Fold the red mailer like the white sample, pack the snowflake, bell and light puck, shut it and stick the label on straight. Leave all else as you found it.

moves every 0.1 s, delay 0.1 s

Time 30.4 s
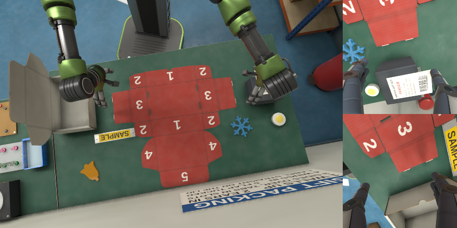C580 R433703311500600500482500402126t500425646i512574647m488574647e413621375 L583703315500600500518500598126t500575645i512426647m488426647e537630371

R499499502 L499499501
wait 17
R500499501498499499500t500501500i500499500m500499500 L498498502499502500500t500499500i500501500m500501500
R502502499491492496500t500509500i500491500m500491500 L492495503497512504500t500491500i500509500m500509500
R503505498483484493500t500512500i500488500m500488500 L484492505493524508500t500488500i500512500m500512500
R502507501476476491500t500511500i500489500m500489500 L468490510491534510500t500489500i500511500m500511500
R500505507473470491500t500510499i500490499m500490499 L453489516489539511500t500489500i500511500m500511500
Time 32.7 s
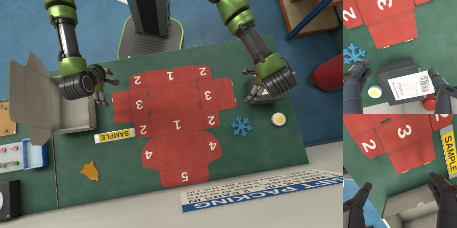C580 R434704310505599491490491401111t500435646i512564647m488564647e412628383 L581702315495600497531505595112t500565646i512436647m488436647e534634376

R494503517472466493500t500511500i500489500m500489500 L436490523489539510500t500489500i500511500m500511500
R488500527473463495500t500511500i500489500m500489500 L425490528489538509500t500489500i500511500m500511500
R480497540475461498500t500512500i500488500m500488500 L418492531489535507500t500489500i500511500m500511500
R473493552477459502500t500511497i500489496m500489496 L414492533490533506500t500489497i500511496m500511496
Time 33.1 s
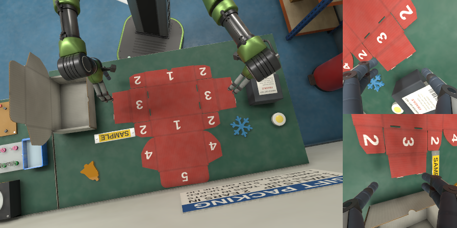C580 R433705313518594470518467408089t500446646i512553647m488553647e408638398 L565700320483598490562518577090t500554646i512447647m488447647e524642389

R466488564481458505500t500511493i500489492m500489492 L413491534491531505500t500489493i500511492m500511492
R460483571485458508500t500512486i500487485m500487485 L413490535491531505500t500488487i500513486m500513486
R455478574490460510500t500512486i500488487m500488487 L414488536491531504500t500488486i500512487m500512487
R452474574494462511500t500509492i500493494m500493494 L415486537491532503500t500490492i500508494m500508494
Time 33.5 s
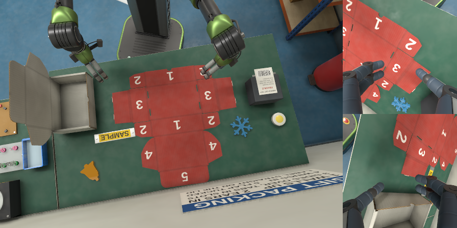C580 R422702332533586461559449437054t500463636i512534636m488534636e401649431 L535697330474596488584529546056t500538637i512465636m488465636e510649414

R450471572497465512500t500502500i500500499m500500499 L416482538491533503500t500498500i500501500m500501500
R448469570500468513500t500501499i500499499m500499499 L417479540491535502500t500499498i500501498m500501498
R448467568502470513500t500499499i500501499m500501499 L419476541491536502500t500498498i500502498m500502498
R450467564504473513500t500503497i500499499m500499499 L425474540492535502500t500498497
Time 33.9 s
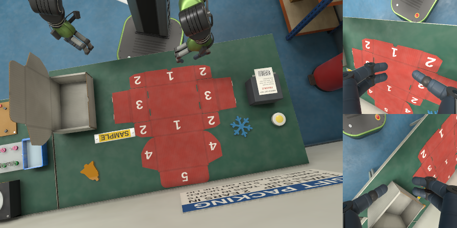C580 R409695351535588469581454462046t500468632i512531632m488531632e399649448 L512693340469594489593533516046t500532632i512469633m488469633e508649428

R463475547504480509500t500501498i500498499m500498499 L445480530494526502500t500502500
R478485528i500496499m500496499 L468487518t500499500i500501500m500501500
Rt500503498i500494498m500494498 L487495508
Rt500502500i500499500m500499500
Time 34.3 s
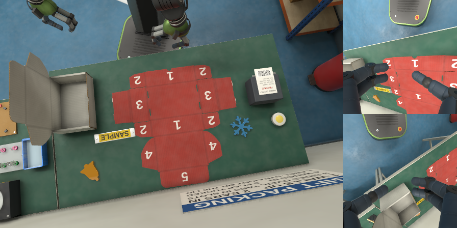C580 R396686368532593479592464482042t500469629i512529631m488529631e401648460 L493686350465593492593534485044t500532630i512471631m488471631e512648439

R499499500500500501500 L499500500500501500500
Rt500500501
R500499501
hold
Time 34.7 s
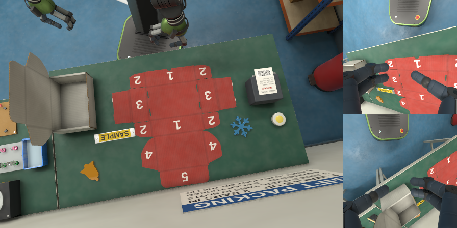C580 R395686368531593480592466483039t500471629i512528631m488528631e401648460 L492686350464593493592534483041t500530630i512471631m488471631e512648440

hold
hold
B502503504
B508512517
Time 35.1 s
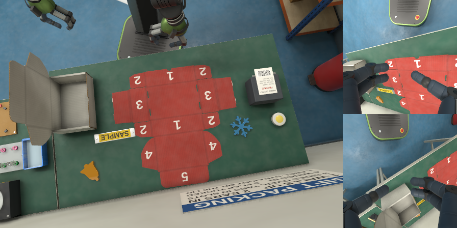C580 R395686369531593480592466482039t500471629i512528631m488528631e401648460 L492686350464593493592534483041t500530630i512471631m488471631e512648440

B515525534
B522537551
B527546562
B530550568
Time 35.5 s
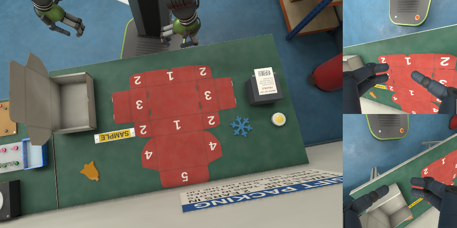C580 R413686355533593483593465493039t500471629i512528631m488528631e412648442 L511685347466593489594533493041t500530630i512471631m488471631e525648437

B530550568
B527545562
B521537550
B514525534
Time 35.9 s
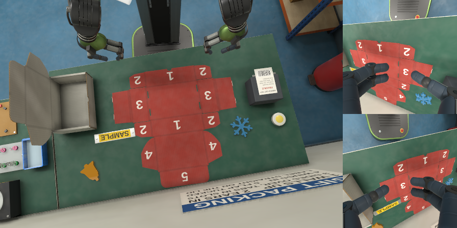C580 R448686333535593490594466508039t500471629i512528631m488528631e428648424 L546686342467593484594534509041t500530630i512472631m488472631e540648435

B506511516
hold
hold
L497499500
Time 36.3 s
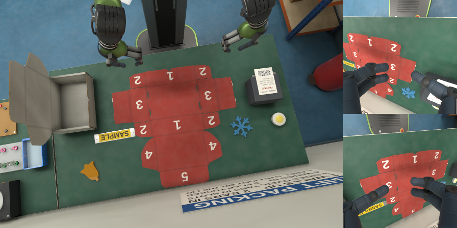C580 R460686330535593491593466514039t500471629i512528631m488528631e435647418 L557686344469593481593534514041t500530630i512472631m488472631e546647436

hold
hold
hold
hold
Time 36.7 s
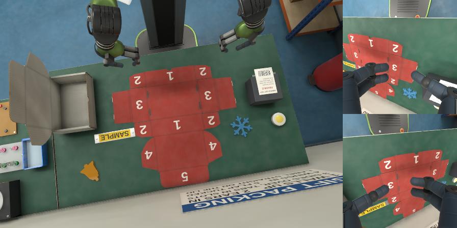C580 R459686329536593491593466514039t500471629i512528631m488528631e435648418 L556686344469593481593534514041t500530630i512472631m488472631e546648435

hold
hold
hold
hold
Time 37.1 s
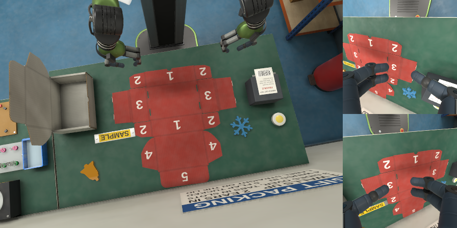C580 R460686329536593491593466514039t500471629i512528631m488528631e435648418 L557686344469593481593534514041t500530630i512472631m488472631e546648435

hold
hold
R500504501e500505500 L500504501e500505500
R500512501e500512500 L500512501e500512500
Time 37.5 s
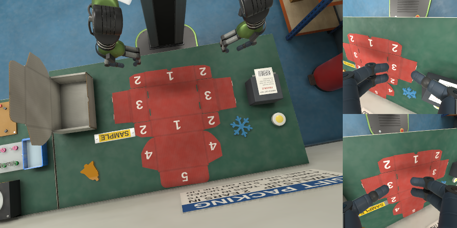C580 R460686329536593491593466514039t500471629i512528631m488528631e435648418 L557686344469593481593534514041t500530630i512472631m488472631e546648435

R500520501e500520500 L499520501e500520500
R500524501e500525500 L500524501e500525500
R500521501e500522500 L500521501e500522500
hold
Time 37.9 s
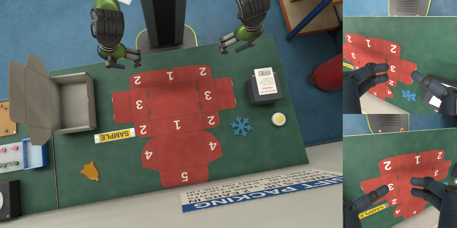C580 R460692329536593491593466514039t500471629i512528631m488528631e435654418 L557692344469593481593534514041t500530630i512472631m488472631e546654435

hold
hold
hold
R490518484497503501500 L474505488497511502500t500501500i500499500m500499500
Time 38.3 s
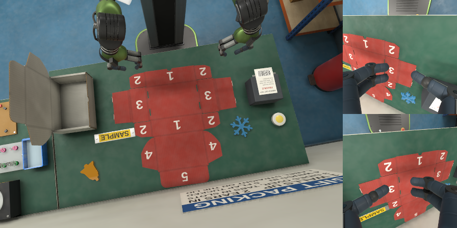C580 R460694329536593491593466514039t500471629i512528631m488528631e435656418 L557694344469593481593534514041t500530630i512472631m488472631e546656435

R481536467494505503500 L449509475495522504500t500509508i500490508m500490508
R472552452491509505500 L427513463492532506500t500515515i500488514m500488514
R469559447489511506500 L418515459490536507500
R470563449488511506500 L416515458488539508500i500496507m500496507
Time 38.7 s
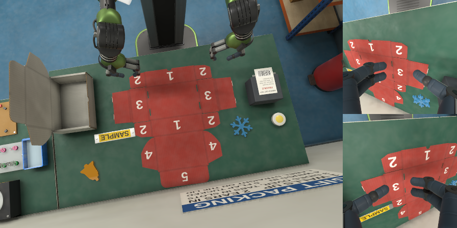C580 R454704320532593484594469511039t500471629i512528631m488528631e437657413 L543697337462591484593537493063t500541641i512461641m488461641e549656430

R474562456488510506500 L418515460487540509500i500496504m500496504
R481547470491507505500 L422513463485540510500i500497502m500497502
R489529483494505503500 L427512465484539510500
R495513493 L430512467482538511500
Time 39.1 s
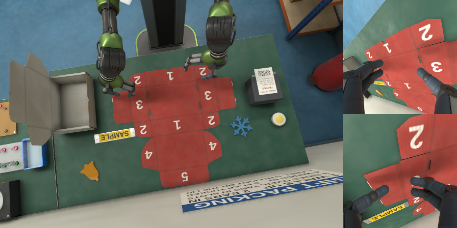C580 R447722306525593472597475504039t500471629i512528631m488528631e439657408 L518701324449586491577541452072t500545645i512456647m488456647e550657421

L432512467480537511500
L430512466478536511500
L428513464477534511500
L426514463475532512500
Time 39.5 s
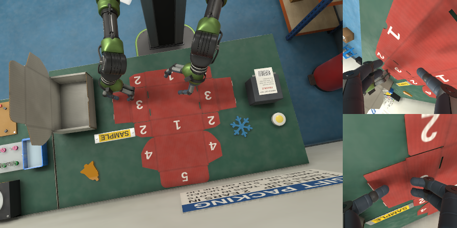C580 R446724305524592470597476503039t500471629i512528631m488528631e439657407 L497705314438579498547535419072t500545645i512456647m488456647e547657411

L426517463475528512500
L432525466478521510500
L442533471484513507500
L461538481490507504500
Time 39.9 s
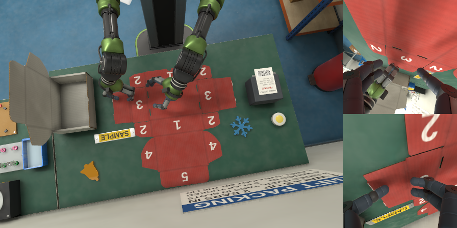C580 R446724305524592470597476503039t500471629i512528631m488528631e439657407 L475711303430571499518517403072t500545645i512456647m488456647e542656398

L478537490
L492532496
L498524499
L501515500
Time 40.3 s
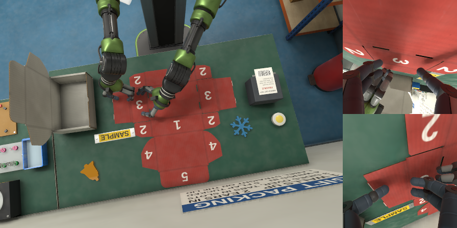C580 R446724305524592470597476503039t500471629i512528631m488528631e439657407 L467722299428569498513511402072t500545645i512456647m488456647e538654392

L501510502
L503509506t500503501
L505509509t500504501
R500500499 L510509515
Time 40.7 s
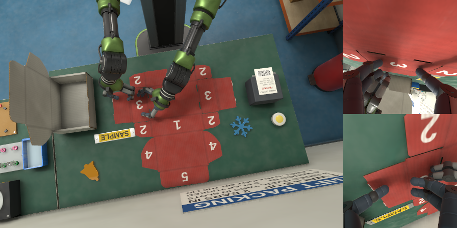C580 R446724305524592470597476503039t500471629i512528631m488528631e439657407 L467723298427568496514509401069t500543645i512456646m488456647e538654392

L514509521t500504501
L519509526t500503501
L521509529
L520509528m500501500
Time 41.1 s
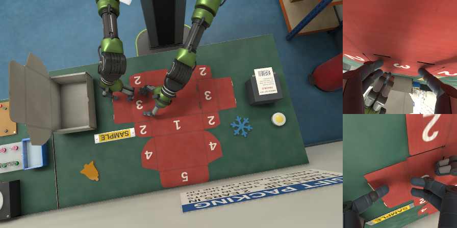C580 R446724305524592470597476503039t500471629i512528631m488528631e439657407 L470722302427568496514508401076t500549646i512458646m488456647e541655398

L517509525t500491500i500504500m500505500
L514509521t500482498i500510499m500512499
L511510517t500473496i500515498m500518498
L509510513i500511499m500513498
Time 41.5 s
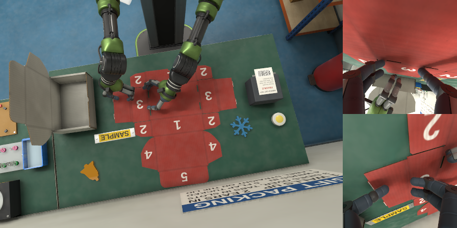C580 R446724305524592470597476503039t500471629i512528631m488528631e439657407 L474723308427568496514509401062t500542645i512464645m488463646e544657404

L507510509t500492499i500503501m500502500
Lt500517503i500486502m500485502
Li500483502
Li500480502
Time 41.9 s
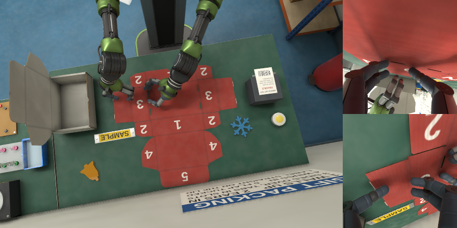C580 R446724305524592470597476503039t500471629i512528631m488528631e439657407 L474723309426568497515511402050t500533645i512468645m488464647e544657404

L506511507t500513501i500479501
Lt500513500i500489499
Lt500514500i500489500
R498500497 L505510505t500516500
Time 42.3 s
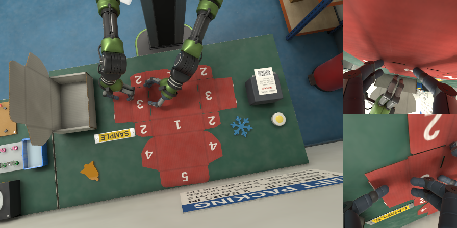C580 R446724305524592470597476503039t500471629i512528631m488528631e439657407 L474723309427568497514510401063t500537645i512456647m488457647e544657405

R484498479 L505505504t500516500i500503500
R471497462 L506499503t500516500i500504500
R471501462 L506493501t500517500i500505500
R480507475 L505488498t500514499i500504500
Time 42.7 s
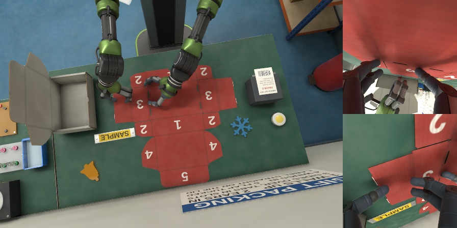C580 R443723301524592469597475503039t500471629i512528631m488528631e439657403 L475723311427568497513509401072t500543645i512452647m488457647e544657406

R492509490 L504487490
R498507498 L503488483t500496500
R502503502 L503491476500500500500t500490501
R504501502 L503494474t500490501
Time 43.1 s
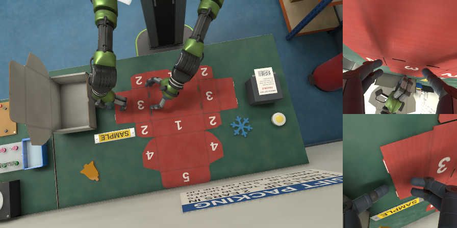C580 R438726294524592470597476503039t500471629i512528631m488528631e440658397 L476719307428569498514511402081t500554645i512455647m488457647e544657403

R506500501500501500500 L503496479
R509500501 Lt500497500
R513500502
R516500503
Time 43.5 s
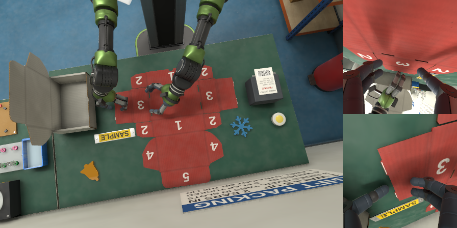C580 R439726294524592470597476503039t500471629i512528631m488528631e440657397 L477718301428569498513511401073t500546646i512456647m488457647e543656399

R518500504
R520500504
R519500503
R519500503t500500501 L500501500
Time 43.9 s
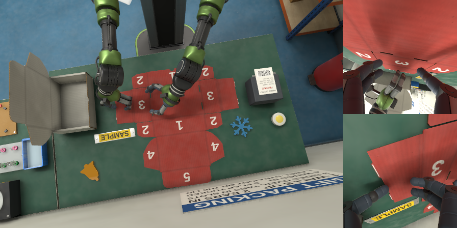C580 R445726295524592469597476502040t500471629i512528631m488528631e440658398 L477718301428569498513511401072t500545646i512456647m488457647e543656399

R515500502 L500506500
R512500502 L501511501
R505500501t500501500 L501516501
R500501501 L501518501
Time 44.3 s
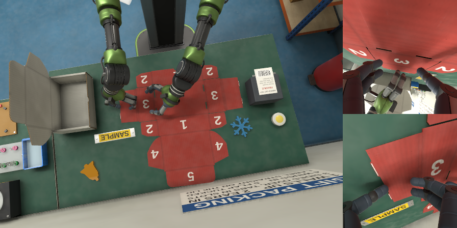C580 R449726296523592470597476502041t500470630i512528631m488528631e440658398 L477720301428569498513511401072t500545646i512456647m488457647e542655398

R497503500t500502500
R497504500 L500508501
R499504500t500501500
R500504500
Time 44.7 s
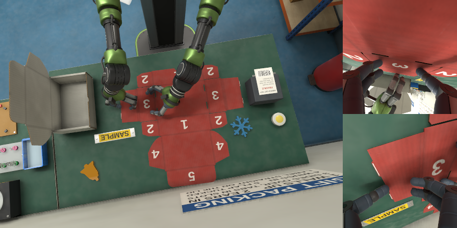C580 R448726296524592469597476502038t500472629i512528631m488528631e440657397 L477722300427569497514509401070t500543645i512456647m488457647e542655397

Rt500499501 Lt500503500
hold
Rt500498502
Rt500497502 Lt500504501
R500502500500501499500 Li500501500
R496501498498507500500
R491499495497513500500t500496502 Lt500505501
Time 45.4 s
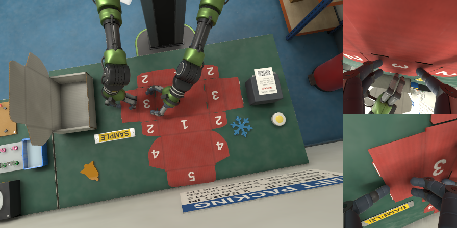C580 R448726296523592469597476502038t500473629i512528631m488528631e440657397 L477723300427569496514509401070t500543645i512456647m488457647e542655397

R491501495496513500500
R494502496t500495502 Lt500505500
R501502498 Lt500506500
R507501500500502497500t500495502
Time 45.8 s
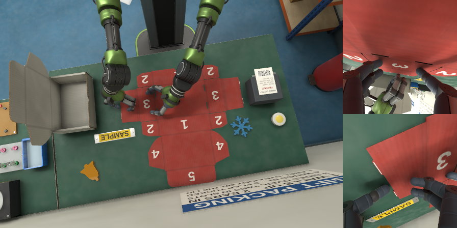C580 R446726294519591464597476491038t500473629i512528631m488528631e440657397 L477722300427569496514509401070t500544646i512456646m488457647e542655397

R507498501499501485500
R504495501498500471500t500496502 Lt500506500
R499494502496500459500
R496493502495500453500t500500501
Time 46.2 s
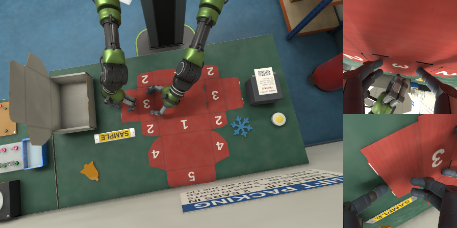C580 R448724294532587463592462491042t500468630i512528631m488528631e440657399 L477723301427569496514509401071t500544645i512456646m488457647e542655397

R495491501494500454500 Lt500506500
R496488501494501458500t500500501
R499483500496501469500
R503478500497501480500t500502501 Lt500507500
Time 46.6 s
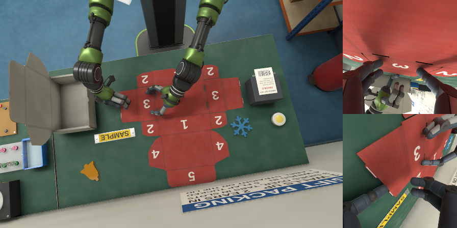C580 R447721295567562459566425493044t500467630i512528631m488528631e439658399 L477723301428569496514509401071t500544645i512456646m488457647e542655397

R508475500t500505500 Li500500501
R514475501t500507500
R521480502499500499500t500506499
R528484503500500501500t500505499
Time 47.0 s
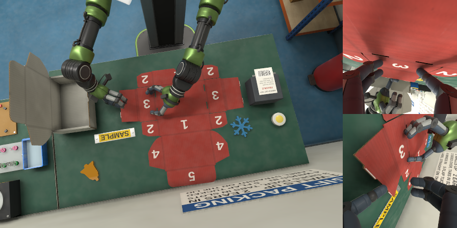C580 R448714295573553458557418494042t500468631i512528631m488528631e440658399 L477723301428569496514509401071t500544645i512457647m488457647e542655397

R535487504t500504500 Lt500507501
R540489505501499501500t500502501
R543492505503495501500 Li500499500
R541492504504490502500t500500501 Li500499500
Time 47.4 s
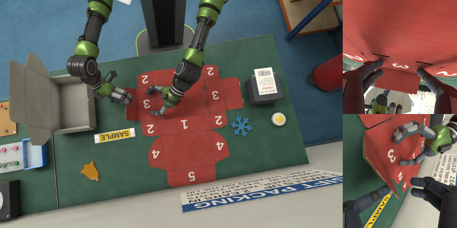C580 R458709296572555458558419494038t500473629i512528631m488528631e440657403 L477722301427569496514509401071t500544646i512456647m488457647e542655397

R542499505507482502500 Lt500508500
R542506506510476503500t500499500
R540515506511474504500 Li500499500
R534518505510477505500 Lt500508500
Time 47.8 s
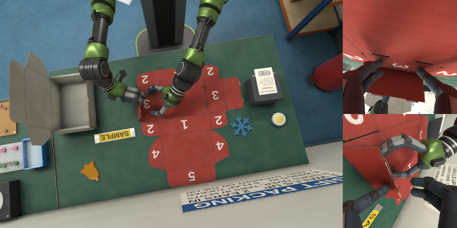C580 R470709298576560476561421499039t500472630i512528631m488528631e440657396 L477722301427569496514509401071t500544646i512456647m488457647e542655397

R516508503505489503500
R495493499498504502500
R474484496492518503500t500499500 Lt500509500
R462483494488527505500
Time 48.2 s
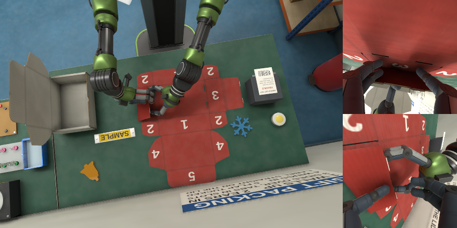C580 R475711299576564487564423502038t500472629i512528631m488528631e440657394 L477722300427569496514509401071t500544646i512456647m488457647e542655397

R456489494488525510500
R457497494491519513500
R463503494495511513500t500499500 Lt500509500i500498500
R472508495498505510500
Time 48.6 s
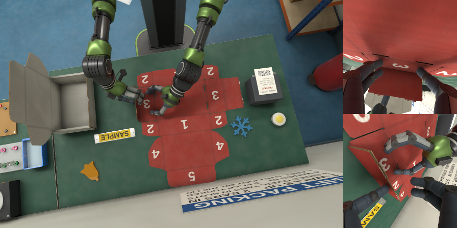C580 R463708297565566464570428495039t500471629i512528631m488528631e440658402 L477722301427569496514509401071t500545646i512457647m488457647e542655397

R482508497500502507500 Li500498499
R489507498 Lt500509499
R494504499
Li500500501
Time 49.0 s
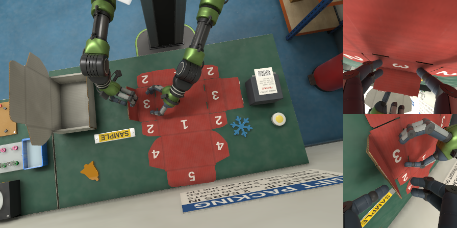C580 R456710296557571460576435492040t500470629i512528631m488528631e440657403 L477722301427569496514509401072t500545646i512455646m488457647e542655397

Lt500509500i500501501
hold
hold
R501501501507488501500t500501500i500499500m500499500 L501493501
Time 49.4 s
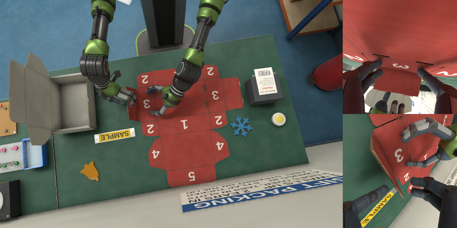C580 R455711295557572460576435492040t500470629i512528631m488528631e440657402 L477723301427569496513509401072t500545645i512455646m488457647e542655397

R501503502515475501500t500505498i500497499m500497499 L503480503t500501496i500504495m500503494
R502503503521464502500t500501500i500499500m500499500 L517467510503498499500t500488486i500512484m500511483
R503503504523462503500t500504499i500497499m500497499 L534461520504495498500t500486489i500512485m500511485
R504506505518471513500t500502501i500497500m500497500 L552473533509487495500t500485489i500510490m500510490
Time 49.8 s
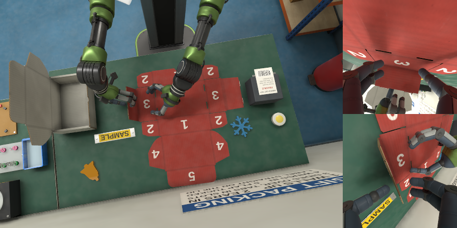C580 R456712296562576479578437499036t500473628i512526630m488526630e439657394 L478719301428569497514510401066t500545641i512462641m488462641e543656399

R505509505510483523500t500501500i500499500m500499500 L562486541514477493500t500496499i500499500m500500501
R505510504503492529500t500504498i500496499m500496499 L569499546518469490500t500492497i500503499m500503499
R505509503499498529500t500504501i500496501m500496501 L574505548521463488500t500497498
R503506501498500521500t500504501i500496501m500496501 L577508548522460486500t500498497i500502498m500502498
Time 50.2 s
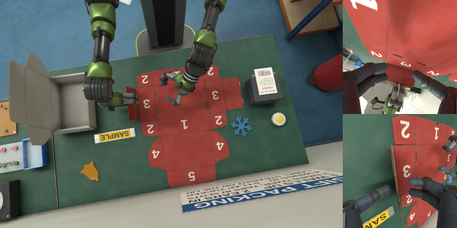C580 R456715298545589506588454511030t500476628i512523630m488523630e441656383 L497713314434575492536522410044t500531632i512470632m488470632e550657419

R501503500498500512500t500503502i500496501m500496501 L578509548523459486500t500499498i500501499m500501499
Rt500505500i500495500m500495500 L578510548524459485500
Rt500505500i500495500m500495500 L577510548524459485500
R500500501t500505500i500495500m500495500 L573511546524459485500
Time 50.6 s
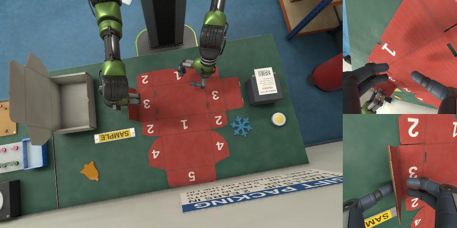C580 R457716298532595504594467512020t500481630i512518631m488518631e442656383 L521716328450586487573533440040t500529629i512472631m488472631e551656432

Rt500505500i500495500m500495500 L567513542524459485500
Rt500505500i500495500m500495500 L552515533523460486500
Rt500505500i500495500m500495500 L537516523522463487500
R499500503t500505500i500495500m500495500 L522513513517472490500
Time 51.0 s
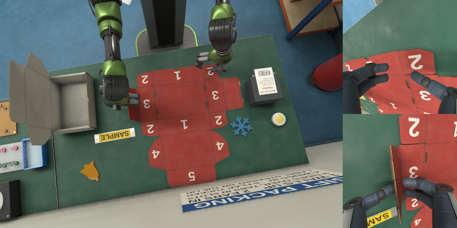C580 R457716298532595504594468512010t500486630i512513631m488513631e442656383 L539719339466593491592532478040t500529629i512472631m488472631e551656434

R496500506t500505500i500495500m500495500 L511509507511482493500
R493500512t500499500i500495500m500495500
R490499517t500501499i500499499m500499499
R488499521t500506496i500497497m500497497
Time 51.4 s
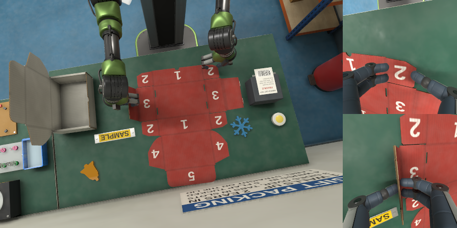C580 R455717299532595504594467512001t500489630i512508631m488507631e442657386 L545723343475597498597525507040t500529629i512472631m488472631e550657429

R487499521t500511493i500495496m500495496
R488499519t500510493i500493496m500494496
R490500516t500509494m500494497
R492500514i500492496
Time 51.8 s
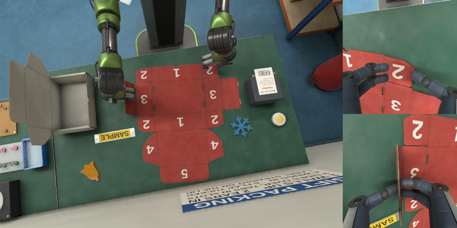C580 R452716305532595504594467512000t500492628i512508630m488507630e441657392 L545723343476597498597524507040t500529629i512472631m488472631e550657428

R493500511
hold
hold
hold
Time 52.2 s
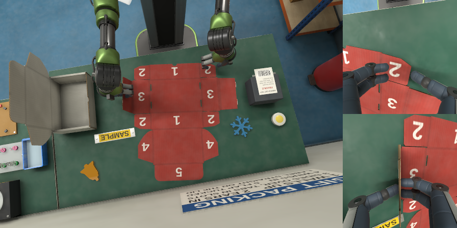C580 R450716308532595504594467512000t500492628i512508630m488507630e440657394 L545723343476597498597524507040t500529629i512472631m488472631e550657428

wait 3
R500499502
L500499502
hold
hold
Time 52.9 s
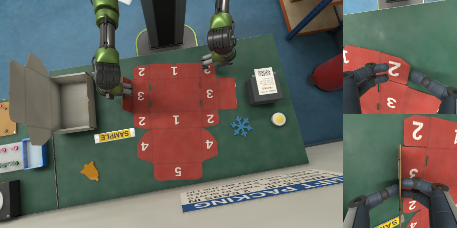C580 R450716309532595504594467512000t500492628i512508630m488506630e440657395 L545723343476597498597524507040t500529629i512472631m488472631e550657429

hold
hold
Rt500504498i500495498m500497499 L503500492500502500500
Rt500499500i500499500m500499500 L505501485500504500500
Rt500498500i500501500m500501500 L504504484500505500500
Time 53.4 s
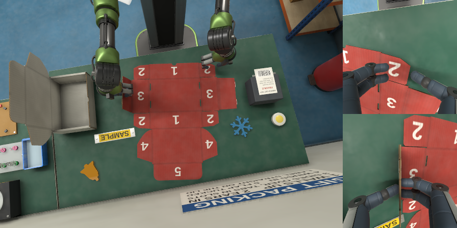C580 R450716309532595504594467512000t500492628i512508631m488507630e440657395 L545723342476597498597524507040t500529629i512472631m488472631e550657427

R500498501t500497500i500503500m500503500 L501508490
R500491501t500497500i500504500m500505500 L498509496
R500480501t500492500i500508500m500509500 L498508500
R500466501t500485500i500515500m500517500 L498505501
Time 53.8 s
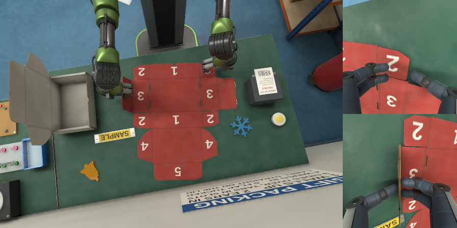C580 R450715309532595504594467512006t500488629i512511631m488510630e440657395 L546725339476597499597524503040t500529629i512472631m488472631e550657424

R502457504t500484501i500515500m500516501
R510465521499503503500
R520481542498505505500t500495500i500506500m500506500
R528504562499507506500m500503500
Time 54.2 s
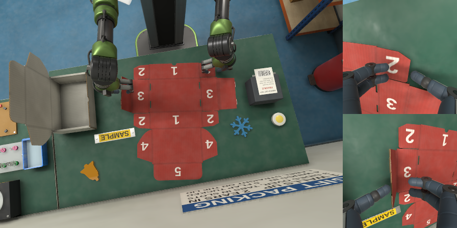C580 R451704311531595503594469511037t500472630i512526631m488526631e440658398 L545726339476597499597524503040t500529629i512472631m488472631e550657424

R529522572499507506500
R519545564501506505500
R508561548
R501558528
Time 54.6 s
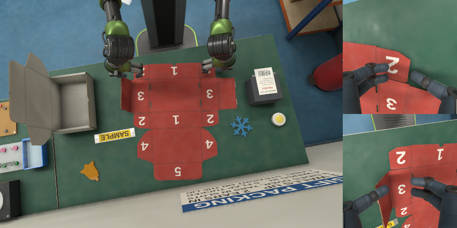C580 R458712331525597500597475505039t500471629i512528631m488528631e435656415 L545726339476597499597524503040t500529629i512472631m488472631e550657424

R501543514501501500500
R502524506
R502513503
hold
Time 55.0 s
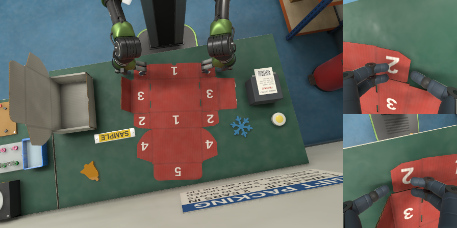C580 R459724336524597501597476503039t500471629i512528631m488528631e434656416 L545726339476597499597524503040t500529629i512472631m488472631e550657424

hold
hold
R500500501
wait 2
R505500501 L495500501
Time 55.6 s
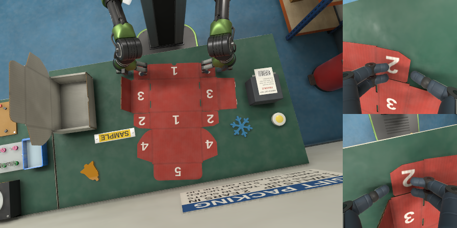C580 R459726336524597501597476503039t500471629i512528631m488528631e434656416 L545726339476597499597524503040t500529629i512472631m488472631e550657424

R509500501500500498500 L491500501500500502500
R508497501500500486500 L491497501500500514500
R503494501501501471500 L496494501500500529500
R498491501501501459500 L501491501499500541500
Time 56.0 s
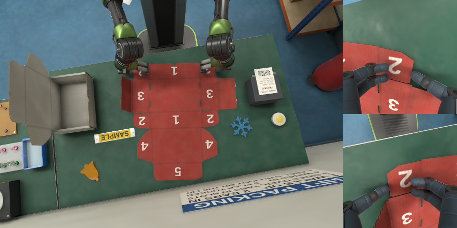C580 R461726336530595501595470503039t500471629i512528631m488528631e434656418 L543726339470595499595530503040t500529629i512472631m488472631e549657424

R496489501501501454500t500499501 L504489501499500546500t500500501
R495488500500500455500 L505488500498500545500
R496486500499500459500 L504486500498499541500
R498482500499500470500t500502501 L501482500498499530500
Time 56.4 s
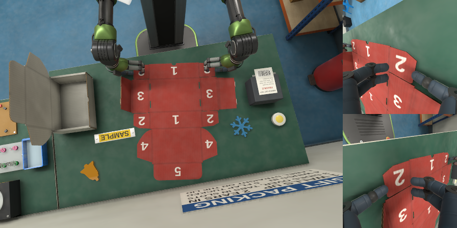C580 R461723336565576503576435501042t500469629i512528631m488528631e440655420 L544723339435576499576565503042t500531630i512472631m488472631e548657422

R503478500499500481500t500504500 L497478500499500519500t500496500
R508474500499500490500t500506500 L491474500t500494499
R514473501t500508499 L485473501t500493499
R521473502 L479474501t500493499
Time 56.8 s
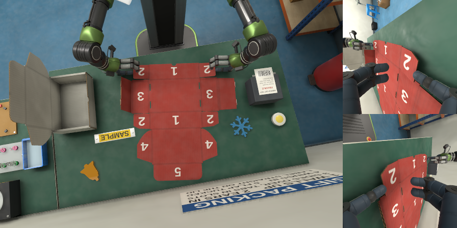C580 R460716336581558503558419502044t500466630i512528631m488528631e444656418 L544716338419558497558581502044t500533630i512472631m488472631e548657419

R527475502t500507500 L473476501t500494500
R533481502500500499500t500503501 L468482501500500501500
R537488502500500500500t500499502 L463488501500500500500t500501502
R541494502500500502500t500496503 L459494501500500498500t500504503
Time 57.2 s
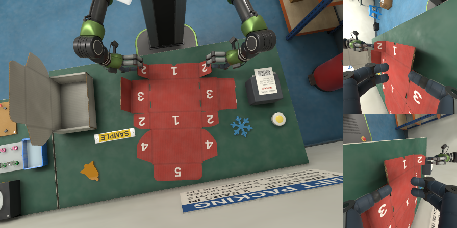C580 R468708336582557502557418502032t500478627i512528631m488528631e442655421 L537708338418557497557582502034t500522627i512472631m488472631e547657422

R543499502500500503500t500493504 L456499501500500497500t500507504
R544505502500500504500t500490505 L455505500500500497500t500510505
R544510502500500504500t500487505 L455511500501500496500t500512505
R542516502500500504500t500489503 L458516500501500496500t500511504
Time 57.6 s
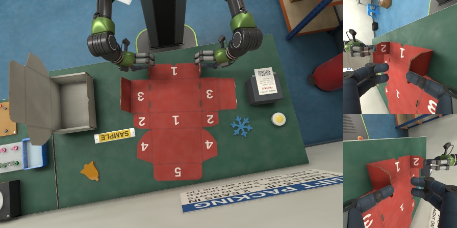C580 R480707337580560502560420502036t500474630i512528631m488528631e437655421 L524707338420560497560580502037t500526630i512472631m488472631e548657425

R538520501500500504500t500493501 L462520500500500496500
R532526502500500504500 L468526501500500496500t500504501
R526530502500500504500t500499500 L474530501499500496500t500501500
R517524502 L482523501t500500499
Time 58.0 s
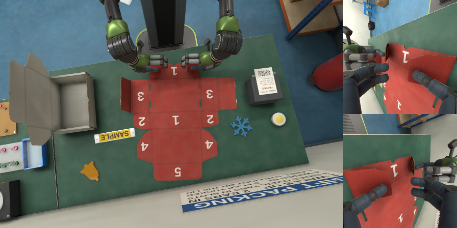C580 R491714337577564502564423502045t500466631i512528631m488528631e434656417 L513714337423564498564577502045t500534632i512472631m488472631e549657424

Rt500502499 L490514501t500498498
R504506501t500503499 L496506501
Lt500498499
Rt500502499 Lt500498499
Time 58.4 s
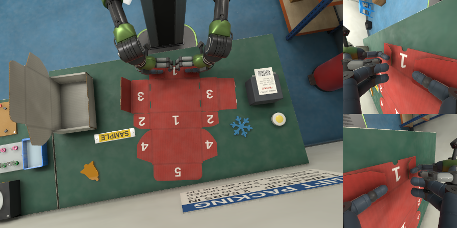C580 R495719337576565502565424502042t500469630i512528631m488528631e434656416 L509718337424565498565576502043t500532630i512472631m488472631e550657424

hold
Rt500502500 Lt500498500
R498497501t500501500 L502497501
R489483501500500499500t500501500 L511483501500500501500t500499500
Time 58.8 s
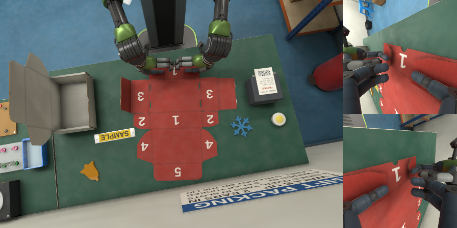C580 R495719337576565502565424502040t500471629i512528631m488528631e434656416 L510719338424565498565576502041t500529629i512472631m488472631e550657424

R477468500 L522468501
R462463500 L537463501
R452468499 L546469502499499499500
R451475497500500505500 L541483502492496489500t500497499i500502499m500502499
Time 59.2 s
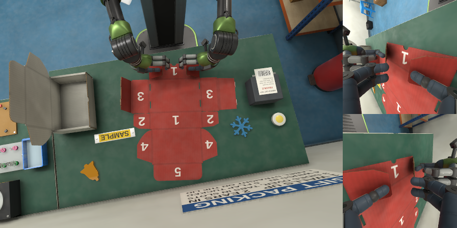C580 R488711336576565502565424502039t500471629i512528631m488528631e435655419 L516711338424564497564576502040t500528629i512472631m488472631e549657425

R457481494500500509500 L529496502483492477500t500494497i500505498m500505498
R470487494500500510500 L517504502476488467500t500490496i500508498m500507498
R482492496500500508500 L511508503472487462500t500500501i500501500m500501500
R491496499 L509508502470486460500t500504503m500498502
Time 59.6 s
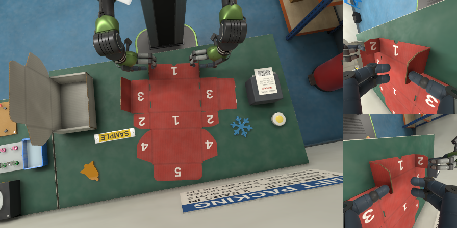C580 R476705335572569502569428502039t500471629i512528631m488528631e437655420 L526709338437576485577564498030t500523627i512476629m488476629e549656433

L508508501469487460500i500497502
L507508500469487461500i500498501
L507508499471488464500
L505505498477491473500
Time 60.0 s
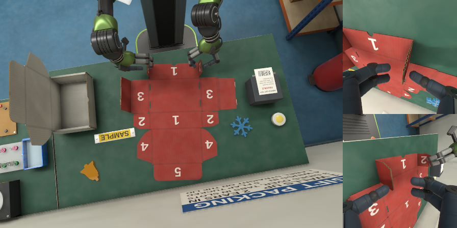C580 R474704334569572502572431502039t500471629i512528631m488528631e437655419 L530713338482585451598520498036t500527630i512474631m488474631e563653441

R500500500 L503502498484495483500
hold
L500499500496499496500
hold
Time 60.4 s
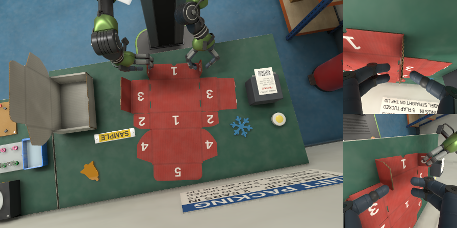C580 R474705334569572502572431502039t500471629i512528631m488528631e437655419 L531714337501577436600501502036t500527630i512474631m488474631e566653438

hold
hold
hold
R508502483492489502500t500491506i500508506m500508506 L499503500t500495500i500505500m500506500
R516504466485478504500t500483516i500513514m500513514 L499505500
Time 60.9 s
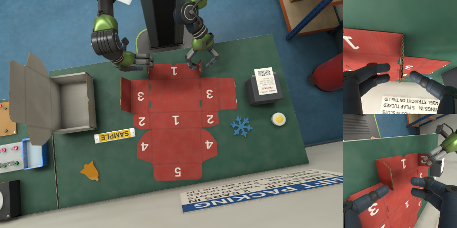C580 R474705334569572502572431502039t500471629i512528631m488528631e437655419 L531714337502577436600500503036t500527630i512474631m488474631e566654437

R522506455479469506500t500476515i500519514m500519514 L499506500t500495500i500505500
R524507454476465507500t500477509i500519509m500519509 Lt500495500i500505500m500506500
R523508459475464508500i500515503m500514503 Lt500495500i500505500m500506500
R523508465474464508500i500511501m500511501 L500500501t500495500i500505500m500506500
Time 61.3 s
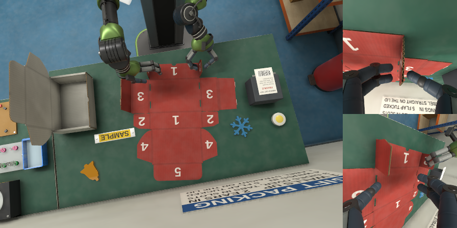C580 R480707322564577508569439537088t500445645i512550646m488550646e438657407 L531716336502577436600500503022t500520630i512480631m488481631e566654437

R526507467474464508500t500498500 Lt500495500i500505500m500506500
R531506466473464508500 Lt500495500i500505500m500506500
R538505461473465508500i500501500 Lt500495500i500505500m500506500
R543505458473465508500 Lt500495500i500505500m500506499
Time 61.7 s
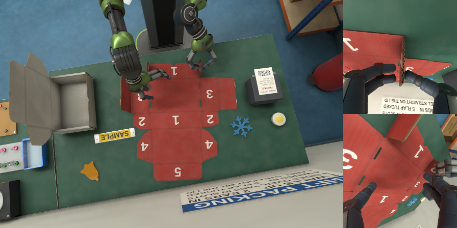C580 R488709311554584509551459576100t500441645i512558647m488558646e439658400 L531716337502577436600500503010t500514630i512486631m488488631e566654437

R541512462472466508500 Lt500495500i500505500m500506499
R533521470473468508500 Lt500495500i500505500m500505500
R521530483480476506500 Lt500499500i500505500m500501500
R510532492 Li500505500m500499500
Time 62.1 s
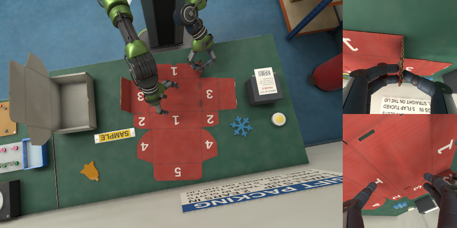C580 R499713301545589503526484595100t500441645i512558647m488558646e442657394 L531716337502577436600500503001t500510630i512491631m488493631e566654437

R503525498 Lt500494496i500503498m500505497
R500516500 Lt500488491i500506495m500509494
R500511500 Lt500484488i500509493m500512493
R500512501 Lt500486490
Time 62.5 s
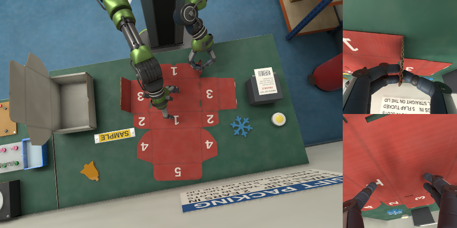C580 R501721298542591499514494599100t500441645i512558647m488558646e443657393 L531716337502577436600500503000t500508629i512493630m488494630e566654437

R500512501
R500511501 L500499501501499500500
R499511502 L500498496509499500500
L500496490519499501500
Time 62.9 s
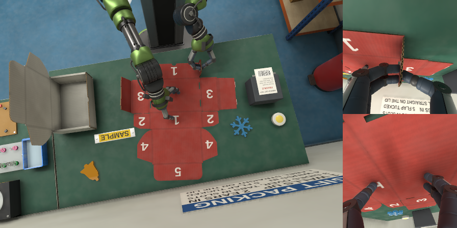C580 R501723298543590498514496599099t500442645i512558646m488558646e443657393 L531716337502577436600500503000t500508628i512493630m488493630e566654437

Rt500498500 L501495484530500501500
Ri500499501 L500495479538500501500
L500497476541500501500
Rt500497501i500499501 L500500474539500501500
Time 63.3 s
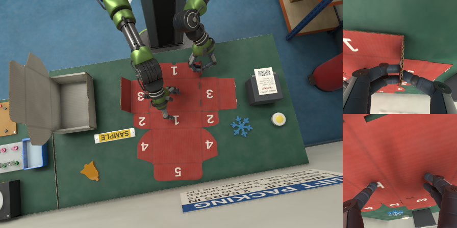C580 R501723298543590498514496599099t500442645i512559646m488558646e443657392 L531715334501590456600500503000t500508628i512493630m488493630e558656431

L501503473531500501500
R500511502i500499501 L501506474523500501500
L502509475516500500500
L501512476512500500500t500488492
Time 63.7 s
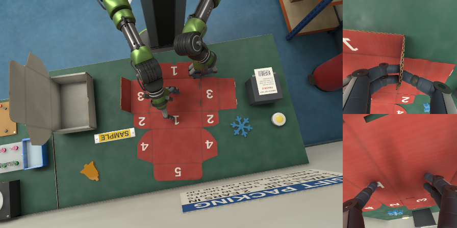C580 R501723298543590497515496599099t500442646i512558646m488558646e443657393 L531715327500600492600501503000t500507628i512493629m488493630e546657409

L501514477510499499500
Rt500496499 L501516479509499499500
L501517482508499500500
Ri500498501 L501517486507500500500t500489494m500513491
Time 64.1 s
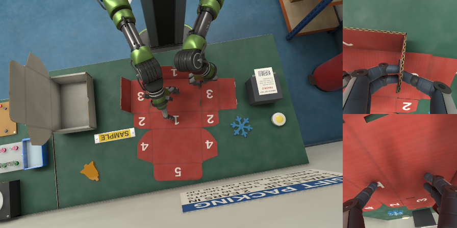C580 R501723298543590497515496599099t500442646i512558646m488558646e443657393 L531718321500600504600500503000t500507627i512493629m488493631e542655398

Rt500495499 L501516489505500500500
L501514493
L501512495502500499500
L501511497
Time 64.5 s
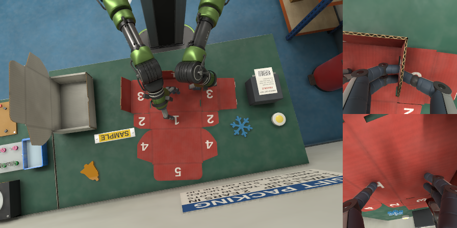C580 R501723298543590498514496599099t500442645i512559646m488558646e443657393 L531721318499600509600501503000t500507627i512493629m488493632e541654393

Lm500514490
Rt500494500i500498502
hold
hold
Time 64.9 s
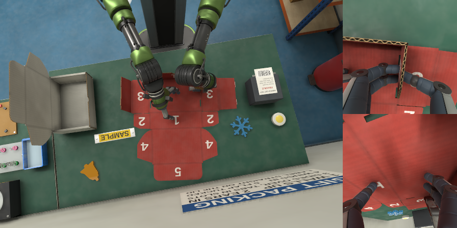C580 R501723298543590498514496599099t500442645i512559646m488558646e443657393 L532723317499599511600500503000t500507627i512493629m488493631e541654392

Rt500495499i500497501 Lt500490495m500514489
hold
R500509502 Lt500492496i500507497m500511492
R500498502 Lt500497499i500503499m500504498
R499485502502502500500t500502500i500495500m500495500 Lt500501500i500499500m500499500
R494476499505512501500t500512500i500489500m500487500 Lt500502500i500498500m500498500
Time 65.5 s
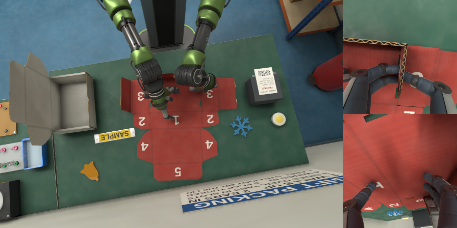C580 R501723298543590499514495599101t500439645i512557647m488558646e443657393 L532723317499599511600500503000t500508627i512492629m488492632e541654392

R487470496509524503500i500490499m500487500 L500501502t500503500i500497500m500497500
R472478492512534504500t500512500i500489497m500487495 L499492502t500504500i500496500m500496500
R460488487514539505500t500512493i500488491m500487489 L499481502498500500500t500513501i500487501m500487499
R449498482515541505500t500512489i500487486m500487485 L500467502492500500500t500518501i500483501m500483499
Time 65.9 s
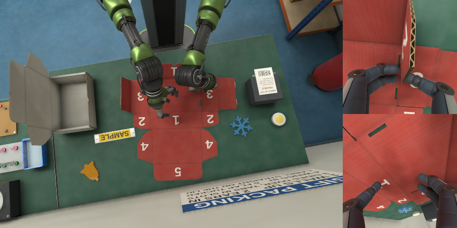C580 R495715296539592497541485590069t500455644i512542644m488540642e444657391 L532722317500600510600500503010t500514628i512487629m488487631e541654393

R443503478515541505500t500513485i500488487m500489489 L501457498485500501500t500515501i500486501m500485499
R440506478515541506500t500511489i500491492m500497494 L508461480485499507500t500509501
R439507478515541506500t500504494i500497497m500497498 L517473457488499514500i500496501
R441508478515541506500t500503498i500498499 L528496438491499518500
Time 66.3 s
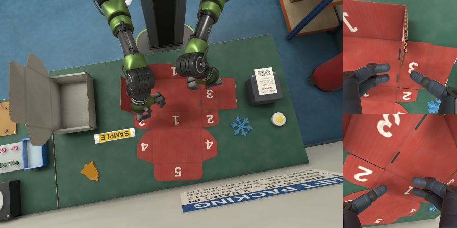C580 R477717289533594496576476561044t500469630i512529631m488530631e445656384 L533711313494600497600506503039t500528629i512473630m488472631e543655397

R444510478516541506500t500502499i500497499m500496499 L535518429492498518500
R454514482516541506500t500507497i500493498m500493498 L539534430490498514500
R466517487515539505500t500502500i500498500m500499500 L538541436489498509500
R481518494511529504500t500500501i500502501 L528536455490498505500
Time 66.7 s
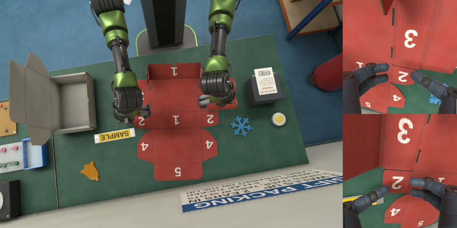C580 R463720283527596499593474524036t500472628i512525630m488525629e446654374 L542716293479597489598521504040t500529629i512472631m488472631e545653387

R492516498506517503500i500503501m500503501 L515527475
R499512501 L504518491
R501509502 L499511499
hold
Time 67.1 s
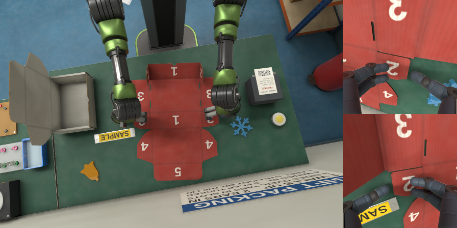C580 R460725282524597501597476503039t500471630i512527631m488528630e447651366 L547725284476596482597525503040t500529629i512472631m488472631e547650379

R501503501 L499503501
hold
hold
hold
R506500501 L495501501
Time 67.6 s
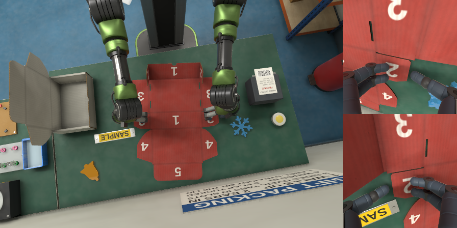C580 R460726282524597501597476503039t500471630i512528631m488528630e447651365 L547726284477596482597524503040t500529629i512472631m488472631e547650379

R510500502500500498500 L491500502500500502500
R509497502501500485500 L492498502500500515500
R504494502501500471500 L496495502500500529500
R498491502501500459500 L501492502499500541500t500501501
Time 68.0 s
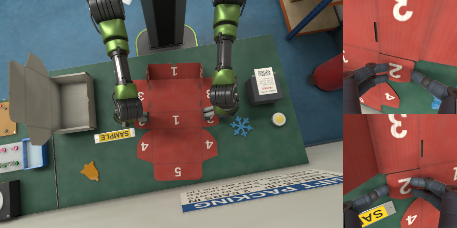C580 R463725282534594502594466503039t500471629i512528631m488528630e446651366 L545725284467593482594534504040t500529629i512472631m488472631e548650379

R495490501501500454500t500499500 L504490502499500547500
R495488501500500454500 L504489502498500546500
R495486500500501459500 L504487501498500542500
R498482500500501470500 L501483501498500531500t500498501
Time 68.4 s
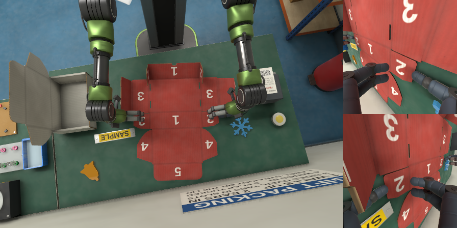C580 R462722282572569503569428502042t500468629i512528631m488528630e438651365 L546722285430568481569572503043t500532629i512472631m488472630e557649377

R502477500500501481500t500503501 L496478501499500520500
R508473501499500490500t500505500 L490473501t500495500
R515472502t500507500 L485471501t500494500
R521473502t500507500 L478473502t500493500
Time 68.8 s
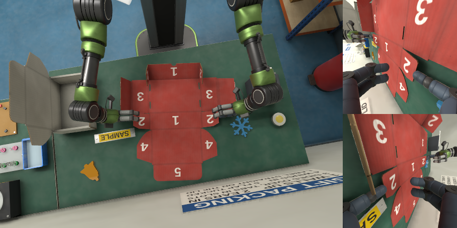C580 R463714282582557502557418502041t500470630i512528631m488528630e436651366 L545714285420556480557582502042t500531630i512472631m488472630e559648377

R524474501t500503500 L476474500
R528479501500500500500t500499500 L472479500500501500500t500497499
R533485502500500501500 L467485500501502499500
R538492502500500503500 L461492501503504497500t500499499
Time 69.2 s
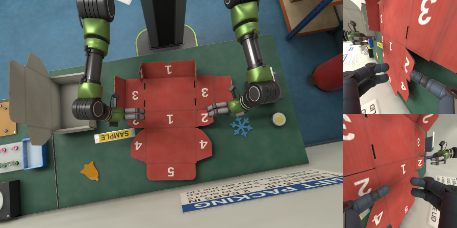C580 R471708282582557502557418502039t500472630i512528631m488528630e438652368 L537708284419556481557582502038t500527630i512472631m488472630e556650379

R541497502500500504500 L458497500505507497500t500500499
R542502502500500504500 L457502500506508496500t500501500
R542507502500500504500 L457507500506508496500t500502500
R540513502500500504500 L460513500506507496500t500502501
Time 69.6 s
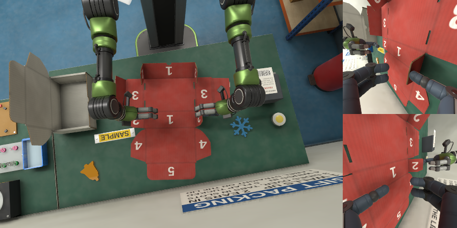C580 R482707283580560502560420502039t500471630i512528631m488528630e441652368 L526708284420559489559580502038t500527629i512472631m488472630e553649377

R537520502500500504500 L463519500505507496500
R532526502500500504500 L468526500503505496500t500502501
R526530502500500504500 L474530501502503495500
R517523501 L482524501t500502500
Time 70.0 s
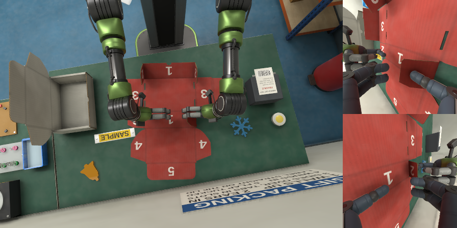C580 R493714283577563503563422502039t500471630i512528631m488528630e445651367 L514714284422563497563578502039t500528629i512472631m488472630e549646370

R509514501499500502500
hold
hold
hold
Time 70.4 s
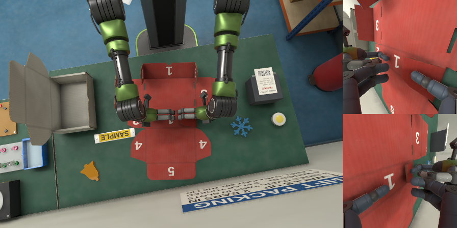C580 R496719283576565502565424502039t500471630i512528631m488528630e447651365 L511719284424565498565576502040t500529629i512472631m488472630e546644368

hold
hold
R498497501 L502497501
R489483501 L511483502499499501500
R477468501500500499500 L523468502498498501500
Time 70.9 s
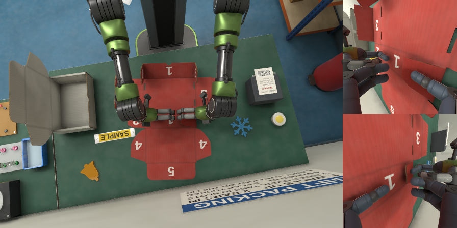C580 R496719283576565502565424502039t500471630i512528631m488528630e447651365 L511719284424565498565576502040t500529629i512472631m488472630e546644368

R463463500 L538463502496495501500
R454468500501500501500 L548467503494493500500t500500501
R459482500505498512500t500503499i500498499m500498500 L549475506498497495500
R471495500509496524500t500502500i500498500 L543481509503503491500t500499500
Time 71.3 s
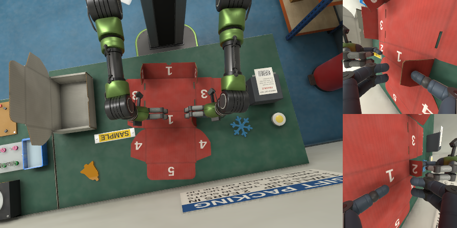C580 R486709283576565502565424502039t500471630i512528631m488528630e444652367 L522709284424565491565576502041t500530630i512472631m488472630e551648375

R483503500512494534500t500503499i500497499 L530486508505505491500
R490507499514493539500t500500501i500499500 L518492506504505493500
R492509500514493541500
R493509500514493541500t500499500 L503497502
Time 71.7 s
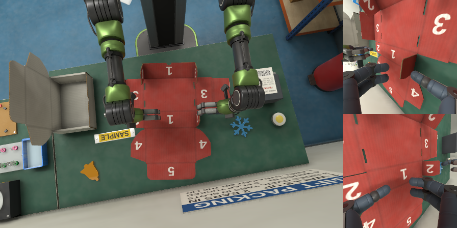C580 R479710283551585515586449499035t500473629i512525630m488526630e449647357 L532705286430571497571570502040t500529630i512472631m488472630e552648374

R493509501514493540500i500501500
R493508501513493537500
R495505501510495529500 L500499501
R497502501506496519500
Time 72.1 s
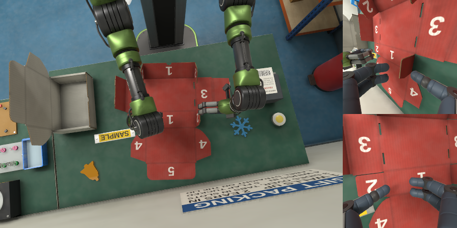C580 R476714283516594529599483500036t500473629i512526630m488526630e457640347 L532705287430572498572570502040t500529630i512472631m488472630e552648374

R498500502
hold
hold
hold
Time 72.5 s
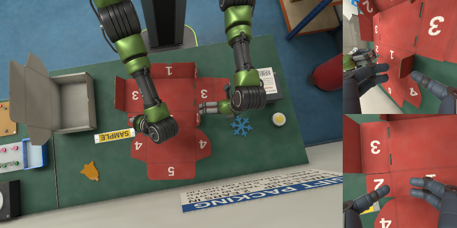C580 R475714283499594534600500503036t500473629i512526630m488526630e463634341 L532705287430572498572570502040t500529630i512472631m488472630e552648374

hold
hold
R487501501497501497500t500498500i500502500m500502500 L499495507497506498500t500504500i500496500m500496500
R474502501493501495500 L498492516493512496500t500513511i500487511m500488511
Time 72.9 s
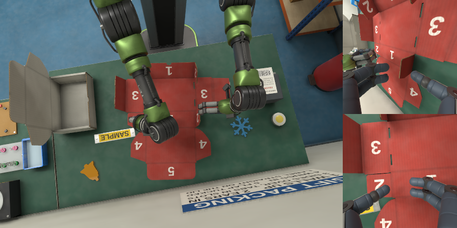C580 R475714283499594534600500503037t500472629i512527630m488526630e462634342 L532704287430572498572570501041t500530630i512471631m488471631e552648375

R460506502487502491500 L491498529487517494500t500513515i500485516m500485516
R453509503482503487500 L483507539483519493500
R449518504477504483500 L468513544478519492500t500506507
R450525504474504482500 L456512543475519491500
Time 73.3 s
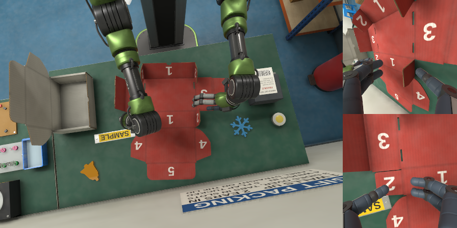C580 R462718283512598519599488501040t500471629i512528630m488528630e451646355 L528705296435576499575563478070t500543644i512456646m488456646e549653388

R465526503479503486500 L443510539473518490500t500502501
R481523502 L436507534471517489500
R495517500 L435508528470516489500
R500512500 L439510523469516488500
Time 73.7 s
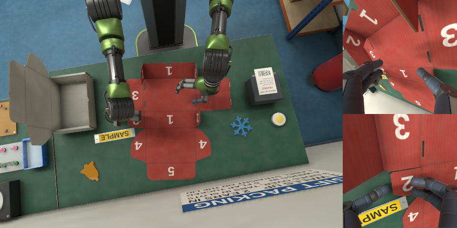C580 R454725283524597501597476502040t500471629i512528630m488528630e445651367 L510709307444582487574542448072t500545645i512456647m488456646e547657408

L452517517469516488500
L465523513471516488500
L479530509478513491500
L489533505
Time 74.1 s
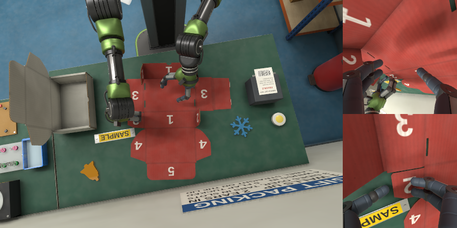C580 R454726283524597500597476502039t500471629i512528630m488528630e445651367 L498715310452583470568514428072t500545645i512456647m488456646e549657417

Rt500499501 L495530502
L499525501
Rt500499502 L500516501
L500509501
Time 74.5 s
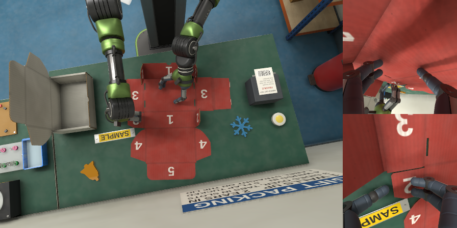C580 R454726283524597500597476502039t500471629i512528630m488528630e445651367 L497722310452581467566508425071t500544645i512456647m488456646e549657417

R501502501
L500508502
Li500499500
Lt500501501
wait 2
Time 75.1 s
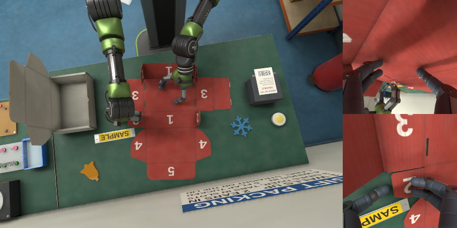C580 R454726283523597500597477502039t500471629i512528630m488528630e445651366 L497722310452581466566507425071t500545645i512456646m488456646e549657417

R507502501
R511501501500500497500
R511498501501500484500t500499501
R506495501501500470500
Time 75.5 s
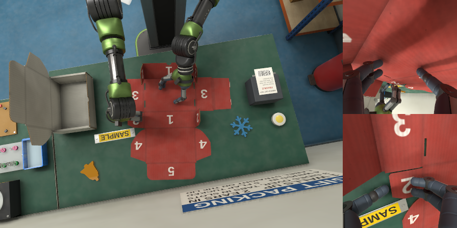C580 R455726283524597500597476502040t500471630i512528630m488528630e445651366 L497722310453581466566507425071t500545645i512456646m488456646e549657417

R500493501501500458500
R496491500501500453500 Lt500502501i500499501
R496490500500500454500
R496487500500500458500
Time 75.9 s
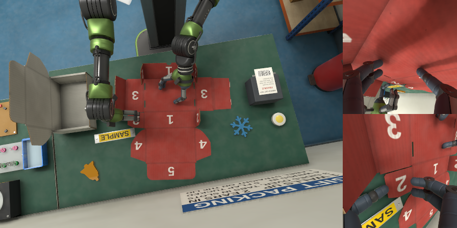C580 R456723283564577502577436501041t500470630i512528630m488528630e438651366 L496722310453581466566507425072t500545645i512457646m488456646e549658418

R499483500500500469500
R503478500500500480500t500501501
R509475500t500503500 Li500498501
R514473500t500504500
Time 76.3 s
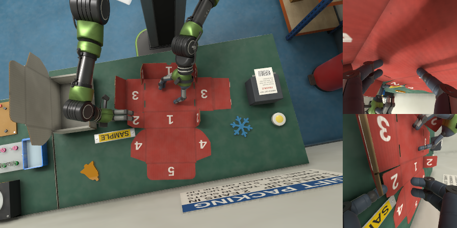C580 R455717283582557501557418501043t500468630i512528630m488528630e434651365 L496722310453581466566507425071t500545646i512457647m488456646e549658418

R521473501t500504500 Lt500502501
R526474501t500504500 Li500497500
R533480501500499500500
R538487501500499501500
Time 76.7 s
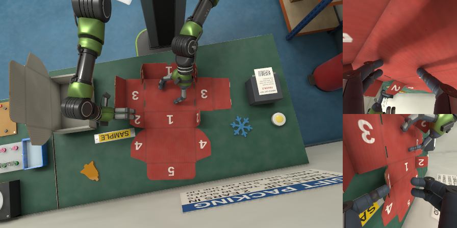C580 R461709283582557501557418501036t500474629i512528630m488528630e436652367 L496722310453581466566507425071t500545646i512457647m488456646e549657418

R542494501500499502500
R543498501500500503500t500498501 Li500497500
R543502501500500504500 Lt500503500
R543507501500500504500t500498500
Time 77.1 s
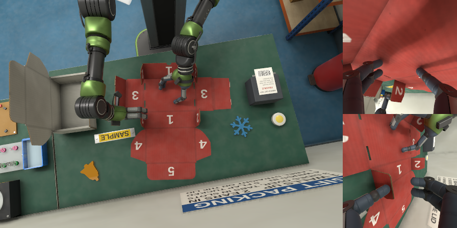C580 R474708283581559501559419501038t500472630i512528630m488528630e440652368 L497722310453581466566507425071t500544646i512456646m488456646e550658418

R540513501500500504500
R537520501500500504500t500499500 Lt500503500
R532526501500500504500
R526530501500500504500 Li500497501
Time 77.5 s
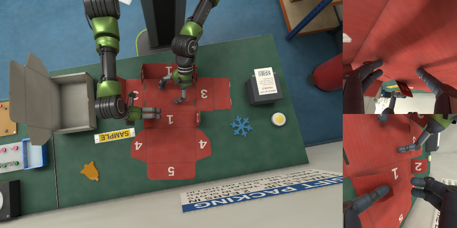C580 R484712283578562502562422501040t500471630i512528630m488528630e443652368 L497722310453581466566507425071t500544645i512456646m488456646e550658418

R518524501500500503500 Lt500504501
Rt500499499
hold
hold
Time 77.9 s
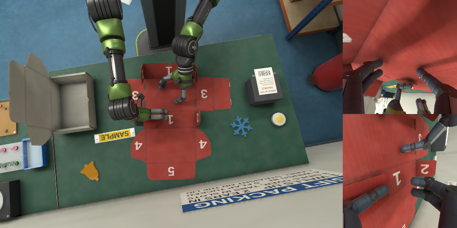C580 R490719284576565502565424501040t500471629i512528630m488528630e445651366 L497722310452581466566507425071t500544646i512456647m488456646e549658418

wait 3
R498498500t500500501
R489484500 Lt500505500
R477469500500500499500
R462464499
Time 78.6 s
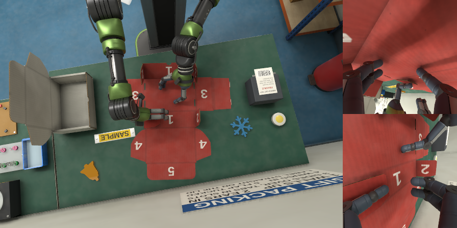C580 R489717283576565502565424501040t500471630i512528630m488528630e444652367 L497722310452581466566507425071t500544646i512456647m488456646e549658418

R453469500501500501500
R458483500505498511500t500503499i500498500m500498500 Li500496500
R471495500509496523500t500507497i500495499m500495499
R483503499512494533500t500511495i500492498m500492498
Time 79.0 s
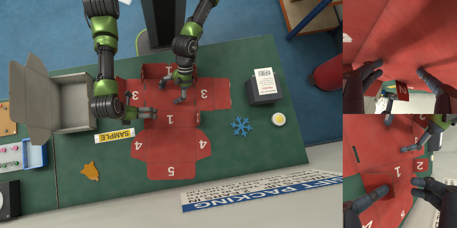C580 R476708283573568503568427500038t500472629i512527630m488527630e442651366 L496722310452581466566507425072t500545645i512457647m488456646e549658418

R490508500514493539500t500501500i500499500m500499500
R492509499515492541500t500496502i500502501m500502501
R493510499515492541500t500494503
R493510499515493540500 Li500496500
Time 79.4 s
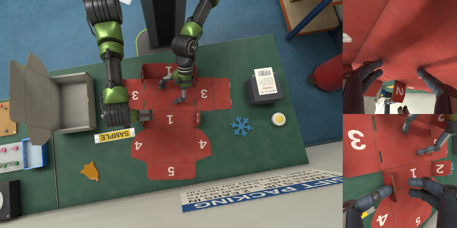C580 R472711283546587516589454498031t500476628i512524630m488524630e447648358 L496722310452581466566507425072t500545645i512456646m488456646e549658418

R494510500513494538500 Lt500505501
R495506500510495529500
R497503501506496519500
R498501501
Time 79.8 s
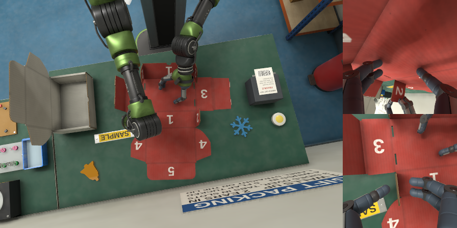C580 R469714283508595532600492500035t500473629i512526630m488525630e457638345 L497722310453581466566507425072t500544645i512455646m488456646e549658418

hold
Lt500506500
hold
Li500498500
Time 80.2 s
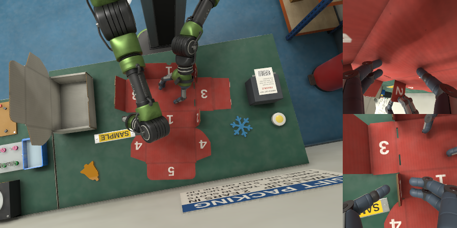C580 R468715284499594534600500502035t500473629i512526630m488526630e459636343 L496722310453581466566507425073t500545645i512455646m488456646e550658418

Li500498501
Lt500506501i500499501
hold
hold
R499501500
Li500499500
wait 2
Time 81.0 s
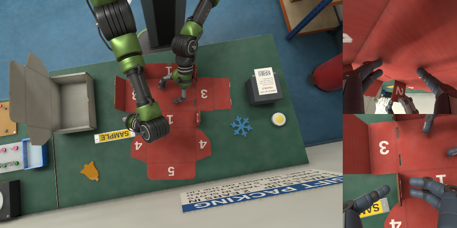C580 R468715284499594534600500502035t500473629i512526630m488526630e459636343 L496722310453581466566507425072t500545646i512455647m488456646e550658418

R500502500t500504500i500496500m500496500 L501511501t500506500
R501504499t500505500i500495500m500495500 L501512500i500500501
R501505499i500495500 L501513500i500500501
R501503499t500505500i500495500m500495500 Li500501500
Rt500505500i500495500m500495500
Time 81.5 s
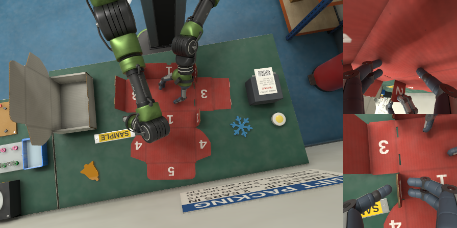C580 R468716284499594534600500502026t500477629i512521630m488521630e460635341 L497722310452581466566507425072t500544645i512454647m488456646e549657417

Rt500505500i500495500m500495500 Li500502500
Rt500505500i500495500m500495500
Rt500505500i500495500m500495500 Lt500508500i500503501
Rt500505500i500495500m500495500
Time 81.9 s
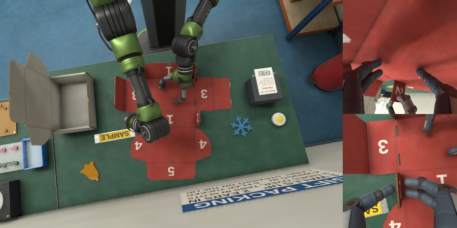C580 R468716284499594534600500502015t500484629i512515630m488515630e460635341 L497722310453581466566507425072t500544645i512454646m488456646e549657417

Rt500505500i500495500m500495500 Li500504501
Rt500505500i500495500m500495500 Lt500508501
Rt500505500i500495500m500495500 Li500504501
Rt500505500i500495500m500495500 Li500505501
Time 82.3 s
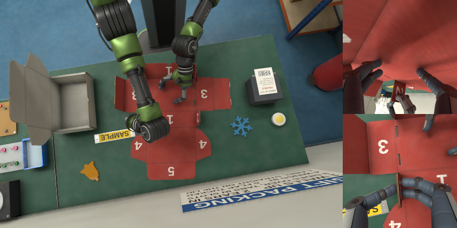C580 R468716284499594534600500502003t500489629i512510631m488510631e460635342 L497722310452581466566507425072t500544645i512454646m488456646e549658417

Rt500501500i500495500m500495500
Rt500504497i500497498m500497498
Rt500510492i500493495m500493495 Lt500508501i500505501
Rt500515489i500491493m500491493 Li500506501
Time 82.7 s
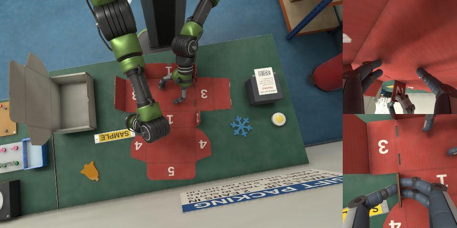C580 R468716284499594534600500502000t500491630i512507631m488507631e460635342 L497722310452581466566507425072t500545645i512455646m488456646e549658417

Rt500513490 Lt500509501
Rt500513491i500490494m500490494
Lt500509500
Li500507500
R499500500499500500500
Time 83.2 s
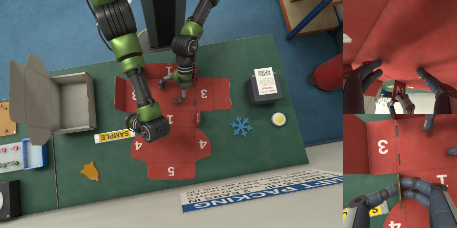C580 R469716284500594534600500502000t500492628i512507630m488507630e460635342 L497722310452581466566507425072t500545646i512455647m488456646e549658418

R499499503492500500500
R499498507483500500500
R500497514473500500500
R499497520465500500500
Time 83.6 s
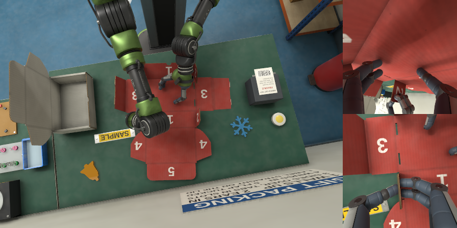C580 R469716285500598521600500502000t500492628i512507630m488507630e457643352 L496722310452581466566507425072t500545645i512455646m488456646e549657418

R499498524464500500500 Li500508500
R499500527469500500500
R498503527478500500500
R498506526
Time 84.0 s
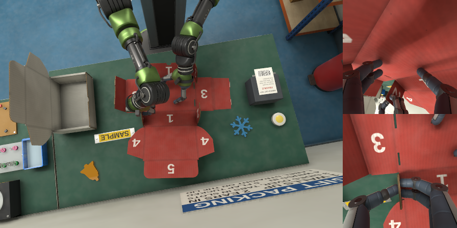C580 R469714290500599487600500502000t500492628i512507630m488507630e450654376 L496722310452581466566507425073t500545645i512455646m488456646e549657417

R498510525 Li500508501
R499512524
R499515523
R499517521
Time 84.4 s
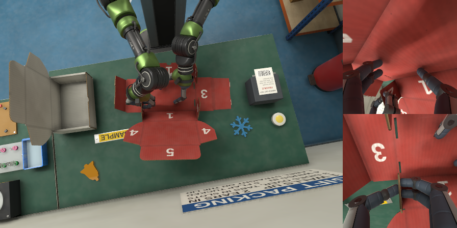C580 R468716297501598481600500502000t500493628i512507631m488507629e447656384 L496722310452581466566507425073t500545645i512456647m488456646e549657417

R499518519
R499518516t500511493i500488492
R498519513
R499519509
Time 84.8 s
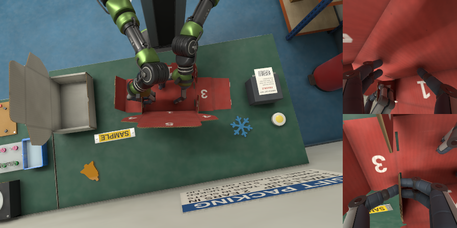C580 R468720301501598481600500502000t500493627i512508631m488508629e446656387 L496722310452581466566507425073t500546645i512456647m488456646e549657417

R499517506 Lt500507501
hold
hold
hold
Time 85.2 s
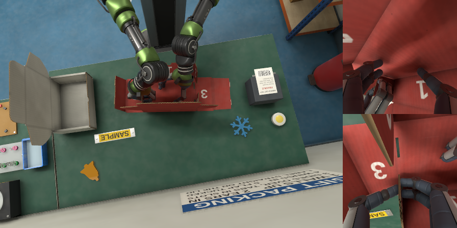C580 R468723303501598481600500502000t500493627i512508631m488508629e445657389 L496722311452581466566507425073t500546646i512456647m488456646e549657417

Li500507500
Lt500506500
Rt500510495i500488491 L501512500t500509500i500505500m500498500
L501493503t500516499i500497501m500491500
L501466507t500518499i500495501
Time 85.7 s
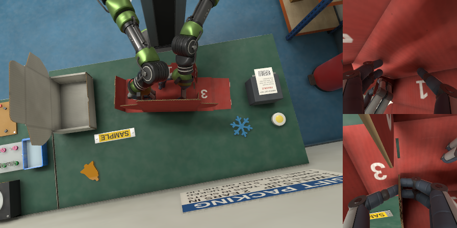C580 R468723303501598481600500502000t500493627i512507631m488508629e445657389 L496722311452581466566507425073t500546646i512457647m488455646e549658418

L500445515503497505500t500517498i500492500
L497431524503493511500t500501500i500493499
L497442531505485522500t500493500i500495499
Ri500487490 L497458532507478532500t500492501
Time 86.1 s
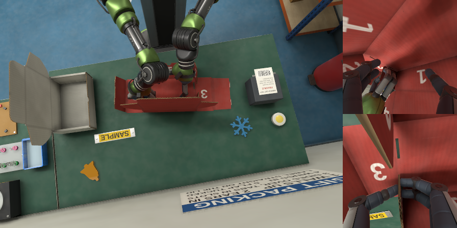C580 R468723303501598482600500502000t500493627i512507631m488508629e445657389 L496708315449579466568513428096t500562645i512449647m488448646e553657424

L498473531509471540500t500495500
L498482531511467544500i500499500
L499487532512465545500
L499489532513465545500t500499500
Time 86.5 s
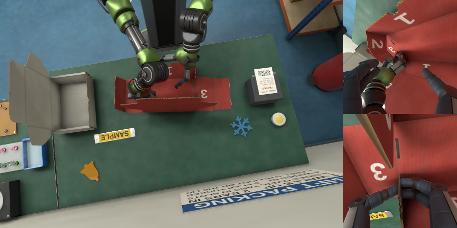C580 R468723303501598482600500502000t500493627i512507631m488508629e445657389 L495698324433558454574547452090t500555645i512448647m488447646e559655437

L501490531514464545500
L504491530516464544500
L508491527518463543500
L512491524519463542500
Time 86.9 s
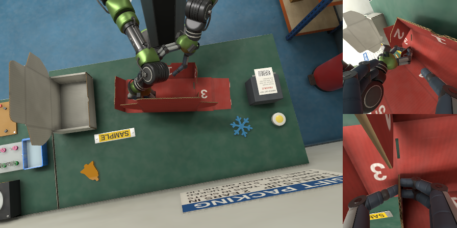C580 R468723303501598482600500502000t500493627i512507631m488508629e445657389 L495695332431536437558579482090t500554645i512447647m488447646e565652445

L517491520520462541500
L521491516521462540500
L526492512523462539500
Rt500510496i500486489 L530491509524462538500
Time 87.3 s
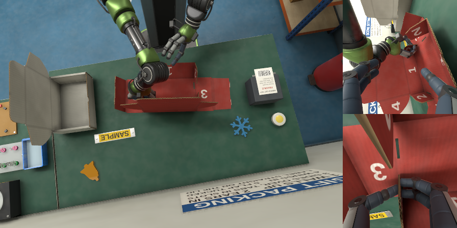C580 R468723303501598482600500502000t500493627i512507631m488508629e445657389 L499692339447523418518597516090t500554645i512447647m488447646e573647452

L535491505525462537500
L540491501526461537500
L545491497526461536500
L549491493527461535500
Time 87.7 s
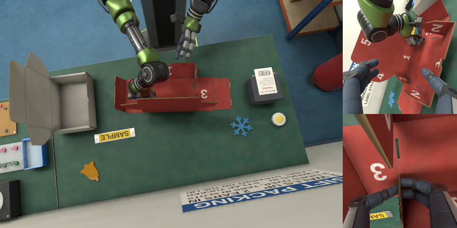C580 R468723303501598482600500502000t500493628i512507631m488508629e445657389 L512689340476532408463584539090t500554645i512447647m488447646e571643461

L551492491528462534500
L550493489529462533500
L546495488529462533500
L541498487530462532500
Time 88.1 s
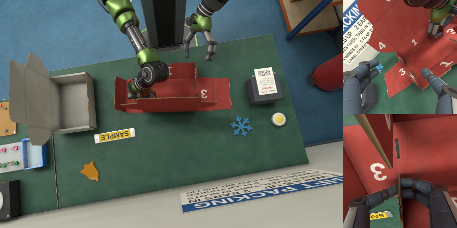C580 R468723303501598481600500502000t500493628i512507631m488508629e445657389 L528687338497553416422551535090t500554645i512447647m488447646e554645463

L536502487531461531500
L531505486532461531500
Ri500486488m500490496 L525509487532461530500
L519512487532461530500
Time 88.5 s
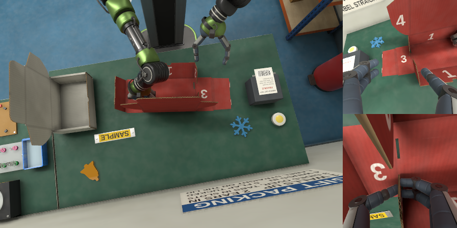C580 R468723303501598482600500502000t500493628i512507631m488508629e445657389 L538688335505575434402517513090t500554645i512447647m488447646e546649455

L512516487532461530500
L506520487532461531500
L499524487532461531500
L493528488531461531500
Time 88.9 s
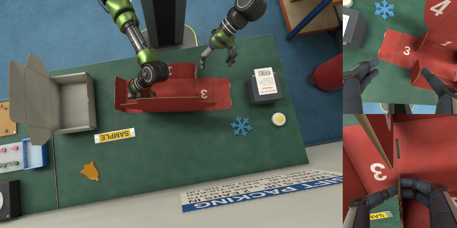C580 R468723303501598482600500502000t500493628i512507630m488507629e445657389 L543694331496595468407485467090t500554645i512447647m488447646e544655437

L489530489531461531500
L488530490530460532500
L488529491529460533500
L489528492528460534500
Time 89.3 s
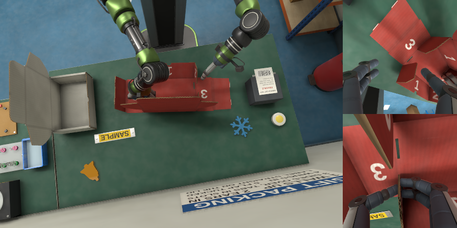C580 R468723303501598482600500502000t500493628i512507630m488507629e445657389 L541702329475596490431475432090t500554645i512447647m488447646e545657430

L491527493527461535500
L492525495526461536500
Rt500509495i500485487 L494525496524462536500
L495525497521464535500
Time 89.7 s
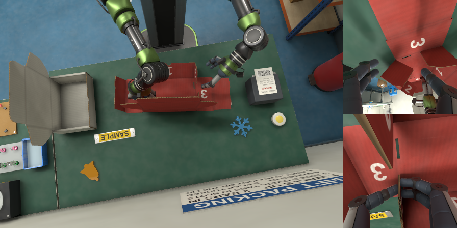C580 R468723303501598482600500502000t500493628i512507630m488507629e445657389 L537711326439579500480484403090t500554645i512447647m488447646e546657424

L497521498516472528500
hold
L499506500504492508500
hold
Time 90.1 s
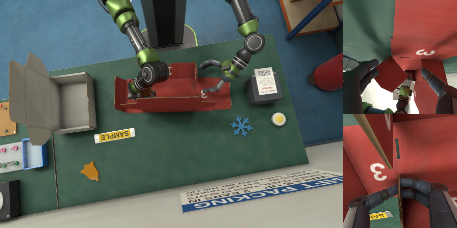C580 R468723303501598482600500502000t500493628i512507630m488507629e445657389 L535716325420560491511500401090t500554645i512447647m488447646e546657424

hold
hold
hold
Lt500504500i500495500m500495500
Lt500519498i500481498m500481498
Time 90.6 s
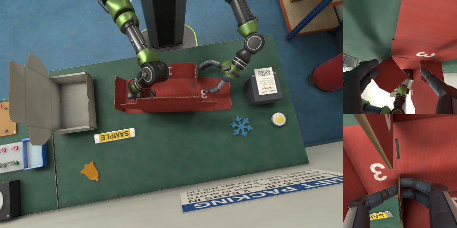C580 R468723303501598482600500502000t500493628i512507630m488507629e445657389 L535716325420559490512500401090t500554645i512447647m488447646e546657424

Lt500532492i500466491m500468492
Lt500539485i500463486m500459484
Lt500532484i500468484m500470486
Lt500519488i500480488m500480488
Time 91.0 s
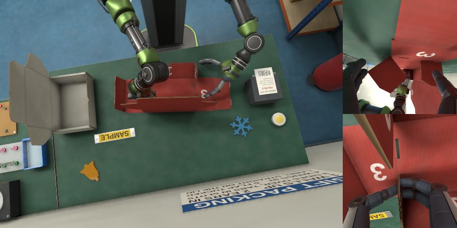C580 R468723303501598482600500502000t500493628i512507630m488507629e445657389 L535717325420559490512500401126t500590636i512412638m488411637e546657424

hold
hold
L486512500500498500500
L474522498500497500500
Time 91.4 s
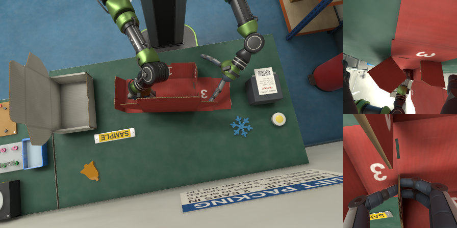C580 R468723303501598482600500502000t500493628i512507630m488507629e445657389 L535716325420559490512500401126t500602627i512398629m488398629e546657424

Rt500509496i500485486 L467525495500496500500
L469518490
L478507482500497500500
L487499475
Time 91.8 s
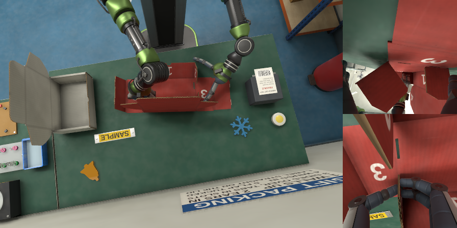C580 R468723303501598482600500502000t500493628i512507630m488507629e445657389 L526723323420559487516500401126t500603627i512398629m488398629e547657424

L493493471
L496490469500499502500
L494491473500503502500
L490493479500507503500
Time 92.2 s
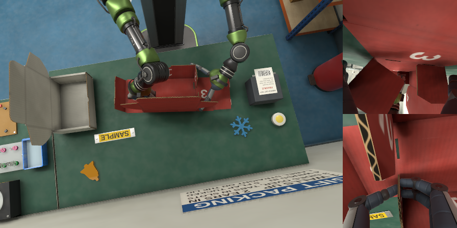C580 R468723303501598481600500502000t500492628i512507630m488507630e445657389 L524721315419558487516500401126t500603627i512398629m488396627e549658417

L486496487499510503500m500502502
L485498492499511503500
L488499496500509502500m500503503
L492499498
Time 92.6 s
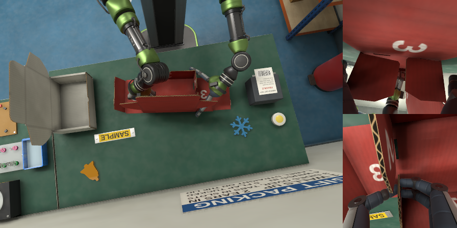C580 R468724303500598482600500502000t500492628i512507630m488506630e445657389 L521720311416555495506500400126t500603627i512398629m488395626e550657409

Lm500505504
Lt500496503i500505503m500505504
Lt500487509i500513508m500503503
Lt500495504m500501501
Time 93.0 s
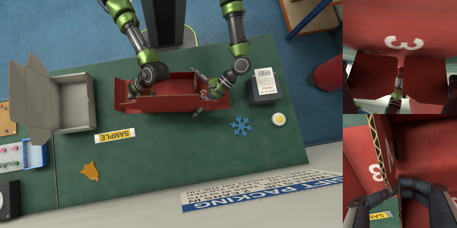C580 R468724303500598482600500502000t500492628i512507630m488506630e445657389 L520720311416554499502500400126t500601628i512400631m488397628e551657407

Lt500503498i500512508
Lt500501500i500498499m500503503
Lt500493504i500499499m500505504
Lt500491506
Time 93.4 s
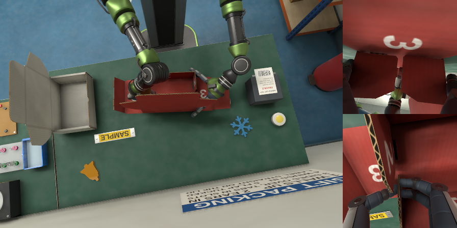C580 R468724303500598482600500502000t500492629i512507629m488506630e445657389 L520720311416554498502500400126t500600630i512407635m488395626e551657408

L500500501i500501500
L502500501t500497502i500502502
L505501501i500503502m500502502
L506501501t500497502i500504502m500503502
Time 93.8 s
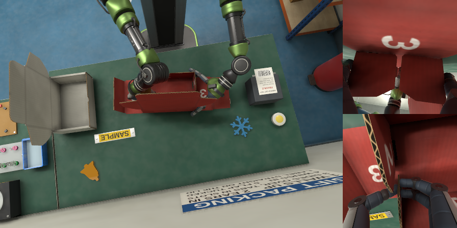C580 R468724303500598482600500502000t500492629i512507629m488506630e445657389 L520720310416554498503500400126t500594633i512407635m488398629e551657408

Li500503501
Lt500496502i500503501m500505503
Lt500496502m500503502
Lt500495503i500504503
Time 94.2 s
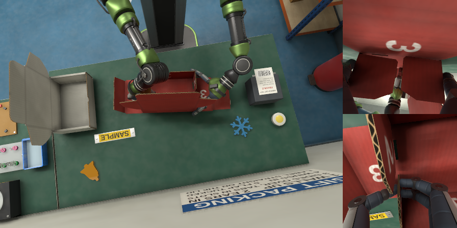C580 R468724303500598482600500502000t500492629i512507629m488506630e445657389 L522720310416554498503500400126t500592634i512410636m488401631e551657407

hold
hold
Rt500505498i500492494m500496498 Li500504503
Rt500501500i500499500m500499500
Rt500498500i500501500m500501500 Li500505502
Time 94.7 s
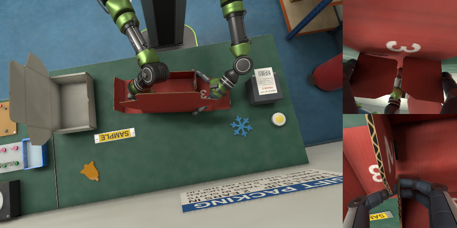C580 R468724303500598482600500502000t500491629i512507630m488506630e445657389 L522720310416554498503500400126t500591635i512410637m488402631e551657407

Rt500497500i500503500m500503500
Rt500496500i500504500m500504500
Rt500492500i500509500m500509500
Rt500484500i500516501m500517501
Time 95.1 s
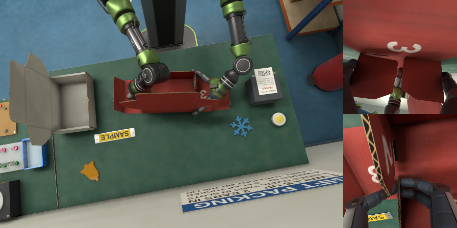C580 R468724303500598482600500502007t500486629i512511630m488511630e445657389 L522720310416554498503501400126t500591635i512411637m488402631e551657407

Rt500485500i500516501m500517501
hold
Rt500495500i500506500
hold
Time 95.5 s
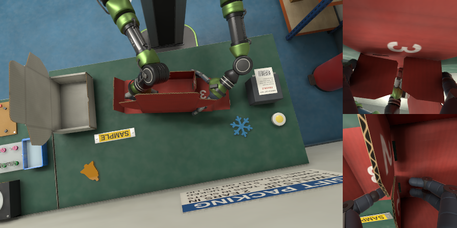C580 R468724303500598482600500502037t500472629i512526631m488526631e445657389 L522720310416554498503500400126t500591635i512412637m488402631e551657407

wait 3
R500495501
R500487501
R499474501
R499460501
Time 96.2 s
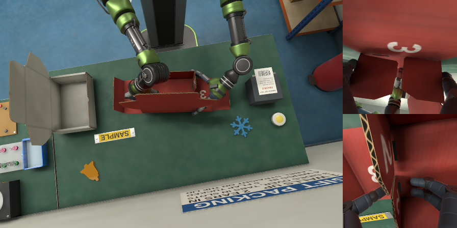C580 R468723303500598482600500502039t500471629i512528631m488528631e445657389 L522720310416554498503500400126t500591635i512412637m488402631e551657407

R489453501502499495500t500501500m500499500
R470453500506498486500t500505498i500497499m500496498
R449462503508497478500t500503500i500497500m500496500
R434473508509497473500t500504499i500497499m500497499 Li500505503
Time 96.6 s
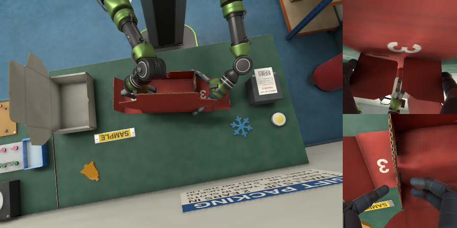C580 R464709303507599486600493503035t500473628i512527630m488526630e443657391 L522720310416554498503500400126t500591635i512412637m488402631e551657407

R429486512507498472500t500509497i500493498m500493498
R431496513505499471500t500501500i500499500m500499500
R443502512503499476500t500505498i500495499m500495499
R462503508501500483500t500497502i500501501m500502501
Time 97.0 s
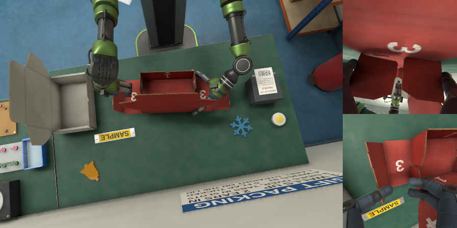C580 R446705306533594494594467504025t500479627i512522629m488521629e440657395 L522720310416554498503500400126t500591635i512412637m488402631e551657407

R480502505i500501501m500502501
R492501502t500497502
R497500501500500499500
R499500501
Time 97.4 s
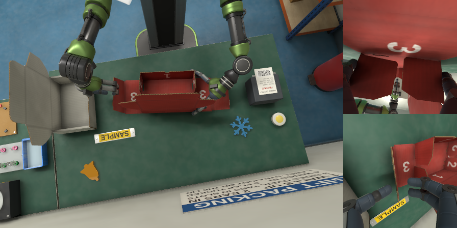C580 R437706307547588495588453503028t500477629i512523630m488523630e439657396 L522720310416554498503501400126t500591635i512412637m488402631e551657407

hold
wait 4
R500499502
hold
hold
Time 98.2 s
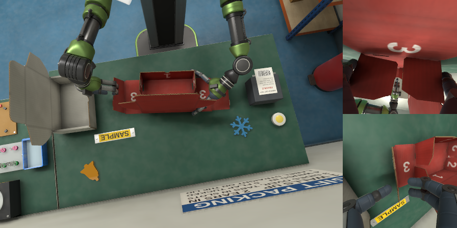C580 R437706307547588495588453503029t500476629i512523630m488523630e439657395 L522720310416554498503501400126t500591635i512412637m488402631e551657407

R500499501
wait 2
R501511500501500497500
R503522500501500495500t500502500i500497500m500497500
R505529500501500495500t500502499i500498499m500498499
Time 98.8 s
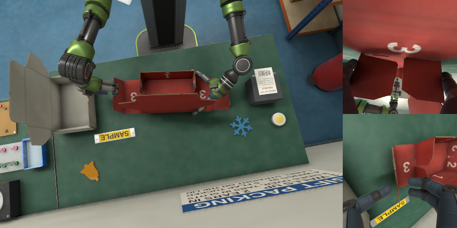C580 R437708307549587496587451503029t500477629i512522630m488523630e439657395 L522720310416554498503500400126t500591635i512412637m488402631e551657407

R508528501t500503500i500497500m500497500
R508522501t500504500i500496500m500495500
R507515501t500504501i500496501
R504508501500500500500t500504501i500496501m500496501
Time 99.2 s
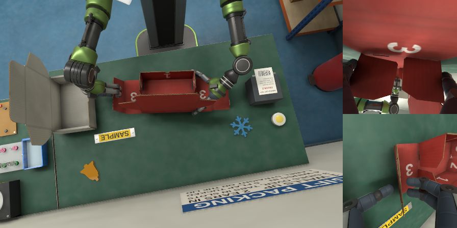C580 R439715307551586497586449503021t500480629i512519630m488519630e439657395 L522720310416554498503501400126t500591635i512412637m488402631e551657407

Rt500504500i500495500m500495500
Rt500505500i500495500m500495500
R500500501t500505500i500495500m500495500
Rt500505500i500495500m500495500
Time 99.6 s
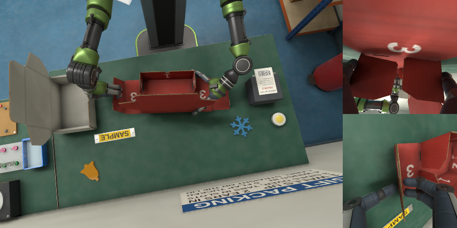C580 R440717307551586497586449503011t500485629i512514631m488513630e439657395 L522720310416554498503501400126t500591635i512412637m488402631e551657407

R501499501499500502500t500505500i500495500m500495500
R508498501496501515500t500505500i500495500m500495500
R515496502493503530500t500505500i500495500m500495500
R520496502490503541500t500501500i500499500m500499500
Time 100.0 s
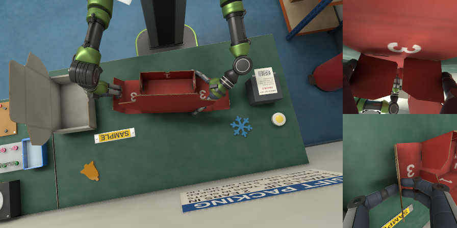C580 R441717307541591494591459503000t500491630i512508631m488508631e440657398 L522720310416554498503501400126t500591635i512412637m488402631e551657407

R522497502487502545500t500503497i500498498m500497498
R522500502486501546500t500507494i500495496m500495496
R523501501486500543500t500509493i500493495m500493495
R526501501487499533500i500494497
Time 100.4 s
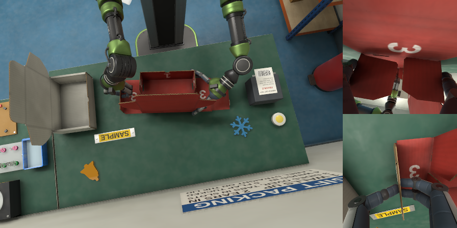C580 R447717308496598481600505503000t500492628i512507629m488507630e439658400 L522720310416554498503501400126t500591635i512412637m488402631e551657407

R529499501489499520500t500508495m500493496
R525493500493499508500
R519485501496499499500t500508496
R516477501499499494500m500491494
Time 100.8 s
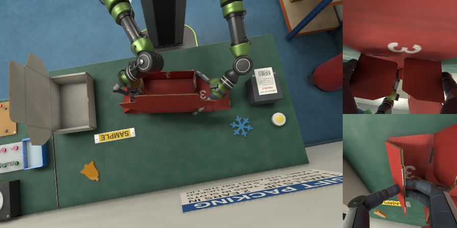C580 R454715307479594472597522503000t500492628i512507630m488509632e440658398 L522720310416554498503500400126t500591635i512412637m488402631e551657407

R516471501499500490500
R519470501500500489500
R522471501500500489500
R525475501500500489500m500489491
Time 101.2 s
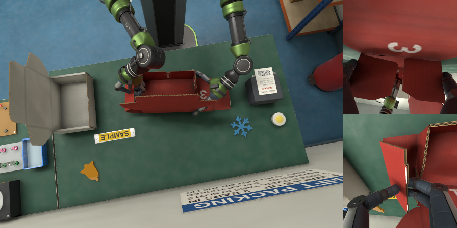C580 R458708307487595472599515503000t500491628i512508631m488510633e440658399 L522720310416554498503500400126t500592634i512412637m488402631e551657407

R525479501500500490500
R522486501500500491500
R517491501500500493500t500508497m500487490
hold
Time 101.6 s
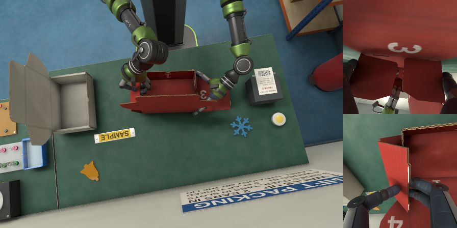C580 R465701308495596472600506503001t500492627i512509631m488511633e441657398 L522720310416554498503501400126t500592634i512412637m488402631e551657407

R503499501t500505498i500494497m500489492
R490501501500500500500t500502500i500498499m500496498
R477500501500500503500t500499500i500501500m500501500
R468497500502500506500t500498500i500502500m500503500
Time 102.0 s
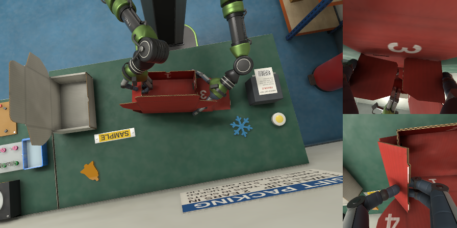C580 R464701308496596472600506504002t500491628i512509631m488511634e441658398 L522720310416554498503501400126t500592634i512412637m488402631e551657407

R466492500504501506500t500499500i500501500m500501500 Lt500495503i500504502
R470483500506501504500t500499500i500502500m500502500
R473477501507501498500t500496500i500504500m500504500
R466481504509500484500t500488501i500512499m500511498
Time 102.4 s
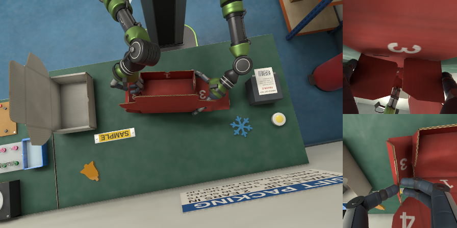C580 R455697307491597477599510503006t500489628i512511631m488514634e440658398 L522720310416554498503501400126t500591635i512412637m488402631e551657407

R456490509511500469500m500509498
R449502511511499458500t500495501i500505500m500503498 Lt500495503i500505503
R449515508510498454500t500494501i500506500m500505499 Lt500494503i500506503
R457528504509497455500t500493501i500506500m500505499 Lt500493504i500507504
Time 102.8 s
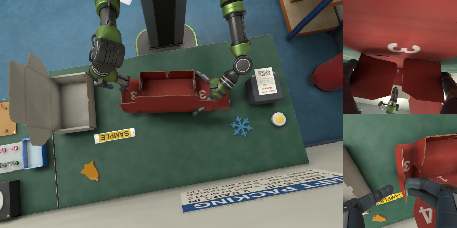C580 R444696310521597488598479503024t500479629i512520631m488521631e440658400 L522720310416554498503500400126t500590635i512411637m488402631e551657407

R471541501508496458500t500492501i500507500m500506500 Li500508504
R487549501507496462500t500495500i500505500m500504500 Lt500493504i500509505
R502548501505496468500t500495500i500506500m500505500 Lt500493504i500510505m500502501
R509541502504498476500i500504500 Lt500492504i500511505
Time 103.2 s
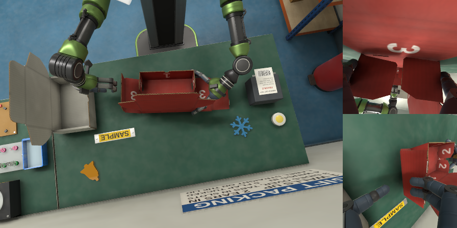C580 R437710310564577500577436503039t500471630i512528631m488527631e438657394 L522720310416554498503500400126t500589636i512412637m488402631e551657407

R510527502502499485500 Lt500491504i500512506m500503501
R507516501501500492500 Lt500490505i500513506m500502501
Li500514507
Lt500489506i500515507
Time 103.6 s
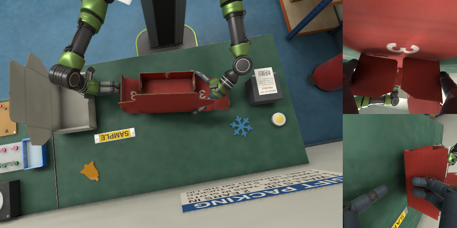C580 R439716310574567502567426502044t500469630i512530631m488530631e437657391 L522720310416554498503501400126t500587637i512413638m488405633e551657407

hold
Lt500487507i500517508m500501501
Lt500486506i500518508m500502501
Lt500486507i500520509m500513508
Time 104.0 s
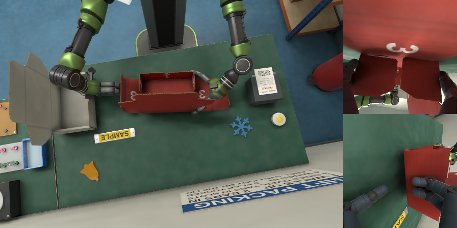C580 R439717310574567502567426502044t500469630i512530631m488530631e437657391 L522720310416554498503501400126t500586638i512413638m488405633e551657407

Lt500485507i500521509m500514508
Lt500485507i500522509m500512507
Lt500482508i500524509m500510505
Lt500480508i500524509m500511505
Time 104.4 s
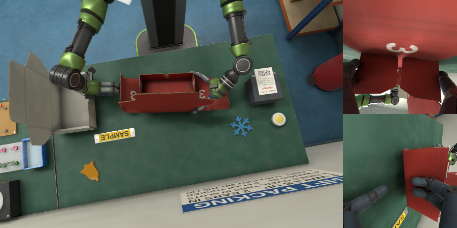C580 R439717310574567502567426502044t500469630i512530631m488530631e437657391 L522720310416554498503501400126t500586638i512415639m488412637e551657407

R504500502500500497500t500498500i500501500m500502500
R515502503500500491500 Lt500479509i500525510m500512506
R527503504500500485500
R537502503500500484500i500501500 Lt500478509i500527510m500513507
R540497503500500485500t500501500m500499500 Lt500485506i500517507m500509504
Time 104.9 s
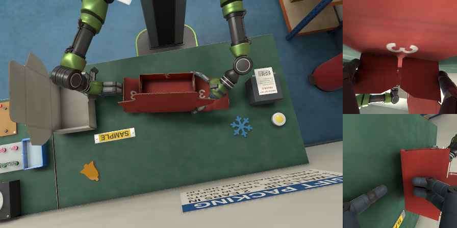C580 R446717311581558502558419502047t500467629i512531631m488532631e437657391 L522720310416554498503501400126t500585638i512415640m488412637e551657407

R536488502500500486500m500499500 Lt500497502i500504502m500502501
R530480502500500488500i500499500 Lt500501499i500499499m500499499
R525476501500500489500m500499500 Lt500503498i500497498m500497498
R523476501i500499500 Li500498498
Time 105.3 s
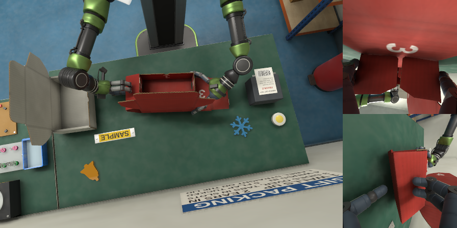C580 R456713312588547503547412501046t500468630i512531631m488531631e438657393 L522720310416555498503501400126t500589636i512412638m488409635e551657407

R524479501500500498500 Li500499499
R526483502500500506500t500501500
R527490502500500517500t500504498i500497499m500497499 Lm500501501
R525497502499499528500 Lt500497502
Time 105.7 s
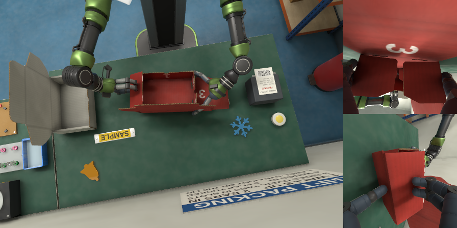C580 R463707312587549503549413501045t500468629i512530630m488530630e439657395 L522720310416554498503501400126t500591634i512411637m488407634e551657407

R520503502499499537500t500504499 Lt500496502
R514506502499500542500t500503500i500498500m500498500 Lm500503502
R508508501498500544500t500503500m500498500
R504508500498500545500t500503500i500498500m500498500 Lt500496503m500504503
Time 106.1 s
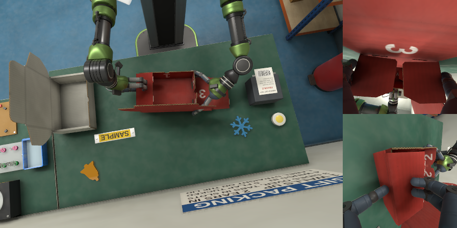C580 R468710312560580503580440502038t500472628i512527630m488528630e440657397 L522720310416554498503501400126t500591635i512410636m488406633e551657407

R502508500498500543500i500498500m500498500 Lt500495503m500505503
R501509500497500540500t500502500i500498500m500498500
R501512500495501531500t500502500i500498500m500497500 Lt500495503i500502501m500506504
R501515500493501522500t500502500i500498500 Lt500495503m500506504
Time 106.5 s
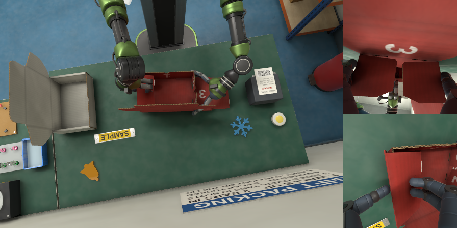C580 R468713312521598500598479503034t500474628i512525629m488525630e442657393 L522720310416554498503501400126t500590635i512410636m488406634e551657407

Lm500507504
R499508501t500502499i500498500m500498500
Rt500502500 Lm500507504
Ri500498501 Lt500495503
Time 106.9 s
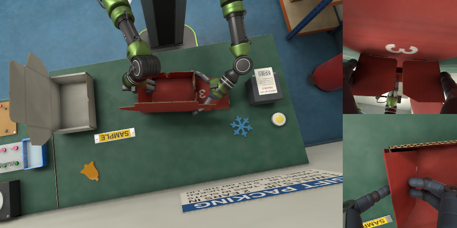C580 R468716312511599495599489503030t500476628i512524629m488524629e443657393 L522720310416554498503501400126t500589635i512411637m488408634e551657407

Ri500498501
R499501501500500500500t500501500i500498501m500498500 Lm500507504
R499501501t500501500i500497500
R499506501497500500500t500502500m500498500
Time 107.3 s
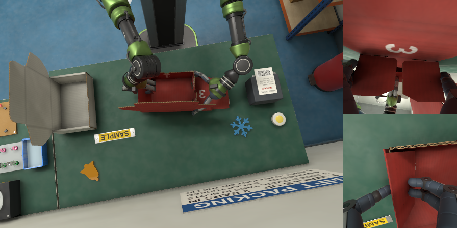C580 R468716312511599495599490503028t500477628i512523629m488522629e443657393 L522720310416554498503501400126t500589636i512411637m488408635e551657407

R498511501493501500500
R498516501489501496500
R497518502487502491500i500498500m500498500
R497515501489502487500t500501500i500497500
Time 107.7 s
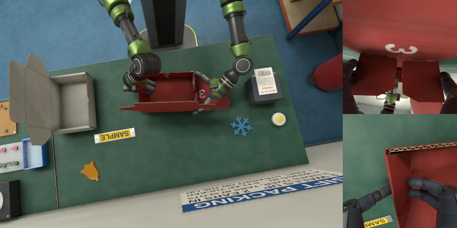C580 R468720312513598486599487504025t500479628i512522629m488521629e441658398 L522720310416554498503501400126t500589636i512411637m488408635e551657407

R496511501493502486500t500501500 Lm500506504
R496507501496501487500t500502499i500497500m500498500
R495505501498500490500t500503499i500496500m500497500
R495503501499500492500 Li500499500
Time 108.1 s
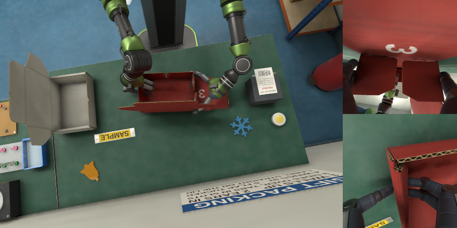C580 R467722311525595480597475503023t500480628i512521629m488521629e439657402 L522720311416554498503501400126t500589636i512411637m488409635e551657407

R494502501500500494500t500503499i500495499m500496499 Li500499500
R495502501t500503499i500495499m500495499 Li500499500
R496503501t500503499i500494499m500494499 Li500501500
R498503501t500504499 Lt500498501i500501500m500504502
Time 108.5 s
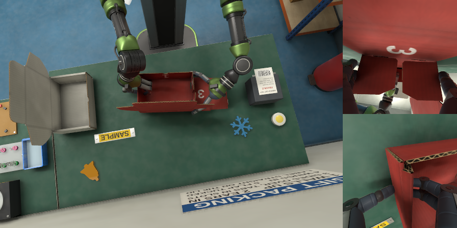C580 R466723311531593480595469503019t500483627i512520630m488520630e438657405 L522720310416554498503501400126t500587637i512411637m488410636e551657407

R498503501t500504499i500493498m500494498
Rt500505499i500493498m500493498 Lm500503502
Rt500505498
Rt500505498i500493497m500492497 Lt500499501m500502501
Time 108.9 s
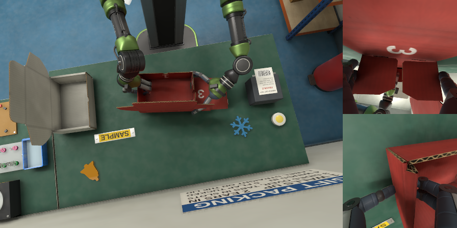C580 R466723311531593480595469503016t500485626i512518630m488518630e438657405 L522720310416554498503501400126t500588637i512411637m488410636e551657407

Rt500506498i500492497m500492497
Rt500506498m500492497 Lm500502501
Rm500492497 Lt500499500
Lm500501501
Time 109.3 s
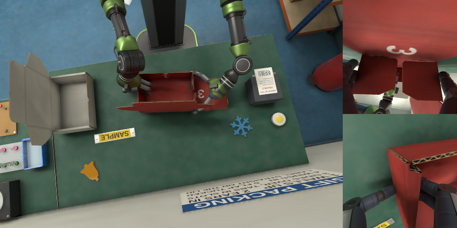C580 R466723311531593480595469503011t500487626i512515629m488515629e438657405 L522720310416554498503501400126t500588637i512411637m488410636e551657407

Rt500506498i500493498m500493497
Rm500493497
Lt500511494i500488493m500491495
Rm500493498 Lt500515491i500487492m500489493
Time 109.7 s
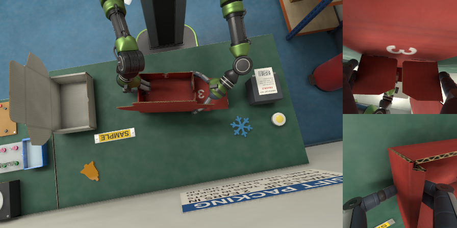C580 R466723311531593480595469503008t500488626i512513629m488514629e438657405 L522720310416554498503501400126t500590635i512409636m488407635e551657407

Rt500506498i500494497 Lt500514490i500489493m500489493
R500500501m500493497 Lt500506495m500495496
hold
Li500499499
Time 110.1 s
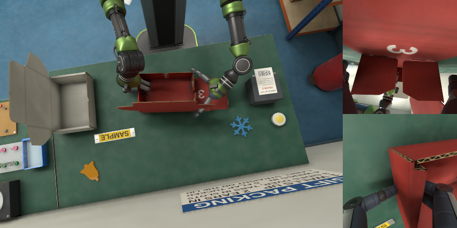C580 R466723311531593480595469503007t500488626i512512629m488513630e438657405 L522720310416554498503501400126t500602627i512398629m488398628e551657407

L507499505
L519498512
L527492526
L527483542
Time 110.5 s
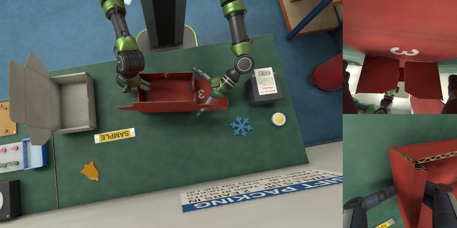C580 R466723311531593480595469503007t500489626i512512629m488513630e438657405 L526720313416554498503500400126t500602627i512398629m488398629e551657409

L520473548
L511463543
Rt500505498i500494497m500492496 L505456533
L501452525
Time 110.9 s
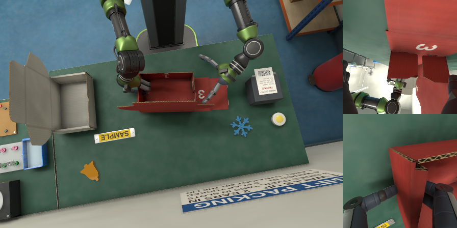C580 R466723312531593480595469503007t500489626i512512629m488513629e438657405 L531710326416555497503500400126t500602627i512398629m488398629e546657423

L500459519
L499472512
hold
hold
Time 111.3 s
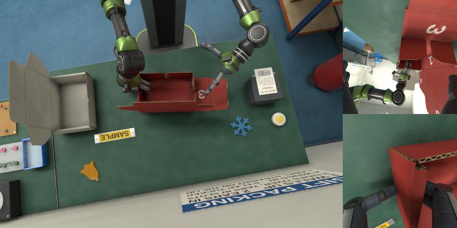C580 R466723311531593480595469503006t500489626i512512629m488513629e438657405 L531701330416555498503500400126t500602627i512398629m488398629e544657428

hold
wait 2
Lt500497503i500503503m500503503
Lt500488509i500512509m500512509
Lt500479515i500522515m500522515
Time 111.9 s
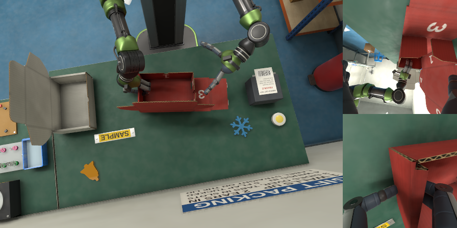C580 R466723311531593480595469503006t500489626i512512629m488513629e438657405 L531700331416554498503501400126t500602628i512399629m488398629e544657428

Lt500477515i500524515m500524515
Lt500483510i500518510m500518510
Rt500505499i500494497
hold
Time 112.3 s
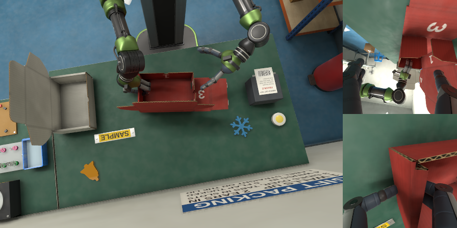C580 R466723311531593480595469503006t500489626i512512629m488513629e438657405 L531700331416554498503501400126t500577644i512424646m488423646e544657428

hold
L495496499494511494500t500495500i500505500m500505500
L490493496488521487500t500487500i500512500m500512500
L485489494483531482500t500488500i500511500m500512500
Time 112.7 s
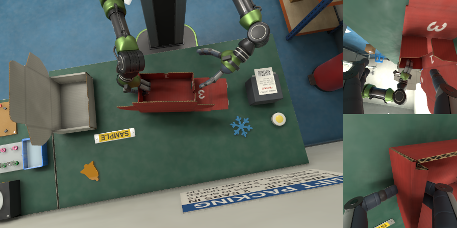C580 R466723311531593480595469503006t500489626i512512629m488513630e438657405 L530699330419558502495496400121t500570646i512432647m488431647e545657427

L483489494480534481500t500489500i500511500m500511500
L483488495479536481500t500489500i500511500m500511500
L484489496478536482500t500488500i500511500m500511500
L484488496477536483500t500489500i500511500m500511500
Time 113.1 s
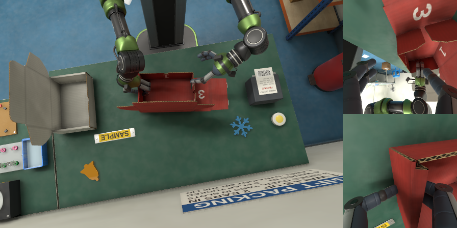C580 R466723311531593480595469503006t500489626i512512629m488513630e438657405 L526697329433573514462483409096t500557646i512444647m488444647e547657422

L485489497476536484500t500498500i500499500m500500499
L485488498475536486500t500492500i500505500m500506500
Rt500505499m500491495 L486489499474536487500t500497500i500503500m500503500
L486489500474536488500t500496500i500504500m500505500
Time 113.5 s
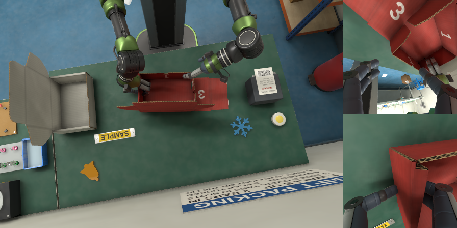C580 R466723311531593480595469503006t500489626i512512629m488513630e438657405 L521694328456589514425472441079t500547646i512451647m488452647e549658416

L487490501473536489500t500499500i500504500m500504500
L487490502473536490500t500491500i500506500m500506500
L488490503472536491500t500481497i500513499m500513499
L489491504472536492500t500498500i500502500m500502500
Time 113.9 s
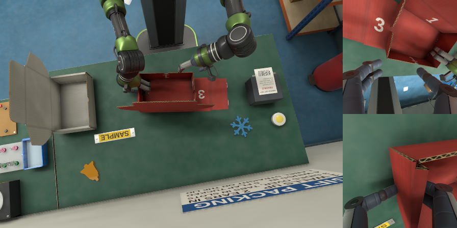C580 R466723311531593480595469503006t500489627i512512629m488512630e438657405 L517691327470595502406471482063t500539645i512458647m488459646e549658415

L490491505472536493500t500507500i500498500m500497500
L490491505471535494500
L491491506471535495500m500496500
L491491506470535496500
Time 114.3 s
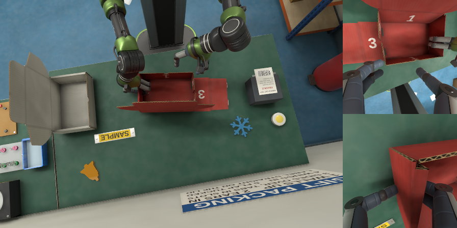C580 R466723311531593480595469503006t500489627i512512629m488512629e438657405 L515689328475596485405478520071t500544645i512457647m488457647e549658417

L492492506470535497500
L491493505470535498500
L490493504470535498500
L488495502470535498500
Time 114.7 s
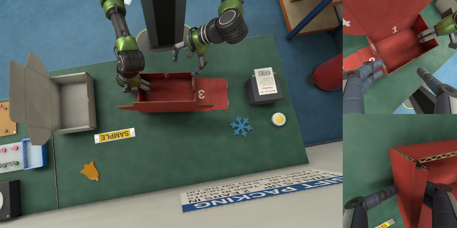C580 R466723311531593480595469503006t500489627i512512629m488512629e438657405 L512686329468588464422497562072t500545645i512456647m488456646e549657422

L486495500470535498500
L484496497469535499500
L482497494469534499500
L479499492469534500500
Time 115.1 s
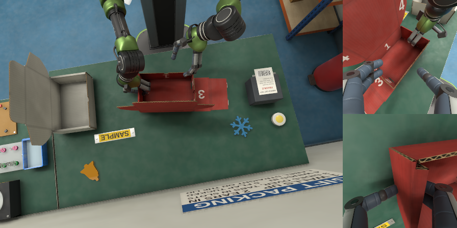C580 R466723311531593480595469503006t500489627i512512629m488512629e438657405 L507685328454574452449522583072t500545645i512456647m488456646e550657424

L476501489469534499500
L473502485468533499500
L470503480468533498500
L465505476468533498500
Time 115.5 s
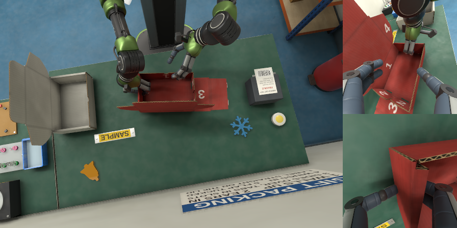C580 R466723311531593480595469503006t500489627i512512629m488512629e438657405 L500685324439561449475547585072t500545645i512456647m488456646e550657423

L461507472468533497500
L457509468467532496500
L455509467467531494500
L454509467468531492500
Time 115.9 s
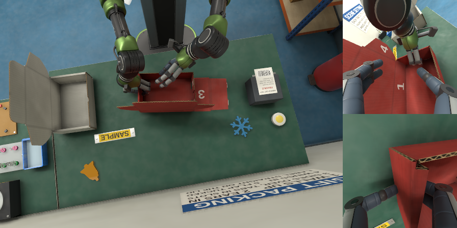C580 R466723311531593480595469503006t500489627i512512629m488512629e438657405 L488687315424546454504574568072t500545645i512456647m488456646e548658414

L453509469469531489500
L454508472470531486500
L454508475471530484500
L454507480474529483500
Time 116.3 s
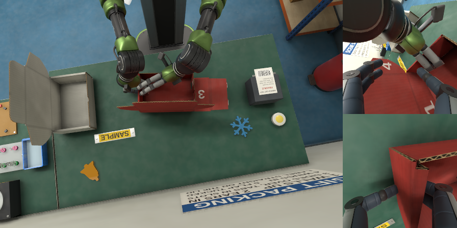C580 R466723311531593480595469503006t500489627i512512629m488512629e438657405 L474689306416542467531589535072t500545645i512456647m488456646e544656401

L455506484479526482500
L466503490486519486500
L480501495492511491500
L492500499
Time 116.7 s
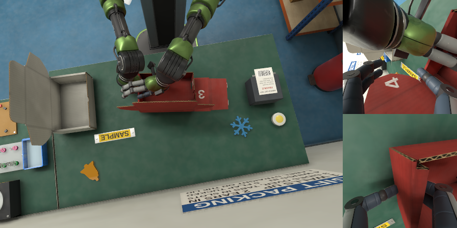C580 R465723311531593480595469503005t500489627i512512629m488512629e438657405 L461692300417552479552585504072t500545645i512456647m488456646e536653389

hold
hold
hold
Rt500508496i500490494m500488492 L501505501
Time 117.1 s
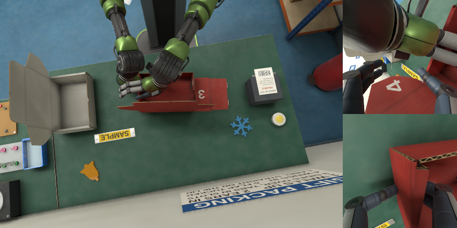C580 R465723311531593480595469503005t500489627i512512629m488512629e438657405 L460692300417552480553585502072t500545645i512456647m488456646e535652389

Rt500507497i500492496m500490494 L502509501
Rt500502499i500497499m500497498 L503513501
Rt500499500i500502500m500501500 L503514501
Rt500497500i500503500m500503500 L503514501
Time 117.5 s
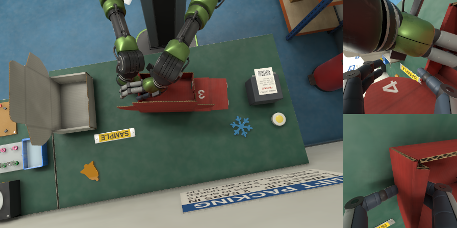C580 R465723311531593480595469503005t500489626i512512630m488513629e438657405 L460694300417552480553585502072t500545645i512456647m488456646e535652389

Ri500503500 L503513501
Rm500501500 L503514501
Rt500499501 L502515501t500507501
Ri500500499 L501514501t500511501
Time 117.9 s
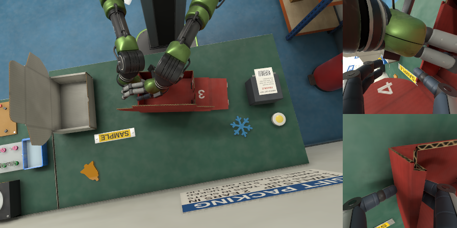C580 R466723312531593480595469503012t500486626i512515630m488516630e438657405 L461697300417552480553585502063t500536645i512456647m488456646e536652389

L501514501t500516501
Rm500500499 L501513501t500521501
Rt500500501i500499500m500499499 L501513501t500525501
Rt500506497i500494498m500494497 Lt500529501
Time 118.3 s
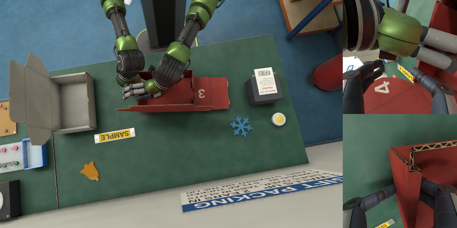C580 R466723312531593480595469503013t500486627i512516629m488516630e438657404 L462699300417552480553585502057t500530644i512456647m488456646e536652389

Rt500512492i500490495m500489495 L500512501t500532500
Rt500514491i500489495m500488495 Lt500535499
Rt500514491i500491496 Lt500538498
Rt500513493i500493498m500492497 Lt500541497
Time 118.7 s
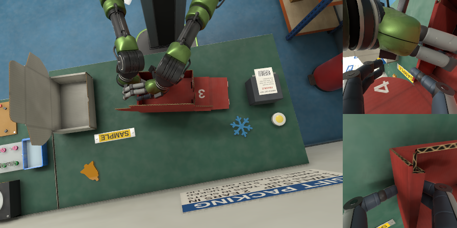C580 R465724312531593480595469503004t500489626i512510627m488511628e438657404 L462698300417552480553585502058t500531644i512456647m488456646e536652389

Rm500491496 Lt500543496
R501501499t500513492i500492497 Lt500544496
R501502499i500491496m500489495 Lt500544495
R501504499
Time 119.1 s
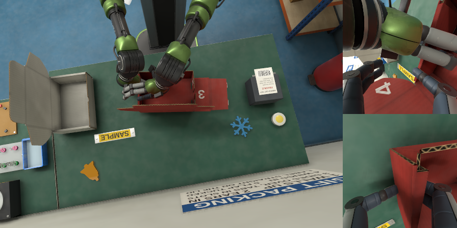C580 R465724312531593480595469504004t500490626i512510629m488511629e438657404 L462698300418553479554584502063t500536644i512456647m488456646e536652389

R501505499
R501507499
R501507499
R501507499
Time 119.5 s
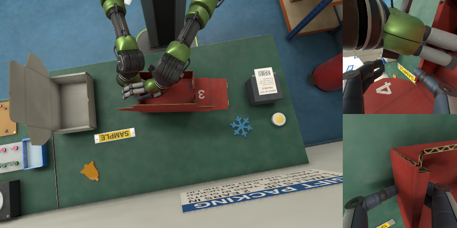C580 R465724312531593480595469504003t500490625i512510629m488511629e438657404 L462697300418553479554584502064t500537644i512456647m488456646e536652389

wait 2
R501504500 L500510501
R501501500 L499504501
L498498501
L499493501
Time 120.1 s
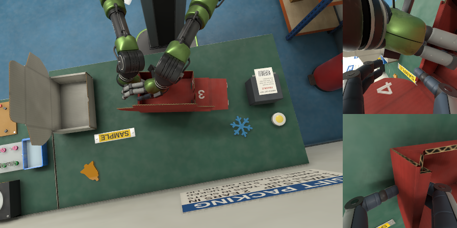C580 R465724312531593480595469504003t500490625i512510629m488511629e438657404 L461696300418553479554584502068t500541645i512456647m488456646e535652389

R501501500 L502487501
L509483502
L527483502t500524494
L547486503500500499500t500507498i500504494m500505494
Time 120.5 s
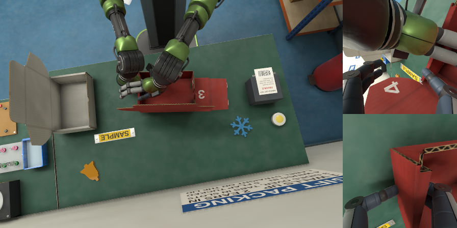C580 R465724312531593480595469504003t500490625i512511629m488511629e438658405 L461692300417553480553585502095t500568643i512456647m488456646e536653389

R499501500500500503500 L563489506500499495500t500482504i500512484m500512484
R497501500500500507500t500512493i500490494 L575495511500498488500t500477505i500511485m500512485
R494501500500500510500 L582501515501497482500t500480503i500510490m500510490
R493501500500500511500 L584505516501497478500t500485499i500503496m500503497
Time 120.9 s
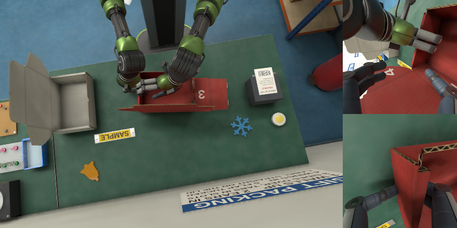C580 R465724311527594480596473504003t500491626i512511629m488511629e438657404 L480689302421558479558581503070t500555645i512468633m488468632e542655395

R492501500499500511500 L584512517500496475500t500487494i500503499m500503499
R492501501499501510500 L582519518499495473500t500487488
R493501501499501508500 L579528519498494471500t500487486m500501500
R495501501500501506500 L576534518497492471500t500489490
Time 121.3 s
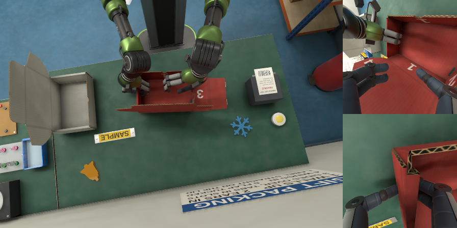C580 R463724311518596480598482504003t500490626i512511628m488511629e438657403 L503693306436573477574567505051t500540640i512471631m488472631e545656401

R496501501500500504500 L575538514495491472500t500497501i500504499m500504499
L576539509494490475500t500501499i500500499m500501500
L578539504492488478500t500498498i500499500m500499500
L577539499491487481500m500498500
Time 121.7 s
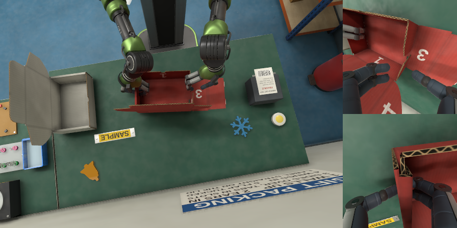C580 R462724311513597479599487503003t500490626i512510628m488511629e438657402 L530705311464588468590541511042t500532632i512473630m488474630e548657412

L571543497490485483500m500499500
L561547496490484486500
L543539497492487490500
L525526499494491494500
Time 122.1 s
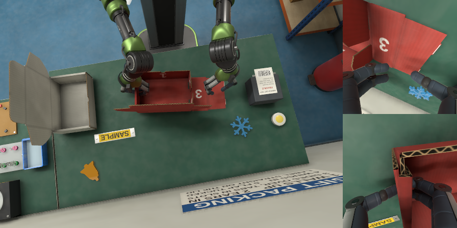C580 R462724311513597479599488503003t500490627i512510628m488511629e438657402 L549716310482589457594528521040t500529629i512472630m488472630e549658416

L511512499
hold
hold
hold
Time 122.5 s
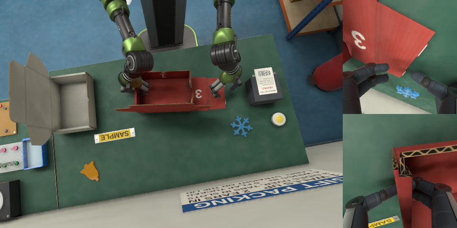C580 R462724311513597479599488503003t500490626i512510628m488511629e438657402 L556723309490587452593525527040t500529629i512472630m488472630e549658417

hold
L499506502
Ri500491496 L498511504500499499500
L492512504
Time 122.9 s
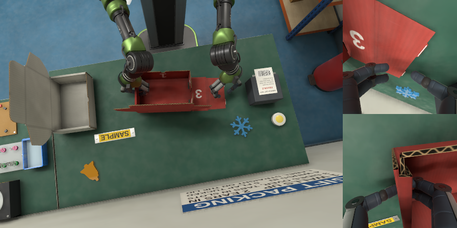C580 R462724311513597479599488503003t500490626i512510628m488511629e438657402 L556724310491587452593525527040t500529629i512472630m488472630e549658417

L487508503499499502500
L488501502496500514500
L493496502493500528500
L500493503489500540500
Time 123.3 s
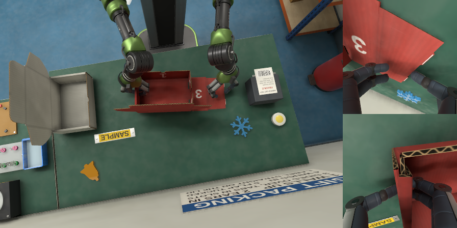C580 R462724311513597479599488503003t500490627i512510628m488511629e439657402 L553725310483585449590534527040t500529629i512472630m488472630e549657419

L503492503487500545500t500500501
L503490503487500544500
L502487503488499540500
Rt500513491m500490496 L499483502491499530500
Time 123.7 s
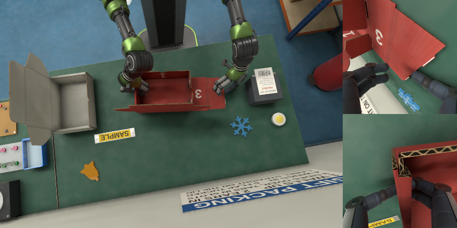C580 R461724311513597479599488503003t500490627i512510628m488510629e439657402 L554722311450563440567572520042t500531629i512472630m488472630e547657422

L496479501494499519500t500497501
L490476501t500495500
L484476500t500493500
L476480500500500500500t500492499
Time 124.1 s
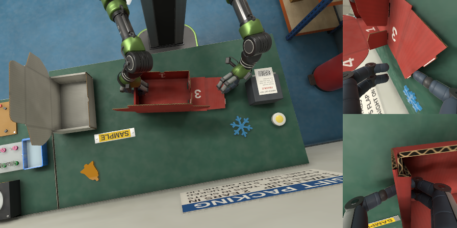C580 R461724311513597479599488503003t500489627i512509628m488510629e438657403 L553715310442552437555582516044t500533630i512472630m488472630e546657423

L470487500502501495500t500499500i500503500m500503500
L472495500506505490500t500499499i500502499m500502499
L475503501510510487500t500497499i500505498m500505498
L480510503513515486500t500493499i500507498m500506498
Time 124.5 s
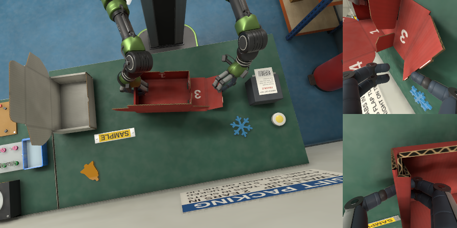C580 R461724311513597479599488503003t500489627i512509628m488510629e438657403 L548710310445560441564575517034t500526626i512474630m488474630e547657423

L485512503514517485500i500506498
Rt500515490i500492497m500492496 L494506501513517484500t500493498i500507499m500507499
L498504502514517483500i500505500
L499504502514517483500t500494498i500506499m500506499
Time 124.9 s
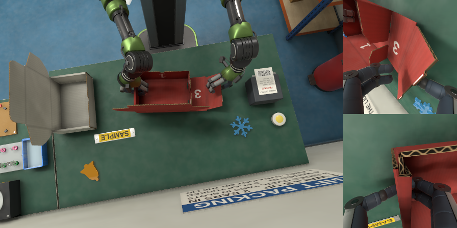C580 R461724311513597479599488503003t500489627i512510628m488510629e438658403 L544714311447574459576563515024t500522626i512481628m488481628e549658418

L499503502514517482500t500497500i500503500m500503500
L499503502514517482500t500497499i500503499m500503499
L500502502514517483500t500499500i500501500m500501500
L501502502510512487500t500498499m500501500
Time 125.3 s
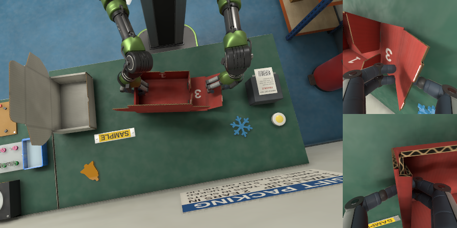C580 R461724311513597479599488503003t500490627i512510628m488510629e438657403 L544716312458589482590544508016t500518625i512485628m488485627e549657407

Lt500499499
L501500502503503497500
L500499501t500498499i500501500m500501500
Lt500493498i500506499m500506499
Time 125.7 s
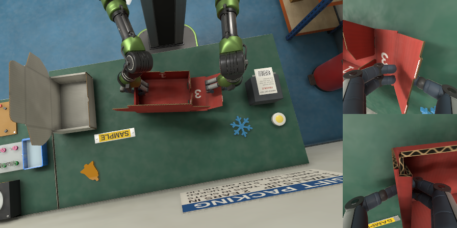C580 R461724311513597479599488503003t500490627i512510629m488510629e438657403 L544716312463592490593538504015t500518625i512486628m488486628e549657404

hold
Lt500494499i500506499m500506499
Lt500494499i500505499m500505499
Li500505499m500504499
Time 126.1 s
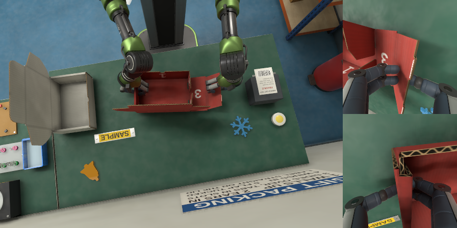C580 R461724311513597479599488503003t500490627i512510629m488510629e438657403 L544716312463592490592538504003t500511624i512492627m488492627e549657404

Lt500495499i500505499m500505499
Lt500495498
L499500501499500499500t500494498i500506499m500506499
L497499501498500494500t500493497i500506498m500506498
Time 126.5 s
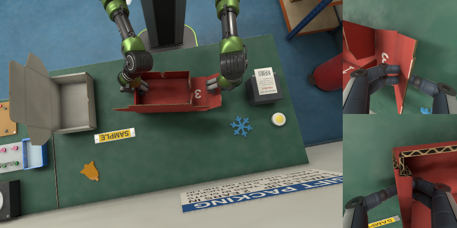C580 R461724311513597479599488503003t500490627i512510629m488510629e438657403 L544716312463592490592538504001t500511625i512493628m488493628e549657404

L494498501497499486500
L487498501495499472500t500492496i500507496m500507496
L481499500492498460500
L475502500489499453500
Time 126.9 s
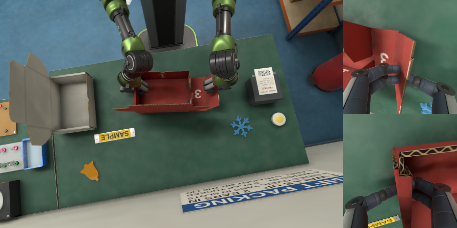C580 R461724311513597479599488503003t500490627i512510629m488510629e438657403 L543716313478597487597523504000t500510626i512493628m488493629e548657405

L472504499487500454500i500507497
L472507499488501465500
L475508499
Rt500514489m500492497 L482503499495501492500
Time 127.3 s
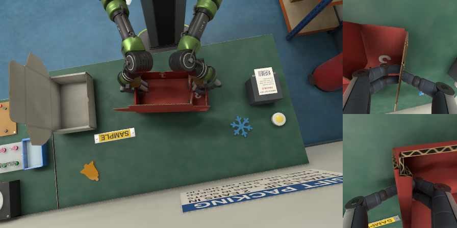C580 R461724311513597479599488503003t500490627i512510629m488510629e438657403 L535718312524594475597476505000t500509625i512495628m488494629e542656402

L490496500498501500500t500493497m500508496
L495493500
hold
Lm500509493
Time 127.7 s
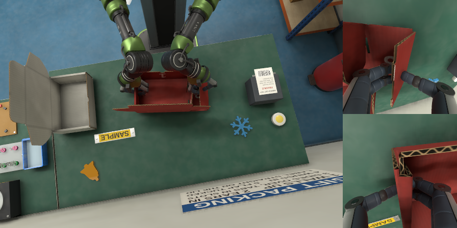C580 R461724311513597479599488503003t500490626i512510629m488510629e438657403 L533717312525593474597475504000t500510626i512495629m488493631e541656402

hold
hold
L496492499500500504500
L493484499499500506500
L488475499499500509500
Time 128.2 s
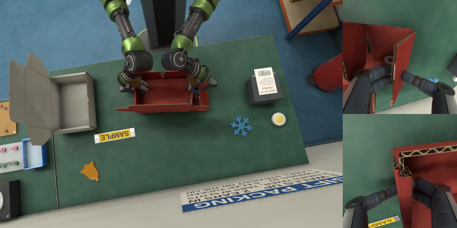C580 R461724311513597479599488503003t500490626i512510629m488510629e438657403 L533717312524593474597476504000t500510626i512495629m488493631e541656402

L485471500499500510500
L481470500500500511500i500505497m500510492
L478472500500500511500
L475476499500500511500
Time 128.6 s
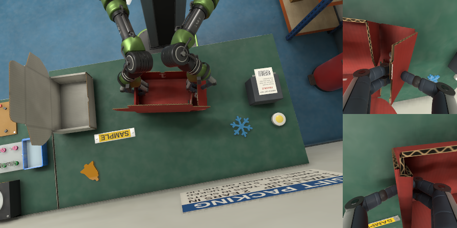C580 R461724311513597479599488503003t500490626i512510629m488510629e438657403 L529709312517595473599484504000t500510626i512495629m488493631e542656403

L475480499500500511500
L479485499500500509500t500493497m500511490
L483491499500500507500
hold
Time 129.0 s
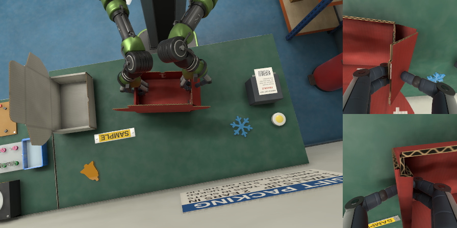C580 R461724311513597479599488503003t500490626i512510629m488510629e438657403 L521702311507596473600494504000t500510625i512495630m488492631e541656401

L496499500t500495498i500504497m500509493
L510499500499500499500t500498500i500501499m500503498
L524499501500500496500t500501500i500499500m500499500
L532496501502500494500t500503500i500498500m500498500
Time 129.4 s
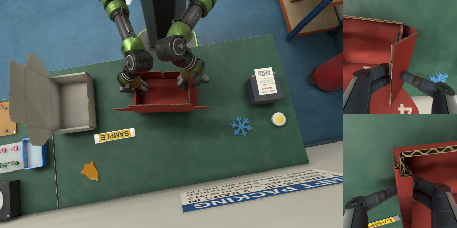C580 R461724311513597479599488503003t500490626i512510629m488510629e438657403 L521701311506596473600495504000t500510626i512494629m488492631e541656402

L534492501504499494500t500501500i500499500m500499500
L530483502506499497500t500501500i500499500m500498500
L527477503507499503500t500504500i500496500m500496500
L536482507509500520500t500511502i500486501m500487500
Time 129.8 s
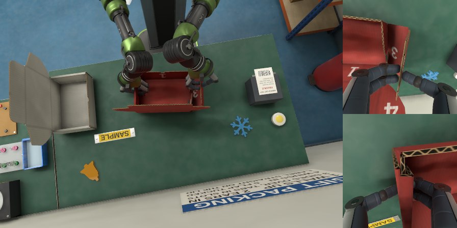C580 R461724311513597479599488503003t500490626i512510629m488510629e438657403 L530698312511597477599490504003t500512626i512493630m488490631e542656402

L549491512510501537500t500507503i500492501m500494500
L556507513510502547500t500511503i500488501m500490500
L553519510508503550500t500504502i500495500m500497500
L539533506507503546500t500509501i500490500m500491500
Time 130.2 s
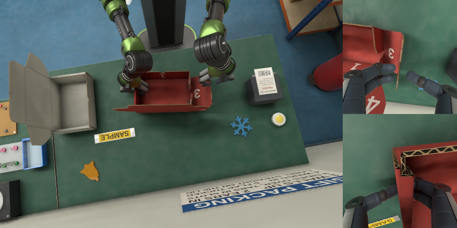C580 R461724311513597479599488503003t500490626i512510629m488510629e438657403 L543697315476596488597524504025t500523629i512481631m488481631e548657405

L523545503506504542500t500501501i500497500m500497500
L506549501504503536500t500507500i500491500m500491500
L493547501503503530500
L489535500501502521500
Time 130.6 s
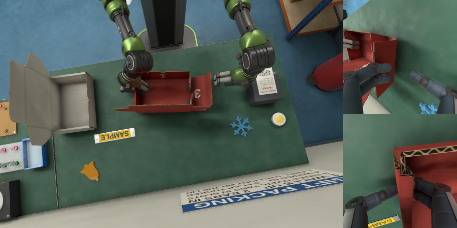C580 R461724311513597479599488503003t500490626i512510629m488510629e438657403 L550709316437577496577564503038t500529630i512474631m488473631e552656402

L490522500501501513500
L494511501500500506500
hold
hold
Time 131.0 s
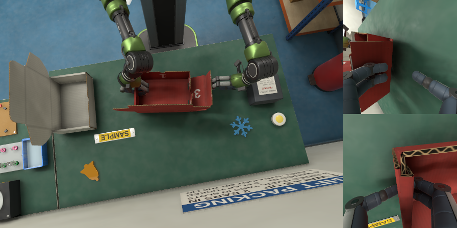C580 R461724311513597479599488503003t500490626i512510629m488510629e438657403 L547716316426567497567574503045t500532629i512470631m488470631e553656400

hold
L500500500
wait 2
L499500499
L497499497500501500500
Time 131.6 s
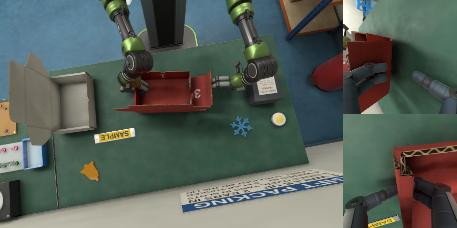C580 R461724311513597479599488503003t500490626i512510629m488510629e438657403 L546717316426567497567574503045t500532629i512470631m488470631e553656400

Rt500515488m500492498 L488500496500502505500
L475502497500502513500
L464502499500501517500
L458499500499500518500
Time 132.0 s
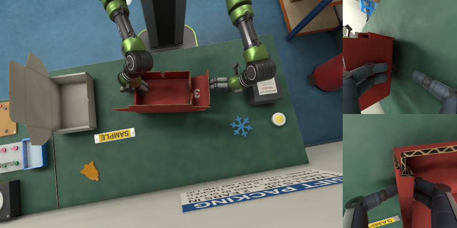C580 R461724311513597479599488503003t500490626i512510629m488511629e438657403 L541717314420560498560580502045t500532629i512470631m488470631e554656398

L460492500499500515500
L465484500499500513500
L469481501500500510500
L472478501500500508500i500500501
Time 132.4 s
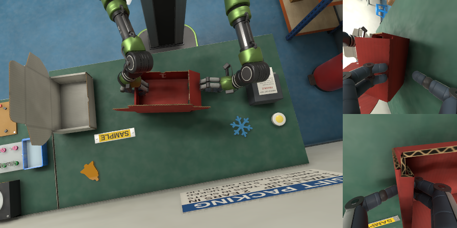C580 R461724311513597479599488503003t500490626i512510629m488511630e438657403 L530713314412547498547588501045t500532629i512469630m488470630e553656398

L474478501500500504500i500500501
L474481501500500498500t500499500i500501501m500501501
L474487500501500488500t500498500i500502500m500502500
L474494500501500477500t500493498i500505499m500505499
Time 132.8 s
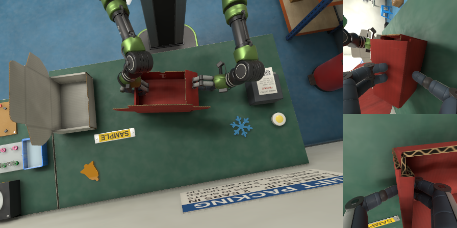C580 R461724311513597479599488503003t500490626i512510629m488511630e438657403 L522707314412547498547588501044t500531629i512470631m488471631e551656400

L478500500501500467500t500490497i500507498m500507498
L483505501500500460500t500494498i500503499m500504499
L490508500500500456500t500498500i500502500
L495509500500500455500t500499500i500502500m500502500
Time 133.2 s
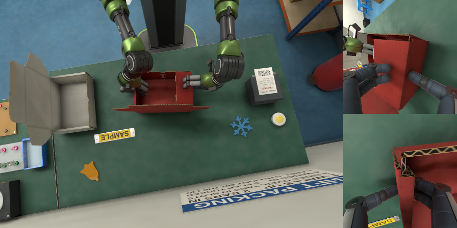C580 R461724311513597479599488503003t500490626i512510629m488511630e438657403 L516709314435576499576565502032t500524627i512475629m488475629e547656400

L497509500500500455500
L498508500500500457500t500499500
L499510500498500464500t500499500m500502500
L499514500495499473500
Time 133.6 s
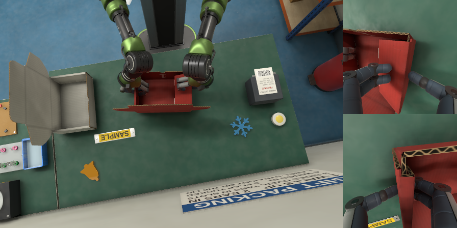C580 R461724311513597479599488503003t500490626i512510629m488511630e438657403 L516712314475597499597525503030t500524627i512477629m488477629e542655395

L500515501495499483500t500499501i500501501
L501511501496499491500m500501501
Rt500514489m500491496 Lt500498500
Li500502500m500502500
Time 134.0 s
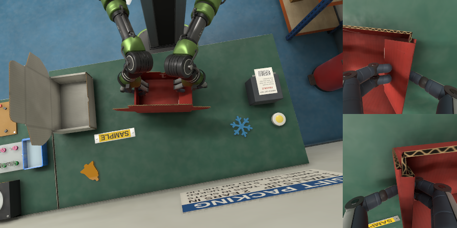C580 R461724311513597479599488503003t500490626i512510629m488511630e438657403 L517716314489599495599511503029t500523628i512477630m488478629e540655395

Lt500498500m500502500
Li500502500
Li500502500m500502500
L501503501499500500500t500498500i500503500
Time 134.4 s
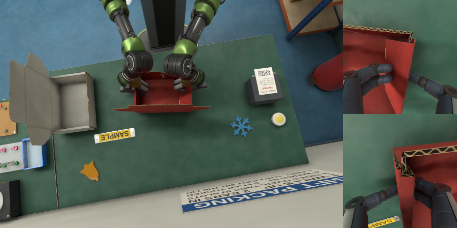C580 R461724311513597479599488503003t500490626i512510629m488511629e438657403 L517716314490599494599511503027t500522628i512478630m488478630e540655395

L501508501495500500500m500503500
L501514501491499502500
L501517501487498506500t500498500
L502518501487498510500i500502500m500502500
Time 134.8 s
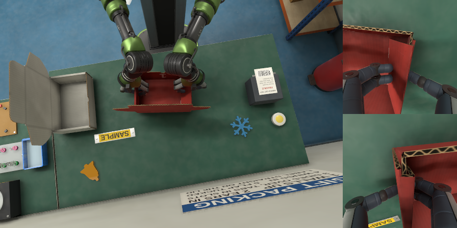C580 R461724311513597479599488503003t500490626i512510629m488511629e438657403 L517719313488599487599512503024t500520628i512479630m488480630e541655399

L503515501490498513500t500498499i500503500
L504511502494499513500t500497499m500503500
L505507502497500511500i500504499m500504499
L506505501499500509500t500497499i500505499
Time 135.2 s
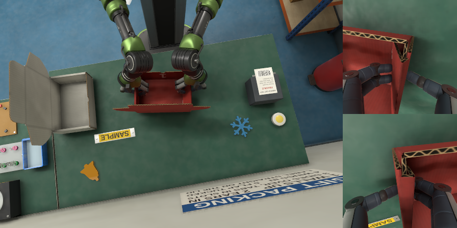C580 R461724311513597479599488503003t500490626i512510629m488511629e438657402 L517722313476595479597525503022t500519628i512479630m488480630e544657405

L506504501500500506500m500505498
L506503502500500505500t500498499i500506498m500506498
L505503502t500498499
L504504502i500506498m500507498
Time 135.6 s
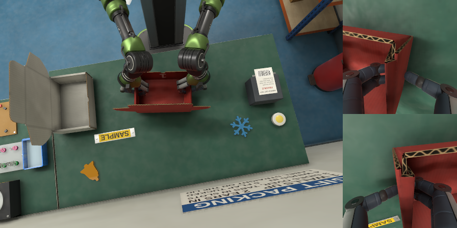C580 R461724311513597479599487503003t500490626i512510629m488511630e438657402 L518723313471593478595531502020t500516627i512480630m488480630e545657406

Lt500498499m500507497
Lt500497499i500508497m500509497
Lt500497499i500508497m500509497
Lt500496499i500508497m500509497
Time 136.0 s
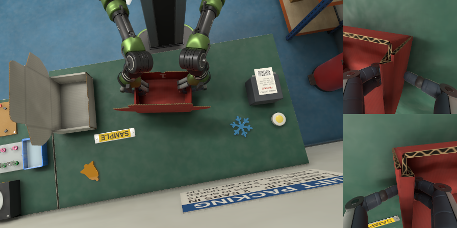C580 R461724311513597479599488503003t500490626i512510629m488511630e438657402 L518723313470593478595531502016t500515626i512482629m488482629e545657406

Lt500496499i500508497m500509497
L503502502t500496499i500508497m500509497
hold
hold
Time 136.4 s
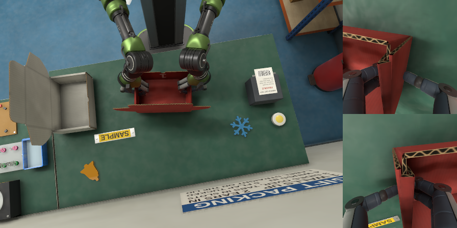C580 R461724311513597479599488503003t500490626i512510629m488511630e438657402 L518723313470593478595531502013t500513626i512484629m488483629e545657406

Rt500513490m500490495
hold
Rt500507496i500495499m500495498
Rt500501500i500499500m500499500 Lt500497500
Rt500499500i500501500m500501500
Rt500497500i500502500m500502500 Lm500508496
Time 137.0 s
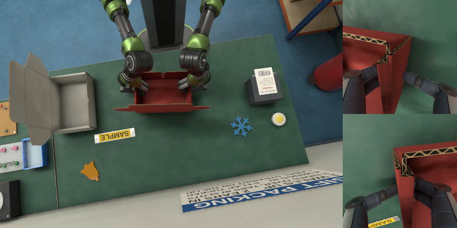C580 R461724311513597479599488503004t500490626i512511629m488511630e438657402 L518723313470593478595531502012t500513626i512484629m488484629e545657406

Rt500497500i500503500m500504500 Lm500509496
Rt500494501i500506500m500506500
Rt500493502i500507501m500507501
Rt500495502i500505501m500504501
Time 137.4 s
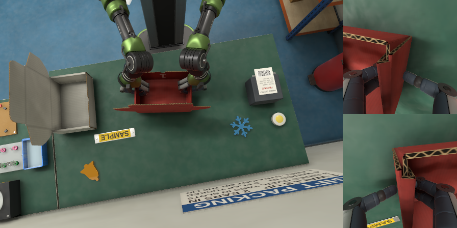C580 R461724311513597479599488503012t500486627i512515629m488515630e438657402 L518723313470593478595531502012t500513626i512485629m488484629e545657406

Rt500497502i500502501
hold
Rt500499501
hold
R501493501501500494500t500496500i500504500m500504500
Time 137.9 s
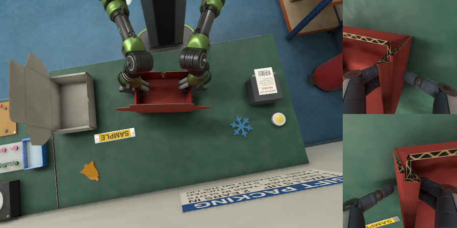C580 R461724311513597479599488503021t500480629i512519630m488519631e438657402 L518723313470593478595531502012t500513627i512485629m488484629e545657406

R501480501501501484500t500496500
R500465501501501480500t500494500i500506500m500506500
R500453501500501484500
R500447501t500493500i500507500m500507500
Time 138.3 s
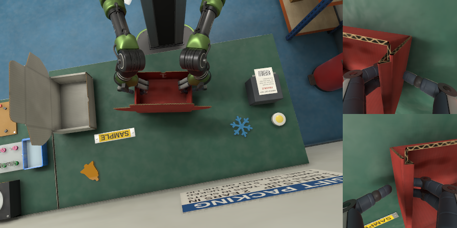C580 R462716311528594480596472502032t500475630i512524630m488524631e438657405 L518723313470593478595531502011t500513627i512485629m488484629e545657406

R501447501t500491501i500509501m500509501
R512449499500500495500t500493501i500507501m500507501
R532453496501500491500t500488512i500513512m500512512
R553461492502500483500t500487515i500509514m500509513
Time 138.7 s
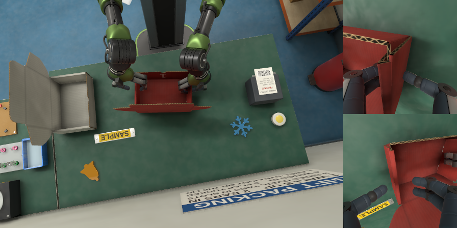C580 R465701311533592480594467502052t500465633i512534634m488534634e438657404 L518723313470593478595531502011t500513627i512485629m488484629e545657406

R569474489502501474500m500506511
R577485486503501468500i500505506m500505506
R580495485503501465500
R581497485502500466500
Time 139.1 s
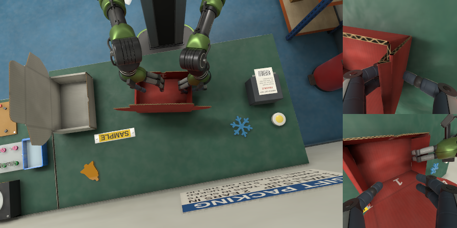C580 R484694308554582482584445501071t500454645i512543646m488543646e440658399 L518723313470593478595531502011t500513626i512485629m488484629e545657406

R581494484501499467500
R582492486500498471500
R583493489500498477500
R571496494500498484500 Lt500498500m500508495
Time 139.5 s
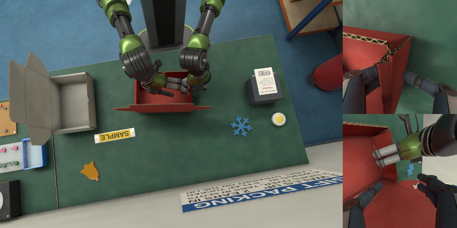C580 R512692303579559484559420501073t500454645i512545647m488545647e444657390 L518723313470593478595531502011t500513626i512485629m488484629e545657406

R548499498
R525500500
hold
hold
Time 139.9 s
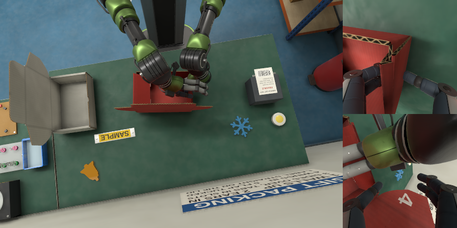C580 R524692302584553485553415501073t500454645i512545647m488545647e446656387 L518723313470593478595531502011t500513627i512485629m488485629e545657406

Lt500496500i500507498m500510496
hold
hold
hold
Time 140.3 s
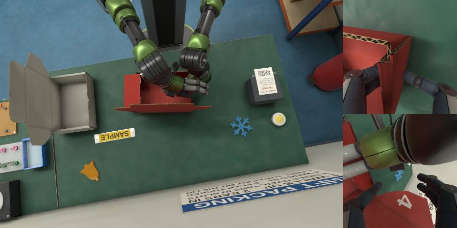C580 R524692302584552485553415501073t500454645i512545647m488545647e447656387 L518723313470593478595531502010t500513627i512486629m488485629e545657406

hold
R499504500 Lt500495498i500508496m500511494
R499509500 Lt500494497m500510495
R498513501 Lt500498499i500502499m500503498
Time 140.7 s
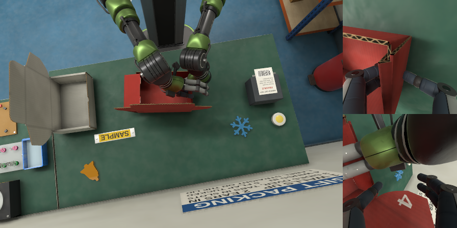C580 R524693302584552485553415501073t500454645i512545647m488545647e447656387 L518723313470593478595531502009t500512627i512487629m488486629e545657406

R498515501 Lt500501500i500498500m500499500
R498514501 Lt500502501m500498500
R498513501
R499514501
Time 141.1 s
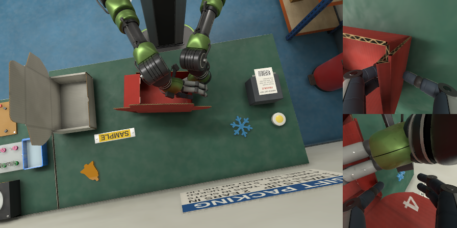C580 R523696302584552485553415501067t500460645i512545647m488545647e446656387 L518723313470593478595531502013t500514627i512484629m488483630e546657406

R499514501t500493501
R499514501500500500500t500488501 Lm500501500
R499513501t500483501
R499513501t500479501 Li500501500m500502500
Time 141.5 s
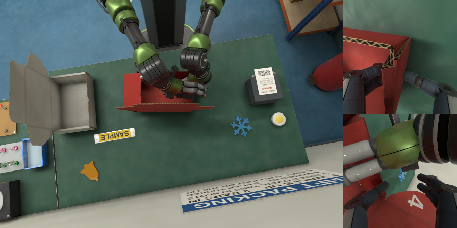C580 R523698302584552485553415502058t500469644i512545647m488545647e446656387 L518724313470593478595531502014t500515627i512484629m488483630e546657406

R499513501t500474501 Lm500501500
Rt500471501 Lt500493497i500506498m500506498
Rt500467500 Lt500487492i500510495m500510495
Rt500463500 Lt500486490i500511494m500511494
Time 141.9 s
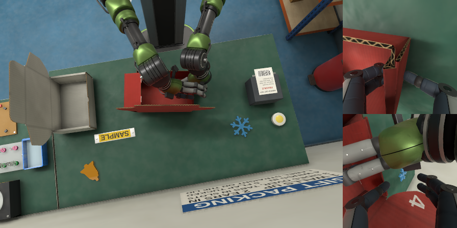C580 R523699302584552485553415502057t500470644i512545647m488545647e446656387 L519724314470593478595531502008t500513627i512488628m488487629e546657406

Rt500460499 Lt500486491i500509496m500509496
Rt500457498 Lt500487493i500507498m500508497
Rt500456496
Rt500455495 L499500499i500507497
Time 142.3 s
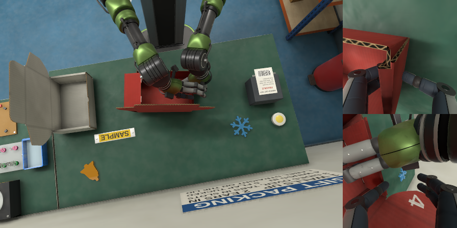C580 R523698302584552485553415502060t500468645i512545647m488545647e446656387 L519724314470593478595531502004t500511626i512490628m488489629e546657406

Rt500454494 L498502499t500487492
L499503499i500508496m500509495
L499505499
L499506499
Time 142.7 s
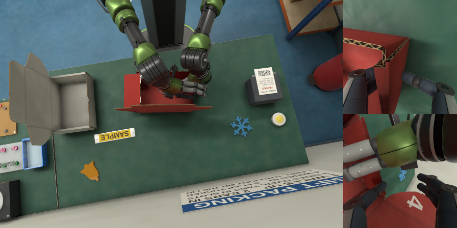C580 R523698302584552484553415502063t500464645i512545647m488545647e446656387 L519724314470593478595531502004t500510626i512490628m488489629e546657406

L499507499
hold
hold
hold
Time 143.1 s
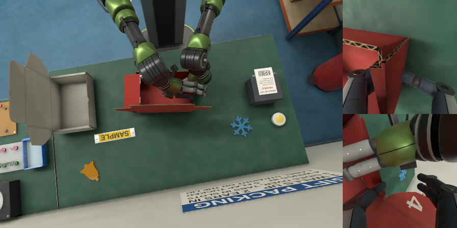C580 R523698302584553484554416502064t500464645i512545647m488545647e446656387 L519724314470593478595531502004t500509625i512489628m488488629e545657406

L499503499t500492496i500507497m500508496
R501518501 L499500499t500497499i500503499m500503499
Lt500501500i500499500m500499500
R501519501 Lt500502500i500498500m500498500
L499501499
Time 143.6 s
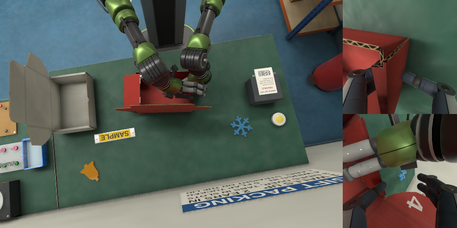C580 R523698302584553484554416502064t500464645i512545647m488545647e446656387 L519724314470593478595531502006t500511626i512488629m488487629e545657406

Lt500502503i500500501m500500501
Lt500495499i500506499m500506499
Lt500489494i500510496m500510496
Lt500486491i500511494m500511494
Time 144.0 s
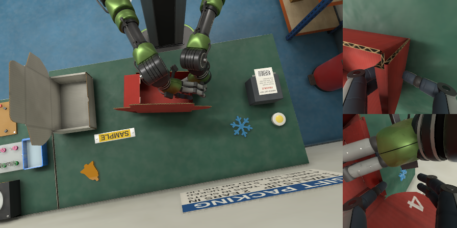C580 R522698302583553484554416502064t500464644i512545647m488545647e446656387 L519724314470593478595531502005t500511627i512490629m488489629e546657406

Lt500486491i500510494m500511494
hold
Lt500487493i500510495
L499501498
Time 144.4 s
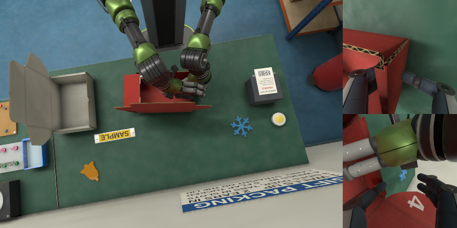C580 R523698302583553484554416502064t500464644i512545647m488545647e446656387 L519724314470593478595531502004t500510626i512490629m488489629e546657406

L499503498
L499504498
L499506498
L499507498
L499508498
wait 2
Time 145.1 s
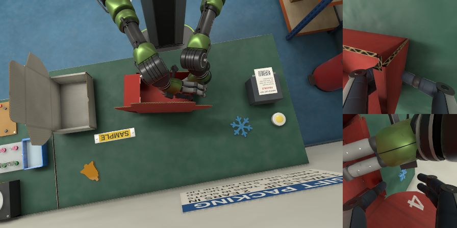C580 R523698302584552484553415502064t500464644i512545647m488544647e446656387 L519725314470593478595531502003t500510626i512490629m488489629e546657406

hold
R501509500 L499504498
R502501500 L499502498
R503495500 L499501498
R503490500 Lt500489494i500511494
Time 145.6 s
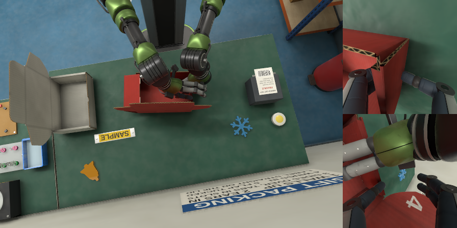C580 R523696302584552484553415502071t500456645i512545647m488544647e446657387 L519725314470593478595531502004t500510626i512490629m488488629e545657406

R500486500
R493482500t500471494
R474483500t500477495
R456484500t500499500i500496495m500496495 L500502499500499500500
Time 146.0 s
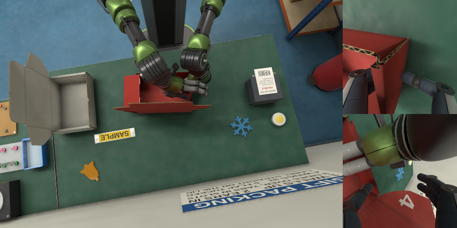C580 R523692302584553485553415501099t500428641i512545647m488544647e446657387 L519725314470593478595531502004t500510626i512490629m488488629e545657406

R437488500501499500500t500519505i500488485m500488485 L500502500500499497500
R423492501502498501500t500522505i500488485m500488485 L500501500500500493500
R416496502503497502500t500519502i500496493m500494491 L499502500500500490500
R412499504503496502500t500514501i500497496m500497496 L499502500500500489500
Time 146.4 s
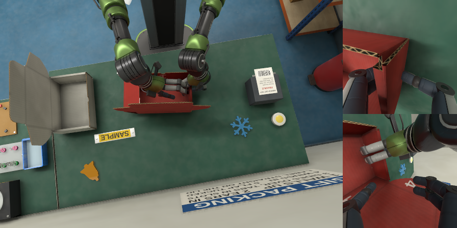C580 R501688301584553487554416501069t500446645i512532633m488532632e442657391 L519725313475594478597526503004t500510626i512490629m488489629e545657405

R411502508503496502500t500513495 L500502500500500488500
R411505511503496501500t500513490 L500501500500500488500
R412508514503496501500t500514485m500500499
R413512516504496500500t500508494i500498499m500499499
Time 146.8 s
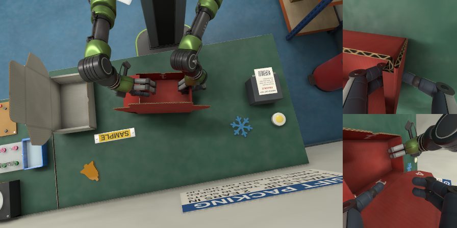C580 R474689304584554492555416500050t500463636i512531631m488530631e440657393 L519725313486597479599514503003t500510627i512490629m488489628e543656403

R415519518504495499500t500507502i500494498m500494498
R421529519504495497500t500502496i500501500m500501500 L500502500500500499500
R442546519503494494500t500505496i500497499m500497499
R465558516501494491500t500497496i500503501m500503501
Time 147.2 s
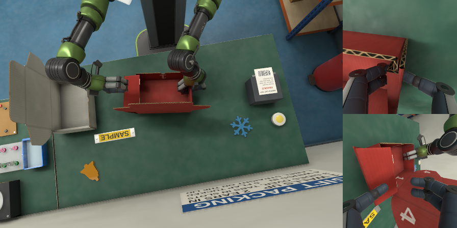C580 R450697309585552498552415500042t500469632i512529630m488528630e437657392 L519725313488597479599512503003t500510627i512490629m488490628e543656403

R485551511500495492500t500498500i500500501m500500501
R495534507t500499498i500503501m500502501
R499516504500499498500t500501498
R500506502i500501500
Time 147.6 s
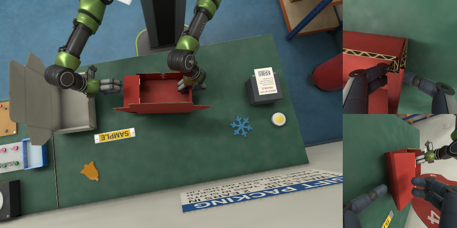C580 R446710311589545502545411501044t500468630i512530631m488529631e436657390 L519725313488597479599512503003t500510627i512490629m488490628e543656403

Rm500501500
hold
hold
R512503501500501500500
R523505501
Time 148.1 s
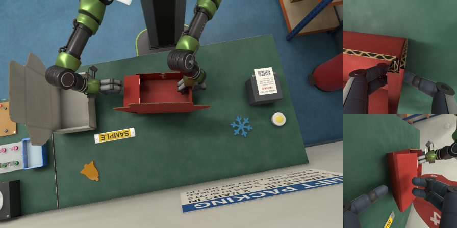C580 R446710311589545502545411501045t500468629i512530631m488530631e436657390 L519725313488597479599512503003t500510627i512490629m488490628e543656403

R529500502500501498500
R528491502500501497500
R527485501500500499500
R527485501500500505500
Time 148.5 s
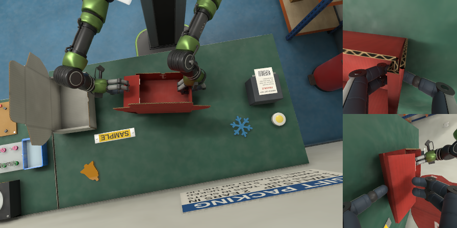C580 R455709312590544501544410501045t500468629i512530631m488530631e438657393 L519725313488597479599512503003t500510627i512490628m488490628e543656403

R527490501500500515500t500504499i500497499m500497499
R526496501500500526500 Li500511494m500509496
R521502501500500535500t500504499
R515506501499500541500t500503499i500498500m500498500
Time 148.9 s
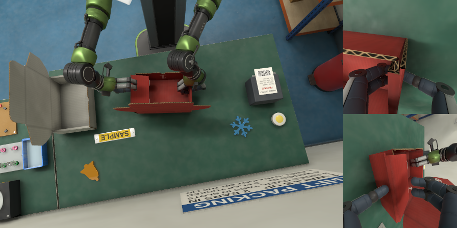C580 R462708312578562502562422500040t500471629i512528630m488528630e439657397 L519725313488597479599512503003t500510627i512490628m488490628e543656403

R509508501499500544500t500503499i500498500m500498500
R505509500499500545500i500498500m500498500
R503508500499500544500t500502500i500498500m500498500
R502508499498500541500t500502500i500498500m500498500
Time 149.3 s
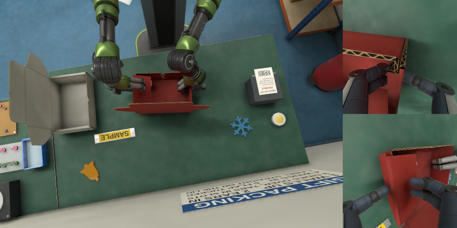C580 R464711312547588501588453501035t500473628i512526630m488526630e440657397 L519725313488597479599512503003t500510627i512490628m488490628e543656403

R501511500496501533500t500502500i500498500m500498500
R501514500494501524500t500502500i500498500m500498500
R500513500494501515500t500502500
Rt500502500i500498500m500498500
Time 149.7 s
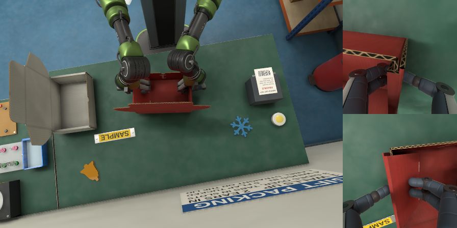C580 R463715312513599496599487501031t500476628i512524630m488524630e442657394 L519725313488597479599512503003t500510627i512490628m488490628e543656403

R500504500498500503500t500502500
Rt500502500i500498500
Ri500498500m500498500
Rt500502500i500498500
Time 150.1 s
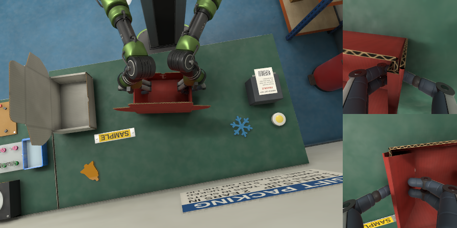C580 R463716312511599495599490502028t500478628i512523630m488522630e442657395 L519725313488597479599512503003t500510627i512490628m488490628e543656403

R500500501
Rt500502500i500497500m500498500
R500502501499500500500t500503499m500497499
R500507501496500500500t500503499i500496499
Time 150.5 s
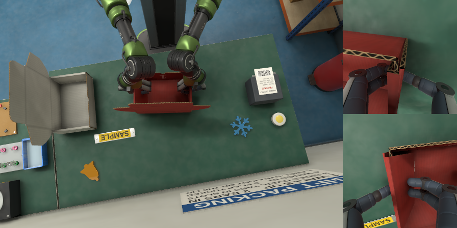C580 R463716312511599494599489502025t500479628i512522630m488521630e442657395 L519725313488597479599512503003t500510627i512490628m488490628e543656403

R500513501492501499500t500504499i500496499m500497499
R499517501488502494500t500502500m500498500
R499517501487502490500t500503500m500498500
R498513501490502487500t500504498i500497499m500497499 Lt500488492m500509497
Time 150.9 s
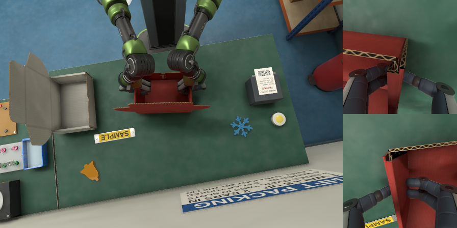C580 R463720311515598485599485501020t500481628i512519629m488518629e440658400 L519725313488597479599512503003t500510627i512490628m488490628e543656403

R497509501494501487500t500505498i500496499m500496499
R496505500497501489500t500505498i500495499m500495499
R496503500498500491500t500504499i500495499m500495499
R496502501499500493500t500504499i500495499m500495499
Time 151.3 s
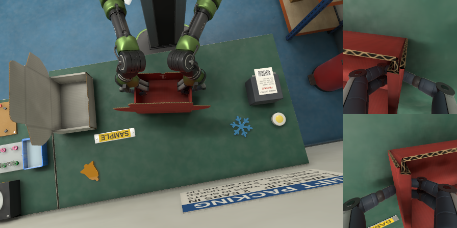C580 R462723311527594480596473502011t500486626i512514628m488515628e438657404 L519725313488597479599512503003t500510627i512490628m488490629e543656403

R497501501t500504499i500496499m500495499
R498501501t500504500i500496500m500494499
R498502501t500504499i500496499m500494498
Rt500504499i500495499m500493498
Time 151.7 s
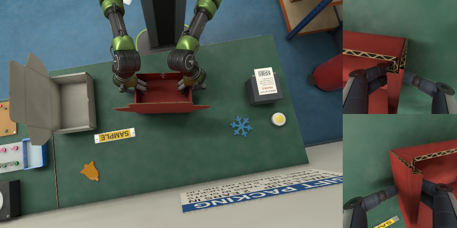C580 R462723311530593479595469502006t500489625i512512628m488513628e438657406 L519725313488597479599512503003t500510627i512490628m488489629e543656403

R499503501t500505499m500492497
Rt500504499i500495498
Ri500494498
Rt500504499m500491497
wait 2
Lt500492495i500508496m500506498
Lt500498499i500502499m500502500
Lt500501500i500499500m500499500
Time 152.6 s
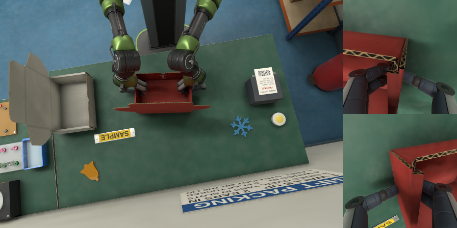C580 R462723311530593479595470502004t500490626i512511629m488512629e438657406 L519725313488597479599512503004t500511627i512490629m488489629e543656403

Lt500502500i500498500m500498500
Lt500503500i500497500m500497500
Lt500505500i500495500m500495500
Lt500507502i500493501m500494501
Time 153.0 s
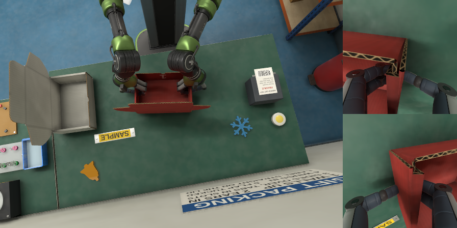C580 R462723311530593479595470502004t500490626i512511629m488512629e438657406 L519725313488597479599512503011t500514627i512486629m488486629e543656403

Lt500505502
Rm500491495 Lt500503502i500497501
Li500499501m500499501
Lt500501501
L500499501
L500495500500500503500t500505500i500496500m500496500
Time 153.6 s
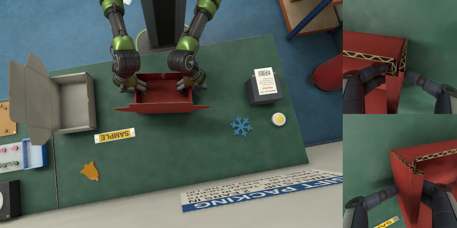C580 R462723311530593479595470502004t500490626i512511629m488512629e438657406 L519725313488597479599512503021t500520629i512481630m488481630e543656403

L499482499500500513500
Rt500503500 L498467497500501520500t500505500i500495500m500495500
L498453498500501518500t500504500i500496500m500496500
L499447499t500505500i500494500m500494500
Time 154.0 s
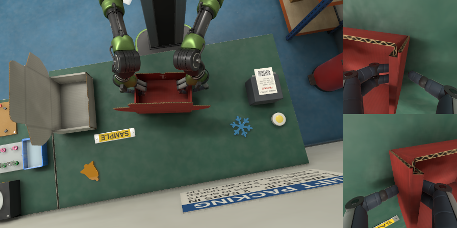C580 R462723311530593479595470502004t500490626i512511629m488512629e438657406 L518718312474594479596527502032t500525629i512476630m488476631e545657405

L499446500t500509502i500491502m500491502
L493449498500500503500t500505500i500495500m500495500
L475452491501500505500t500511509i500489509m500489509
L455459484502501509500t500511514i500486515m500486515
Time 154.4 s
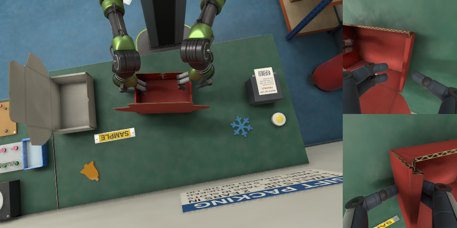C580 R462723311530593479595470502004t500490626i512511629m488512629e438657406 L517704312470593479595531502045t500532630i512470631m488470632e545657405

L436472482504501515500
L425485484505501520500t500505507
L419496488505500524500t500504503
L418499489504500527500i500500501m500500501
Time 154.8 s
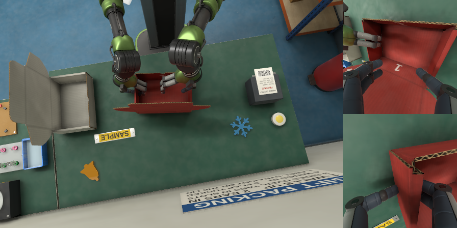C580 R462723311530593479595470502004t500490626i512511629m488512629e438657406 L496695306453587483588548503071t500544645i512456646m488456646e539654394

L418495488502500531500
Rm500490494 L419490487500500534500
L419490488497500534500
L426493491496499531500
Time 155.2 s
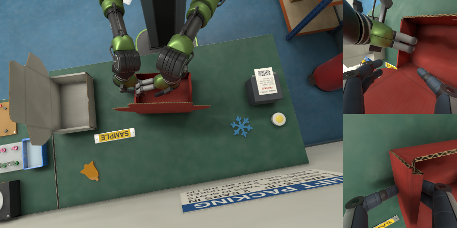C580 R462723311530593479595470502004t500490626i512511629m488512629e438657406 L470693302428567484568573503073t500546645i512456647m488456647e535652388

L447496495
L470498498498499512500
hold
hold
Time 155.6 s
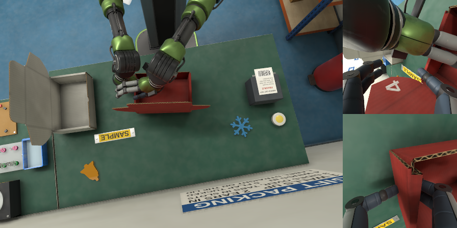C580 R462723311530593479595470502004t500490626i512511629m488512629e438657406 L457692300417553481554584501073t500546645i512456647m488456647e533652387

hold
hold
Rt500505499i500493497m500489493 L501505500
Rt500508496i500490495m500486491 L502509500
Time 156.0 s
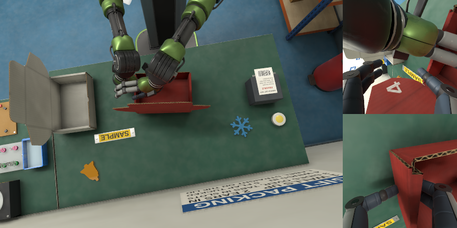C580 R462723311530593479595470502004t500490626i512511629m488512629e438657406 L456692300417552481553585501073t500546645i512456647m488456647e533652387

Rt500509496 L503513500
Ri500489495m500485491 L503514501
L503514501
L502514501
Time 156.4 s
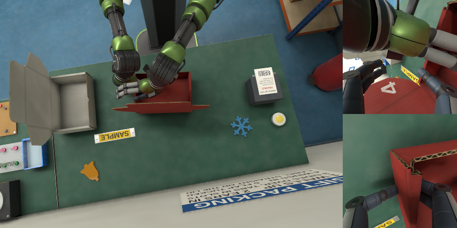C580 R462723311530593479595470502003t500490626i512510629m488511628e438657406 L457696300417552481553585501070t500543645i512456647m488456647e534652387

L502515501
L502515501t500507501
L502515501t500511501
Rt500507497i500493496m500489494 L502515501t500516501
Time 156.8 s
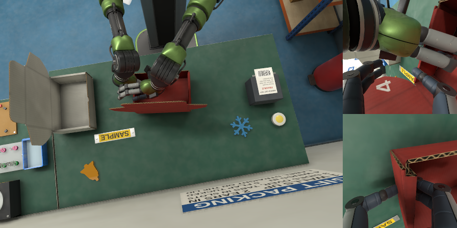C580 R461723311530593479595470502003t500490627i512510629m488511628e438657406 L458698300417552481553585501059t500532645i512456647m488456647e534652387

Rt500503499i500497499m500496498 L501515501t500521501
Rt500499500i500501500m500501500 L501514501t500525501
Rt500498500i500502500m500502500 Lt500530501
Rt500498500i500502499m500502499 Lt500533500
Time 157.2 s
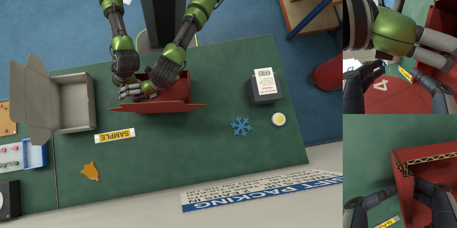C580 R461723311530593479595469502007t500488627i512511629m488512629e438657406 L458699300417552481553585501057t500529644i512456647m488456647e534652387

Lt500536499
Ri500501500 Lt500539499
R500500499 Lt500542498
Rt500497503i500498502m500499503 Lt500544496
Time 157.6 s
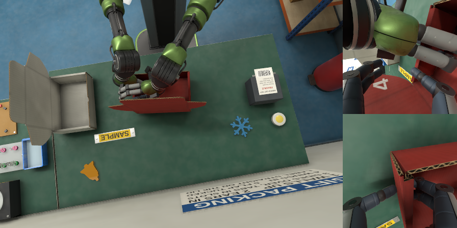C580 R462723312530593479595469502009t500486627i512512629m488513628e438657406 L458699300417552481553585501059t500532645i512456647m488456647e534652387

Ri500497502m500498503 Lt500545495
Rt500497502m500497502 Lt500545494
Ri500495500m500495500
Ri500500499m500495500
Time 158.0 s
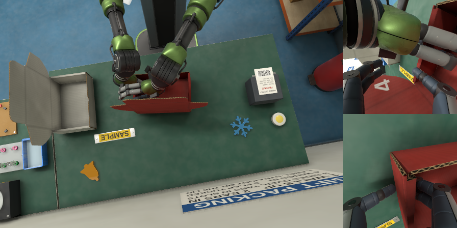C580 R462723312530593479595470502010t500483629i512510631m488511631e438657406 L458698300417552481553585501063t500536645i512456647m488456647e534652387

Rt500503499i500498499m500498499
Rt500508496i500495497m500495497
Rt500514491i500490494m500491493 L499517501
Rt500515489i500488492m500488491
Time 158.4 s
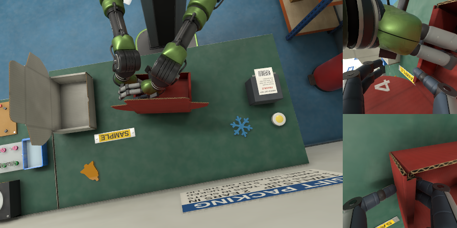C580 R462723312530593479595470502005t500487627i512509630m488510631e438657406 L458698300417552481553585501063t500536645i512456647m488456647e534652387

Rt500513491m500488492
Rt500513492i500488493m500487493
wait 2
R499501498i500488493
R499503498
R499504498
R499505499
R499507499
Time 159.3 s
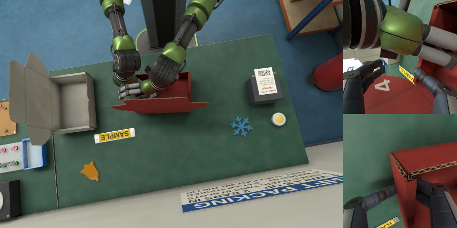C580 R462724312530593479595470502003t500488627i512508629m488509630e438657405 L458698300417553481553585501063t500536645i512456647m488456647e534651387

R499508499
hold
hold
Rt500511494
hold
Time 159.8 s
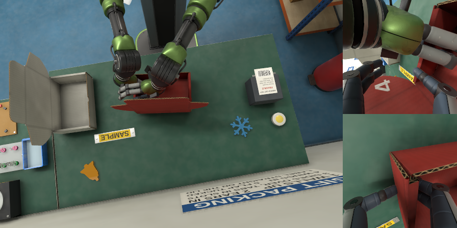C580 R462724312530593479595470502003t500489626i512508629m488510630e438657405 L458698300417552481553585501064t500536645i512456647m488456647e534651387

hold
Rt500506497i500493497m500493497 L500510501
Rt500501500i500499500m500499500 L500503501
Rt500498500i500501500m500501500 L501495501
R498503499t500499501i500499500m500499500 L507490501
R499488499t500497500i500500499m500500499 L528490502
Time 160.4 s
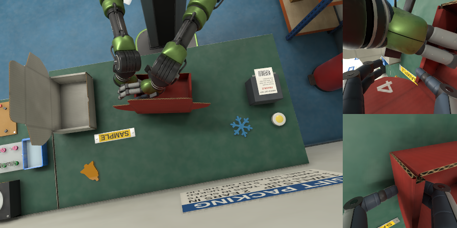C580 R462725312530593479595470502005t500489626i512510630m488512631e438657405 L458696300417552481553585501071t500544645i512456647m488456647e534652387

R500469500t500499500i500499499m500499499 L553493502
R502453500t500489501i500512499m500510499 L570491502t500499500
R503446502t500492502i500510500m500508499 L578490503t500476505
R502447502t500484503i500515501m500515500 L579491503t500473505
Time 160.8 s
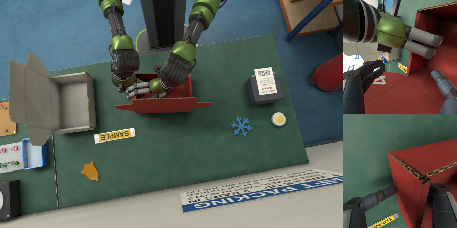C580 R462717311530593479595470502017t500482627i512515629m488516630e438657406 L472694300417553481553585501097t500570642i512456647m488456647e541654392

R501453502t500484506i500515503m500515502 L575493503t500481503
R500466501t500489503i500512502 L556496502t500491501
R500479500t500495501 L535498501t500496500
R500490501
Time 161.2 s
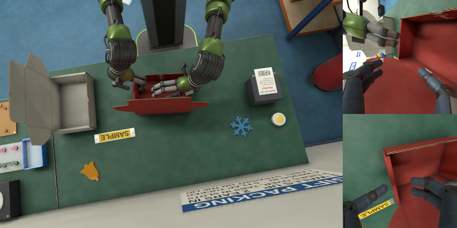C580 R462703311530593479595470502047t500466632i512531632m488532632e438657405 L494691301417552481553585501074t500547646i512456647m488456647e546655396

R500495501
hold
hold
hold
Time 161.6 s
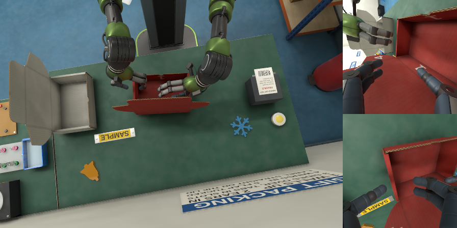C580 R462701311530593479595470502049t500466631i512533632m488533632e438657405 L496691301417552481553585501073t500545645i512456647m488456647e546655396

L524490503498507491500t500504500i500496500m500496500
L547482504497515481500t500513500i500487500m500487500
L569479503495521472500i500488500
L578485501495524468500
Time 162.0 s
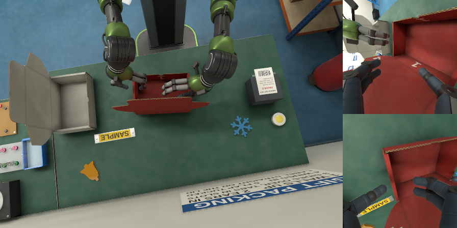C580 R462701311530593479595469502049t500466631i512533632m488533632e438657405 L507688302423563488564576492092t500555646i512446647m488446647e547655394

L582497498495524467500
L582508494495524468500
L581519489496522469500
L579526484496521471500
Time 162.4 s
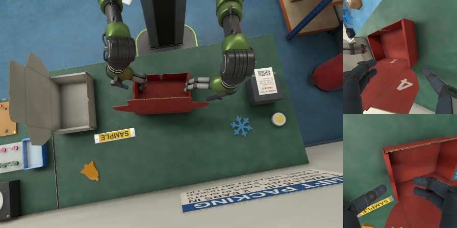C580 R462701311530593479595469502049t500466631i512533632m488533632e438657405 L532689301447585501581551471098t500558646i512444647m488443647e548654389

L578527477496521472500
L576523470495520474500
L572515459495519476500
L567508451495518477500
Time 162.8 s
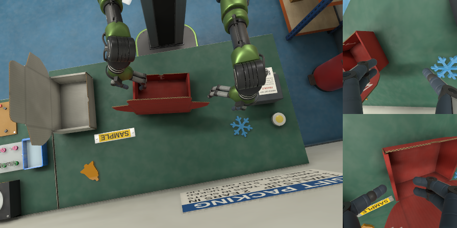C580 R462701311530593479595470502049t500466631i512533632m488533632e438657405 L555697293472596506583527452098t500558646i512444647m488443647e551652383

L560509447495517478500
L552512449494516480500
L537512462495512485500
L522508477496508491500
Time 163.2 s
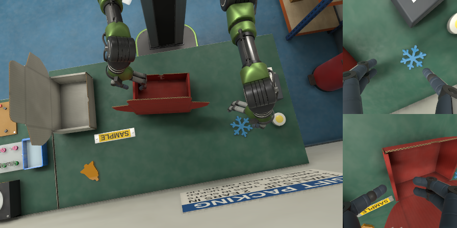C580 R462701311530593479595470502049t500466631i512533632m488533632e438657405 L573700277493600504578508437098t500558646i512444647m488443647e554646372

hold
hold
L501500499
L500500500
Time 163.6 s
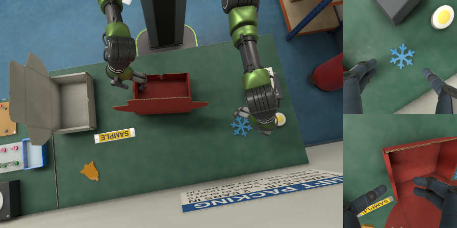C580 R462701311530593479595470502049t500466631i512533632m488533632e438657405 L575701275497600503576504435098t500558646i512444647m488443647e554646371

hold
hold
L500517500
L501535499
L502551499
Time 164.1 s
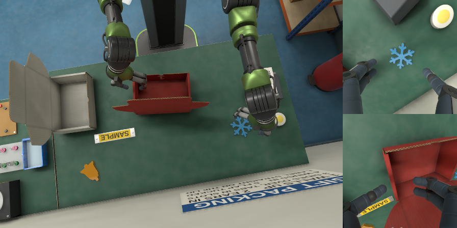C580 R462701311530593479595470502049t500466631i512533632m488533632e438657405 L575702274497600502576504435098t500558646i512444647m488443647e554646371

L502555499
L501546500
L500534501
L499521502
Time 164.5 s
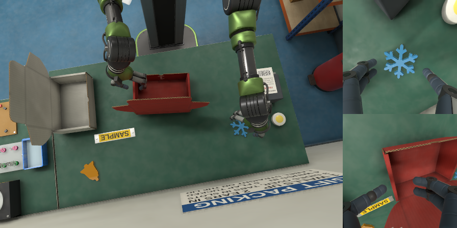C580 R462701311530593479595470502049t500466631i512533632m488533632e438657405 L576719273497600503576504435098t500558646i512444647m488443647e555644368

L499513502
L500507501
hold
hold
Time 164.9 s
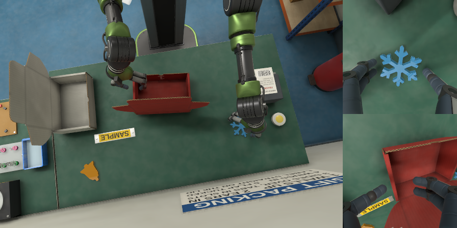C580 R462701311530593479595470502049t500466631i512533632m488533632e438657405 L576723274497600502576504435098t500558646i512444647m488443647e555643367

Lt500497500i500502500m500503500
Lm500501500
Lt500492501i500505501m500505501
Lt500488501i500509501m500508501
Lt500491500i500507500m500506500
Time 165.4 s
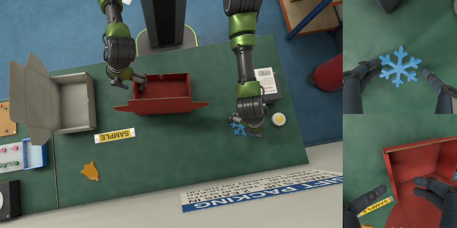C580 R462701311530593479595470502049t500466631i512533632m488533632e438657405 L576723273497600502576504435088t500553646i512448647m488447648e555643367

Lt500490500i500507500m500507500
Li500505499m500505499
Lt500502499i500499499m500500499
Lt500501499i500501499m500501499
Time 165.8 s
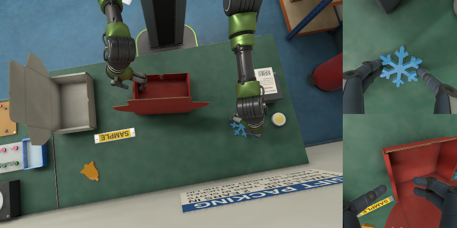C580 R462701311530593479595470502049t500466631i512533632m488533632e438657405 L576724274497600502576504435076t500546645i512454647m488453647e555643367

Lt500501500
Lt500498499i500504499m500504499
Lt500494499i500503500m500502500
Lt500490497i500506500m500506500
L500501501t500487497i500508500m500508500
L499502501i500510500m500510500
Lt500489498i500511500m500510500
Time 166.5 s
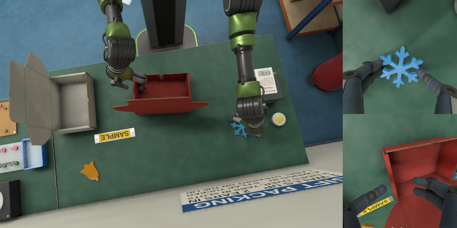C580 R462701311530593479595470502049t500466631i512533632m488533632e438657405 L576724274497600502576504435069t500542643i512456646m488456646e555643367

Lt500490498
Li500510500
L500501501
L500496501
L500488502
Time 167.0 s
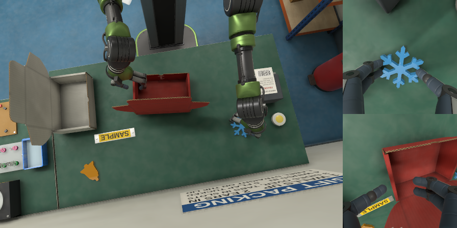C580 R462701311530593479595470502049t500466631i512533632m488533632e438657405 L576724274496600503576504435069t500542642i512457646m488456646e555643366

L500476502
L500462501
L500449501t500492498i500506499
L499441501
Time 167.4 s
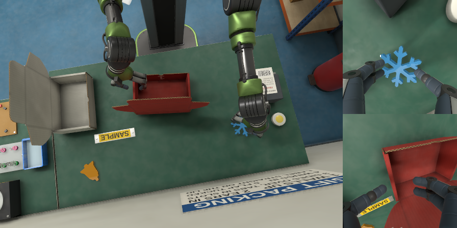C580 R462701311530593479595470502049t500466631i512533632m488533632e438657405 L576715274497600502576504435061t500538642i512460647m488460647e554645369

L499452501
Li500507499
hold
L500495501
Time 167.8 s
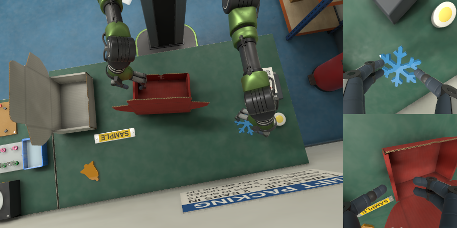C580 R462701311530593479595470502049t500466631i512533632m488533632e438657405 L576703274497600502576504435061t500537641i512459646m488459647e554645370

hold
hold
R481494506 L479495520501502498500
R463488511 L458492539502503497500
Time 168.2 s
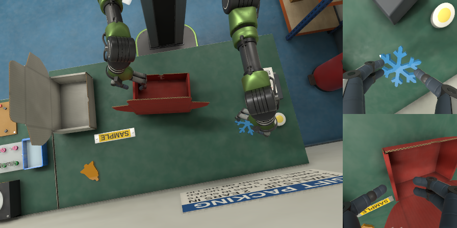C580 R461701311530593479595470502049t500466631i512533632m488533632e438657405 L575703274497600503575504434061t500537641i512459646m488459647e554646371

R448483515 L439491557503504496500
R445481516 L431491564502504497500
R457485514 L428493566501504499500
R473490508500500500500 L426496564500505501500
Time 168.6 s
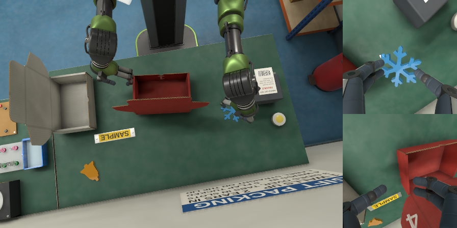C580 R448696315531593479595469502049t500466631i512533632m488533632e438657410 L558700289501600504573502432061t500537641i512459646m488459647e549651383

L422497557499505503500
R496498501 L418495548499506504500
L412492533
L409490520
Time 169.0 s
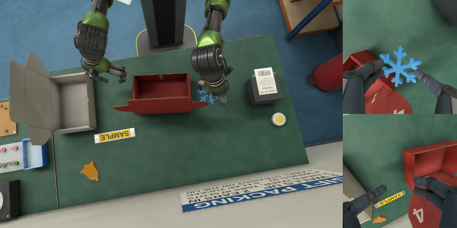C580 R443695316531593480595469502049t500466631i512533632m488533632e439657412 L535699305499600503569503428061t500537641i512459646m488459647e545656398

L408493509
L414498502
L435501499500500501500
L460501499
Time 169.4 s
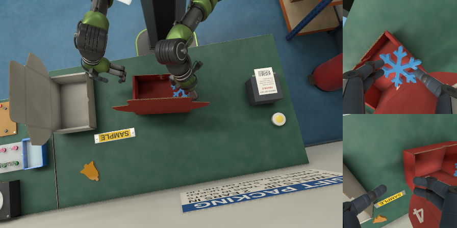C580 R443695316531593480595469502049t500466631i512533632m488533632e439657412 L505698308498600503568503427061t500537641i512459646m488459647e536654394

hold
hold
L499500501
hold
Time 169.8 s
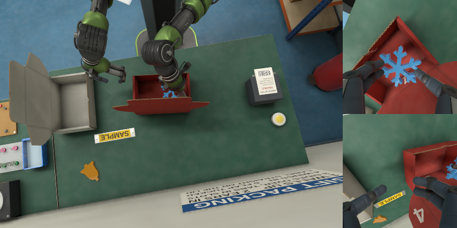C580 R443695316531593479595469502049t500466631i512533632m488533632e439657412 L500698308498600503568504427061t500537641i512459646m488459647e534653392

hold
hold
L500512500
L501526499
L501538499t500494500m500507499
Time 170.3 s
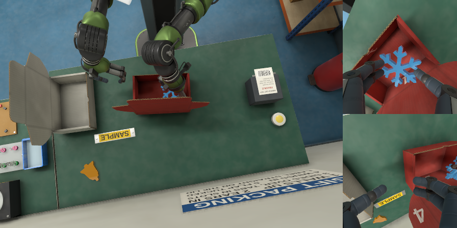C580 R443695316531593479595469502049t500466631i512533632m488533632e439657412 L500700308497600503568504427061t500537641i512459646m488459647e534653392

L501543500
L501545500
L500544501
L500537501
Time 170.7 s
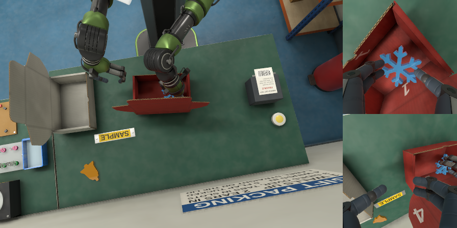C580 R443695316531593479595469502049t500466631i512533632m488533632e439657412 L500713307497600503568504427061t500538642i512460646m488459647e534653392

L500529501
L501519501
L501512501t500495499i500505499m500505499
L501505501t500498500i500502500m500502500
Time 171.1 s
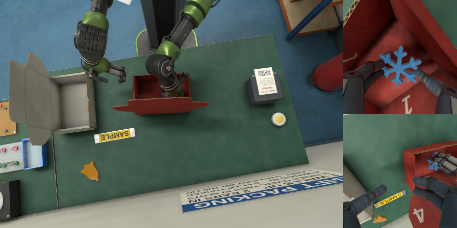C580 R443695316531593479595469502049t500466631i512533632m488533632e439657412 L500721307497600503568504427061t500538642i512460646m488459647e534653392

L501503501t500501501i500499501m500499501
L501501501t500502503i500498501m500498501
Lt500503504i500496501m500496501
L500500502t500504503i500495501m500495501
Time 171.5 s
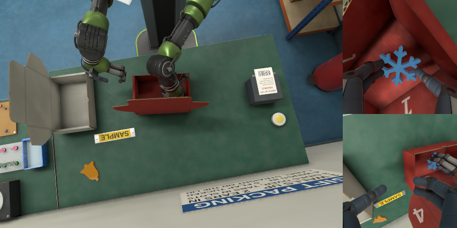C580 R443695316531593479595469502049t500466631i512533632m488533632e439657412 L500722307497600503568505427064t500540644i512459646m488459646e534653391

L500498503t500507502i500492501m500492501
L500492503t500506500i500491500m500491500
L501484503t500505500i500491500m500491499
L500467501t500503500i500496500m500496499
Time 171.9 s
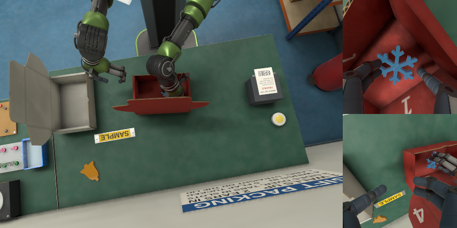C580 R443695316531593479595469502049t500466631i512533632m488533632e439657412 L500721307497600503568504427079t500547646i512451647m488451647e534653392

L501451501t500502500i500501500m500501500
L500438501i500503500m500503500
L501435501m500503500
L500450501
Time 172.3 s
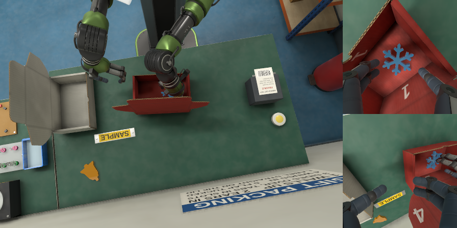C580 R443695316531593479595469502049t500466631i512533632m488533632e439657412 L500707307497600503568504427082t500549646i512450647m488450647e534653393

L500470501
hold
L501495501
hold
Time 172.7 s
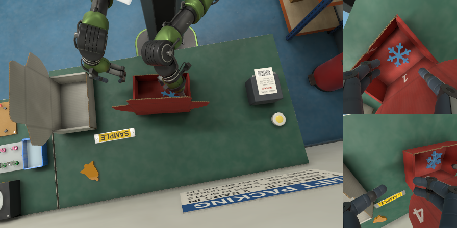C580 R443695316531593479595469502049t500466631i512533632m488533632e439657412 L500697307497600503568504427081t500549646i512451647m488451646e534653392

hold
L527499504500494500500t500498500i500503500m500503500
L553498507500488500500t500497500
L577498510501482500500t500498500
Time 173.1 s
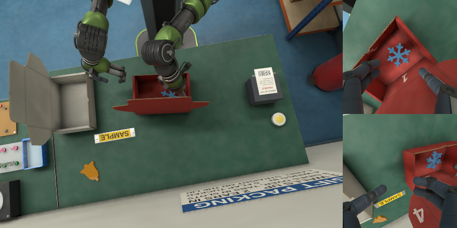C580 R443695316531593479595469502049t500466631i512533632m488533632e439657412 L503697307497600503570504428080t500549646i512452647m488452646e536654393

L587497512501480500500t500496500i500503500m500503500
L590497512501477500500t500500499i500501500m500501500
L590497512501475499500
L590497512502473499500t500501500
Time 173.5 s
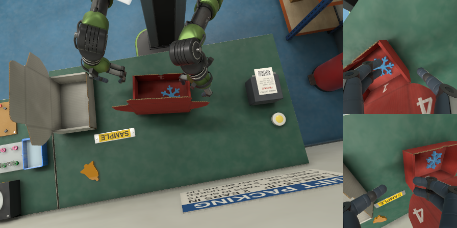C580 R443695316531593479595469502049t500466631i512533632m488533632e439657412 L529696310496600503583505445075t500546645i512454647m488454646e544656400

L590497512502471499500
L590497512502469499500
L590497512502468499500
L590497512502469499500
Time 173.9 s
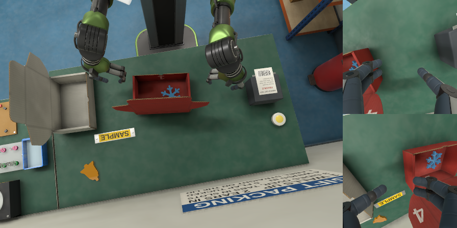C580 R443695316531593479595469502049t500466631i512533632m488533632e439657412 L553695313495600504595506468075t500547645i512454647m488454646e547656401

L591497511502471499500
L591497511502473499500
L591497511502475499500
L591497511501477498500
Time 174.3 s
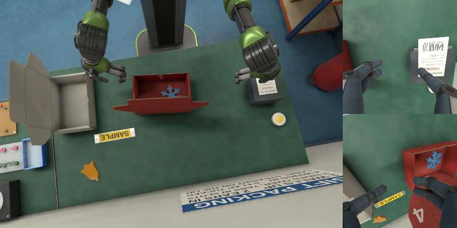C580 R443695316531593479595469502049t500466631i512533632m488533632e439657412 L583694317493600504600506503075t500547646i512454647m488454646e553655397

L586497511501480498500
L564497509501486498500
L538498505501492499500
hold
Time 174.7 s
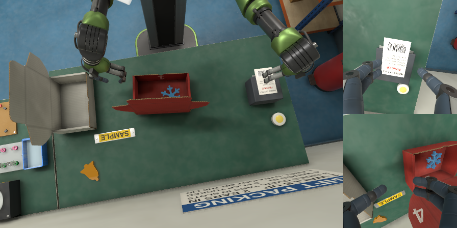C580 R443695316531593479595469502049t500466631i512533632m488533632e439657412 L606694320493600504597506522075t500547646i512454647m488454646e559654392

L505499501
hold
hold
hold
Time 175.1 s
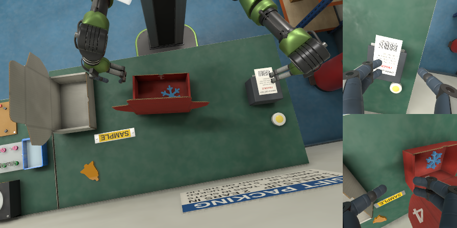C580 R443695316531593479595469502049t500466631i512533632m488533632e439657412 L610694321494600504597505525075t500547646i512454647m488454646e561653391

hold
B504499498
B514495491
R499500500 B528490483
B540485476
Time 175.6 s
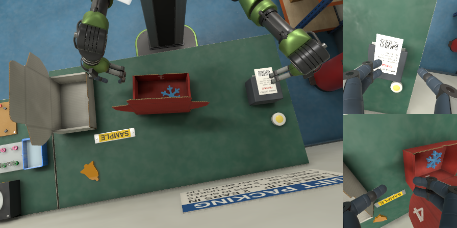C580 R441694315530593478595469500049t500466631i512533632m488533632e438657408 L608693317494600504597505523075t500547646i512454647m488454646e559653384

B545484474
B541485476
B531489482
B515495491
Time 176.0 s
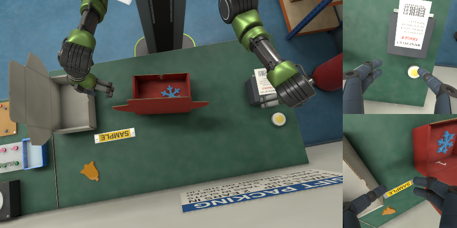C580 R430695300529593478595469494049t500466631i512533632m488533632e434657396 L597694291494600505598505517075t500547646i512454647m488454646e553653366

hold
hold
hold
hold
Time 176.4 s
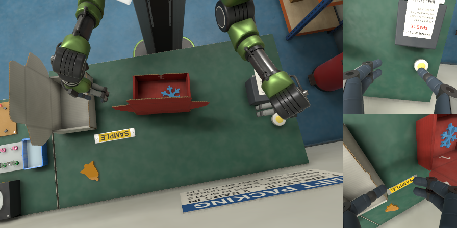C580 R428694299528593476595469493049t500466631i512533632m488533632e433657395 L595693288494600505599505515075t500547646i512454647m488454646e552653362

L498502494
hold
hold
hold
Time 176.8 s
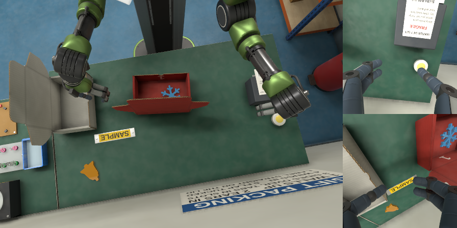C580 R427695297529593477595469493049t500466631i512533632m488533632e433657393 L594694286494600505599505515075t500547646i512454647m488454646e552653361

hold
hold
hold
hold
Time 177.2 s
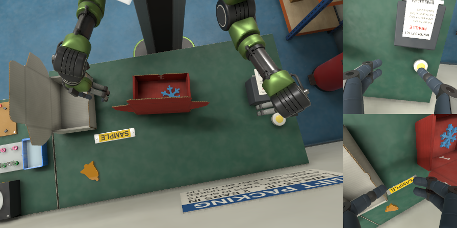C580 R428695298528593477595469493049t500466631i512533632m488533632e433657394 L594694287494600505599505515075t500547646i512454647m488454646e552653361

hold
R495500476499494501500t500497503i500503503m500503503 L523502495499496499500
R490501451499487502500t500495508i500504507m500504507 L545505490497491499500
R486501429499481504500t500495508i500503507m500503507 L560515486496486498500
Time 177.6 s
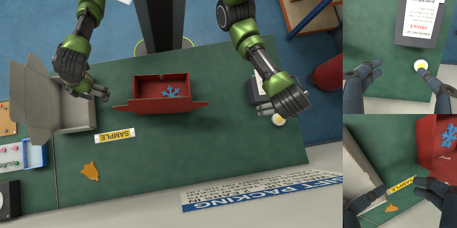C580 R427695295529593477595469495053t500465632i512534633m488535634e433657389 L597694286495600505598505517075t500547646i512454647m488454646e554652359

R484502418499477505500t500495506i500505506m500504506 L558523485495484498500
R484502415498474506500i500503504 L542522489496487498500
R483501416497471508500 L525514495497491498500
R483500417496468509500
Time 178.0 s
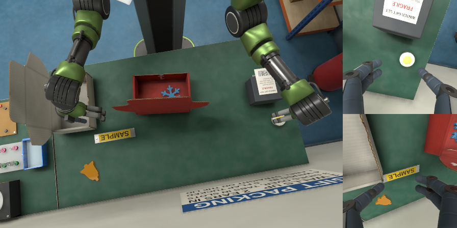C580 R423696270529594484595474518064t500459640i512540641m488540641e431656365 L613700281495600500595504531075t500547646i512454647m488454646e560649353

R482500417496466511500
R483501417495464513500 L501499501
R484503417495465514500
R487510426495470512500
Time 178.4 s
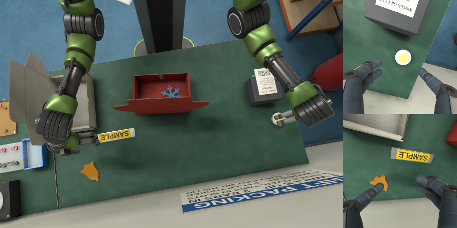C580 R418697245523597490584485552064t500458640i512540642m488540641e428649343 L615701282497600499594504534075t500547646i512454647m488454646e560649353

R489516438496478510500
R493516458497486507500
R495512476
hold
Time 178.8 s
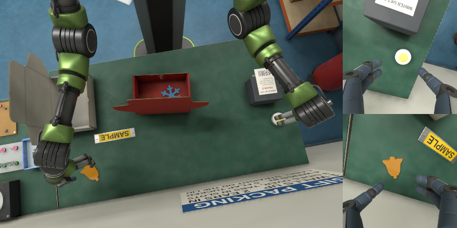C580 R415701226516598491571495570064t500458640i512540642m488540641e427642329 L615701281497600499594503534075t500547646i512454647m488454646e560649353

hold
hold
hold
hold
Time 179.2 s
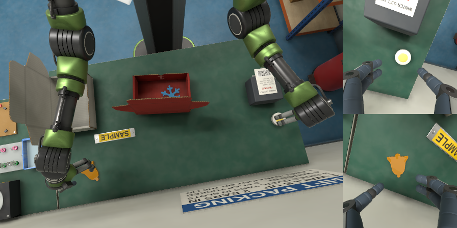C580 R414702225515598491570496572064t500458640i512540642m488540641e427641329 L615701281497600499594504534075t500547646i512454647m488454646e560649353

R499517500500502500500 L502517503
R499535500500504500500 L504535504
R499551500500505500500 L505551505
R499555500 L504555503
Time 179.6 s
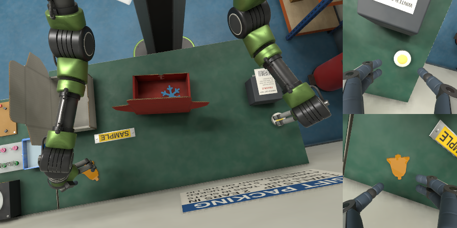C580 R414708224515598491571496570064t500458640i512540642m488540641e427641328 L616707282497600499594504534075t500547646i512454647m488454646e561649353

R499546500499503500500 L503547502
R499534501 L501534502
R499521502 L500521502
R500513502t500503496i500497496m500497497 L500513502t500499500
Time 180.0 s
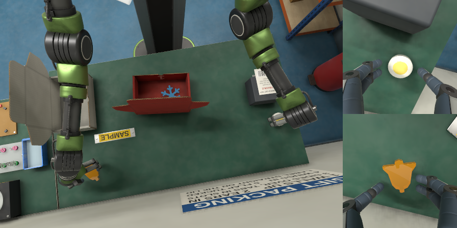C580 R414723224514598490573496568064t500458640i512540642m488540641e426637323 L617722282496600499594504534075t500547646i512454647m488454646e562648352

R500508502t500504500i500498500m500497500 Lt500496500i500503500m500503500
R500505501t500503496i500498496m500497496 L500503501t500497498i500503498m500504498
R500504501t500502500i500499500m500499500 L499503501t500496495i500505495m500505495
R500504501t500504499i500497499m500498499 L499503501t500497499i500502500m500502500
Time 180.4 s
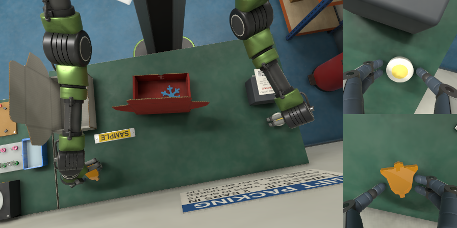C580 R414725224514598489574497568057t500462637i512537639m488536638e426636322 L617724282497600499594504534068t500543644i512458645m488459645e562648352

R501504501t500506492i500494492m500495492 L499504501t500498496i500502496m500502496
R501504501t500510492i500490492m500490492 L499504501t500499500i500501500m500501500
R501503501t500509493i500491493m500490493 L499505501t500495499i500504499m500504499
Rt500498501i500503501m500503501 L499506501t500491499i500506499m500506499
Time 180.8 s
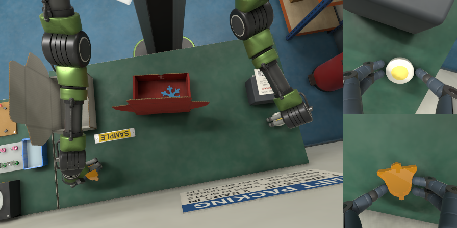C580 R414727224514598489574497568042t500470631i512530632m488528631e426635320 L617725282497600499594503534064t500541641i512460643m488461643e562648351

Rt500499502i500501502m500503503 Lt500489498i500507498m500507498
Rt500502501i500498501m500501502
Rt500505499i500496500 L498505500t500491498i500503499m500503499
Rt500505498i500496499m500497499 Lt500495499i500500499m500500499
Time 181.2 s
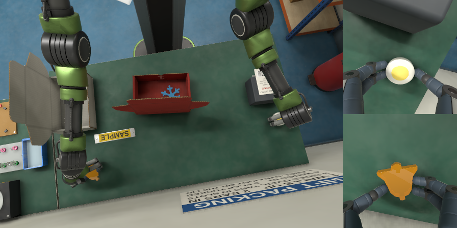C580 R414727224514598489574497568044t500469632i512531634m488530633e426635320 L618725283498600499594502534053t500537640i512467641m488467641e562648351

Lt500493498i500501499m500502499
Ri500496498m500498498
Rt500507495i500492495m500494496 Li500502499m500502499
Lm500502498
Rt500508495i500491495m500494497 Lt500494499i500501499
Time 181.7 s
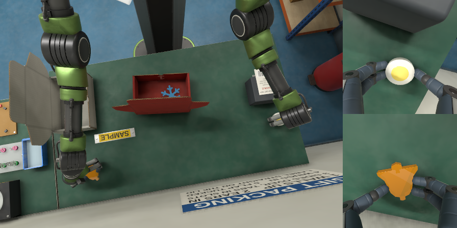C580 R414727224514598489574497568041t500471630i512531632m488528631e426635320 L617725282498600499594502534051t500536638i512468640m488467640e562648351

Rt500508497i500492497
R500494501m500495499 L497497501t500494498i500501498
R500486501 L497490501
R500474501 L498477501i500502498m500503499
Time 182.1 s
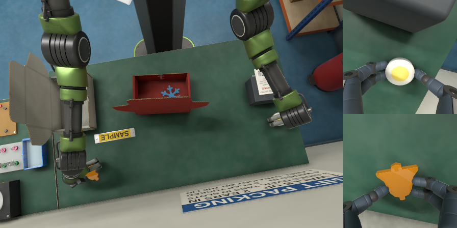C580 R414727224514598489574497568041t500471629i512530631m488528631e426635320 L617725282498600499594502534051t500535638i512467639m488467639e562648351

R500461502 L500462501i500503499
R499448502 L500448502
R500441502 L500441502m500504498
R500452502 L500452501
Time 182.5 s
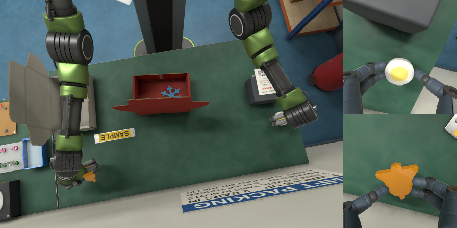C580 R414717224514598489574497568041t500471629i512530631m488527631e427639325 L617717282497600499594503534050t500534637i512467638m488466639e561649353

R500471502
L499487501t500496498i500504499
hold
hold
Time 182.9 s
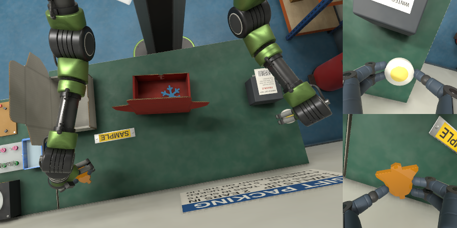C580 R414705224514598489574497568041t500471629i512530631m488527631e427641328 L617705282497600499594504534050t500534637i512467638m488466638e561649354

hold
Lt500495499i500504499
hold
R505496512501499500500
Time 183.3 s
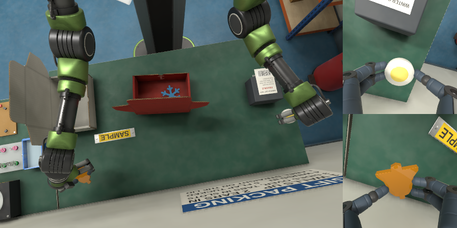C580 R414705224514598489574497568041t500471629i512530631m488527631e427641328 L617705282497600499594504534050t500534636i512467638m488467638e561649354

R514490531504497501500
R522486553506496502500
R527484570507495502500 L500499501
R527487580508494502500
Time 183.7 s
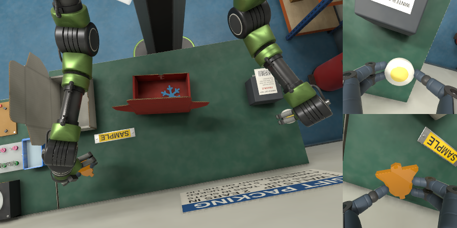C580 R419702236513599494571495570041t500471629i512530631m488527631e430647338 L617705282497600499594504534050t500534636i512467638m488467638e561649354

R525491585508494502500
R521496588508494503500
R517501589507495503500
R514506589506495503500
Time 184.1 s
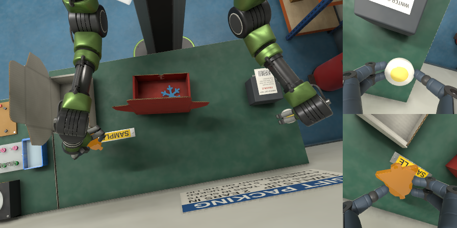C580 R425700258510599501568492573041t500471629i512530631m488527631e432653354 L617705282497600499594504534050t500534636i512467638m488467638e561649354

R514508589505495502500
R520509587505495502500
R530507583504496502500
R544503573503496503500
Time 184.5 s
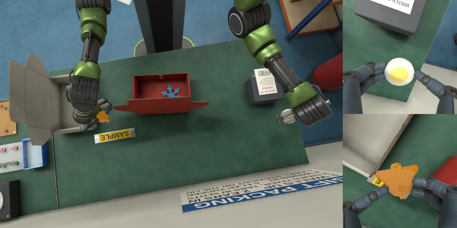C580 R431703288507600507564490576041t500471629i512530631m488527631e432658383 L617705282497600499594504534050t500534636i512467638m488467638e561649353

R559498558501496503500
R572493541
R581490524498497502500
R584491513497498501500
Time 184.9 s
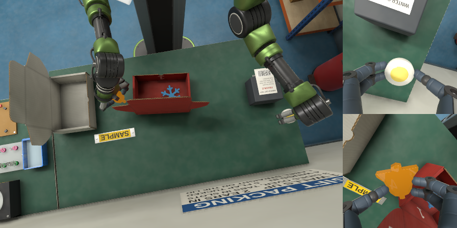C580 R451702304503600507561492579041t500471629i512530631m488527631e428657393 L617705282497600499594504534050t500534636i512467638m488467638e561649353

R584495506496498501500
R571499504496499500500
R550501503
R528501502
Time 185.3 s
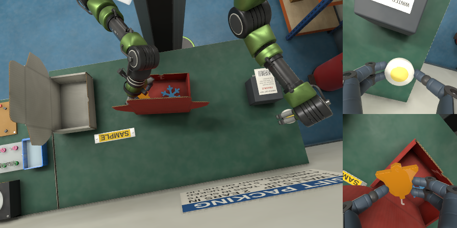C580 R473701305502600503560496580041t500471629i512530631m488527631e429657384 L617705282497600499594504534050t500534636i512467638m488467638e561649353

hold
hold
Li500504498
hold
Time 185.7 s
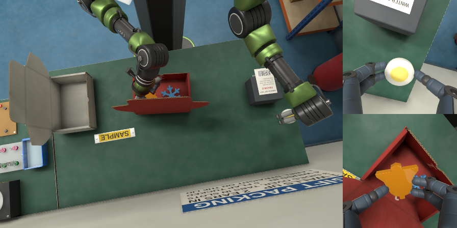C580 R476701305502600503560496580041t500471629i512530631m488527631e430657383 L617705282497600499594504534050t500534636i512467638m488467638e561649353

hold
R500513501
R501526502t500507498i500491496
R501538503
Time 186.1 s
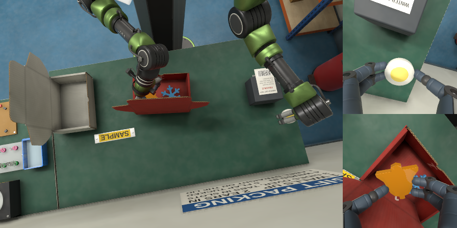C580 R477704305502600503560496580041t500471629i512530631m488527631e430657383 L617705282497600499594504534050t500534636i512467637m488467638e561649353

R500543502
R500545502
R499544501
R499537501
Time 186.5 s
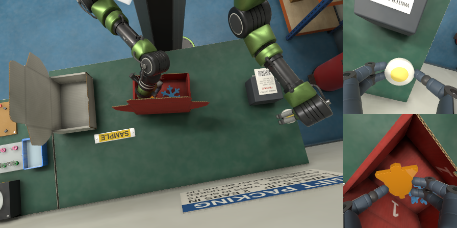C580 R477716306502600503560496580041t500470630i512530631m488527631e430657384 L617705282497600499594504534050t500534636i512467637m488467638e561649353

R499529501
R499520501
R499513501t500506498i500494498m500497499
Rt500502500i500498500m500499500
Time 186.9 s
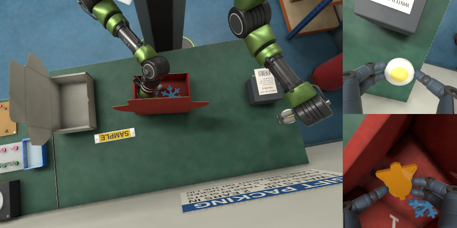C580 R477725306502600503560496580040t500471629i512528630m488528631e430657383 L617705282497600499594504534050t500534636i512467637m488467638e561649353

R500502501t500499500i500502501m500500499
R500499501t500497500i500504501m500502500
R499498501t500496501i500505503m500503500
R499495501t500495503i500506504m500505501
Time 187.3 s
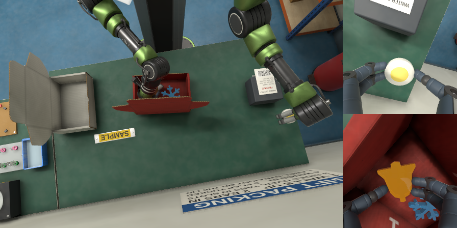C580 R477726306502600503560496580045t500468630i512532632m488529631e430658383 L617705282497600499594504534050t500534636i512467637m488467638e561649353

R499493501i500503503m500506504
R499488501
R499481501t500499501
R499466501
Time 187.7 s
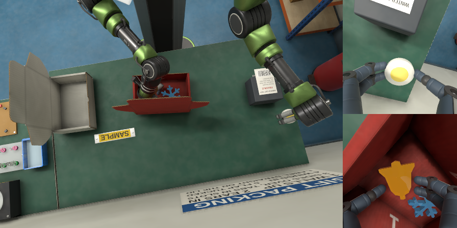C580 R477723306502600503560496580053t500464633i512535634m488535634e430657384 L617705282497600499594504534050t500534636i512467637m488467638e561649353

R500451501
R500438501
R500435501
R499450501
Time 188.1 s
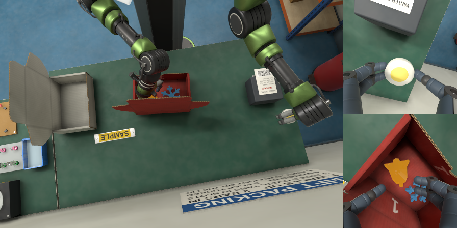C580 R477707306503600503560496580054t500464633i512535634m488535635e430657384 L617705282497600499594504534050t500534636i512467637m488467638e561649353

R499470501
hold
hold
hold
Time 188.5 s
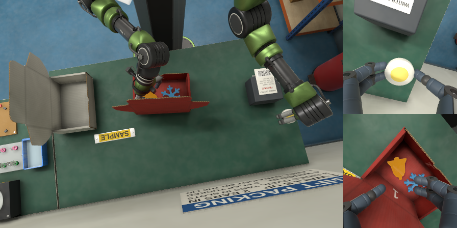C580 R477699306502600503560496580054t500464633i512535634m488535635e431658383 L617705282497600499594504534050t500534636i512467637m488467638e561649353

R499499501
R496499501499501500500 L500497500
R480495502497505499500 L504486497502502502500
R462490504495510497500 L509476493505503503500
R446486505493515496500 L509475493
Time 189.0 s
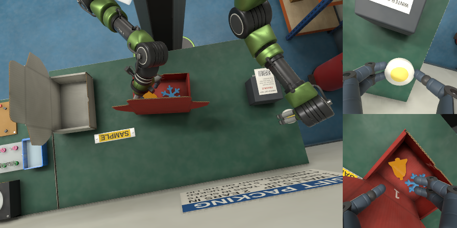C580 R473698306503600501563497578054t500464633i512535634m488535635e429657385 L618702281495600500595504532050t500534636i512467637m488467638e562648351

R442484506492516496500
R455488505494513497500
hold
hold
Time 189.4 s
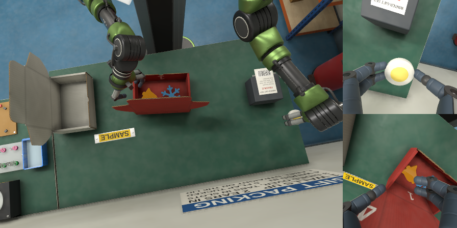C580 R458694307507600494573499568054t500464633i512535634m488535635e424656395 L619698280494600503595505531050t500534636i512467637m488467638e564646349

hold
hold
hold
hold
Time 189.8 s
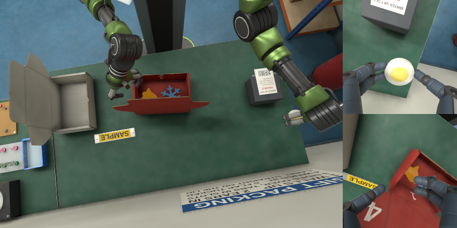C580 R458694307507600493574500567054t500464633i512535634m488535635e424656395 L620698280494600503595505531050t500534636i512467637m488467638e564646348

hold
hold
R498500501 L498498501
hold
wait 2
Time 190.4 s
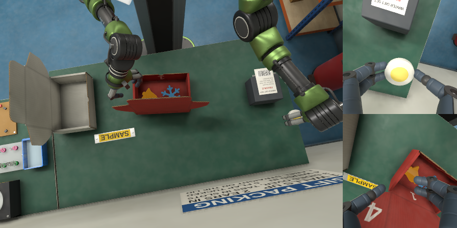C580 R457694307507600493574500567054t500464633i512535634m488535635e424656395 L619698280494600503595505531050t500534636i512467637m488467638e564646349

hold
B495500500
B484498499
B470496498
B464495497
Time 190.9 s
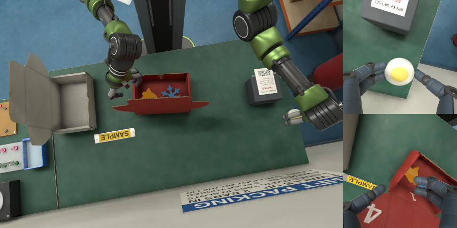C580 R457695308507600494574499567054t500464633i512535634m488535635e423656398 L619699282494600504595505531050t500534636i512467637m488467638e564646351

B470497498
hold
hold
R502503490
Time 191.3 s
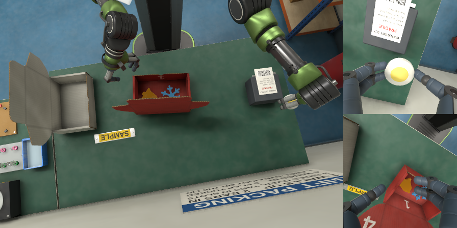C580 R454693324507599492575500567054t500464633i512535634m488535635e421656410 L616696296494600502595505531050t500534636i512467637m488467638e561646362

L501505492
hold
hold
hold
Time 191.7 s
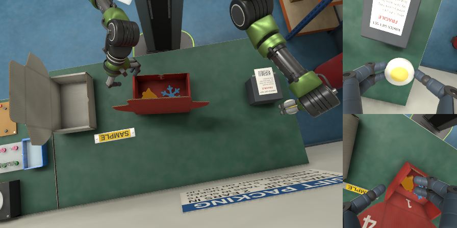C580 R455695318507600494575499567054t500464633i512535634m488535635e422656409 L617699291494600504595505531050t500534636i512467637m488467638e562646361

hold
hold
hold
hold
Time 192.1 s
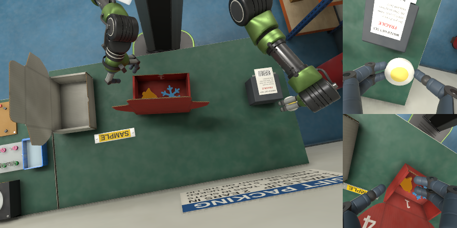C580 R454694320507600493575500567054t500464633i512535634m488535635e422656409 L616698293494600503595505531050t500534636i512467637m488467638e561646361

hold
hold
hold
R479500493 L471498505500505500500
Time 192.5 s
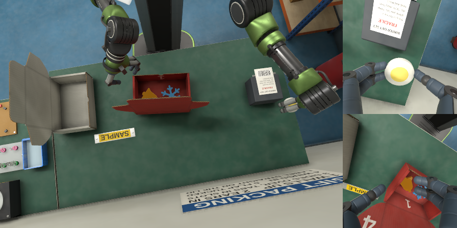C580 R455694320507600493575500567054t500464633i512535634m488535635e421656409 L616698293494600503595505531050t500534636i512467637m488467638e561646361

R463502486 L442497508500511500500
R460502485 L417496511499516500500
R470501490 L406495514499518499500
R484500496 L403494515499520500500
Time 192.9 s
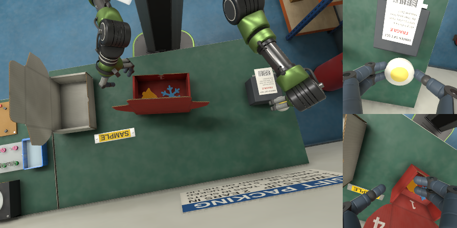C580 R446695316507600494575499567054t500464633i512535634m488535635e424656411 L600698294495600504598505520050t500534636i512467637m488467638e552652370

L403495515499522500500
L404495515499524501500
L404496514499527501500
L403496514499530501500
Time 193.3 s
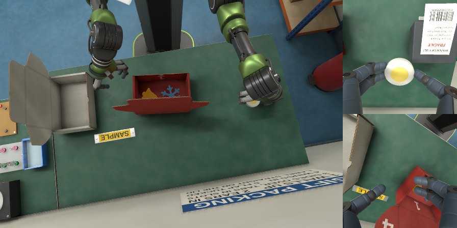C580 R443695316507600493575499567054t500464633i512535634m488535635e424656411 L575696298496600503600504501050t500534636i512467637m488467638e544655379

L403496514499532501500
L403496515498533501500
L403496515498534501500
L403496515498534501500
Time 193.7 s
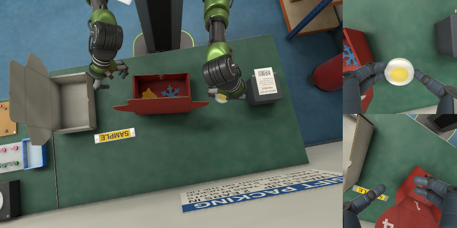C580 R443695316507600493575499567054t500464633i512535634m488535635e424656411 L542695302498600503594503465050t500534636i512467637m488467638e538657391

L403497514499534502500
L406503513499530502500
L413509512499526502500
L436510510500517501500
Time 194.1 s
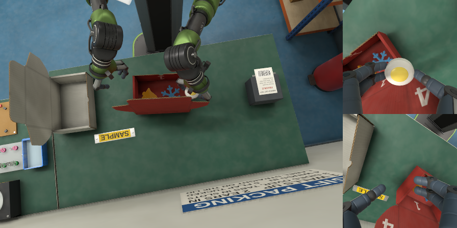C580 R443695316507600493575500567054t500464633i512535634m488535635e424656411 L513695305498600502577503436050t500534636i512467637m488467638e536657392

L460507507500510501500
hold
hold
hold
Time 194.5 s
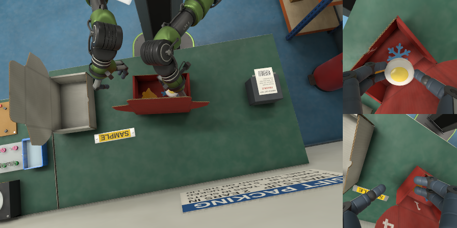C580 R443695316507600493575499567054t500464633i512535634m488535635e424656411 L500697307498600503569503427050t500534636i512467637m488467638e534657391

hold
hold
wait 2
L501500500
R501499501
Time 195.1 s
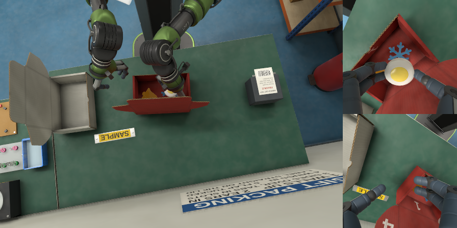C580 R443695316507600493575499567054t500464633i512535634m488535635e424656411 L499697307498600503568503427050t500534636i512467637m488467638e534657391

hold
L501500500
hold
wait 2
L500513502
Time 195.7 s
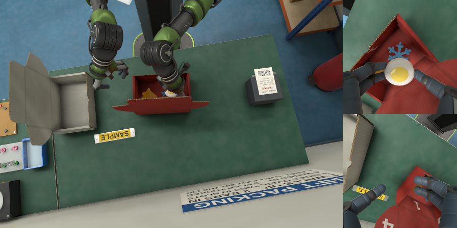C580 R443695316507600493575499567054t500464633i512535634m488535635e424656411 L500697307498600503568503427050t500534636i512467637m488467638e534657391

L500526502
L500538503
L500543502
L500545501
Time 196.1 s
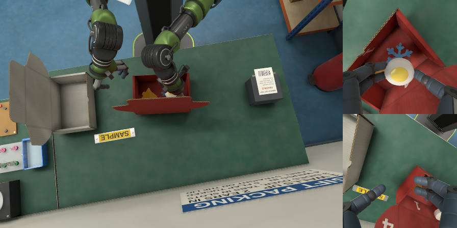C580 R443695316507600493575499567054t500464633i512535634m488535635e424656411 L500707307498600503568504427050t500534636i512467637m488467638e534657392

L500544501
L500537501
L500529502
L500520501
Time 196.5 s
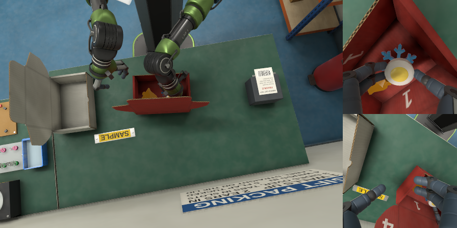C580 R443695316507600493575499567054t500464633i512535634m488535635e424656411 L499719307498600503568504427050t500534636i512467637m488467638e534657392

L500513501t500496499i500503499m500503499
L500505501t500499500i500501500m500501500
L500498501t500501501i500499501m500499501
L500494501t500502504i500498504m500498504
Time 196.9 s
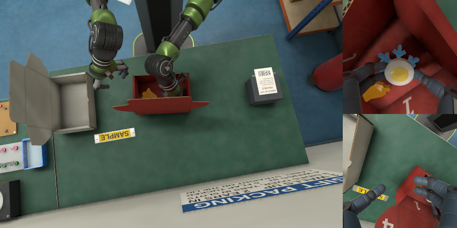C580 R443695316507600493575499567054t500464633i512535634m488535635e424656411 L499722307498600503568503427052t500535637i512467638m488466638e534657392

L500493501t500503506i500498505m500497506
L501493501t500504507i500496507m500497506
L501492501t500506505i500494506m500495505
L501487501t500505503i500494504m500495503
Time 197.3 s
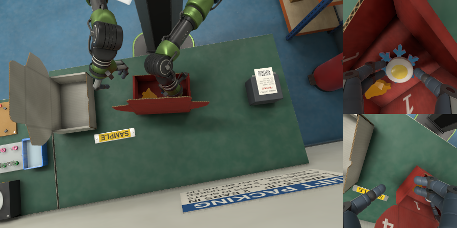C580 R443695316507600493575499567054t500464633i512535634m488535635e424656411 L499720307498600503568503427062t500540644i512461645m488461645e535657392

L500480501t500504501i500496501
L500466501i500498500m500498500
L500452501i500498500
L500439501t500501500m500499500
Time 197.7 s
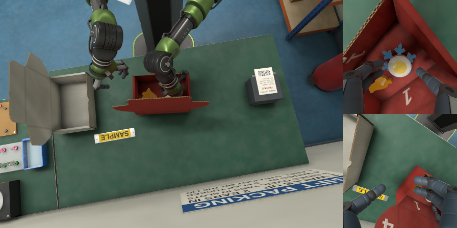C580 R443695316507600493575499567054t500464633i512535634m488535635e424656411 L499714307498600502568503427069t500544645i512458646m488458646e535657392

L500435501m500499500
L500449501
hold
hold
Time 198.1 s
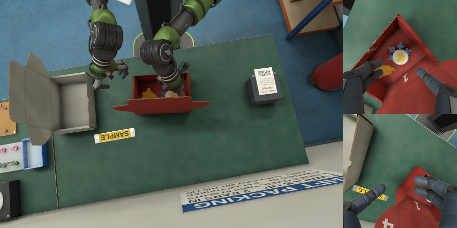C580 R443695316507600493575499567054t500464633i512535634m488535635e424656411 L499696307497600502568503427070t500544645i512457646m488457646e534657391

hold
hold
L501499501
R500498497500499499500t500505496i500496496m500496496 L504497502501501502500t500497495i500504494m500504494
R499489480502494492500i500495496m500495496 L519485508504501509500t500489484i500512484m500512484
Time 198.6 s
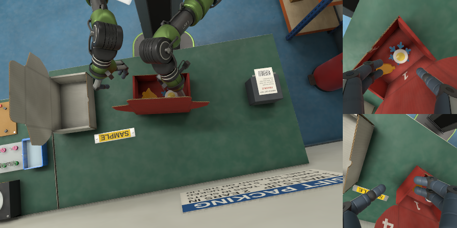C580 R443695316507600493575499567054t500464633i512535634m488535635e424656411 L499694307498600503568503427070t500544645i512457646m488457646e534657390

R498479461504488484500t500505497m500495497 L537472513508502517500t500489485
R497472449504482478500t500504499i500496499m500496499 L551460512509503524500t500489489i500510490m500510490
R497469446503478475500t500502500i500499500m500498500 L555455506507506527500t500499500i500499500m500499500
R498470451501475474500t500503499i500498499m500498499 L554452495503508527500t500496498i500502499m500502499
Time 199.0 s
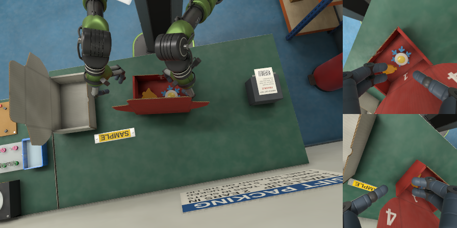C580 R444689305523597499565485575042t500470629i512529631m488529631e429657398 L509686310481598510565520427044t500531630i512470631m488470631e538657394

R498471457499473473500t500502500i500497500m500497500 L551452486500510526500t500498499
R499473464498472472500t500502499i500498499m500498499 L547454477497512525500t500495497i500505498m500504498
R500475469497471471500t500505498i500496499m500496499 L544458470495515525500t500497500m500503500
R502478475496472470500t500501500i500499500m500499500 L539470466493517525500t500498500i500502500m500502500
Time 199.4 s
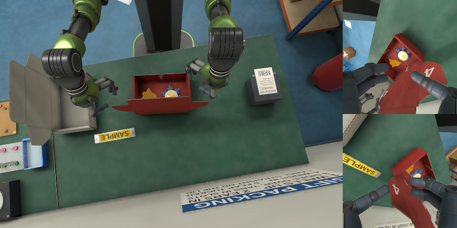C580 R444682293545589509540471587037t500472629i512527630m488527631e429657385 L522674307458590514551536422040t500529629i512471630m488471630e540657390

R503481480495474471500t500503500i500498500m500497500 L533484464490519525500i500501500
R503485487495481477500t500498502i500501501m500501501 L523507464487520525500m500501500
R502490493496488485500 L514525466485519524500
R501494498t500498501m500501500 L506528475487514518500
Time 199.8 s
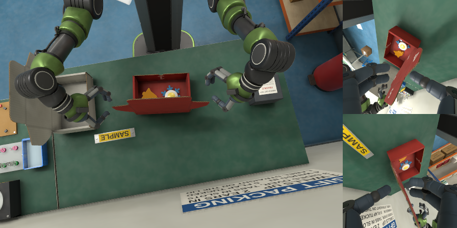C580 R445675286566572522502468595034t500474629i512526630m488525631e425654371 L533668295437576517521538410037t500527629i512474630m488473630e546655378

L502520486491508511500
L500510494495504505500
hold
hold
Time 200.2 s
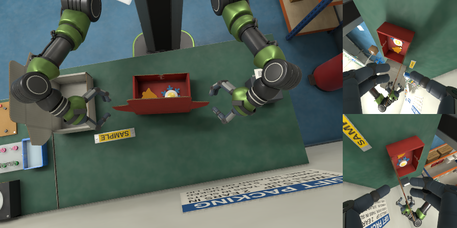C580 R446674285569569523498470595036t500473630i512526631m488526630e424654370 L534674290430569517508531405036t500527629i512474630m488474630e548654377

hold
hold
R507508504498501500500 L492508503498499500500
R514516507497502500500 L484516505496498500500
R521523508497502500500 L478523505
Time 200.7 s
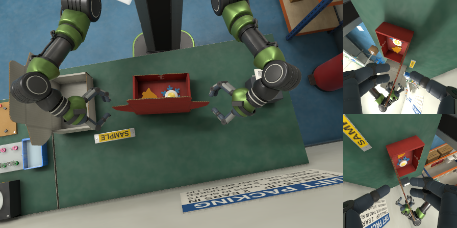C580 R446675285569569523498470595036t500473630i512526631m488526630e425654371 L534675289430569517507530405036t500527629i512474630m488474630e547654377

R523524506 L476524504
R520521504 L479521502
R516517502t500504500i500496500m500496500 L484517501t500496500i500504500m500504500
R510511501t500505500i500495500m500495500 L490511501i500505500m500505500
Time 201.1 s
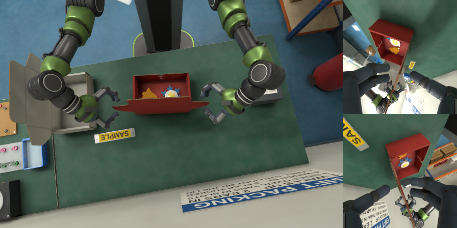C580 R453682287569569520500472596036t500473630i512526631m488526630e427656377 L527682290429569513509527404036t500527629i512474630m488474630e544656382

Rt500505500i500495500 L495506501t500496500
Rt500505500i500495500m500495500 Lt500496500i500505500m500505500
Rt500505500i500495500m500495500 Lt500496500i500505500m500505500
Rt500505500i500495500m500495500 Lt500496500i500505500m500505500
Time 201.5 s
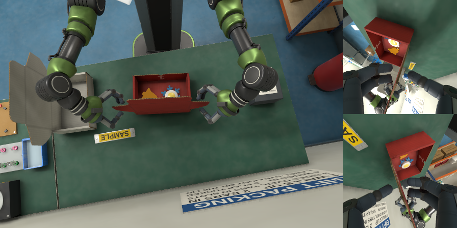C580 R455685287569570520500472596024t500479630i512520631m488520630e427656377 L525685290429569513509527404025t500522629i512480630m488480630e544656383

Rt500505500i500495500m500495500 Lt500496500i500505500m500505500
Rt500505500i500495500m500495500 Lt500496500i500505500m500505500
Rt500505500i500495500m500495500 Lt500496500i500505500m500505500
Rt500505500i500495500m500495500 Lt500496500i500505500m500505500
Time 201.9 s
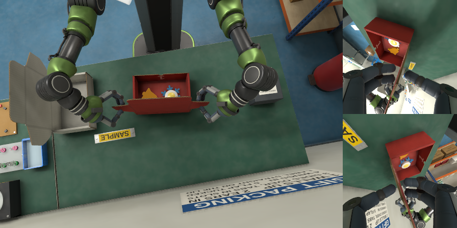C580 R455685287569570520500472596013t500484630i512515631m488515630e427656377 L525685290429569513509527404016t500517629i512485630m488485630e544656383

Rt500505500i500495500m500495500 Lt500496500i500505500m500505500
Rt500505500i500495500m500495500 Lt500496500i500505500m500505500
Rt500501500i500495500m500495500 Lt500496500i500505500m500499500
Ri500495500m500501500 Lt500496500i500505500m500499500
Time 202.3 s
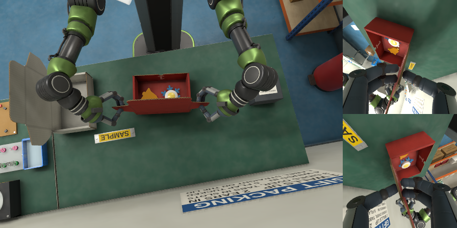C580 R455685287569570520500472596003t500490630i512509631m488510631e427656377 L525685290429569513509527404006t500513629i512490630m488490631e544656383

Rt500503498i500499499m500498498 Lt500500501i500502500m500501500
Rt500509494i500497497m500495496 Lt500497497i500502498m500505498
Rt500512492i500494495m500491495 Lt500493494i500504496m500508496
Rt500512492m500490494 Lt500489492i500507495m500510495
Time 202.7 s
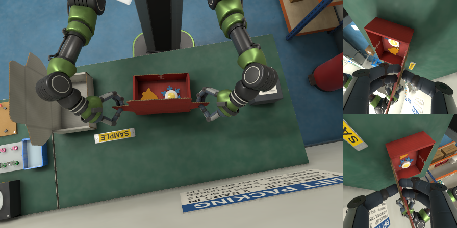C580 R455685287569570520500472596000t500491629i512506630m488510631e427656377 L525685290429569513509527404002t500511629i512494630m488490631e544656383

R499499502t500510493i500493496m500490495 L500499502t500491494
R500499508498501500500t500510494 L499499508499499500500t500491495i500506497
R500499514497503500500 L498499514498495500500
R502500517497513500500 L495500521497476500500
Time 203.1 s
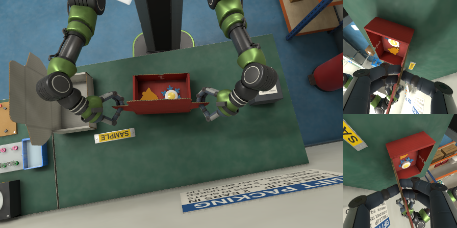C580 R455685288569570519500473596000t500493628i512506629m488509630e428656380 L524685291429570513509527404000t500508627i512495629m488492630e543656385

R504500518497523499500 L491501525496457500500
R506499518497532499500 L489500524495448501500
R507500517497536499500 L487500521495450501500
R509500515497538499500 L487500516496456502500
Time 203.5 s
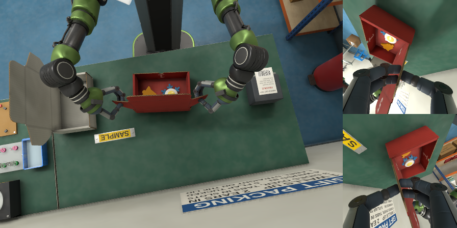C580 R455685292572570501522476595000t500493628i512506629m488509630e430658395 L523685297431570482546524414000t500508627i512495629m488492629e539657409

R511501512498538498500 L487501512496459502500
R511501510498535498500 L486501509496458502500
R511500509497531498500 L485502508496456503500
R510500508497528499500 L484502507495455503500
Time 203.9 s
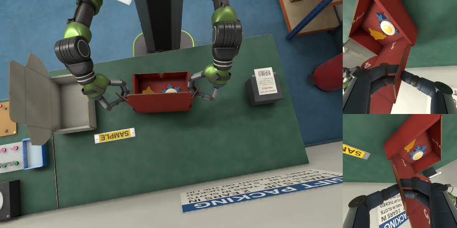C580 R457685296567569473556477580000t500493628i512506629m488508630e429656412 L519685300445568452578522442000t500508627i512494629m488493629e542655423

R512501508497532498500 L487502506493461503500
R514501507497537497500 L490502505492469502500t500492496i500508496
R516501507497543497500 L492503506490478502500
R514502508493540496500 L494507510485485502500
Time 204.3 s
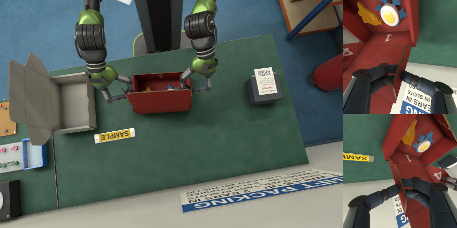C580 R460686297557567453576478561000t500493628i512507630m488508630e425654418 L516686301464564432593523472000t500508627i512494629m488493630e549654425

R512503508489535496500 L496512516478490501500
R508506512482525496500 L497517521472494500500
R505510517476515496500 L498522524469498499500
R502514521471508497500 L498525523468500499500
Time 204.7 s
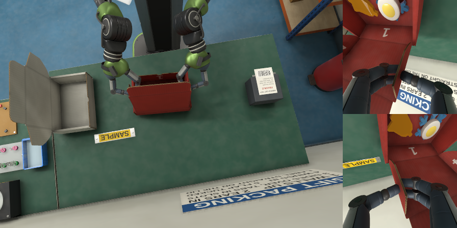C580 R463687300536558427593479529000t500493628i512507630m488508630e413653420 L515688305476546414597518482000t500508627i512494629m488493630e559651429

R501517523468503498500 L498526521468501499500
R501520522468500498500 L497526517470503498500
R501521519469499498500 L498524513473505497500
R500521516471497499500 L498519508480505497500t500493497i500509495m500508495
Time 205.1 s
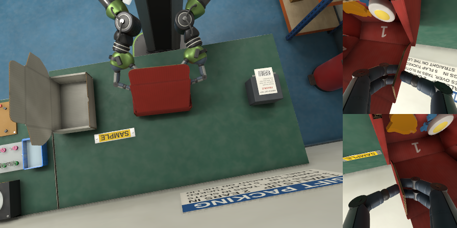C580 R463691306532535412595485529000t500493628i512506630m488508630e405650422 L515693311477520405597511478000t500508626i512494629m488493630e565650428

R500519514474496500500
R501514510480496501500t500509494i500492494
R501508506
hold
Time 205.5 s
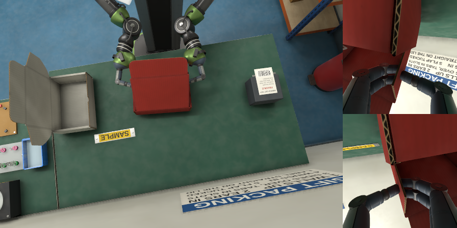C580 R462697311536507407593495535000t500493628i512507630m488508630e403651418 L515697313473504404596504473000t500508627i512494630m488493630e564651426

hold
hold
hold
Rt500510494i500491494m500491494 Lt500494497i500508495m500507496
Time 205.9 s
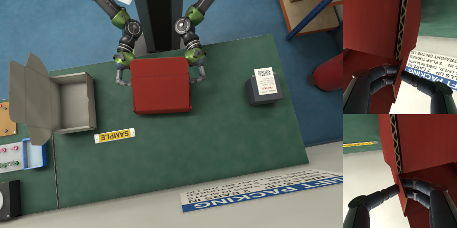C580 R462697311536504407593496536000t500492628i512507630m488507630e403651418 L515697313473504404596504473000t500509627i512494630m488493630e564651426

Rt500511493i500490493m500490494 Lt500497499i500503498m500503498
Lt500501500i500499500m500499500
Lt500502500i500498500m500498500
Lt500503500i500497500m500497500
Lt500504500i500496500m500496500
Lt500508501i500491500m500493500
Lt500509502
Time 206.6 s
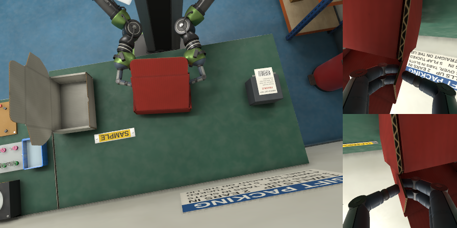C580 R462697311536504407593496536000t500493628i512507629m488507630e403651418 L514697313473504404596504473008t500514627i512489630m488488630e564651426

Lt500506502m500495501
Lt500501501
hold
L500501507m500499500
L500503514
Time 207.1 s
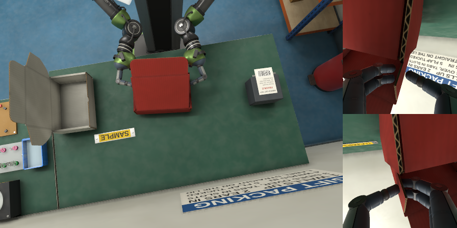C580 R462697311536504407593496536000t500493628i512506629m488507630e403651418 L514697313473504404596504473018t500519629i512483630m488484631e564651426

L499505525
L500507532
L509507532
L521505527501500500500t500503501i500497501m500497500
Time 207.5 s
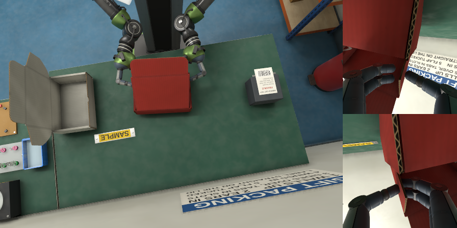C580 R462697311536504407593496536000t500493628i512507629m488508630e403651418 L514699320473504404596504473018t500518629i512483630m488483631e571649423

L530497518509497501500t500511501i500488501m500489500
L533487510521493502500t500519507i500480507m500481507
L531480501531490503500t500518508i500483507m500482508
Rt500511494m500489493 L528476494536489505500i500488506
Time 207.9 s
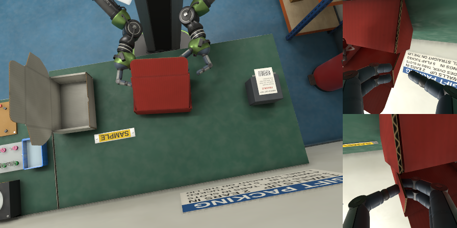C580 R463697311536504407593496536000t500493628i512506629m488507630e403651418 L521699326475511404597506476037t500528631i512474632m488474632e576646428

L525476487536489507500
L523476481534489509500
L521477472533490511500
L519479464533490513500
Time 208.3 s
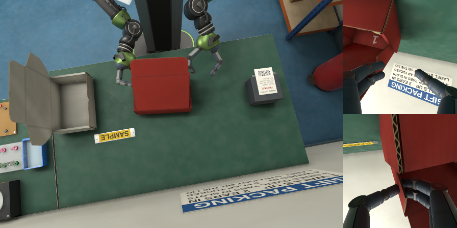C580 R463697311536504407593496536000t500493628i512506629m488507630e403651418 L530693323485545412598519493060t500539638i512462638m488462639e569643442

L511483458534492518500
L500488455534494523500
Rt500510494 L479497459533500529500
Ri500489493 L459506464530505534500
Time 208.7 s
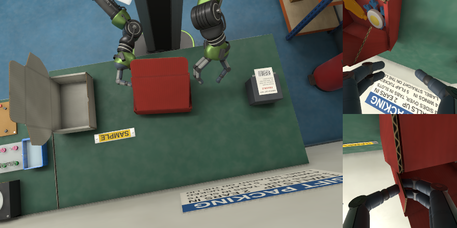C580 R463697311536504407593496536000t500493628i512507629m488508630e403651418 L535688310482572433592537515060t500539638i512462638m488462639e544654425

L448514473526512536500
L447517480522517538500
L458518486519522537500
L471517490516525536500
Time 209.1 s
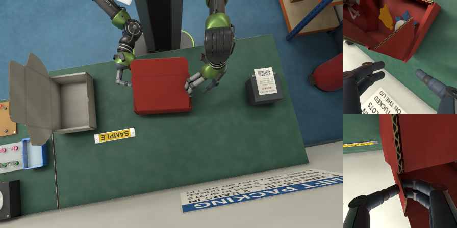C580 R463697311536504407593496536000t500493628i512506629m488507630e403651418 L519693302447574458575564519060t500539638i512462638m488462639e540657404

L484512494511521528500
L493507497
hold
hold
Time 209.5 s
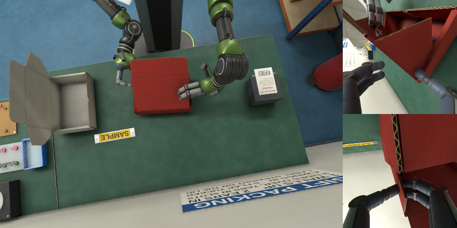C580 R463697311536504407593496536000t500493628i512506629m488507630e403651418 L513696300422559480557581514060t500539638i512462638m488462639e540657395

L499500501
hold
Rt500509496i500491494m500490493
Rt500504499i500496498m500496498 L499503501t500499500
Rt500499500i500501500m500501500 L499507501
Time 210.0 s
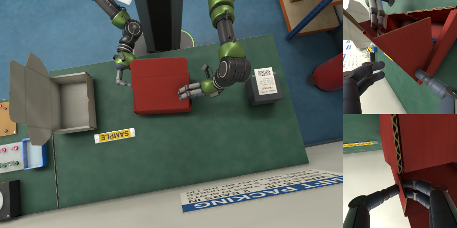C580 R462697311536504407593496536000t500492629i512507630m488508630e403651418 L513696300421558480557581514060t500540638i512462638m488462639e541657394

R500501506t500498500i500502500m500502500 L499509501
R500503514t500497500i500503500m500503500 L499509501
R499505524t500496499i500504499m500504499 L499507500500499501500
R498506533t500492500i500507500m500507500 L499506501
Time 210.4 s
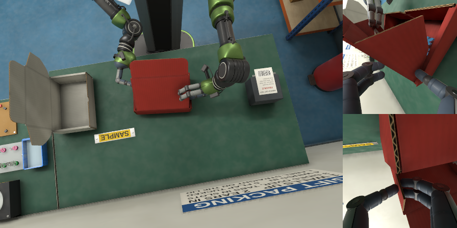C580 R463698313536504407593496536004t500489629i512509630m488510630e402650418 L513698300421558480557581514060t500539637i512462638m488462639e540657394

R489506533t500492500i500507501 L499504501
R478504527500500499500t500495501i500504501m500503501
R482496518502503491500t500494501i500507501m500506501 Li500501500
R495486513506506481500t500496500m500505500 Lt500503501
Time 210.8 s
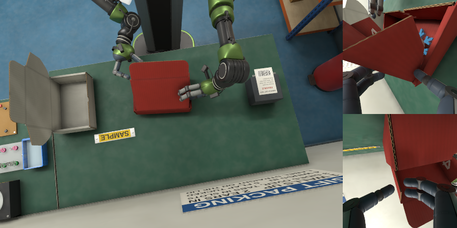C580 R459700322536504407593496536017t500481629i512516630m488516631e395648415 L513699300421558480556581514058t500537637i512461638m488462639e541657395

R511476511509510472500 Li500502500
R521471510512512468500t500499500 Lt500504501
R527468511514514466500
R531467512516514466500 Lt500505501i500503500
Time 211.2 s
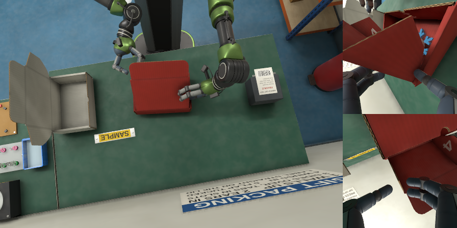C580 R462692325526505404590463523026t500478629i512521631m488521630e389647409 L513699300421558480556581514058t500537637i512461638m488462639e540657395

R534465513517515467500
R535465513517516468500
R537464513517516468500 Lt500506501
R538463512517517468500 L499503501
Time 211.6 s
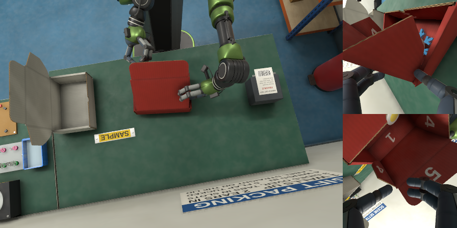C580 R472681329513515402573432499026t500478629i512521631m488521630e394650403 L513699300421558480556581514058t500537637i512461639m488462639e540657395

R538464509516517468500 Lt500506501
R538465505516517468500 Lt500507501i500503500
R535467499515516467500 Lt500507502
R534468494515515467500
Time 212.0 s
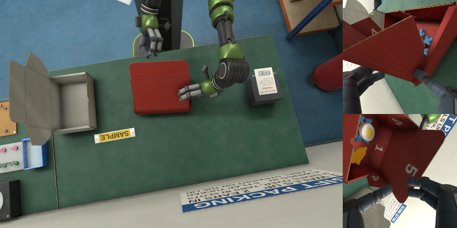C580 R483671331503530405544414475026t500478629i512521631m488521630e407655400 L513699300421558480556581514058t500537637i512462639m488462639e540657395

R531471488514514467500 Lt500508502
R529473484512512468500
R522480485509508475500
R514487489505505483500 Lt500509501
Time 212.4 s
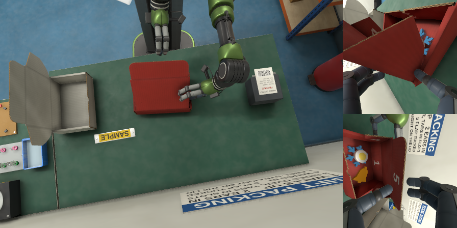C580 R491664328502541409513409460026t500478629i512521631m488521630e416656399 L513699300421558480557581514058t500537637i512462639m488462639e540657395

R507493494503502491500 Li500503500
hold
Lt500510501
hold
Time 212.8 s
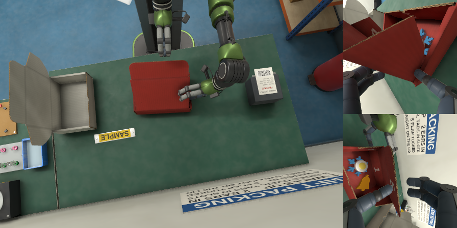C580 R494662326504544410502410456026t500478629i512521631m488521630e420657399 L513699300421558480557581514059t500538637i512462639m488462639e540657395

hold
Lt500510501
hold
R499500500 Li500502500
Lt500511501
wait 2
R500510493
R501520487500499500500t500504500i500495500m500496500
R501525483t500505500m500495500
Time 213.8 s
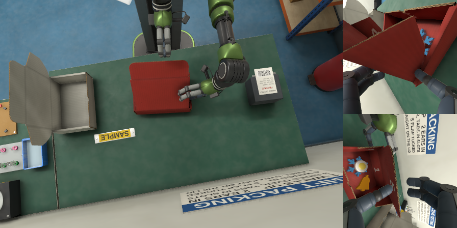C580 R494664324504544410502410456025t500478629i512520631m488520630e420657399 L513699300421558480556581514059t500538637i512463639m488462639e540657395

R501522484t500505500i500495500m500495500 Li500501500
R501515489t500505500i500495500m500495500 Lt500511502
Rt500505500i500495500m500495500
Rt500505500i500495500m500495500 Lt500512501
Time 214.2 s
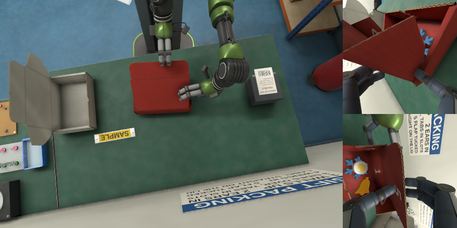C580 R495670320505544410503410456012t500485629i512514631m488514631e420657400 L513699300421558480557581514059t500538638i512462639m488462639e540657395

Rt500505500i500495500m500495500 Lt500512501i500501499
Rt500505500i500494500m500495500
Rt500505500i500494500m500501500
Rt500505500i500500499m500501500
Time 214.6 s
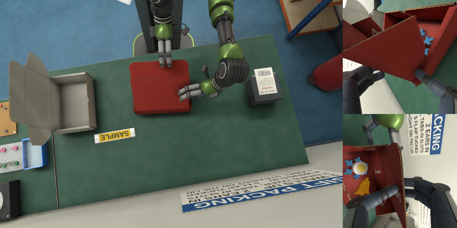C580 R495670320505544410503410456002t500491630i512509632m488511631e420657400 L513699300421558480557581514059t500539638i512463638m488462639e540657395

Rt500502499i500497498m500497499
Rt500507494i500493495m500492496 L499504501500499501500i500499500
Rt500511491i500488493m500488494
Rt500512490i500487492m500489494 Lt500513501
R499500501498500500500t500512491i500488493
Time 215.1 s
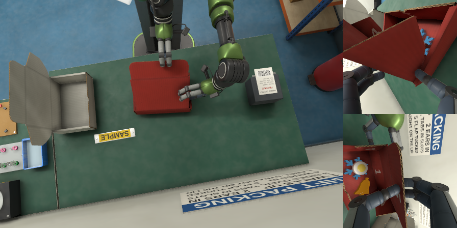C580 R495670320505544411503410456000t500493628i512508631m488508630e420657400 L513699300421558479557581515059t500539638i512462638m488462639e540657395

R499502504493500500500
R499504507486500499500
R499508511479500499500
R499510513476500499500
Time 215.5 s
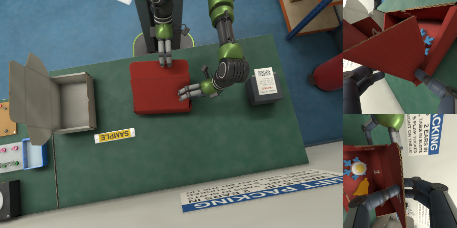C580 R495671321505537407502407463000t500493628i512508630m488508630e416656401 L513699300421558479556581515060t500539638i512462638m488462639e540657395

R499512513
R499513512490499499500
R499514508490499499500
R499516503484500499500
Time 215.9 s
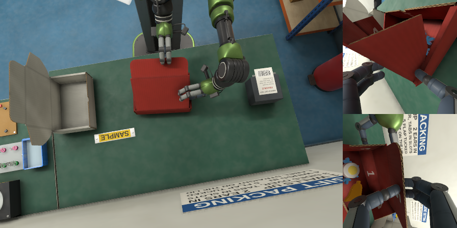C580 R494674324505521402501402479000t500493628i512508631m488508630e410655401 L513699300421558479556581514060t500539638i512462638m488462639e540657395

R499520500476500499500
R499524497472500499500
R500528493470500499500t500510495m500489494
R500530490470499499500t500508496i500486492m500488493 Lt500512500
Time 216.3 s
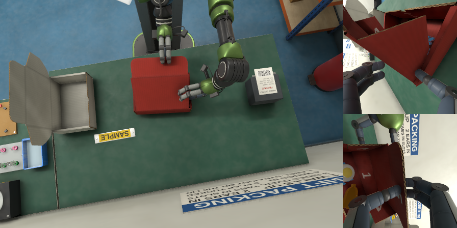C580 R494678325505498400500400502000t500495625i512509631m488509630e408655399 L513699300421558479556581514060t500540638i512462638m488462639e540657395

R500529486471499499500
R501527484472499499500
R502523483476499499500
R503519483480499499500 Li500500501
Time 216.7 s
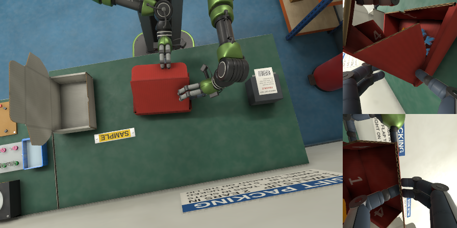C580 R494685322504467406498406533000t500494627i512509631m488509630e414656399 L513699300421558479556581514061t500540637i512462638m488462639e540657395

R503513485486499500500 Lt500511501
R503509488490500500500
hold
Rt500512491
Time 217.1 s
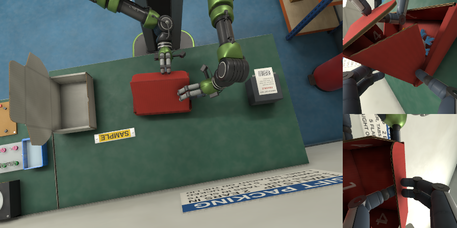C580 R494689319505452413497412548001t500491629i512510631m488509630e420657398 L513698300421558479556582515062t500540637i512461639m488462639e540657395

Li500502500
Lt500510501
Li500503500
R502501497t500510494i500489494m500491495
R501499501507500501500t500503498i500496498m500497498
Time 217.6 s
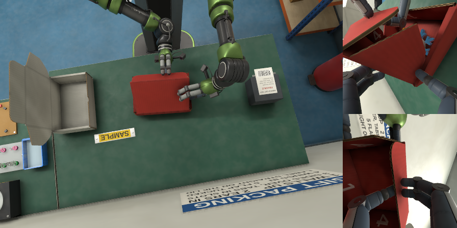C580 R494689318505450413497413550001t500491629i512510631m488510630e421657398 L513698300421558479556582515062t500540637i512461639m488462639e540657395

R501497508513500501500t500499500i500501500m500501500
R501493516521500501500t500498500i500502500m500502500 Lt500509502i500504500
R500489525527500501500t500499500i500500499m500500499
R499487534531500502500t500498500i500501500m500501500
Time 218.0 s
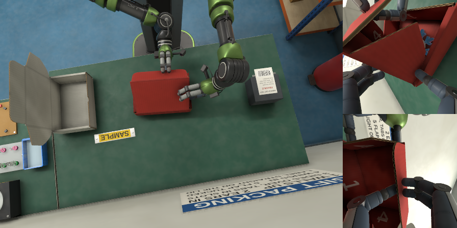C580 R494688322505465406498406535005t500490629i512512631m488512631e414656398 L513699300421558479556581515059t500539638i512463639m488462639e540657395

R499485542533500502500t500493500i500505500m500506500 Li500501500
R499478547533500502500t500485500i500515499m500515499 Lt500511501i500499500
R499468548532500502500t500478502i500522501m500523502 Li500498500
R499457537530499502500t500474513i500526513m500526514
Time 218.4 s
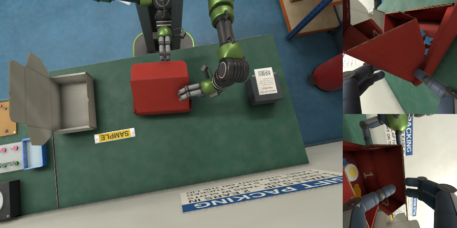C580 R494682334505498400500400502030t500476630i512524631m488524631e406654396 L513699300421558479556581515059t500538638i512463639m488462639e541657395

R499450523527499501500t500481515i500520515m500521516
R500449506522500501500t500489511 Li500499500
R501453494517500501500t500493505i500505504 Lt500512501
R501465490511500501500i500502502
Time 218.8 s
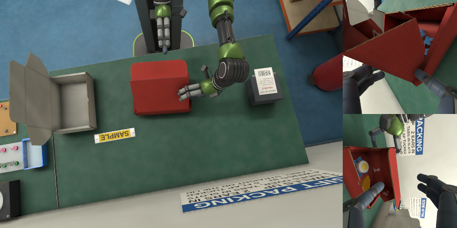C580 R493670339505522403501402478070t500457644i512544646m488545646e405654396 L513699300421558479556581515059t500539638i512462639m488462639e540657395

R500478491506500500500i500501501
R500489495
hold
hold
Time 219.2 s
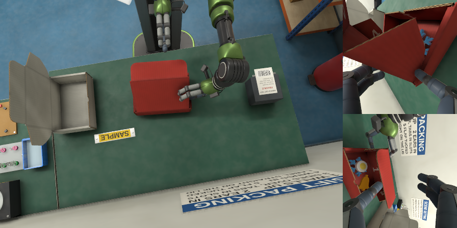C580 R494663337505529405502404471075t500454645i512546647m488545647e410655398 L513699300421558479556581515060t500539638i512462639m488462639e540657395

hold
hold
R499497485502499500500
R499495471504498500500 Lt500512500
R499500466505498500500
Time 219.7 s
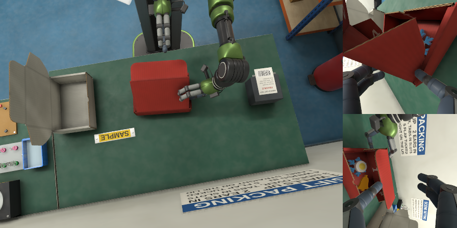C580 R494662334506531405502405469075t500454645i512546647m488545647e411656399 L513699300421558479556581515060t500539638i512462639m488462639e540657395

R500509471504499500500
R501519481504500501500 Lt500512501
R501526490503500501500
R500527495504500501500
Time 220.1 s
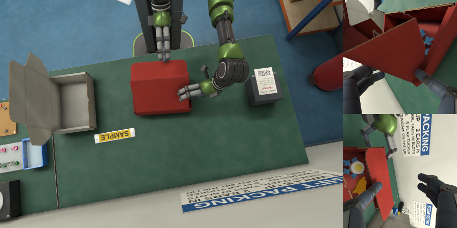C580 R494665327507534406502406466074t500454645i512546647m488545647e413656401 L513699300421558479556581515060t500539637i512462639m488462639e540657395

R500527496506500500500
R500525494508500500500
R500525492511500500500t500500501 L500504501500502500500
R500527490515500501500t500499500i500498500m500499500 L499505504501511498500
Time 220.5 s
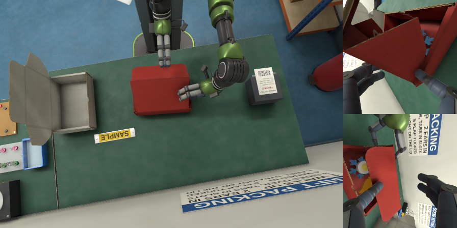C580 R494674325506541409503409459072t500456645i512546647m488545647e414656401 L513699300421558479556581514060t500539637i512462639m488462639e540657395

R500530488518500501500t500501497i500496497m500496497 L499505506501521495500
R501531486520500501500t500505500i500496500m500495500 L499505507501526494500
R501530485520500501500t500513497i500490500m500490500 L499505507501525494500
R501526486519500501500t500520494i500484499m500484498 L499505506501522495500
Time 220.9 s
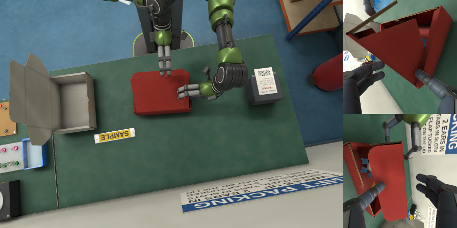C580 R494683322506556418504417444064t500461644i512542646m488541646e419657401 L513699301422562494562579503060t500539637i512462639m488462639e541657391

R501521487518500501500t500519493i500483498m500484497 L499505506501518496500i500501500
R501516489514500501500t500516494i500487498m500487497 L499505505500515497500t500512502
R501514492510500501500t500508495i500494497m500494497 L500505505500512497500i500503500
R500514497502499500500t500507496i500494497m500494497
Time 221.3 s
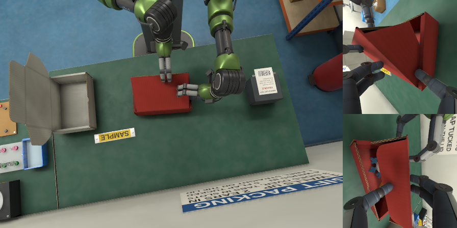C580 R494690318505571430505430429030t500479637i512526644m488526643e427657397 L513699303425566510565575491061t500539638i512460639m488462639e540656385

R500515501495500500500t500502499i500498499m500498499 Li500503500
R500515503492500500500t500511485i500488482m500488483
R500514505492500500500t500506492i500495491m500494492
R500514507493500500500t500501499i500498499m500498499 Li500499500
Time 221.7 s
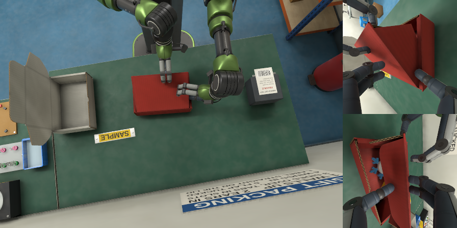C580 R494695318505568427505427432020t500484629i512521634m488521634e425657399 L513699303427567512566574488059t500539638i512463639m488462639e540656384

R500515509493500499500t500496506i500503509m500503508 Lt500513501i500499500
R499517510493500499500t500495506i500504510m500500506
R499520510t500502504i500498497m500498497
R499520512503500500500t500502503i500498497m500498498
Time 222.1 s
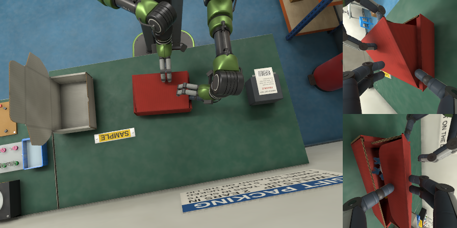C580 R494698321505564423504423437029t500480634i512526643m488525641e422657400 L513699303427567512566574488060t500539638i512462639m488462639e540656384

R499520514511500501500t500494501i500504505m500501505
R499521515515500501500t500492500m500501508 Lt500513500
R499521513514500501500t500496499i500501507m500501508
R499523511511500501500t500490498i500507504m500509506
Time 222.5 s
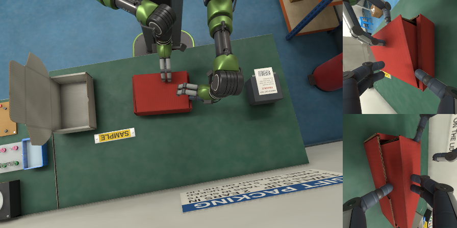C580 R494705325505571430505430429033t500480633i512531647m488529646e421657401 L512699303427567512566574488060t500539638i512462639m488462639e540656384

R499524509509500501500t500481497i500514502m500516504
R499524507t500477498i500519500m500520501 Lt500512501
R500520503t500486498i500518498m500518499
R500513502t500500498i500514497m500513497
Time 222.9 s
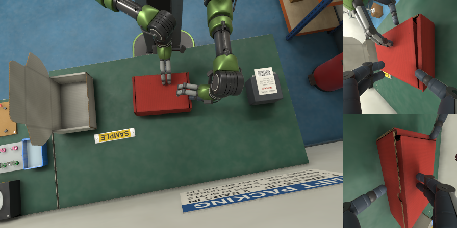C580 R493711328504576435505435424065t500464630i512546649m488547650e422657400 L512699303427567512566574488060t500539637i512462639m488462639e540656384

R501510501t500504500m500508497
Rt500504500i500503498m500503497
R501504500i500499499m500499499
Ri500497499m500496499
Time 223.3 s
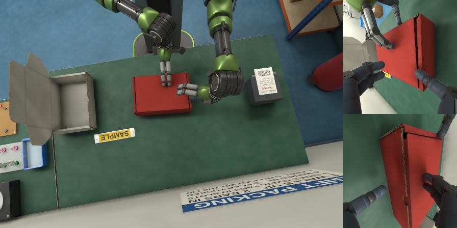C580 R493714328504576435505435424074t500466629i512557646m488558646e422657400 L512699303427567512566574488060t500539637i512462639m488462639e540656384

Rt500501500i500495500m500493500
Ri500493500m500492500
Ri500492501m500491501
Ri500492501m500491501
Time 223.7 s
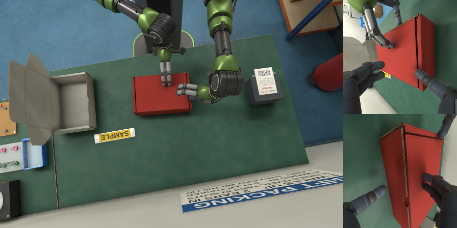C580 R494714328504576436505435424069t500467629i512554645m488553645e422657400 L512699303427567512566574488060t500539637i512462639m488462639e540656384

Ri500492501m500491501
Ri500492501m500491501 Lt500512502
Rm500492501
Ri500494501m500492500
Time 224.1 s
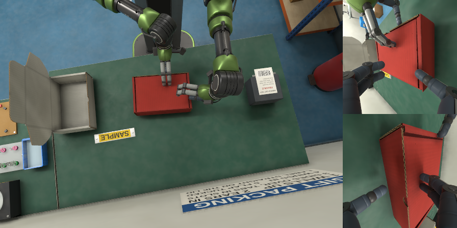C580 R494714327504576435505435424064t500467629i512548646m488548647e422657400 L513699303427567512566574488060t500539638i512462639m488462639e540656384

Rm500493500
hold
R500499502 L500503503
R500494502i500495500 L500499503t500513501
R499486502 L501493503
R499473504 L504487503
R500462506i500501500m500499500 L508481503t500510500
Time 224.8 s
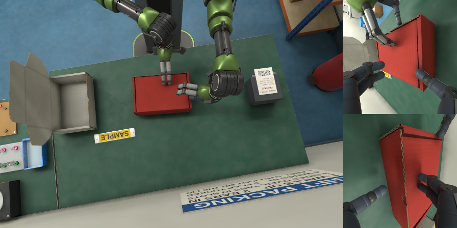C580 R493712328504577436505436424059t500467629i512544647m488543646e422657400 L512698303427567513566574488064t500543639i512462639m488462639e540656384

R500456508i500501500m500501500 L515476503t500505500
R500459508i500499499m500500499 L519475502t500493499
R499469506i500496496m500498496 L517480502t500490499
R499481503500500500500i500496494m500497494 L512487501t500490499
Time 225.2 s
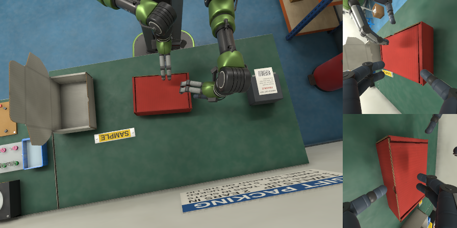C580 R494700330505577436506436424058t500467629i512544646m488542646e421657400 L517692304426566513565575489068t500547638i512462639m488462639e541656384

Ri500495492m500495492
R500496501i500495491m500495491
Ri500494491m500494491 L500498501
Ri500495493m500495493
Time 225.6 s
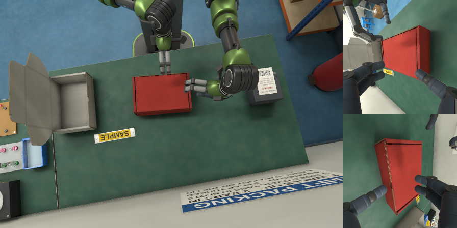C580 R493697330505577436506436423052t500467629i512537638m488536638e422657400 L519690304426566513565575489061t500540638i512462639m488462639e541656383

hold
hold
Ri500499499
Rt500502500m500498500 L501500501t500498498i500502498m500501498
R494498495499491500500 L517503510499492502500t500490492i500510492m500510492
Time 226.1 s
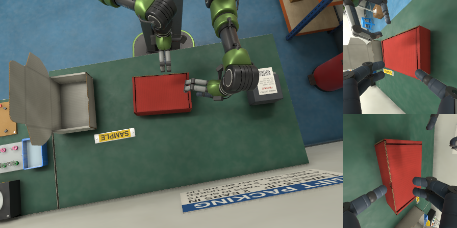C580 R493697330504577436506436424046t500467629i512531631m488531631e422657400 L519689304426566513565575489060t500539637i512462638m488462638e541656383

R487495487497480500500t500507497i500496498m500495498 L541507523498481506500t500488492i500512492m500512492
R480493481496470500500t500501500i500499500m500499500 L562511535497470509500t500489494i500510494m500511494
R478492478495464501500t500506498i500495499m500495499 L572512542497463511500t500502500i500497500m500497500
R478493479495462501500t500499501i500500501m500500501 L572512543497460512500t500493497i500505498m500505498
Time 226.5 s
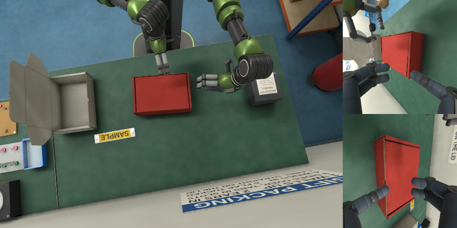C580 R490695325521575437524434429040t500472628i512529630m488528630e419656404 L534692311421561493561579502037t500528630i512473631m488474631e541657396

R479493479494461501500i500499500 L567512541497459512500t500498499i500501499m500501499
R480494480494461501500 L561511537497458512500t500491496i500507497m500507497
R481494481494461501500t500499501m500501500 L556511533497458512500t500500501i500500501m500500501
R482495482494460501500 L555510533497457512500t500498500i500502500m500502500
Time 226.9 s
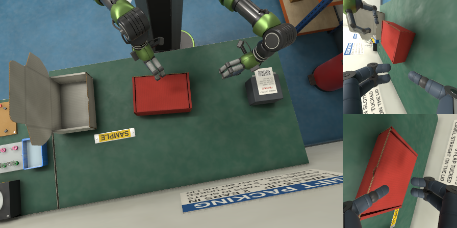C580 R485693319542572444547431445039t500471629i512528630m488527631e419656408 L552695321423551461547586521030t500523628i512476629m488476629e536657407

R483495483494460501500 L556511533497458512500t500502502i500500501m500500501
R483495482494459501500 L561511536497457512500
R483494480494459501500 L566512538497458512500t500501501
R481493478494458501500 L570513540497459511500i500501500
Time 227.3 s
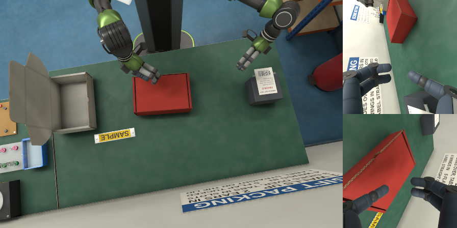C580 R480691313563569465566428478040t500471629i512528630m488528631e425657407 L572698332446539426519592534031t500524630i512476630m488476630e524656409

R479493475494457501500 L572513540497461511500
R478492473494457501500 L559511533498469508500
R477492472494458501500 L539507522498480505500
R481493478495467501500 L520504512
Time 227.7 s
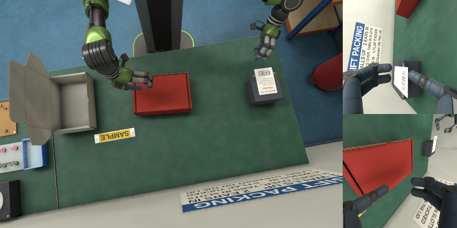C580 R474689306573568492568428513040t500471630i512528630m488528631e430658395 L592701342471532410498594534030t500524630i512477630m488476630e524656404

R486495485497478501500 L508501505500496501500
R492497493498488501500
hold
hold
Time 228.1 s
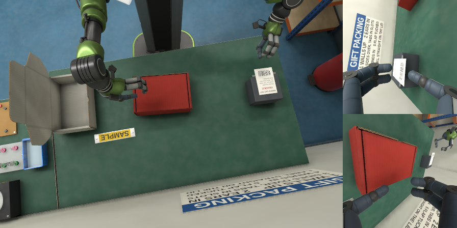C580 R471688302573569505565429528040t500471630i512528630m488528631e431657388 L594702343474532409496594534030t500524630i512477630m488476630e525656403

hold
L500500501
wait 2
L502508495
L505520487
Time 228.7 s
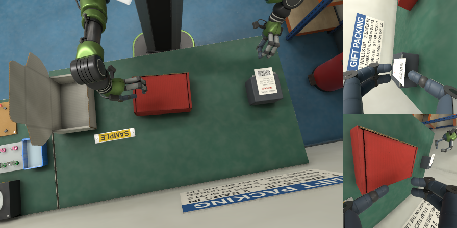C580 R471688302572569505565429528040t500471630i512528630m488528631e431657387 L594702343474532409496594534030t500524630i512477630m488476630e525656403

L506525478
L506523471
R500499501 L504515472
L503507476
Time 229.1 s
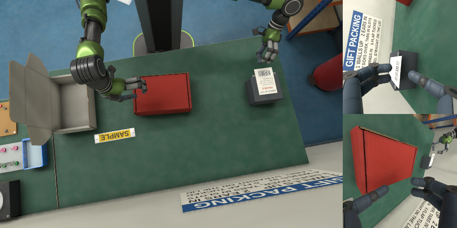C580 R471688302572569505565430528040t500471630i512528630m488528631e431657387 L595708338474532409496594534030t500524630i512477630m488477630e529657403

L501503484
L501500492
hold
Lt500498500i500501500m500501500
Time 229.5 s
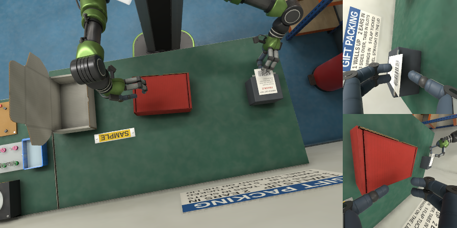C580 R471688302572569505565430528040t500471630i512528630m488528631e431657388 L596710331474532409496594534030t500524630i512477630m488477630e532657403

Lt500495500i500505500m500505500
Lt500495500
Lt500495500i500505500m500505500
Lt500495500i500505500m500505500
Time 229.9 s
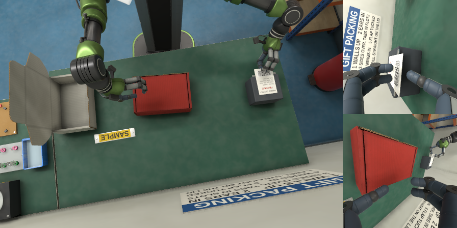C580 R471688302572569505565430528040t500471630i512528630m488528631e431657388 L596710331474532409496594534022t500520630i512481630m488480630e532657403

Lt500495500i500505500m500505500
Lt500495500i500505500m500505500
Lt500495500i500505500m500505500
Lt500495500i500505500m500505500
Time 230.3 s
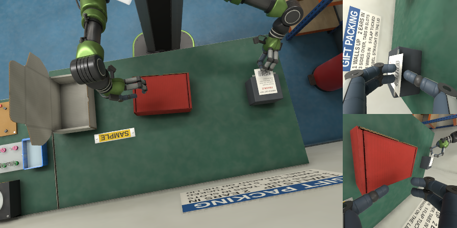C580 R471688302572569505565430528040t500471630i512528630m488528631e431657388 L596710331474532409496594534011t500514630i512487630m488486630e532657403

Lt500495500i500505500m500505500
Lt500495500i500505500m500505500
Lt500495500i500505500m500499500
Lt500499499i500499500m500501499
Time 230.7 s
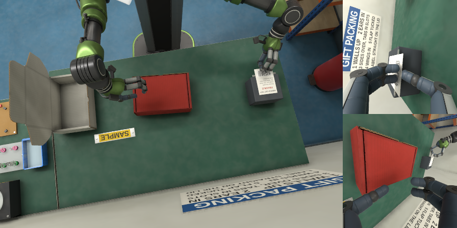C580 R471688302572569505565430528040t500471630i512528630m488528631e431657388 L596710331474532409496594534001t500509630i512492630m488489631e532657403

Lt500497497i500501498m500503498
Lt500495495i500504497m500505497
Lt500493495m500506497
Lt500494496m500506498
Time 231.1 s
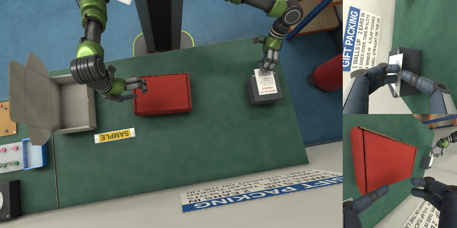C580 R471688302572569505565430528040t500471630i512528630m488528631e431657387 L596710331474532409496594534001t500508629i512492630m488489630e532657403

L499499504
L499498508i500505498
L498493516
L496486526
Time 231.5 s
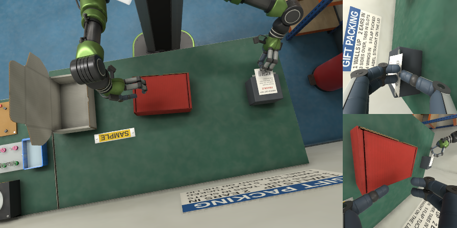C580 R471688302572569505565429528040t500471630i512528630m488528631e431657388 L596710331474532409496594534000t500507629i512492630m488490631e531657403

L495475538t500494496i500505498m500506498
L495465544
L494454545i500505498
L494446543
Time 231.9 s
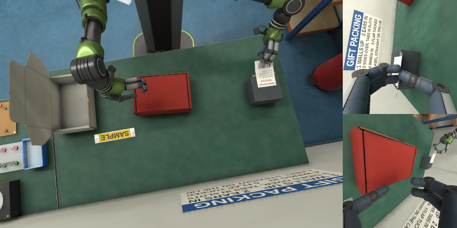C580 R471688302572569505565430528040t500471630i512528630m488528631e431657388 L595704340475532409496594534000t500506628i512493630m488492630e527657403

L495452533
L497468521
L498484510
Lt500496498
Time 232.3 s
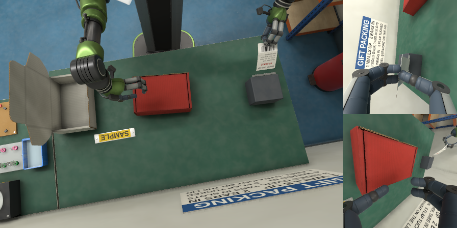C580 R471688302572569505565429528040t500471630i512528630m488528631e431657388 L594690351475533409496594535000t500506628i512494630m488492630e523656402

Lt500497499i500504498m500502499
hold
L499499500
L491498482502503499500
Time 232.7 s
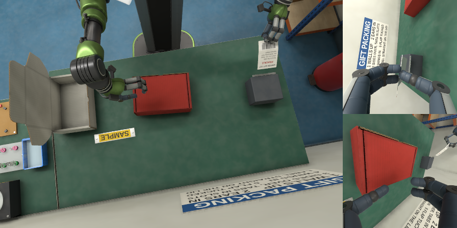C580 R471688302572569505565430528040t500471630i512528630m488528631e431657387 L594689352474532409496594534000t500506629i512494630m488492631e523656401

L479495456505506497500
L464493434507509496500
L452492423508510496500
L442493422508509496500i500504497m500504498
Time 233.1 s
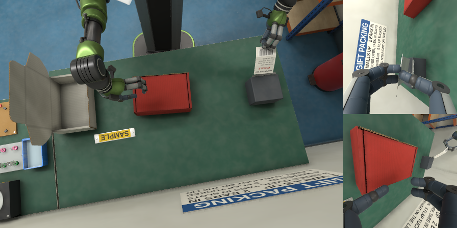C580 R471688302572569505565430528040t500471630i512528630m488528631e431657387 L589688342471536412499592538000t500506629i512494630m488492631e522656405

L435493425507508497500t500496498i500505497
L429494429505506498500t500495498
L425494434503505498500
L420496440
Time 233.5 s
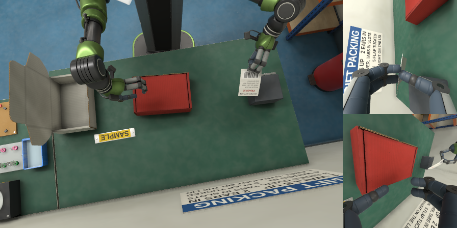C580 R471688302572569505565430528040t500471630i512528630m488528631e431657388 L572686318464545418506589546000t500506629i512494630m488492630e526656413

L415496447500502500500m500505497
L409496459498500501500
L405497473496499502500
L402498491494497503500
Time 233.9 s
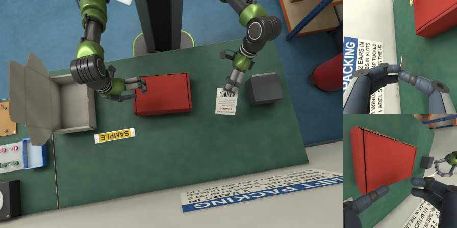C580 R471688302572569505565430528040t500471630i512528630m488528631e431657388 L544685299463546419508588546000t500506629i512494630m488492630e535656418

L402498508492495504500
L405499522491494505500
L411500532491493505500
L415504537492494505500
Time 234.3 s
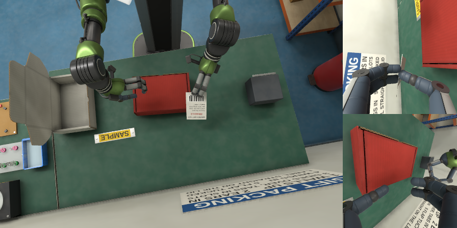C580 R470688302572569505565429528040t500471630i512528630m488528631e431657388 L514685300467539414503592540000t500506629i512494630m488492630e545654427

L419508539494496504500
L435513533
L458518522
L480520512500501501500
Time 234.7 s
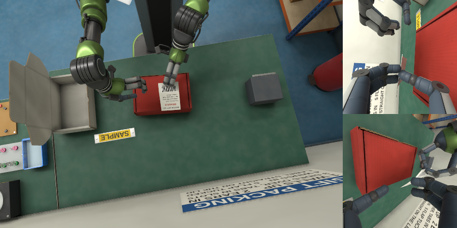C580 R471688302572569505565430528040t500471630i512528630m488528631e431657387 L493687309470533411498594535000t500506629i512494630m488492630e556653426

L493521507503501501500t500497499m500504498
L498521506508501501500t500498499m500503498
L499521507513500501500
L499519507516500501500
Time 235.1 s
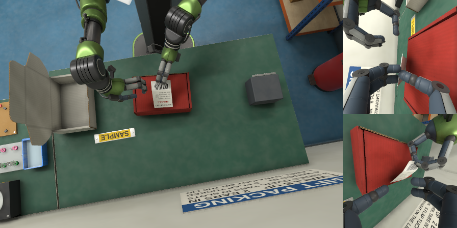C580 R471688302572569505565429528040t500471630i512528630m488528631e431657388 L488694312469536412497592538000t500506629i512494630m488492631e557653424

L499517508517500501500i500504497
L499513507514500501500
L500508505510500500500
hold
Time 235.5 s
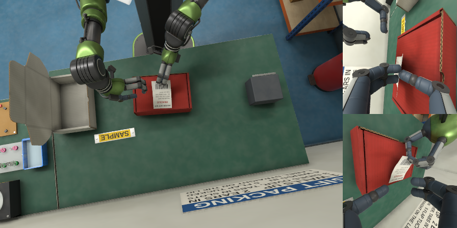C580 R470688302572569505565429528040t500471630i512528630m488528631e431657387 L488699314468549419496585553000t500506629i512494630m488492630e554654422

hold
hold
L500500501
hold
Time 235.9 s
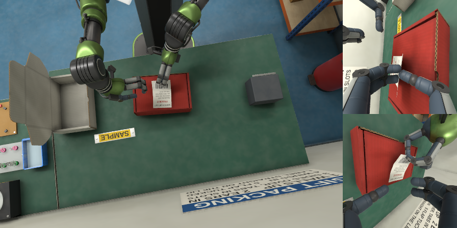C580 R471688302572569505565429528040t500471630i512528630m488528631e431657388 L488700315469552421496583556000t500506629i512494630m488492630e554654421

hold
R526506501 L497499503500497500500
R552513501 L494499506500494500500t500494497i500506496m500505497
R573522501 L494499506t500490494i500509494m500509495
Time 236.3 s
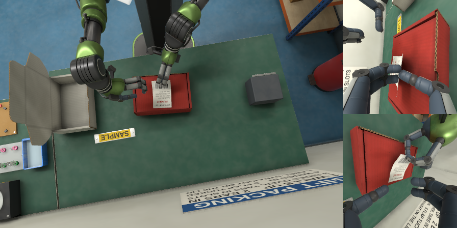C580 R471688302572569505565429528040t500471630i512528630m488528631e431657387 L488700315469552420496583556000t500506629i512494630m488492630e554654421

R575528501500501500500
R556531502 Lt500490494i500510494
R533531502 L499500502500499500500
R513528501
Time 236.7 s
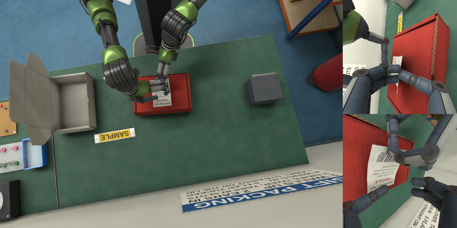C580 R492696302572569505565430528040t500471630i512528630m488528631e434657384 L487700316473552419493583556000t500506629i512494630m488493630e555654420

R504524501
R500517501 L499499501
hold
Lt500490493i500511493m500509495
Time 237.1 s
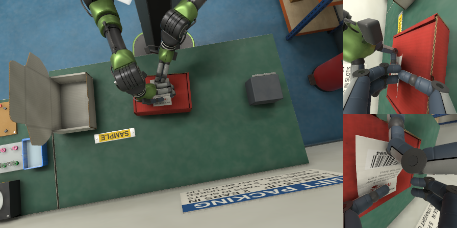C580 R496704302572569504565429528037t500474628i512528630m488528631e434657384 L486700316473552419493583556000t500506629i512494630m488493630e555654420

R501504502t500496502 Lt500491494m500508495
Rt500495502
Rt500494503
Rt500493503
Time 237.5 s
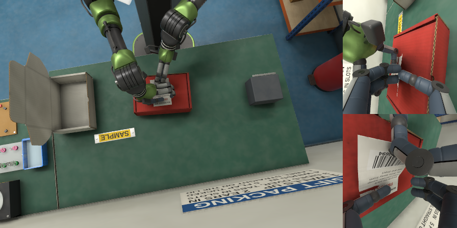C580 R496704302572570504566430528036t500474628i512528630m488528631e434657384 L486700316473552419493583556000t500506629i512494630m488493630e555654420

hold
Rt500492503
Rt500491504
hold
Rt500490504
Rt500490504
Rt500489504
Lt500493496i500508495m500506497
Rt500488504 Lt500498499i500503499m500502499
Lt500501500i500499500m500499500
Rt500487505 Lt500502500i500498500m500498500
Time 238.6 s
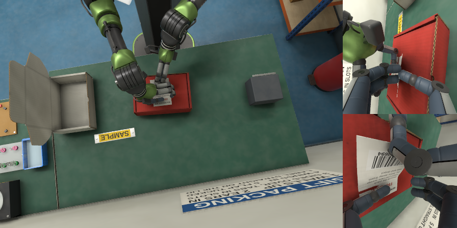C580 R496704302572569504566430528038t500473628i512528630m488528631e434657384 L486700316473552419493583555000t500506629i512494630m488493631e555654420

L500500500t500503500i500497500m500497500
Rt500487505 Lt500504500i500496500m500496500
Rt500487504 Lt500514500i500488500m500488500
Rt500487504 Lt500518499i500483500m500484500
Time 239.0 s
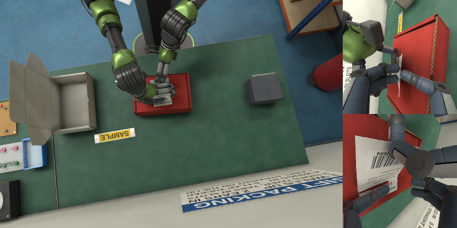C580 R496703302572569504566430528039t500472629i512528630m488528631e434657384 L486700316473552419493583555003t500510629i512490630m488489631e555654420

Lt500522498
Rt500486504 Lt500517498
Lt500511498
hold
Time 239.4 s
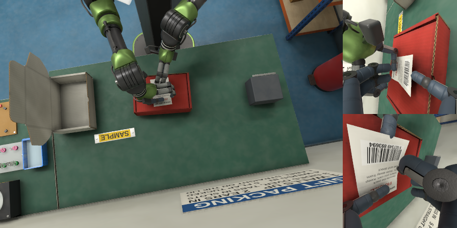C580 R496703302572570504566430528039t500472629i512528630m488528631e434657384 L486700316473552419493583555039t500532629i512475630m488475631e555654420

Lt500501499
Rt500485504 Lt500498500
Lt500497500
Lt500495500
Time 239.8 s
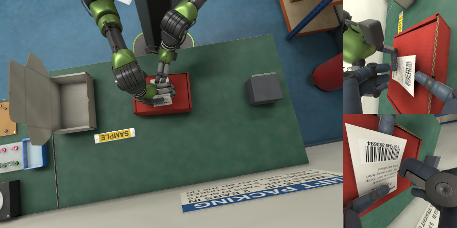C580 R496703302572569504566430528039t500472629i512528630m488528631e434657384 L486700316473552419493583555044t500535628i512474630m488474631e555654420

Rt500485504 Lt500494501
Lt500495501
Lt500496501
Rt500485504
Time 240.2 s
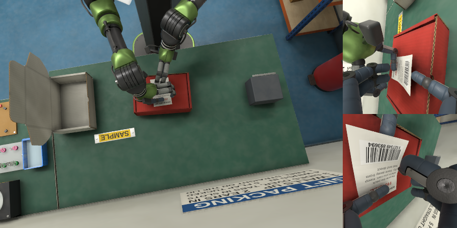C580 R496703302572569504566430528039t500471629i512528630m488528631e434657384 L486700316473552419493583555038t500529629i512474630m488474631e555654420

hold
hold
hold
L500500501
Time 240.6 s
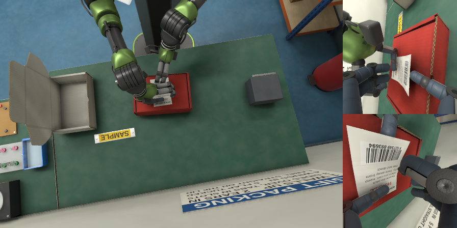C580 R496703302572569504566430528040t500471629i512528630m488528631e434657384 L486700316473552419493583555036t500527629i512474630m488474631e555654420

hold
L500500502
L499500502
Rt500484504 L499500503
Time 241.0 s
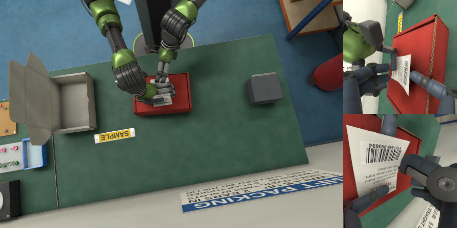C580 R496703302572569504566430528040t500471629i512528630m488528631e434657384 L486700317473552419493583555036t500527629i512474630m488474631e555654420

hold
L500500503
hold
L500500502
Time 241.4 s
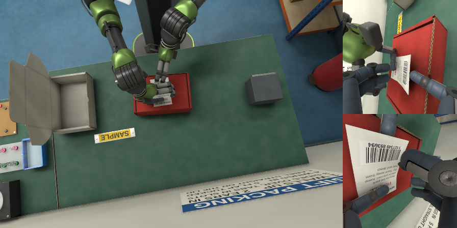C580 R496703302572569504566430528040t500471629i512528630m488528631e434657384 L486700318473552419493583555036t500527629i512474630m488474631e556654420

L499500502
Rt500484505 L499500503
hold
L500500502
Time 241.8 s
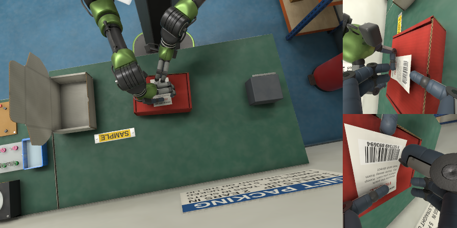C580 R496703302572569504566430528040t500471629i512528630m488528631e434657384 L486700318473552419493583555036t500527629i512474630m488474631e556654421

Rt500485504 L500500502
L500500502
L499500502
L499500502
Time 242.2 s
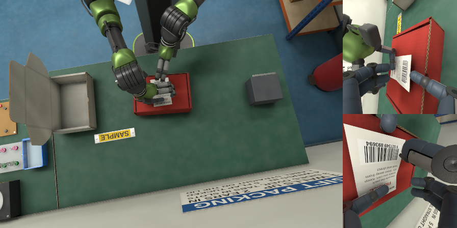C580 R496703302572570504566430528040t500471630i512528630m488528631e434657384 L486700319473552419493583555036t500527629i512474630m488474631e557654421

L499500502
L499500503
L500500503
L500500504
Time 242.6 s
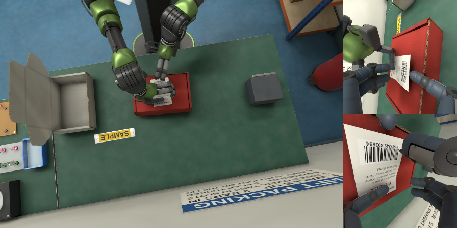C580 R496703302572570504566430528040t500471630i512528630m488528631e434657384 L486700320473552419493583555036t500527629i512474630m488474631e558654421

L500500505
Rt500486504 L499500508
L499499511
L499498517
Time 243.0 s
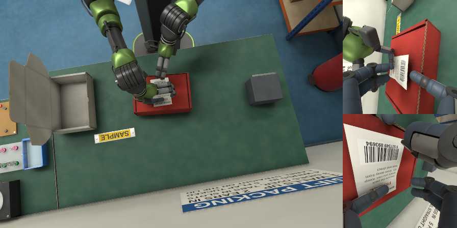C580 R496703302572570504566430528040t500471630i512528630m488528631e434657384 L486700321473552419493583555036t500527629i512474630m488474631e558653422

L501495523
L512492533
L525488539
L535487536
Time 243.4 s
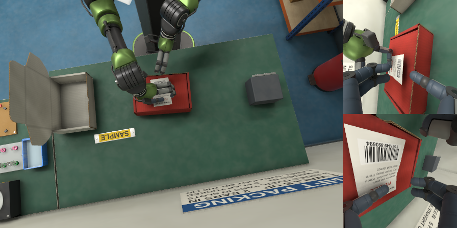C580 R496703302572569504566430528040t500471630i512528630m488528631e434657384 L487699329474552419493583556036t500527629i512474630m488474631e567650426

L540486528
L540487521
Rt500486503 L538488516
L527491511
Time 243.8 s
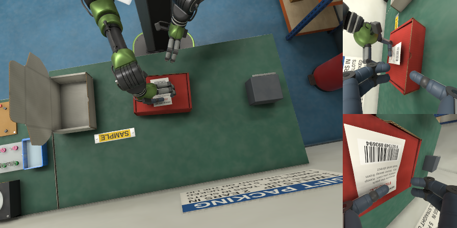C580 R496703302572570504566430528040t500471630i512528630m488528631e434657384 L499694338473552419493583556036t500527629i512474630m488474631e574643438

L516495506
hold
hold
hold
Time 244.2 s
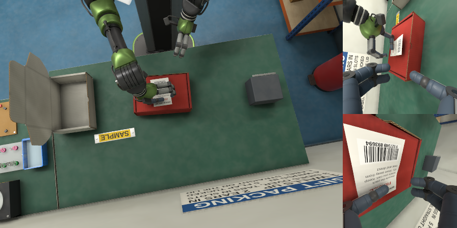C580 R496703302572569504566430528040t500471630i512528630m488528631e434657384 L505693341473552419493583555036t500527629i512474630m488474631e574640443

hold
hold
hold
L499501498
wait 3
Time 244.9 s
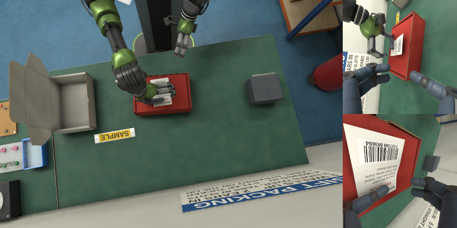C580 R496703302572570504566430528040t500471629i512528630m488528631e434657384 L505693340473552419493583555036t500527629i512474630m488474631e573640443

hold
R498497505
R498489510
R497488521t500487503
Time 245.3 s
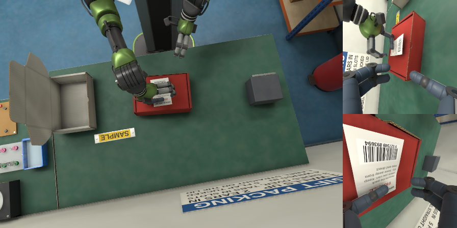C580 R496703302572569504566430528042t500468630i512528630m488528631e434657384 L505693340473552419493583555036t500527629i512474630m488474631e573640443

R497492530t500492502
R497502529t500498501
R498510522t500503500
R499514512t500508498
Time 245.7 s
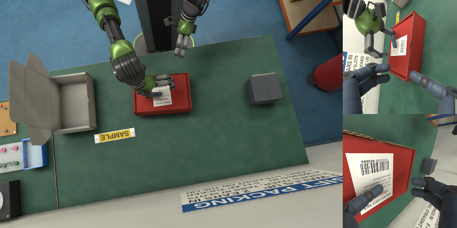C580 R495701310572569504566430528049t500461632i512528630m488528631e431657391 L505693340473552419493583556036t500527629i512474630m488474631e573640443

R500514506t500508498
R500511503t500506498
hold
hold
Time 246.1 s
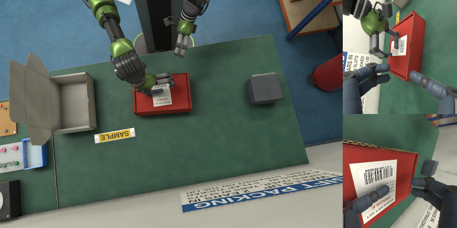C580 R495704312572569504566430528038t500473628i512528630m488528631e431657393 L505693340473552419493583556036t500527629i512474630m488474631e573640443

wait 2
Rt500497502
hold
Rt500496503
hold
Rt500495503
hold
R501502502t500494503
R501494503
R500486507
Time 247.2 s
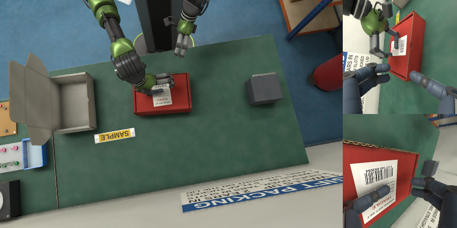C580 R495704312572569504566430528038t500473629i512528630m488528631e431658393 L505693340473552419493583556036t500527629i512474630m488474631e573640443

R499486518t500494502
R498490527t500498500
R498501527t500502498
R498510521t500504498
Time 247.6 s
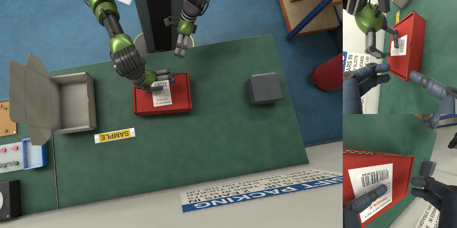C580 R495701317572569504566430527044t500467631i512528630m488528631e428658398 L505693340473552419493583556036t500527629i512474630m488474631e573640443

R499514512
R500513505
hold
hold
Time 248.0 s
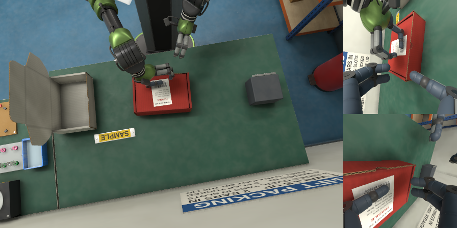C580 R495704321572569504565429528039t500472629i512528630m488528631e427657400 L505693340473552419493583556036t500527629i512474630m488474631e573640443

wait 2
Rt500497501
hold
Rt500496502
hold
Rt500495502
Rt500495502
hold
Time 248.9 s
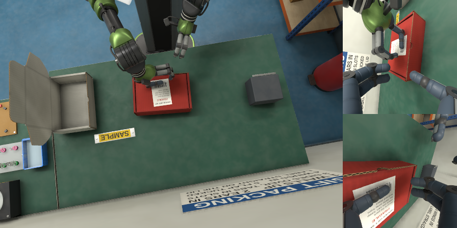C580 R495704321572569504566430528038t500472629i512528630m488528631e427657400 L505693340473552419493583555036t500527629i512474630m488474631e573640443

R500501501t500494503
R499493501
R499485501
R499485500t500495502
Rt500500499
R500494500t500503498
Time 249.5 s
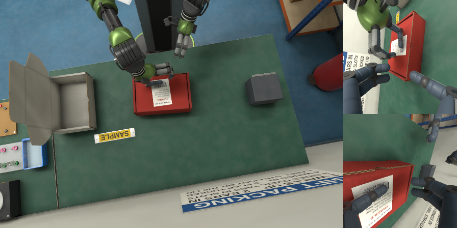C580 R495701321572569504566430528044t500467631i512528630m488528631e427657400 L505693340473552419493583556036t500527629i512474630m488474631e573640443

hold
Rt500503499
hold
R496498501500500501500t500496501i500505502m500505501 L500499500500502499500t500504500i500496500m500495500
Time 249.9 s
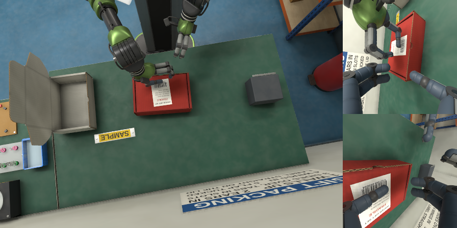C580 R495700321572569504565429527040t500471629i512528630m488528631e427657400 L505693340473552419493583556036t500527629i512474630m488474631e573640443

R477492503498505509500t500487512i500513513m500513512 L502495499502511494500t500513509i500487509m500487509
R454485505496509518500t500487514i500514514m500514514 L506490498504522487500t500513513i500487513m500487513
R431484508496513523500i500510511m500510511 L512489496505530481500
R417487509497514524500t500496505 L518491495506535478500t500506507i500496506m500495506
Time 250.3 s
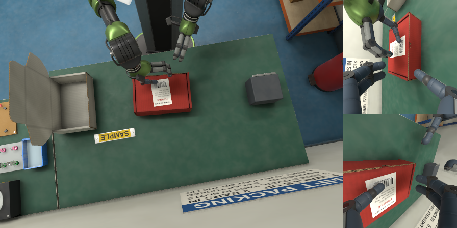C580 R484697321563578497576440525068t500458642i512543644m488542644e426657404 L506691339466557426511581557063t500540641i512460642m488461642e566642446

R408492510499514522500 L525496493507537477500t500504503i500497503m500496503
R405495510501513520500 L530500491507538477500t500503502i500497502m500497502
R405496509502512518500 L534503489507539476500
R411497509502510515500 L536505489508539476500
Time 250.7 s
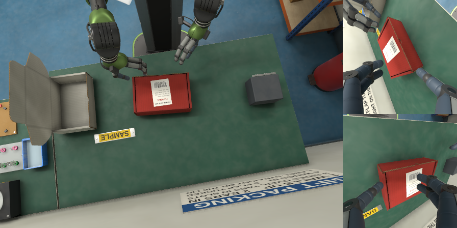C580 R456695323544589489589457513070t500456644i512543645m488543645e425656413 L514691337456571446551570550070t500544644i512457645m488457645e550647442

R433498507502507511500 L538506488508539475500
R458499505 L541507487508539475500
R480500503 L547508486507539475500
L549508486507537476500
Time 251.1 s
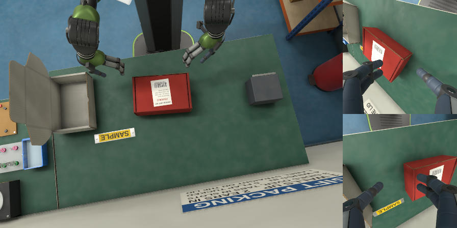C580 R439695325536593489593465507070t500456644i512543645m488543645e428655416 L526693334458586470583550527071t500544644i512457645m488457645e543653430

R497500501500501501500 L540506489505528482500
L526504493503517488500
hold
hold
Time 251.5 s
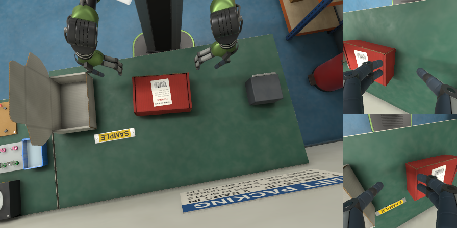C580 R438695325535593488594466507070t500456644i512543645m488543645e428655416 L536695332466593484593535507071t500544644i512457645m488457645e541655424

hold
hold
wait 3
L500499502
hold
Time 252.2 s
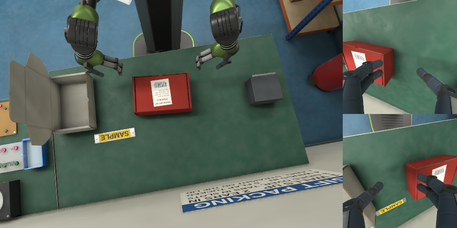C580 R438695325535593488594466506070t500456644i512543645m488543645e428655416 L537695332467593484594534507071t500544644i512457645m488457645e541655424

hold
hold
hold
hold
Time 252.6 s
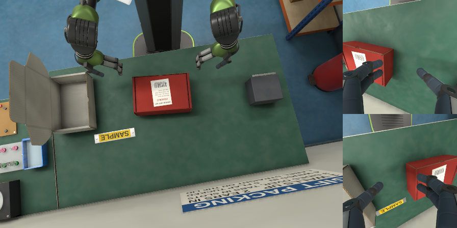C580 R438695325535593488594466507070t500456644i512543645m488543645e428655416 L537695332467593484594534507071t500544644i512457645m488457645e541654424

hold
hold
hold
hold
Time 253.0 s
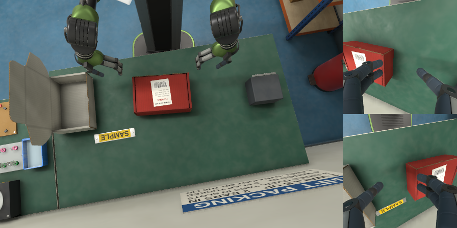C580 R438695325535593488594466507070t500456644i512543645m488543645e428655416 L537695332467593484594534507071t500544644i512457645m488457645e541654424

done
